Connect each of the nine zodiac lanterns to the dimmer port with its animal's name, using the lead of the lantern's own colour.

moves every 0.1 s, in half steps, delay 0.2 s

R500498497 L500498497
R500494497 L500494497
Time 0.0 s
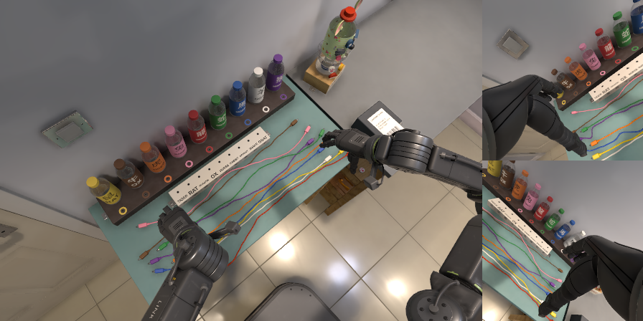C569 R563680324500600500432500574081t513490603i518589604m503590605r489590602l476588586e647663289 L471681280500600500568500427081t513510603i518411604m503410605r489410602l476412586e460626191

R500482497e497486502 L500482497e500486503
R499466496e498468501 L500466497e500468503
R499448496e498452501 L499448496e500452500
R501434494e495450504 L499436496e502444499
R502434496e495450504 L499434496e502444499
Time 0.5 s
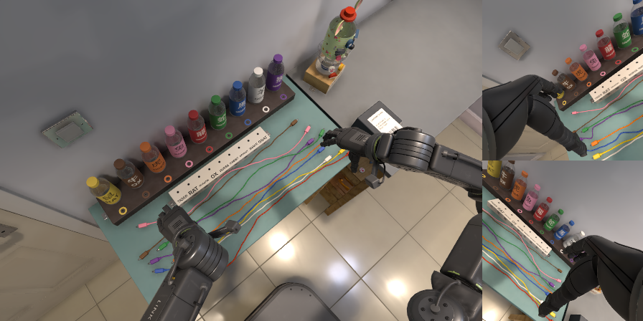C569 R563676324500600500432500574081t513490603i518589604m503590605r489590602l476588586e647658289 L471677280500600499568500427081t513510603i518411604m503410605r489410602l476412586e460622191

R500440497e497452502 L500440497e501448502
R499446498e497454502 L500448497e500450503
R499446498e498452501 L500448497e500450503
R499448496e498452501 L499448496e500448503
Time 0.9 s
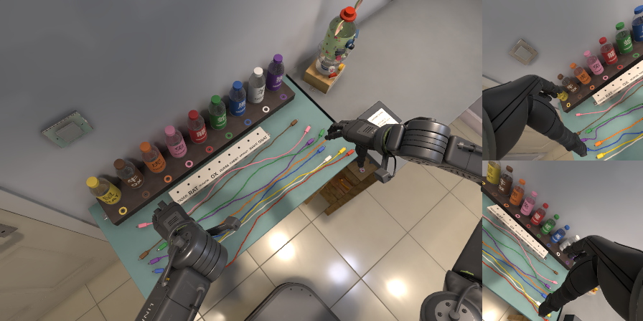C569 R563667323500600500432500574081t513490603i518589604m503590605r489590602l476588586e647652289 L471667280500600500568500427081t513510603i518411604m503410605r489410602l476412586e460615191

R499448496e498452501 L499448496e500448503
R501448494e498452501 L499448496e500448503
R500454497e500450500 L500454497e498452504
R500468497e502460499 L500470497e498464504
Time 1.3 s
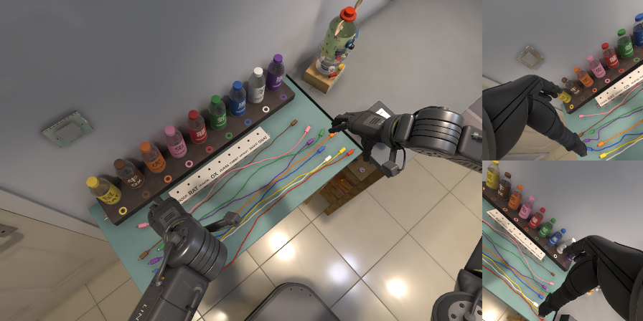C569 R563657324500600500432500574081t513490603i518589604m503590605r489590602l476588586e646640289 L471658280500600499568500427081t513510603i518411604m503410605r489410602l476412586e460603191

hold
hold
hold
hold
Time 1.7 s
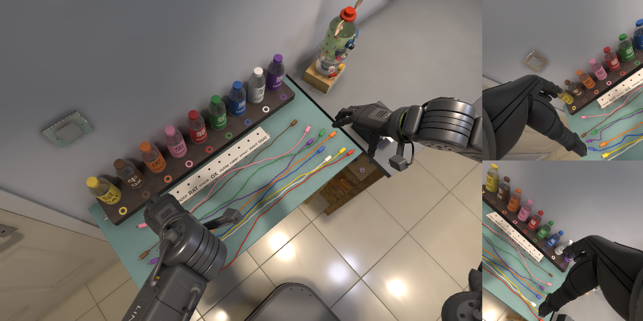C569 R563652324500600500432500574081t513490603i518589604m503590605r489590602l476588586e647635289 L471653280500600499568500427081t513510603i518411604m503410605r489410602l476412586e459599191

hold
B502498499
B509492498
B519483496
B529473494
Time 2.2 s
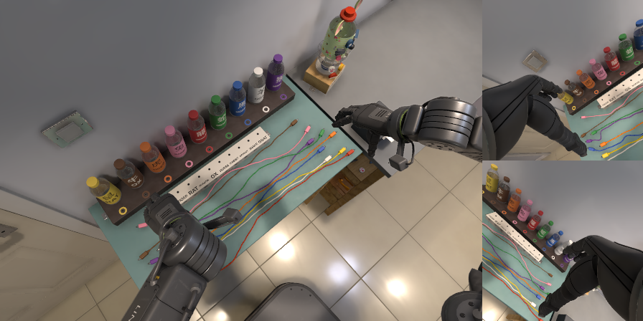C569 R563652324500600500432500574081t513490603i518589604m503590605r489590602l476588586e647635289 L471653280500600500568500427081t513510603i518411604m503410605r489410602l476412586e460599192

B537466492
B543460491
B547457490
B548456489
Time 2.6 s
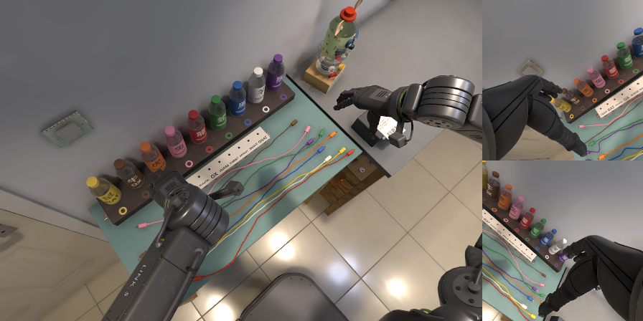C569 R565651338500600500434500575081t513490603i518589604m503590605r489590602l476588586e648635303 L472653295500600500567500425081t513510603i518411604m503410605r489410602l476412586e460599208

B546458489
B542461491
R500496490 B536466492
B529474494
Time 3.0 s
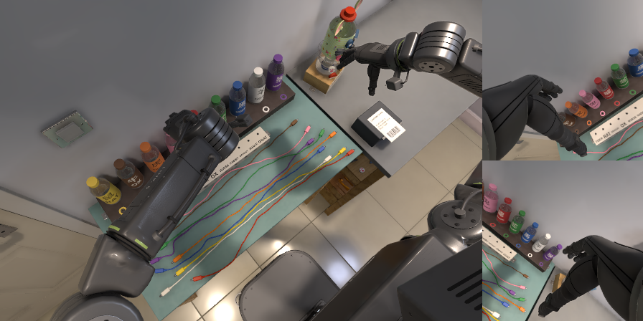C569 R570652366500600500436500577081t513490603i518589604m503590605r489590602l476588586e652635327 L476653327500600499564499423081t513510603i518411604m503410605r489410602l476412586e461599238

B519482496
B509492498
hold
hold
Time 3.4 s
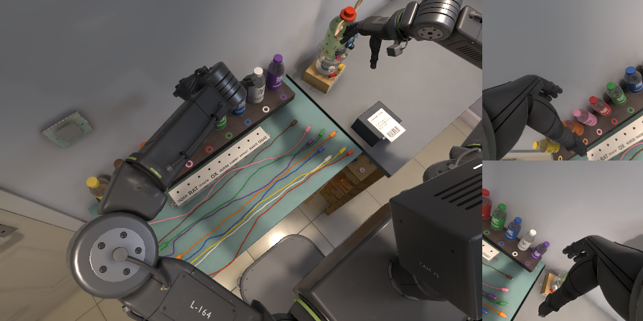C569 R574652384500600499437500578081t513490603i518589604m503590605r489590602l476588586e656635343 L479653346500600499563499422081t513510603i518411604m503410605r489410602l476412586e462599257

hold
hold
hold
hold
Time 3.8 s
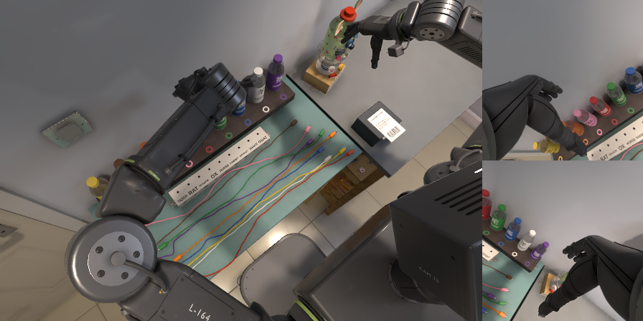C569 R573651382500600500437500578081t513490603i518589604m503590605r489590602l476588586e655635343 L479652344500600500563500422081t513510603i518411604m503410605r489410602l476412586e461599257

hold
hold
L499496491
hold
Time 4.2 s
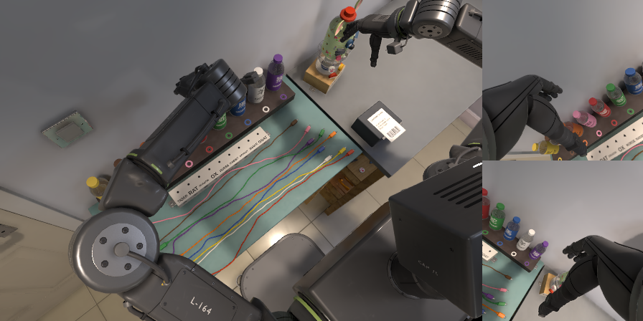C569 R573652383500600500437500578081t513490603i518589604m503590605r489590602l476588586e655635343 L479653346500600499563499422081t513510603i518411604m503410605r489410602l476412586e462599258

hold
hold
hold
Li499500500m500511500r500504501
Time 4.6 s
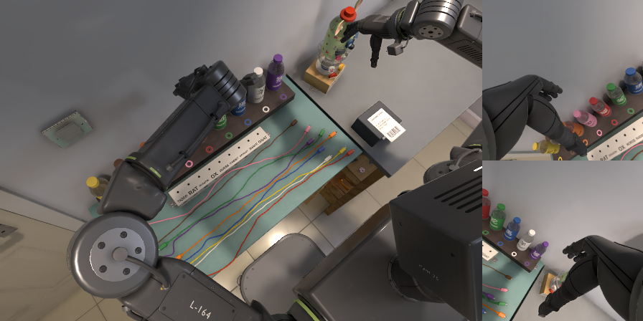C569 R573652383500600500437500578081t513490603i518589604m503590605r489590602l476588586e655635343 L479653345500600500563500422081t513510603i518411604m503410605r489410602l476412586e462599258

Li497500500m500533492r500524499l501513505
Li496500500m501548473r501551481l504539502
Li496500500m502540461r502550460l506553481
Lm502520466r503529456l504540462
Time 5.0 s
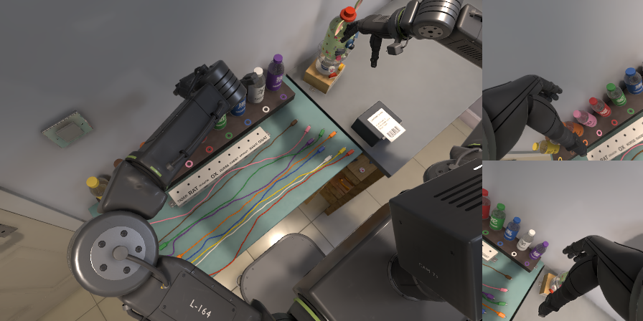C569 R573652383500600500437500578081t513490603i518589604m503590605r489590602l476588586e655635343 L479653345500600499563500422080t513510603i517411604m503424605r489417603l477415587e462599258

Ll503517464
Lr500500489l501502482
Lr500500497l500499494
hold
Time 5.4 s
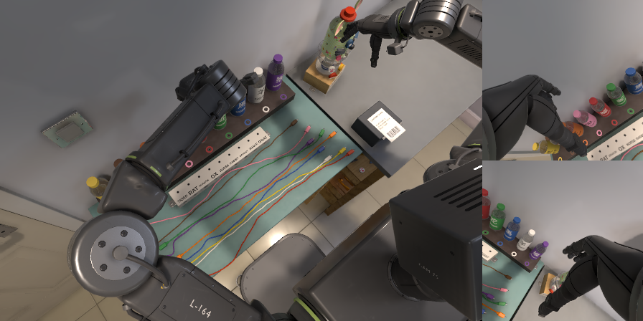C569 R573652383500600500437500578081t513490603i518589604m503590605r489590602l476588586e655635343 L479653345500600499563500422060t513511603i513412604m505463564r492466559l482468557e462599258

Ri499500500m500489500r500496501 Ll500499498
Ri497500500m500467492r500476499l501487505
Ri496500500m501452473r501449481l504461502
Ri496500500m502460461r502450459l506447481
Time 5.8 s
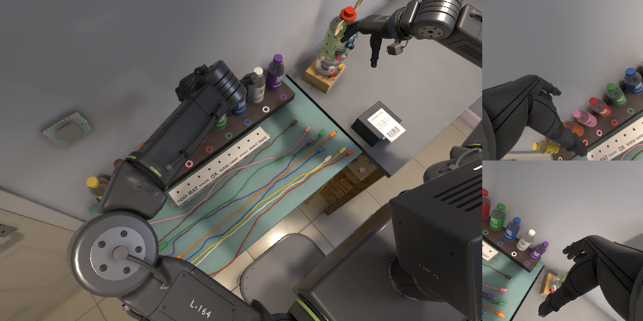C569 R573652383500600500437500578081t513490603i517589604m503583605r489587603l476588586e655635343 L479653345500600499563500422060t513511603i513412604m505463563r492466556l482467551e462599258

Rm502480466r503471456l505460461
Rl503483465
hold
Rl500501494
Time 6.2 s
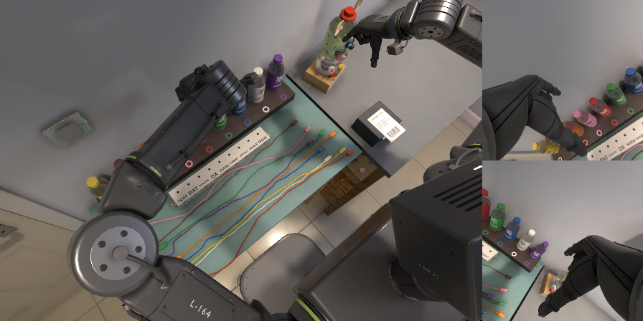C569 R573652383500600500437500578061t513490603i513588604m505537566r492534562l482532562e655635343 L479653345500600499563500422060t513511603i513412604m505463563r492466556l482467550e462599258

Rr500500499
L503502498500502500500
L510510497500506497500e495514506
L520522500499510496500e487530509
L530534501499516491500e481546514
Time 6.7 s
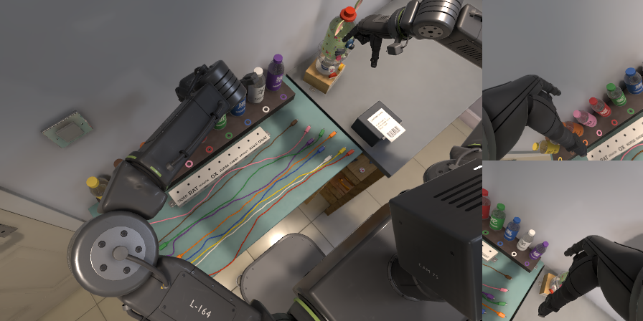C569 R573652383500600500437500578060t513489603i513588604m505537563r491534556l482533551e655635343 L479653345500600499563500422060t513511603i513412604m505463563r492466556l482467550e462599258

L538544502499522488500e477560516
L547552500499526486500e473576517
L554554500503528483500e470592517
L558556498504530482500e469606512
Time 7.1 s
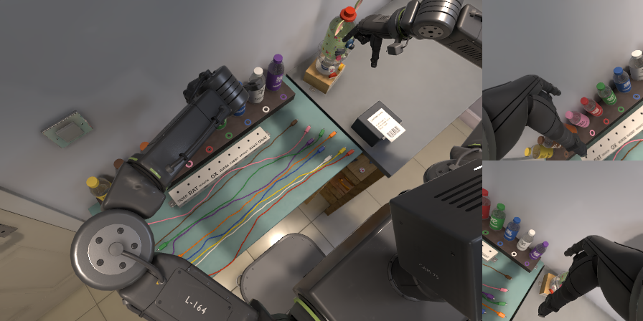C569 R573652383500600500437500578060t513489603i513588604m505537563r491534556l482533551e655635343 L485659346505600498554496416060t513511603i513412604m505463563r492466556l482467550e458608260

L558556495508530480500e470620507
L553556491511530477500e472632495
L545552490515526477500e478644486
L532548487520522476500e486652478
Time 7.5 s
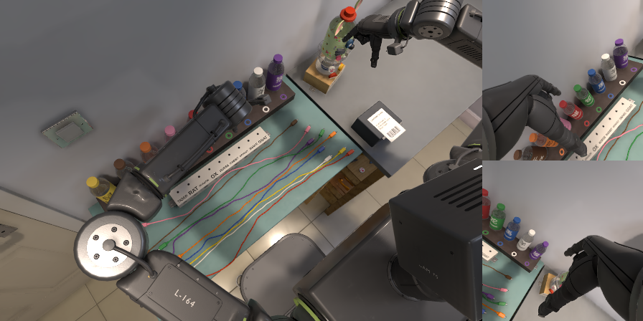C569 R573652383500600500437500578060t513489603i513588604m505537563r491534556l482533551e655635343 L494668346514599499540493409060t513511603i513412604m505463563r492466556l482467550e454622262

L516544484522514476500e495660462
L496546478524508478500e503660446
L476548470524500482500e512658432
L456554463523492488500e524652416
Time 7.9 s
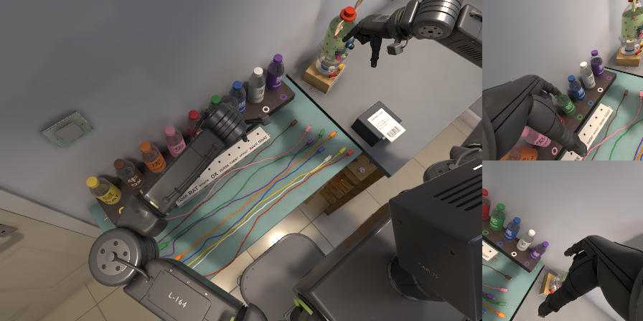C569 R573652383500600500437500578060t513489603i513588604m505537563r491534556l482533551e655635343 L501677345529595507526499403060t513511603i513412604m505463563r492466556l482467550e451653256

L436560452521486492500e534644404
L418568441516478498500e543630392
L405576426514474505500e551616382
L397582412507470513500e556598376
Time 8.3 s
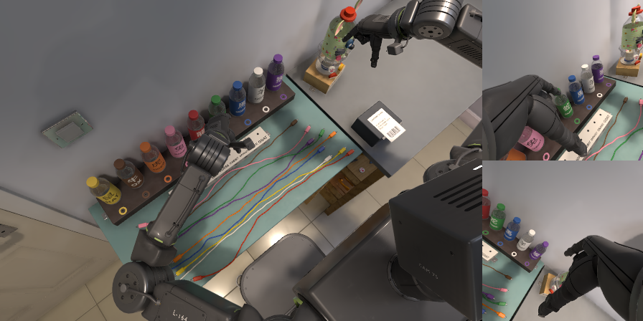C569 R573652383500600500437500578060t513489603i513588604m505537563r491534556l482533551e655635343 L495685341535592519529509405060t513511603i513412604m505463563r492466556l482467550e454673245

L394584397501468519500e561580372
L393584385494466522500e562560374
L396580373489468525500e562544377
L403574365484470529500e559528381
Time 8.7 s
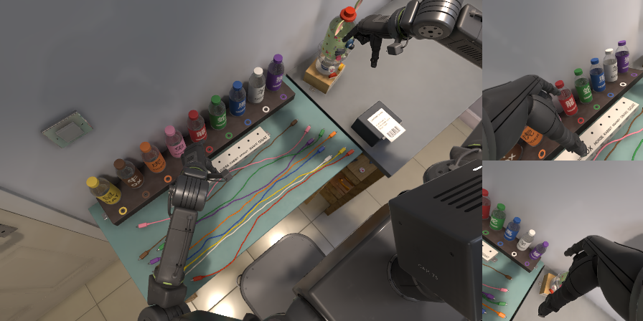C569 R573652383500600500437500578060t513489603i513588604m505537563r491534556l482533551e655635343 L478698327527592529543516411060t513511603i513412604m505463563r492466556l482467550e463690224

L412564364481474531500e555514389
L421554367476476532500e551502399
L433542373475480530500e546494410
L443532383477484529500e540488422
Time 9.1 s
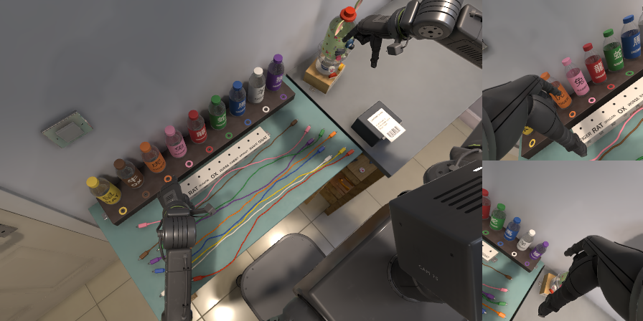C569 R573652383500600500437500578060t513489603i513588604m505537563r491534556l482533551e655635343 L458712303505597524557517419060t513511603i513412604m505463563r492466556l482467550e475696199

L454522398479488525500e534486434
L464514413481490521500e527486446
L472510431483492517500e521486460
L481506450487494512500e515490472
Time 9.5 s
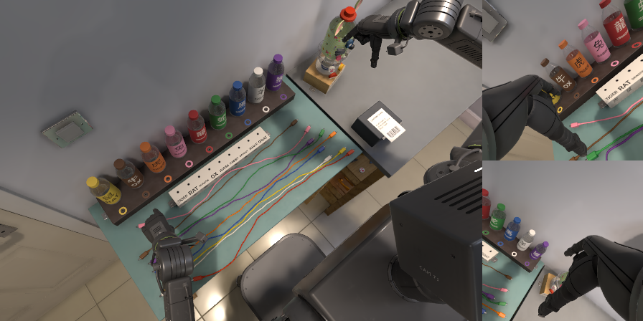C569 R573652383500600500437500578060t513489603i513588604m505537563r491534556l482533551e655635343 L449717285489599513561517422060t513511603i513412604m505463563r492466556l482467550e480695188

L488502469491498509500
hold
L500500493
hold
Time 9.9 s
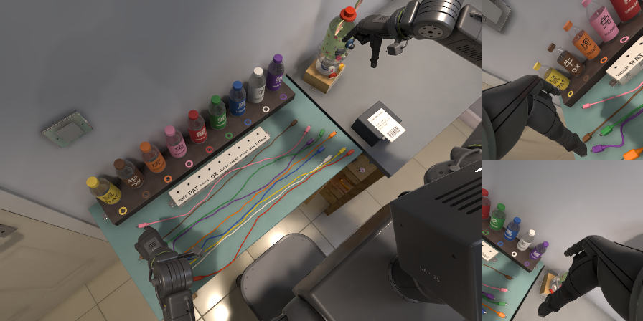C569 R573652383500600500437500578060t513489603i513588604m505537563r491534556l482533551e655635343 L444719275480598504562516423060t513511603i513412604m505463563r492466556l482467550e483692182

hold
hold
hold
hold
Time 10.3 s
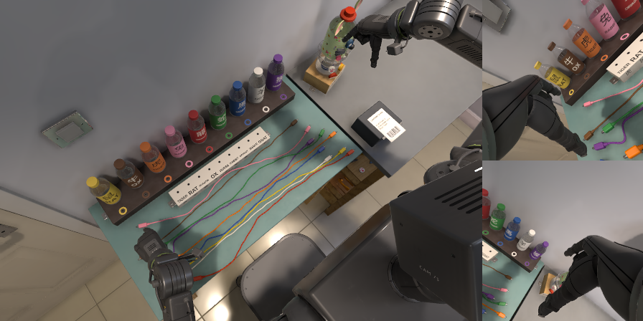C569 R573652383500600500437500578060t513489603i513588604m505537563r491534556l482533551e655635343 L444719274479598503562516423060t513511603i513412604m505463563r492466556l482467550e484692182

hold
L500498497
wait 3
R499500498
R492510499502498499500
R478530504505492496500
R459556505508488497500e474546522
R443584507510484497500e465572527
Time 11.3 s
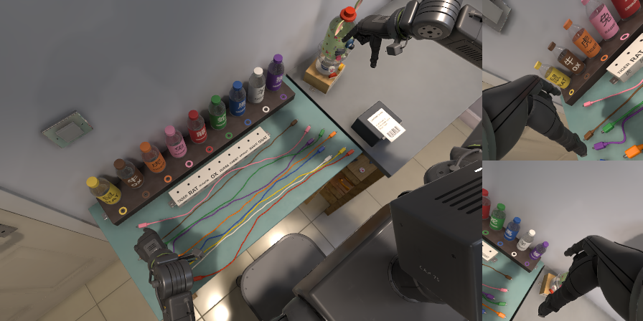C569 R573652383500600500437500578060t513489603i513588604m505537563r491534556l482533551e655636343 L444719274479598503562516423060t513511603i513412604m505463563r492466556l482467550e483692182

R432608502513482501500e458598523
R429628494514482502500e458622510
R434642484514484505500e459642490
R447648471515490507500e466654463
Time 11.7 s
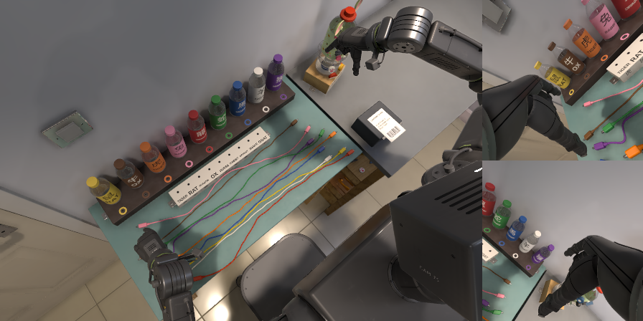C569 R564665385502600505431497572060t513489603i513588604m505537563r491534556l482533551e649646348 L444719274479598503562516423060t513511603i513412604m505463563r492466556l482467550e483692182

R467650465514498509500e475658432
R491644460513506508500e487652403
R516634457511514505500e496634385
R534620455508518501500e504610376
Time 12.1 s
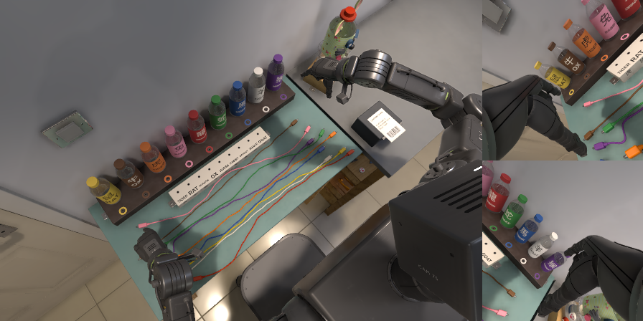C569 R554689382497599513426489566060t513489603i513588604m505537563r491534556l482533551e643671344 L444719274479598503562516423060t513511603i513412604m505463563r492466556l482467550e484692182

R547602459508520497500e508584378
R549580465506520495500e509560393
R543556474505516494500e506538419
R530534483504510495500e504520450
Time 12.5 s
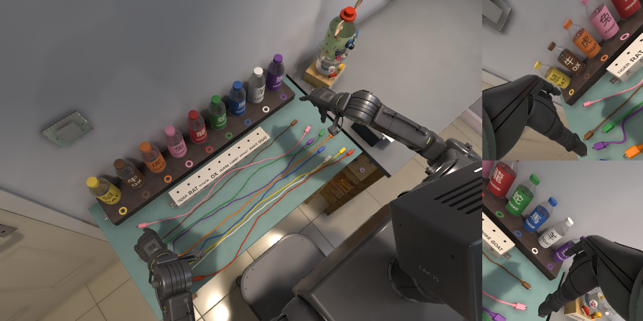C569 R558711375497598518432484572060t513489603i513588604m505537563r491534556l482533551e643691323 L444719274480598503562516423060t513511603i513412604m505463563r492466556l482467550e483692182

hold
hold
hold
hold
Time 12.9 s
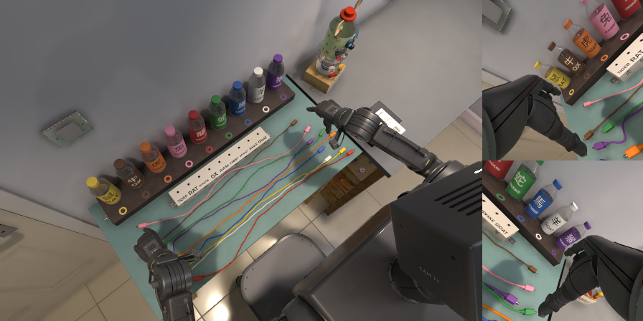C569 R564719371501598521437484576060t513489603i513588604m505537563r491534556l482533551e644696312 L444719274479598503562516423060t513511603i513412604m505463563r492466556l482467550e483692182

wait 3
R502498496
hold
hold
R502498499
hold
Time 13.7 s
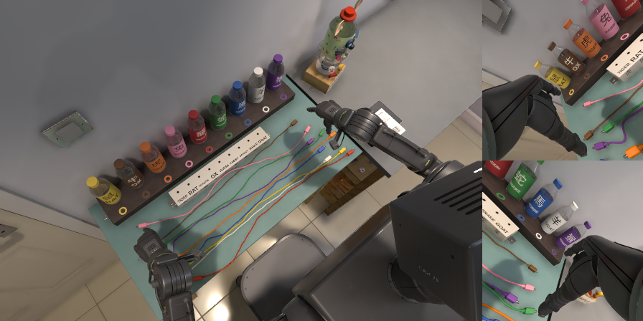C569 R564719371501598521437484576060t513489603i513588604m505537563r491534556l482533551e644696312 L444719274479598503562516423060t513511603i513412604m505463563r492466556l482467550e483692182

hold
R500502500502500499500t500504501i500496501 L498502501498500501500t500496501i500504501
R501506502504498495500t500509501i500490501 L495504506496502505500t500491501i500510501
R500514503506496491500t500511501i500488501 L486510515493506510500t500489501i500512501
R499522506509494486500t500513500i500491499 L479514522489510513500t500487500i500509499
R499530508513492483500t500512500i500492499 L472520530486512518500t500488500i500509499
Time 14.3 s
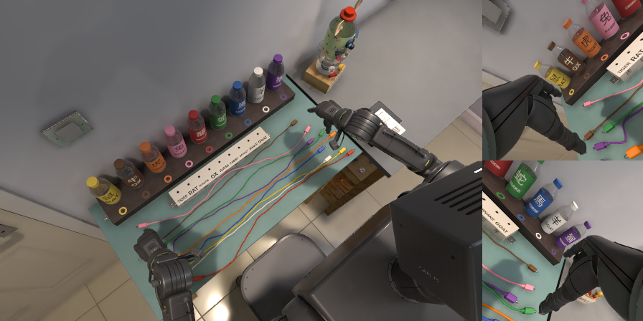C569 R564719372502598522437484576054t513493604i513582606m505537563r491534556l482533551e644696312 L443719274479598503562515423054t513507604i513418606m505463563r492466556l482467550e483692182

R498536511515490479500t500512500i500490500 L469524535484514519500t500488500i500510500
R498538511516488478500t500513500i500488500 L465526537484516522500t500487500i500513500
R498540511518488477500t500511500i500488500 L465524537482516523500t500489500i500512500
R498540511518488477500t500509500 L467526536482516523500t500491500
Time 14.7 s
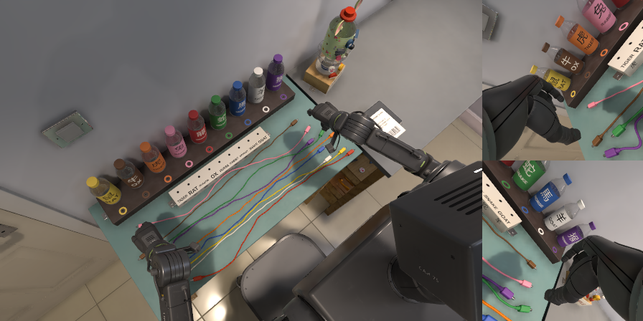C569 R564724374511595529432486572030t513510605i513568605m505537563r491534556l482533551e643697314 L438723279468595496554514417029t513490605i513433605m505463563r492466556l482467550e478694190

R498540511518488477500t500507500i500495500 L469528535482516523500t500492500i500505500
R498540511517488476500t500503500i500496500 L470532534484516522500t500498499i500505499m500500499r500500499
R499540513517488476500t500503500 L473536532482518523500t501488497i502515496m500500498r500500498l500500498
R499540513517488476500t500507498i501492498m500500499r500500499l501500499 L477542526482518523500t499500500i500501500m499500500r500501500l501500500
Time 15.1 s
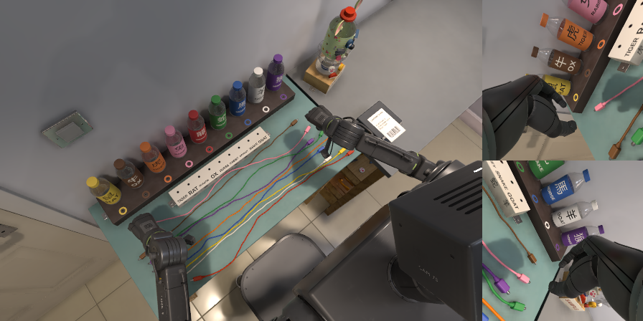C569 R564730376520590539426488566015t513520605i513558605m506537563r491534556l482533551e641698314 L432727285457590490545512412014t513480605i513442605m506463563r492466556l482467550e476695195

R499540513518488477500t500502500i500499500 L481548521483516524500t500490498i501508498m500500499r500500499l501500499
R498540511518488477500 L486552518485516523500t500503501i499493502m500500501r500500501l500500501
R498540511516488478500i499503501 L486554515484516522500t500503501
R497534510515490479500 L489552513484516519500
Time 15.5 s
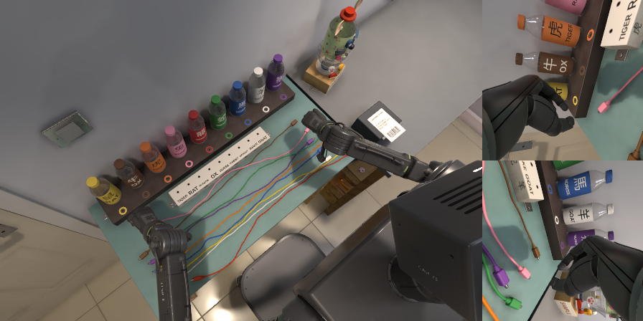C569 R564737379530582549420493560007t513525604i513552604m506537562r491534555l482533550e639699314 L427734290444582486535507407005t513474604i514450604m505463562r492467555l482467550e475697201

R499530508513492483500 L489544513486514518500
R501520504511494487500 L494532509491510514500
R501514502507496493500 L496520505494506509500
L500510503
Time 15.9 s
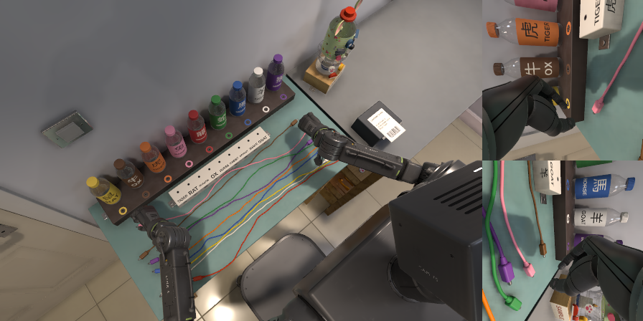C569 R563743381536572558416499554010t513524605i513555605m506537562r491534555l482533550e636701314 L425743293433573484526502403010t513476604i513445605m505463562r492466556l482467550e476699205

hold
R500500500
hold
hold
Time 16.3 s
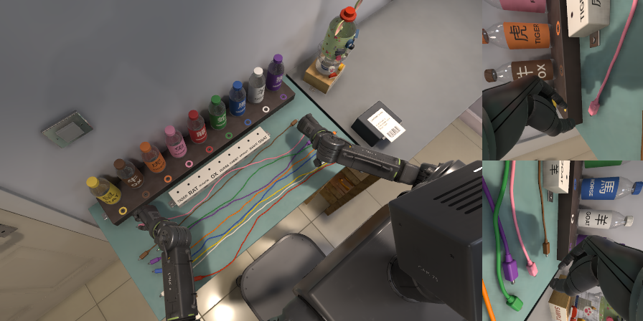C569 R564745382538569561415500553010t513524605i513555605m506537562r491534555l482533550e635701314 L424745294430570484523500403010t513477604i513445605m505463562r492466556l482467550e476700207

R502498499
R502504499 L500504497
R502514499500502500500 L500516497
R502532499 L502532496500498500500
R503546500500504500500 L503546498
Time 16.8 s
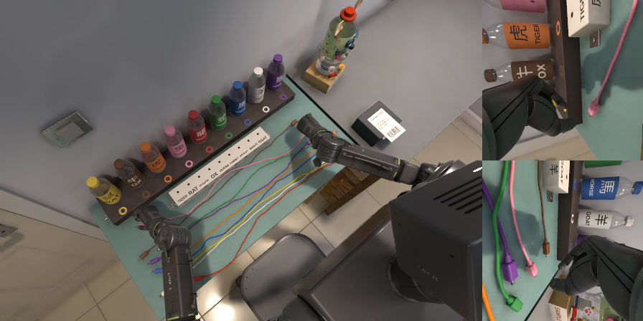C569 R563745382538569561415500553010t513524605i513555605m506537562r491534555l482533550e635701314 L424746294430570484523500403010t513477604i513445605m505463562r492466556l482467550e476700207

R503552500 L503552498
R502548499 L502548499
R502538499 L502536499
R502524499 L502522499
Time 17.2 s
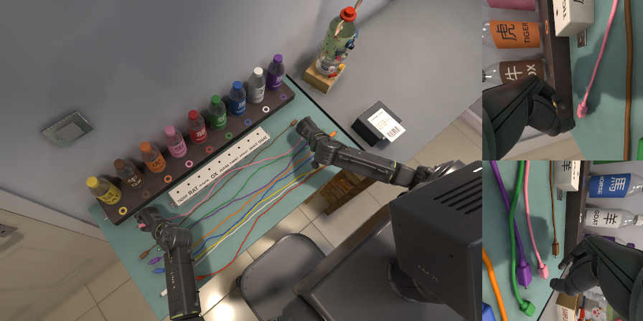C569 R564753382539569560416500554010t513524605i513555605m506537562r491534555l482533550e632704312 L424754293430570483524500403010t513477604i513445605m505463562r492466556l482467550e480702209

R502514499 L502512499
hold
hold
hold
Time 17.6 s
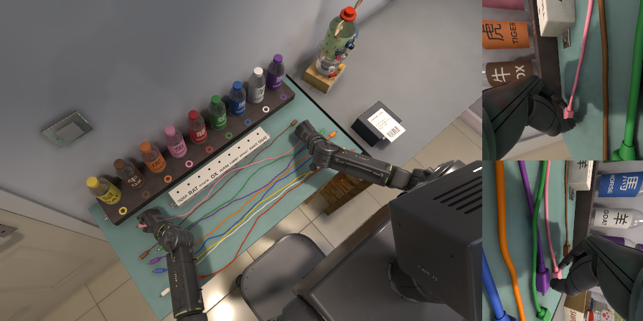C569 R564758382539569560416500554010t513524605i513555605m506537562r491534555l482533550e630705311 L424758293430570483524500403010t513477604i513445605m505463562r492466556l482467550e481703210

Rt500504500i500497500 Lt500497500i500502500
Rt500506500i500495500 Lt500494500i500505500
Ri500495500
Rt501506500i501494500 Lt500495500i500505500
Rt500501500i500496500 Lt500499500
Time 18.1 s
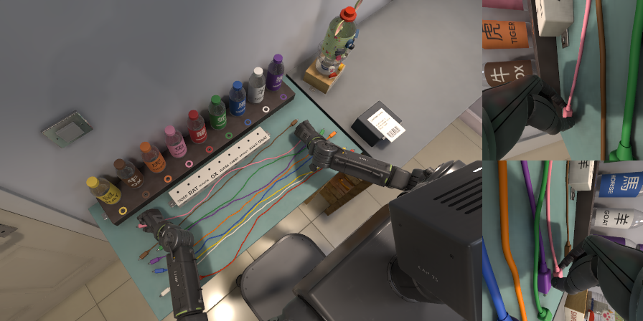C569 R564758382539569560416500554005t512527605i513552606m506537562r491534555l482533550e630705311 L424758293430570483524500403005t513473605i513448605m505463562r492466556l482467550e481703210

Rt501505498i501494498 Lt501496499i501505499l501500499
Rt501510496i502490496m500500498r500500498l500500498 Lt501491497i502509497m500500498r500500498l501500498
Rt501508497i501493497m500500497 Lt501487495i502512495m500500497
R502498499t500505498i501495498r500500498l500500498 L502498499t501488496r500500497l500500498
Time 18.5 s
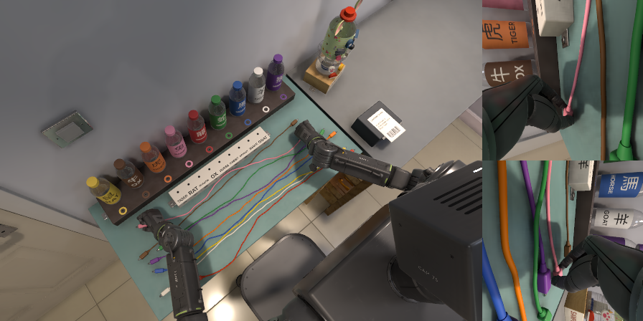C569 R564758382539569560416500554003t513528605i513550606m506537562r491534555l482533550e630705311 L424758293430570483524500403003t513472605i513450606m505463562r492466556l482467550e481703210

R500494497t500505499m500500497r500500498l500500498 L502492499t501487496i502512496m500500497l500500498
R502486499r500500498 L502484499r500500498
R502468499499500506500m500500497r500500498l500501498 L502470499507496500500m500500497r500500498l501500498
R502450499498498514500e527482513 L500456497515494497500
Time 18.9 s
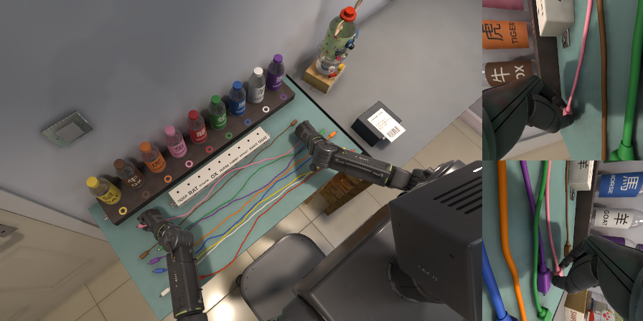C569 R564757382539570560416500554003t512529604i513550605m506537558r492534552l482533547e631705311 L424757293430570483524500403002t513471604i514450605m505463559r492466553l482467547e481703210

R498430497495498524500e541474515 L502440496528492495500t501488496m500500497r500500498l500500498
R493418493493494532500t501506498r500501499 L506432495536492491500
R480414482491492536500i501494498 L514430495541490492500i501513495m500500498r500500498l500500498e511494460
R466418470490490537500t501507498i501493498r500501499l500500499 L525434494542490490500t502488496m500500498r500499498e521498460
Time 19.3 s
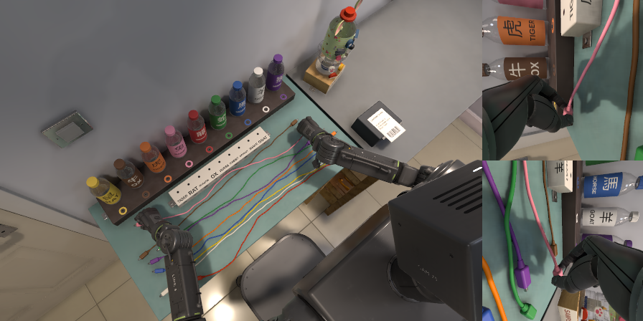C569 R563749382532574559416494554003t512529605i513550605m506537556r492534551l482534546e635702312 L424750293432573488527509404001t513470604i514450606m505463556r492467550l482467545e480702207

R454426460488488538500t501508497i501491497m500500499r500501499l500501499 L540438494543492488500e534504458
R446434453485488538500t501510497m500500498r500501498l500501498 L549442492543492488500e544508458
R440448447483486534500t501511497i501489497 L557446493544494486500e552512463
R435462444482484533500t501512496i502488496m500501498r500501498 L562450497543494484500m500499499r500499499l500499499e558514468
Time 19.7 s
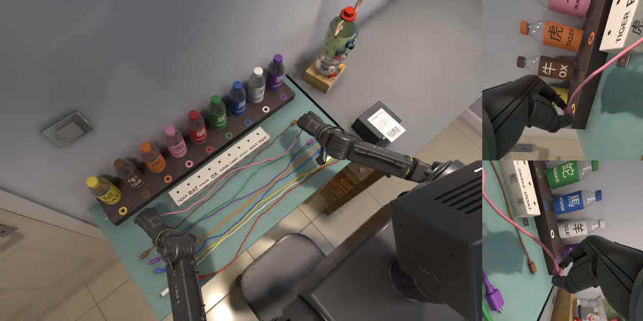C569 R557736377512582556416478550002t513529604i513550605m506537556r492535549l482534545e641698314 L429739293438578503534531411002t513471604i513450605m506463554r492466548l482467544e483702200

R428476441479482530500l500500499 L566460506542496482500
R424484439477480526500 L571472516540498481500
R424488439475480523500m500500499 L576482524541498478500
R424490439471480521500 L580486529538500475500r499499499l500499500
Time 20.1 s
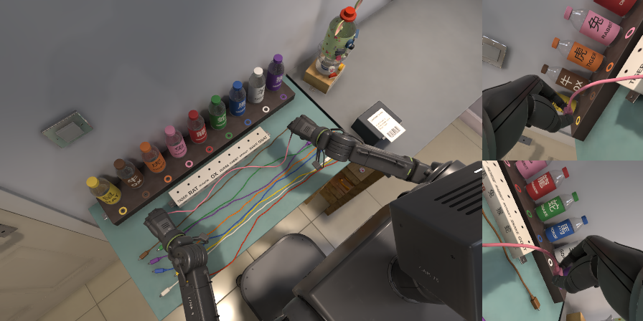C569 R544730367491588546417468545002t512529604i513550605m506538553r492536547l481535543e640698314 L440731294445581522540548422002t513471604i513450605m506462553r492465548l482466543e493704194

R424490439467482519500 L581488530536500471500
R425490441463482514500 L582488532534502468500
R427490444461482511500 L581490533530502466500
R429492450461482508500 L576490537528500463500
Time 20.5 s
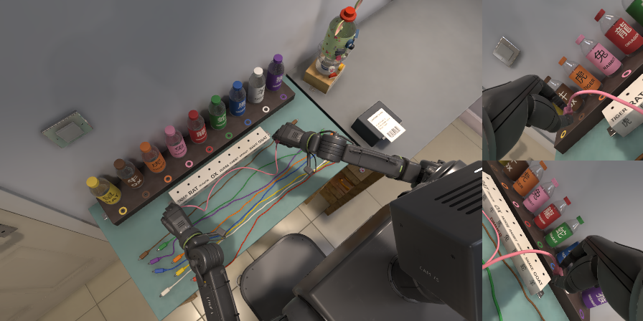C569 R529728355474593526416466541002t512529604i513550605m506538553r492536547l481535543e633701317 L455728300460581542550558436002t513471604i513450605m506462553r491464547l482465543e508709195

R430492461461482508500 L560492543524500461500
R432496475460484506500 L539494551522500459500e497510537
R429498494458486503500 L510498562518500457500e466510549
R428502510457488502500 L487502571516500457500
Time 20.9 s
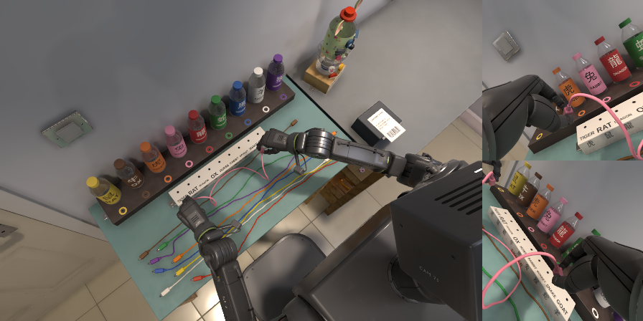C569 R518727348469595504413470540002t512529604i513550605m506538553r492536547l481535543e626702322 L466727307476581553561555443002t513471604i513450605m506462553r491464547l482465543e514710198

R428504523458488500500 L472504574512498455500
R431504528458490500500 L469504574509496454500
R438506530458492500500 L472506567507496455500
R447510529458492500500 L474512556506494456500
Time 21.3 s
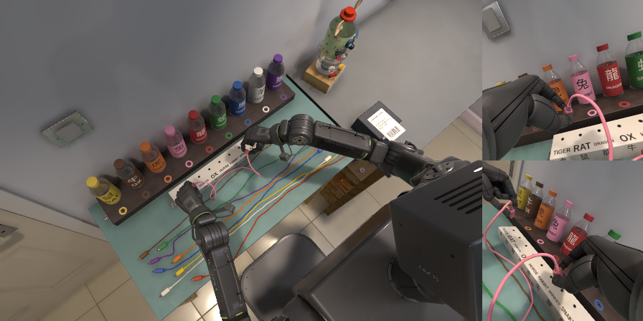C569 R506728348469593478411479540002t512529604i513550605m506538553r492536547l481535543e614701330 L465728319496580560575542448002t513471604i513450605m506462553r491464547l482465543e508712208

R458516528458494500500 L474520543503492456500
R467522526457494499500 L476528532503490456500
R476524525460496499500 L478532524501490457500
R482526523463496500500 L481532518501490460500
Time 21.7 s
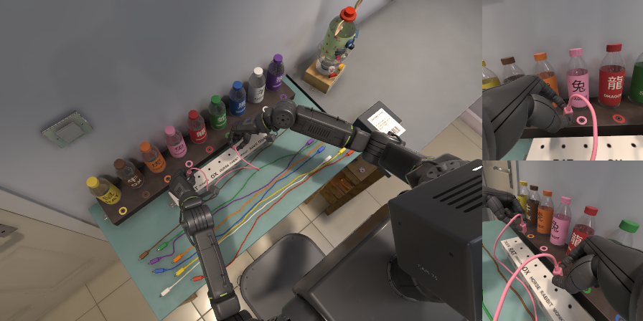C569 R496730353471583452408491539002t512529604i513550605m506538553r492536547l481535543e599697337 L460731330517576562586519453002t513471604i513450605m506462553r491464547l482465543e500712221

R487520517470498499500t503512496 L485524513501492470500
R491514511480498500500 L491516509500494480500
R496506505490500500500 L497508502500496490500
Rt501510497i501490497
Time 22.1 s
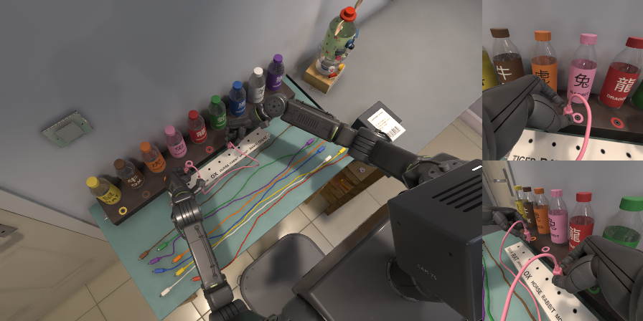C569 R493734356473572437408499538002t513529604i513550605m506538553r492536547l481535543e592696337 L458736333528572564590503457002t513471604i513450605m506462553r491464547l482465543e498711225

Rt501506498i501494498 L500500497
Rt501505499i501495499m500500502r500499501l501500501 L500500497500500500500
Ri501495498m500499502
Rm500499503r500499502l501499502
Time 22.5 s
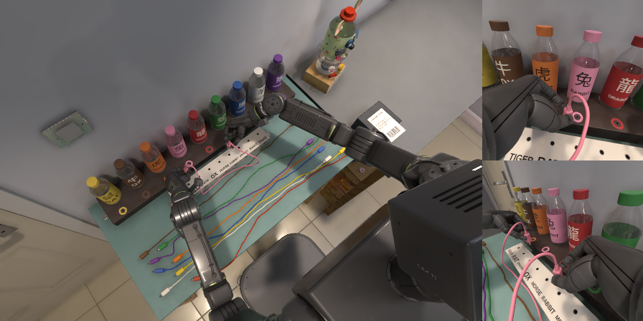C569 R493734357472571435408500539003t513529604i513550606m506538553r492536547l481535543e589696338 L458736333529571564591500458002t513471604i513450605m506462553r491464547l482465543e497711226

hold
L502498499
R500502497 L501498504
R500508497 L502500516e486496515
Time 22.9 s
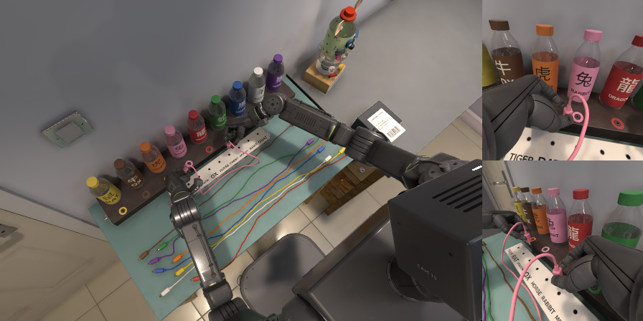C569 R493734357472571435408500539003t513529605i513550605m506537556r492535549l482534545e589696338 L458737333530571564591500458002t513471604i513450605m506462553r491464547l482465543e497711226

R501518494 L501504532e477492526
R501530494497500500500 L498508546e470486537
R500538493 L498514548e468484541
R500538493 L498520541500500503500e474486536
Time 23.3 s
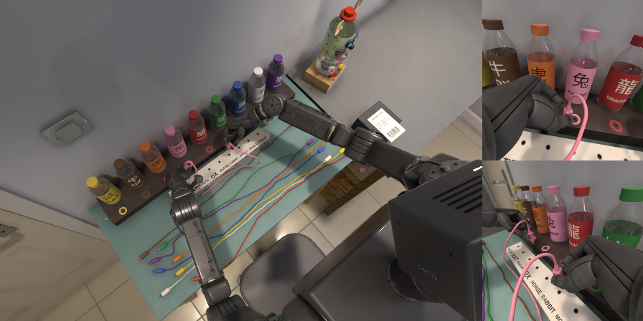C569 R493736356473571435408500539003t513529605i513550605m506537556r492535549l482534545e589696337 L458737337530571564591500458002t513471604i513450605m506462553r491464547l482465543e496711228

R501532494 L499524526e484492526
R502526496 L501522512
R502520496 L502520503
R500516497 L502520499
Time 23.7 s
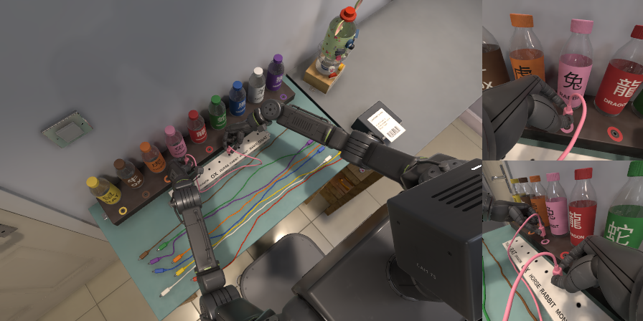C569 R493743356473570434408500539003t513529605i513550605m506537556r492535549l482534545e586697335 L457741343529571564591501458002t513471604i513450605m506462553r491464547l482465543e491708234

R500514497 L500518497
R502510499 L500514497
R502508499t499506498 L500510497
Rt499507498i501494499 L502508499
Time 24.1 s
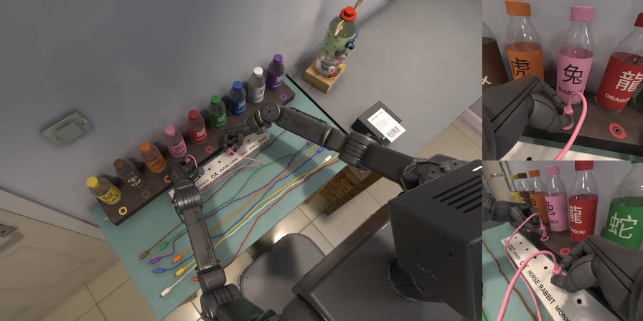C569 R493746355473570434408500538002t514529605i513550605m506537556r492535549l482534545e585697335 L457744344529571564591501458002t513471604i513450605m506462553r491464547l482465543e492708235

Rt499508497i501493498m500500499
Rt498509497i501491497r500501499l500501499
Rt498510497i501489497m500501498r500501498
Rt498511496i501488496
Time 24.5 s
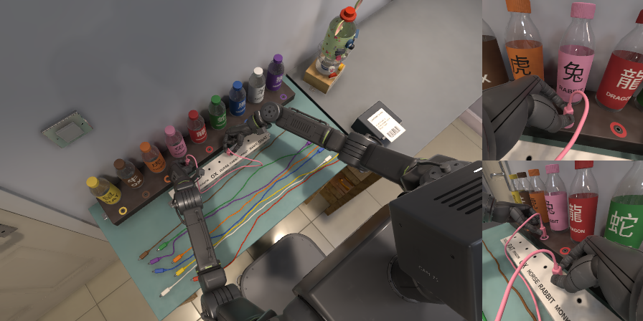C569 R492746355472570434408500539002t514529604i514550605m506537555r492535549l482534545e584697334 L457745344529571564591501458002t514471604i513451605m506462553r491464547l482465543e492708235

Rt499511496i502488496m500501498l500500499
R502504499502500499500t499513495i502486494 Lt500486495i503514494
R503502498511500495500t500518493i503482492 Lt500482493i503518492
R503502498521500492500 L502502499497500500500t500481493i503519492
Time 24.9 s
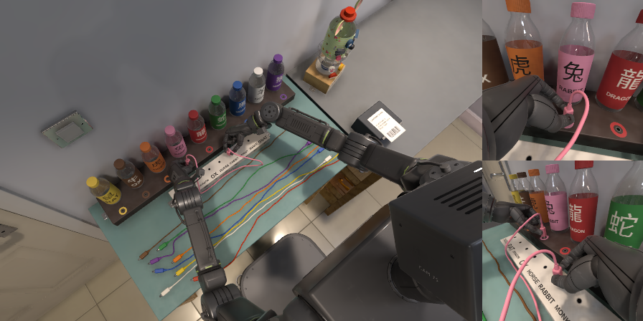C569 R492746355472570434408500539002t514529604i513550605m506538553r492536548l482535543e584697334 L457745344529571564591501458002t514471604i513451605m506462553r491464547l482465543e492708235

R503502498529500489500t500519493 L502502499485500506500e486492508
R502504496532500487500r499500499l500501499 L503502500471500514500
R502508496532500487500i503482493 L501504502460500519500e482486530
R502512496529500486500 L501508502458498518500e481484536
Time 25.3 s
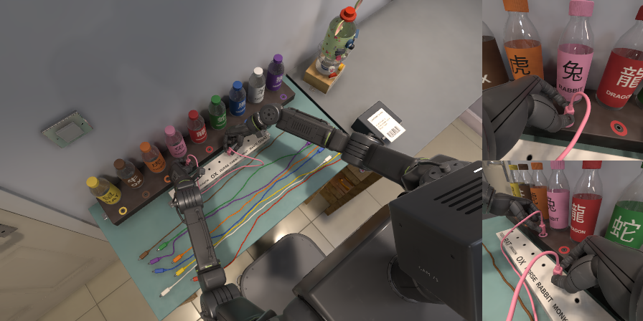C569 R493746355476578443408500539002t514530604i513549605m506538553r492536548l482535543e587697335 L457745343528574561591501458002t514471604i518451605m506462553r491464547l482465543e491708235

R502518496522500489500 L500514500468498513500e477484526
R502522499 L499520498e482488513
R503520500 L499520498492500503500e489494505
Lt501481492
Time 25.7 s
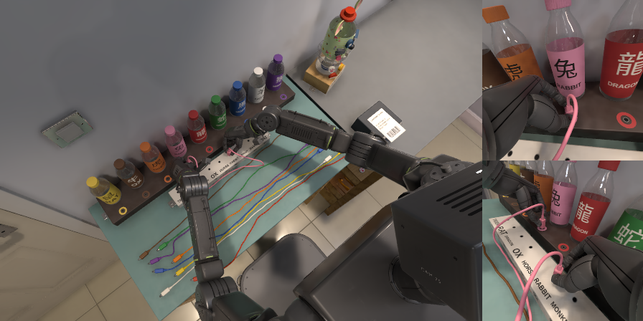C569 R493748355481588456408500539001t515530604i514550605m506538553r491536547l481536542e589697336 L457746343519588544591501459001t514470604i518451605m506462553r491464547l482465543e487705240

Rt498518493i503481492
hold
Lt501482493i498520491
hold
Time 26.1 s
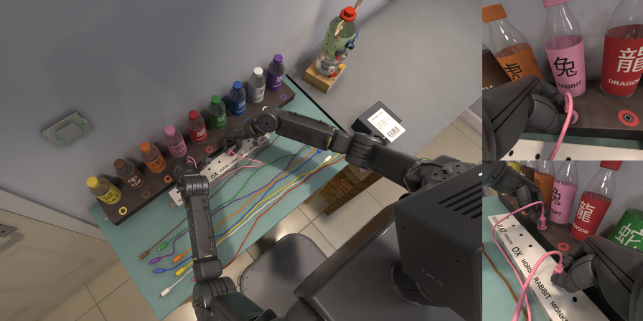C569 R493748355481588457408499539001t515530604i513550605m506538553r491536547l481535542e588697335 L457746343519588544591501458001t515470604i519451606m506462553r491464547l482465543e487705241

R502510499508500494500t498509497i501490497 L501510502490500503500t501491497i498512495
R498502494523500488500t499500500i499500500 L503500508475500510500t500499500i501500500
R497490492537500483500t500499500i500501500 L505490511463500517500t500501500i501499500e480476547
R497476492545500480500t500499500i500502500 L505476511455500520500t500501500i502498500e474468556
R497462492540500484500t500498500 L503464508461500518500t501501500
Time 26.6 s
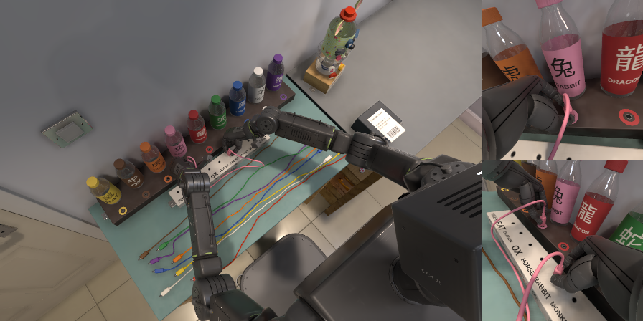C569 R493747355486593466408500539004t515529604i513551605m506538553r491536547l481535542e589697336 L458746344515593534591501458003t514471604i518449606m506462553r491464547l482465543e486704244

R500454493527500490500 L502456503472500513500i500498500
R501460494514500495500 L504460499t502499499m500500501r500500501l500500501
L503474498
R500490497t499500500m500501503r500498502l500499501 Lt499500500i497499500m500501504l500500502
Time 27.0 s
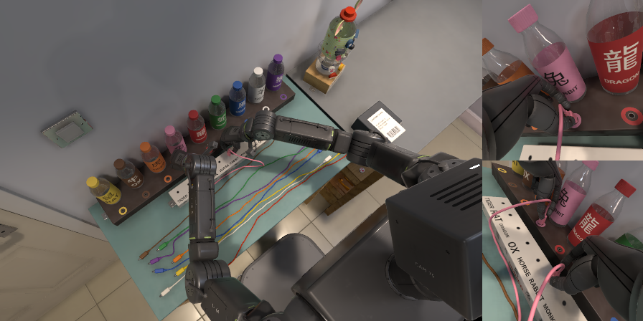C569 R492742355493598483408500539006t514526605i513552605m506538553r491536547l481535542e590697337 L457741345507598517591501458006t514474604i519448606m506462553r491464547l482465543e483700250

Rt499499500i500501500m500499505r500498505l501498504 Lt498501501i496500500m500501506r500503503l501502504
Rm500497505l501498506 Li497500500m500501506r500502504l500501503
Rt499499500m499499505 Lt499501500i498500500m500500505r500501503l501502504
Rm499501503r500501503 Li498500500m500500503r500500502l501501503
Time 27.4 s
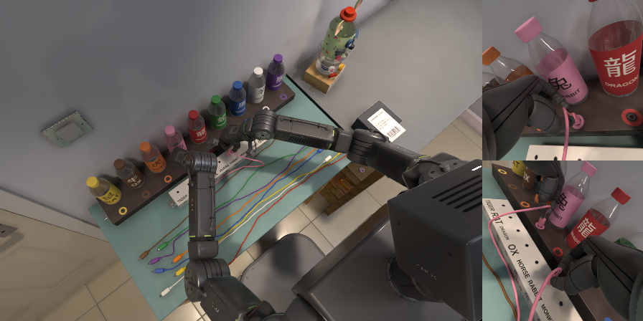C569 R492740355493598484408500538006t514526604i513553605m506538556r491534550l482534545e590696337 L457739344507598516591501458006t513473604i515447606m506463558r491466549l482466546e482699251

Rt499503500i500497500m499501504r500500504l500500502 Lt500497500i499503500m500500503r500500504l501501503
R500502497t499505500i500495500m500500503 L502500499t500495500i500506500
R500504497i500495500 L502504499i500506500
R500510497t500501500i500498500 L502508499t500498499i500503499
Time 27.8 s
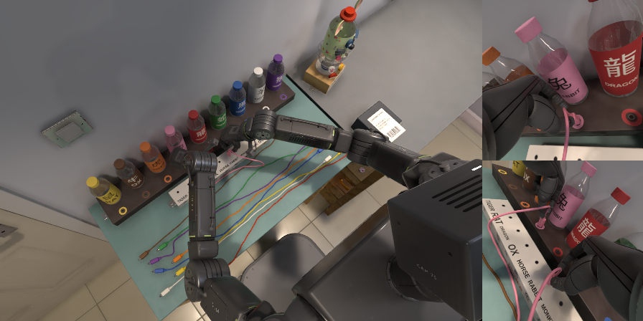C569 R492740355493598484408500538004t513528604i513551606m505537562r491534555l482533549e590696337 L458739344507598516591500458003t513472605i514449606m506463562r491466554l482467550e482699251

R503514498t501506498i501494498m500500499r500500499 L502514499t500494498i501507497m500500499r500500499l500500499
R503518498t500502500i500498500m500500501r501500500 L502518499t499500500i500502500r500500501l501500500
R502520499t500502499i500497499m500499500 L500520497t500496499i501506499r501500500l500500499
R500522497t500506498i501493497m500500499r500500499l500500499 L500524497t501492498i502510497m500500497r500500498l500500498
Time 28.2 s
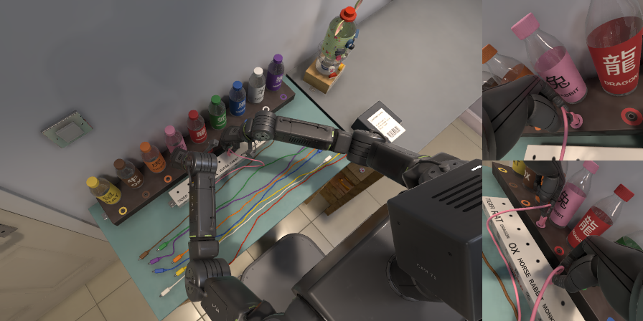C569 R492742355493598484408500538000t513531604i514547605m505537562r491534555l482533550e590697337 L458741345507598516591501458000t513469604i514454605m506463562r491466555l482467550e483699251

R502524499t501511496i502488495m500500497r500500497l501500498 L500526497t501489496i502512495l500500498
R502522499i502489496 Lm500500497l501500498
Rm500500497l501500498 Lm500500497r500500498l501499498
Rm500500497r500500498l500500498 Lr500500498
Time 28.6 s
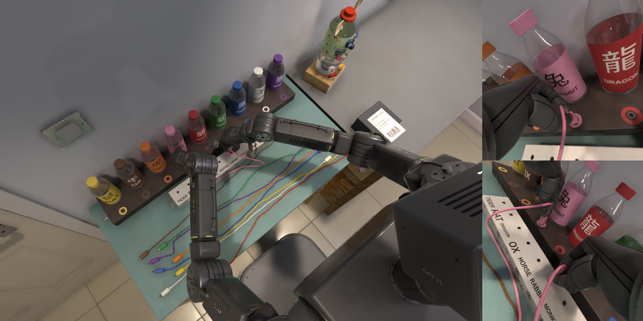C569 R492743355492598484408499538000t513532604i514546604m505537561r492534553l482533548e590697336 L458741344506598517591502458000t513468604i514455605m506463559r492466553l482467548e483699251

Rr500500498
Lt501490497m500500497r500500498l500500498
Rm500500497r500500498l500500498
Rt501509497i501492497m500500498l500500499 L499520498t501492497i502509496m500500499
R502516499t500502499i500499499m500500501r500500501l500500501 L499518498t500498499i500502498m500500502r500500501l500500501
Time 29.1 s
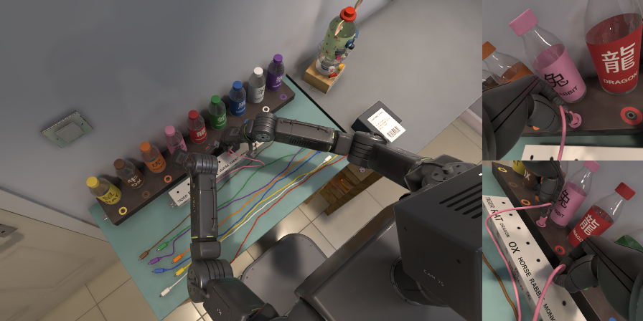C569 R492743355492598484408499538000t513532604i514545604m505537557r492534551l482533546e589697336 L458742344506598517591502458000t513468603i514454605m506463556r492466550l482466545e483699251

R502506499t500494501i499507501m500500505r500500503l501499502 L500508497t500506501i499493500m500500506r500500504l501501502
R502492499500500497500t500492501i499510501m500500504l500500504 L500490497497500500500t499508501i498491501l500501505
R505474496506502501500t499491501i498511501l500500503 L501472492501500504500t499510501i498490501m500500504r500500502
R510456493514502505500t499493501i498511502m500500502r500500502 L504450485508502514500i499491501r500500502
R519446486524504510500t500498500i500503500l500500502 L509440471512502523500t500503500i500497500m499500501
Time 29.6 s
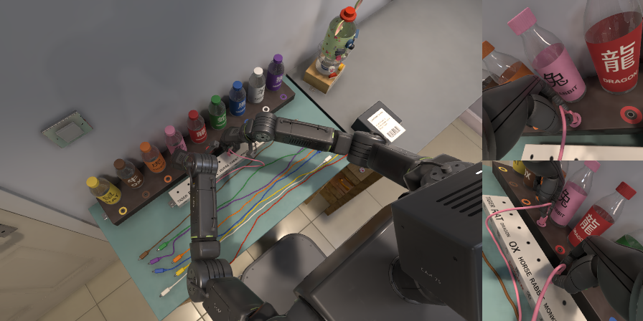C569 R492743355493599484408500538005t513527604i513551605m505537560r492533553l482533548e590697337 L458741344507598516591501458005t513473604i513448605m506463560r492467553l482468548e483700251

R527448483534504513500i500499500m500500502l500500501 L512440462516502533500t500500501i500501500m499500501e490510448
R530454483539506514500r499500501e547512486 L510448456518502539500t500499500i500502500r500500501
R528458485543508516500r499500501e546516479 L506454456520502542500i500501500m500500501
R528462487543510516500e545518473 L498466450519502543500
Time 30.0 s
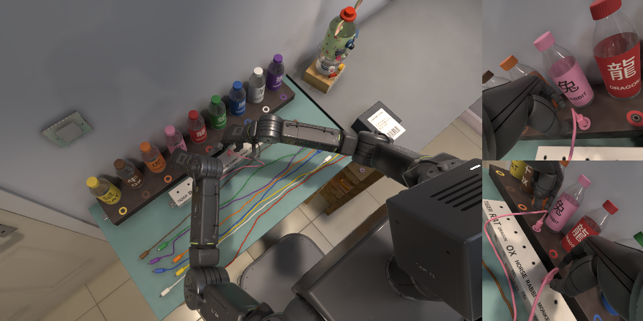C569 R495735354489599496409491540011t513523605i513556605m505537562r492533554l482533550e595698336 L458733341496598522589513457012t512478604i513444605m505463562r492467555l482468550e482701245

R529466489543510518500e544522466 L491480443517500544500
R534472495543512518500 L481492432516498546500
R538482505543512518500 L472502424516496546500
R543492516542514517500 L466506416511494546500
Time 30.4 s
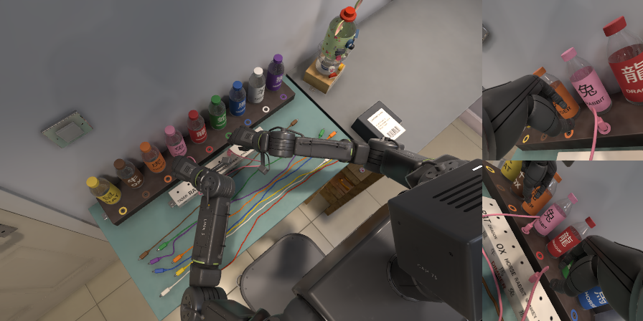C569 R499729353480596521412473540011t513523604i513555605m505537562r491533555l482533550e603701332 L457726333472591532582540459010t512477604i513444605m505463562r492467555l482468550e481703234

R546502526542516517500 L459510406506492545500e511504416
R552506534541518515500 L454512398495488541500e513502419
R557510538541520512500 L449512391484486536500e520502422
R564510545540522511500 L447510393473486527500e519498427
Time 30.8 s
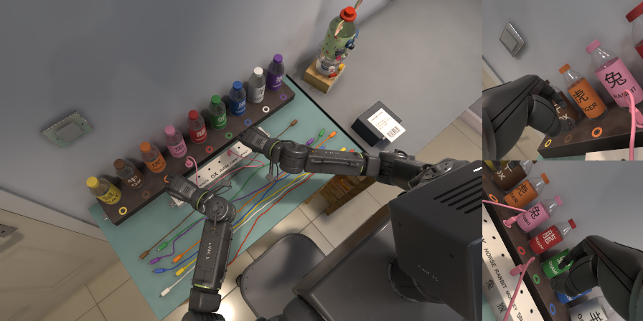C569 R507726356472583548421452537010t513523604i513555605m505537562r491533555l482533550e614706322 L450727318446576537568565466010t512477604i513444605m505463562r492467555l482468550e481704216

R572512552537526508500 L449508399464486519500e518496436
R579512561531530502500 L453508408459488508500e514494448
R586512571523534494500 L460510420457490502500e514496461
R587512573513536483500 L466514433453492497500e513498473
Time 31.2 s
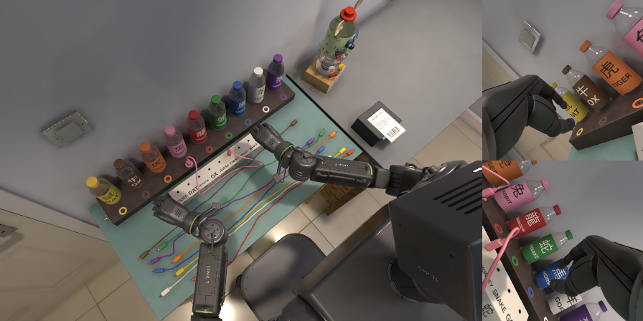C569 R516727364474570567428440535010t513523604i513555605m505537562r491533555l482533550e619707315 L441728302434571523561569461010t512477604i513444605m505463562r492467555l482468550e484704206

R583514571501534474500 L472522444454492494500e514502485
R573518561492530469500 L477528450454494491500e508500494
R562528552486526463500 L480534455455496488500e510504500
R551536540482522461500 L482536458455498488500e510506503
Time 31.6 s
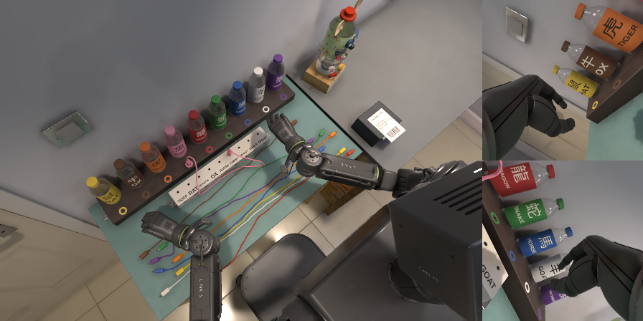C569 R531729376493564576431442543010t513523604i513555605m505537562r491533555l482533550e623707313 L435731288434575500563557447010t512477604i513444605m505463562r492467555l482468550e486703200

R545542532479520461500 L483536463453500487500e514512509
R540542528479516461500 L483534463453500487500e521514515
R538542525479514461500 L484534464455500486500e528518519
R535540524479512461500 L485532466456502487500e528518522
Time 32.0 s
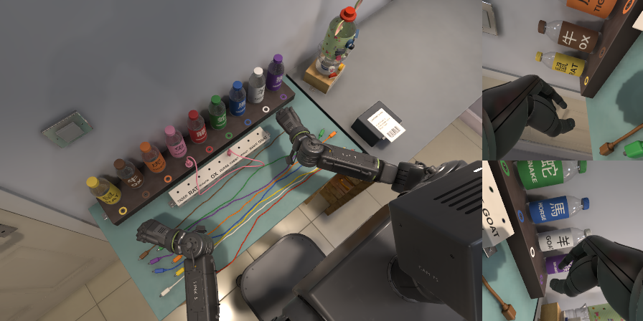C569 R541735384518570569427462557010t513523604i513555605m505537562r491533555l482533550e622705317 L431737281439576479567536436010t512477604i513444605m505463562r492467555l482468550e487704200

R532538521479510461500 L485532466458504486500e524516522
R526532518481508467500 L489526471463504487500e518512522
R519522513485506476500 L492520479473502490500e513510518
R513514508491504484500 L495512486484502494500e509506513
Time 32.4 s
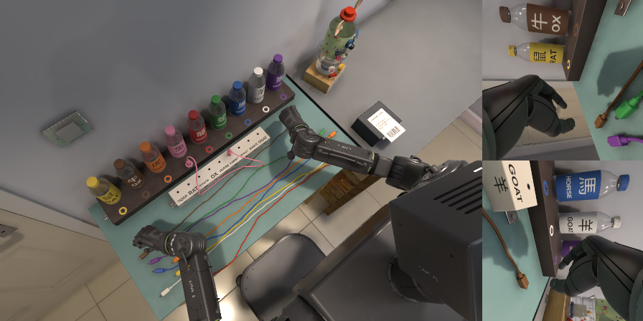C569 R548742388539571558426487566010t513523604i513555605m505537562r491533555l482533550e619705322 L429743274445573460569513428010t512477604i513444605m505463562r492467555l482468550e492707203

hold
L500500497497500500500
hold
hold
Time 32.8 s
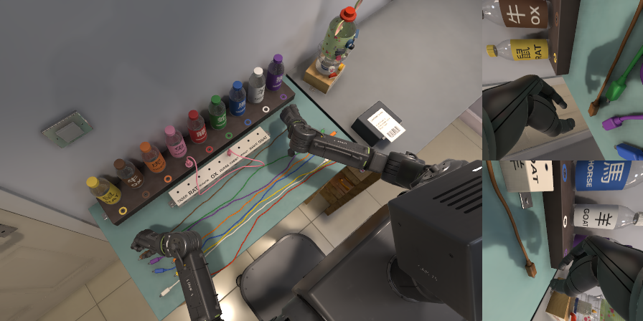C569 R551745390549569552427500568010t513523604i513555605m505537562r491533555l482533550e616704324 L427745271447570451568500427010t512477604i513444605m505463562r492467555l482468550e494708205

hold
R500510497500502500500 L502510499
R502522496500506500500 L502524499500498500500
R502540496500510500500 L503540498
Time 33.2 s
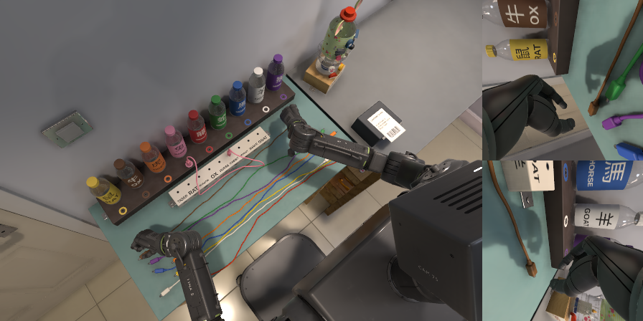C569 R551746390549569552427500568010t513523604i513555605m505537562r491533555l482533550e616704324 L427745271447569451568500427010t512477604i513444605m505463562r492467555l482468550e494708206

R502550496502510499500 L502550499500498500500
R502550496502508499500 L502552499
R502544496 L502544499
R502530499 L503530498
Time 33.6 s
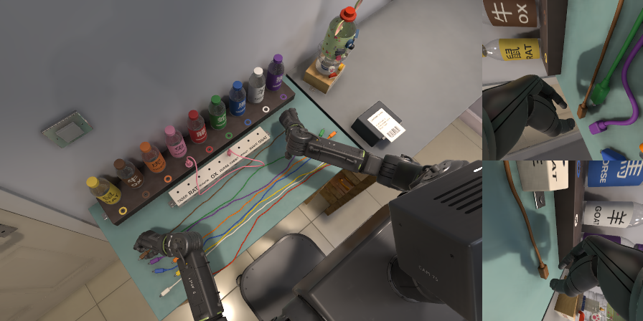C569 R551752389552569550431500572010t513523604i513555605m505537562r491533555l482533550e613706322 L428752271448569450569499428010t512477604i513444605m505463562r492467555l482468550e495709207

R502518499 L503518498
hold
hold
hold
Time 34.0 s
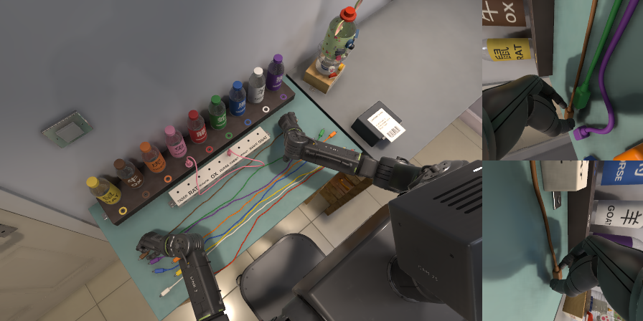C569 R551758389553569549432500573010t513523604i513555605m505537562r491533555l482533550e610707321 L428758271448569450569500428010t512477604i513444605m505463562r492467555l482468550e496709209

hold
Rt500505500i501495500 Lt500496500i500505500
hold
Ri501495500 Li500505500
Rt500504500i500495500 Lt500497500i500505500
Rt500504500i500495500 Lt500497500i500505500
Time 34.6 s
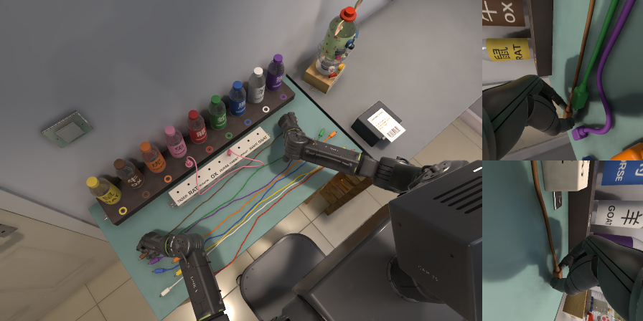C569 R551758389553569550432500573005t513527604i513552605m505537562r491533555l482533550e610707321 L428758271448569450569500428005t512474604i513448605m505463562r492467555l482468550e496709209

Rt500503499i500496499 Lt500501500i500502499
Rt500507497i501492497m500500498r500501499l500500498 Lt501496499i501505498m500500499
Rt501510496i502490496m500500497r500500497l501500498 Lt501491497i501509496m500500497r500500498l501500498
Lt502487496i502511496
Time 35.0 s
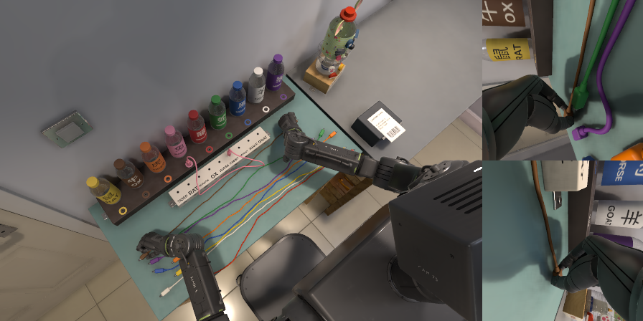C569 R551758389553569550432500573003t513528605i513550606m505537562r491533555l482533550e610707321 L428758271448569450569500428004t512473605i513450606m505463563r492467555l482468550e496709209

Rt501511497i502490497m500500497r500500498l501501498 Lm500500497r500500497
R502496499r500500498 L500496500m500500497l501500498
R502490499t501511497i501489496m500500497r500500498l500500498 L500490500r500500498
R502474499499498506500 L500480500506498501500m500500497r500500498l500500498
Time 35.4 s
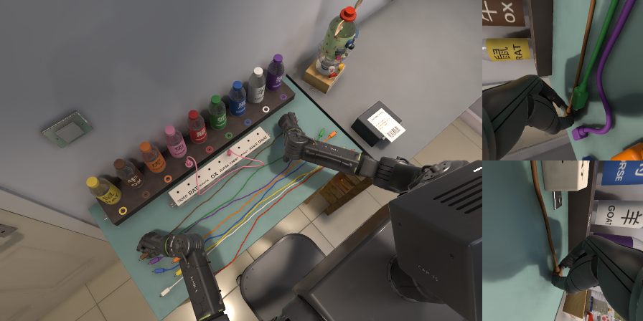C569 R551758389553569550432500573002t513528604i514549605m505537559r491533552l482533548e610707321 L428758271448569450569500428003t513472604i513452605m505463560r492467553l483467548e496709209

R502452499499498513500m500500497r500500498l500500498 L500468497513498501500r500500498l500500498
R500432493496494522500e546486509 L501458494523498501500
R497416482496492532500e556484509 L501450494532498499500m500500498r500500498l500500498
R488410467494488539500t501512496i502489496m500500498r500501498l500501498 L501446494540498498500
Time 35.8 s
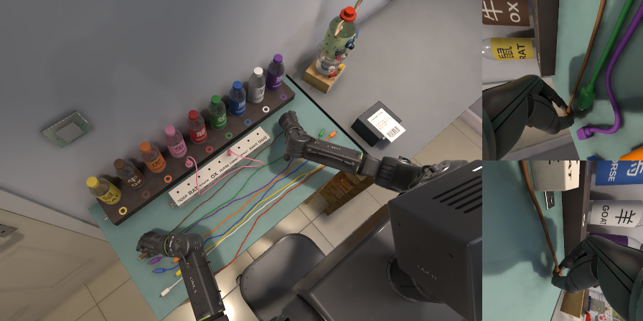C569 R551754389551570550431499572002t513528604i513549605m506537556r491533550l482533546e612706321 L428755271448571452569502428003t513472604i514452605m505463556r492467551l483467546e496709208

R476416446493486542500t501513496i502488496 L499444496545498497500
R462424431490484541500m500501498 L502444496545498497500m500500498r500499499l500499499
R453434421489482540500r500501499l500501499 L504444499545500497500
R444448415486480539500 L508444501546500496500e511486460
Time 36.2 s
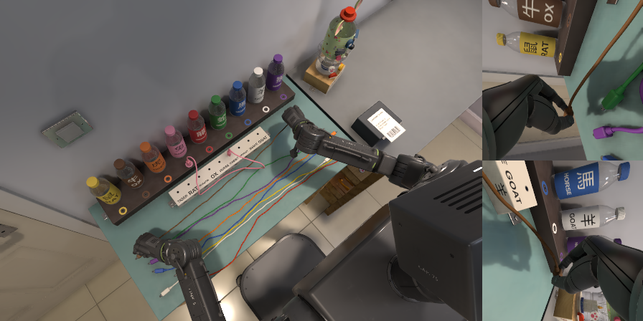C569 R549740385532581550428486568002t513529604i513549605m506537554r492534548l482534543e622704321 L428747271450580467570516431003t513472604i514452605m505463555r492467549l482467544e498708201

R436464411485478538500 L511442505545502494500e511486460
R427476412483478534500 L515444507545504494500r499499499l500499499
R422484413481476531500 L517448510544506493500
R419488415475476528500 L524456517545506490500
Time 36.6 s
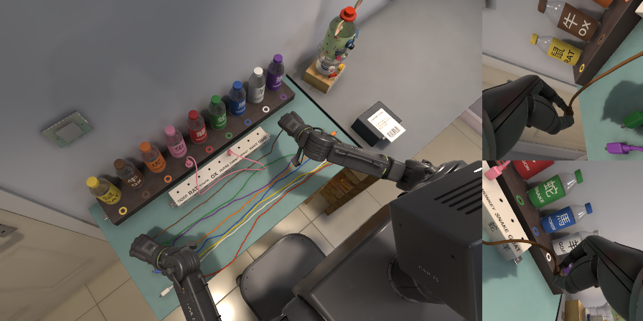C569 R537731369504589545425473560002t512529604i513550606m506538553r492535547l481535543e625705316 L429736272452588493571534438003t513472604i514452605m505463553r492466548l482466543e500706193

R418490414472474525500 L532466524545506487500
R419490415469474522500e465508506 L538474532543508484500
R420490417467474519500 L537480538542508482500r500499499l500499500
R421490421464474516500 L524484544539510479500
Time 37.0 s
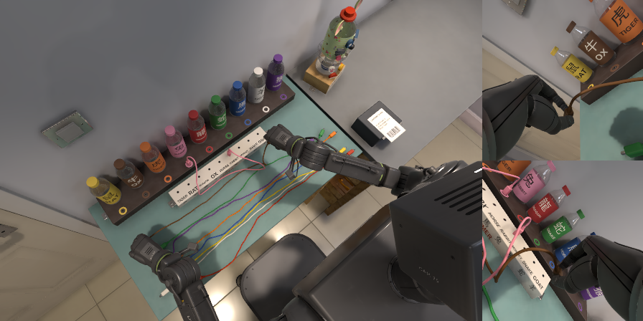C569 R522729354483594531422469554002t512529604i513550606m506538553r492535547l481535543e620707314 L433729277458589518572544446003t513472604i514452605m505463553r491465547l482466543e504705189

R423490425461476514500 L506492550537510476500
R423492435458478510500 L484496553532510472500
R422496450459480508500 L469500557529510469500
R420500474457480506500 L462502560526510464500
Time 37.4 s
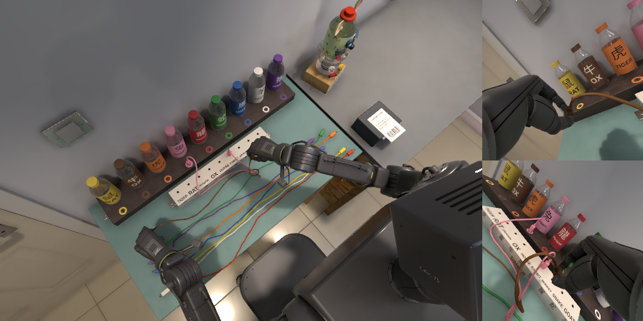C569 R510727341473596511418471549002t512529604i513550606m506538553r492535547l481535543e614708316 L437727284469587538574547452003t513472604i514452605m505463553r491464547l482465543e504705190

R414502498456482504500 L459504559524508461500
R415504515456484504500 L460508554521506460500
R414506525455486503500 L464512546517504458500
R425510529455486503500 L470518537514504458500
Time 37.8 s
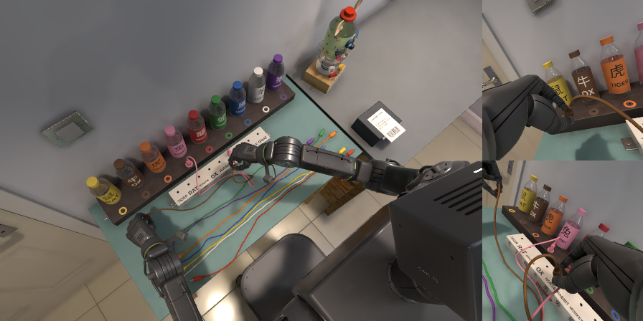C569 R496727334470594484413480545002t512529604i513550606m506538553r492535547l481535543e602707321 L432728295489584553580539455003t513472604i514452605m505463553r491464547l482465543e491704195

R436516531455488503500 L474526526510502456500
R452522532455490503500 L478530521508500457500
R465530533457492502500t502512496i502487495r500501499 L482530516508498457500
R478528531464494501500 L485526513506496464500e459478522
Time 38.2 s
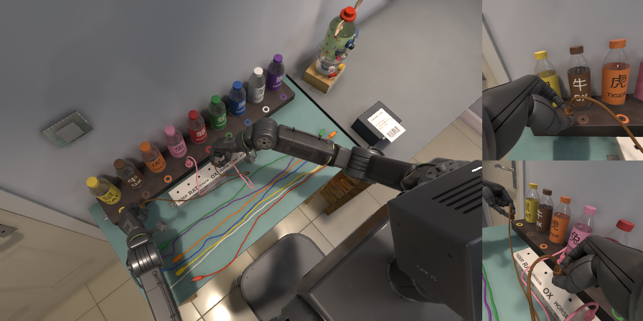C569 R482729337471586457410490542002t512529604i513550606m506538553r492535547l481535543e588702328 L427731302511579560587521456003t513472604i514452605m505463553r491464547l482465543e479699200

R486522522471496501500 L490518510505496472500e471484518
R494514512483498500500 L495510506503498483500
R499506506491500501500
hold
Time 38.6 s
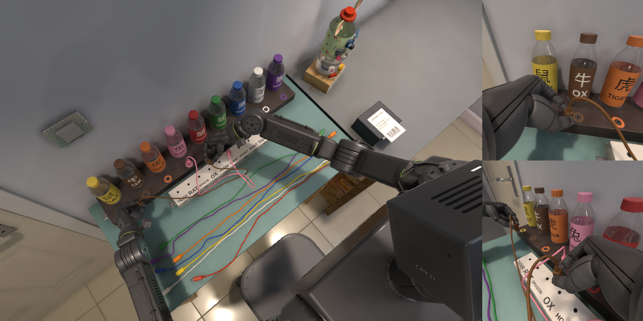C569 R476734342473572436408499539002t512529604i513549606m506538553r492536547l481535543e577698330 L424736305528572564591502458003t513472604i514452605m505463553r491464547l482465543e472695204

hold
hold
hold
hold
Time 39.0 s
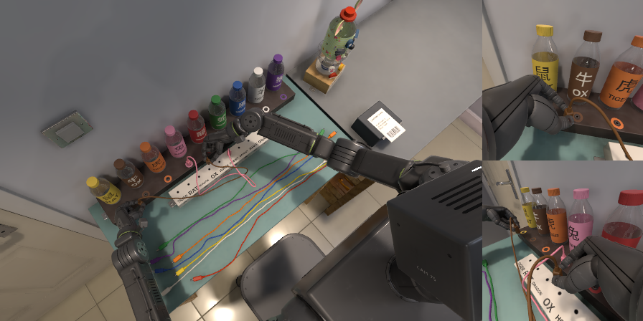C569 R476734343472570435408500539002t512529604i513549606m506538553r492536547l481535542e576698330 L424736305530571564591500458003t513472604i514452605m505463553r491464547l482465543e471695204

hold
R506498501 L504498499
L506498501
hold
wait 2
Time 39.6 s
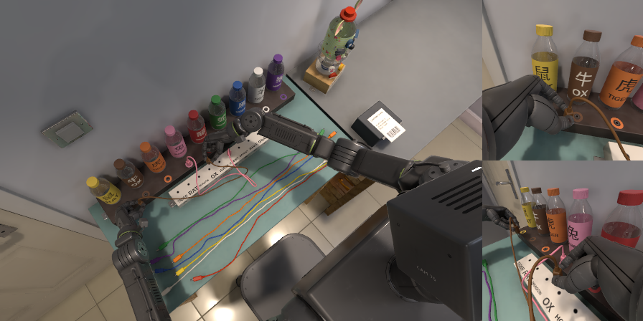C569 R476734343472571435408500539002t512529604i513549606m506538553r492536547l481535542e577698330 L424736306530571564591500458003t513472604i514452605m505463553r491464547l482465543e472695204

R503506498 L501500512
R502512496502500499500 L500502524499500498500
R501524494 L499506540
R501532494502500496500 L497510551497500500500
R501536494 L498516548497500500500
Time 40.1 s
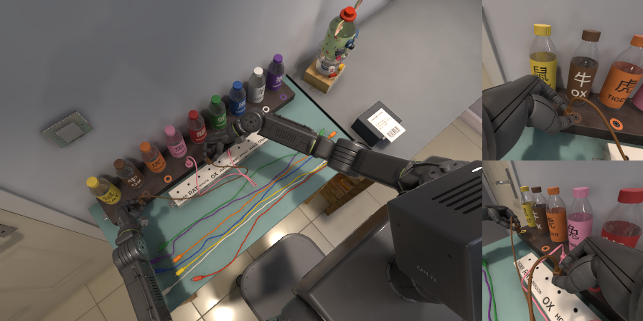C569 R476735343472571435408500539002t512529604i513549606m506538553r492536547l481535542e576698330 L424737307530571564591500458003t513472604i514452605m505463553r491464547l482465543e472696206

R501534494 L500520537
R502528496 L501522519
R502522496 L502520506
R503518498 L503520500
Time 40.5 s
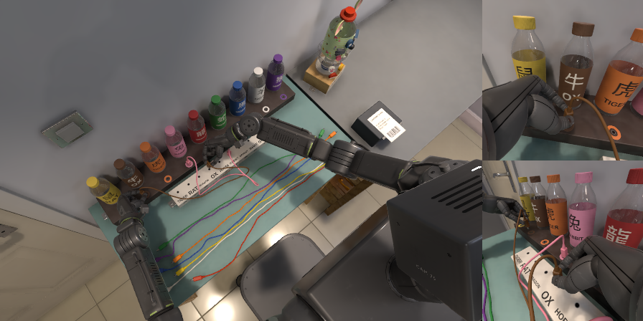C569 R476741342474572435408501539002t512529604i513549606m506538553r492536547l481535542e575698328 L423740315531571563591498458003t513472604i514452605m505463553r491464547l482465543e471697215

R502516499 L503520500
R503512500 L503516500
R503510500 L503512500
hold
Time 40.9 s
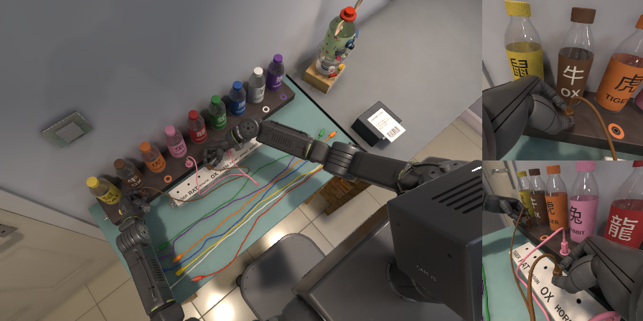C569 R476745341474572435408501539002t513529604i513549605m506538553r492536546l481535542e573698328 L423743316531571563591498458003t513472604i514452605m505463553r491464547l482465543e471698217

R502508499
L502506499
hold
hold
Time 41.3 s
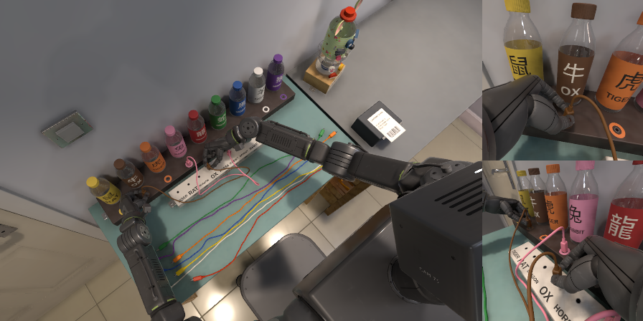C569 R476745342473572435408501539002t514529604i513549605m506538553r492536547l481535542e572698327 L423744316530571563591499458002t514472604i514452605m505463553r491464547l482465543e471698217

hold
R503504498514500492500t500517494i503482493 L504504499485500506500t500483494i502515494
R502504496529500486500t501518493i504481492 L504506499469500512500t500482493i502516493r500499500
R502506496540500481500 L504508502458500518500t500482493i503517493
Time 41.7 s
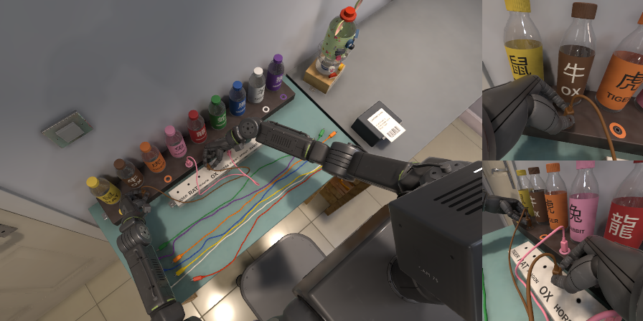C569 R476746342473572435408501539002t514529604i513549605m506538553r492536546l481535542e572698327 L423744316530571563591499458002t514472604i514452605m505463553r491464547l482465543e471698217

R502510496542498482500 L504512502457500519500
R503518498531500488500t500518493 L503516500468500513500
R503522498i504480491 L502522499
R504522499
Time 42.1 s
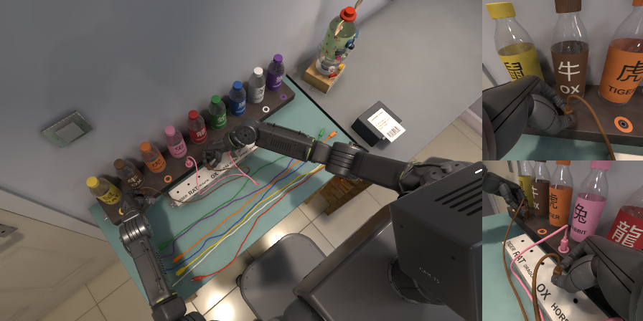C569 R476746342481586453408501539002t515530604i513549605m506538553r492536546l481535542e574698328 L423745316523585547591499458002t514471604i513451605m505463553r492464547l482465543e472698222

R504516499 L503518498
hold
hold
R502506496516500491500t498514495i502485494 L505506504482500506500t499487495i502513495
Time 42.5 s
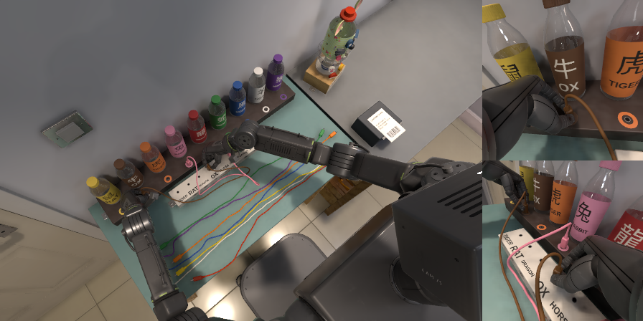C569 R476747342481588456408500539002t515529604i513549605m506538553r492536546l481535542e574698328 L423746316521588543591499458001t515471604i514451605m505463553r492464547l482465543e472698222

R500496493530500483500t499505499i501495499 L507496507468500513500t499496499i500505499
R499484491542500480500t500499500i500501500 L508482511455500520500t500501500i500499500
R499472491543500481500t501499500i500501500 L507472510455500520500t501501500
R500462493534498485500t501498500i500501500 L506462505466500515500t501501500i500499500
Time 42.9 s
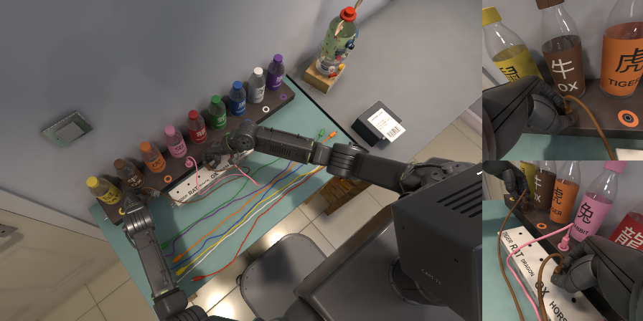C569 R476747341485592463408501539002t515529604i513550605m506538553r492536546l481535542e575698328 L423746316519591536591498458002t515472604i514451605m505463553r492464547l482465543e472698224

R504456495i500501500 L507456503480500510500
R505468496509500496500 L504468499
Rt499500500m500499502r500499502l500499502 L503484498t500499500i500498500m500500502r500501502l500501502
R502496499i499501500m500499503r500499503l500499503 L502496499t499500500m500500504r500501503
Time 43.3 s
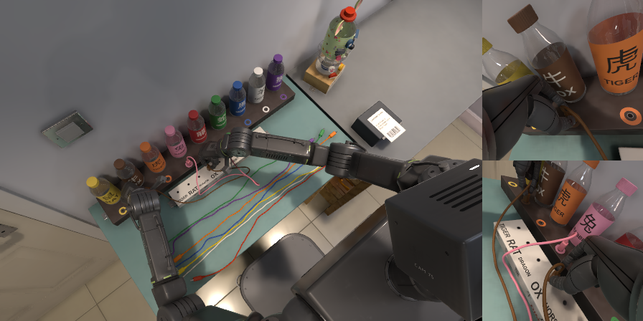C569 R475742341494598482408501539006t515526605i513551606m506538553r492536546l481535542e574698328 L424741317510598516591498458005t515474604i514450605m505463553r492464547l482465543e470697229

Rt498499500i500501500m500499507r500498506l501498505 Lt498501501i499498500m500502505r500502506l501502505
Rm500500504r500500504l501499502 Lm500501506r500500504l500501502
Rr500500502l501498503 Lm500499503r500500503l501502503
Rt499505500i500494500m500500504r500500504l500499503 Lt499495500i500505500m500499504r500501504l500501503
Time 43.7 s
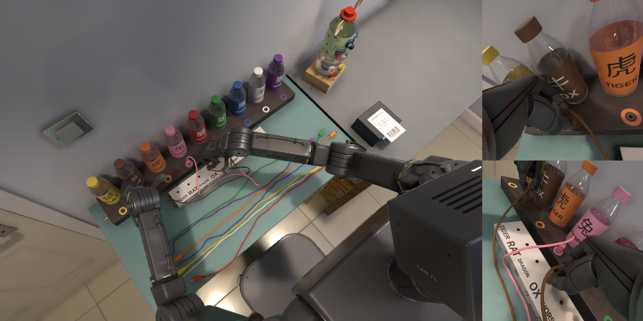C569 R475740341495599484408502539006t514526605i513553606m506537556r492535550l481534545e574698329 L424739317509598515591498458006t514474604i514448605m505463557r492465550l482466545e470696229

R503502498 L504500499t500494500r500501503
R502506499 L503506500t500496500
R502512499t500504499i501495498 L503512500t500494498i501505498
R502516499t500502500i500499500 L502516499t500498500i500501500
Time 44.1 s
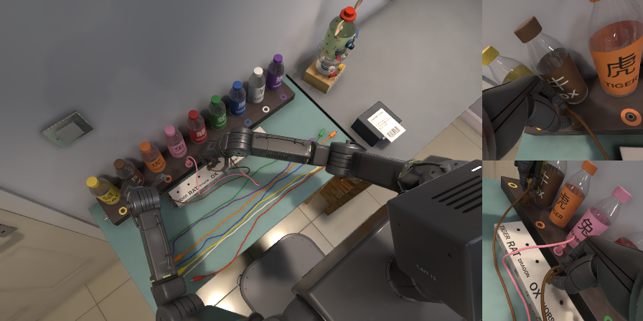C569 R476740341495599484408502539002t513529605i513549606m506537561r492534555l482532549e574698329 L424739317509598515591498458002t513471605i513450606m505463561r492466555l482468549e470696229

R503520498 L502518499t500496499i501504499
R504522499t500502499i500497499 L502522499t500492497i501508497m500500498r500500498l501499499
R503524500t501508498i502490497m500500498r500500498l501501499 L502524499t501488496i502512496m500500497l501499498
R503524500t501508497m500500497l501500498 L502524499i502511496r500500497
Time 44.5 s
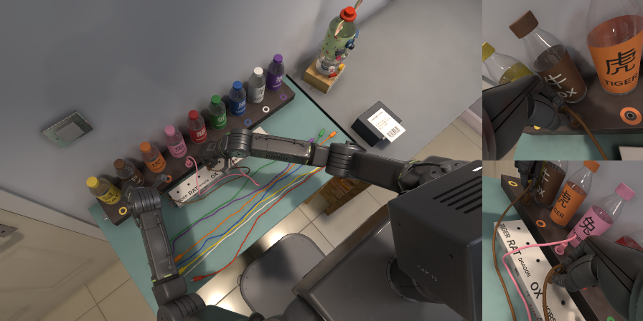C569 R475742341494599484408501539000t513531605i513548606m506537562r492534556l482532550e574698328 L424741317509598515591498458000t513468604i514453605m505463562r492466555l482468550e470697230

R503522500499500498500t501509497i502490497r500500497 Lm500500497l501500498
Rt500508497i501493497m500500497l500500498 Lr500500498l500500498
Rt500506498i500495498m500500497r500500498l500500498 Lm500500497r500500498
Rt500505499i500496499r500500498
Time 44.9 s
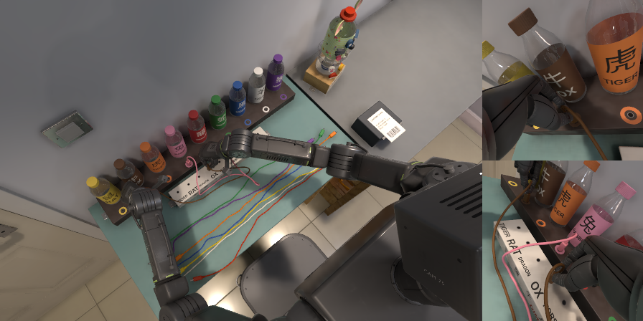C569 R475743341493598484408500539000t513532604i514545605m506537559r492534553l482533548e573698328 L424741317508598516591499458000t513468604i514454605m505463558r492466552l483467547e470697231

Rt500507498i501494498m500500498r500500498l500501499 Lm500500497r500500498l500500498
Rt501509497i502492497 Lt500489496
R504520499t501505498i501496498m500500501r499500500 L503518500t500494498i501506498m500500501r500500499l501500500
R503514498t500498500i499504500m500500504r500500502l500499502 L503514500t499502500i499497500m500499503r500500502l500500503
R503498498500500497500t499492500i498510500m499500505l500499503 L502500499t499508500i498491500m500500504r500500505
R506480498503500498500t499492501i498511501m499500505l500499503 L503484498500502503500t499509501i498490501
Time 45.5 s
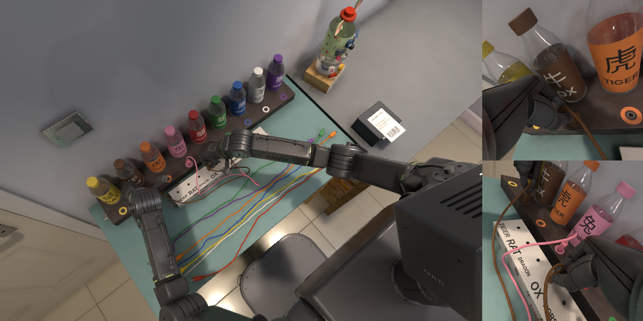C569 R475743341493598484408500539000t513531604i515545605m506537556r492534551l482534546e573698328 L424741317508598516591499458000t514468604i514454605m505463555r492466550l482467545e470697230

R512458496511500502500t499491500i498511501m500500502r500500502l500500502 L504466492504502509500t499509500i498489501m500500502r500500503l500500501
R522440489520500508500t500496500m500500501 L507450485510504520500t500504500i500495500m500500502r500500502l500500501
R534436483529502513500t500499500i500501500r500500502 L511450477514504529500t500501500i500499500l500500501e501504447
R540438481537502518500i500499500r500500502l501500501e554516500 L513458473519504536500t500499500i500501500m500500502l500500501e510508441
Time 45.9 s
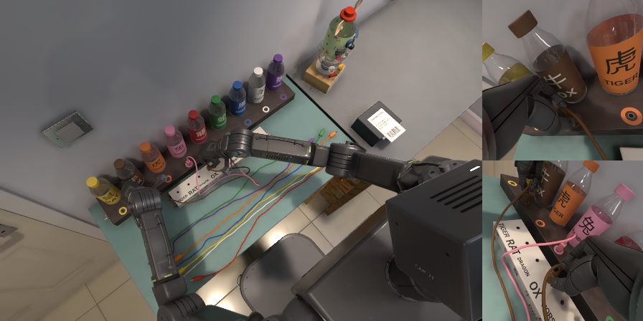C569 R475741341494599486408500539009t512524604i513555605m505537562r492534553l482533549e575698328 L424740317507598516591500458010t512476605i513445605m506463559r492466554l482467548e470697229

R544446486543504518500 L512466472519504540500l501501502
R546454492544504517500 L510468473520504542500i500501500
R553470501544506517500 L510468473519502543500i500501500m500500501
R561484510544506517500 L512470469517502544500
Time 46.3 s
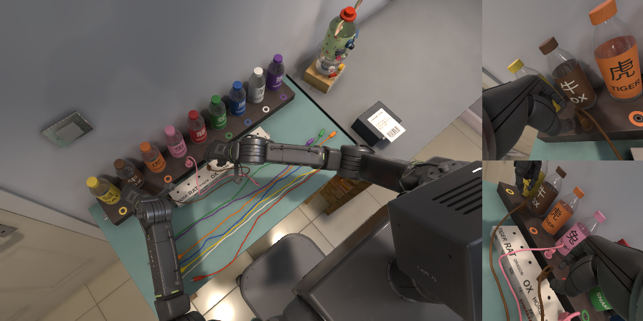C569 R482729339484598509409482538011t512523604i513556605m505537562r492534556l482533550e586702328 L424732312486595526587524457011t512477604i513444605m506463561r492466556l482467550e473699216

R570496519544508517500 L517476466516500546500
R575502525544508517500 L524486461514498547500
R580506529544510517500 L530498453510494547500
R584508531544512517500e591508472 L537508446504492546500e572528460
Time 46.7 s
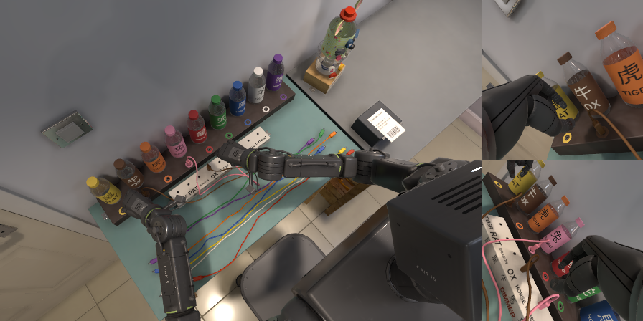C569 R490726341476592532413465535011t512523604i513556605m505537562r492534556l483533550e596705325 L425727308466587535578547459010t512477604i513444605m506463562r492466556l483468550e478701210

R592510535545512514500e593504468 L543512440492488543500e567520459
R598510540545514514500e593498468 L548514436482488537500
R607512546543518511500e593492468 L546514437471488528500
R615512550539520506500 L541514444464488519500
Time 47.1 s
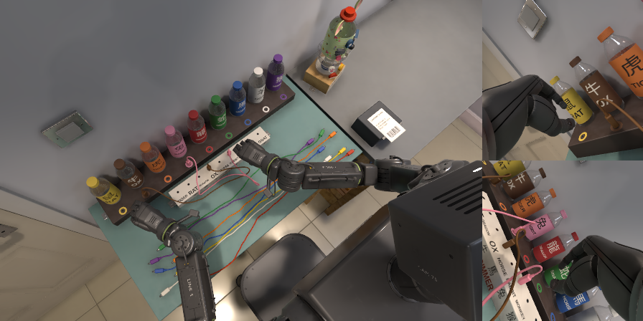C569 R506726348470576558420447528011t512523604i513556605m505537562r492534556l483533550e616706319 L431727298440573534563568463010t512477604i513444605m506463562r492466556l483468550e491706200

R622510553532522499500 L533516454457490509500
R625510558524522492500 L526522464454492501500
R627510559517522486500 L519530472453494497500
R625510560509522479500 L514532478454494494500
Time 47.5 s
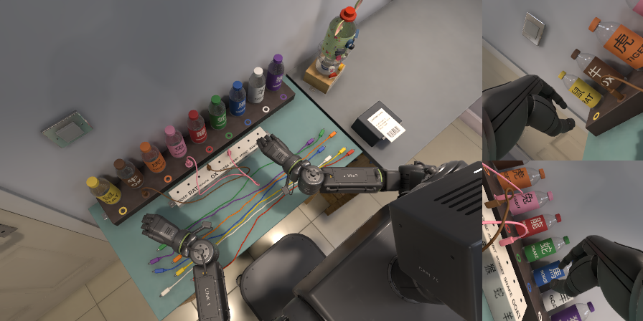C569 R523727356474562574425439525011t512523604i513556605m505537562r492534556l483533550e627704316 L437729289431571517558568454010t512477604i513444605m506463562r492466556l483468550e495706197

R621514558499520471500e568444525 L510534480454496491500
R616520555491520464500e561440533 L510532483453498490500
R607532549486518461500e547442535 L508530484455500488500
R599544542484516457500e536450533 L508530484453502487500e512512523
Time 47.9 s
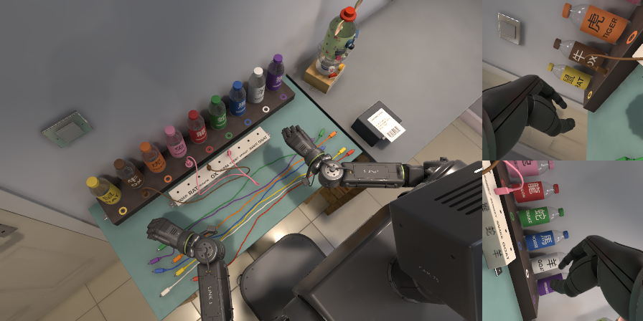C569 R544729366489559580422445530011t512523604i513556605m505537562r492534556l483533550e640697317 L439734284433574495561551440010t512477604i513444605m506463562r492466556l483468550e495706197

R589550537481512457500 L508530484453502487500e533520528
R582550535480510455500 L508528484455502486500e545524534
R575546532478508456500 L507526485456504487500e540520535
R569542527479506461500 L508524487459504488500e535518534
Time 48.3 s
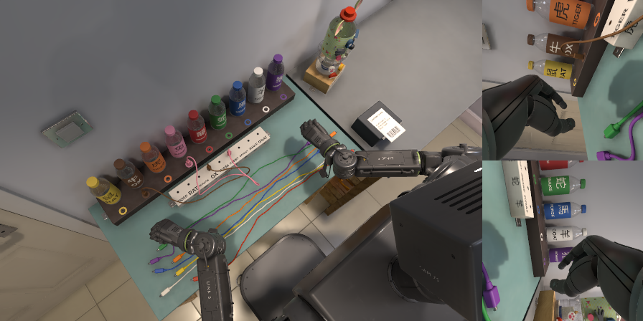C569 R562736373511566575415468541011t512523604i513556605m505537562r492534556l483533550e648687323 L441740281438575475564528428010t512477604i513444605m506463562r492466556l483468550e496708201

R554534520482504468500 L505520489467504489500e525514528
R539524514488502477500 L504514492477502492500e521510522
L501508494
R510504500
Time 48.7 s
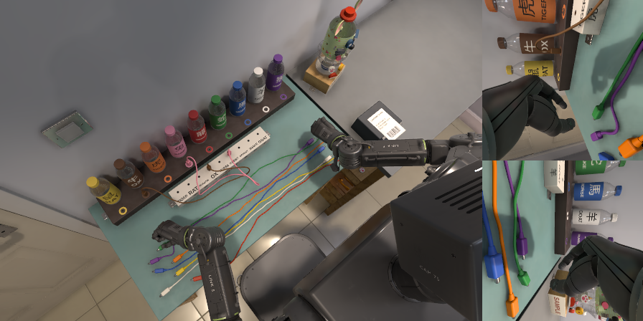C569 R574744378529569566412493546011t512523604i513556605m505537562r492534556l483533550e649682328 L442744279443571458563505423010t512477604i513444605m506463562r492466556l483468550e502711207

R502500499499502498500
hold
L500498497
hold
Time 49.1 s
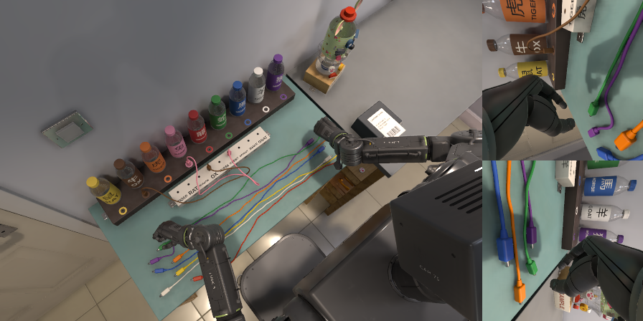C569 R577746379534570563412500547011t512523604i513556605m505537562r492534556l483533550e649681329 L442745278444569455563500422010t512477604i513444605m506463562r492466556l483468550e504711208

R500498497
hold
R499498496 L498500497
hold
R498498497 L498500497
hold
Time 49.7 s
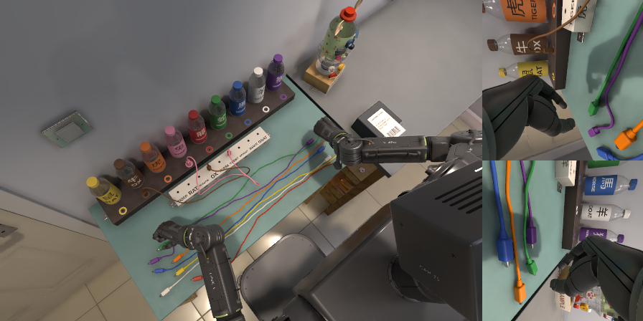C569 R577746379534570563412500547011t512523604i513556605m505537562r492534556l483533550e649681329 L442745278444569455563500422010t512477604i513444605m506463562r492466556l483468550e504711208

hold
hold
R500510497 L500510497e510502503
R499524496502502499500 L500524497e519504506
R501540494502504499500 L500542497e528508512
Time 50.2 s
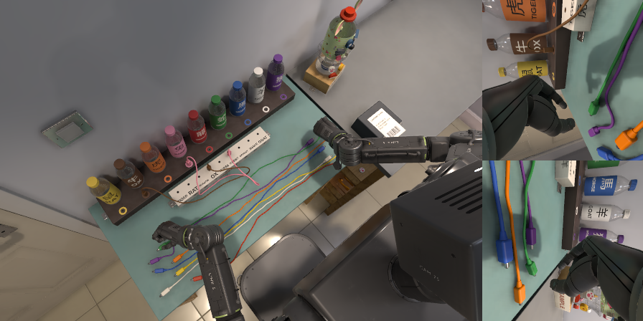C569 R577745379534570563412500547011t512523604i513556605m505537562r492534556l483533550e649681329 L442745278444569455563500422010t512477604i513444605m506463562r492466556l483468550e504711208

R499550496 L500552497e525506511
R499550496 L500552497
R499542496500502500500 L500544497
R500530497 L500530497
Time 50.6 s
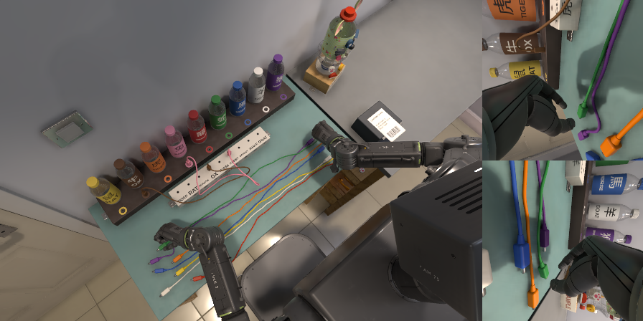C569 R577754379536569563413500549011t512523604i513556605m505537562r492534556l483533550e646686327 L442753278444569455563500422010t512477604i513444605m506463562r492466556l483468550e508712210

R500518497 L502518499
hold
hold
L500500497
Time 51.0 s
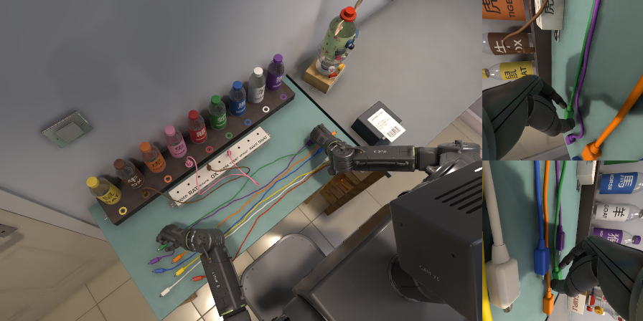C569 R577758379536569563413500549011t512523604i513556605m505537562r492534556l483533550e645689325 L442758278444569455563500422010t512477604i513444605m506463562r492466556l483468550e508713211

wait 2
Rt500505500i500496500 Lt500496500i500504500
hold
Rt500505500i500495500 Lt500496500i500505500
Rt500505500i500495500 Lt500496500i500505500
Rt500505500i500495500 Lt500496500i500505500
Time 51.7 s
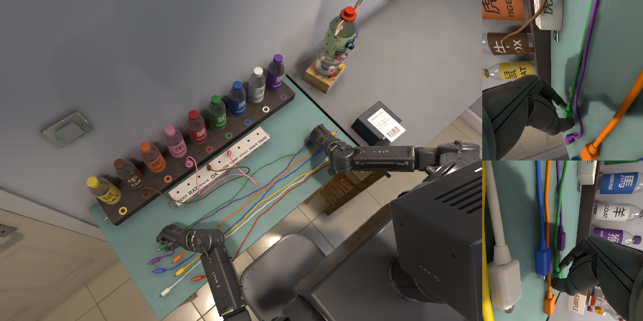C569 R577758379536569563413500549006t512526605i513553605m505537562r492534556l483533550e645689325 L442758277444569455563500422007t512474604i513447605m506463562r492466556l483468550e508713210

Rt500502499i500498499 Lt500499500i500502500
Rt501506498i501493498m500500499r500500499l500500499 Lt501495498i501506498m500500499r500500499l500499499
Rt501510496i502489496m500500497r500500497l500500498 Lt501490496i502510496m500500497r500500497l500500498
Lt501488496i502511496
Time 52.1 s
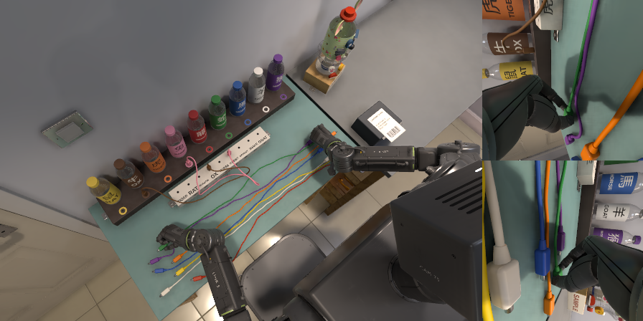C569 R577758379536569563413500549003t512528605i513551606m505537562r492534556l483533550e645689325 L442758277444569455563500422004t512472605i513450606m506463562r492466556l483468550e508713211

Rt501511496i502489496m500500497l501500498 Lm500500497l500500498
R500496497t501507498i501493498m500500497r500500498l501500498 L502496499i502511496m500500497r500500498l501500498
R500492497t501505499i501494498r500500498 L500492500502500499500t502488497r500500498
R500476500499500506500m500500497r500500498l500500498 L499478498506500498500m500500497r500500498l501500498
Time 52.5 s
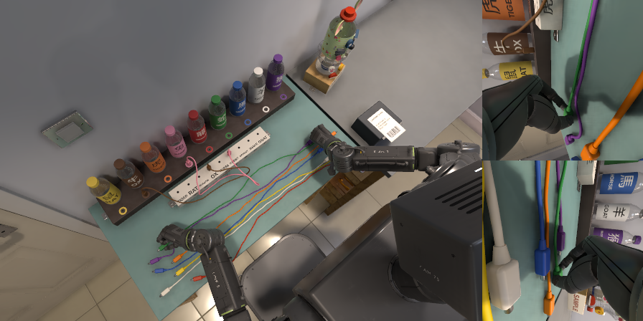C569 R577758379536569563413500549002t512529604i513550605m505537559r492534553l482533548e645689325 L442758277444569455563500422002t512471604i513451605m506463559r492466553l482467548e508713211

R497456502498498511500 L499458498512500499500
R494436505495496521500t501507498m500500499r499501499l500501499 L499440498522498499500m500500498r500500498l500500498
R489422505492496530500 L501426502533496498500m500500498r500500498l500500498
R481416501490494537500 L510424510540496498500
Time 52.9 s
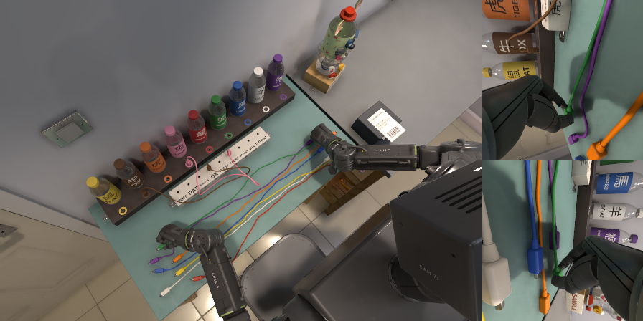C569 R577755379534570562413498549003t513528605i513550605m505537556r492534551l483533546e646687326 L442755278445571457563502422002t513471605i514451605m506463556r492467551l483467546e508712209

R468416493488492541500t501508498r500501499 L522426521545496497500m500500498r499499498l500499499
R456422483486488539500t501507498 L535434531546498496500
R446430477485486538500t501508498i501493498l500501499 L545440539545498494500e515500489
R439440473481486536500t501509497i501491497m500500499r500501499 L552446544545500494500e507498490
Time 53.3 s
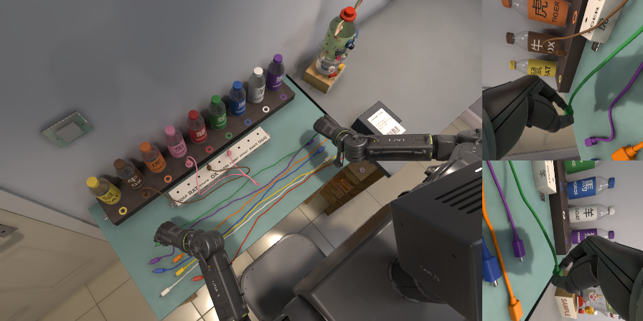C569 R573742379517579559413484547003t513529604i513550605m505537556r491535550l482534546e652677329 L443743280446580472565517426002t513471605i514451605m506463554r492466549l483467544e511712206

R431454469479484532500t501510497i501490497m500500498r500501498l500500498 L557452548546502492500t502488496r500499499l500499499e507500493
R424466463477482529500t501511496i502489496l500500498 L562462552546504492500e506500495
R421478458473482527500t501510497i502490497m500501498 L568472557546504489500e510500500
R421482458469482525500t501511496i502489496r500500499l500501499 L574480562545504487500e502500503
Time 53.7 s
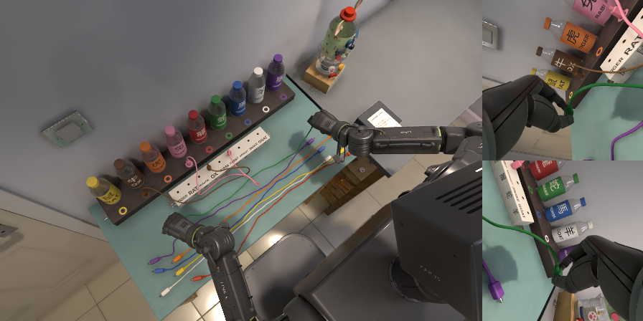C569 R561731374493587549415469542002t513529604i513550605m505537555r492536548l482534544e653673332 L453732289450587497566536434002t513471605i514451605m506463553r492465548l482466543e514712204

R419484460465480520500t502512496i502488496 L578486567543506484500e507502510
R420486464463480517500 L580490570542508482500e501504514
R420490471461480514500 L584492572541508478500e492504520
R420494481458482510500t501512496 L584492575538510475500e487504527
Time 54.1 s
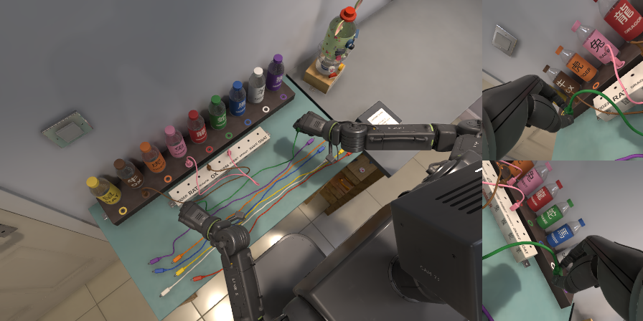C569 R548728368478591534415465539002t513529604i514550605m505538553r492536547l482535543e649675334 L464729300456588518568546442002t513471604i514451605m506463553r492465547l482465543e515712205

R421498493457484506500 L583490578536510471500e480504537
R424500503456486504500 L575492584531510468500e472506550
R424500508455486503500 L562494593529508465500e451504565
R428500510455488503500 L546498602525508462500e432498581
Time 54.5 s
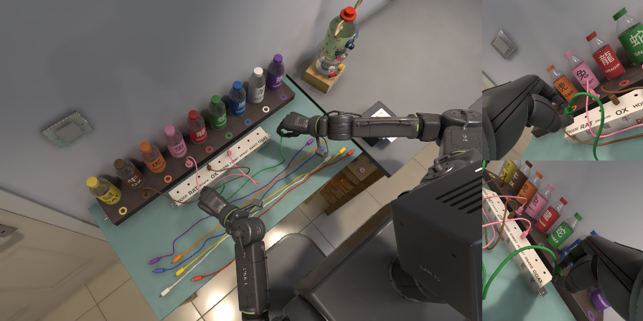C569 R533727363469595505413469538002t512529604i514550606m505538553r492536547l482535543e637675345 L481727316471586542572548451002t513471604i514451605m506463553r492465547l482465543e513713211

R429500511456490500500 L532502610522508459500e422490593
R436504514456492500500 L522504612518506457500e435486598
R445508515454492498500 L518504610514504455500e464484600
R456512517454494498500t503512496 L513506604512502455500e489486594
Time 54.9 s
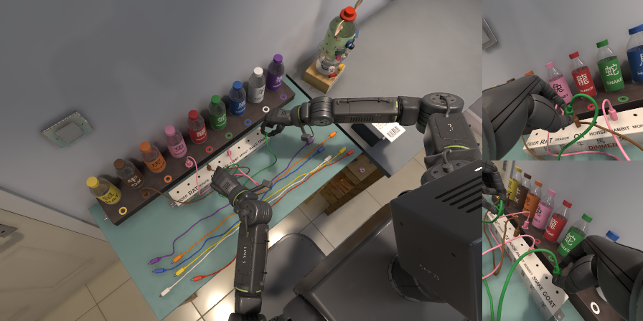C569 R522728364468593481411477539002t512530604i514550606m505538553r492536547l482535543e627673352 L489727332489583554579540454002t513471604i514451605m506463553r492465547l482465543e505713222

R467518519454494498500 L507512591509500454500e501486583
R474522519456496500500t502508498i500491497 L494522573509498454500e501486566
R480524520457496499500t502509497i501490496 L483532554507496455500e495486548
R483520514463498500500t502511497i501489496 L479536535506496464500
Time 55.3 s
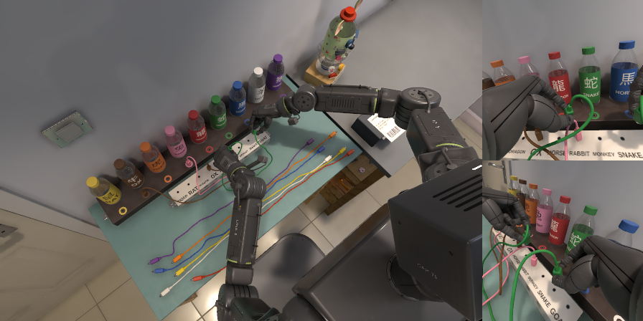C569 R513731368471584453409491539002t513529604i514550605m505538553r492536547l482535543e612676354 L493729352514578561587519455002t513471604i514451605m506463553r492465547l482465543e501710241

R488516511473498500500t502513496i502488496 L480530520505496472500
R494508505483500500500 L486518508503498483500
L492506503
Rt501508497i501491497 L497500500
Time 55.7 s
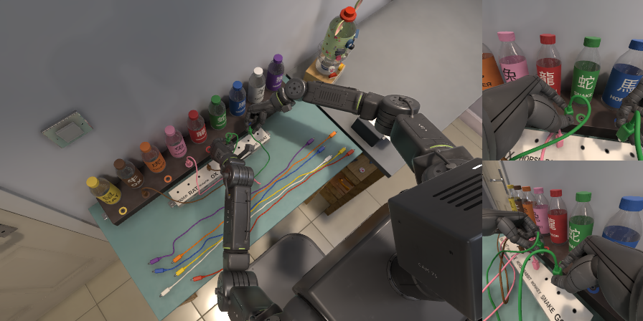C569 R510734370472573437408499539002t513529604i513550605m505538553r492536547l482535543e604680353 L491734358527572564590503458002t513471604i514451605m506463553r492465547l482465543e500709244

Rt501505498i501494498m500499501l500500501
Rm500499502r500500501l500499501
Rt501506499r500499502l501499502
R499500496m500500502
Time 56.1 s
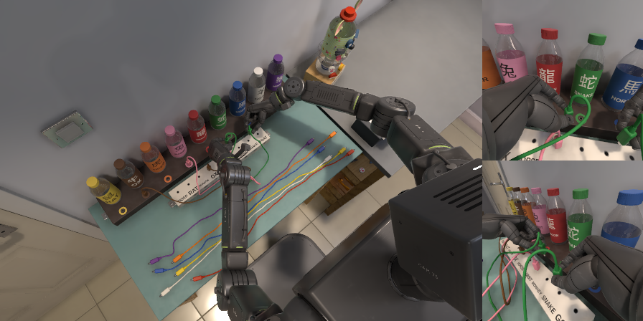C569 R510734370472570435408500539003t513529604i513550605m505538553r492536547l482535543e603681352 L490735359530571564591500458002t513471604i514451605m506463553r492465547l482465543e500709245

R499508496
R498518494503500500500
R498530494
R499540491
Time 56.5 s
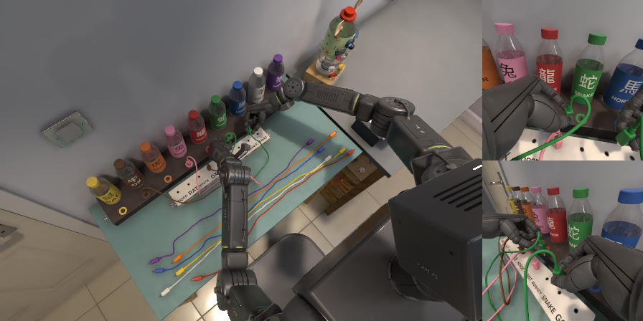C569 R510735370472570435408500539003t513529605i513550605m505537556r492535549l482534545e603681352 L490735359530571564591500458002t513471604i514451605m506463553r492465547l482465543e500709245

R499540491503500500500
R499536491 Lt503488496r500499499
R499528496
R500522497502500499500
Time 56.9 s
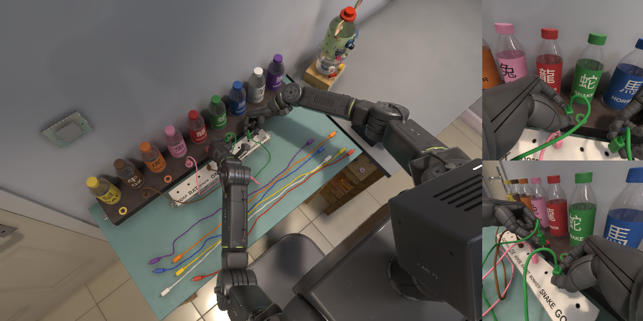C569 R510742369472571436408499539003t513529605i513550605m505537556r492535549l482534545e600684350 L490735359530571564591500458002t513471604i514451605m506463553r492465547l482465543e500709245

R500516497
R499512496
Rt499507498
R500506497t498508497i501493498
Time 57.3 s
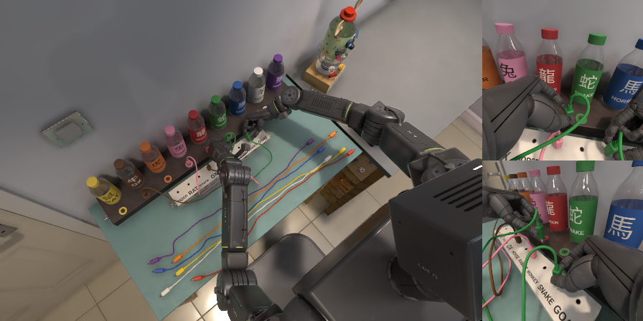C569 R509745369472572436408499539003t514529605i513550605m505537556r492535549l482534545e598686349 L490735359530571564591500458002t514471605i514451605m506463553r492464547l482465543e500709245

Rt498509497i501491498m500500499r500500499
Rt498510497i502490497m500500498r500501499l500501499
Rt498510497i502488496r500501498
Rt498511496i502487495m500500498
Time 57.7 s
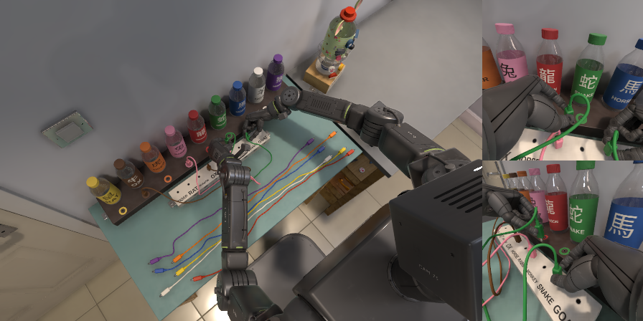C569 R509746369472572436408499539002t515530604i513550606m505537555r492535549l482534544e597686348 L490735359530571564591500458002t514471605i514451605m506463553r492464547l482465543e500708245

R504502495508500497500t498517494i502482493l500500499
R505504494523500491500t499519493i503481492e522484514
R506506491534500485500e531474522
R504508492542500482500
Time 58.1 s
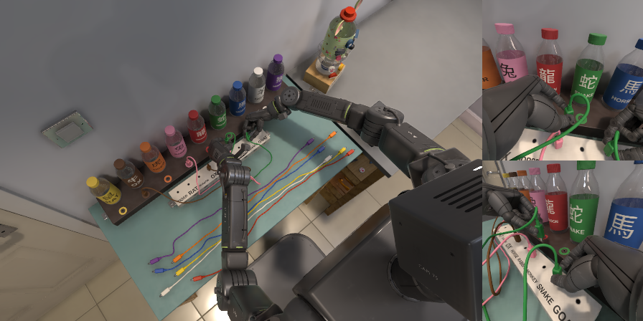C569 R509746369473573438408499539001t514530604i513550605m505537553r492536548l482535543e597686348 L490735359530571564591500458002t514471605i514451605m506463553r492464547l482465543e500709245

R504514492536500484500t499518493
R504518495t498518493
R504520495511500495500
R503516498
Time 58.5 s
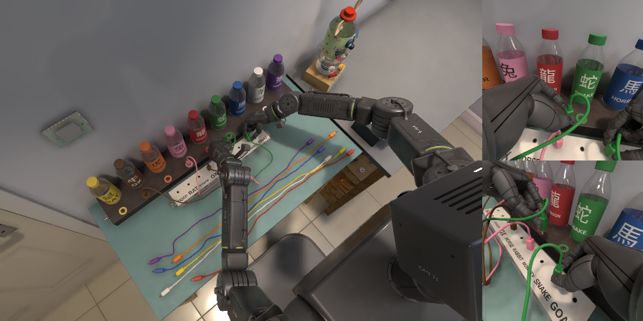C569 R510747369480587455408499539001t515530604i514550605m505537553r492536547l482535543e602681352 L490735359530571564591500458002t514471605i514451605m506463553r492464547l482465543e500709245

hold
hold
R501506494516500491500t500514495i502485495
R496498491530500483500t500505499i501495499
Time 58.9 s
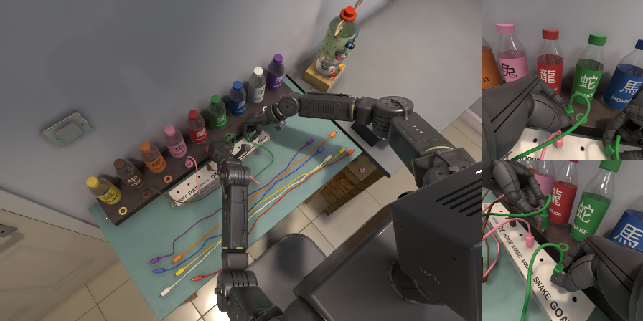C569 R510748369480588457408498539001t515530604i514550605m505537553r492536547l482535543e602680353 L490735359530571564591500458002t514471605i514451605m506463553r492464547l482465543e500709245

R496484488542500480500t500499500i500501500
R496472488543500481500i500501500
R497460490533500488500t500499500i500502500
R498456494520500493500t500499500i500502500
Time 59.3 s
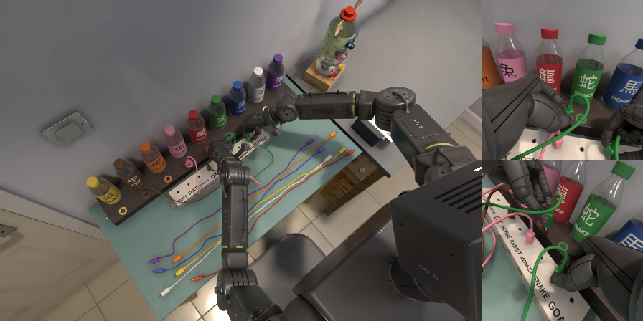C569 R510747369488595472408500539004t515528605i514551606m505537553r492536547l482535543e602675356 L490735359530571564591500458002t514471605i514451605m506463553r492464547l482465543e500709245

R499466496
R499482496503500498500t499498500i499501500m500500502r500500501l500500501 Lt501488496
Rm500500505
Rt498499500r500498505l500498504
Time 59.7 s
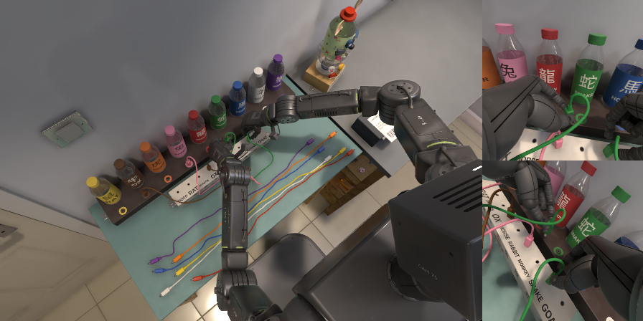C569 R509741368492598484408499539006t515527605i514553606m505537553r492536548l482535543e604671358 L490735359530571564591500458002t514471605i514451605m506463553r492464547l482465543e500709245

Rr500499503l500499503
Rm500499504l501499505
R500500497t499506500i500493500m500499505r500499504l501499504
R500502497t500506498i501494498m500500504r500499504
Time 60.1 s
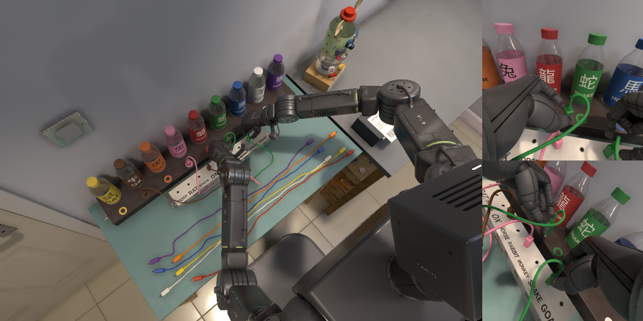C569 R509740368493598484408499539007t513526605i513553606m506537558r492535551l482534547e604671358 L490735359530571564591500458002t514471604i514451605m506463553r492464547l482465543e500709245

R500506497t500503499i500496499
R500512497t500503499i500496499
R500516497t500506499i501494499m500500499r500500499l500500499
R500520497t500499501i500500501m499500500r500500501l500501500
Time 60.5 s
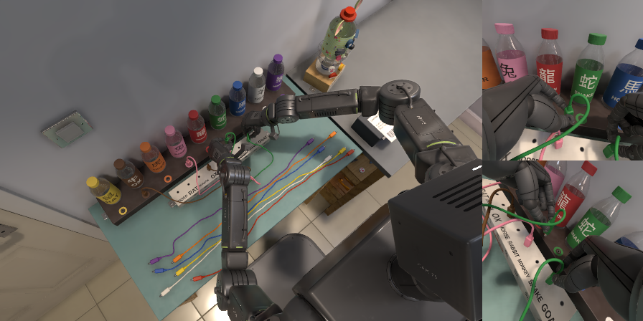C569 R509741369493598484408499539000t513531604i514548605m506537562r492534555l482532550e603671358 L490735359530571564591500458002t514471604i514451605m506463553r492464547l482465543e500709245

R502522496t500501500i500498500
R502524496500500500500t500507498i501493498m500500499r500501499l500500499
R502524496t501512496i502488495m500500497r500500497l500500498
hold
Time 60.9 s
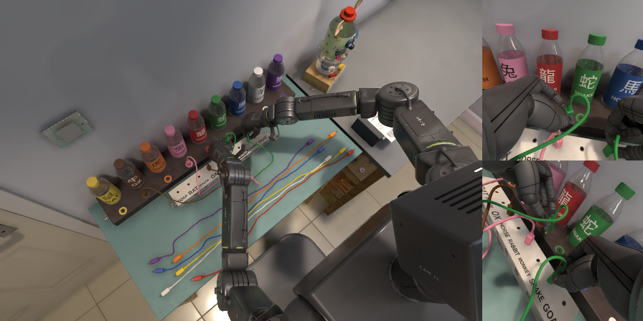C569 R509743369492598484408499539000t513531604i514546605m505537562r492534556l482533550e603672357 L490735359530571564591500458002t514471604i514451605m506463553r492464547l482465543e500709245

Rm500500497r500500498l501500498
R502522496m500500497r500500498l501501498
hold
Rm500500497r500500498l500500498
Rl500500499
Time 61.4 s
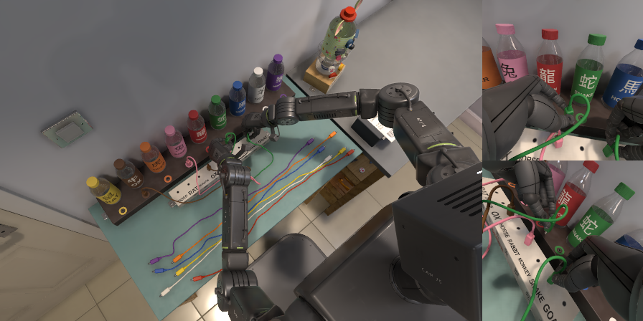C569 R509743369491598484408498539000t513531604i514544604m505537558r492534552l483534547e603673357 L490735359530571564591500458002t514471604i514451605m506463553r492464547l482465543e500709245

R502518496t501507498i501495498m501500500
R502512496t500499499i500504500m500501503r499500503l500500501
R504496495t500493500i499510501m500501504
R508474494t499492501i498511501m500500504l500498503
R520442490497500500500t499491501i498512501m500500502r500500502
R539414489t500496501m500500502l500499502 L502498499
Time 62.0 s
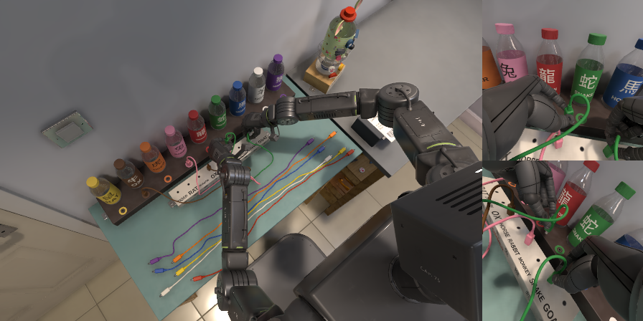C569 R509743369492598484408499539000t513530603i514546604m505538558r492534552l482534546e603673357 L490735359530571564591500458002t514471604i514451605m506463553r492464547l482465543e500709245

R565410495497500502500t500499500i500501500m500500501r500500502e574444513 L503500508500500500500
R586422507495500504500 L505504521
R604448531492500503500m500499501l500501501 L505510541498500501500
R613470551491498501500 L506516553496500501500
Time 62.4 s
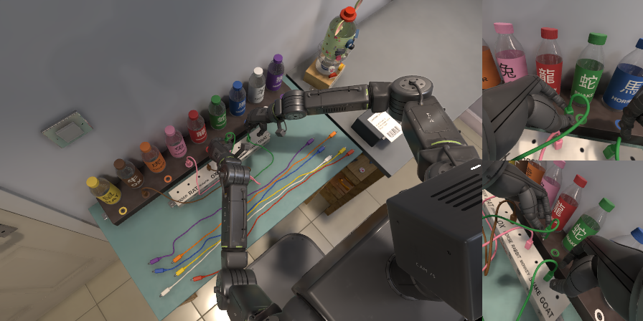C569 R515732368492598483408499539013t513522605i512557605m505538561r492533554l482532549e611667359 L490735360530571564591500458002t514471604i514451605m506463553r492464547l482465543e500709246

R617484563491498501500i500499500 L506522553494500502500e500474562
R613492564492500503500 L504526539t500488496i501513496e489474550
R591494551 L501526522e485478533
R565494535497500502500 L499522508e487486519
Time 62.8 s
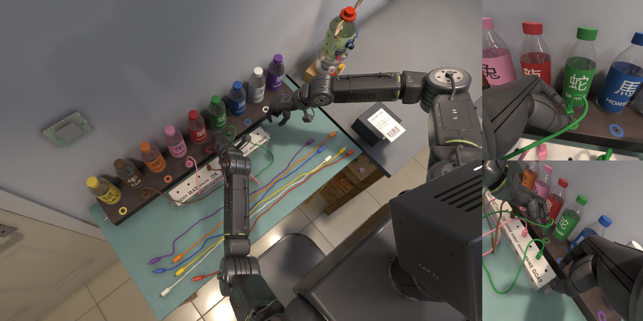C569 R533725375490597479408499538011t512523604i513556605m505537562r491533555l482533550e627658358 L491738368530572563591499458002t514471604i514451605m506463553r492464547l482465543e501705254

R533496515 L499522498e488490511
L498520497e490494507
L499516496e495494506
L500514497e499496506
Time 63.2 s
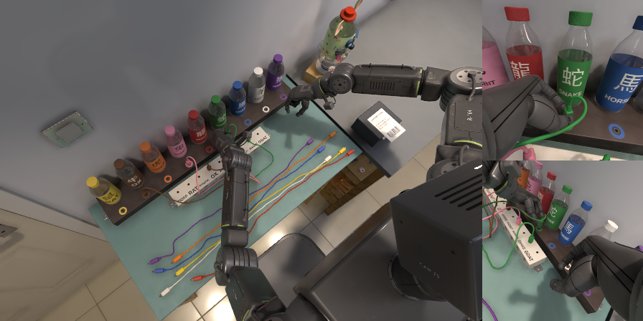C569 R546724382489597476408498539011t512523604i513555605m505537562r491533555l482533550e635655355 L491743371529573562591500458002t512471604i513450606m506463553r492464547l482465543e498702258

R499498498 L500510497
hold
hold
hold
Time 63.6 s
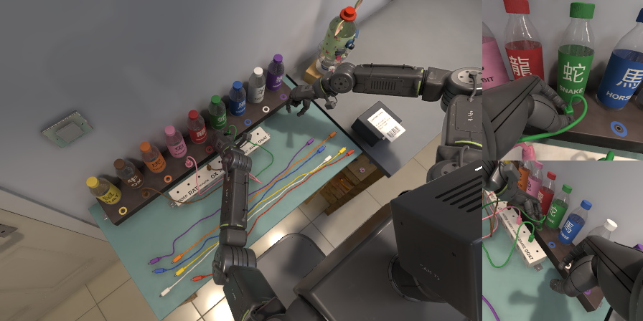C569 R546724382489597476408499539011t512523604i513555605m505537562r491533555l482533550e635655355 L491744371529573562591500458002t514471604i513451606m506463553r492464547l482465543e498702259

hold
hold
L500506497485500506500t501482493i504519492e493488517
L502506499472500513500t501480492i504520491e483476532
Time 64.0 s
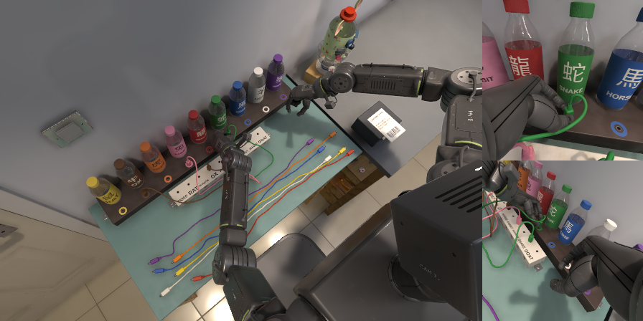C569 R546724382489597476408499539011t512523604i513555605m505537562r491533555l482533550e635655355 L491744371529573562591500458002t514471604i513451606m506463553r492464547l482465543e498702259

L503510500463500517500i504521491e480464547
L503514500461500518500m500499500e486460552
L500518497471500514500i504520491e492468540
L501522494e497480527
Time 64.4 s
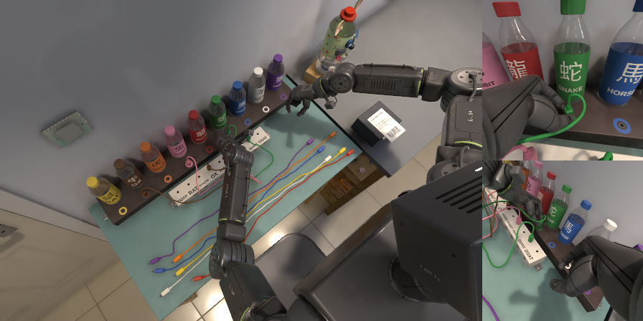C569 R546724382489597476408499539011t512523604i513555605m505537562r491533555l482533550e635655355 L491745371525581553591500458001t514470604i513451606m506463553r492464547l482465543e496699263

L501520494e499490513
hold
L499518496
hold
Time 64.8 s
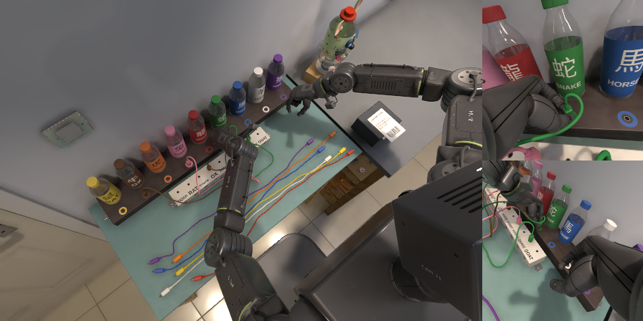C569 R546724382489597476408499539011t512523604i513555605m505537562r491533555l482533550e635655355 L491746371519588544591501458001t515471604i513451605m506462553r492464547l482465543e494695267

hold
L503508500482498506500t500482493i503518493r500500501e501478529
L504496505467498512500t499490497i502509497m500501504l500500502e503452555
L504484509456500517500t497500499i499499499m500502507r500501505l501502506e507432574
L505472511455500520500t497504500i496496500m499501506r500502507l500501504e513424577
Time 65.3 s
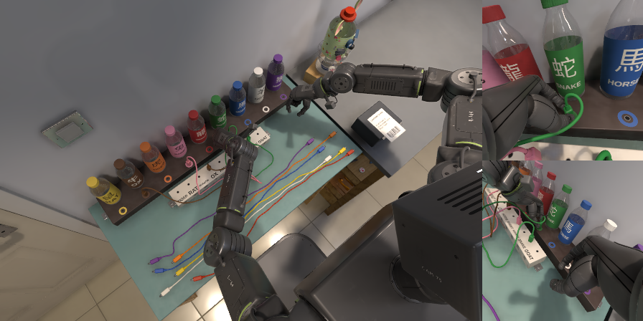C569 R546724382489597476408499539011t512523604i513555605m505537562r491533555l482533550e635655355 L491746371519589542591501458002t515471604i515451605m506462553r492464547l482465543e494694268

R502500499 L505462506466500515500t498503500i498495500m499500505e506436560
L503456500480500510500t499502500i498496500m500500502r500501504l500500501e495450538
L501468494491500504500i499499500m500500502l500500501
Lt501500500m500500502
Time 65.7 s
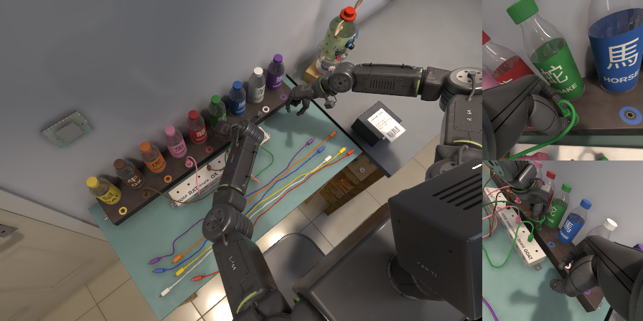C569 R546725383489596476408499539011t512523604i513555605m505537562r491533555l482533550e635655355 L491742372508598518591500458007t512475604i513447605m505463560r492466554l482466547e494681281

Lt501500500l500500501
L500498497l500500501
hold
Ll500500501
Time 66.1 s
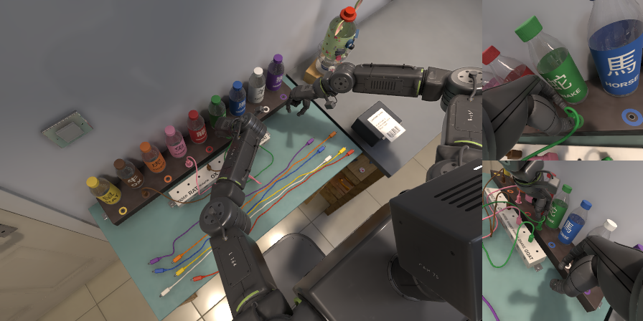C569 R546724382489597476408499539011t512523604i513555605m505537562r491533555l482533550e635655355 L491739372507598516591500458008t513475604i513446606m505463562r492467555l482467548e493680282

Lt500495500i501506500
L500502497
L500506497i501506500e503492508
L500512497t500499500i500502500e504490509
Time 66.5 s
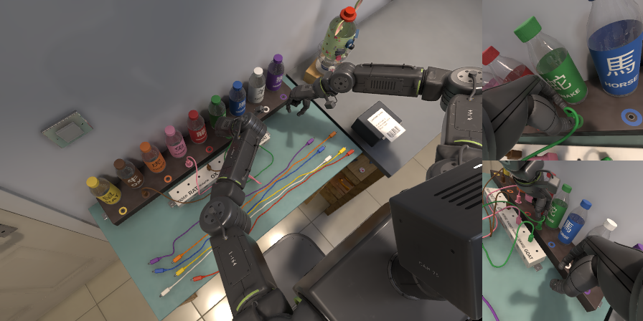C569 R546724382489596476408499539011t512523604i513555605m505537562r491533555l482533550e635655355 L491739372507598516591500458006t513474604i513447606m505463563r492467555l482467549e493680282

L500516497t500495499i501506498m500500499l501500500e504490509
L499518496t501491497i502510496m500500497r500500498l501500498e509494509
L499518496t501488496i502512495e511494509
L499520496m500500497r500500497e513496508
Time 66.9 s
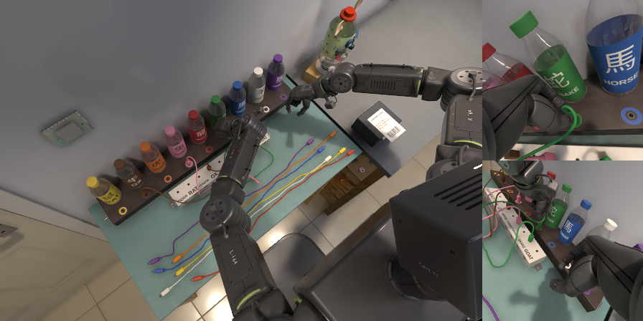C569 R546724382489596476408499539011t512523604i513555605m505537562r491533555l482533550e635655355 L491741372507598516591500458000t513469604i514454605m505463562r492467555l482467550e493678283

L500522497m500500497l500500498e515498507
Lr500500498
Lm500500497r500500498l500500498
hold
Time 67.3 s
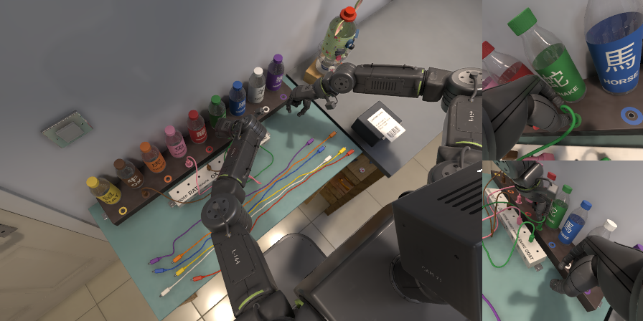C569 R547724382489597476408499538011t512523604i513555605m505537562r491533555l482533550e635655355 L491742372507598517591501458000t513469604i514456604m505463559r492467553l482467547e494677284

Lm500500498r500500498l500499498
L501522494m500500498r500500498
hold
Lm500500498r500499498l500499498
hold
L502522496e518516497
Le527526493
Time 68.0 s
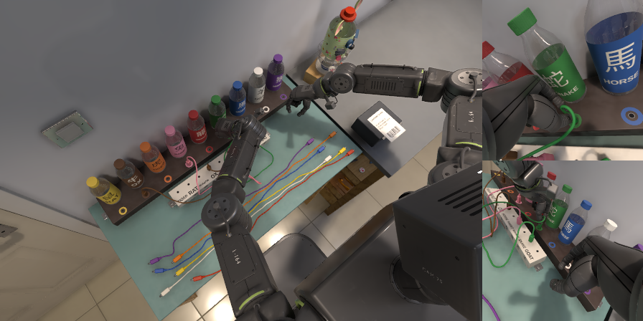C569 R546724382489597476408499539011t512523604i513555605m505537562r491533555l482533550e635655355 L491742372507598517591501458000t513469604i514456604m505463554r492466548l482465543e493677284

Lm500499499r499499499e533534488
Le538534488
Lt500489496r500499500e537530490
R502500499504502499500 L501518494t500494498i500504499m500500502r500500501l500500501
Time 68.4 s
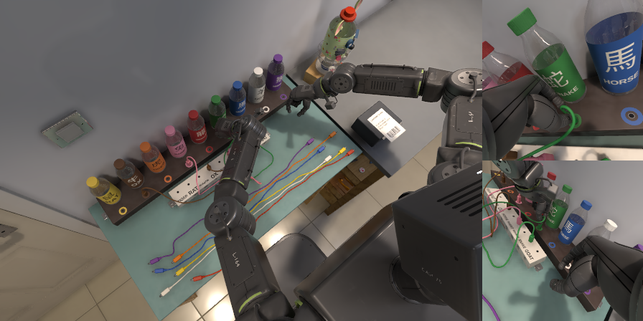C569 R546724382489597476408499539011t512523604i513555605m505537562r491533555l482533550e635655355 L491742372507598517591501458000t513469604i514456604m505462553r491465547l482465543e497681282

R503502498511502502500 L501512494t499502500i499495501m500501506r500501505l501502504e520516493
R508502494519504506500 L501498494t500507500i499489501m500501505l501503505
R510504490527506510500 L501480492500500503500t500507500i499488501m500501507l501502505
R514502485533508511500 L502456482504502509500t499508501i498487502r500500502
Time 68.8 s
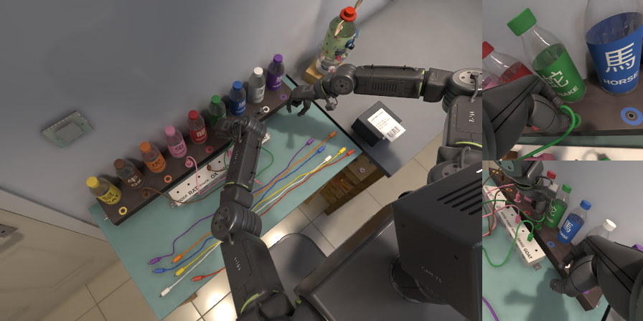C569 R547724382488597480408497539011t512523604i513555605m505537562r491533555l482533550e636655355 L491742372507598516591501458000t513470604i514455604m505463556r492466550l482466545e499684281

R515500479537508513500 L505436469510506520500t500503501i499495501m500501503r500500502l500500503
R515502477539508514500 L507432455515508528500i500499500m500500501l500500501
R515504477539508514500 L507436448519508536500t500499500i500502500m500500501r500500502l500500501e488552439
R516506481538510515500 L498450440519508540500r500500502e509566427
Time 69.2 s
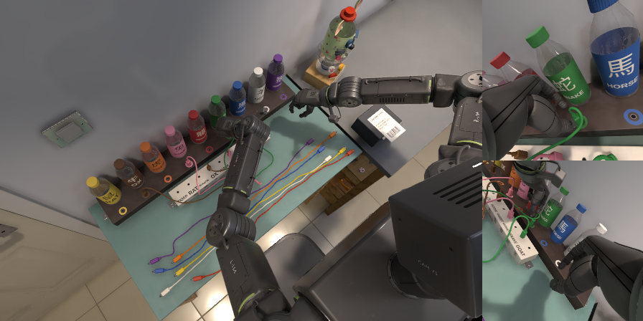C569 R549725381480598502411481542011t512523604i513555605m505537562r491533555l482533550e643654351 L492733369498598520589511456012t513478605i513443606m505464562r492466554l482468550e494689275

R516506484538512515500 L488464432519506543500i500501500e516570417
R517506486538514515500 L472480424517504544500e511564409
R517506483538514515500 L463494418517504544500e507558401
R517506483538516515500 L456504411516502546500e506554395
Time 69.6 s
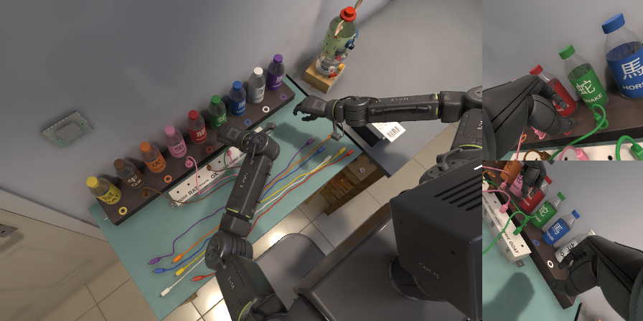C569 R552726379474593525416465541011t512523604i513555605m505537562r491533555l482533550e649660344 L490726359477592531581536454010t513477605i513445606m505464563r492466556l482467550e495700261

R519506482538518515500 L451508405514502547500e509548390
R519508482537520513500e510544463 L446508398512500548500e510540387
R520508480535522511500 L443508393508498549500e510532384
R521510478534524510500 L438508387501496546500e516524382
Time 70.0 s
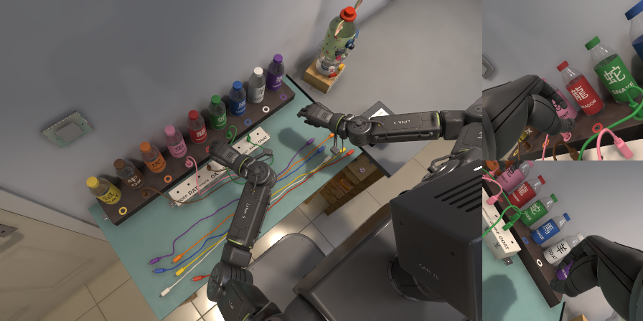C569 R554727377470585544422452541011t512523604i513555605m505537562r491533555l482533550e651666339 L483726346458582538570557457010t513477605i513445606m505464563r492466556l482467550e495706248

R522512476532526507500 L433510383496496542500e507514384
R522514476527530503500 L431508380488494538500
R522520479522532496500 L429508378482494533500
R516526484515534489500 L429506381473494527500
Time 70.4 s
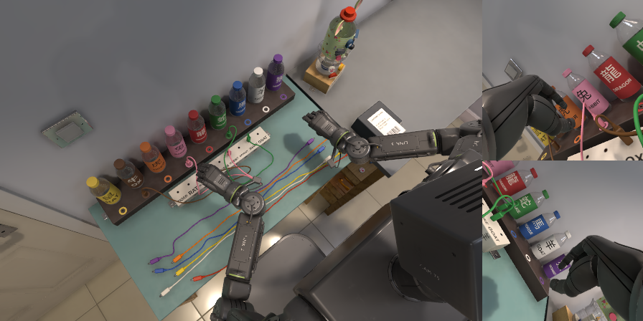C569 R558729375473573563431440540011t512523604i513555605m505537562r491533555l482533550e652673333 L472727327438568538554573458010t513477605i513445606m505464563r492466556l482467550e497711228

R511530487507534485500 L430506383465494520500e477478403
R507532490499532478500 L432506389461494514500e479474409
R506530491493530473500 L437506395456496507500
R504528492488526469500 L444510405455498503500
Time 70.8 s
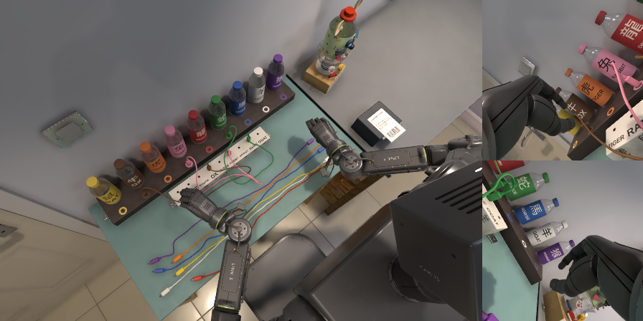C569 R562734372493569573437441550011t512523604i513555605m505537562r491533555l482533550e648685325 L458729305427564524544571445010t513477605i513445606m505464563r492466556l482467550e492707206

R501524494485522469500 L448518414453498500500
R502522496484520467500e468536486 L454528422453500497500
R502520496483518466500e466538477 L460534428454502494500
R502520496483516466500e465542471 L464538433453502492500
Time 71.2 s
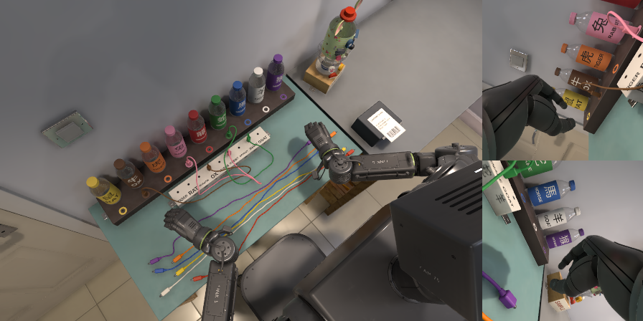C569 R563738371514572568436455562011t512523604i513555605m505537562r491533555l482533550e644690324 L449731290426567508544557430010t513477605i513445606m505464563r492466556l482467550e487702197

R504520495481514467500e462542471 L466538436453504490500
R502520496481512464500e457542472 L467538437453504490500
R502518496481512464500e455540471 L470536441455506488500
R500518497483510466500e451538469 L471534442456508487500
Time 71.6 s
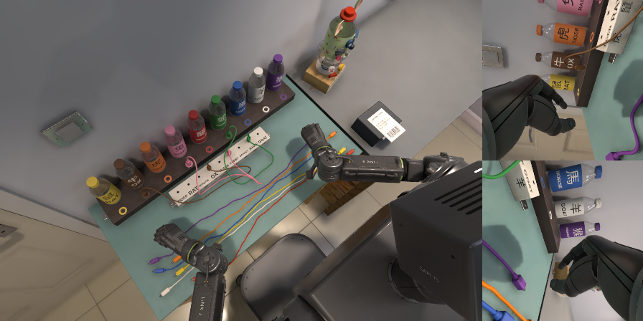C569 R564742371534574557435475572011t512523604i513555605m505537562r491533555l482533550e638697320 L443738278429570490544533417010t513477605i513445606m505464563r492466556l482467550e481696190

R502516499485508472500e452540458 L473532448459508488500
R502512499489506478500e460534458 L478524459469506491500
R503508498492504486500e470526462 L486516471478504494500
R503504498497502492500 L493508483488502497500
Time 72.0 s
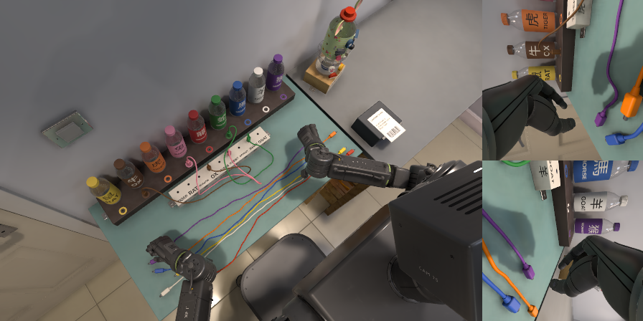C569 R564745370552571547436495577011t512523604i513555605m505537562r491533555l482533550e630703314 L438744269433570475542508409010t513477605i513445606m505464563r492466556l482467550e474689187

R503502498
hold
hold
R502498499500500500500
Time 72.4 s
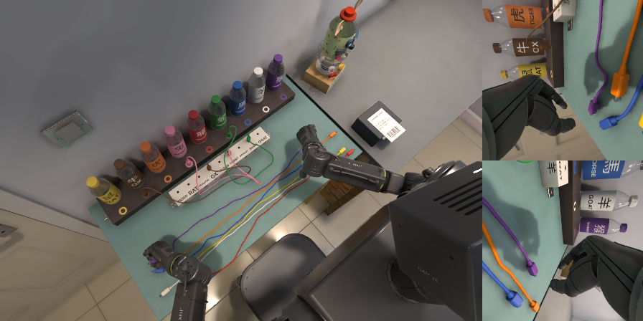C569 R565745370556570545437500578011t512523604i513555605m505537562r491533555l482533550e627707310 L436745266434569471540500409010t513477605i513445606m505464563r492466556l482467550e472687187

hold
L503498500
R502500499
hold
L503498500
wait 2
R502500499 L502502499
R502510499 L502510499500496500500
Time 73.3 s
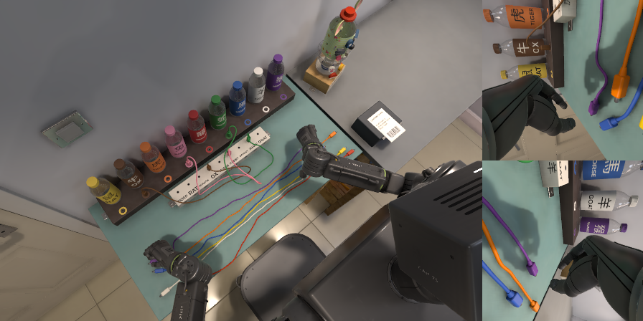C569 R565745370556570545437500578011t512523604i513555605m505537562r491533555l482533550e627707310 L436745266434569471541500409010t513477605i513445606m505464563r492466556l482467550e472687187

R503522498500498500500e497506482 L501522502502494499500
R503540498500496500500e492510469 L502538503502490499500
R504550499e488514459 L502550503502490499500
R504550499500496500500e484514457 L503552500
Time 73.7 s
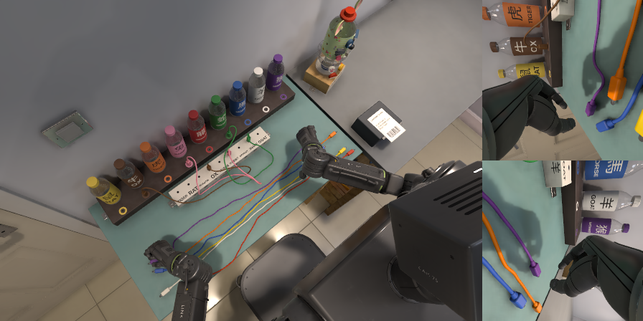C569 R565749370556570546436500577011t512523604i513555605m505537562r491533555l482533550e626707307 L436749266436570469543500410010t513477605i513445606m505464563r492466556l482467550e474690188

R503544498 L502544499500496500500
R503530498 L502530499
R502520499 L502518499
L502508499
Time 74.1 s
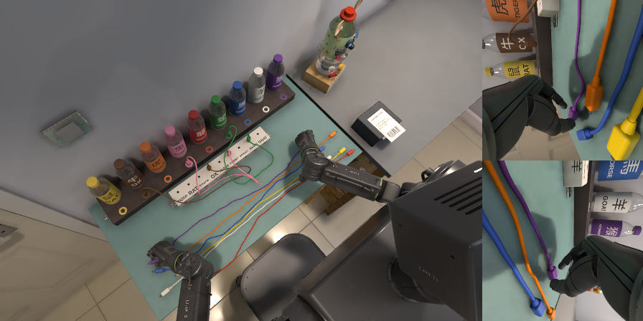C569 R565756370555569546435501576011t512523604i513555605m505537562r491533555l482533550e624709302 L436756266437570467546500411010t513477605i513445606m505464563r492466556l482467550e477693191

hold
hold
hold
hold
hold
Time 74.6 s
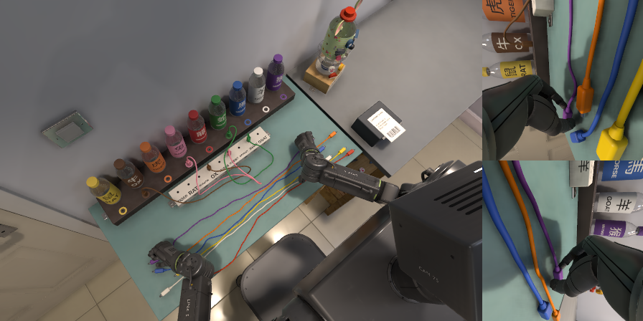C569 R565758370555570546435500576011t512523604i513555605m505537562r491533555l482533550e623709302 L436758266437570467546500411010t513477605i513445606m505464563r492466556l482467550e477694192

R503500500
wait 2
Rt500505500i500496500 Lt500495500i500506500
hold
Rt500505500i500495500 Lt500495500i500506500
Rt501505500i501495500 Lt500495500i501507500
Ri501494500 Lt500497499i501505499
Rt500501500 Lt501492497i502509496m500500498r500500498l500500499
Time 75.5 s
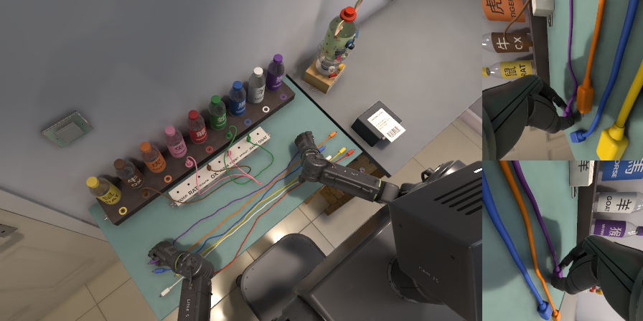C569 R565758370555570547435500576005t512527605i513553606m505537562r491533555l482533550e623709302 L436758266437570467546500411004t513473605i513449606m505464563r492466556l482467550e477694192

Rt500504498i501494498 Lt501487495i502512494m500500497l500500498
Rt501509497i502490496m500500498r500500498l501500498 Lr500500497l501500498
Rt501513496i502487495m500500497 Lm500500497l501500498
Rr500500497 Li502512496m500500497r500500498l501499498
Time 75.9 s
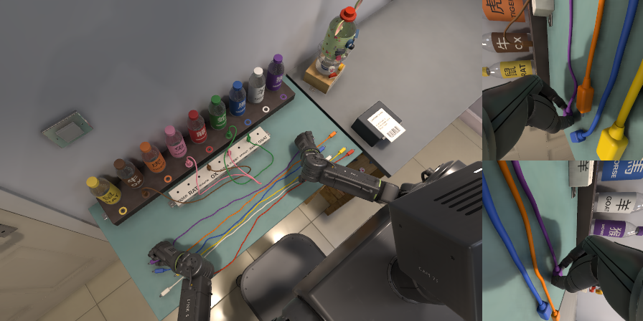C569 R565758370555569547435500576003t512528605i513551606m505537562r491533555l482533550e623709302 L436758266437570467546500411002t513472604i514451605m505464561r492466554l482467549e477694192

R503498498t501512496m500500497l501500498 L502496499t502488496r500500498
R503492498r500500498 L500490500m500500497r500500498l500500498
R503482500501502504500m500500497r500500498l500500498 L501472502505500496500
R501468502502502513500t501508497i502491497r500500498l500500498 L498446504511502495500m500500497r500500498l500500498
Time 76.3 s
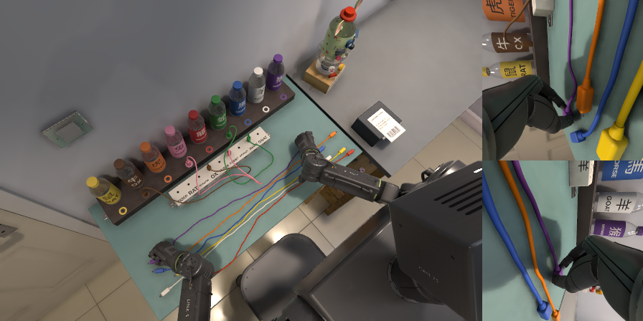C569 R565758370555570546435500576001t512530604i513550606m506537558r492533553l483533547e624709302 L436758266437570467546500411002t513472604i513451605m505463557r492466551l483467546e477694192

R501456504504502522500t501504498i501494498m500500497r500500498 L504422512521504492500
R501448504506504533500r500501498l500501499 L513406525531508488500e468454469
R499446506506504540500t501505499m500500499r500501499 L533404543536510484500m500499498r500499498l500499499e474462477
R500446507506504545500i501495499m500500501 L553412560537512483500e486480491
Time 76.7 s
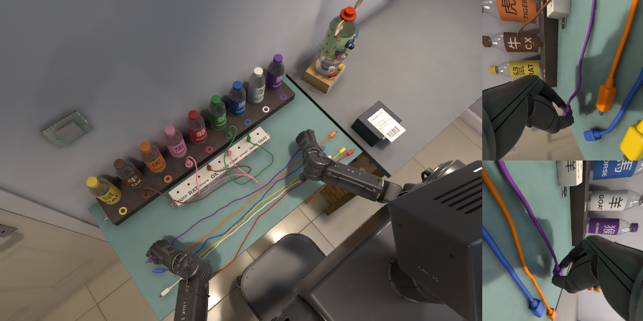C569 R565754370551572547436496577002t513529604i513550605m506537556r492533551l482533545e626709301 L436751267439574471546504411002t513472604i513451605m506463555r492466550l482467545e475691189

R503446510504502546500t501507499r500501500 L570426573537514483500e501502504
R505446514504502546500 L580440580536516481500e509518516
R506446515504500546500t500506498 L585454584534518478500e513530525
R507444517503500545500 L591468585531518478500e519538533
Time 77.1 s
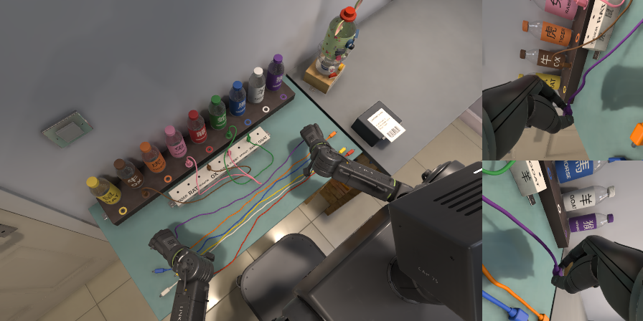C569 R564744372530582548442476578002t513529604i514551606m506537556r492534550l482534545e633706299 L445735279446584495540520411002t513472604i513451605m506462553r492466548l482466544e472687187

R508444521501498546500 L595480587527520476500
R512448526498496546500 L596486589523520474500
R517456534497496547500 L596490589521522470500
R523464545494494546500 L594492590517522468500
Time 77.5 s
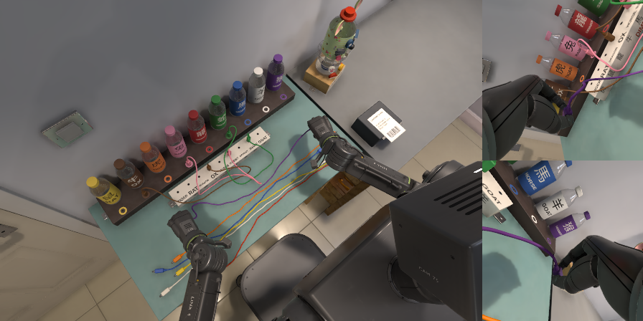C569 R565734375507587549450461577002t512529604i514551606m506537556r492535550l482534545e640702299 L461729294458590515534531411002t513472604i513451605m506462553r492466548l482466544e476694194

R524472554490494544500 L595492591514524465500
R522480561489492543500 L594492590510522463500e505528578
R508486563485492541500t501505499i500493498 L592492589506522461500e501522583
R494492563479492540500 L590492588502522459500
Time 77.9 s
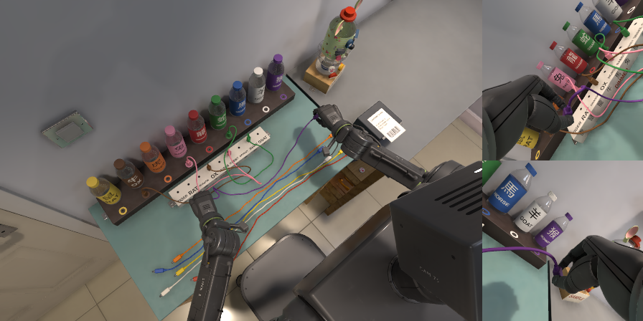C569 R567729382485588546458452577002t512529604i514551606m506537556r492535550l482534545e646698301 L476728308475593527530533411002t513472604i513451605m506462553r492466548l482466544e479700202

R480496564475492538500 L583492588500520456500
R471498565471494535500t502507498 L575494587497520455500
R467500563469494532500t502509497i501492497m500500499r500501499 L557498589494518455500
R466502562465494527500t502510497i501491497l500501499 L539502592494516455500
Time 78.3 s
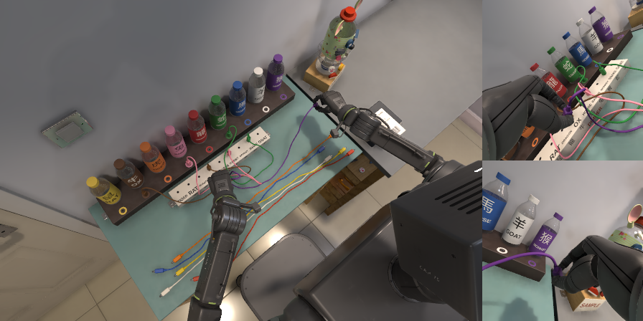C569 R565728394459586532467453582003t512529604i513550606m506537556r492535550l482534545e648692315 L494727326505595530526528408002t513472604i513451605m506462553r492466548l482466544e480704221

R468506555463496524500t502511497i502490496m500500498r500501498 L521504598493514456500
R473512549462498522500i502488496l500501499 L508506600492512454500
R478520538458500520500t501512496m500501498l500500499 L497508596492510454500
R481526528457500519500 L489514584492508454500
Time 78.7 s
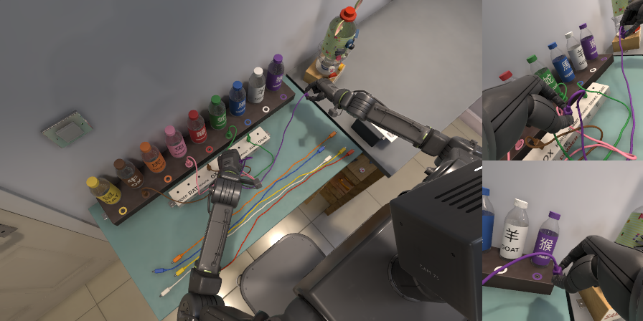C569 R559729403446583516470464588002t513529604i513550605m506537555r492536549l482535544e646686328 L501727340529592526523519405002t513472604i513451605m506462553r492466548l482466544e479703233

R488524521462502515500 L485518565492506459500
R493518515469504512500 L483522542494504467500
R491516509476504508500e464436560 L483520524494502475500
R491516504479502505500e456428562 L483520514496502478500
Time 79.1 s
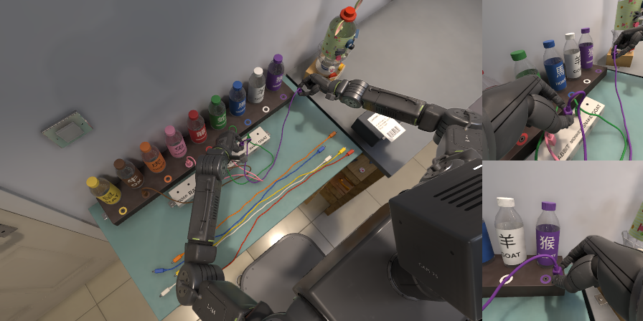C569 R555733409436577496473483595002t513530604i513550606m506538553r492536548l482535543e641675343 L502729356553583518521508403002t513471604i513451605m506462553r492466548l482466544e478697250

R499512506481504504500e453424561 L484518512496502481500
R503512508484504504500e455440547 L485518511497502482500
R506508505487504502500e463460534 L489512508498500487500
R503504500t502510497i502490496r500501499e476480518
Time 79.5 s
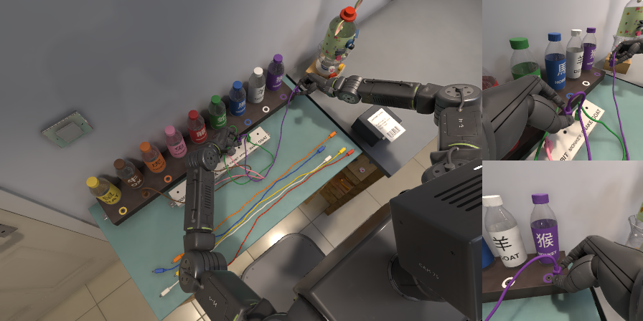C569 R553736410432572487476494597002t513530604i513550606m506538553r492536548l482535543e635664353 L500733359565574515520502402002t513471604i513451605m506462553r492466548l482466544e480695256

Rt501506498i501493498e487492507
Rt501505498i501494498m500499501r500500501
Rm500499502l501500501
Ri501494498r500499502l501499502
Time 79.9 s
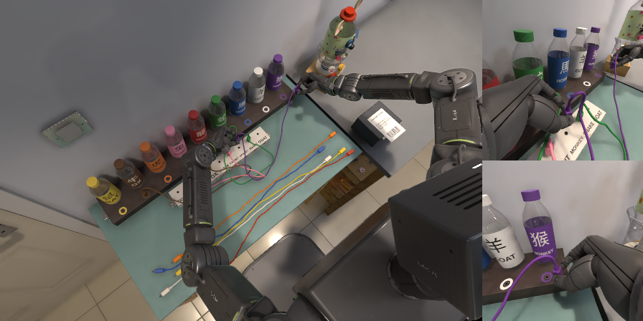C569 R554737412431571484478500597003t513529604i513550606m506538553r492537547l482535543e631658356 L498734361569571514520500402002t513471604i513451605m506462553r492466548l482466544e481694258

Rm500500502
hold
R498498494
R497498492 L499498496
hold
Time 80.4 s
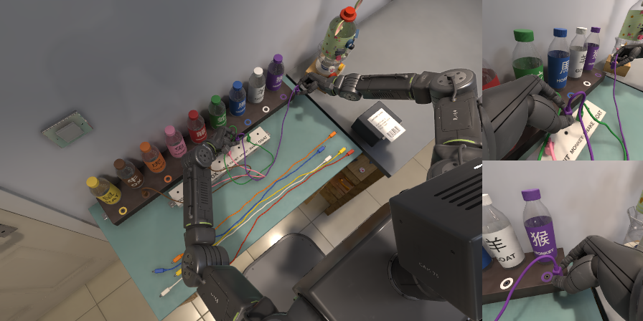C569 R554737412431571484478500597003t513529604i513550605m506537555r492535549l482534545e630658356 L498734361569571514520500402002t513471604i513451605m506462553r492466548l482466544e481694258

L499498496
R499496496
hold
hold
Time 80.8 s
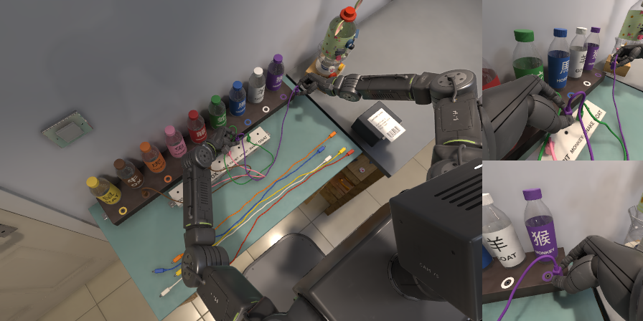C569 R554737411431571484478500597003t513529604i513550605m506537556r492535549l482534545e631659356 L498734361569571514520500402002t513471604i513451605m506462553r492466548l482466544e481694258

R488498497500500503500 L500504497
R474500502 L502512496
R457504506499500506500 L503524498500500503500
R450510509497500507500 L506532498
R454518508499500508500 L507536500501500504500
R465522506 L506534498
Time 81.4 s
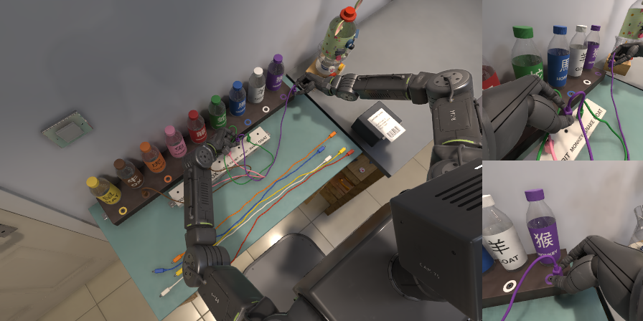C569 R550737412430570484477500597003t513529604i513550605m506537556r492535549l482534545e628660357 L499736361569571514520500402002t513471604i513451605m506462553r492466548l482466544e482695258

R481522501501500504500 L504528499
R492522499 L502522496500500503500
R498520497 L500518497
R500518497 L500516497
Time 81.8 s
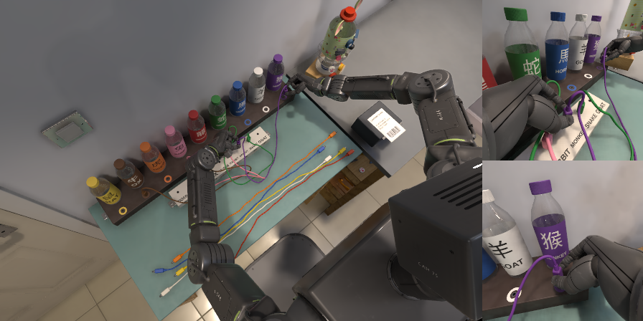C569 R544741414427567483477500597003t513529604i513550605m506537556r492535549l482534545e620663359 L500742361568572514520500402002t513471604i513451605m506462553r492466548l482466544e485695260

R499514496 L500512497
R500510497 L500510497
Rt500506499r500500501
Rt499507499i501492498
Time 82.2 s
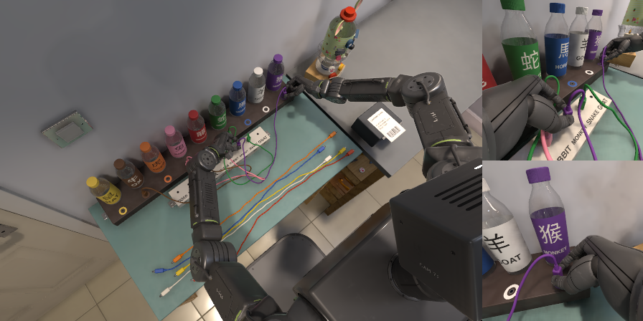C569 R543744414427566483477500597002t514529604i513550605m506537556r492535549l482534545e617665358 L500745361567573514520500402002t514471604i513451605m506462553r492466548l482466544e486695261

Rt499508498i501491497m500500499r499500499l500501499
Rt499510497i501490497m500500498
Rt499511496i501489496r500500498
R499502496t500512496i502488496m500501498r500501498l500500499
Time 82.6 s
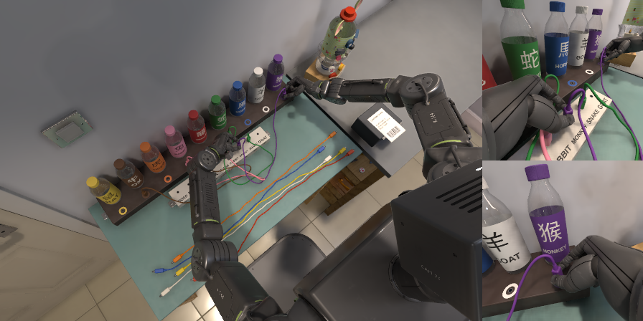C569 R543745414427566483477500597002t514529605i513550605m506537556r492535550l482534545e617666358 L500746361567573514520501402002t514471604i513451605m506462553r492466548l482466544e486695262

R500502497501500492500t500517493i503483493 Lt500483494i503518493r500499499l500499499
R500504497503500480500t501518493i504481492 Lt500482493i503519492
R498504497507500468500 L501504494499500508500
R494504492508500463500t500518493 L501504494495500521500t500481493i502519491r499499500
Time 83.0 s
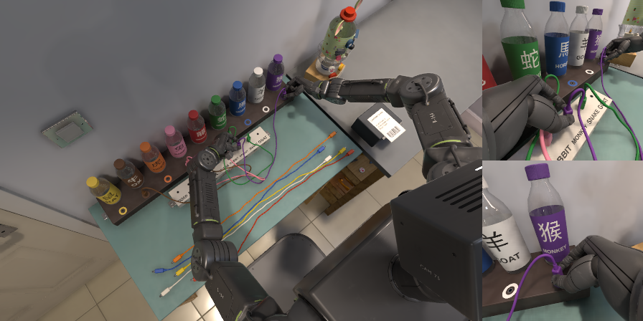C569 R543745414428568484477500597002t514530604i513550605m506538553r491536547l482535543e617665358 L500746361567573514520501402002t514471604i513451605m506462553r492465547l482465543e486695262

R497504492508498460500 L504502495493500535500
R502506496508500460500 L506504498492500543500
R504512499508500467500 L504510499492500537500e486494501
R502518499506500478500 L502518499
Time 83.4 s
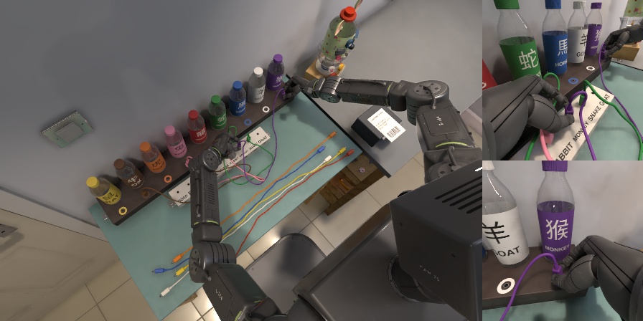C569 R543745413444582487477500597001t514530604i513550605m506538553r491536547l482535543e621671355 L500746360557581512520500402001t514471604i518452605m506462553r491464547l482465543e484695260

R503520498 L499520498
L498520497
L500516497500500503500
hold
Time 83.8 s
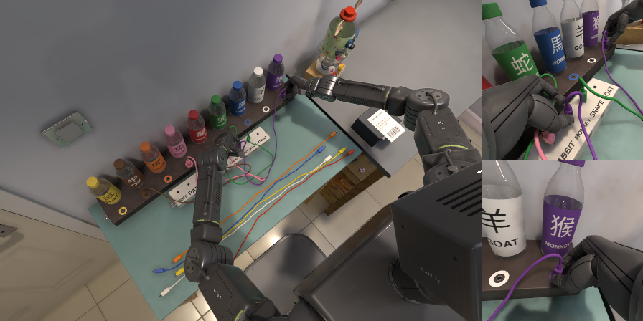C569 R543746414453588490477499597001t514530604i514550605m506538553r491536547l482535543e620673354 L500747361547588510520501402001t514471604i518452605m506462553r491464547l482465543e483694261

L500512497
hold
R500512497498500494500t498513495i502485494 L500512497498500504500t501482493
R495506496502500482500t499504499i500495499 L504504499494500516500t500487496i498515494m500500502r500500501l500500501
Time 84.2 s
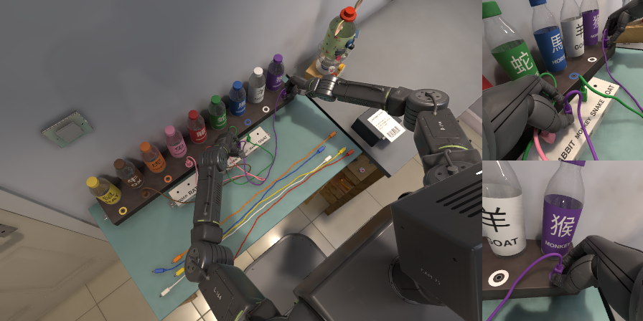C569 R543746414453588490477499597001t515531604i514550605m506538553r491536547l482535543e620673354 L500747361546588510520501402001t514471604i518451605m506462553r491464547l482465543e483694261

R489496495505500466500t500499500i500501500 L507496500491500531500t499497499i496505498m500500505r501502503l501502504
R489482495510500456500t500499500i500501500 L508484501490500544500t499503501i496497500m500502507r500502507l500501505
R489468495510500453500t500498500i500502500 L507472500490500547500t500504501i498496500m500501507l501502506
R492456496509500464500 L504460499494500536500t500503500i498496500l500501504
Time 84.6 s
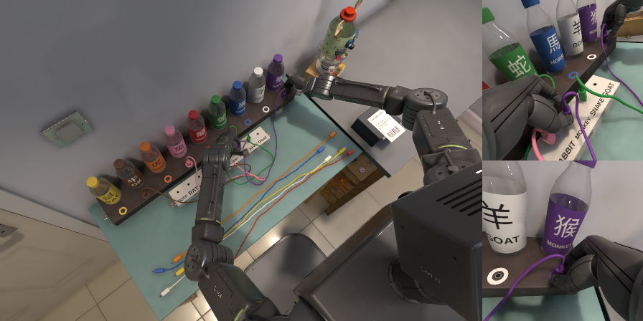C569 R543746414467594492477500597004t514529604i514552606m506538553r491536547l482535543e619673355 L500747361533594507519500402003t512472604i514450605m506463557r492466551l482466546e483694261

R495452494506500478500 L503456498498500521500r500500502
R501464494 L502468496500500510500i499499500m500500501
Rm500499502r500500501l500500501
Rt499499500m500499505r500498505l500499503 L500494497t500499500
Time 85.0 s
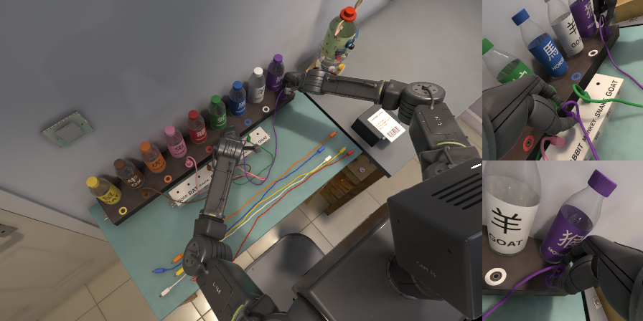C569 R542740413482598496477500597006t514527604i514553606m506538553r491536547l482535543e617671356 L500741361518598504519501402008t512475604i513447605m506464561r491466555l482467550e483693262

Rr500499503
Ri499500500m499500504r500498505l501499505
Rm499501503r500499504
R499498496t499504500i500494500m500499505r500499504l501499503 Lt500495500i501506500
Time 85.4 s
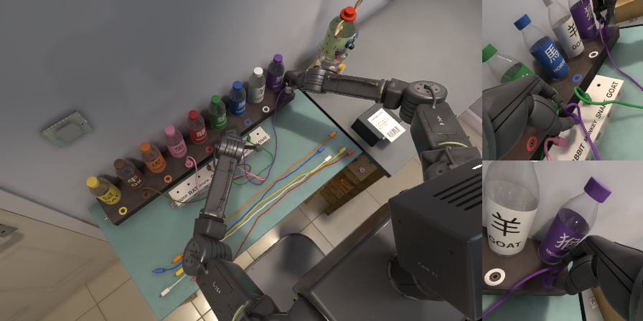C569 R543739414483598496477500597006t514527604i514553606m506537557r492535551l482534546e618670357 L500740361517599504519501402007t512474604i513446605m506464562r491466555l482467550e482693262

R499502496m500499504 L500502497
R498506497l500500501 L500506497i501506500
R499512498t500501500i501496499 L500512497t500498499i500504499
R500516497t500505498i501492497m500500499r500500499l500500499 L500516497t501493498i501508497m500500499r500500499l501500499
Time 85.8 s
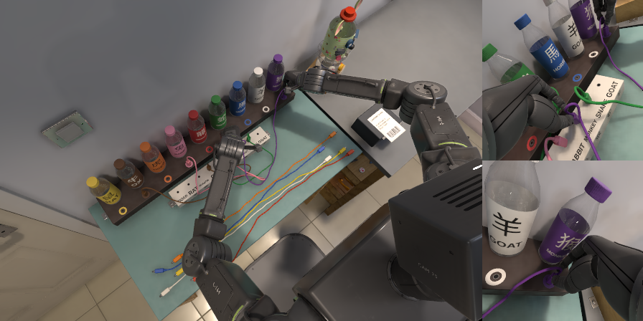C569 R542739413483598496477500597000t513530604i513549606m505536562r492534555l482533550e618670356 L500741361517599504519501402000t513470604i513451606m506464562r491466555l482467550e482693262

R500520497t501510497i502488496m500500497r500500497l500500498 L500518497t500499500i500502500m500500501r500500501l501500500
R499520496t501510497i502489496l501500498 L500520497t501496499i501505499m499500500r500500499
R501522494m500500497l501500498 L500524497t501492497i502509497m500500498r500500498l500500498
R502524496t501509497i502489496m500500497r500500498l501501498 L499524498t501489496i502512495
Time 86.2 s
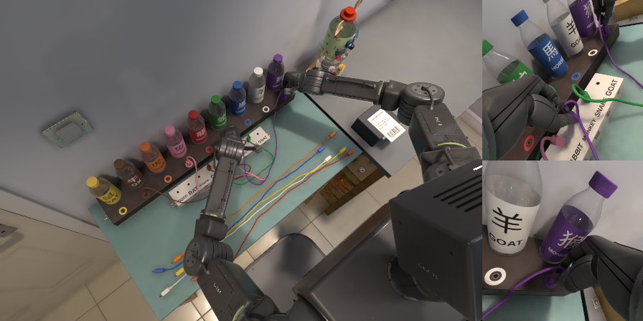C569 R542741414482598496477500597000t513532604i514545605m505536560r492534553l482533548e616671356 L500742361517598505519501402000t513469604i514454605m505464562r491466555l482467550e483693262

R500524497r500500498 Lm500500497r500500498l501500498
R500524497498500497500m500500497r500500498l500500498 Lm500500497r500500498l501499498
Lt501490497r500500498
Rm500500497r500500498l500500498
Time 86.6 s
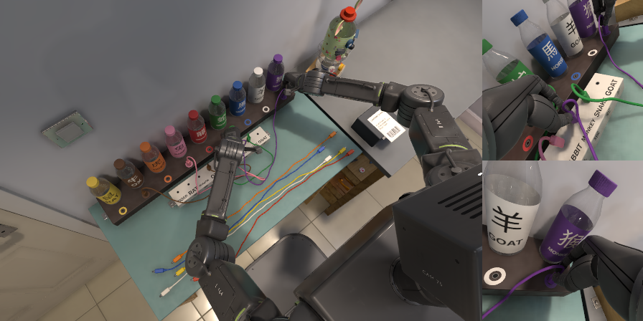C569 R542741414482598497477499597000t514532604i515545605m505536557r492534551l483534546e616671356 L500743361517598505519502402000t513468603i514454605m505464559r492466553l482467547e484693263

Lm500500497r500500498l500500498
Ri501490496m500500498 Li502511496m500500498
R501520494t499505498i500495497m500500501r500500501l500500501 L500518497t501494498i501506497m500500499r500500499l500501500
R501514494t499497500i499503500m500500504l501499502 L499512496t500502500i500497500m500501503r500500502l501501502
R502500496499500498500t499492501i498509501r500500504l500499504 L499498496t500508501i499491500m500500506r500499504l500500505
R504484495502500499500t499491501i498510501m500500507 L500480493500498503500t500509501i499490501r500499504l500500504
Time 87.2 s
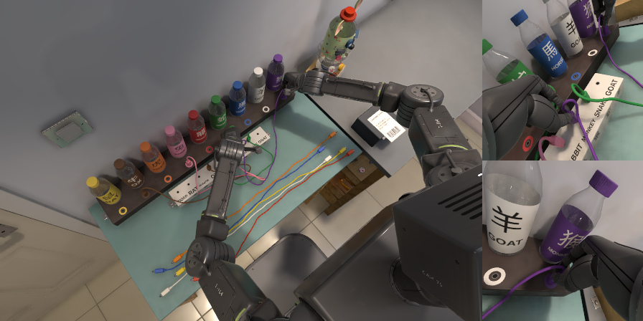C569 R542741414482598497477499597000t514532604i514545605m505536554r492534549l482533545e615672356 L500743361517598505519502402000t513468604i514454605m505464556r492466550l482467545e484693263

R510466493510498503500t499492501i498511501r500500503l500500503 L502456486505498511500t500508501i499489501
R515448489519496506500t500497500l500500502 L505438476511496519500t500503500i499495500m500500502r500500502l500500501
R523446484530496508500i500501500r500500502 L509434464518494529500i500499500
R528452480539496509500 L510438456523490535500i500501500
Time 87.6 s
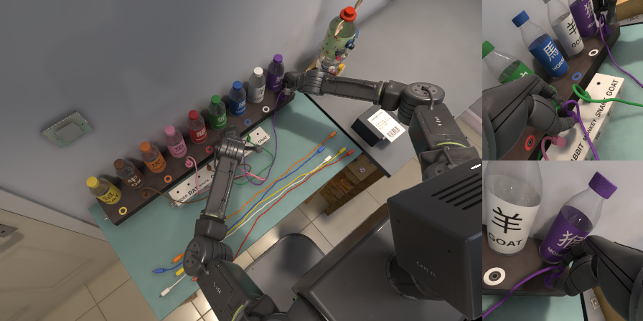C569 R543739414482598499477497597010t512523604i513556605m505536562r492533553l482532549e620670356 L500739361514599506520503402011t513477604i513444605m505464562r492466554l482467549e482694260

R529460482544496510500 L506446454525490538500
R530464483547496510500i500499500 L501456450525488538500i500501500e496520454
R532468479547498510500 L491470443525486538500e495520445
R535474473549500509500 L482484437525486538500
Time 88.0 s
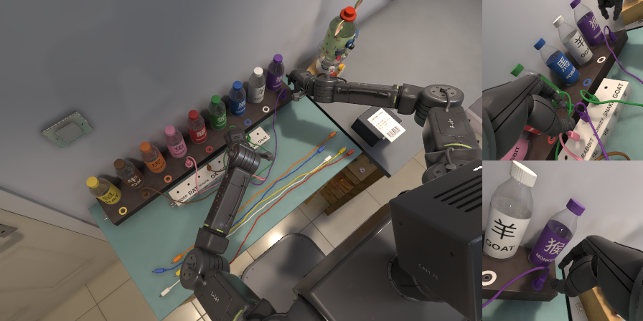C569 R547730412477595520475474593010t513524604i513556605m505536563r492533555l482532550e630669352 L501729354493598519522520405010t513477604i513444605m506464563r492466555l482467550e481698252

R539486462549502507500 L471496429525484538500
R543496454548504502500e532514472 L465504424525484538500
R549506445546506499500 L460508418525480538500
R554510439544508493500 L458510414525478538500
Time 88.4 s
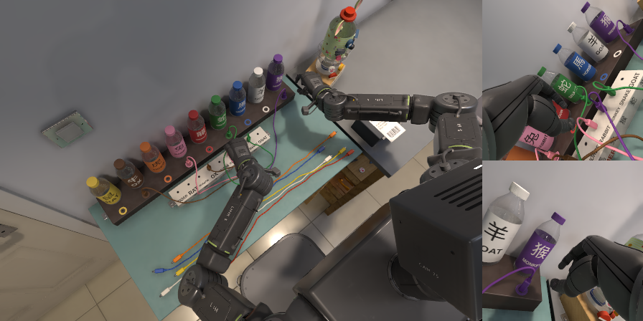C569 R553726409473586543477451584010t513523604i513556605m505536563r492533555l482532550e636671348 L498725346473591530524537410010t513477604i513444605m506464563r492466555l482467550e480700244

R561512431538510485500 L452512406523476535500
R563512427532512477500 L446512398520474535500e529524400
R565512429520512466500 L439512388514470529500e548526389
R559512435510512459500e526508474 L436512384506466525500e566524386
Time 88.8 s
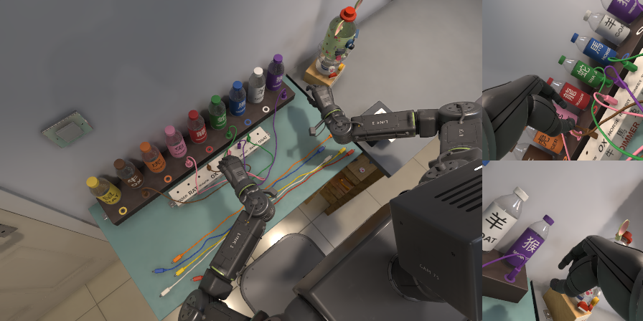C569 R563727399480572566477431569010t513523604i513556605m505536563r492533555l482532550e642673343 L489726330447576538524557421010t513477604i513444605m506464563r492466555l482467550e481705225

R552512445499510454500e526508471 L432510379496464518500e562512394
R543518454492510454500e524514468 L431510380487464512500e560504402
R535524463487506455500e516518471 L430512383478466504500e563500413
R528530470484504454500e512522472 L432514389470468499500e565500426
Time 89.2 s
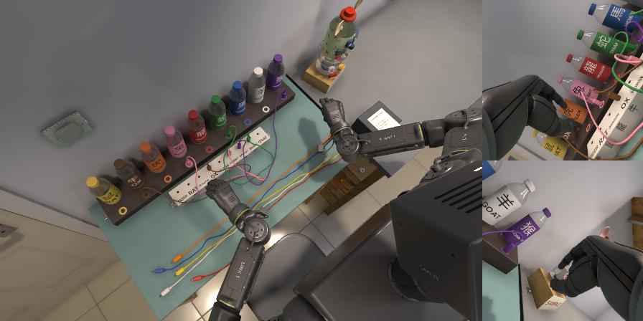C569 R572729389498570571467433566010t513523604i513556605m505536563r492533555l482532550e646674339 L479727313433567532529563428010t513477604i513444605m506464563r492466555l482467550e489707210

R524534475483502456500e506526471 L439524398464470494500e556498445
R522534479481502457500e503528470 L447532410460474492500e555502463
R520534480480502458500e501530470 L455540421457476489500e558506481
R519534482477500458500e499532471 L460546428456480487500e564510493
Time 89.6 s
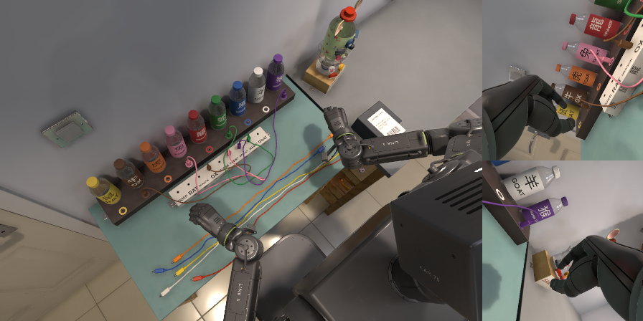C569 R579735383522574564452452573010t513523604i513556605m505536563r492533555l482532550e648678333 L466730292429571505544550425010t513477604i513444605m506464563r492466555l482467550e500707195

R519532482477498458500e496532471 L464548433455482486500e562512504
R518532484477496458500e495532469 L466548436455484486500e561512513
R518528484478496459500e492532471 L468546442455486486500e558514522
R516528484479496464500e490530475 L470542445458488486500e553514529
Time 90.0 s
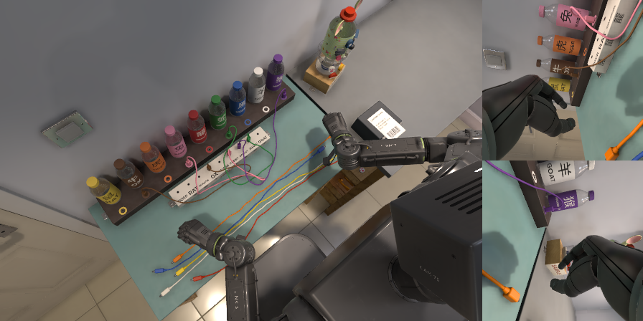C569 R583740380538575555443472577010t513523604i513556605m505536563r492533555l482532550e648682329 L460737280435573482555530422010t513477604i513444605m506464563r492466555l482467550e508708194

R512522486483496473500e490524483 L478534456466492490500e542512527
R507514490489498481500e492518486 L485524469475494493500e530508521
R504506495495498489500e494510492 L493512483
hold
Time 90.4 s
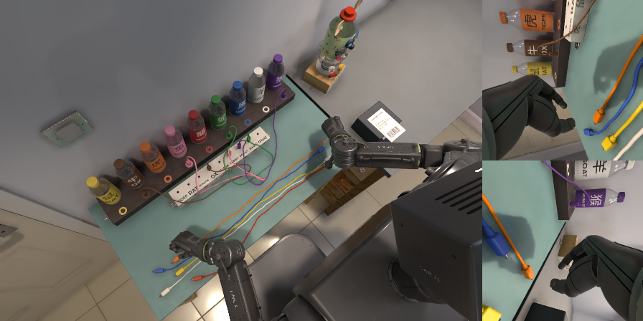C569 R586745378553571547438495578010t513523604i513556605m505536563r492533555l482532550e647687325 L455744270442571460562505421010t513477604i513444605m506464563r492466555l482467550e517710198

R500500497499500498500
hold
hold
hold
hold
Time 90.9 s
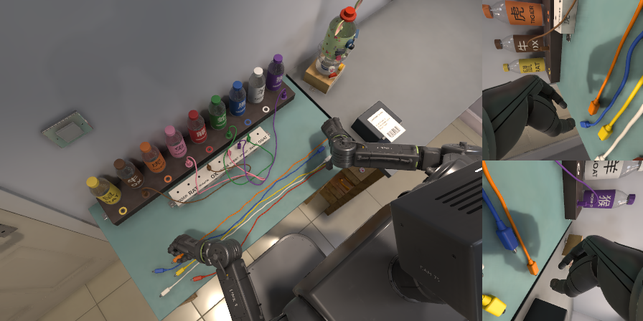C569 R586746377556570545437500578010t513523604i513556605m505536563r492533555l482532550e646688324 L454745268444569455563500422010t513477604i513444605m506464563r492466555l482467550e519711199

hold
R501498502 L499502498
hold
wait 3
R500510497 L502510499496498498500
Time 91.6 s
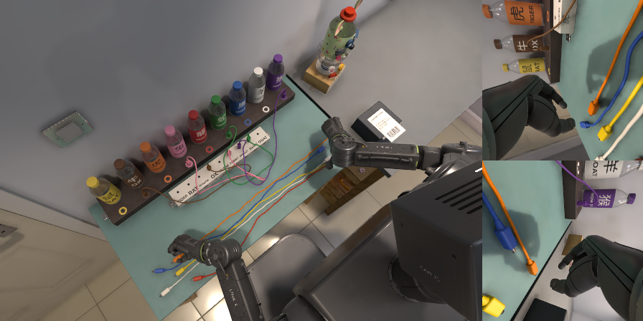C569 R587746378556570545437500578010t513523604i513556605m505536563r492533555l482532550e646688324 L454746268444569455563500422010t513477604i513444605m506464563r492466555l482467550e519711200

R499522496e494518482 L503522500493498493500
R499540496e488530469 L503538500489498491500
R500550497502498499500e484532467 L501548502489498491500
R500552497e484526477 L500548500
R500544497 L500544500496500495500
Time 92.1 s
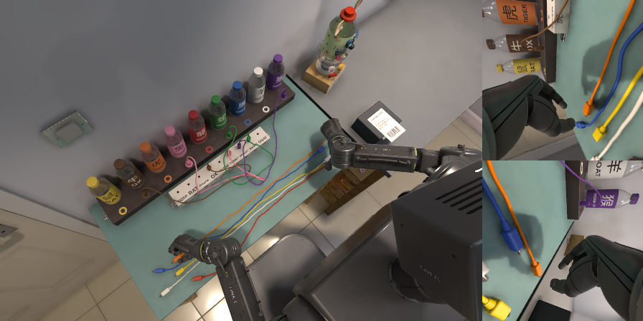C569 R586750378556570545437500578010t513523604i513556605m505536563r492533555l482532550e644692320 L454750268447569451563494423010t513477604i513444605m506464563r492466555l482467550e518712202

R500530497 L502530499499500498500
R500516497 L500518497
L500508497
R500502497
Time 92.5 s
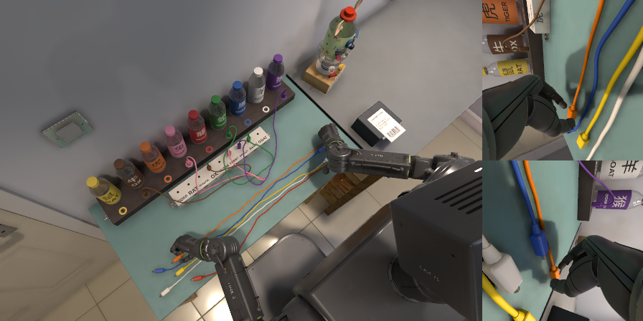C569 R587757377556569546436500577010t513523604i513556605m505536563r492533555l482532550e643694319 L454756269449569449564491423010t513477604i513444605m506464563r492466555l482467550e518712204

hold
hold
Rt500504500i500495500 Lt500496500i500504500
hold
Li500505500
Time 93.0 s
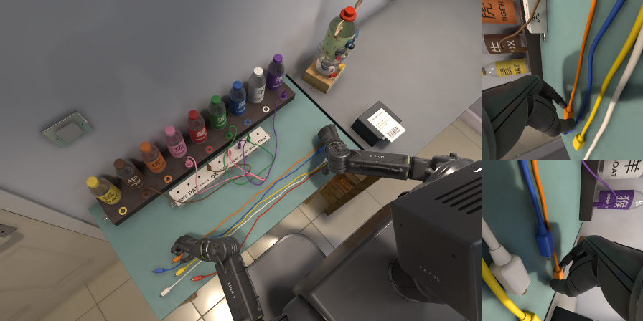C569 R587758377556569546436500577010t513523604i513555605m505536563r492533555l482532550e642695318 L455757268448569449564491423010t513477604i513444605m506464563r492466555l482467550e518712204

Rt500504500i501494500 Lt500497500i501505500
Lt500497500i501505500
Rt500502500 Lt499500500i500501500
Rt501503499i501495498m500500499 Lt500496499i500505498m500500499
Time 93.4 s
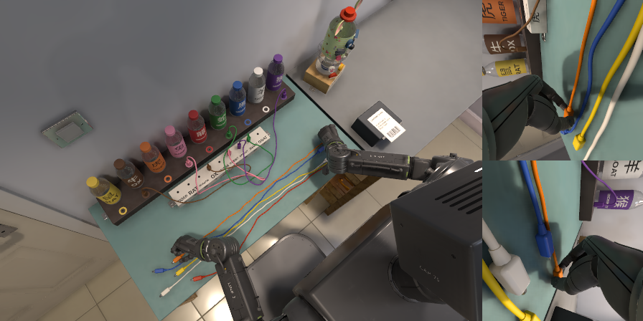C569 R587758377556569546436500577004t513527604i513551606m505536563r492533555l482532550e642695318 L455757268448569449564491423004t513473604i513449606m506464563r492466555l482467550e518712204

Rt501508497i502490496m500500498r500501498l500501498 Lt501492497i501509496m500500498r500500498l500500498
Rt501512496i502487495m500500497r500500497l501500498 Lt502488496i502511496m500500497l501500498
Rt500508497i501492497l501501498 Lr500500498
R499496498t500508498i501491497m500500497r500500498l501501498 L500498500m500500497r500500498l501499498
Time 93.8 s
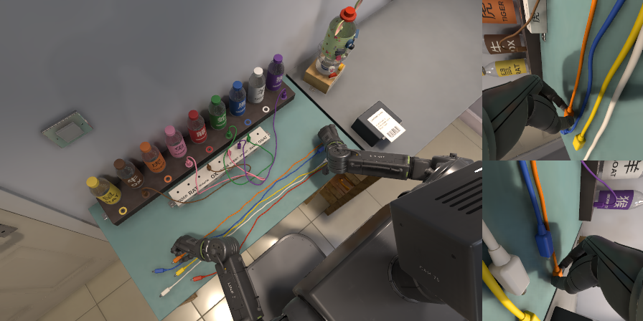C569 R587758377556569546436500577003t513528604i513550606m505536562r492534555l482533549e642695318 L455757268448569449564491423003t513473604i513451605m506464562r492466555l482467549e518712204

R500490500t501505499i501495498r500500498l500500498 L500492500t501489497m500500497r500500498
R497470502499500506500t501504499m500500497r500500498l500500498 L500484500504500499500i501511496r500500498l500500498
R493444507499498513500i501496499r500501498 L497472500512498499500m500500497r500500498l500500498
R479420505498494521500l500501499 L496462501522498499500
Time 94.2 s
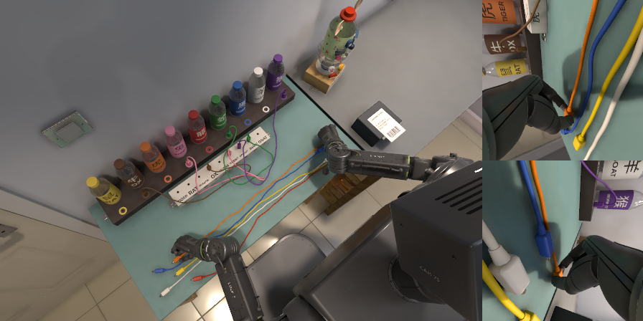C569 R587757377556569546436500577003t512528604i513549605m505537558r492534551l482534547e642695319 L454757269448569449564491423002t513472604i514451605m506464558r492466552l483466547e518712204

R459408498497492530500 L492456503529496499500m500500497r500500498l500500498
R436412480496488535500 L492454503536496499500
R414422463494486539500t501506498i501493498m500501499 L491454504540496498500m500499498r500500498l500499498
R401434448494486539500t501508498i501492497m500501498r499501499l500500499e488510501 L489454505543496498500
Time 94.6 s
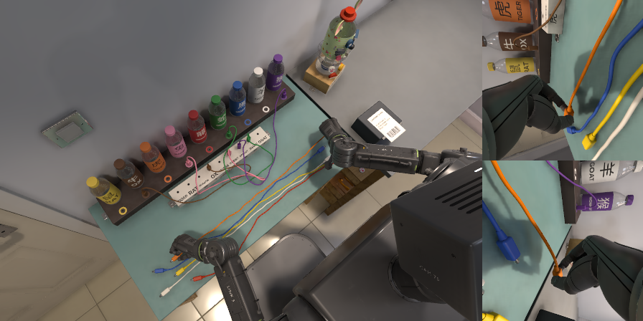C569 R583747378547575546435494576003t513528604i514550606m505537557r492535550l482534545e647690321 L454752269449574456565498424002t513472604i513451605m506464555r492466550l482466545e519711202

R393442441492484537500t501509498i501491497 L490454507545496497500
R390452436493482535500t501510497i501490496m500500498r500501498l500501498 L490452510544498496500m500499499r499499499
R388464433490480534500t501511496i501489496m500500498r500501498 L492454513544500496500
R387476429489480533500 L492452516544500496500
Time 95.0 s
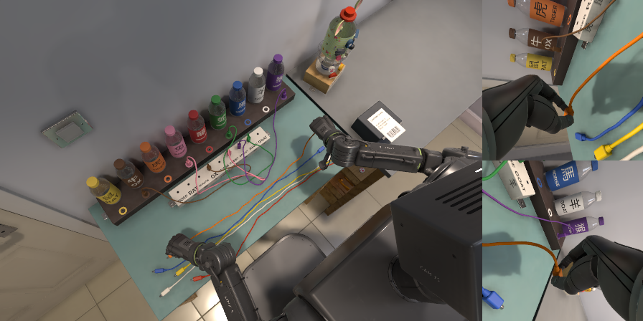C569 R564734370522586546431481570003t513528604i513549605m505538555r491535549l482534544e644692321 L452743272452585476567518428002t513472604i513451605m506463553r492466548l482466543e521710196

R387484429487480529500 L492452516544502493500
R386488427485478528500e439542487 L491454519543502491500
R384490428483478524500e434538494 L491456521542504490500r500499499l500499500
R384490428480476524500 L491464529542504487500
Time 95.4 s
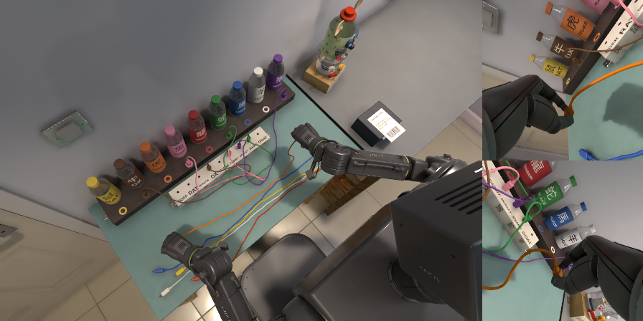C569 R547730360503591542428473564003t513528604i513549605m506538553r492536547l482535543e637698318 L451736275455589496568531433003t513472604i513451605m506462553r491465548l482465543e521709194

R384492428478476521500 L491468539541506485500
R384492428474476519500 L490476547540506484500
R384492428473476517500 L487480551538506480500
R384492431469476515500 L483486554535506477500
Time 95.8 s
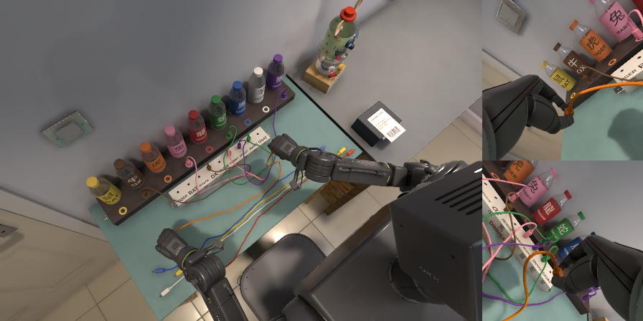C569 R524728346484594530424469557003t513528604i513549605m506538553r492536547l482535543e621706317 L449729281463590522569543442003t513472604i513451605m506462553r491464547l482465543e517708193

R380494433468478513500e403512509 L477492554533506474500
R378496440464478511500e396504513 L473496554531506471500
R375498447460478509500 L467500553528506467500
R374500455459478508500 L464502553524506465500
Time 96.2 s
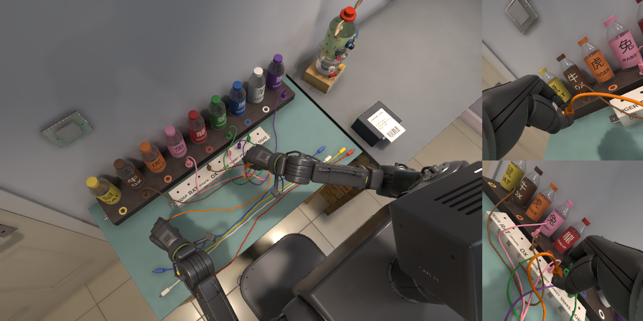C569 R505727335474596513420471552003t513528604i513549605m506538553r492536547l482535543e609708317 L447727290474588539573544448003t513472604i513451605m506462553r491464547l482465543e512709196

R372502459456480507500e387472535 L464502553520504463500
R373502464455482506500e385464536 L466502552519502462500
R375504467454484504500e384458527 L466504549515500459500e431488538
R381506472454484504500 L470508544512500459500
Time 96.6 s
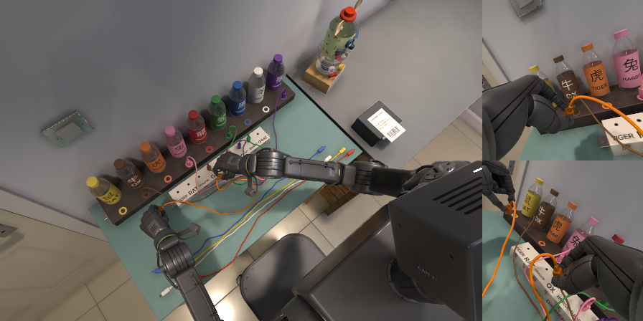C569 R480727325470594483414480547003t513528604i513549605m506538553r492536547l482535543e586705322 L441728301496584554580535452003t513472604i513451605m506462553r491464547l482465543e497708203

R388510477454486504500 L471510535510498459500
R405518492454488504500 L475514528510496459500
R427530508454490504500e410442508 L479516522508494460500
R452534522460492502500e425442509 L484516519507494465500
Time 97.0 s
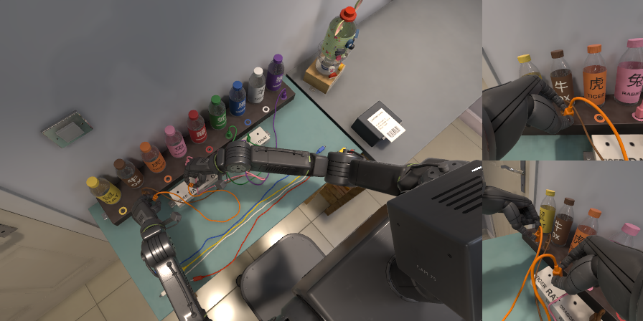C569 R460729319471585456410491542003t513528604i513549605m506538553r492536547l482535543e566697323 L436730309516578560587517454003t513472604i513451605m506462553r491464547l482465543e488706209

R474530529470496502500e441452508 L491512514504496475500
R489520523481500501500e461468501 L494506509504498485500
R498510511 L500502503
L502498499500498497500
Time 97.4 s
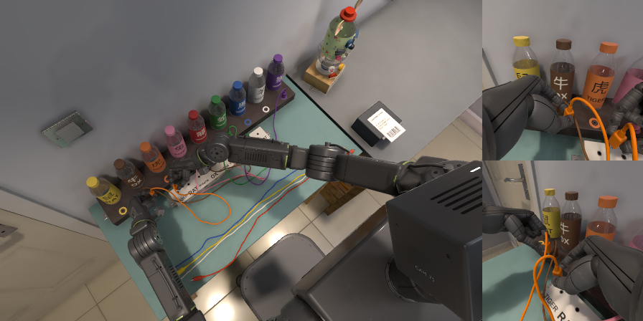C569 R451733320473573438408499538003t513528604i513549605m506538553r492536547l482535543e557690324 L433732312528572564590503457003t513472604i513451605m506462553r491464547l482465543e485706212

Rt501508498i501493498
Rt501504499i501496499r500500501 Lt503489496i502510496
Rm500500502r500499501l500499501
Rr500499502l500499502
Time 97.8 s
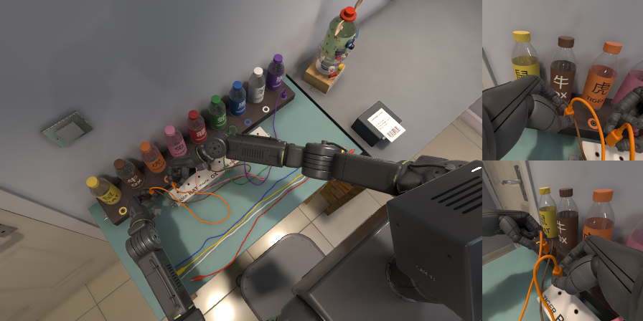C569 R450734322473571435408500539003t513528604i513549605m506538553r492536547l482535543e555689324 L433732313530570564591500458003t513472604i513451605m506462553r491464547l482465543e484705213

L503498500
R506498501
L506498501
hold
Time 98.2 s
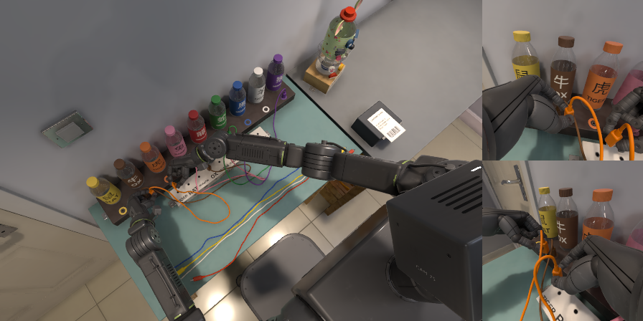C569 R450734322473571435408500539003t513528604i514550606m506538555r492535549l482534544e555689324 L433733313530571564591500458003t514471604i514451605m506462553r491464547l482465543e484706213

hold
R504498499
L503496500
hold
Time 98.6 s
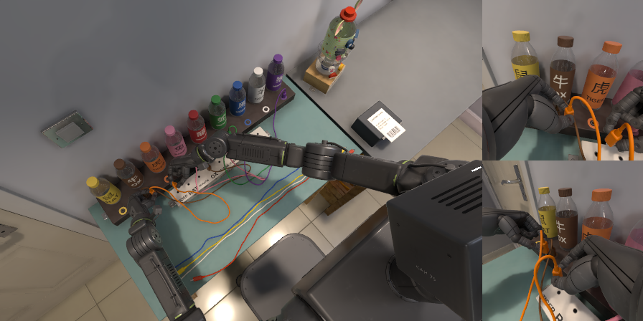C569 R451734322473571435408500539003t513528604i514550606m506538555r492535549l482534545e555689324 L433733313530571564591500458003t514471604i514451605m506462553r491464547l482465543e485706213

hold
R503506498 L503498500
R504516495
R501530492m500499501r500500501e483490493 Lt500490497
R500538493e473484490
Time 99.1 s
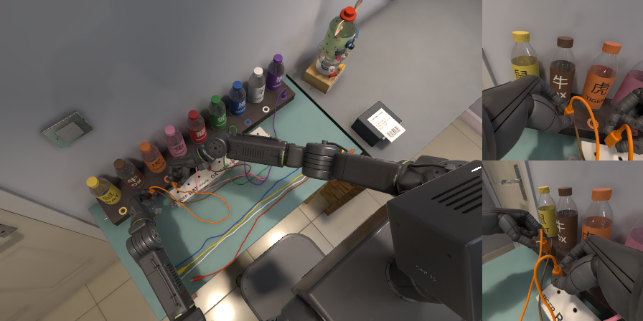C569 R451735322473571435408500539003t513528604i514550606m506538555r492535549l482534545e555689324 L433732313530571564591500458003t514471604i514451605m506462553r491464547l482465543e485706213

R499540496e469480488
R500534497
R503528498t501506498i501494498
R504520499t500505499i500496499
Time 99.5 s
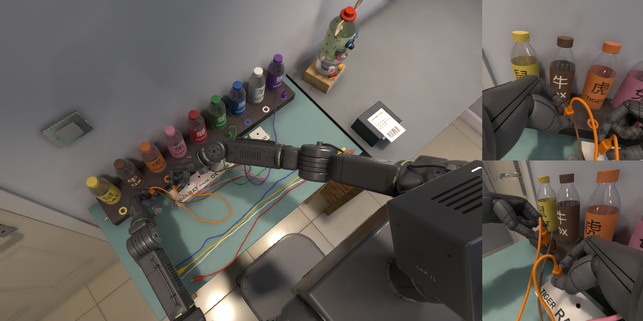C569 R450742321473571435408500539003t513528604i514550606m506537556r492535550l482534545e552687322 L433732313530571564591500458003t513472604i514451605m506462553r491464547l482465543e485706213

R504516499
R504510499
R504506499500500497500i501495498 Lt502489497i501510497
Rt500505499i501493498
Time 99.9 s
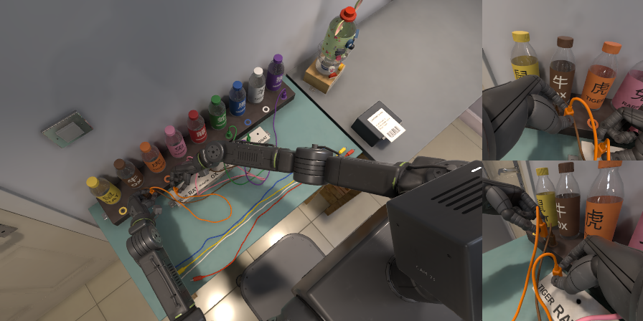C569 R450746321472571435408500539003t513528604i513550606m506537556r492535550l482534545e547684319 L433732313530571564591500458003t513472604i514451605m506462553r491464547l482465543e485706213

Rt500506498i501492497m500501499r500500499
R506502498500500500500t500508497i501492497r500500498l501500499
Rt500509497i501491497m500501498
Rt500511497i502490497r500501498l500501498
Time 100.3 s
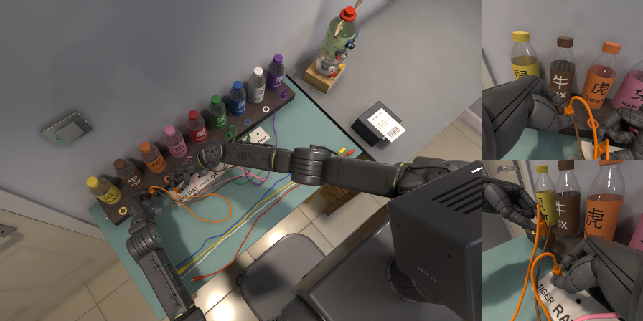C569 R450746321473571435408501539003t514528604i513549605m506537555r492535550l482534545e546683319 L433732313530571564591500458002t513471604i513450605m506462553r491464547l482465543e485706213

Ri502489497m500500498
R504500499509500496500t501516495i503484494e509502513
R503500498523500491500t500517493i502482492
R505502494536500484500t500518493i502481492e520492542
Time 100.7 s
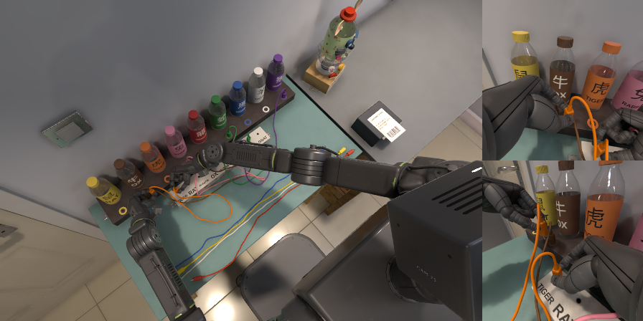C569 R450746321473571435408501539002t514529604i514549606m506538553r492536548l482535543e546684318 L433732313530571564591500458002t513471604i513450605m506462553r491464547l482465543e485706213

R507506493542500482500e510480542
R507512493537500486500e498476528
R506518495523500491500
R506518498i499481491
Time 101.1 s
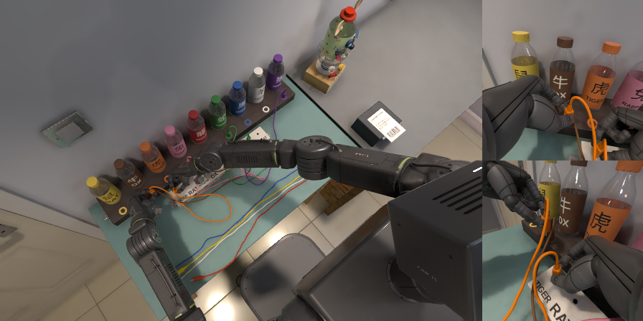C569 R450747321480584450408501539001t515530604i518549606m506538553r492536547l482535543e549683324 L433732313530571564591500458002t513471604i513450605m506462553r491464547l482465543e485706213

R506514498
R506512498
hold
hold
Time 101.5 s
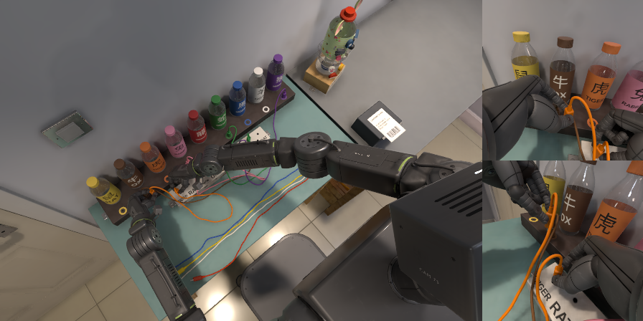C569 R450748321481588456408500539001t513529604i513549605m506538553r492536547l482535543e548681325 L433732313530571564591500458002t513471604i513450605m506462553r491464547l482465543e484706213

R505504496516500491500t502514495i502486495
R504494492531500485500t501505499i501495499
R503482490543500481500t500499500i500501500
R503470490543500481500t500498500
R503460493535500487500t501498500i500501499e490480507
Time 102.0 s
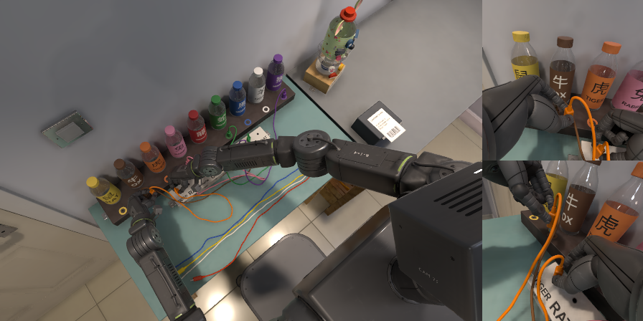C569 R450747320486593465408501538002t512529604i513550606m506538553r492536547l482535543e547677327 L433732313530571564591500458002t513471604i513450605m506462553r491464547l482465543e484706213

R505454496e500490510
R504466499e502496506
R504482499502500499500i500501500m500500502r500500501l500500501
R502496499502500499500t500499500m500498504r500499504l500500503
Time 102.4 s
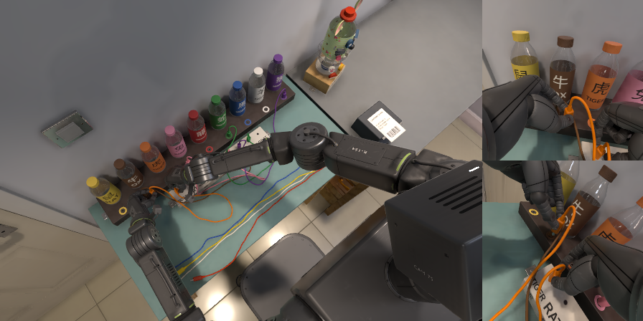C569 R450742320493598482408501539005t513527604i513551605m506538553r492536547l482535543e546675328 L433732313530571564591500458002t513471604i513450605m506462553r491464547l482465543e485706213

Rm500499506r500499503l500499503
Rm500500503r500498505l501498505
R504498499m500500502r500499504l500499503
Rt500503500i500497500m499500505r500499504l501499504
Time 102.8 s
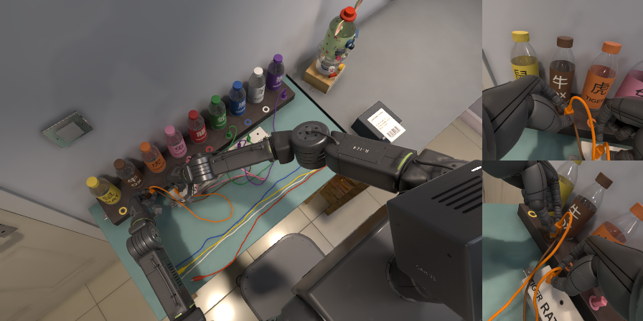C569 R450740320494598484408501539006t513526604i513552605m506536557r492535551l481535546e546674329 L433732313530571564591500458002t513471604i513450605m506462553r491464547l482465543e485706213

R504500499
R503506498i500496500
R503512498t499503500i500496500
R503516498
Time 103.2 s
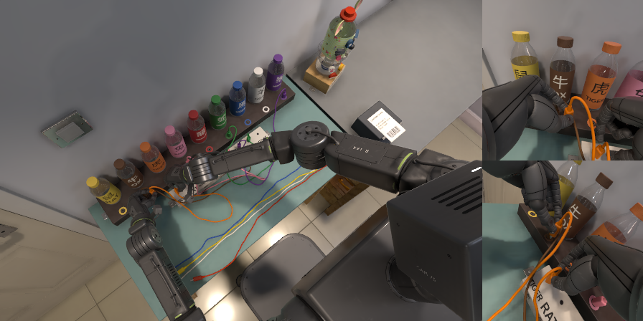C569 R450740320494599484408501539003t513528604i513551605m505536562r492534555l482533550e546674329 L433732313530571564591500458002t513471604i513450605m506462553r491464547l482465543e485706213

R504518499t500500501i500499500
R504520499t501503499i501495498m500500499l500500499
R506520501t501508498i502490497m501500497r500500498l500500498
R506520501t501509497
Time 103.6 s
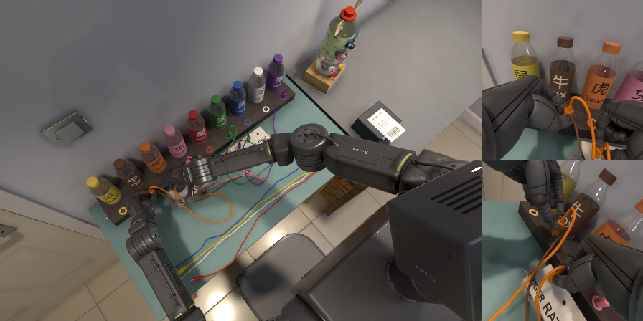C569 R450743320494598484408500539000t512530604i513548605m505536563r492534555l482533550e546675327 L433732313530571564591500458002t513471604i513450605m506462553r491464547l482465543e485706213

R507520500t501506498i501493498m500500497r500500497l500500498
Rt501508497i501492497m500500497l500500498
Rt500509497i501491497r500500498
Rt500511497i501490497m500500497r500500498l501501498
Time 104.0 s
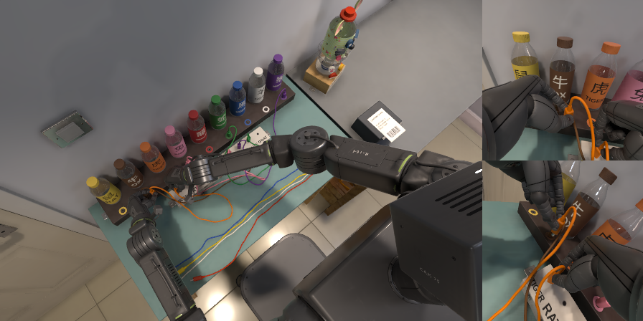C569 R450743320493598484408499538000t513530604i514546605m506536560r492534553l482533548e545676326 L434732313530571564591500458002t513471604i513450605m506462553r491464547l482465543e485705213

hold
Rt501511496r500500498l500500499
R509516499t501507498i501495498m500500501r499500500l501500500
R509512499t500499500i500504500m500500504r500500503l500500501
R509496499t500493500i499510500l500500503
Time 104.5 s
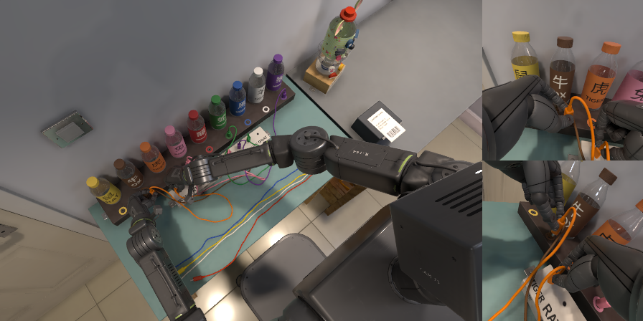C569 R450743320493598484408499538000t513531604i514545605m505537556r492534550l482534546e545676326 L433732313530571564591500458002t513471604i513450605m506462553r491464547l482465543e484706213

R513474498t500492501i499510501m500500502
R524442495497500500500t499492500i498510501m500500502r500500502l500500502
R541416492t500497500m500500502e540474570 L506498501
R565412498494500502500i500501500r500500502l500500501e558472584 L510500510
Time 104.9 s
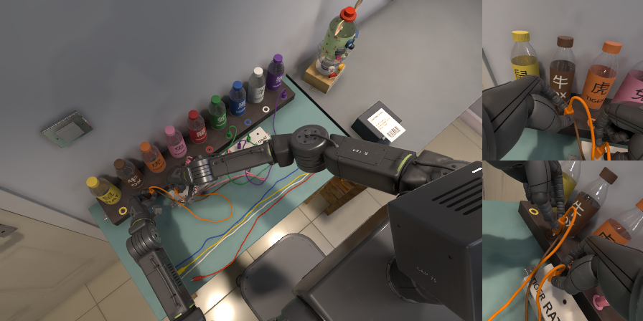C569 R450742320494599484408500539006t513526604i513552605m505537560r492534553l482534548e546676328 L433733313530571564591499458002t513471604i513450605m506462553r491464547l482465543e484706213

R587422508494500502500i500499500m500500501 L514506522
R604446531492500503500m500500501 L519512540
R616468552492500503500l500499501 L523518552500500503500
R620484564491500501500 L529520561
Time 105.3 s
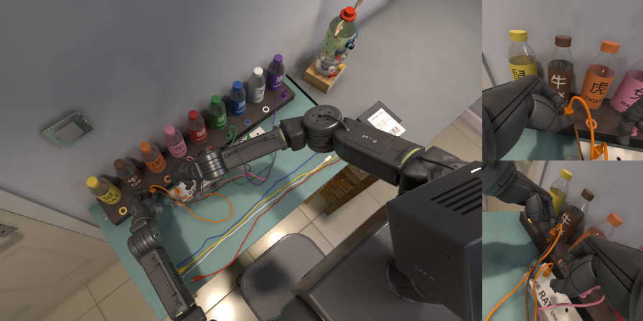C569 R459729320492598482408500539011t513523604i513556605m505536562r492534555l482534549e555672341 L434733315530570564591500458002t513471604i513450605m506462553r491464547l482465543e485706215

R618490565491500501500e618486561 L528522559t501490497i502512496
R597494553 L525524551
R572496539 L521528539
R542498521497498500500 L512526523
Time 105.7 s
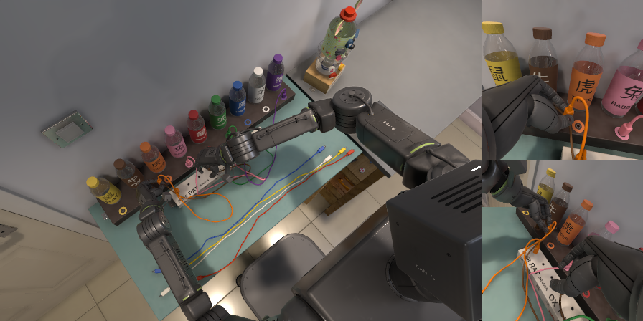C569 R478724329491597478408500539011t513523604i513556605m505536562r492534555l482533550e575671353 L438736324529571564591500458002t513471604i513450605m506462553r491464547l482465543e487708223

L505524511
L502522503
L502520499
L502518499
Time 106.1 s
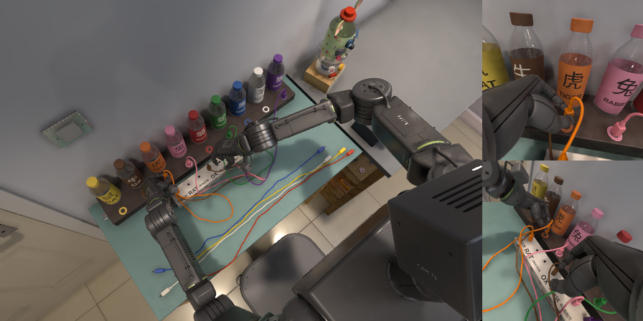C569 R487724334490597476408500539011t513523604i513556605m505536562r492534555l482533550e585669357 L440742330529571564591500458003t513471604i513451605m506462553r491464547l482465543e489708228

L502514499
hold
hold
hold
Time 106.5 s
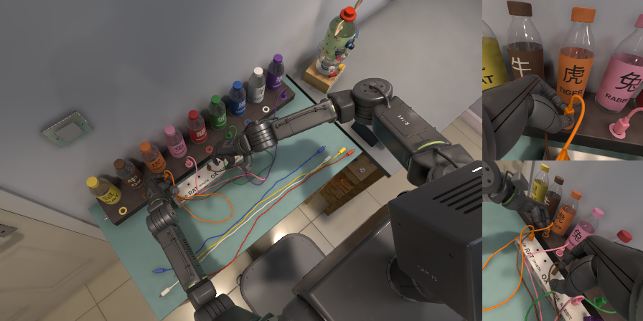C569 R488724334491597476408501539011t513523604i513556605m505536562r492534555l482533550e585669357 L440744330529571564591501458003t514471604i513451605m506462553r491464547l482465543e489708228

hold
hold
hold
R500500500
R499500498
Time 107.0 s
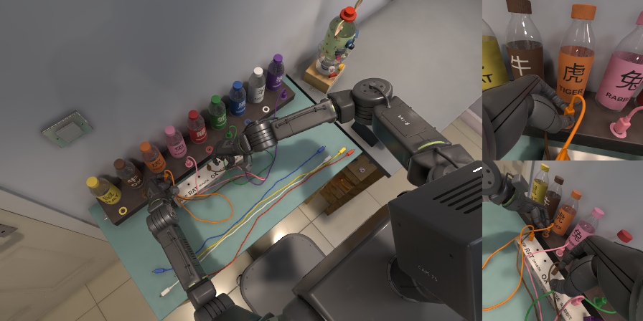C569 R488724334491597476408501539011t513523604i513556605m505536562r492534555l482533550e585669357 L440744330529571564591501458003t514471604i513451605m506462553r491464547l482465543e489708228

R499500498
R499500498
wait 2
L503504498485500506500t500484494i503517493
L503504498469500512500t500482493i503519492
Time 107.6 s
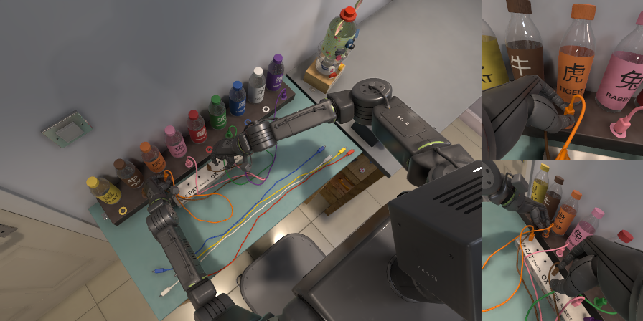C569 R487724334491597476408501539011t513523604i513556605m505536562r492534555l482533550e584669357 L440744330529571564591501458003t514471604i513451605m506462553r491464547l482465543e489708229

L503506498458500518500
L503508500457500519500
L502514499469500515500
L502518499
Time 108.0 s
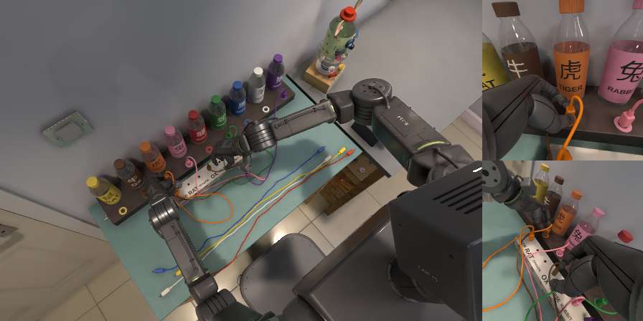C569 R487724334491597476408501539011t513523604i513556605m505536562r492534555l482533550e584669357 L440745329523584550591500458001t514470604i521452606m506462553r491464547l482465543e490708232

L502518499492500503500
hold
L502514499
hold
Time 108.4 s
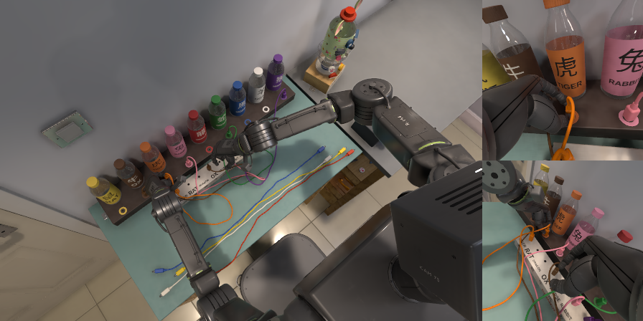C569 R487724334490597476408501539011t513523604i513556605m505536562r492534555l482533550e584669357 L440746329519588543591501458000t513469603i521451606m506462553r491464547l482465543e490708234

hold
L505504506483500507500t501486495i495517492m500501501r500500501e484490512
R500500500 L507494513468500513500t501494498i494509496m500501504r500500503l501501503e477484526
L508482514457498519500t500503501i494501499m500502507r500502507l501502505e476480542
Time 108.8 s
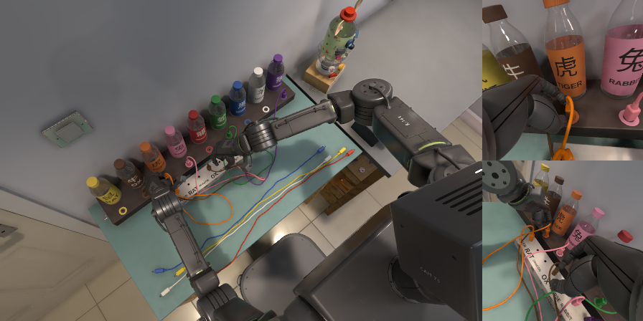C569 R487724334491597476408501539011t513523604i513556605m505536562r492534555l482533550e584669357 L440746329519588543591501458000t513469603i521451606m506462553r491464547l482465543e490708234

L504472509455498520500t503506502i498497500m500500505r500501505l501502506
L504462505467498516500m499500505l500501502
L504458502480500510500t505503501i499497500m499500504r500500502l500500501
L504468499i499499500l500500502
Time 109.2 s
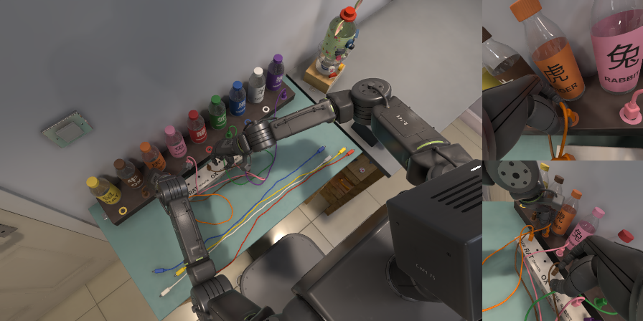C569 R487725334491597476408501539011t513523604i513556605m505536562r492534555l482533550e584669357 L440744331510597521591500458005t510474604i514448606m506463559r491466553l482467548e486705240

L503482498l500500501
Lr500500501l500500501
hold
hold
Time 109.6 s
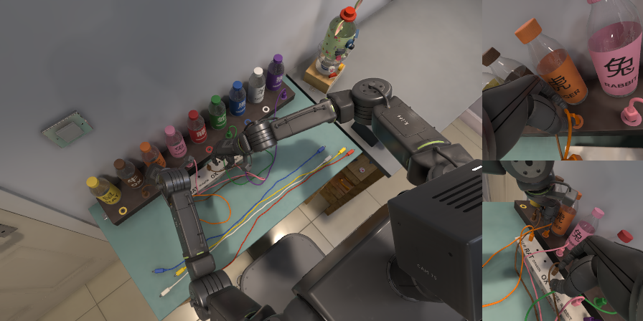C569 R487724334491597476408501539011t513523604i513556605m505536562r492534555l482533550e585669357 L441739331507598516591500458007t514475605i513447606m505464562r491466555l482467549e485704243

hold
hold
Lt499500500
L500500497
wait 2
L500498497
Lt500496500i501504500
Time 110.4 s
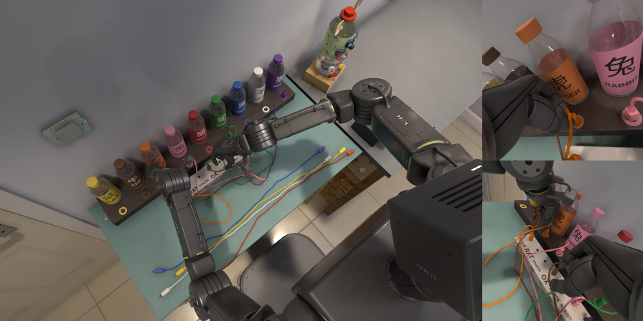C569 R487724334491597476408501539011t513523604i513556605m505536562r492534555l482533550e585669357 L441739331507599516591500458007t513475605i513447606m505464562r492466555l482467550e485704242

L500500497t500494500i501506500
L502504499t500494500i501506500
L502508499t500495498i500505498
L503514500t500498500i500502500
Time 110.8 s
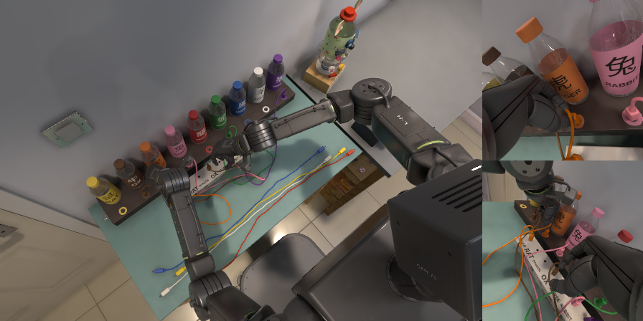C569 R487724334491597476408501539011t513523604i513556605m505536562r492534555l482533550e585669357 L441739330507599516591500458002t513471605i514451606m505464562r492466555l482467550e485704242

L502518499
L502520499t500498499i500502499
L502520499t500491497i501509497m500500498r500500499l500500499
L502522499t501490497i502509497m501500497r500500498l501500498
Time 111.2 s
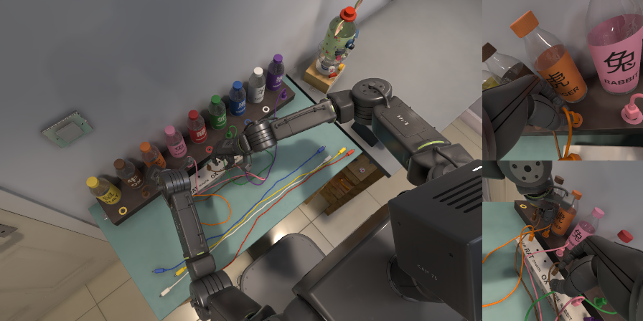C569 R487724334491597476408501539011t513523604i513556605m505536562r492534555l482533550e585669357 L441741330507598516591500458000t513469605i514453606m505464562r492466555l482467550e486704242

Lt501489497i502511497
Lt501487496i502512496m500500497r500500498l501500498
Lt501488496i502511496m500500497r500500498l500500498
Lt500491497i501508497r500500498
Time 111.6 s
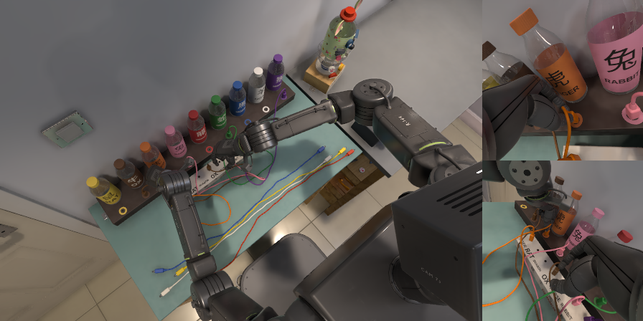C569 R488724334490597476408501538011t513523604i513556605m505536562r492534555l482533550e584669357 L440741330506598517591501458000t513469605i514454606m506464560r492466553l482467548e486704243

Lt500493498i501506498m500500497r500500498l500500498
Lt500494499i500504499r500499498
R501500502503502500500 L503518498t500495499i500503499m500500499
R507500503507502503500 L503516498t500500499i500498499m500500502r500500502l500500501
R517502503514502505500 L503506498t500505500i499493500m500502504r500500502
R528502505522504506500 L503488498500500500500t500507500i499491500m500500506r500502503l500501504
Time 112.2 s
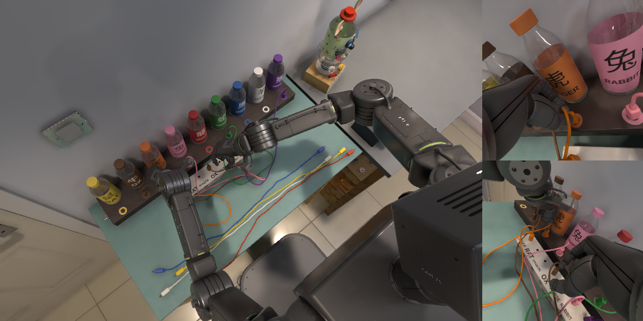C569 R488724334490597477408500539011t513523604i513556605m505536562r492534555l482533550e584669357 L440741331507598517591501458000t513469605i514454605m505463556r492465550l482467545e486704243

R537502508530506511500 L504470492502502506500t500508500i499490501r500501503
R545500507535508511500 L505452486508506514500t500508500l500500503
R551500505537508513500 L508446477513508525500t500505500i500498500
R551502505539510514500 L511450470516510533500t500501500r500500501
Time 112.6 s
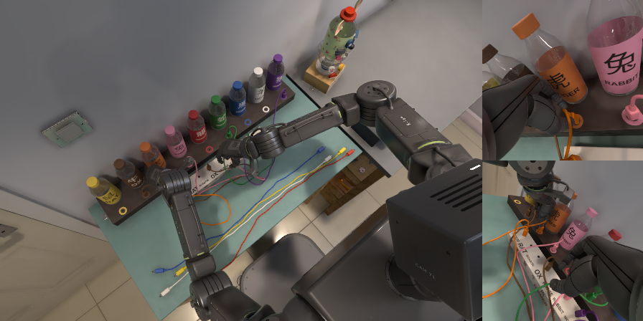C569 R492725336485598490409491541011t513523604i513556605m505536562r492534555l482533550e589671357 L440739330505598517590502457009t513476604i513445605m505464562r492467554l482468549e486704242

R552504507538510515500 L510456466518512539500t500499500
R550504508538512515500e541524488 L509460464520512542500t500498500
R551506510537512513500 L509466461519512543500
R553506511537514513500 L510472459517510544500
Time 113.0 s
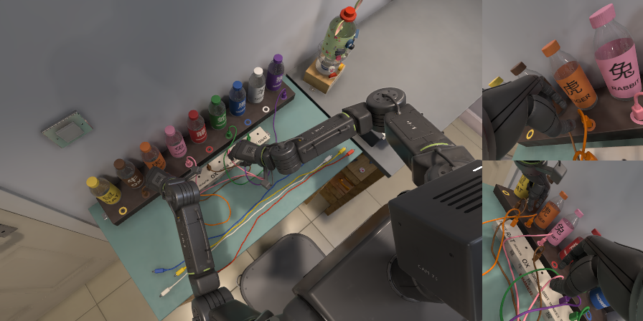C569 R501725338477596515414472542011t513523604i513556605m505536562r492534555l482533550e599677355 L441730325485595528584527453011t513478604i513444605m505463562r492467555l482467550e488708229

R555506512537514513500 L508482453516508546500
R558506512537516513500 L507492445517508547500e534506424
R561506513537518513500 L507502438514506547500
R564506513537520513500e547532469 L505506432512506548500
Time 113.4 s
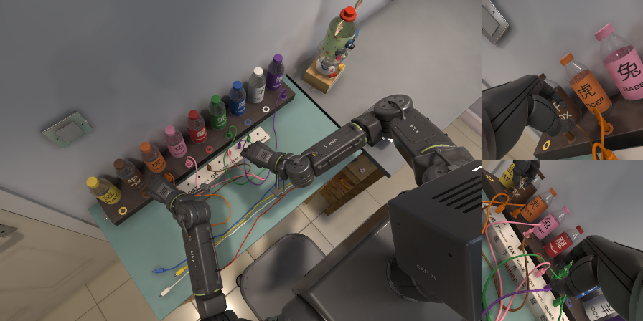C569 R509726341472590535419459541011t513523604i513556605m505536562r492534555l482533550e605680353 L441726319466587536573549453011t513477604i513444605m505463562r492467555l482467550e491709220

R569506514534522513500e555538460 L505510428508504549500
R577508518531524509500e564540452 L505512422502502548500
R585510522529526506500e571538444 L507512414495502548500
R593510527526530501500e576534438 L505512408488500545500
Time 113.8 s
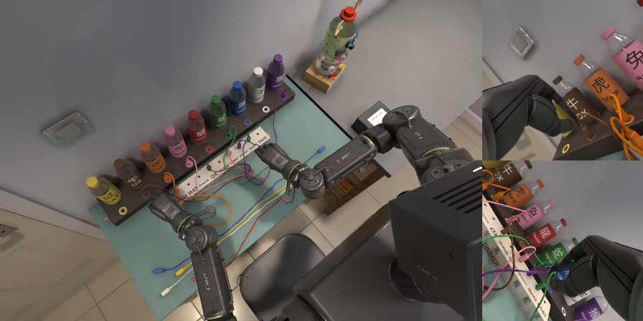C569 R520727344471578555427445541011t513523604i513556605m505536562r492534555l482533550e613685348 L441726308445571543555570454011t513477604i513444605m505463562r492467555l482467550e499710207

R598510530521532495500e580530433 L505512405478500541500
R602508532515534489500e581524427 L503512404470500534500
R599510532507534483500e575518429 L502510410463500527500
R594512531501532477500e565512433 L501510416458500520500
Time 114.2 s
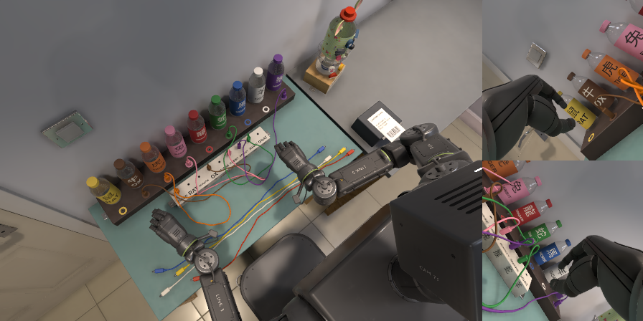C569 R536728349482570569435439544011t513523604i513556605m505536562r492534555l482533550e626691338 L442728292428558538536578448011t513477604i513444605m505463562r492467555l482467550e508708195

R584516528493530473500e551510441 L501514426455500513500
R573522526488526469500e537512446 L499520434453502507500
R564530523485522469500e524514451 L499528444452504502500
R554534520484520467500e513518453 L499534451452506498500
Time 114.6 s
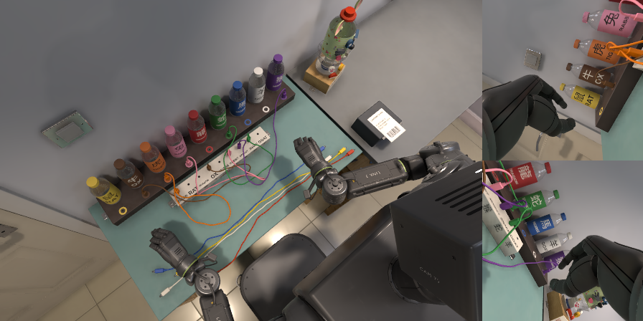C569 R554731355506571570436449558011t513523604i513556605m505536562r492534555l482533550e639693325 L442730276422558523526564428011t513477604i513444605m505463562r492467555l482467550e507701181

R548536519483518466500e506520454 L501536457452506495500
R544536517483516466500e499522454 L501536460452508495500
R544536517483514466500e495524452 L501536460453508492500
R543536516483514466500e489526451 L499534461453510492500
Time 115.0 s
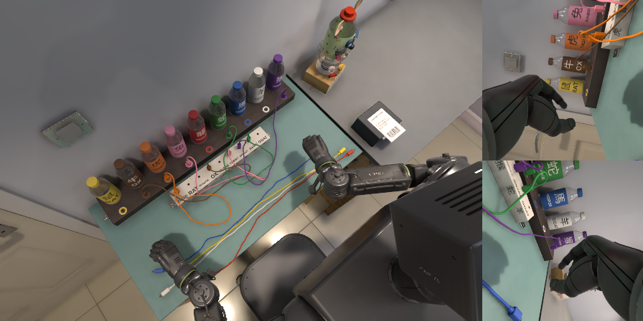C569 R562736358526574562435466568011t513523604i513556605m505536562r492534555l482533550e641695319 L441736269423563510524544413011t513477604i513444605m505463562r492467555l482467550e501696176

R541532515483512466500e485528452 L500534463454512491500
R539530514483510466500e480528452 L500532466456512490500
R534526513486508471500e482524458 L501528470463510490500
R526520508489506478500e484518467 L499518478471508491500
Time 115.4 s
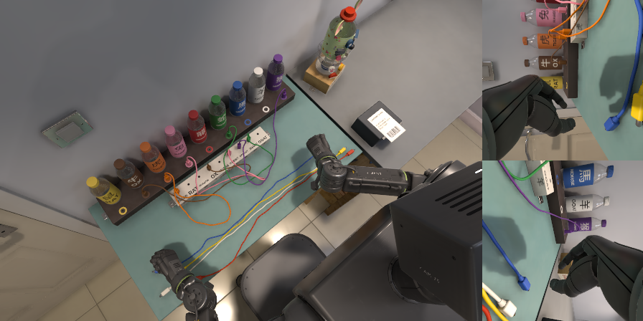C569 R570742361545573551436487575011t513523604i513556605m505536562r492534555l482533550e640700311 L441742262426567497520517403011t513477604i513444605m505463562r492467555l482467550e490688172

R516512506493502487500e489512481 L501510487483504493500
R508506501e495506489 L503504493490502497500
R503502500500500497500e498502497
R502500499
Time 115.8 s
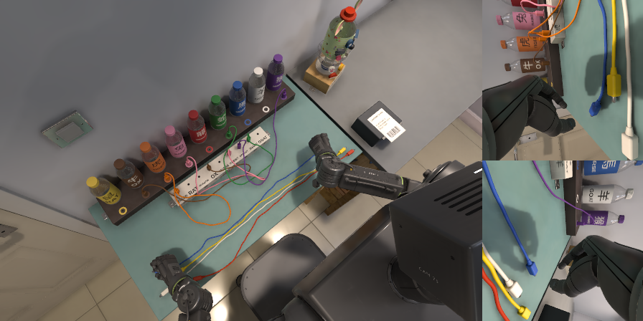C569 R575745362556570545437500578011t513523604i513556605m505536562r492534555l482533550e637703304 L441745258429570489516500401011t513477604i513444605m505463562r492467555l482467550e481682172

hold
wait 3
L501500502
hold
hold
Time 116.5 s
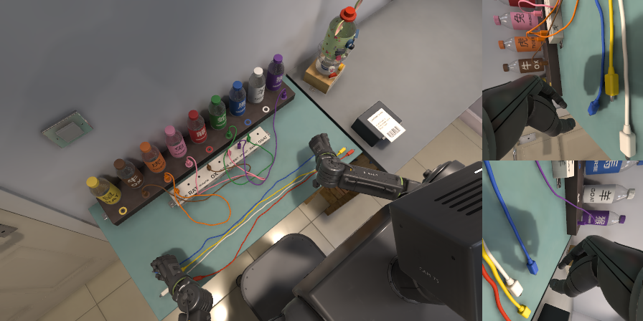C569 R575746362556569545437500578011t513523604i513556605m505536562r492534555l482533550e637703304 L441745258429569488516500401011t513477604i513444605m505463562r492467555l482467550e481682173

L500498500
L500498500
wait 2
R500510500e497504492 L502510499500502500500
R500524500e493508483 L502524499501504502500
R502540499500498500500e487514468 L502540499
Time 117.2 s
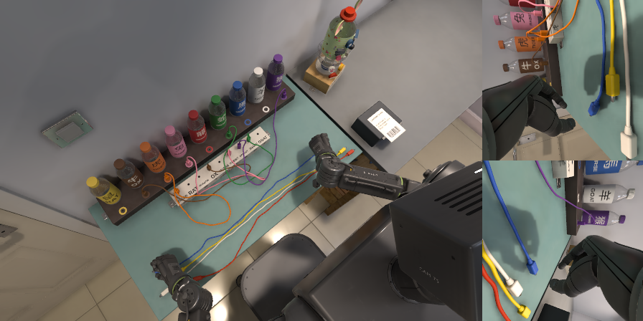C569 R575746362556569545437500578011t513523604i513556605m505536562r492534555l482533550e637703304 L441745258429569488516500401011t513477604i513444605m505463562r492467555l482467550e481682173

R502552499e482516458 L502552499501504502500
R500552497e479518454 L502552499
R500544497e478516456 L502544499
R502530499e481512464 L502530499
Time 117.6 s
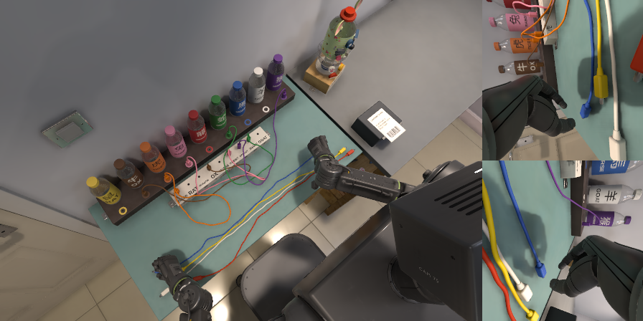C569 R575751362556569546437500577011t513523604i513556605m505536562r492534555l482533550e635705300 L441751258428569490514500401011t513477604i513444605m505463562r492467555l482467550e484685174

R502518499e486508471 L502518499
Re493504483
R502504499
hold
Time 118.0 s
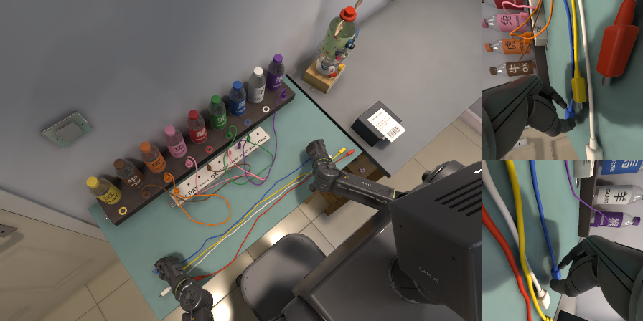C569 R575757362556569546437500577011t513523604i513556605m505536562r492534555l482533550e631708294 L441757258428569491513500401011t513477604i513444605m505463562r492467555l482467550e487689176

hold
Rt500502500i500497500 Lt500498500i500502500
Rt500504500i500495500 Lt500496500i500504500
Rt500504500 Lt500496500i500504500
Rt500504500i500495500 Lt500496500i500504500
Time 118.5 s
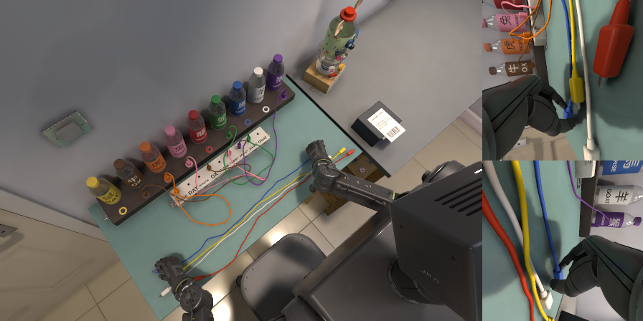C569 R575758362556569546436500577009t512524604i513554605m505536562r492534555l482533550e631708293 L441758258428569491513500401009t513476604i513445605m505463562r492467555l482467550e487689176

Rt500504500i501494500 Lt500496500i500504500
Rt500504500i501494500 Lt500496500i500505500
Rt500502500i500496499 Lt500499499i500502499
Rt501506498i501492497m500500499r500500499l500500499 Lt500494498i501506498m500500499l501500499
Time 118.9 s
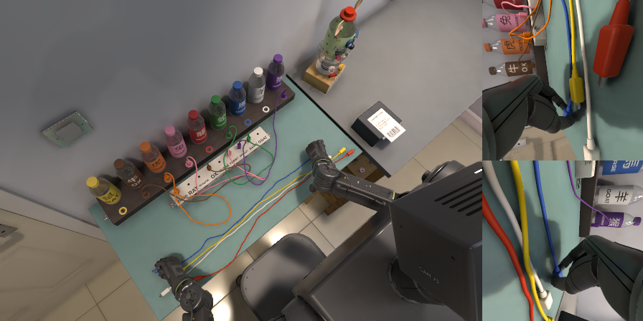C569 R574758362556569546436500577004t512527605i513551606m505536562r492534555l482533550e631708293 L441758258428569491513500401004t513472605i513449606m505463562r492467555l482467550e487689176

Rt501510496i502489495m500500497r500500497l501500498 Lt501490496i502510496m500500497r500500498l501500498
Rt501506498i501493498 Lt501488496i502511496
Rt501505498i501495498m500500497l501500498 Lm500500497r500500497l500500498
R502494499m500500497r500500498l500500498 L503494500m500500497l500500498
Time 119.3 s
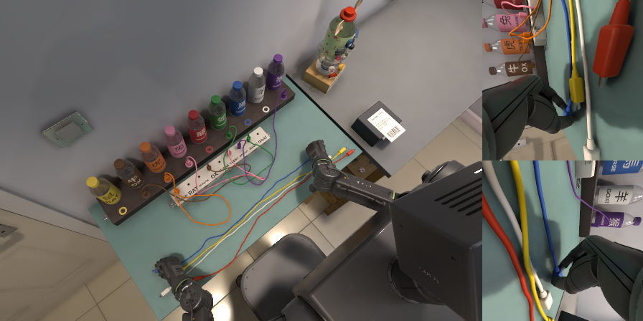C569 R575758362556569546436500577002t513528604i513549605m505537561r492534554l482533549e631708293 L441758258428569491513500401002t513471604i513450605m505463560r492467554l482467549e487689176

R501488502500500503500 L501484502r500500498
R498474504501500509500t500505499m500500498l500501498 L496462505506500495500m500500497r500500498l501500498
R497460507502502516500r499501499 L494438512514500492500
R495448511504502526500 L495418524522502486500m500500498r500500498l500500498
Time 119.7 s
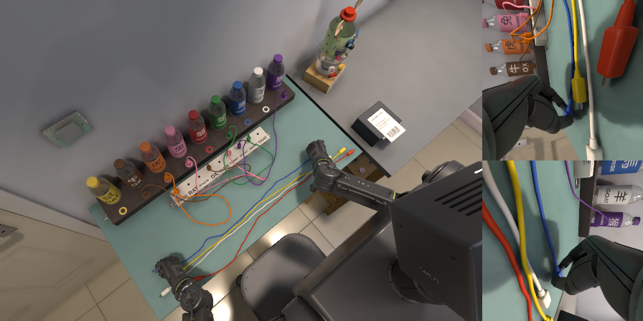C569 R575757362555570546436500577003t513528604i513549605m506537557r492533551l482533547e631708293 L441757258428569491513500401002t513471604i513450605m506463557r492467551l482467546e487689175

R492442513504504536500 L504406539530502483500m500500498r500499498e462454485
R491440514506504543500 L520408559532504479500
R486442515506504545500 L537414572534506478500
R482444513506502545500 L552430583531508475500t502489497m500499498r500499499l500499499
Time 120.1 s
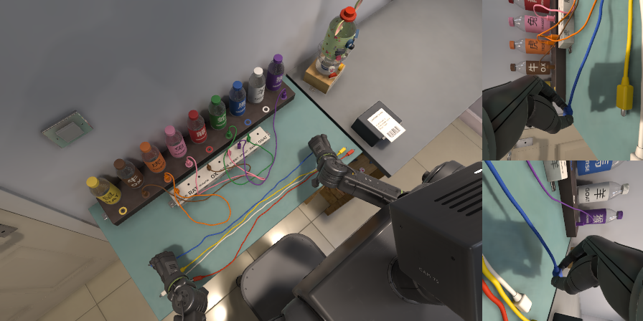C569 R573748364544577546439488578003t513527604i513549605m506537557r491534551l482534546e634706292 L441743263434575501513513402002t513471604i513450605m506463554r492467549l482467544e481682173

R477444512504500546500 L562442586530510473500
R471444508504498546500 L570460590526512471500
R469446508502498548500 L575472591525514470500
R462450505500498547500 L578482594520514466500r499499499l500499499
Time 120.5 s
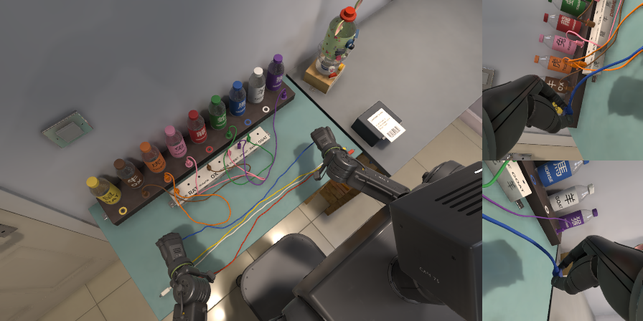C569 R568738366519585548446468578003t512527604i513549605m506537557r491534551l482534546e638704290 L451731280448583520512530405002t513471604i513450605m506462552r492465548l482466543e478683176

R454458501497496547500 L581488595516516464500
R443468497496494545500e487508499 L579490596511516460500
R437478494493494545500e480512500 L579490593508516460500
R430484491490492544500e472514503 L574490589504514458500
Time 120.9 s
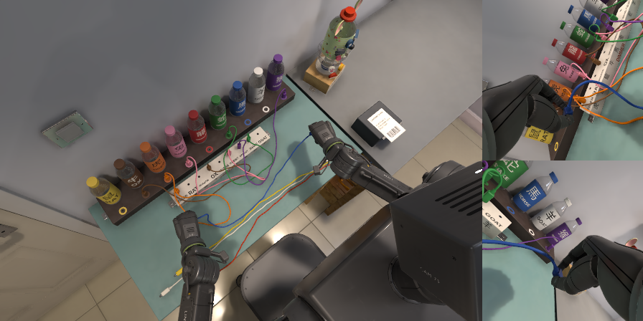C569 R561731367498588548454457578003t512527604i513549605m506537557r491534551l482534546e638704290 L464729294465589531511537408002t513471604i513450605m506462552r491465547l482465543e477689183

R427486491487492544500t502506498r500501499e469516508 L572490586500514456500
R426488497483492542500t502508498i501494498m500500499e467516519 L565492584497514455500
R427490508478492538500t502509498i501493498m500500498r500501498l500501499e466514535 L561494582494512455500
R430494526474492536500t501510497i501491497l500501498 L547496582493512453500
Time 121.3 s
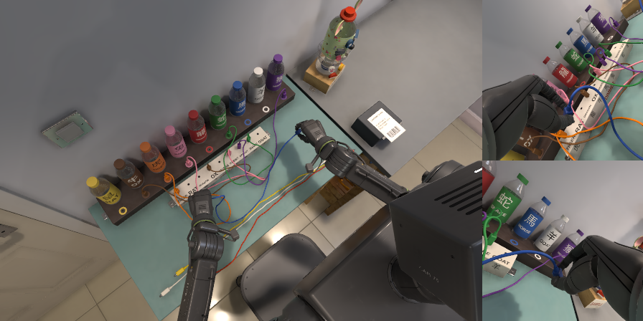C569 R546728365470587540464451579003t513528604i513549605m506537557r491535550l482534546e632707291 L478727312494594534513535407002t513471604i513450605m506462552r491465547l482465543e473695201

R433498541470492534500t501511497i501490497m500500498r500501498 L531498584492510454500
R436502551466492532500t501511496i502488496m500501498r500501498 L513502587490508455500
R438504554464494529500l500500499 L502504588488506457500
R446508551462496525500i502489496 L495506585487506455500
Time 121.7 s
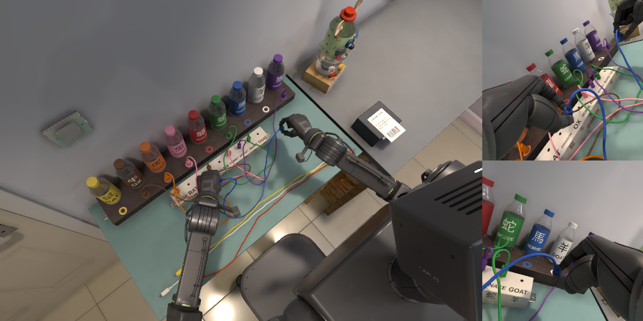C569 R533728371451584524470458586002t513528604i513549605m506537554r491536548l482535544e626709301 L486727326521593529516526405002t513471604i513450605m506462552r491465547l482465543e469696217

R453512548459498522500m500500499 L491508580487504455500
R465520540458498520500 L485514568487504455500
R473528534458500518500 L481520556488502457500
R481532528460502516500 L479526542487502458500
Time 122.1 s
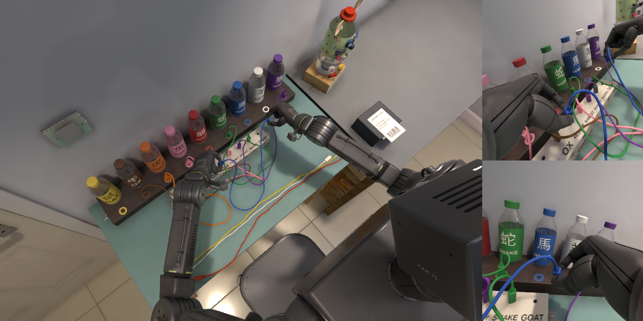C569 R524730379439580504473475593003t513528604i513549605m506538553r491536547l482535543e620707314 L485729340546586521518514403002t513471604i513450605m506462552r491465547l482465543e467694233

R485532523461504514500 L478528531488500459500
R490526517468504511500 L482524520491500467500
R494518512477504506500 L488516514494498477500
R498508504488502504500t501509497i501491497
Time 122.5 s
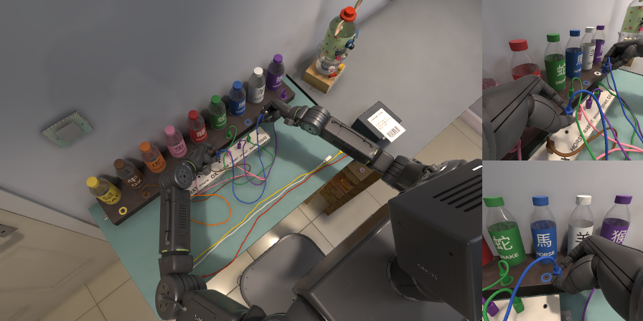C569 R521735383433573488476493597003t513528604i513549605m506538553r491536547l482535543e617706320 L482733346564575515519503402002t513471604i513450605m506462552r491465547l482465543e469693242

R500502500t501506498i501495498
Rt501505499i501496499m500500501r500500501l501500501 L500500497
Rm500500502r500499502
Rm500499503l501499502
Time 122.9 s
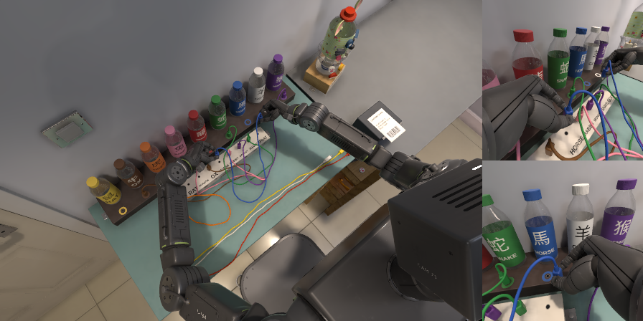C569 R520737384431571483477500597003t513528604i514550605m506538553r492536547l482535543e616705322 L481734347569571514520500402002t513471604i513450605m506462552r491465547l482465543e470693246

hold
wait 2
L501498494
hold
hold
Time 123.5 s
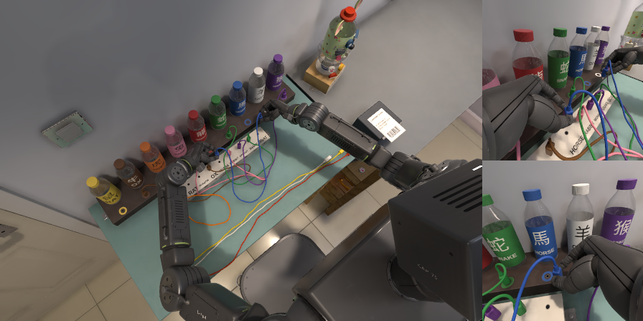C569 R520737384431571484477500597003t513528604i514550606m506537556r492535549l482534545e616705322 L481734347569571514520500402002t513471604i513450605m506462552r491465547l482465543e470693246

L500498497
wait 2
R488500501 L502504499
R476502505500500503500 L503512498
R459506508498500504500 L506524498
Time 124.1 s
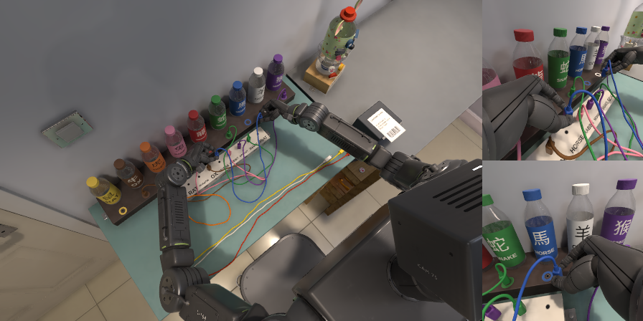C569 R520737384431571484477500597003t513528604i514550606m506537556r492535549l482534545e616705322 L481734347569571514520500402002t513471604i513450605m506462552r491465547l482465543e470693246

R451510511499500506500 L506534498
R455516510499502506500 L507538500500500503500
R467522506i500493498 L504536499
R482522503500500503500t501507498i500492497 L504530499
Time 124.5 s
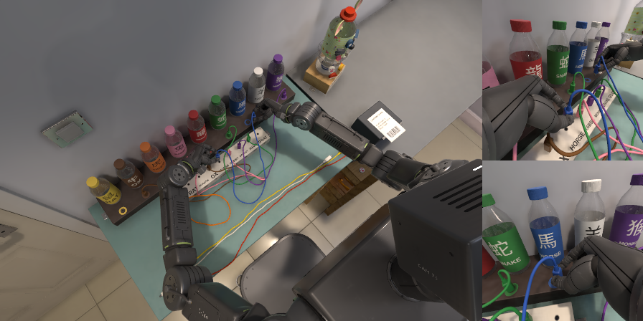C569 R513738385430569483477501597003t513528604i514550606m506537556r492535549l482534545e610705324 L482739347569571514520500402002t513471604i513450605m506462552r491465547l482465543e472694247

R493522500t501505498i500494498 L502522499
R499520498t501505499 L502518499
R500520497i501495499 L500516497
R500516497 L500512497
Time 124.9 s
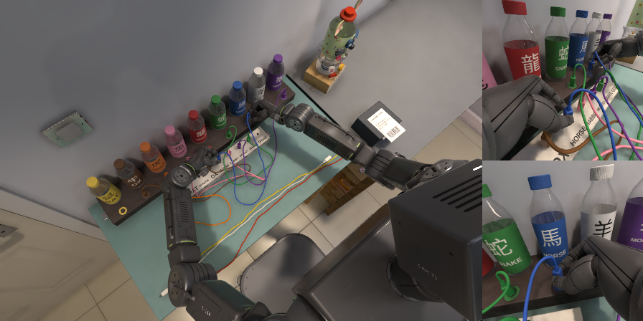C569 R510743386429568483477500597003t513528604i513549605m506537556r492535549l482534545e606705325 L483744347568572514520500402002t513471604i513450605m506462552r491465547l482465543e475695249

R500510497 L500510497
R500508497i501494498 L500508497
Rt499506498i501492497
Rt499507498i501491497m500501499l500501499
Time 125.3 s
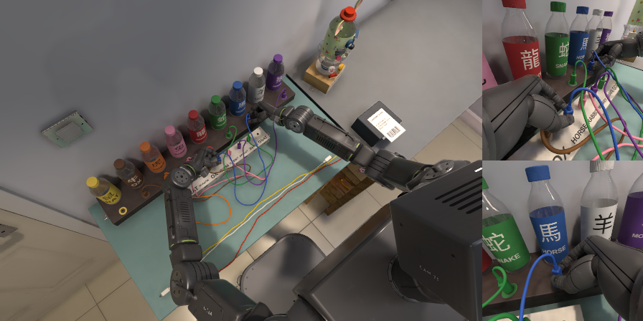C569 R510744386428568483477500597002t515528604i514550606m506537556r492535549l482534545e605705325 L483746347568572514520500402002t514471604i514451605m506462552r491465547l482465543e475695249

Rt499509497i501491497m500501498r500501499
Rt499510497i501490497r500501498
Rt499511496i502489496m500500498l500500499
R500504497500500493500t499516494i502483493 Lt500483494i503516494m500500501r500499500
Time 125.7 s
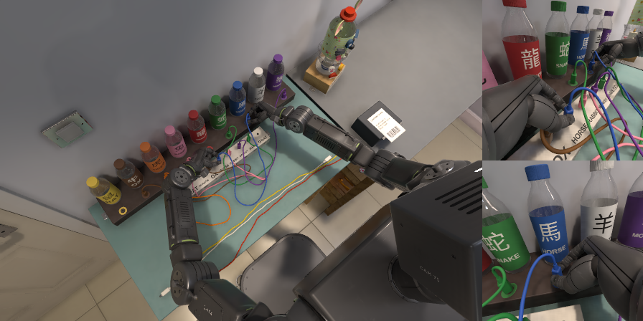C569 R510744386428568483477500597002t515529604i514549605m506538554r492536549l482535544e605705325 L482746347568572514520500402002t515471604i514451605m506462552r491465547l482465543e475695250

R498504497503500480500t499517493i503481492 Lt500482493i503518493
R498504497505500469500 L503504498499500508500
R498502497509500464500l500501499 L504502499496500522500t500481493i500518492
R500504497509500461500 L504502499493500535500
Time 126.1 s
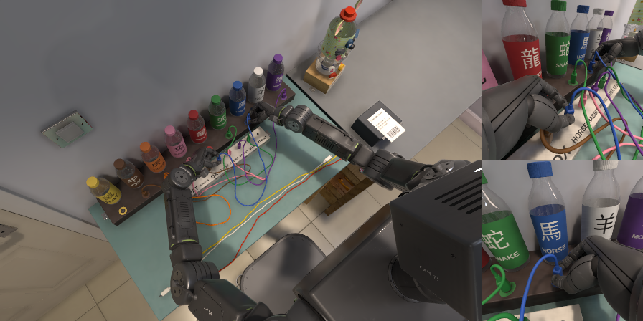C569 R510745386434573484477501597001t514529604i513549605m506537553r492536548l482535543e603705324 L482746347567573514520500402002t515471604i519451605m506462553r491464547l482465543e475695249

R500508497509500461500 L506506501492500543500m500500499
R500514497507500468500 L506512498492500537500e483488497
R500520497 L505520496495500524500
R500522497 L502522496
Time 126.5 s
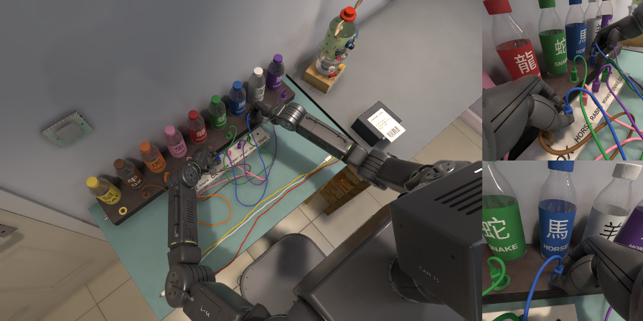C569 R510745386450586488477500597001t514530604i514549605m506537553r492536547l481535542e599705325 L483746347550586511520500402002t515471604i514451605m506462553r491464547l482465543e472693248

L500520497498500504500
R503516498499500496500
hold
hold
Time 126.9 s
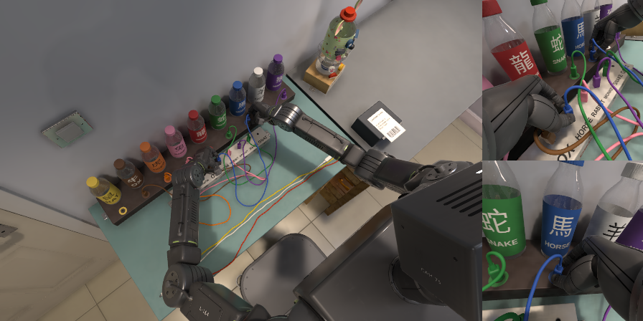C569 R510746386453588489477500597001t515530603i514549605m506537553r492536547l481535542e597705325 L482748347547588510520501402002t516471604i514451605m506462552r491464547l482465543e472693248

hold
R499506498502500482500t499508498i501490497e487496509 L506504498494502516500t499490497i501509497
R493496497505500466500t499500500i500499500 L510496500492502533500t499500500i500500501
R492482496510500453500t500499500i500501500 L513482501488500545500t500501500i500499500
R492470496510500453500t500499500i500502500 L512470499490500547500t500502500i500499500
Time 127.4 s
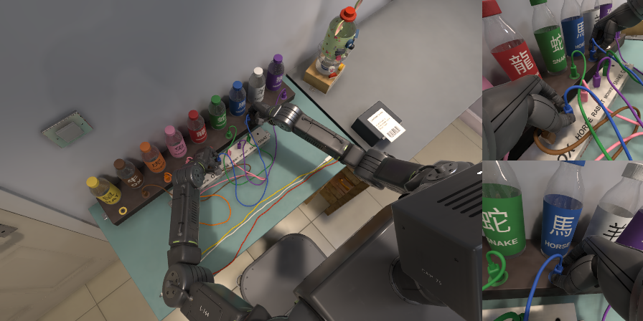C569 R510746386455589489477500597001t515530604i514550606m506537553r492536547l481535542e597705325 L482747347545589510520501402002t516471604i514451605m506462552r491464547l482465543e472693248

R495460496509500464500t501499500 L509458499494498536500i500499499
R499454496506500478500 L506456498496500522500
R502466496 L503468498
Rt499500500i499501500m500499502r500500501l500500501 Lt499501500m500501504r500500502l500501501
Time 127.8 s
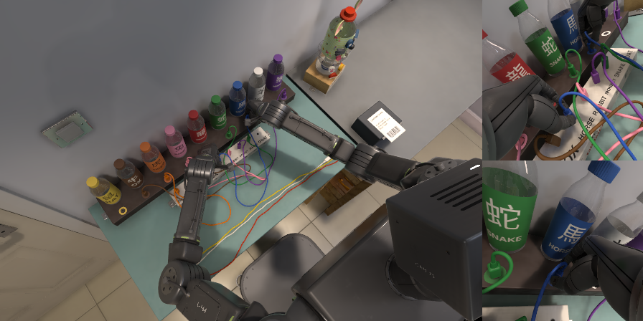C569 R509743386479598494477501597005t514527604i514552606m506537553r492536547l481535542e590703328 L483744347521598504519500402006t515474605i514449605m506462552r491464547l482465543e470692248

R500496500499500498500m500500505r500499504l501498503 Lt498501500i499499500m500501505r500502505l501502505
Rt498499500m500499506r500499503l500499503 Lr500501503l500501503
Rm500500505r500498505l501498505 Lt498501500i499499500m500502504r500502505l500501502
Rm499501503r500499504l500499503 Lm500502504r500501504l500500501
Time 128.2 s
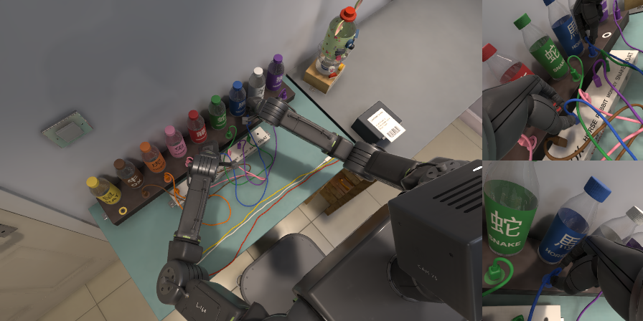C569 R509739386483598495477501597006t514527604i513553606m506537556r492535550l482534544e589702329 L483740347517598503519500402006t514474604i513448605m506463556r491465550l482467545e470691249

Rt499504501i501494500m499500504r500499504l501499504 Lt499495500i500503500m499500505r500501504l501501504
R500502497t499504501r500500503 L502502496
R500506497 L502506499t500495500i501504500
R500512497t500504499i500495499 L502512499t500497500i501504500m500499501
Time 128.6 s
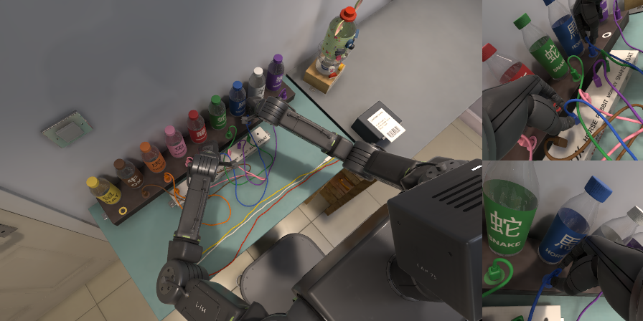C569 R509739386483598495477501597005t513527604i513552606m505537560r492534554l482533548e589702329 L483740347517598503519500402005t513474605i513448605m506465560r492466554l482467547e470691249

R502516499i500499500 L502516499t500496499i500503499
R502520499t500502500 L500520497t500499500i500501500
R502522496t500501500 L500520497t500497499i500501500
R500524497i500499499 L502522499t500493498i501506499m500500498r500500499l500499499
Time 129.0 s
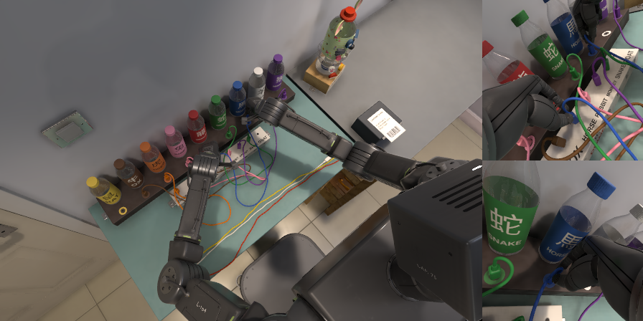C569 R509740386483598495477501597000t513531604i513547606m505536563r492534556l482533550e589702329 L483742347517598503519500402000t513469605i514452605m505463562r492466555l482468550e470691249

R502526499 L502520499t501489496i502511496m500500497r500500497l501500498
R502524499 L502520499t501488496
Lm500500497l501500498
Rt500502500 Lr500500498l500500498
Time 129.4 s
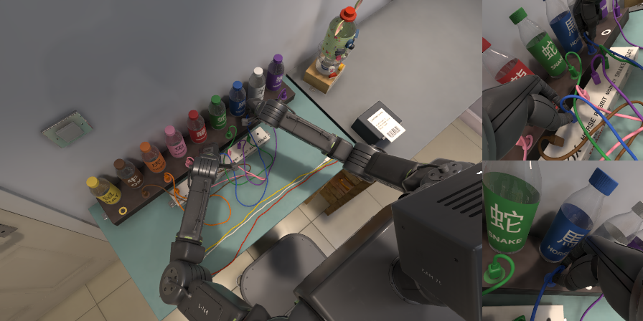C569 R509741386482598496477500597000t513531605i514547605m505536563r492534556l482533550e588702329 L483743347517598504519501402000t513468604i514454605m505463560r492466554l482467548e471692249

Rt500506498i500495498m500500499r500500499 Lm500500497r500500498l500500498
Rt500510497i501491497m500500497r500500497l500500498
Rt501509497m500500498r500500498 Lr500500498l500500499
R502518499t500503499i500497499m500499500r500500501l500500499 L502516499t500494498i500505498m500500501r500499500
R502514499t500499500i500501500m500500502l500500501 L502510499t500502500i499497500m500500502r500500503l500500501
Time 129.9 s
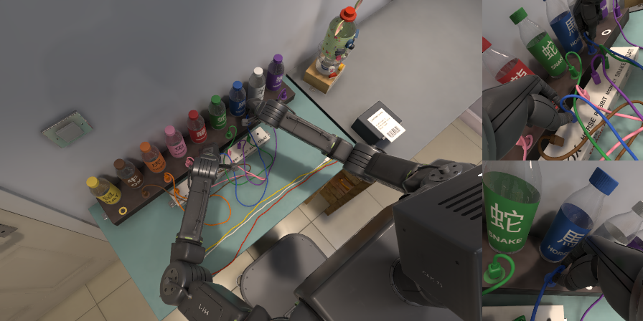C569 R509742386482598496477500597000t513532604i514547605m505537562r492534555l482533550e588702329 L483743347517598504519501402000t513467604i514454604m505463557r492467551l482467546e471692249

R503498498499500498500t500498500i500502500 L502496499498500501500t499508500i498492501l500499503
R505482496502500499500t500497500i500503500 L502478496501498504500t500510500i499490501m500500502l500499503
R511462495511498502500t500496500i500503500 L503458490505498511500t500510501i499489502m500500502r500500502l500500503
R522442489521498505500t500492500i499507500e540504498 L506442478511496519500t500505500i500495500m500500502
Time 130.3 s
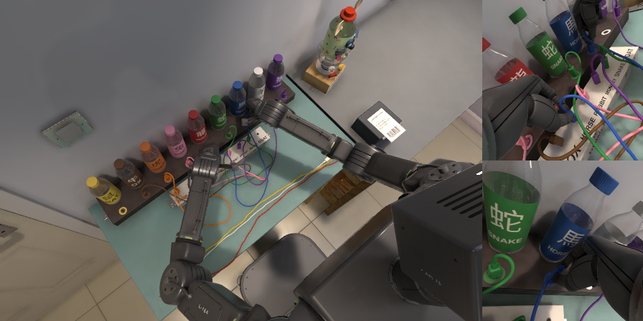C569 R509741386483598496477500597000t513531604i514548605m505537562r492534555l482533549e589702329 L483743347517598504519500402000t513469604i514453604m505463558r492467553l482467547e471692249

R533436481533496508500t500494500i499505500l500500501 L511438467517494527500t500501500i500499500m500500502
R539440479540494511500i499504501 L512442462522492534500t500499500i500501500r500500501
R545452480544494510500 L511448460525490538500m500500501
R550462481547496510500 L507454458525488538500m500500501
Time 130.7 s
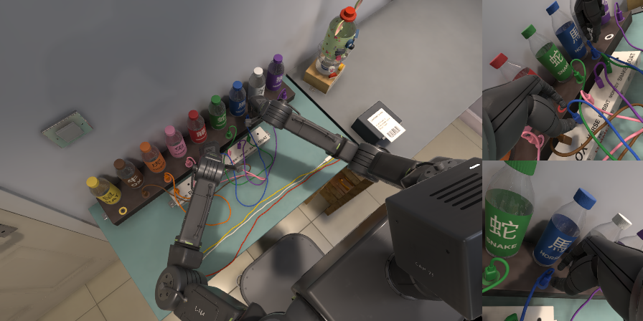C569 R511734385481598505476490597008t513524604i513553605m505537563r492534556l482533550e595703328 L484735345508599509521507402012t513478604i513443605m505463561r492467555l482467550e469692244

R558478478549498509500 L502466452525488538500
R567490474547498508500 L495478445525486538500e513522439
R578500471548500505500 L490492435525484538500e516522429
R585506468548502502500 L484502430525482538500
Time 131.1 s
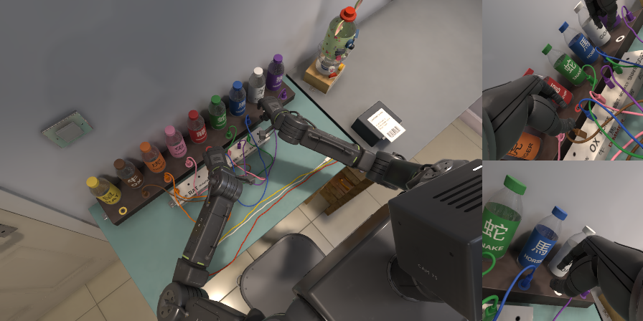C569 R521726383474591534475460588010t513523604i513555606m505537563r492534556l482533550e612706321 L484727337482595525523529407011t513477604i513444606m505463562r492467555l482467550e471697232

R596508465549504499500e590496437 L481506422525482538500
R605510464545506494500e590488440 L479508419524480537500
R615512461541508485500e592480446 L474510410523478535500
R621512459535510477500e588472451 L471512402520474535500
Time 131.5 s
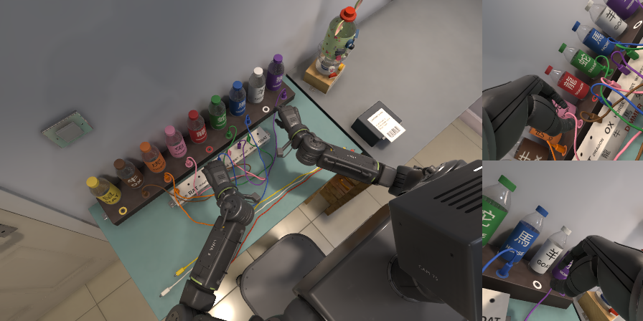C569 R533726379473580554476440576010t513523604i513555606m505537563r492534556l482533550e623707313 L481726328462586534524545414011t513477604i513444606m505463562r492467555l482467550e473699222

R622510461524510468500 L466512391515470531500
R617508465514510461500 L462512382510466527500e540500412
R607508470503510456500 L458512377497464520500e555502406
R596512473496508454500 L457512376487464512500e570502405
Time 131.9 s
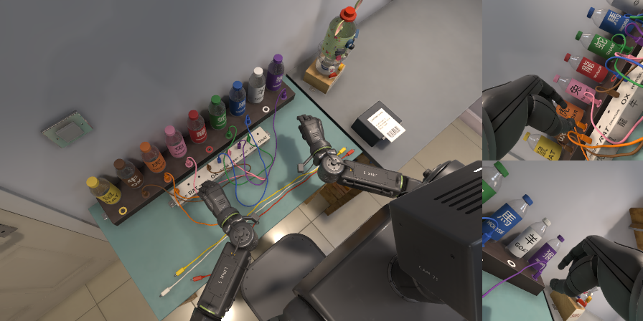C569 R554728373484569571472428563010t513523604i513555606m505537563r492534556l482533550e639702304 L475727312441572537525560424011t513477604i513444606m505463562r492467555l482467550e477701208

R582518478490508453500 L458512380476464505500e576500413
R572526480485506452500 L459516389469466498500e579500425
R562532483482504454500 L464526403464470494500e579504445
R555536485480502455500 L469536416459474490500e575508463
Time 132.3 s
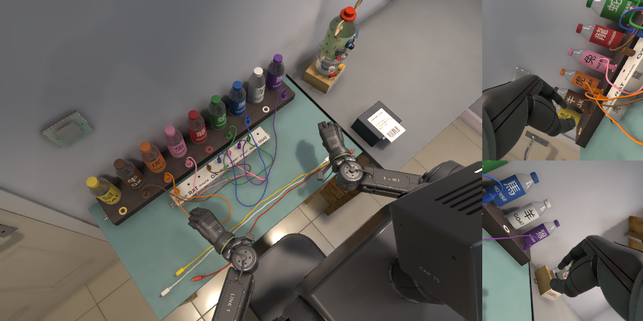C569 R571730368505570571457438565010t513523604i513555606m505537563r492534556l482533550e650694302 L468728291430568521535559428011t513477604i513444606m505463562r492467555l482467550e487700192

R549538487480500455500 L475544427457478489500e572512480
R546538489478498456500e508492494 L478546435456480487500e571516493
R546536489478498456500e507494493 L478548439455482486500e570518504
R543536488477496458500e505498486 L481546442455484486500e565518512
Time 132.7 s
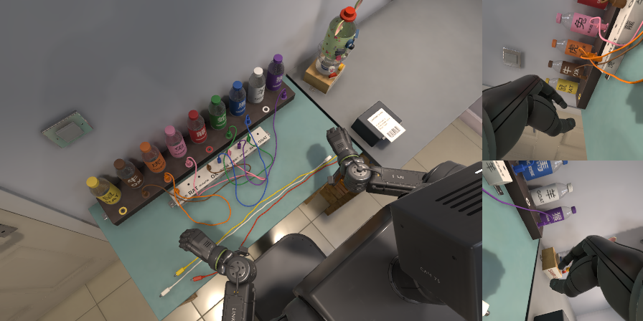C569 R582736365526573563444458572010t513523604i513555606m505537563r492534556l482533550e654690304 L462733275431573495549541423011t513477604i513444606m505463562r492467555l482467550e499701184

R542534487478496459500e502500486 L481544447456486487500e557518518
R538532488478494462500e500504483 L485540452459488488500e547516520
R530524491483496470500e497506482 L488530462467492492500e536514519
R520516493488496479500e497508485 L491520474478494494500e525510514
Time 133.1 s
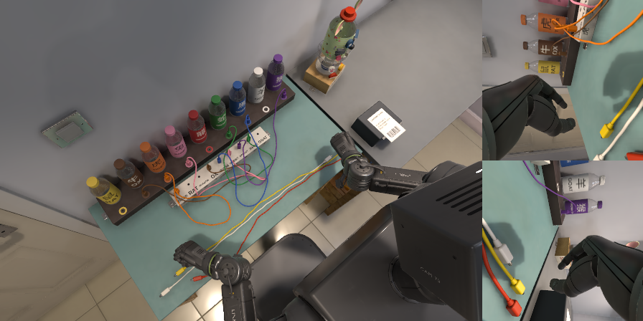C569 R590742363543572554435484574010t513523604i513555606m505537563r492534556l482533550e655689302 L459741264439573469559516421011t513477604i513444606m505463562r492467555l482467550e510704185

R510508497 L497512485488498497500e514506509
R503504498496500495500
hold
L499500498
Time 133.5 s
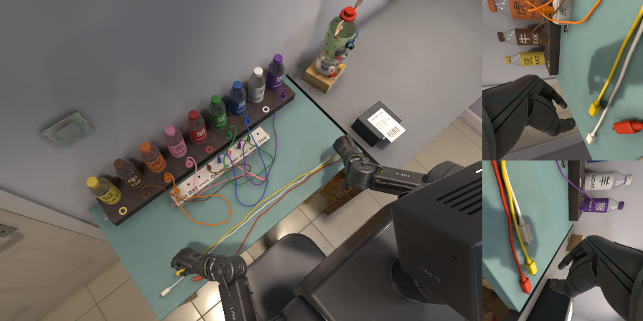C569 R594745361552570549432499573010t513523604i513555606m505537563r492534556l482533550e655690300 L457745259444570456563501422011t513477604i513444606m505463562r492467555l482467550e515706188

hold
hold
hold
hold
L498500501
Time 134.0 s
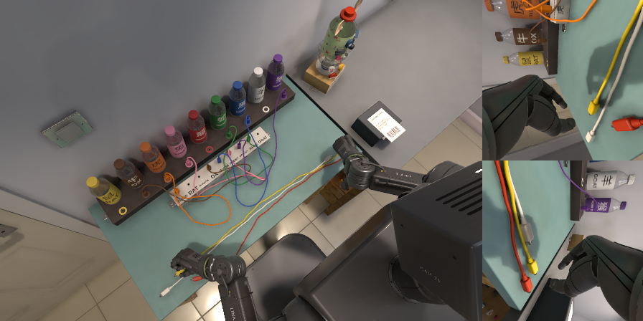C569 R594746361553570549432500573010t513523604i513555606m505537563r492534556l482533550e655691300 L457745258444570455562500422011t513477604i513444606m505463562r492467555l482467550e515706187

hold
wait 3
R500510500498502497500 L500512500e510504507
R497522500494502492500 L501524502e521506512
R493538500492504489500 L502540503e531510519
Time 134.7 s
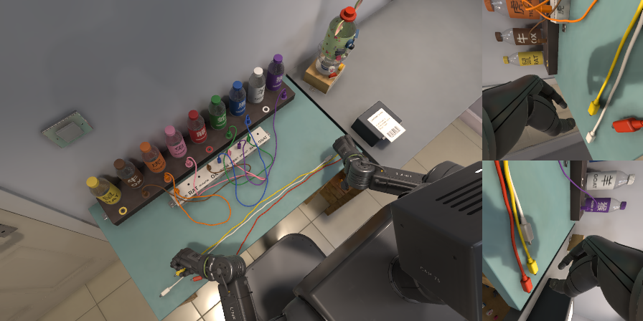C569 R594746361553570549432500573010t513523604i513555606m505537563r492534556l482533550e655691300 L457745258444570455562500422011t513477604i513444606m505463562r492467555l482467550e515706188

R491548501490504490500 L502550503
R494550502493502493500 L501552502
R497542500 L500546500500500500500
R499530498499500498500 L500532500
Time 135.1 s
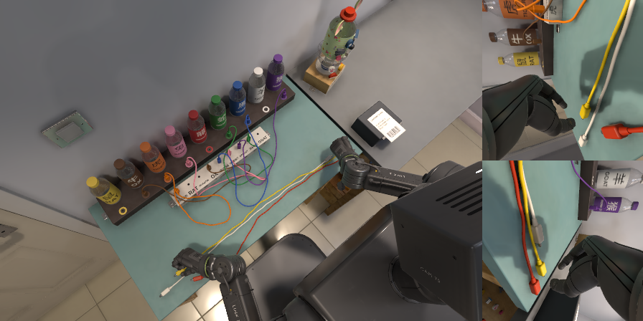C569 R594751362557568545434507574010t513523604i513555606m505537563r492534556l482533550e651694300 L457751259444569455563500422011t513477604i513444606m505463562r492467555l482467550e519707190

R500518497 L502520499
R500510497
hold
L499500498
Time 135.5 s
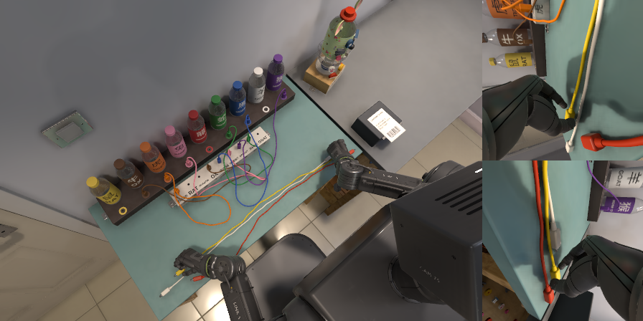C569 R594757361559568543434509575010t513523604i513555606m505537563r492534556l482533550e648697299 L457758259444569455563500422010t512477604i513444606m505463562r492467555l482467550e520708192

hold
Ri500501500
hold
Rt500505500i501495500 Lt501496500i500506500
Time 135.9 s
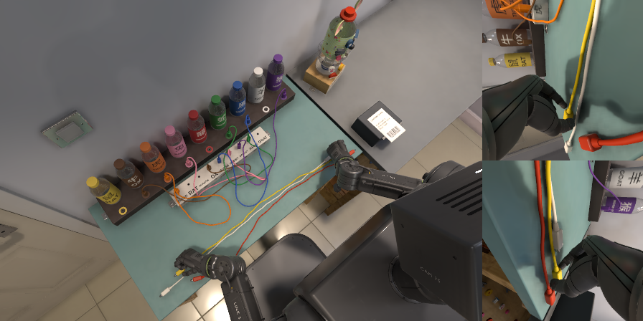C569 R594758361559568543434509575010t513523604i513555605m505537563r492534556l482533550e648697299 L457758259444569455563500422010t512476604i513444606m505463562r492467555l482467550e520708192

hold
Ri501494500 Li500506500
R500500500t500504500i501493499 Lt501495500i501506500
Rt500504500i501493499 Li501506500
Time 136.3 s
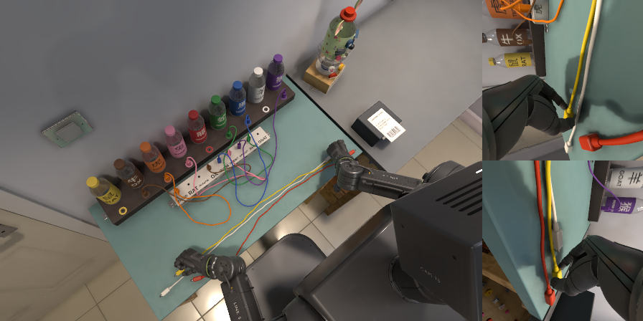C569 R593758361559568544434509575006t513526604i513553606m505537563r492534556l482533550e648697299 L457758259444569455563500422007t512475604i513448606m505463562r492467555l482467550e520708192

Rt500502500i501495499 Lt501498500i501503499
Rt500507497i501492497m500500498r500500498l500500499 Lt501492498i501509497r500499499
Rt501511496i502488496m500500497l501500498 Lt502487496i502514495m500500497r500500498l500500498
Ri502490496r500500497 Lt502484495i502516494r500500497l501500498
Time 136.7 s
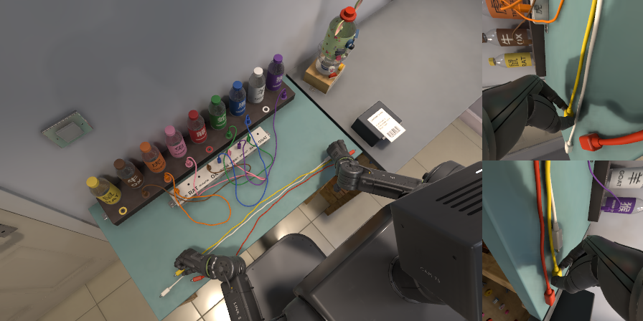C569 R593757361559568543434509575004t513527605i513550606m505537563r492534556l482533550e648697299 L457758259444569455563500422004t512474605i514451606m505463562r492467555l482467550e520708192

Rt501506498i501494498m500500497l501500498
R499496498t501504499i501495499r500500498l500500498 L499498498m500500497r500500498l501499498
R499490498m500500497r500500498l500500498 L499494498r500500498
R495474506501500504500r500500498 L497484500504498499500m500500497r500500498l500500498
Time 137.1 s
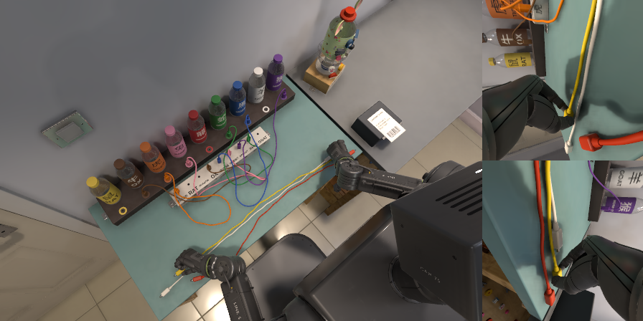C569 R594758362559568543434509575002t513528604i513549605m505537560r492534553l483533548e648697300 L457758259444569455563500422003t512473605i513453606m505463559r492467553l482467548e520708192

R489452515499498513500i500495498m500500498r500501498l500501499 L497472502510498500500
R475430520498496521500t500505499l500501499 L493462507519498499500m500500498r500500498l500500498
R455416520495492531500 L490454510529498499500
R434414511495490538500 L487448512538496498500m500500498r500499498l500499498
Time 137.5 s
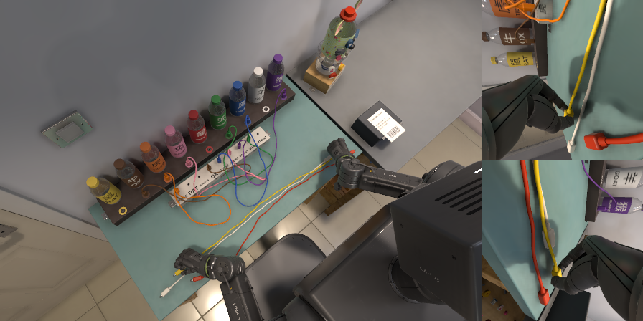C569 R592753363556571544433507574003t513527604i513549606m505537557r492534550l482533546e650695301 L457755259444571457563503423003t512473605i513453606m505463556r492467551l482467546e520707191

R412420494495488541500t501506498e495498521 L484448512542496497500
R398432478495488541500e481514514 L481448514544498496500
R389440469494486539500t501507498i501494498 L478448514544498496500m500499498r500499499l500499499
R386450461492484537500t501507498i501492498m500500499r499501499l500500499 L474450512544500496500
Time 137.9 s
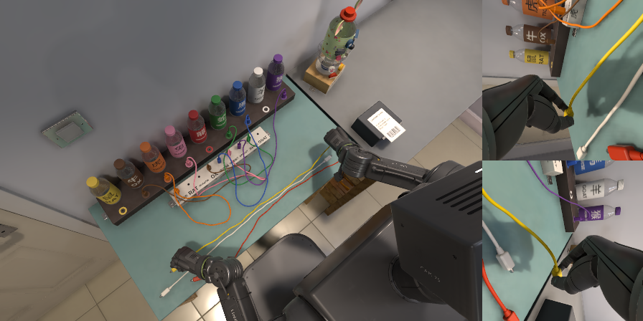C569 R582740365539581544430496571003t513528604i513549605m505537556r492535550l482534546e651693304 L455748262446579469565515425003t512473605i513453606m505463554r492466549l482466544e520706188

R384460455490482534500t501509497i501491497m500500498r499501498 L471450511543500494500
R384472448489482533500t501510497i501490497l500501498 L467450512543502494500
R383482444486480532500t502511497i502489496m500500498r500501498 L464450511541504492500r499499499
R383490441485480531500 L459456512542504490500
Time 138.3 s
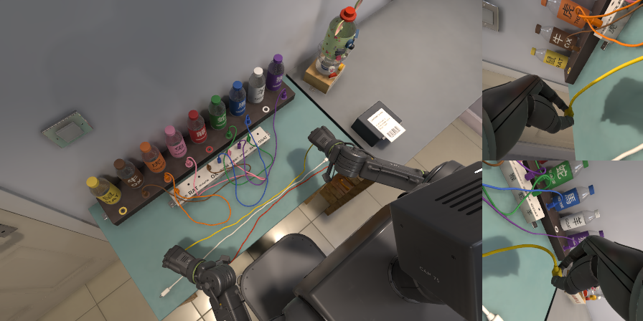C569 R562732359517589542426483565003t513528604i513549606m505537556r491535549l482534545e645698305 L451739265449585490566532432003t512473605i513453606m505462553r492465548l482465543e519704184

R382492439481480528500m500501498 L454462511541504488500
R382494439479478525500t501511496l500500499e427532505 L444470511541506485500e446480480
R382494439476478522500e424528511 L435478510540506484500e434476481
R381494441475478520500e419524514 L429482511539508482500
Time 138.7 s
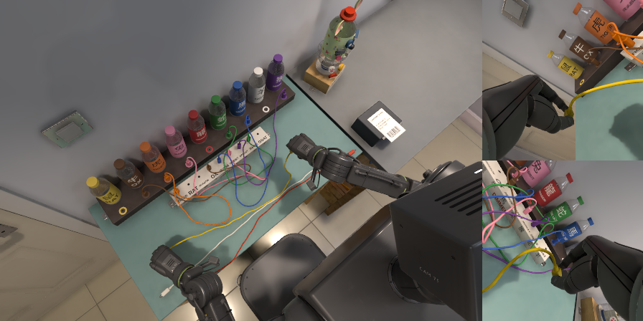C569 R539729348494594534422475558003t513528604i513549606m505538553r491536547l482535543e631707304 L443731268455588515567545441003t512473605i513453606m505462553r491464547l482465543e511701180

R381494441471478518500 L426484514536508479500
R381494441467478516500 L426486521534508475500
R382494442463478514500 L429490529531508471500
R381494445462480512500 L435496537527508468500
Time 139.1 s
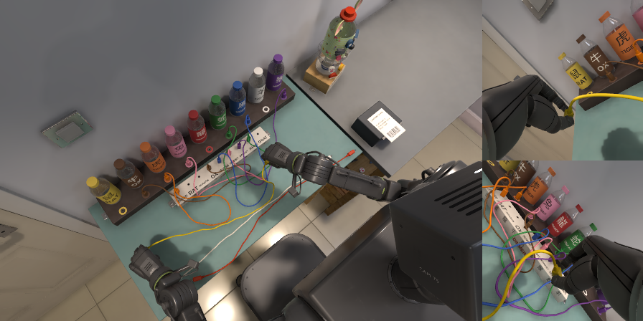C569 R521728338482596521419473552003t513528604i513549606m505538553r491536547l482535543e620710305 L433728271465587535570549448003t512473605i513453606m505462553r491464547l482465543e501697178

R381494445461480511500e399498531 L437498543523506466500
R380496453458482510500e403484560 L441502548521506465500
R381498465457482509500e404466586 L442502549519504462500
R382502484455484506500e404450599 L448506547515504459500
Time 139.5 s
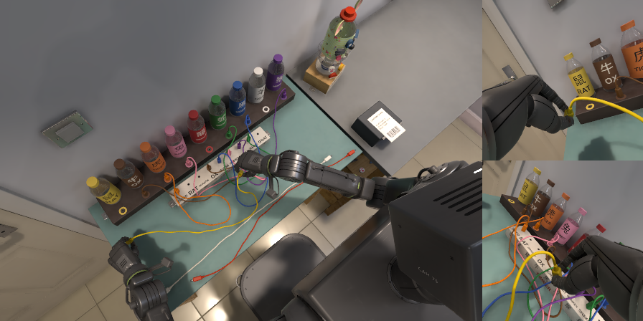C569 R497727327473596494414479547003t513528604i513549606m505538553r491536547l482535543e599711311 L420728278485584552577543453003t512473605i513453606m505462553r491464547l482465543e480690182

R382504501454486504500e398442588 L456510542512502459500
R389510514454488504500e396444560 L465518533510502459500
R396514520454490504500 L474526526508500457500
R419520524456492504500 L479528515506498461500e427426553
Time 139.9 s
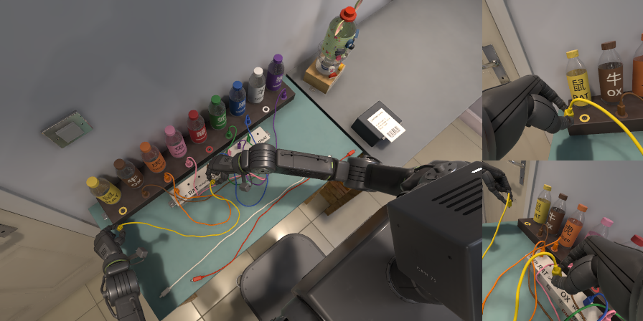C569 R479727323472591470411486543003t513528604i513549606m505538553r491536547l482535543e586705323 L413729286504581559584530454003t512473605i513453606m505462553r491464547l482465543e467682187

R444524525464494504500 L480524507504494468500e448446547
R467526526468496503500 L484520504501494474500e477484536
R480526524475498503500 L490516507501496477500e498518528
R487522519480498502500 L499514508502498479500
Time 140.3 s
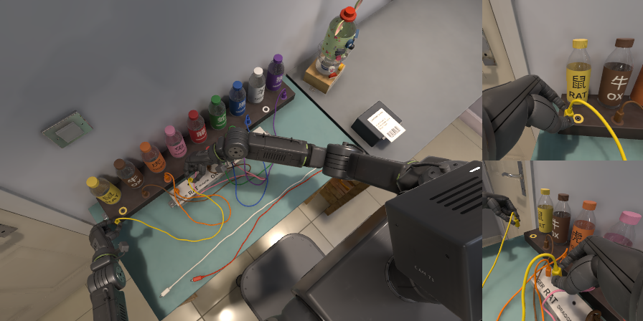C569 R462731326473579445408496539003t513528604i513549606m505538553r491536547l482535543e569696327 L408734290522574563589510456003t512473605i513453606m505462553r491464547l482465543e454670197

R493516515487500502500 L499508506501498484500
R497508507491500501500 L502504503501498492500
Rt502510497i501491497
Rt502506498i501495498
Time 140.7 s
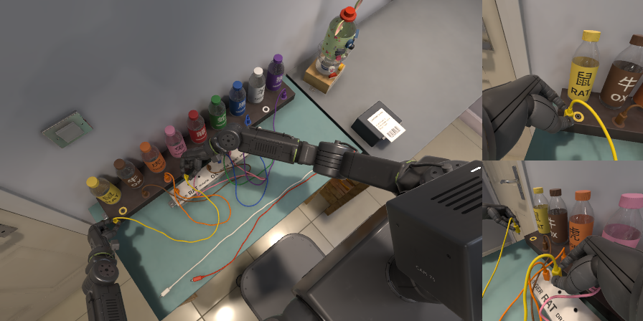C569 R460734329473572436408500538003t513528604i513549606m505538553r491536547l482535543e564694327 L407736291529571564591501458003t512473605i513453606m505462553r491464547l482465543e455673199

Rt501505499i500496499m500499501r500499501l501500501
Rm500499502l501499502 L503498500
Rm500499503r500499502
Rt501504499i501494498
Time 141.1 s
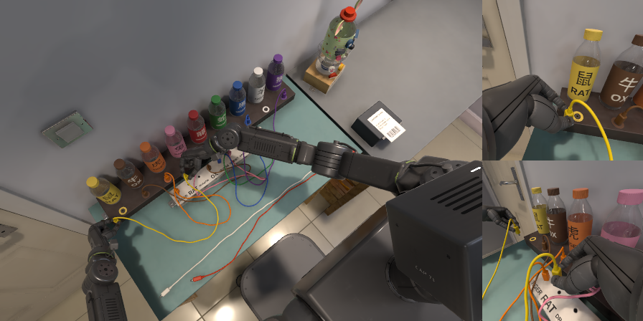C569 R459734329472570435408500539003t514528604i513550606m505538553r491536547l482535543e564693326 L407737292530571564591500458003t512473605i513453606m505462553r491464547l482465543e455673199

hold
hold
L504496499
R504496499 L507494500
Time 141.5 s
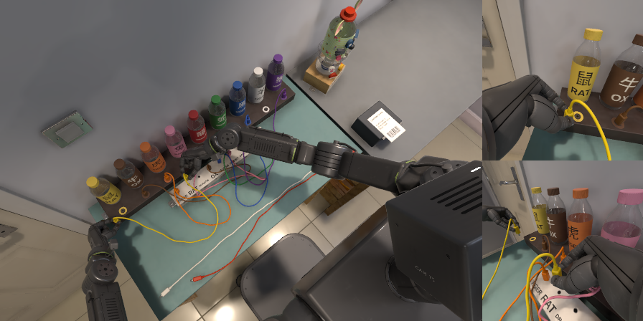C569 R459734329472570435408500539003t514528604i513550606m505537555r492535549l482534545e564693326 L407737292530571564591500458003t512473605i513453606m505462553r491464547l482465543e455674199

hold
hold
R504498499
hold
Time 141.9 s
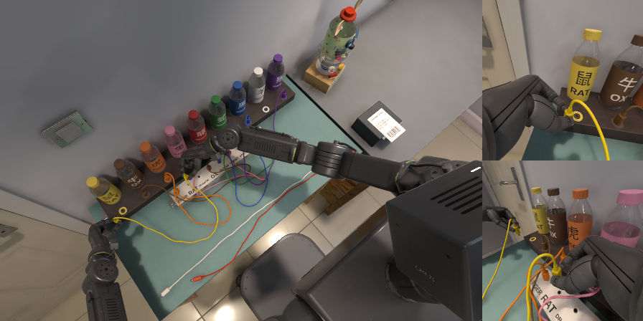C569 R459734329472570435408500539003t514528604i513550605m505537556r492535549l482534545e564694326 L407737292530571564591500458003t512473605i513453606m505462553r491464547l482465543e455673199

hold
R503504498 L501498512
R503512498 L500500524
R500524497t500505499l500500501 L499502543499500498500
R500534497e484492494 L497506551
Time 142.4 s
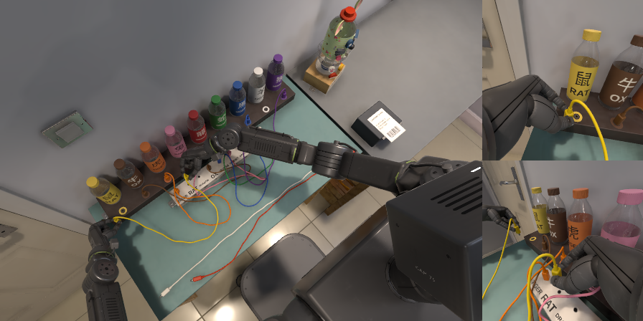C569 R460735329472571435408500539003t514528604i513550605m505537556r492535549l482534545e564694326 L407737293530571564591500458003t512473605i513453606m505462553r491464547l482465543e454673199

R499536496e482490496 L498514548
R500536497502500499500e480488497 L499520536
R502528496e483490497 L500522520
R503522498e486492498 L501522509
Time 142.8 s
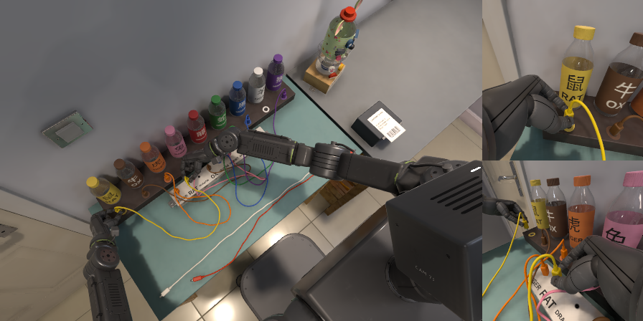C569 R459740328472570435408500539003t513528604i513550605m505537556r492535550l482534545e562693325 L406739301531571564591499458003t512473605i513453606m505462553r491464547l482465543e454675207

R503518498e487492499 L504522502
R504516499e486492498 L503520500
R503514498t500506498i501492498e487490499 L502516499
R503512498t500508498i501491498l500500499 L502512499
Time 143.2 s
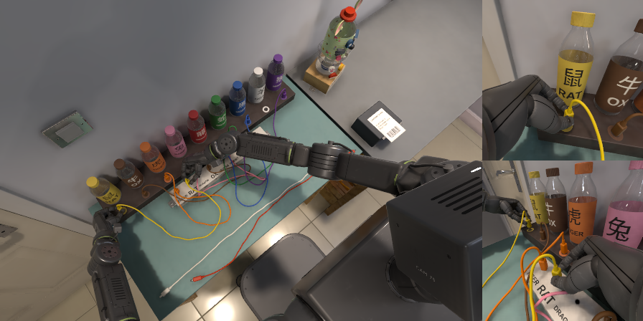C569 R459745328473571435408500539003t513528604i513550605m505537556r492535550l482534545e560692325 L406743302530571564591499458003t512473605i513453606m505462553r491464547l482465543e456681211

Rt500509498i502490497m500500499r500501499l500501499 L503510500
Rt500510497i502489496m500501498r500501498l500501498
Rt500512496i502487495
Rt500513496i502487495r500500498
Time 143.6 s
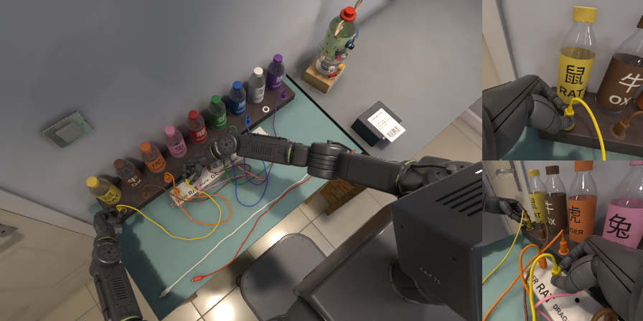C569 R459745328472571436408499539003t514528605i514549606m505537555r492536549l482534545e559691325 L406743302530571564591499458003t513473605i513453606m505462553r491464547l482465543e457682212

Rm500500499
hold
hold
R502502496513500493500t501518493i502482492e505494514 L506504501485500506500t500480493i504519492
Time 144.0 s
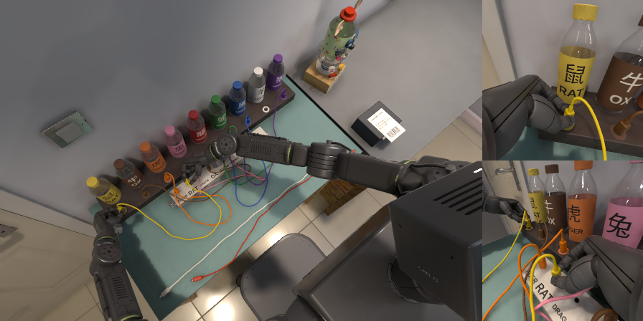C569 R459746328472571436408499539003t514528604i514548606m505538553r492536547l482535543e559691325 L406744302530571564591499458003t514473605i513453606m505462553r491464547l482465543e457682213

R501504494526500488500t501520492i503480491 L507504503471500511500t500478492i504521491
R500504493537500483500 L507506500460502516500
R500508493542500482500e500482524 L504510499458502518500
R501514494532500487500 L503516498466500515500i504522490
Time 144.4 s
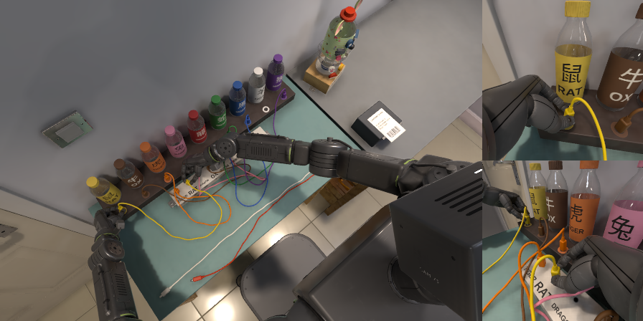C569 R459746328475578442408500539002t513529604i516548606m505538553r492536547l482535543e560690327 L406744303527578557591499458003t513473605i513453606m505462553r491464547l482465543e453677213

R505520496519500492500 L502520499
R504520499 L502522496
hold
L503516498
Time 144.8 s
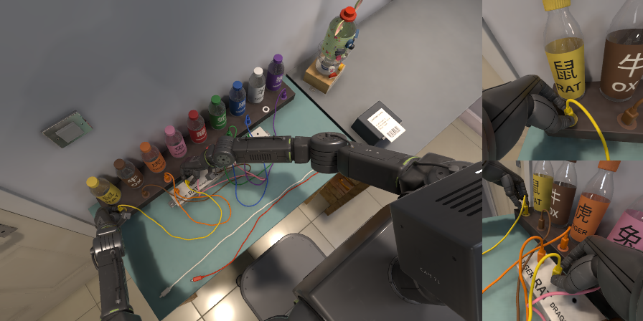C569 R459747328480588456408499539002t514529604i513548605m505538553r492536547l482535543e560688330 L406745302521588543591499458003t513473605i514453606m505462553r491464547l482465543e451674215

hold
hold
R504506495516498491500t500512496i502488495 L510506503483502507500t500487496i502513495
R503496490531498485500t500502499i500498499 L512496506468502513500t500498499i500502499
R502482489542500480500t500499500i500501500 L511484509455500520500t500501500i499500500
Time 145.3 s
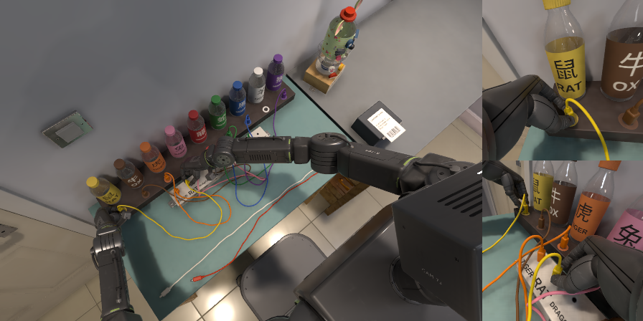C569 R459748328481588457408499539002t515529604i513548605m505538553r492536547l482535543e559687330 L406745302521588543591499458003t514473605i514453606m505462553r491464547l482465543e451674216

R501470492545500480500t500498500 L510472510455500520500t500502500i499500499e490484527
R503458493534502485500t501498500i500501500 L509462506467500516500t501503500i500499499
R504454495521500492500t501498500 L508456501481500511500i500499499
R505466496 L508468497t500504500i500497500
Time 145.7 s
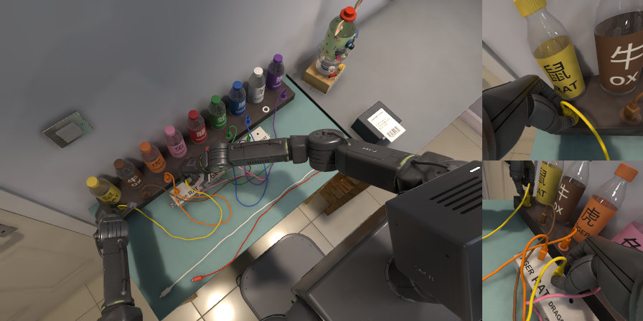C569 R459746327490596475408501538005t514527604i513551606m505538553r492536547l482535543e558686331 L406744303513596524591498458005t513474605i514450607m505462553r491464547l482465543e451673218

Rt499500500i500501500m500500502r500500501l500500501 L504482499497500502500t499501500i499495500m500501502r500500501l500501502
Rt499500500m500501503r500497503l500499503 Lt499499500i499497500m500501503r500501503l500501503
Rt499500500i500501500m500500504r500498505 Lm500501506r500503504l501502503
Rt499500501m500499506r500499503l501499504 L503500500t500498500m500500504r500501505l501501504
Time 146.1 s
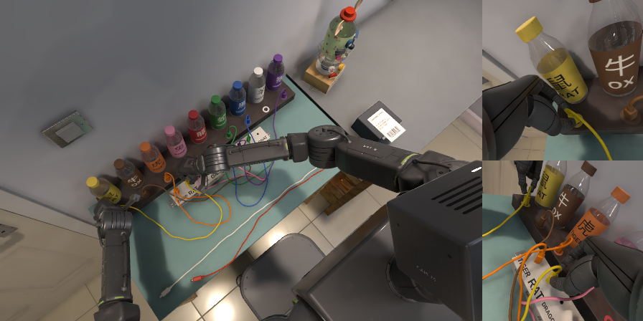C569 R459740327493598484408500539007t514526604i513552606m505538554r492536548l481535544e558684333 L407739303508598516591499458010t513477605i514447606m505462554r491464548l482466544e449671218

Rr500500502l500500503 Lm500500502l500500503
Rt499500500m500499503r500500502 Lm500500502r500500503l500500503
Rt499503500i500496500m500500503r500500504l500499503 Lt500497500i500504500m500500505r500500503l500500502
Rt499506500i500494500l501499502 L503500500t499494500i500506500m500500504
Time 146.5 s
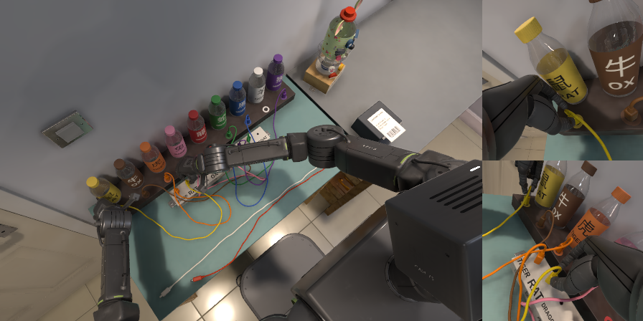C569 R459740327494598484408500538007t513526605i513553606m505537560r492534552l482534548e558684333 L407739303509598515591499458008t513475605i513446606m505463558r491466553l482467548e449671218

R502504499 L503504500i500506500
R502508499t501505498i501495498 L503508500t500497499i500503499
R503514498t500502500i500498500 L503514500t501493498i501508498m500500499r500500499
R504518499i500499500 L502518499t500498500i500501500m500500501r500500501
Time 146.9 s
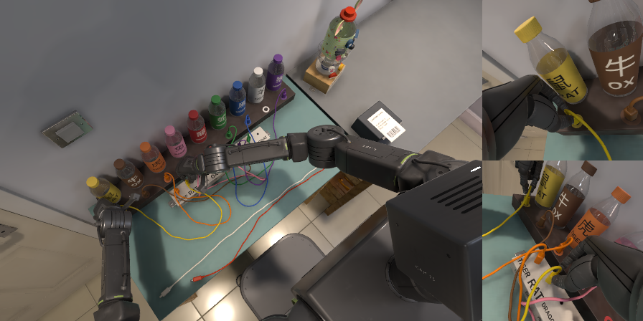C569 R459741327494598484408500538000t512531605i513548606m505537562r492534555l482533550e557684332 L407739303509598515591499458000t512470605i513452606m505463562r491466555l482467550e449671219

R504522499 L503520498t500501500
R504524499t500506498i501493498m500500499r500500499l500500499 L503522498t500495498i501505498m499500500r500500499
R504524499t501509497i502490497m500500497r500500497l500500498 L502522499t501490497i502511496m500500497r500500497l501500498
R504524499t500507498i501493498 L503520500t501489497i502511496
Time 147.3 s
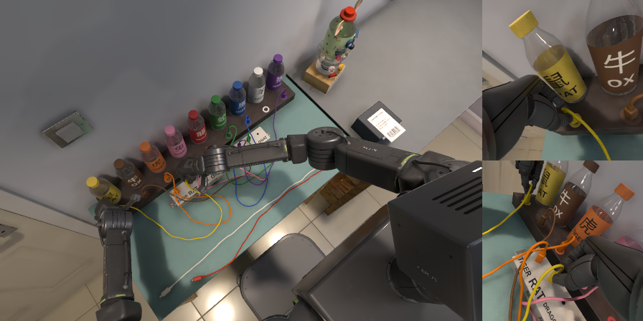C569 R459742327493598484408500538000t513532605i513548606m505537562r492534555l482533550e557685331 L407741303508598516591499458000t513469604i513453606m505463562r491466556l482467550e450672220

Rt501505498i501495498m500500497l500500498 L504520499t501488496i502511496m500500497r500500498
Rt500504499i500496499m500500497r500501498l500500498 Lm500500497r500500498l500500498
Rt500503499m500500499r500501499l500501499 Lr500500498
Lt500490496m500500497r500500498l500500498
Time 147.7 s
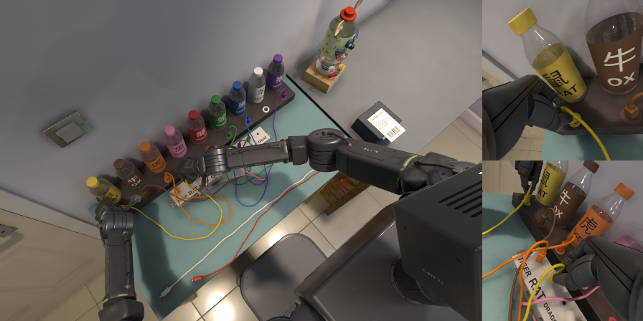C569 R459743327492598484408499538000t513532605i514547605m505537559r492534553l482533548e557685331 L407742303508598516591500458000t513468604i514454605m505463559r492466553l482467548e450672220

Rr500500501
R504520499t500502499i500498499m500500501 L503518500t500491497i501508497r500500499
R504518499t500498500i500503500m500500502r500500502l500500501 L503516500t500498499i500501499m500500502r500500501l501500501
R504508499t500494500i499507500m500499503 L504506499t499506500i498493500m500500505r500500504l501501502
R506492498500502497500t500492500i499508500m500499503r500500502l500500501 L504492499t499508501i498490501m500500504l500500504
R510470497506502501500t500491500i499509500m500500502l500500501 L504474495500502503500t499509501i498489501m500499503
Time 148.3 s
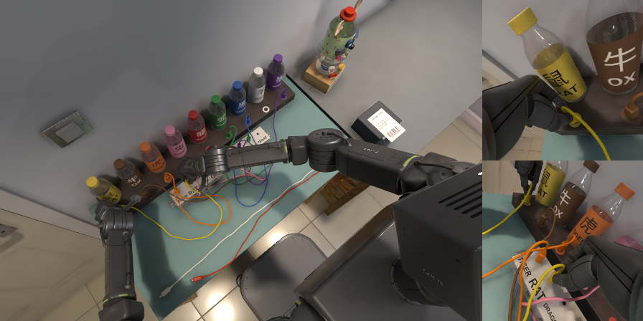C569 R458743327492598484408499538000t513531604i514547605m505537559r492534553l482534547e557685331 L407742303508598516591500458000t513469604i514455605m505463556r492466551l482467546e450673220

R518448494514502505500t500495500i499509501l500500501 L505454489505502511500i499489502m500500502r500500502
R529432489524504510500t500498500i500503500r500499501e532498531 L509444479510504520500t500502500i500496500r500500501l500500501
R540430481534506513500 L513446471514504529500i500501500
R549438482539508514500t500501500i500499500l501499501 L513452466517504534500i500502500
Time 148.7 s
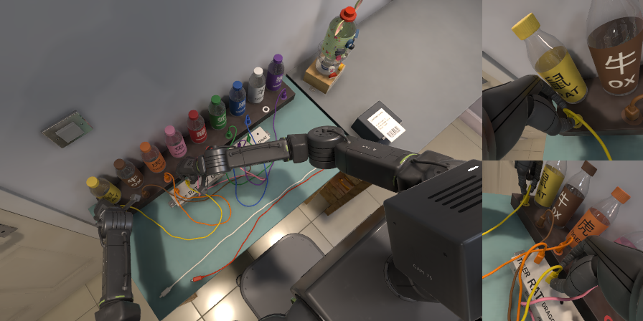C569 R460738327491599488408497539011t513523604i513556605m505537562r492534555l482534549e561685334 L407738302505598517590503457012t512477605i513443606m505463561r492467555l482467550e449670215

R552448487542508517500 L511458465520504538500
R558464495542510517500 L515464462519504540500
R568480502542512517500 L520470459518502542500e516496444
R580492509543514516500 L532480455516500543500e519500447
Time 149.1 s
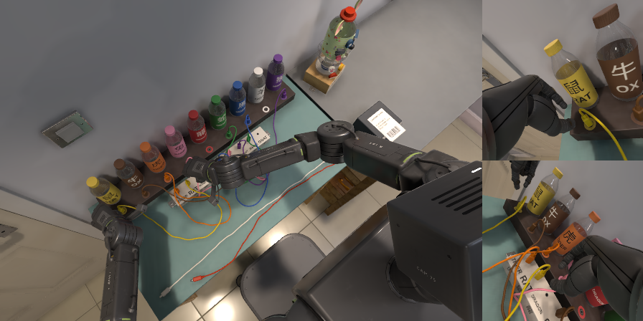C569 R466729325484598508410482541011t513523604i513556605m505537562r492533555l482533550e566687337 L407730298489596525588522457011t512477605i513445606m505463562r492466555l482467550e450669206

R588500516543514516500 L541492451516500543500
R593506519542516517500e576540489 L549502445513498542500
R598510520542516517500e589552473 L556508440512496543500
R604510521541518515500e602560456 L561508434504494544500
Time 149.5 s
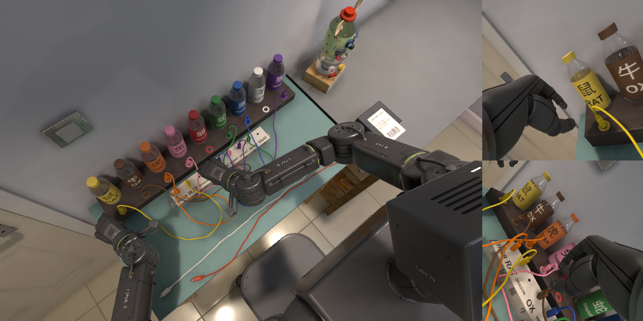C569 R478726327476591534416463540010t513524604i513556605m505537562r492533555l482533550e576691338 L411726290466588534579546459011t512477605i513445606m505463562r492466555l482467550e453669197

R614510524539522514500e611560445 L569510425499492543500
R620510527538524512500e618552435 L573510420488490538500
R628512531534526510500e622542429 L574512417478488531500e528514467
R631512531528528505500e621532425 L570512423469486522500e532514462
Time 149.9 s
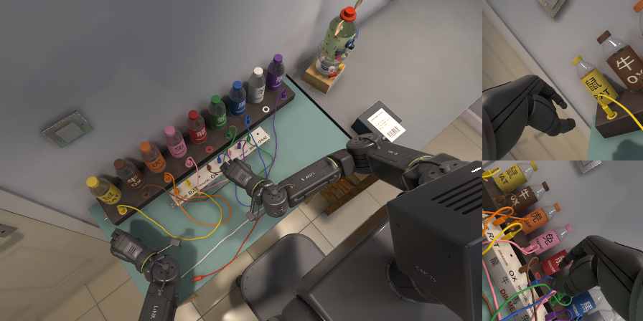C569 R495726331473578556425446538010t513524604i513556605m505537562r492533555l482533550e593700333 L420727280445575536565566463011t512477605i513445606m505463562r492466555l482467550e457671190

R633512535522528499500e618520425 L563510427462488512500e534512461
R633510535514528492500e614510423 L555512436457490506500e529508465
R632508536509528486500e609500422 L546514444456492500500e525504470
R632510536502528479500e600492420 L540520454453494497500e524508478
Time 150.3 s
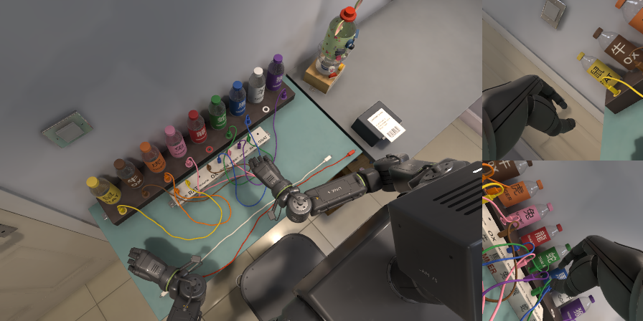C569 R519727338481566573434437540010t513524604i513556605m505537562r492533555l482533550e618706318 L432728264432571519558568455011t512477605i513445606m505463562r492466555l482467550e463672182

R630510537496526474500e590486420 L534526461454496494500e523514484
R626516535491526470500e579484418 L527532466455498493500e522518486
R619526532485524466500e562486416 L525534470456498490500e522520489
R609538528483522463500e545490416 L523534471457500489500e523520491
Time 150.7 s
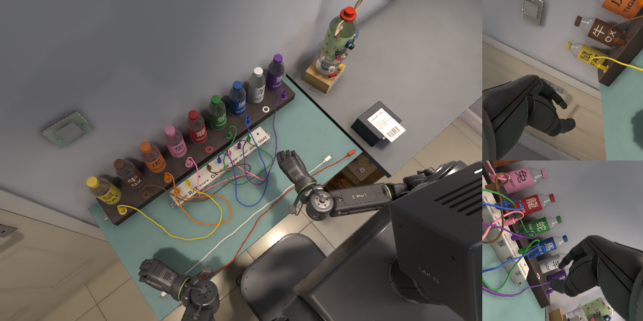C569 R539728343497567575434443548010t513524604i513556605m505537562r492533555l482533550e631705308 L438731256432574499560555442011t512477605i513445606m505463562r492466555l482467550e466673179

R599544525479520461500e529492420 L523534474457500489500e524522492
R592548522478518459500e516496429 L520534473457502489500e525522494
R587550521478516459500e505498435 L518532474456502487500e528526495
R584548521478514459500e500500453 L518532474458504486500e531526495
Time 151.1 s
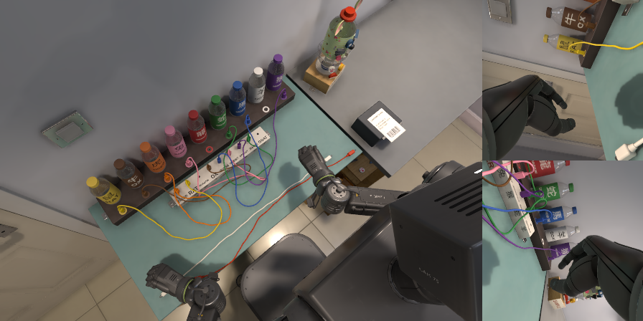C569 R558733348520572567431461561010t513524604i513556605m505537562r492533555l482533550e641703295 L442737251437575480563535431011t512477605i513445606m505463562r492466555l482467550e470677177

R578546520479512461500e495502459 L518530477461504486500e534528495
R566538516481510464500e491504467 L516524481467504489500e532526497
R550530511486506473500e489506471 L512518486474502492500e526522498
R531518505490504483500e492504481 L509510491484502494500e517514500
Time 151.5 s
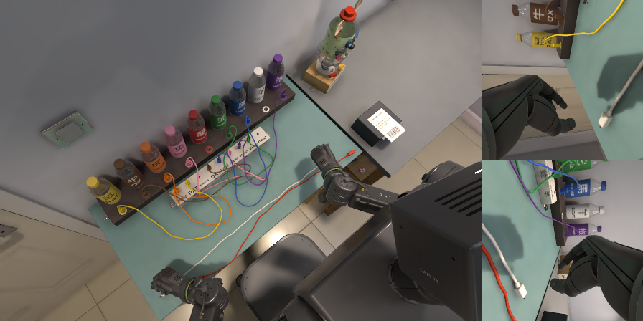C569 R573741352542572555431486571010t513524604i513556605m505537562r492533555l482533550e642702286 L445743246442572463564512424011t512477605i513445606m505463562r492466555l482467550e475681176

Re495502489
hold
hold
R501500502
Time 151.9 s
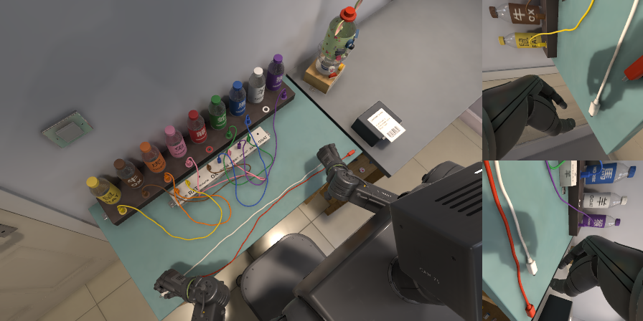C569 R580745353553570549432500573010t513524604i513556605m505537562r492533555l482533550e640703282 L447745244444570455563500422011t512477605i513445606m505463562r492466555l482467550e479684176

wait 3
R500502500 L500500500
R498502501 L498502501
hold
L500500500
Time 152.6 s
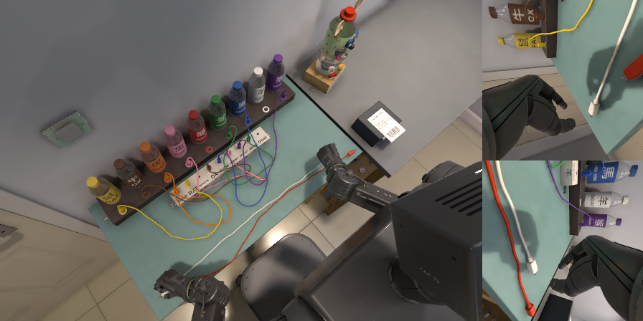C569 R580745353553570549432500573010t513524604i513556605m505537562r492533555l482533550e640703282 L447745244444570455563500422011t512477605i513445606m505463562r492466555l482467550e479684176

hold
hold
R500512500500504500500 L502510499500496500500
R499524498502508499500 L503524500500492500500e524528510
R497540500502510499500 L504540502498488501500e542546514
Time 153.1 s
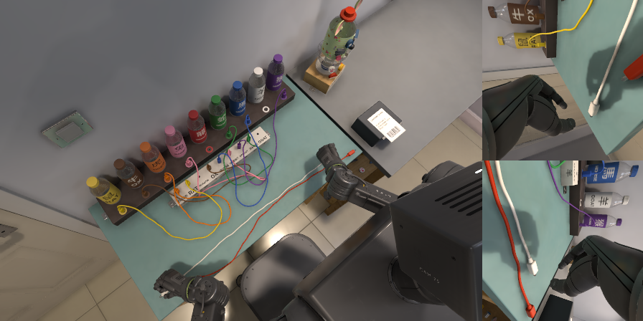C569 R580746353553570549432500573010t513524604i513556605m505537562r492533555l482533550e640703283 L447745244444570455563500422011t512477605i513445606m505463562r492466555l482467550e479684176

R497552500502512499500 L504550502500488503500e556554516
R499552498 L503550500501490502500e558548515
R500544500 L503544500e554538510
R502530499 L502530499500498500500e542526507
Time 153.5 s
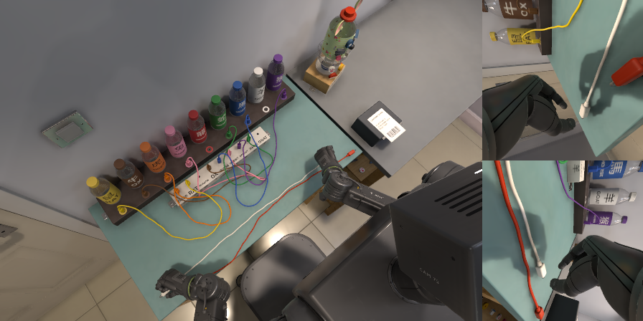C569 R579751353556569546436500577010t513524604i513556605m505537562r492533555l482533550e636705281 L447751244447569451567500426011t512477605i513445606m505463562r492466555l482467550e484690178

R502518499 L503518500e531518505
Le518510502
L500502500
R500502500
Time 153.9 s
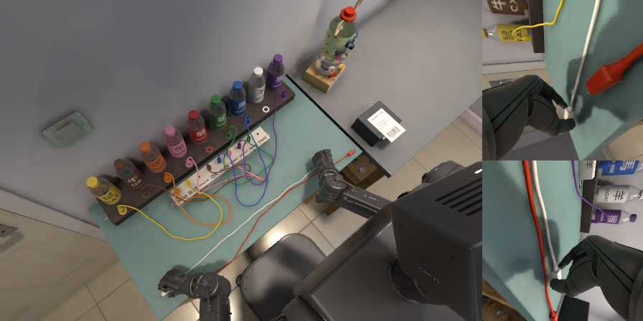C569 R579757353557569545437500578010t513524604i513556605m505537562r492533555l482533550e633706281 L447757244448569450569500428011t512477605i513445606m505463562r492466555l482467550e492695180

hold
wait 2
Rt500504500i500496500 Lt500495500i500506500
hold
Rt500504500i500495500 Lt500495500i500506500
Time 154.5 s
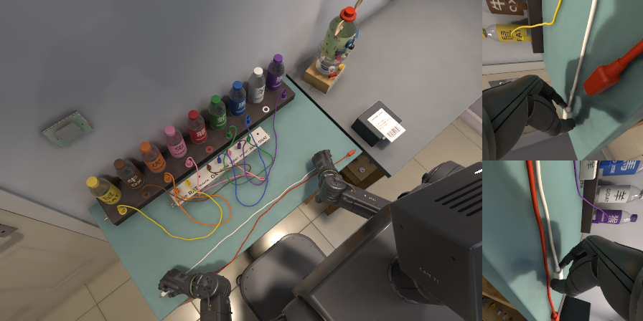C569 R579758353557569545437500578010t512524604i513556605m505537562r492533555l482533550e633707281 L447758244448569450569500428011t512477605i513445606m505463562r492466555l482467550e493696180

Rt500504500i500495500 Lt500495500i501507500
Rt501504500i501495500 Lt500498499i500504499
Rt500504500i501494500 Lt501493498i502508497m500500499r500500499l500500499
Rt501503499i501495498 Lt501489496i502512495m500500497r500500497l501500498
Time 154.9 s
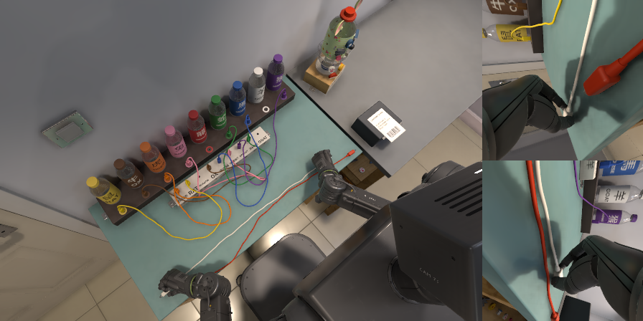C569 R579758353557569545437500578004t512528605i513552606m505537562r492533555l482533550e633707281 L447758244448569450569500427004t512473605i513450607m505463562r492466555l482467550e493696180

Rt501507497i502491496m500500498r500501498l500500499 Lt501487496i502512495
Rt501512496i502487495m500500497r500500497l500500498 Lt502486496m500500497l501500498
Rt501510497i502490497 Li502512496m500500497r500500498l500500498
R502498499t501511496i502489496m500500497r500500498l501500498 L501496502r500500498
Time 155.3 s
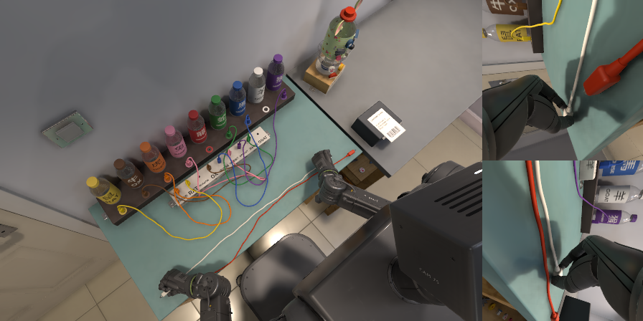C569 R579758353557569545437500578003t513528605i513550605m505537562r492534555l482533550e633707281 L447758244448569450569500427002t512472604i513452606m505463560r492467553l482467548e493696180

R503492500t501510497i502491497r500500498l501500498 L501490502t501488496m500500497r500500498l500500498e508500497
R501484502499500506500t501511496i501489496m500500497r500500498 L497472507504502499500e516498491
R497472507500502510500t501507498i501493498r500500498l500500498 L491448514512504496500t501488496i502513495m500500498r500500498l501499498e526498484
R494460509501502519500t500504499i500496499m500500497r500500498 L487426529521506495500m500500498r500500498e519494482
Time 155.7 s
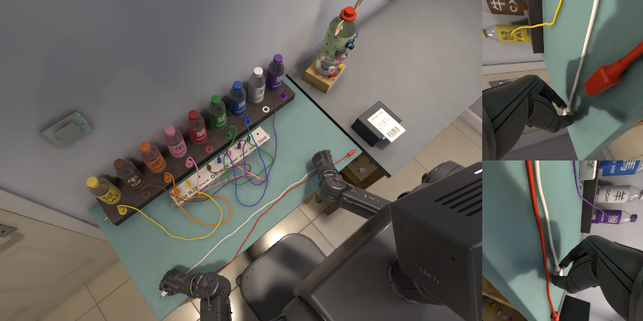C569 R579758353557569545437500578002t513529604i514550605m505537558r492534552l483533547e633706281 L447757244448569450569500427002t513472604i513451606m505463557r492467551l482467546e493696180

R492452516503502528500r500501499l500501499 L492412547530510491500e504490485
R488448518504500536500t501505499m500500499 L508412569535512490500m500499498r500499498l500499499e492494496
R486448522505500541500l500501500 L530422587538516488500e491504509
R486448522503500542500 L549434598538516488500e498516521
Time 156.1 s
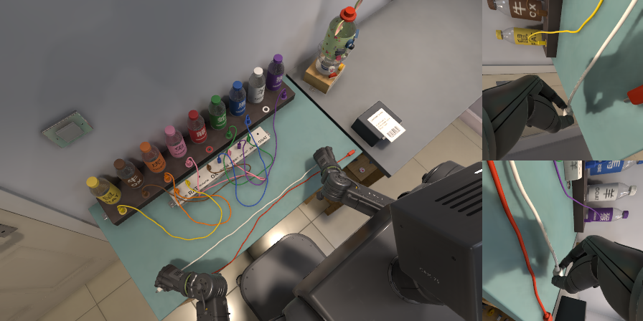C569 R578752354550574545438494579003t512529604i513550606m506537555r492534550l482533545e636705281 L446747249449576459567505426002t513472605i513452606m505463554r492467549l483466544e496695177

R486448525503498542500 L559442603537518486500
R483448527502496543500 L564450606534518485500r499499499l499500499
R481448528502496543500 L570460607533520484500
R478450531499494543500 L576474608530522483500
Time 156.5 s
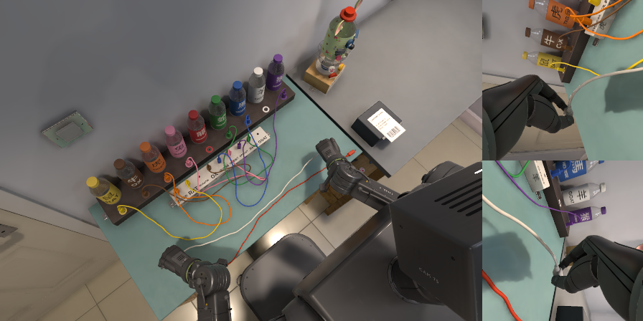C569 R575743358531583547442478578003t513529605i513551606m506537555r492534550l482534545e640703282 L452735265452586482561517422003t513472605i513452606m505462553r492466548l482465544e496697180

R476450532499494543500 L580482608529524482500
R473456534496492542500 L580490608526524481500e510532562
R466462539493492542500 L581492609524524478500e506530567
R461468545492490540500 L581492609521524478500e504530574
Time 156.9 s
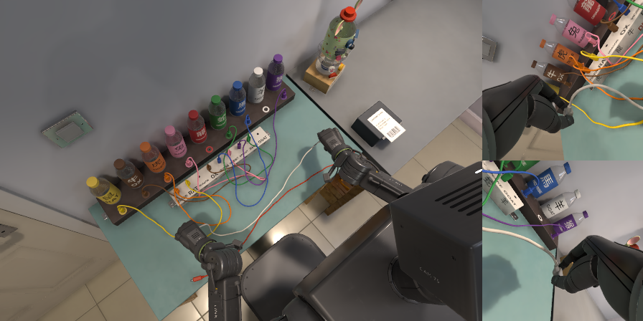C569 R571735363508588547447464577003t513529605i513551606m506537555r492534550l482534545e644701285 L465730284460592503553526419003t513472605i513452606m505462553r491465547l481465543e498703189

R457476550489490540500 L581492609517526476500
R454480553485488538500 L580492610515526472500
R451486555481488536500t500506498i501494498m500500501r499501500 L580494610512526472500
R450490558477488534500t500507497i501492497m499500500r499501499l500500499 L578494611509524469500
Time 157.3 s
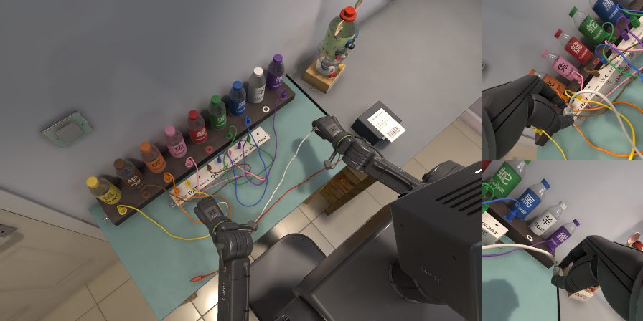C569 R563729370484589543453455576003t513529605i513551606m506537555r492534550l482534545e645700293 L479728303473594519545530416003t513472605i513452606m505462553r491465547l481465543e500709201

R452494559475488533500t501509497i502491497m500500499e493476599 L578494611507524465500
R452498559472488530500t501510497i501491497m500501498r500501498l500501498 L575494614505524462500e483500606
R452500559468488528500t502511497i502490497 L571496616504524460500e464486610
R453502558465490523500t502512496r500501498 L567500617501524460500e441472614
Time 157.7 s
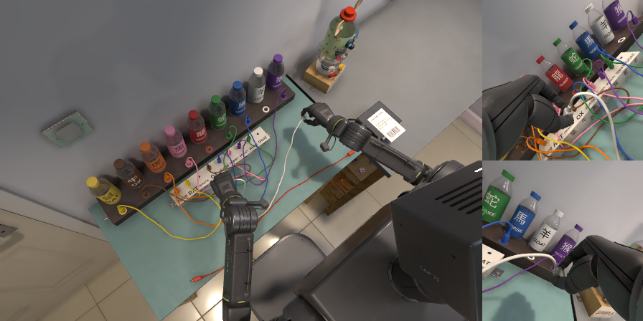C569 R554728380463588529457456578002t512529604i513550605m505537555r491535549l482534545e643699307 L493727323493596527538527412003t512472605i513452606m505462553r491465547l481465543e500712218

R455504557464492521500i502489496m500500499 L561502619500522458500e435458618
R459508552461494518500 L557504617497520455500e455456619
R466514545462494515500 L554506616496518454500e482456619
R474520536461496514500 L551508611496518454500
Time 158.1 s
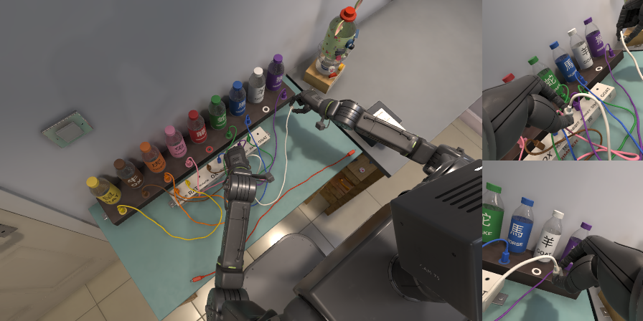C569 R545728390449585509458465584002t512529604i514550605m505538554r492536547l482535543e640692325 L506727343519594527531520407003t512472605i513452606m505462553r491465547l481465543e493708237

R483526527461496514500 L544510606494516455500
R488528524459500512500 L528518591494514455500
R489528523461502511500 L505530573494512455500e505442593
R490524517467502509500 L489536553495508459500e501444576
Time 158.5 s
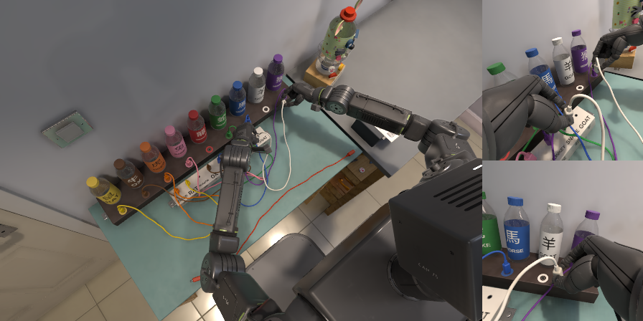C569 R539732397440579486457484589002t512529604i514550605m505538553r492536547l482535543e634682341 L517728365549585520524509403003t512472604i513452606m505462553r491465547l481465543e492699261

R490518510476502508500t502509497i501491497 L479532532496504471500e500452559
R492510503484500504500t502508498i501492498 L480520517499502481500e504468539
Rt501504499i500496499 L489510505
Rm500500501r500499501l500499501
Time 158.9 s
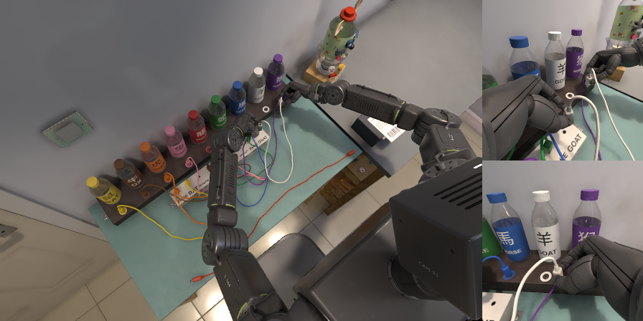C569 R538736400436572473459497591002t513529604i513550605m505538553r492536547l482535543e630682344 L517733374567573514519501402003t512472604i513452606m505462553r491465547l481465543e492692270

Rm500499502r500499502
Rl500499502
Lt503487496r500499500
hold
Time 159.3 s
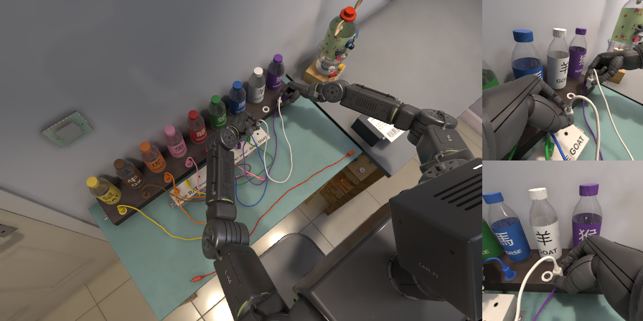C569 R537737400436571470459500591003t513529604i513551606m506537555r492535549l482534544e628683344 L515734375569571514519500402003t512472604i513452606m505462553r491465547l481465543e493690273

L499498496
R499496496
R500496493
hold
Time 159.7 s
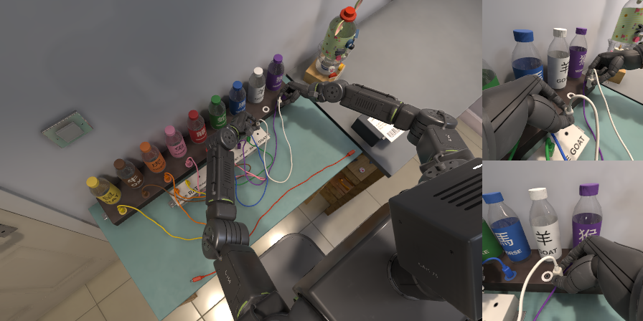C569 R537737400436571470459500591002t513529604i513551606m506537555r492535549l482534545e628683344 L515734375569571514519500402003t513472605i513452606m505462553r491464547l481465543e493690272

hold
hold
R488498497501500502500 L502504496
R474500499500500503500 L502512496498500501500e501492509
R457504499499500506500 L505524496e502488513
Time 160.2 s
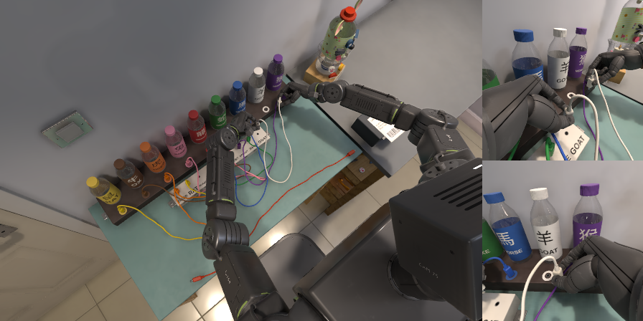C569 R537737400436571470459500591002t513529604i513551606m506537555r492535549l482534545e629683344 L515734375569571514519500402003t513472605i513452606m505462553r491464547l481465543e493690272

R448508500 L503532498497500502500e506486518
R451516501499502506500 L504534499t500487496i502513495e512486521
R463522500498502504500t500505499i501494498m500500501r500500501 L505534496e517486520
R479524498 L505528496e516488518
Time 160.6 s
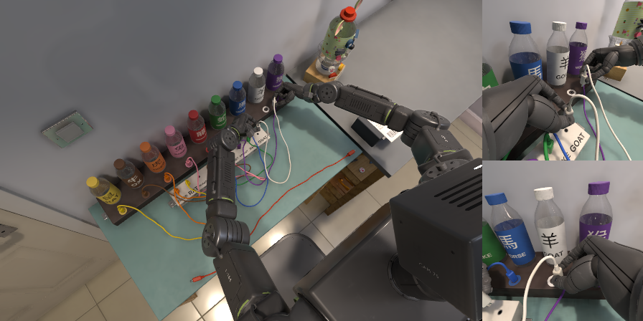C569 R532737400434569470459500591002t513529604i513551606m506537555r492535549l482534545e624685345 L516738375569571513519500402003t514472605i513452606m505462553r491464547l481465543e493689274

R490520497 L502522496e514488517
R498520497 L500518497e513488515
R500518497 L500514497e513488515
R500516497 L499512496e512490513
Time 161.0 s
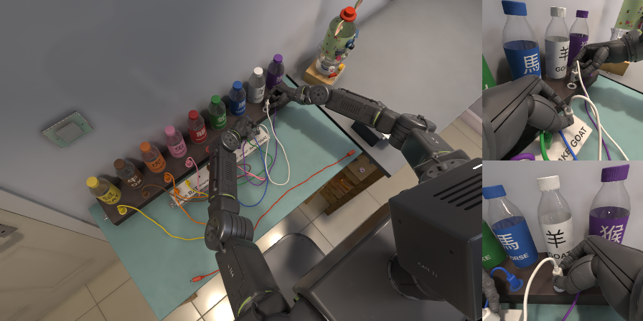C569 R527741400433567470459500591003t512528605i513550605m506537556r492535550l482534545e618688344 L516744375568572512519499402003t512472605i513452606m505462553r491464547l481465543e495687277

R500512497t501507498i501493498 L499510496e510490510
Rt501508498i501492498r500500499 L501508494498498501500e506496508
Rt501509497i501491497m500501499r500501498l501501499 Le504498505
R500504497t501511497i502490497m500501498
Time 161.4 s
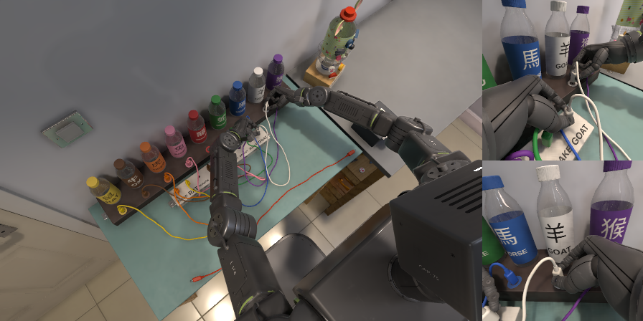C569 R527744400433568470459500591003t513528605i513550605m506537556r492535550l482534545e616690343 L516745375568572513519499402003t513472605i513452606m505462553r491464547l481465543e497686279

Rt501512496i502488496r500501498l500501498 L499504496500500500500
Rm500500498
hold
L502504496
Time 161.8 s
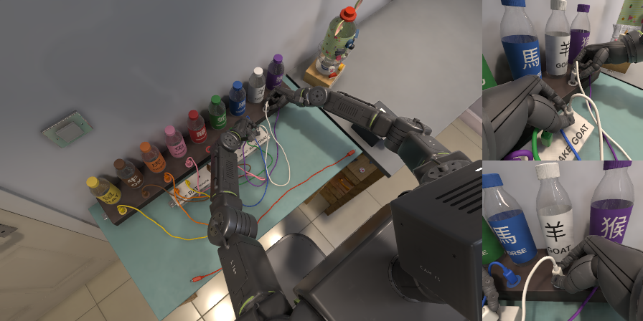C569 R527744400433568470459500591002t513529604i514550605m506538554r492536548l482535544e615690343 L516746375568572513520499402003t514472605i513452605m505462553r491464547l481465543e497685279

hold
hold
hold
R499502498505500489500t501517494i503483493 Lt501481493i504518492
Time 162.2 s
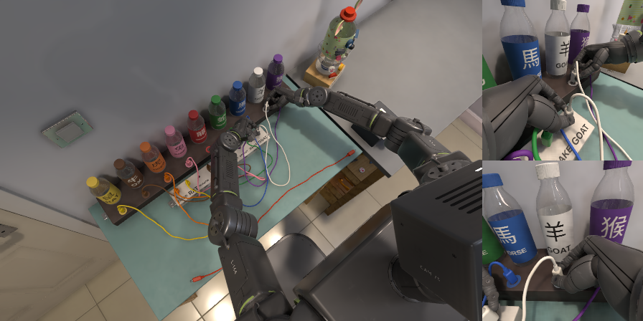C569 R527744400433568470459500591002t513529604i513550605m506538553r492536547l482535543e615690343 L516746375568572513519499402003t514472605i513452605m505462553r491464547l481465543e497685279

R499502498511500477500t501519493i503481492 L499504496498500501500t501480492i504520491
R498500497514500468500 L502504496496500515500
R498502497515500467500t501519492 L505504496494500529500t501480492e468494493
R496502498516500464500 L506506495492500540500
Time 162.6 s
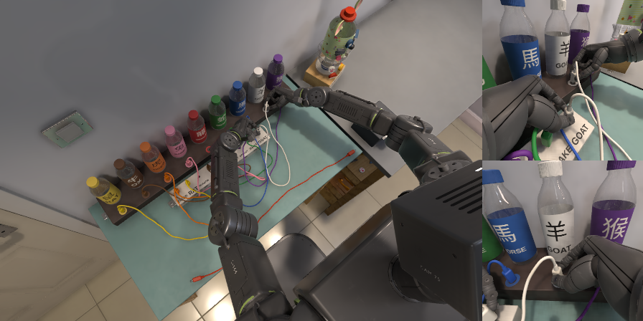C569 R527745400436572472459500591002t514529604i516549605m506537553r492536547l482535543e616688344 L516746375568573513520499402002t514472605i513452605m505462553r491464547l481465543e497685279

R496506498515500467500 L505510494492502540500e468472511
R497512500511500475500 L504516495494502529500e488478514
R500518500 L501522494e503490510
L501520494497500507500e509502506
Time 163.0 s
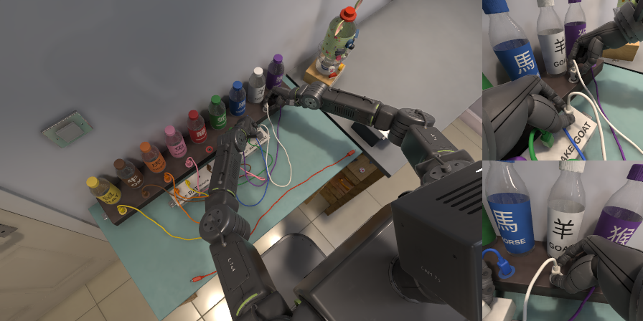C569 R527745400452585478459500591001t514530604i520548605m506537553r492536547l482535543e616685347 L517746375553585510520499402002t515471604i513452605m505462553r491464547l481465543e492683279

L501516494e508504501
hold
hold
R495504496506500484500t501513495i496483492 L505506496494500516500
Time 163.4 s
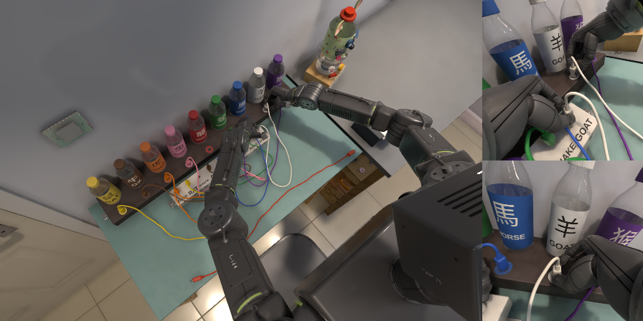C569 R527746400457588481459500591000t514530604i520549606m506537553r492536547l482535543e614686347 L516747375547588509519500402002t516472604i513452605m505462553r491464547l481465543e492681280

R491496494514500468500t500505499i498495499 L509496496492500533500t498485495i502514494m500500501r500500501l501500501
R490482493520500456500t500499500i501500500 L510484497488502545500t498495498i501503498m500501505r500501503l501501504
R491470494520500456500t501499500i502501500 L509472499490500547500t498502500i500496500m500501506r500502507l501502506
R494460495517500468500t501498500i501501500e482484516 L506460498494500536500t498503500i500495500r500501505
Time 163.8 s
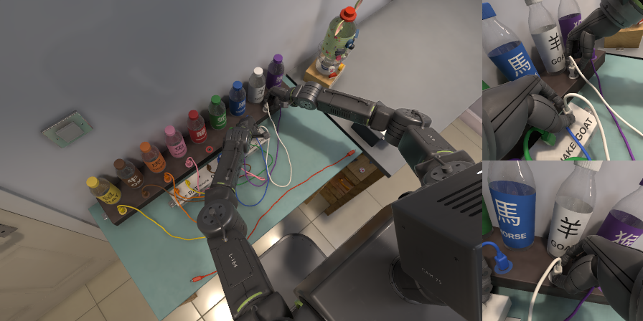C569 R526746400466593484459500591001t513530604i519550606m506537553r492536547l482535543e612686347 L517747375537593506519499402002t515472604i513452605m505462553r491464547l481465543e490678282

R496454495510502480500i501501500 L504452495498500521500t498502500i499496500
R501464494t501499500i498502500m500499503r500500501l500499502 L503464493500500510500m500500502r500500503l500500501
R501482494502500496500m500499505l501498502 Lr500500504l500500502
Rt500499500i495502499m500499506r500497503l501498503 Lm500500502r500500503
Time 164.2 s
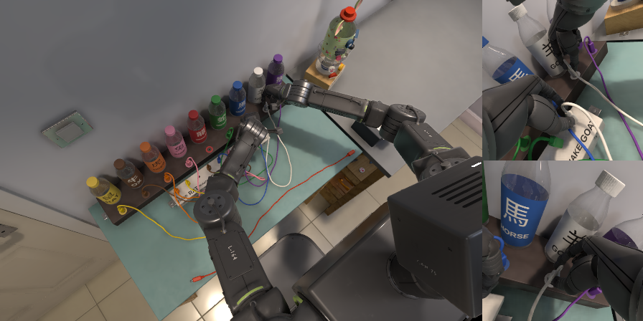C569 R526740400483598493459500591004t513527604i521551606m506537553r492536547l481535543e611683350 L517741375518598503519499402007t513475604i513447605m506463559r491466553l482467549e488674283

Ri495501499m500500505r500499504l501498503 Lr500500501
Ri496501500m500500504r500499503l500500504 Li500501500m500500501
R500498497m500500503r500500502 L499498496m500500501
Rt499499500i498500500r500500502l500500502
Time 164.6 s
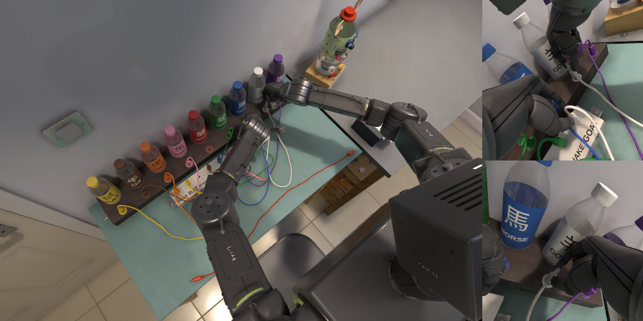C569 R526739400484598493459500591006t513527604i516553605m506536559r492534550l482533546e611683350 L517740375517598502519499402008t512475604i513446605m506463561r491466556l482467550e488673284

hold
Rr500500502l500500501 L500498493t501500500m500501501
L499498491
Rt500500501r500500502
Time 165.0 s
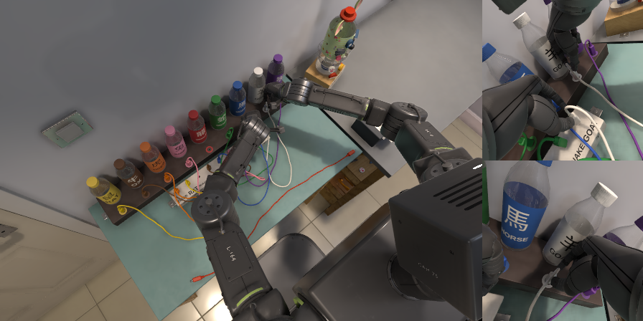C569 R526739400484598493459500591006t513526604i513553605m506536562r492534553l482533549e611683350 L517740375517598502519499402007t512475604i513447605m506463562r491466556l482467550e488673284

hold
hold
hold
R500500497t500502500i500499500 L500500497t500499500
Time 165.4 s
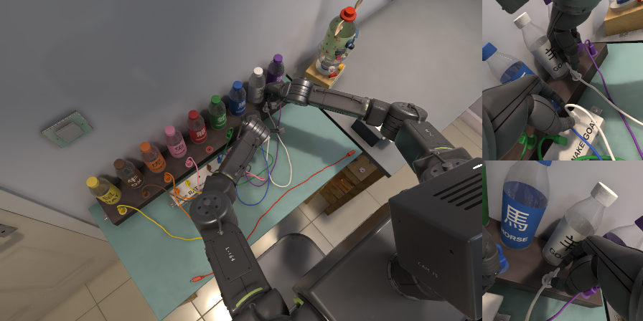C569 R526739400484598493459500591007t512526605i513553605m506536562r492534555l482533550e611683350 L517740374517598502519499402007t513475604i513447605m506464563r491466556l482467550e487673283

R498504497t500506500i500495500 L500504497t500495500i501504500
R498508497 L500508497
R499514496i501495500 L500514497t500496500i501505500
R500516497t501505499i501496499 L500516497t500499500i500501500r500500499
R500520497t501509497i502492497m500500498r500500498l501500498 L502518496t500494498i500506498m500500499r500500498l501500499
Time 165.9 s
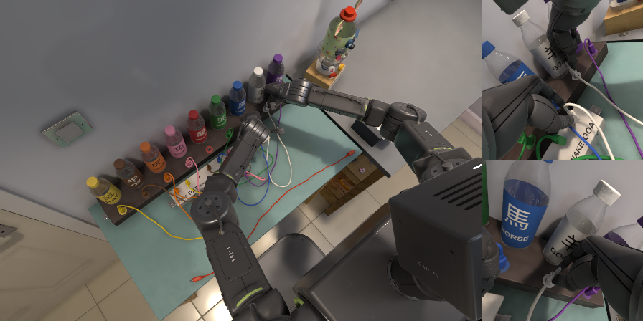C569 R526740400484598493459500591000t513531605i513549606m506536562r492534555l482533550e610684349 L517742374517598502520499402001t513470604i514451605m506464563r491466556l482467550e488674283

R500520497t500501500i500499500m500500501r500499500l501500500 L499518496t500490497i501510497m500500497r500500497l501500498
R502524496 L499518496t501489496i502511496
Rt500504499i500498500l500500501 L499518496m500500497r500500498l501500498
R499524496t501509497i501494498m500500498r500500499l500500499 Lm500500497r500500498l501500498
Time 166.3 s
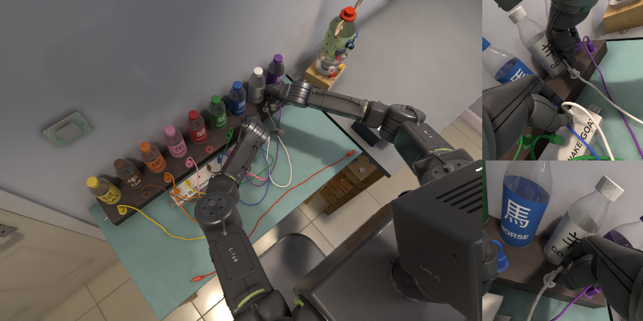C569 R526741400483598494459499591000t513532605i514548605m506536562r492534555l482533549e610684349 L517743374517598503519500402000t513468604i514453605m506464561r491466554l482467549e489675283

Rt501511496i501492497r500500497l500500498 L500518497r500500498
Rt501510497m500500497 Lm500500497r500500498l500500498
Rt501511496i501491497m500500497l501500498 Lr500500498l500500498
Rt502513496i502489497r500500498l501500498
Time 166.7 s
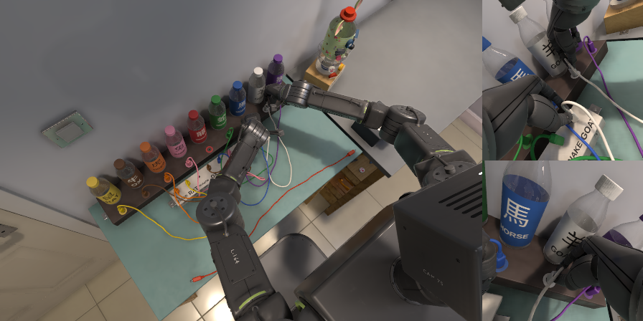C569 R526741400483598494459498591000t512532605i514547605m506536560r492533553l482533548e609684349 L517743375517598504519500402000t513467603i514454604m506464558r492466552l483467547e490675284

R499520496t502511496i502491497l500500499 Lt500493497i501508497
R499518496t501503499i501498499m500500501r500500501l500500501 L500512497t500499499i500501499m500500502r500500501l500500501
R498510494t500494500i499505500m499501503r500501503 L499502496t500507501i499494501m500502503r500500504l500499503
R498496494t500491500i499508500 L501486494t500509501i499491501m499500506
R503478493503500500500t500490500i498509501m500500502r500500503l500500501 L502466489501500504500t500510502i499490502r500501502l500500503
R509456491510500503500t500491500i498509501m500500502l500500502 L503446480507500513500t500506501i499491501r500500502
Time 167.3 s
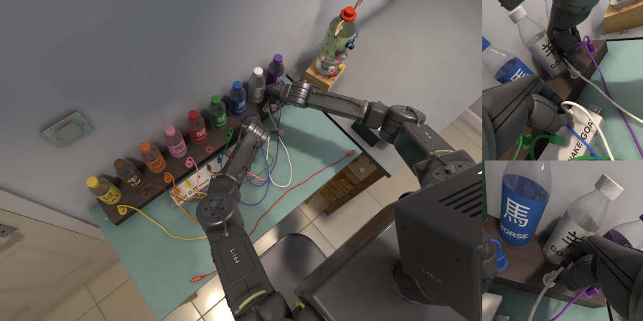C569 R526741400484598494459499591000t513531604i514548604m505537560r492534553l482533548e610684349 L517743374517598503519499402000t513470603i514452604m506465558r492466552l482467547e489675283

R521442488522500506500t500497500i499504501 L507432468515498521500t499502500i499497500e454496477
R530442481530498508500t500501500i500500501m500500501 L508430457521498529500i500501500l500500501
R535448480539498509500i500499500 L507436448525496534500t500499500
R538454480543498511500t500501500 L502448444525496538500i500501500
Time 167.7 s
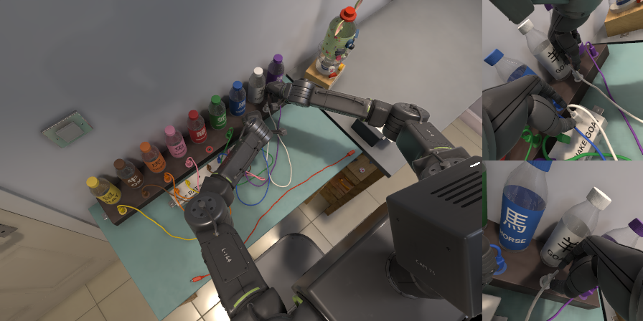C569 R528735399482598501459492591013t512522604i512557606m505537562r492533556l482533550e617683348 L517735372509599507520506402011t513477605i513443605m505464562r492467555l482467549e481674280

R541464478543500511500e562500473 L494464437525494538500
R547472473543502511500e563504467 L486480429526494540500
R554486466544504510500e562508460 L478494422525494538500
R560496460544504510500e561514451 L474502415525494538500
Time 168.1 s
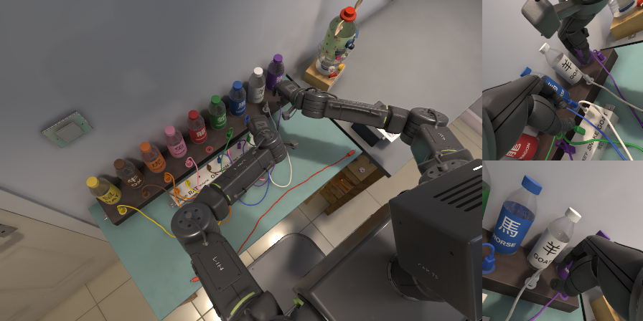C569 R534727397476594524460468586011t513523604i512556605m505537562r492533556l482533550e628683344 L517726363487597522519524405010t513476605i513444605m505464562r492466555l482467550e476675274

R566504455545506507500 L470506411525492538500e480540445
R574508452545508504500 L469508406525490538500e497580411
R582508446544510500500 L465510400525488538500e518614371
R590510440541512495500 L459510392524486540500e532618349
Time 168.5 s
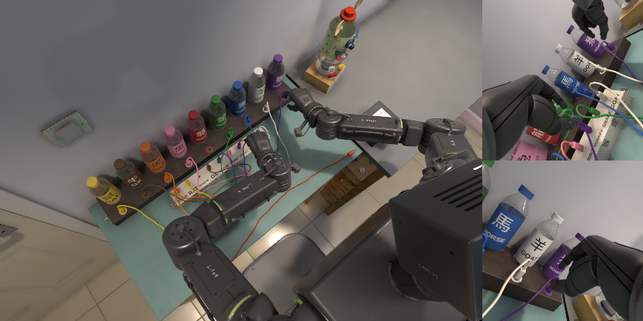C569 R543726392472585545464448577011t513523604i512556605m505537562r492533556l482533550e636685338 L512726351468588534515540410010t513476605i513444605m505464562r492466555l482467550e472679268

R598510437535514490500 L453512383521482539500e535598344
R604510435529516482500 L450512376518482539500e533572348
R603510438518518474500e549476465 L449512374513480535500e530550353
R600508440510518466500e548478460 L448512373508480531500e524532359
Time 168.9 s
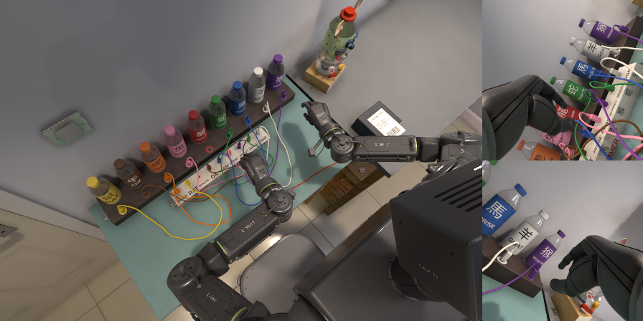C569 R558727384477572565467431565011t513523604i512556605m505537562r492533556l482533550e646684329 L505726334448574543511556418010t513476605i513444605m505464562r492466555l482467550e475697245

R589508446499516461500e546482454 L448512373500480524500e524516362
R581512452491514457500e540484454 L448510373494480519500e525504364
R570518460488512457500e532490455 L448510373488482514500e529494363
R561524466486510456500e524496461 L448508373480482510500e531484365
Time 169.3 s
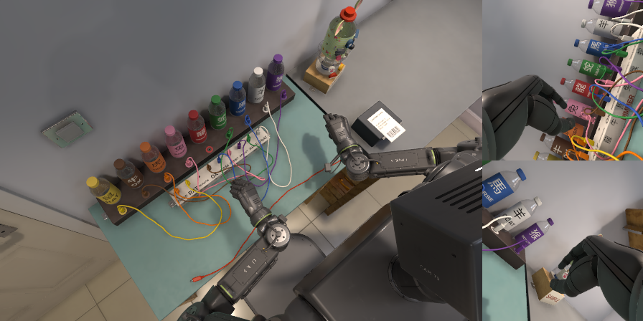C569 R575728374496570572461433563011t513523604i512556605m505537562r492533556l482533550e655680323 L496727313431561540510562422010t513476605i513444605m505464562r492466555l482467550e479703221

R552530470482506458500e516502464 L447512375474482504500e532474371
R546534474481506460500e513504466 L448518377467482502500e534466379
R542536477481504460500e507508468 L450530383462484498500e536462393
R539536479481504460500e505512469 L455542390458486493500e540462405
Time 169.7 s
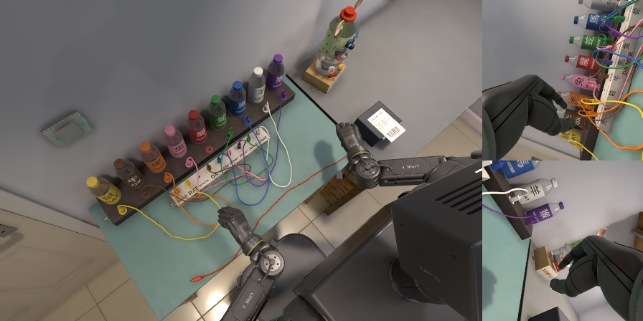C569 R587732368518574565450449570011t513523604i512556605m505537562r492533556l482533550e659679316 L487728292425560527515555418010t513476605i513444605m505464562r492466555l482467550e483701198

R538536478479502461500e502512469 L458550397457488492500e542464418
R536534479479500461500e501514470 L461552402454490491500e545468428
R535532480478500462500e499516471 L463550408453492490500e541470441
R533530484479498464500e496518471 L467548413455494488500e522472455
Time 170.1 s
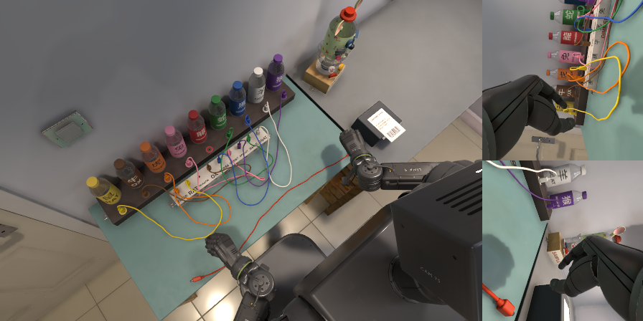C569 R595739364536574556442471576011t513523604i512556605m505537562r492533556l482533550e660680311 L479735272425566506523535409010t513476605i513444605m505464562r492466555l482467550e489694180

R527526486482498468500e496516474 L472542427460494489500
R520520490486498478500e495514476 L477532445470496492500
R511512492492500486500e496510484 L485520466481498494500
Re497506490
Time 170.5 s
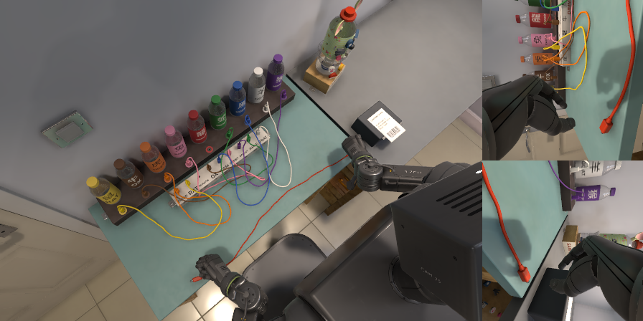C569 R601744360552571548437493578011t513523604i512556605m505537562r492533556l482533550e660683306 L473743257429569486528509404010t513476605i513444605m505464562r492466555l482467550e493689172

L498504494
hold
hold
R500500500
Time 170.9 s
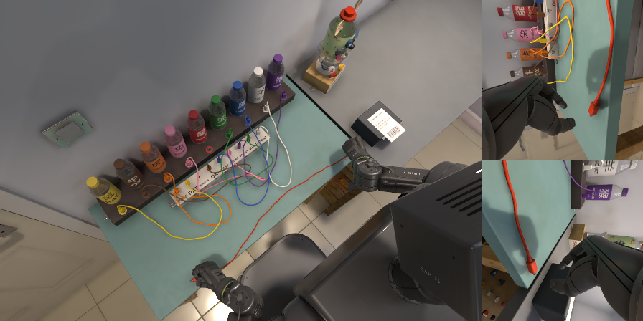C569 R603745359556569545437500578011t513523604i512556605m505537562r492533556l482533550e660684303 L471745252431570479529500404010t513476605i513444605m505464562r492466555l482467550e491687171

hold
R501500502 L501502502
R501502502 L502502503
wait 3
R497510500500504500500 L498512501500498500500
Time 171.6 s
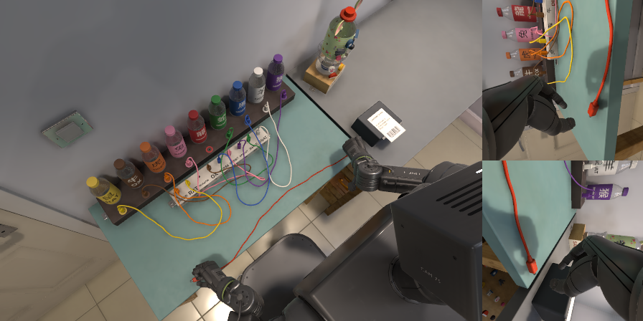C569 R603746360556569545437500578011t513523604i512556605m505537562r492533556l482533550e660684303 L472746253431570479529500404010t513476605i513444605m505464562r492466555l482467550e492687171

R494522499500508500500e480532475 L497524500500496500500
R493540497500512500500e468548456 L497542500498494501500
R493550497500512500500e460556445 L499552498498494501500
R495552496e461548446 L499552498
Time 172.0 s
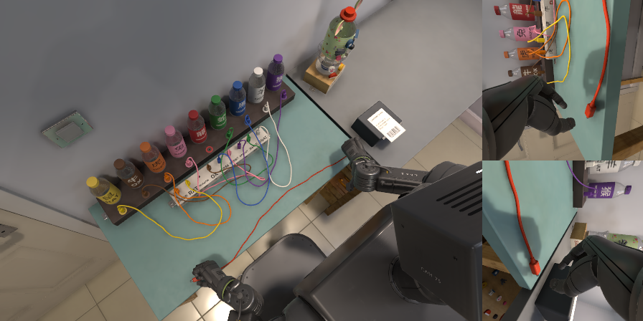C569 R602748360557569544439500580011t513523604i512556605m505537562r492533556l482533550e658686302 L471748253432570478530500405010t513476605i513444605m505464562r492466555l482467550e493688172

R498544497e470532462 L499544498
R499530498 L500528500
R500518500500500500500 L500518500
R500510500
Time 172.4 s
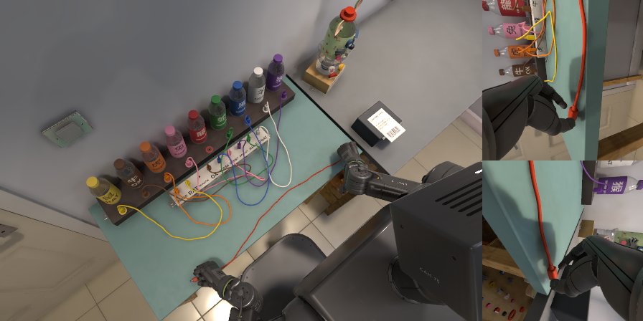C569 R602756359559569541443500582011t513523604i512556605m505537562r492533556l482533550e652694294 L471756253432569476532500405010t513476605i513444605m505464562r492466555l482467550e496692174

hold
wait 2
Rt500502500i500497500 Lt500497500i500503500
Rt500504500i500495500 Lt500495500i500505500
Lt500495500i500505500
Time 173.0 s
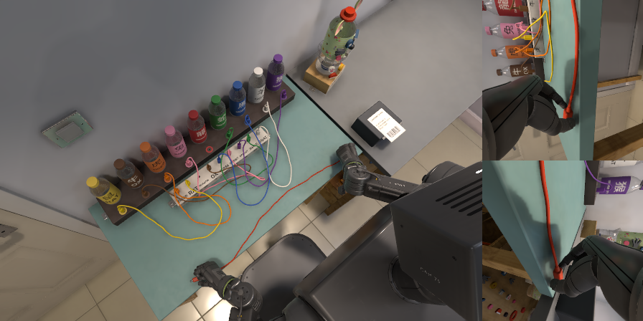C569 R601758359559569541443500582011t512523604i512556605m505537562r492533556l482533550e651695293 L471758253432569476532500405010t513476605i513444605m505464562r492466555l482467550e496693175

Rt500504500i501494500 Lt500495500i501506500
Rt500504500i501494500 Lt500495500i501506500
Rt500504500i501494500 Lt500496498i500505498
Rt501502499i501495498 Lt501492497i501509497m500500498r500500498l500500499
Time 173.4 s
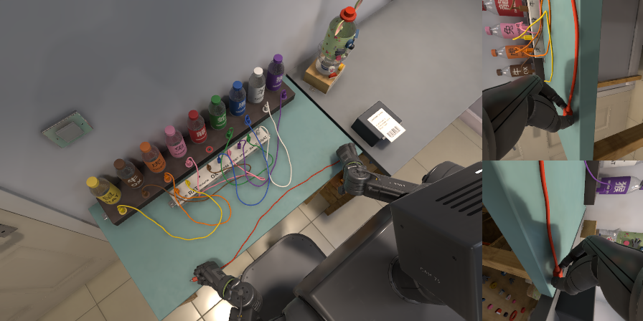C569 R601758359559569541443500582004t512527605i513551606m505537562r492533556l482533550e651695293 L471758253432569476532500405003t513472605i513449606m505464562r492466555l482467550e496693175

Rt501507497i502491496m500500498r499501498l500500499 Lt501487495i502512495m501500497l501500498
Rt501512496i502487495m500500497r500500497l500500498 Li502511496r500500497
Rt500509497i501492497 Lt501487496i502512496m500500497l501500498
Rt501509497i502491497m500500497r500500498l501500498 Lm500500497r500500498l501500498
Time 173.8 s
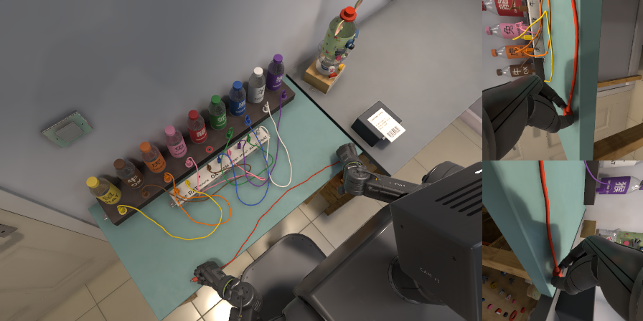C569 R601758359559569541443500582003t513528604i513549605m505537562r492534555l482533549e651695293 L471758253432569476532500405002t513471604i513451605m505463560r492466554l482467549e496693175

R500494500t501508498i501492498r500500498l501500498 L500494500r500500498
R500486503501500502500t501504499i501495499m500500497r500500498 L498486501503500500500m500500497r500500498l500500498
R494470509501500509500r500500498l500500498 L493470507508500497500
R487452517502500516500i501495498m500500498l500501499 L488454514515502494500m500500498r500500498l500500498
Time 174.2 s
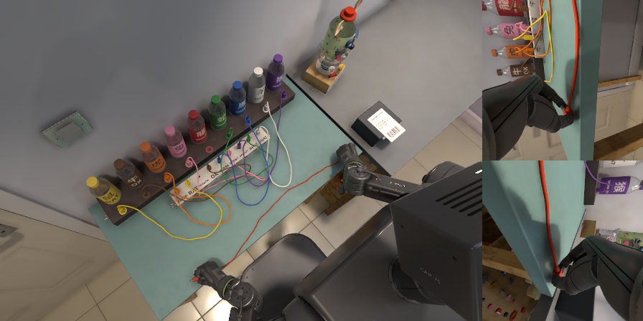C569 R601757359559569541443500582003t513528604i513549606m505537558r492534552l483533547e651695293 L471757253432569476532500405002t513471604i513450606m505463557r492467551l483467546e496693175

R477436526503500528500r500501499 L479438525523504488500t502488496m500500498r500499498
R468428531504500536500t500505499 L471428535533506484500
R454428526506500543500 L471424548536508481500
R440432516506500545500e503496508 L477426556538510480500m500499499r499499499l500499499
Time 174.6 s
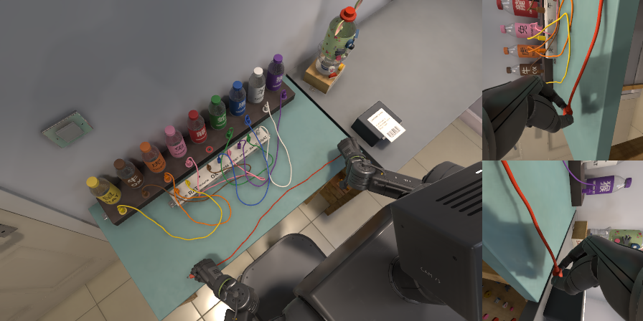C569 R599750362551575542443493582003t513528604i514549605m505537556r492534550l482534545e653693294 L469750256435574484531507405002t513471604i513450606m505463554r492466549l482467544e493690173

R427438505503498545500 L485430565536512479500
R418442500503496545500 L490434571534514475500
R411448493501494546500 L495442578530516473500e452486522
R406454489501492546500t501506498 L498452583527518473500m500500499r500499499l500499499e452492532
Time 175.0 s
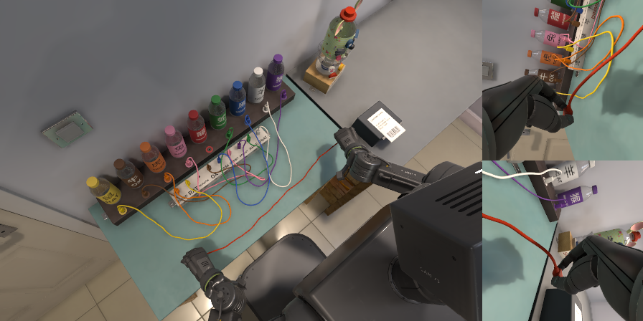C569 R586737365527586544448475581003t512527604i514549605m505537556r492534550l482534545e654692295 L465736268446584507528526407002t513471604i513450606m506462553r491465548l482466543e483683172

R399462484498490546500t502508498i501494498r499501499 L503466586523520471500e456504542
R396472479497490544500t502509497i501492497m500500499l500500499 L507476591519520469500e457512550
R390482474493490545500t501509497i501491497m500500498r500501498 L506484594514520465500
R384486473492488543500t501510497i501490497l500500498 L507486596512520462500
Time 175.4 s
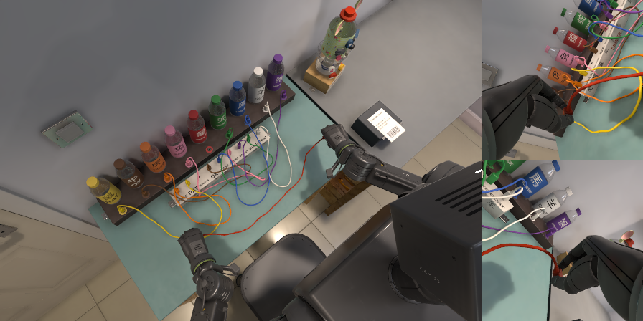C569 R570731363505589544452463579003t513528604i514549605m505537556r492535550l482534545e650696294 L466730281460589523523534409002t513471604i513450606m506462552r491464547l482465543e477683176

R380490471489486543500t501511496i502489496m500500498r500501498 L508488593507520458500
R377490470485486541500m500501498l500501499e434536508 L507488591504518458500
R377490470481486538500 L504490588501518457500
R376490471476486535500 L502494585498516457500
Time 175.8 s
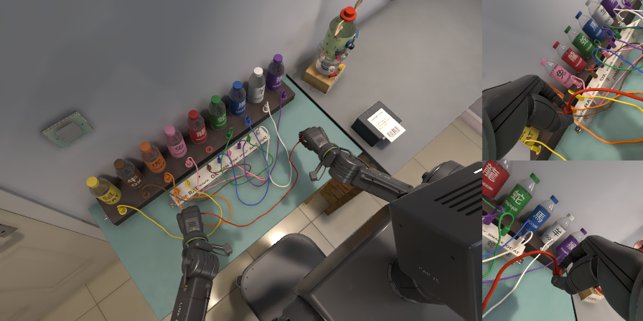C569 R547728358477590538457456579002t513528604i514549605m505537553r492536548l482534543e637705293 L468728300487594532521534408002t513471604i513450606m506462552r491464547l482465543e467685191

R375494477472486533500 L500498582496514456500
R373496485469486529500 L497502578493514456500
R374500492467486526500 L495504575493512456500
R374502500463488524500 L494504573491512457500
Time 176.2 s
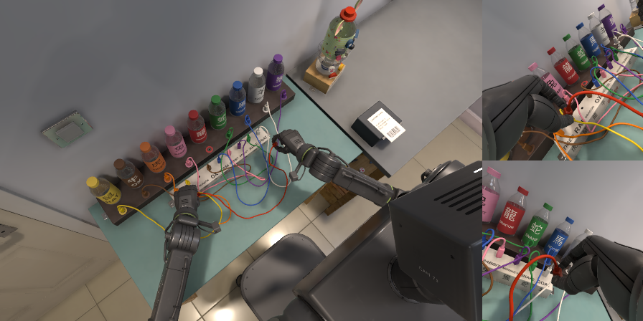C569 R524727353457588522460460582003t513528604i514549605m505538553r492536548l482535543e623710297 L469728314514594530520527406002t513471604i513450606m506462552r491464547l482465543e459683205

R375504504459490522500 L492506567491510457500
R377506507458492520500e399498558 L489508560490508455500
R389512511457494519500e415488571 L488516548490506455500
R408520517457494516500e431480572 L485522538488504457500
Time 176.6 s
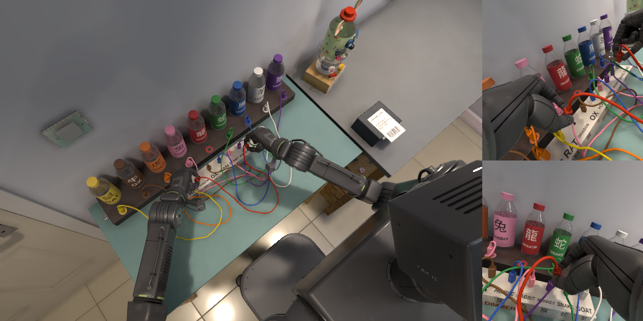C569 R502728353445583500459473587003t513528604i514549605m505538553r492536548l482535543e605712305 L468729326540589523520516403002t513471604i513450606m506462552r491464547l482465543e455680220

R436534524458496513500e450480561 L484524529490504458500
R459542529459498512500e462480547 L485524523491504460500
R477542526467500509500e476486535 L487520517494502467500
R488532521476502508500e483488524 L493514510495502476500
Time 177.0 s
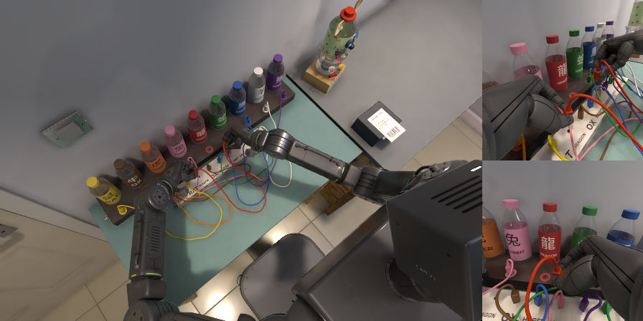C569 R489731355439577481458489590003t513528604i514549605m505538553r492536548l482535543e597710314 L465732331559579517520506402002t513471604i513450606m506462552r491464547l482465543e457683228

hold
R501506504494502502500t502508498i500493498
Rt502505499i500496499m500499501
Rm500499502r500500501l500499501 L502498499
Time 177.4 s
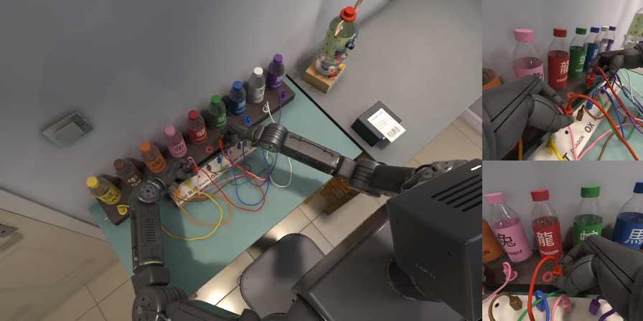C569 R486736358436571471459500591003t513528604i514549605m505538553r492536548l482535543e594708319 L464734333570570514519500402002t513471604i513450606m506462552r491464547l482465543e460685236

hold
Rt501505499m500500502r500499502l500499502
hold
hold
R503498498 L503496498
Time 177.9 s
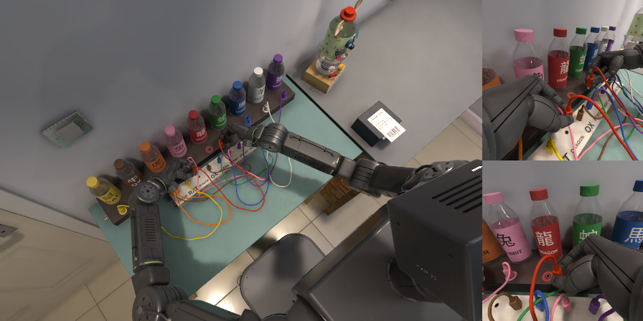C569 R486737358435571471459500591003t514528604i513550606m506537555r492536549l482534544e593708319 L464734333569571514519500402002t513471604i513450606m506462552r491464547l482465543e460685236

hold
R503498498
hold
hold
R494498499 L499508498498500501500
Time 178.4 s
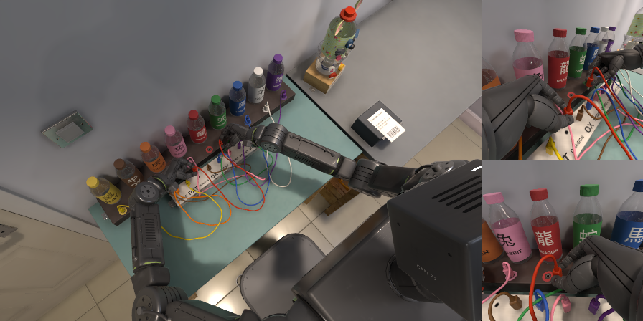C569 R486736358436571471459500591003t514528604i513550606m506537555r492535550l482534545e594708318 L464734333569571514519500402002t513471604i513450606m506462552r491464547l482465543e460685236

R483500500e483492514 L496518498
R467502502e472486523 L494530499498500504500
R456504504e459484522 L494538499
R456510504 L499538498
R462516502502500499500t500505498i501494498m500500501 L504534499
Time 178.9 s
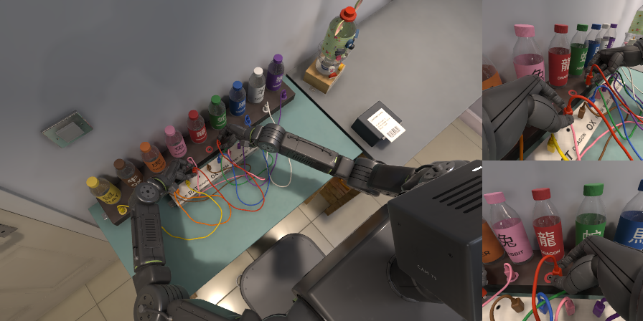C569 R483737358436571471459500591003t514528604i513550606m506537555r492535550l482534545e590706321 L463738333569572513519500402002t513471604i513450606m506462552r491464547l482465543e461686238

R476518500 L512524499
R487520499 L517514500
R494518499t500505499i500495499 L517508500
R499518498 L513506501
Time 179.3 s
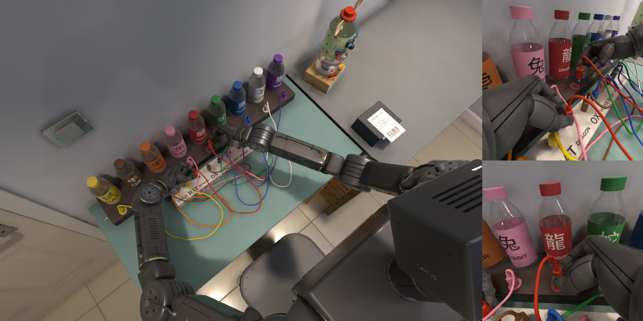C569 R477739359436571471459500591003t513528604i514549605m506537556r492535550l482534545e585705321 L464743333568572513519500402002t513471604i513450606m506462552r491464547l482465543e463688239

R500518500 L508508501
R503516500 L504512499
R503514500 L504512499
L503512498
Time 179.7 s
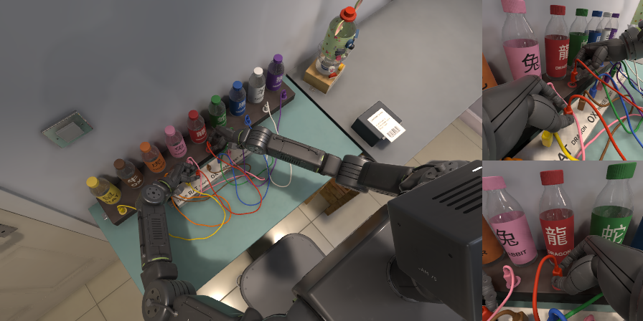C569 R476743359436571471459500591003t513528604i513550606m506537556r492535550l482534545e583705321 L466744333568572513519500402002t513471604i513450606m506462552r491464547l482465543e463688239

R502508499t499507498i501492497
Rt500508498i502491497m500500499r500500499l501501499
Rt500509498i502490497m500500498r500501499 L502508499
Rt500510497i502489496r500501498l500501498
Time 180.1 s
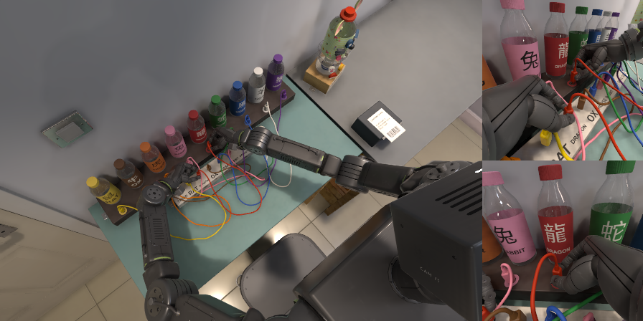C569 R476744359435571472459499591003t514528604i513549606m506537556r492535550l482534545e583705321 L466745333568572513519500402002t515471604i513450606m506462552r491464547l482465543e464689240

Rt500511497i502488496m500500498
Rt500512496i502487495
R500506497503500490500t500517494i502482493 L500504497497500507500t500482494i503518493
R499506496509500479500t500519493i502480491 L500506497494500522500t500481493i503519492
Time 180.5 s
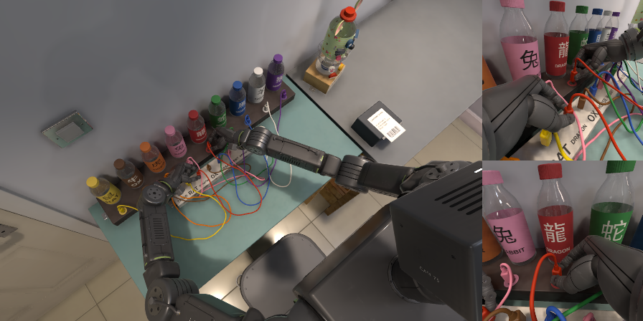C569 R476744359436571472459499591002t514528604i514549606m506537554r492536548l482535543e583705321 L466746334568572513519500402002t515471604i513450606m506462552r491464547l482465543e464689240

R498506497514500465500r500500499 L502506496491500536500t500480492i503520491
R496508495518500457500m500501499 L503508498492500543500
R498512497516500461500 L505512496494500536500r500499500
R500518497 L505520496496502522500e490490500
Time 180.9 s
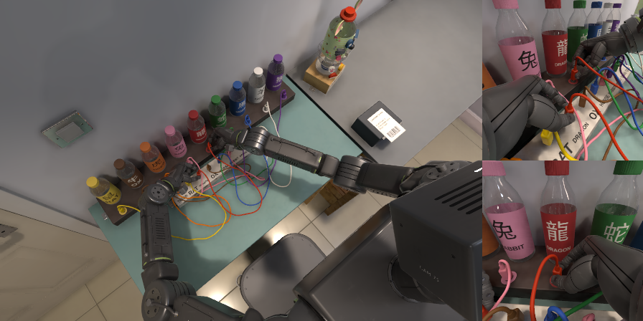C569 R476744359443578475459499591002t514529604i515549606m506537553r492536548l482535543e580705320 L466746333560579511520499402001t515470604i516451606m506462552r491464547l482465543e462688238

R504522499 L505522496
R504520499501500494500 L502520496498500504500
hold
hold
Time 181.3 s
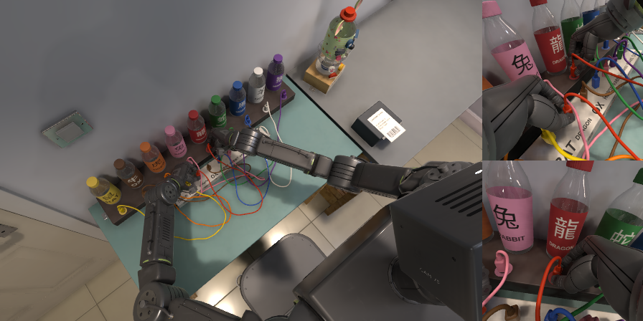C569 R476746359456588481459499591002t514529604i515549606m506538553r492536547l482535543e576703320 L466747333547588510519501402001t516470604i513451605m506462552r492464547l482465543e460685237

hold
R500504497507500483500t500514495i501485494 L506506498494500516500t499485495i503515495
R496494495514500468500t500505499i500495499 L510496500491500531500t500495499i501505499
R493482493517500456500t500499500i499500500 L514484502488502545500t500501500i499500500
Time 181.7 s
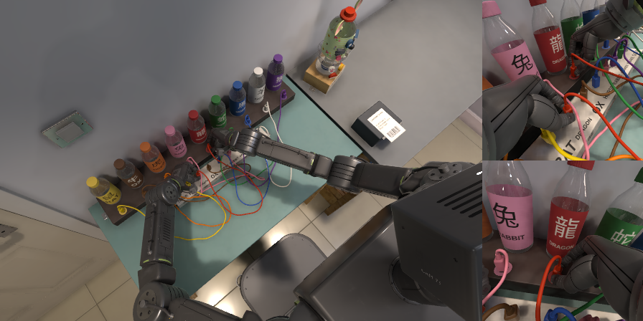C569 R476746359456588481459499591002t515529604i515549606m506538553r492536547l482535543e576703320 L466747333546588510520501402001t516470604i513451605m506462552r492464547l482465543e460685237

R494470495519500454500t500499500i499501500 L514472502490502547500t500501500i499499500
R496460495515500467500t500498500i500501500 L510460500494500536500t500501499i499498499
R499456496510500480500t501498499i501501499e475478513 L507454500496498522500t501501499
R503466498 L506466498
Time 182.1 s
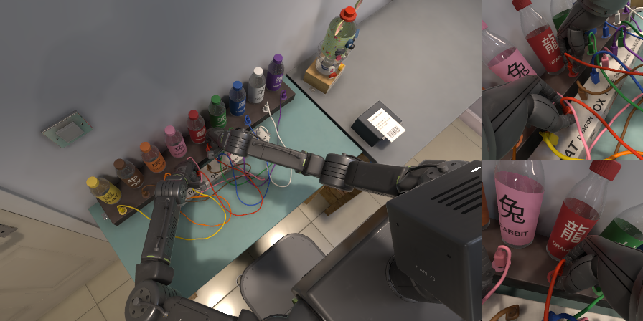C569 R475745359475596489459500591005t514527605i515551606m506538553r492536547l482535543e569700320 L466746333527596504519499402004t516473605i513449606m506462552r492464547l482465543e457681237

Rt500499500i499502500m500499503r500500501l500500501 Lt499501500i500499500m500500502r500500501l500501501
Rt499500500i498502500m500500505r500499503l501498503 Lt498501500m500501506r500502505l500502504
Rt498500501m500500505r500497504l501498504 Lt497501501m500501504r500501503l500501503
Ri498500500m500500505r500499505l500499502 Lm500501506r500502505l501502503
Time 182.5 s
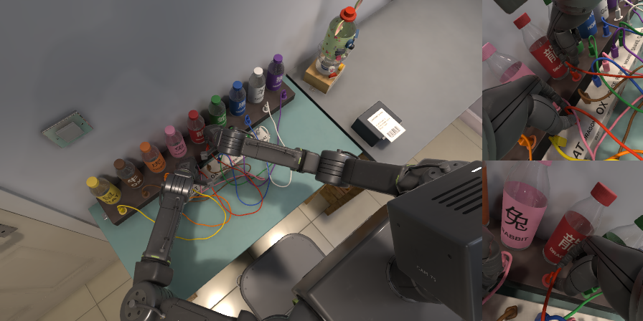C569 R475739358484598493459499591007t515526604i516552605m506538553r492536547l482535543e567698322 L467740333517598503520500402006t516473604i513448605m506462553r492464547l482465543e456680236

Ri499500500m500499504l500499502 Lt498500500m500500504r500500503l501500504
R503500498t500505500i500495500m500499504r500500504l500500504 Lt499495500i500503501m500500505r500501505l501500504
R503502498t500506500i501494500 L504502499t499494500l500500503
R502506499t500504500i500496500 L503506500i500505500
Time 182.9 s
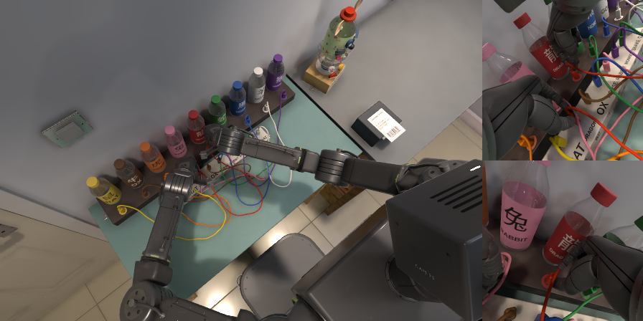C569 R475739359484598493459500591007t513525605i513553606m506537560r492534552l482533547e567698322 L466740333517598503520499402006t514474605i513448605m506464559r492466552l482467547e456680236

R502512499t500506498i500494498l501500500 L503512500t500496499i501505499
R502516499t500502500i500499500 L502516499t501492497i502509497m500500498r500500498l500500499
R502520499i500499500 L503520498t500499500i500501500m499500500r500500499l501500500
R502522499t500502499i501497499 L503522498
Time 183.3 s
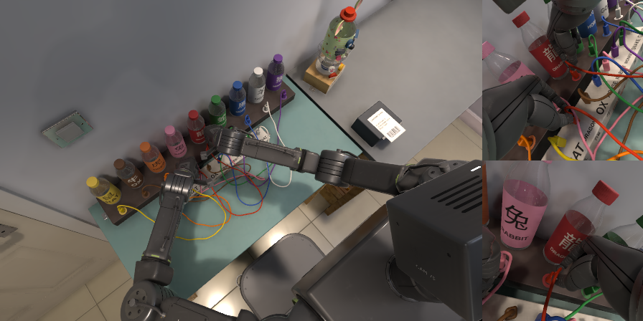C569 R475740358484598493459500591000t513532604i514547605m506537562r492533555l482533550e566698322 L466742334517598503520500402000t513468604i514453605m506464562r492466556l482467550e456680237

R503524500t500508497i501491497m500500499r500501499l500500499 L504524499t500496499i500505499
R503524500t501510497i502490497m500500497r500500497l500500498 L503522500t501490496i502511496m500500498r500500498l500500498
Rt501511496i502489496 Lt501489496
Rt501511496i502488496m500500497l500500498 Lt501491497i502508497m501500497r500500497
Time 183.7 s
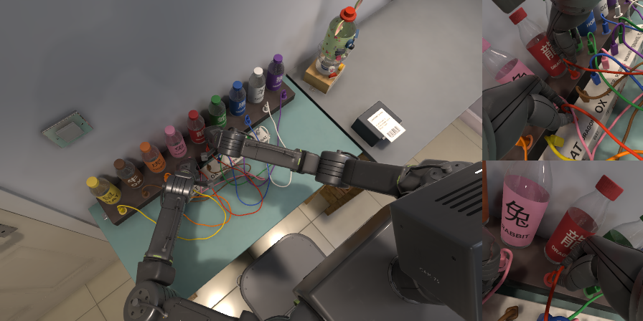C569 R475741359483598494459499591000t513532604i514547605m506537562r492534555l483533549e566698322 L467743334517598504520500402000t513469605i513453605m505464562r492466555l483467550e457681237

Rm500500497r500500498l500500498 Lt501489497i501509497m501500497l501500498
Rr500500498 Lt501488496i501510496r500500498
Lm500500497r500500498l501499498
Rt501510497i502490497m500500497r500500498l501501498 Lr500500498l500500498
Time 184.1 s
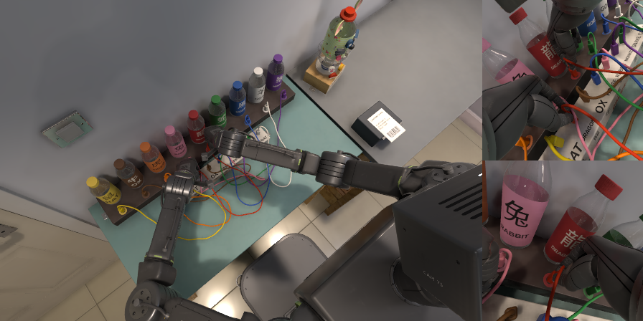C569 R475741359483598494459498591000t513532604i514546605m506537557r492533552l482533547e566698322 L467743334517598504520501402000t513469604i514455605m506463558r492466552l483467547e457681238

Rt501509497i502491497m500500498l500500499 Lt501489497i501508497
R502520496t500502499i500499499m499500500r499500500 L502518499t500497498i500501499m500500501r499500500l501500500
R502514496t500488501i499513501m500500505r499500503l500500501 L502514499t500512500i499486501m500500504r500500502l500500503
R502502496t499478500i498523500m500500505l500500504 L500504497t500521500i499476501r500499504
R505484496t500476500i499525500r500500503 L502490496t500523501i499474501l500501502
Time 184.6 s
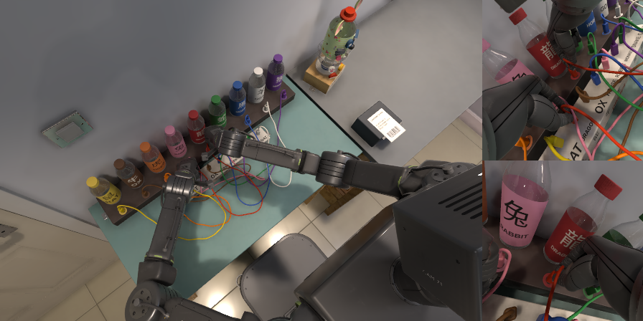C569 R475741359483598494459498591000t513532604i514546605m505537555r492533550l482533545e566698322 L467743334517598504520501402000t513469604i514455605m506463556r492466550l483467545e457681238

R515458497497494502500t500485500i499526500m500500502 L503466490500498497500t500516500i499474500m500500502r500499503l500500501
R528428495495486506500t500494500i500513499m500500503r500500502e543500533 L504440482504496495500t500506500i500492500m500500503r500500502l500500502
R550418491491476511500i500510499l500500501e576494564 L503426463505492489500i500499500l500500501
R574424486488470514500i500502500e602490577 L500422448506488484500i500504500l500500501
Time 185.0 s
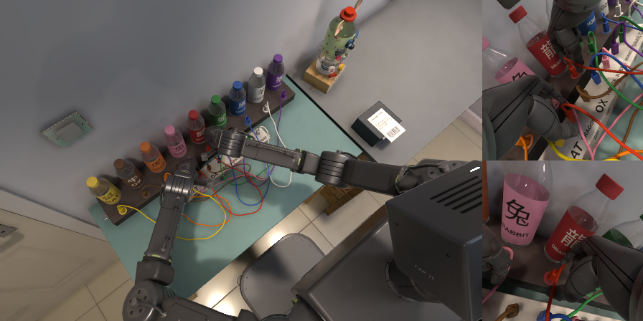C569 R476740358484598493459500591029t513510604i512565605m505537560r492533553l482533549e567699322 L466742333518598503520500402031t513490605i513430605m506463560r492466554l482468548e456681236

R597444484484464516500i500497501r500501501e627496566 L492430431505486479500i500503500l500500501
R613464485484462516500i500495501 L482444420506484478500
R622480488483460517500 L466464409507484475500
R625488489483460517500 L454480402507482475500
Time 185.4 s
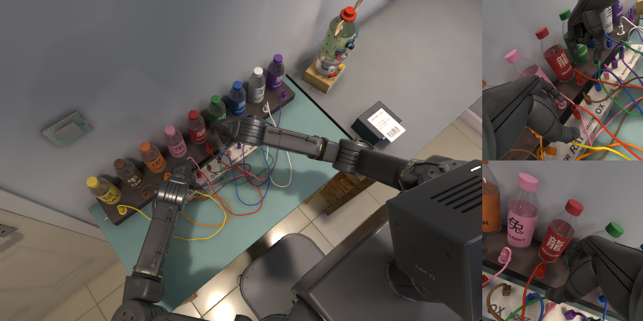C569 R488727356477596483443501582034t513508605i513573605m505537563r492534555l482533550e589699334 L466728324526596508527501404032t513491605i513430605m506463563r492466555l482468550e451674222

R623494490484462516500 L450492403508484477500
R615496491486464515500 L453496411508486480500
R590496494489472513500 L464498433506488484500
R562496497491480509500 L476498453
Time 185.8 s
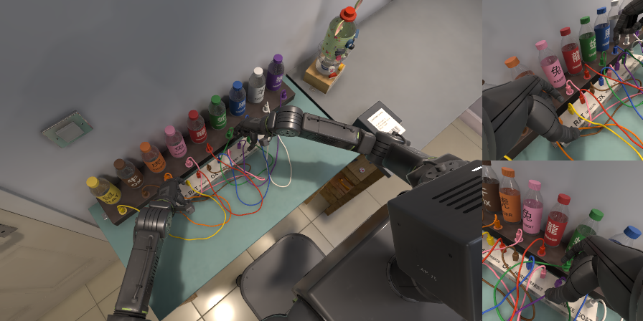C569 R506725354474592471428501569033t513508605i513570605m505537563r492534555l482533550e608697337 L460724310537592515536501407032t513491605i513430605m506463563r492466555l482468550e450669208

R535498497495490506500 L488498477501496494500
L495500489
hold
hold
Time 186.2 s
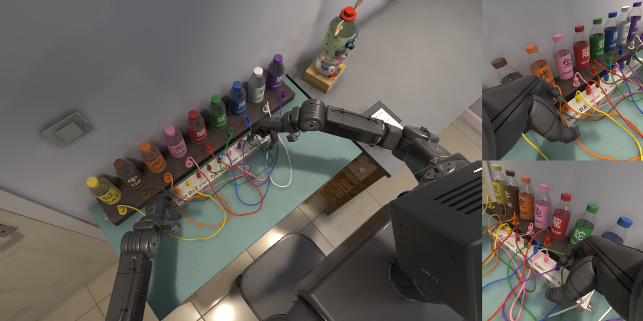C569 R518724353472588462419500559033t513508605i513570605m505537563r492534555l482533550e623692338 L454724301543588519541500409032t513491605i513430605m506463563r492466555l482468550e450664200

hold
hold
hold
hold
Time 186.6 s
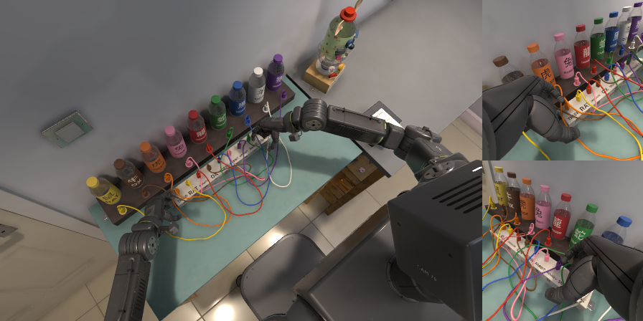C569 R519724353472588462419500559033t513508605i513570605m505537563r492534555l482533550e623692338 L454724301543588519541500409032t513491605i513430605m506463563r492466555l482468550e450664199

hold
hold
hold
hold
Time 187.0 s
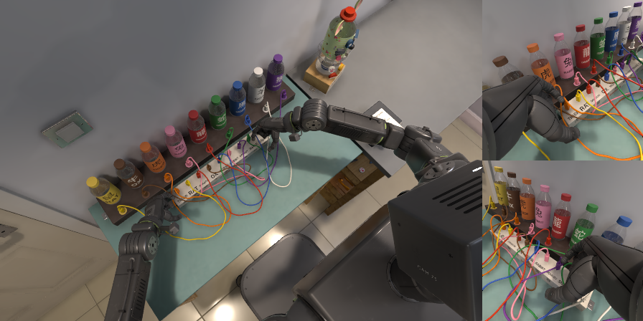C569 R519724353472588462419500559033t513508605i513570605m505537563r492534555l482533550e623692338 L454724301543588519541500409032t513491605i513430605m506463563r492466555l482468550e450664199

hold
hold
hold
hold
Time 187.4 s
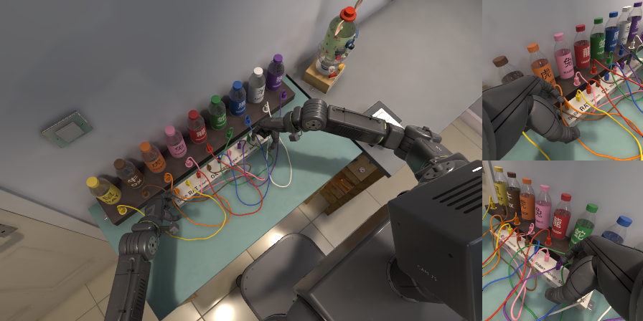C569 R519724353472588462419500559033t513508605i513570605m505537563r492534555l482533550e623692338 L454724301543588519541500409032t513491605i513430605m506463563r492466555l482468550e450664199

done
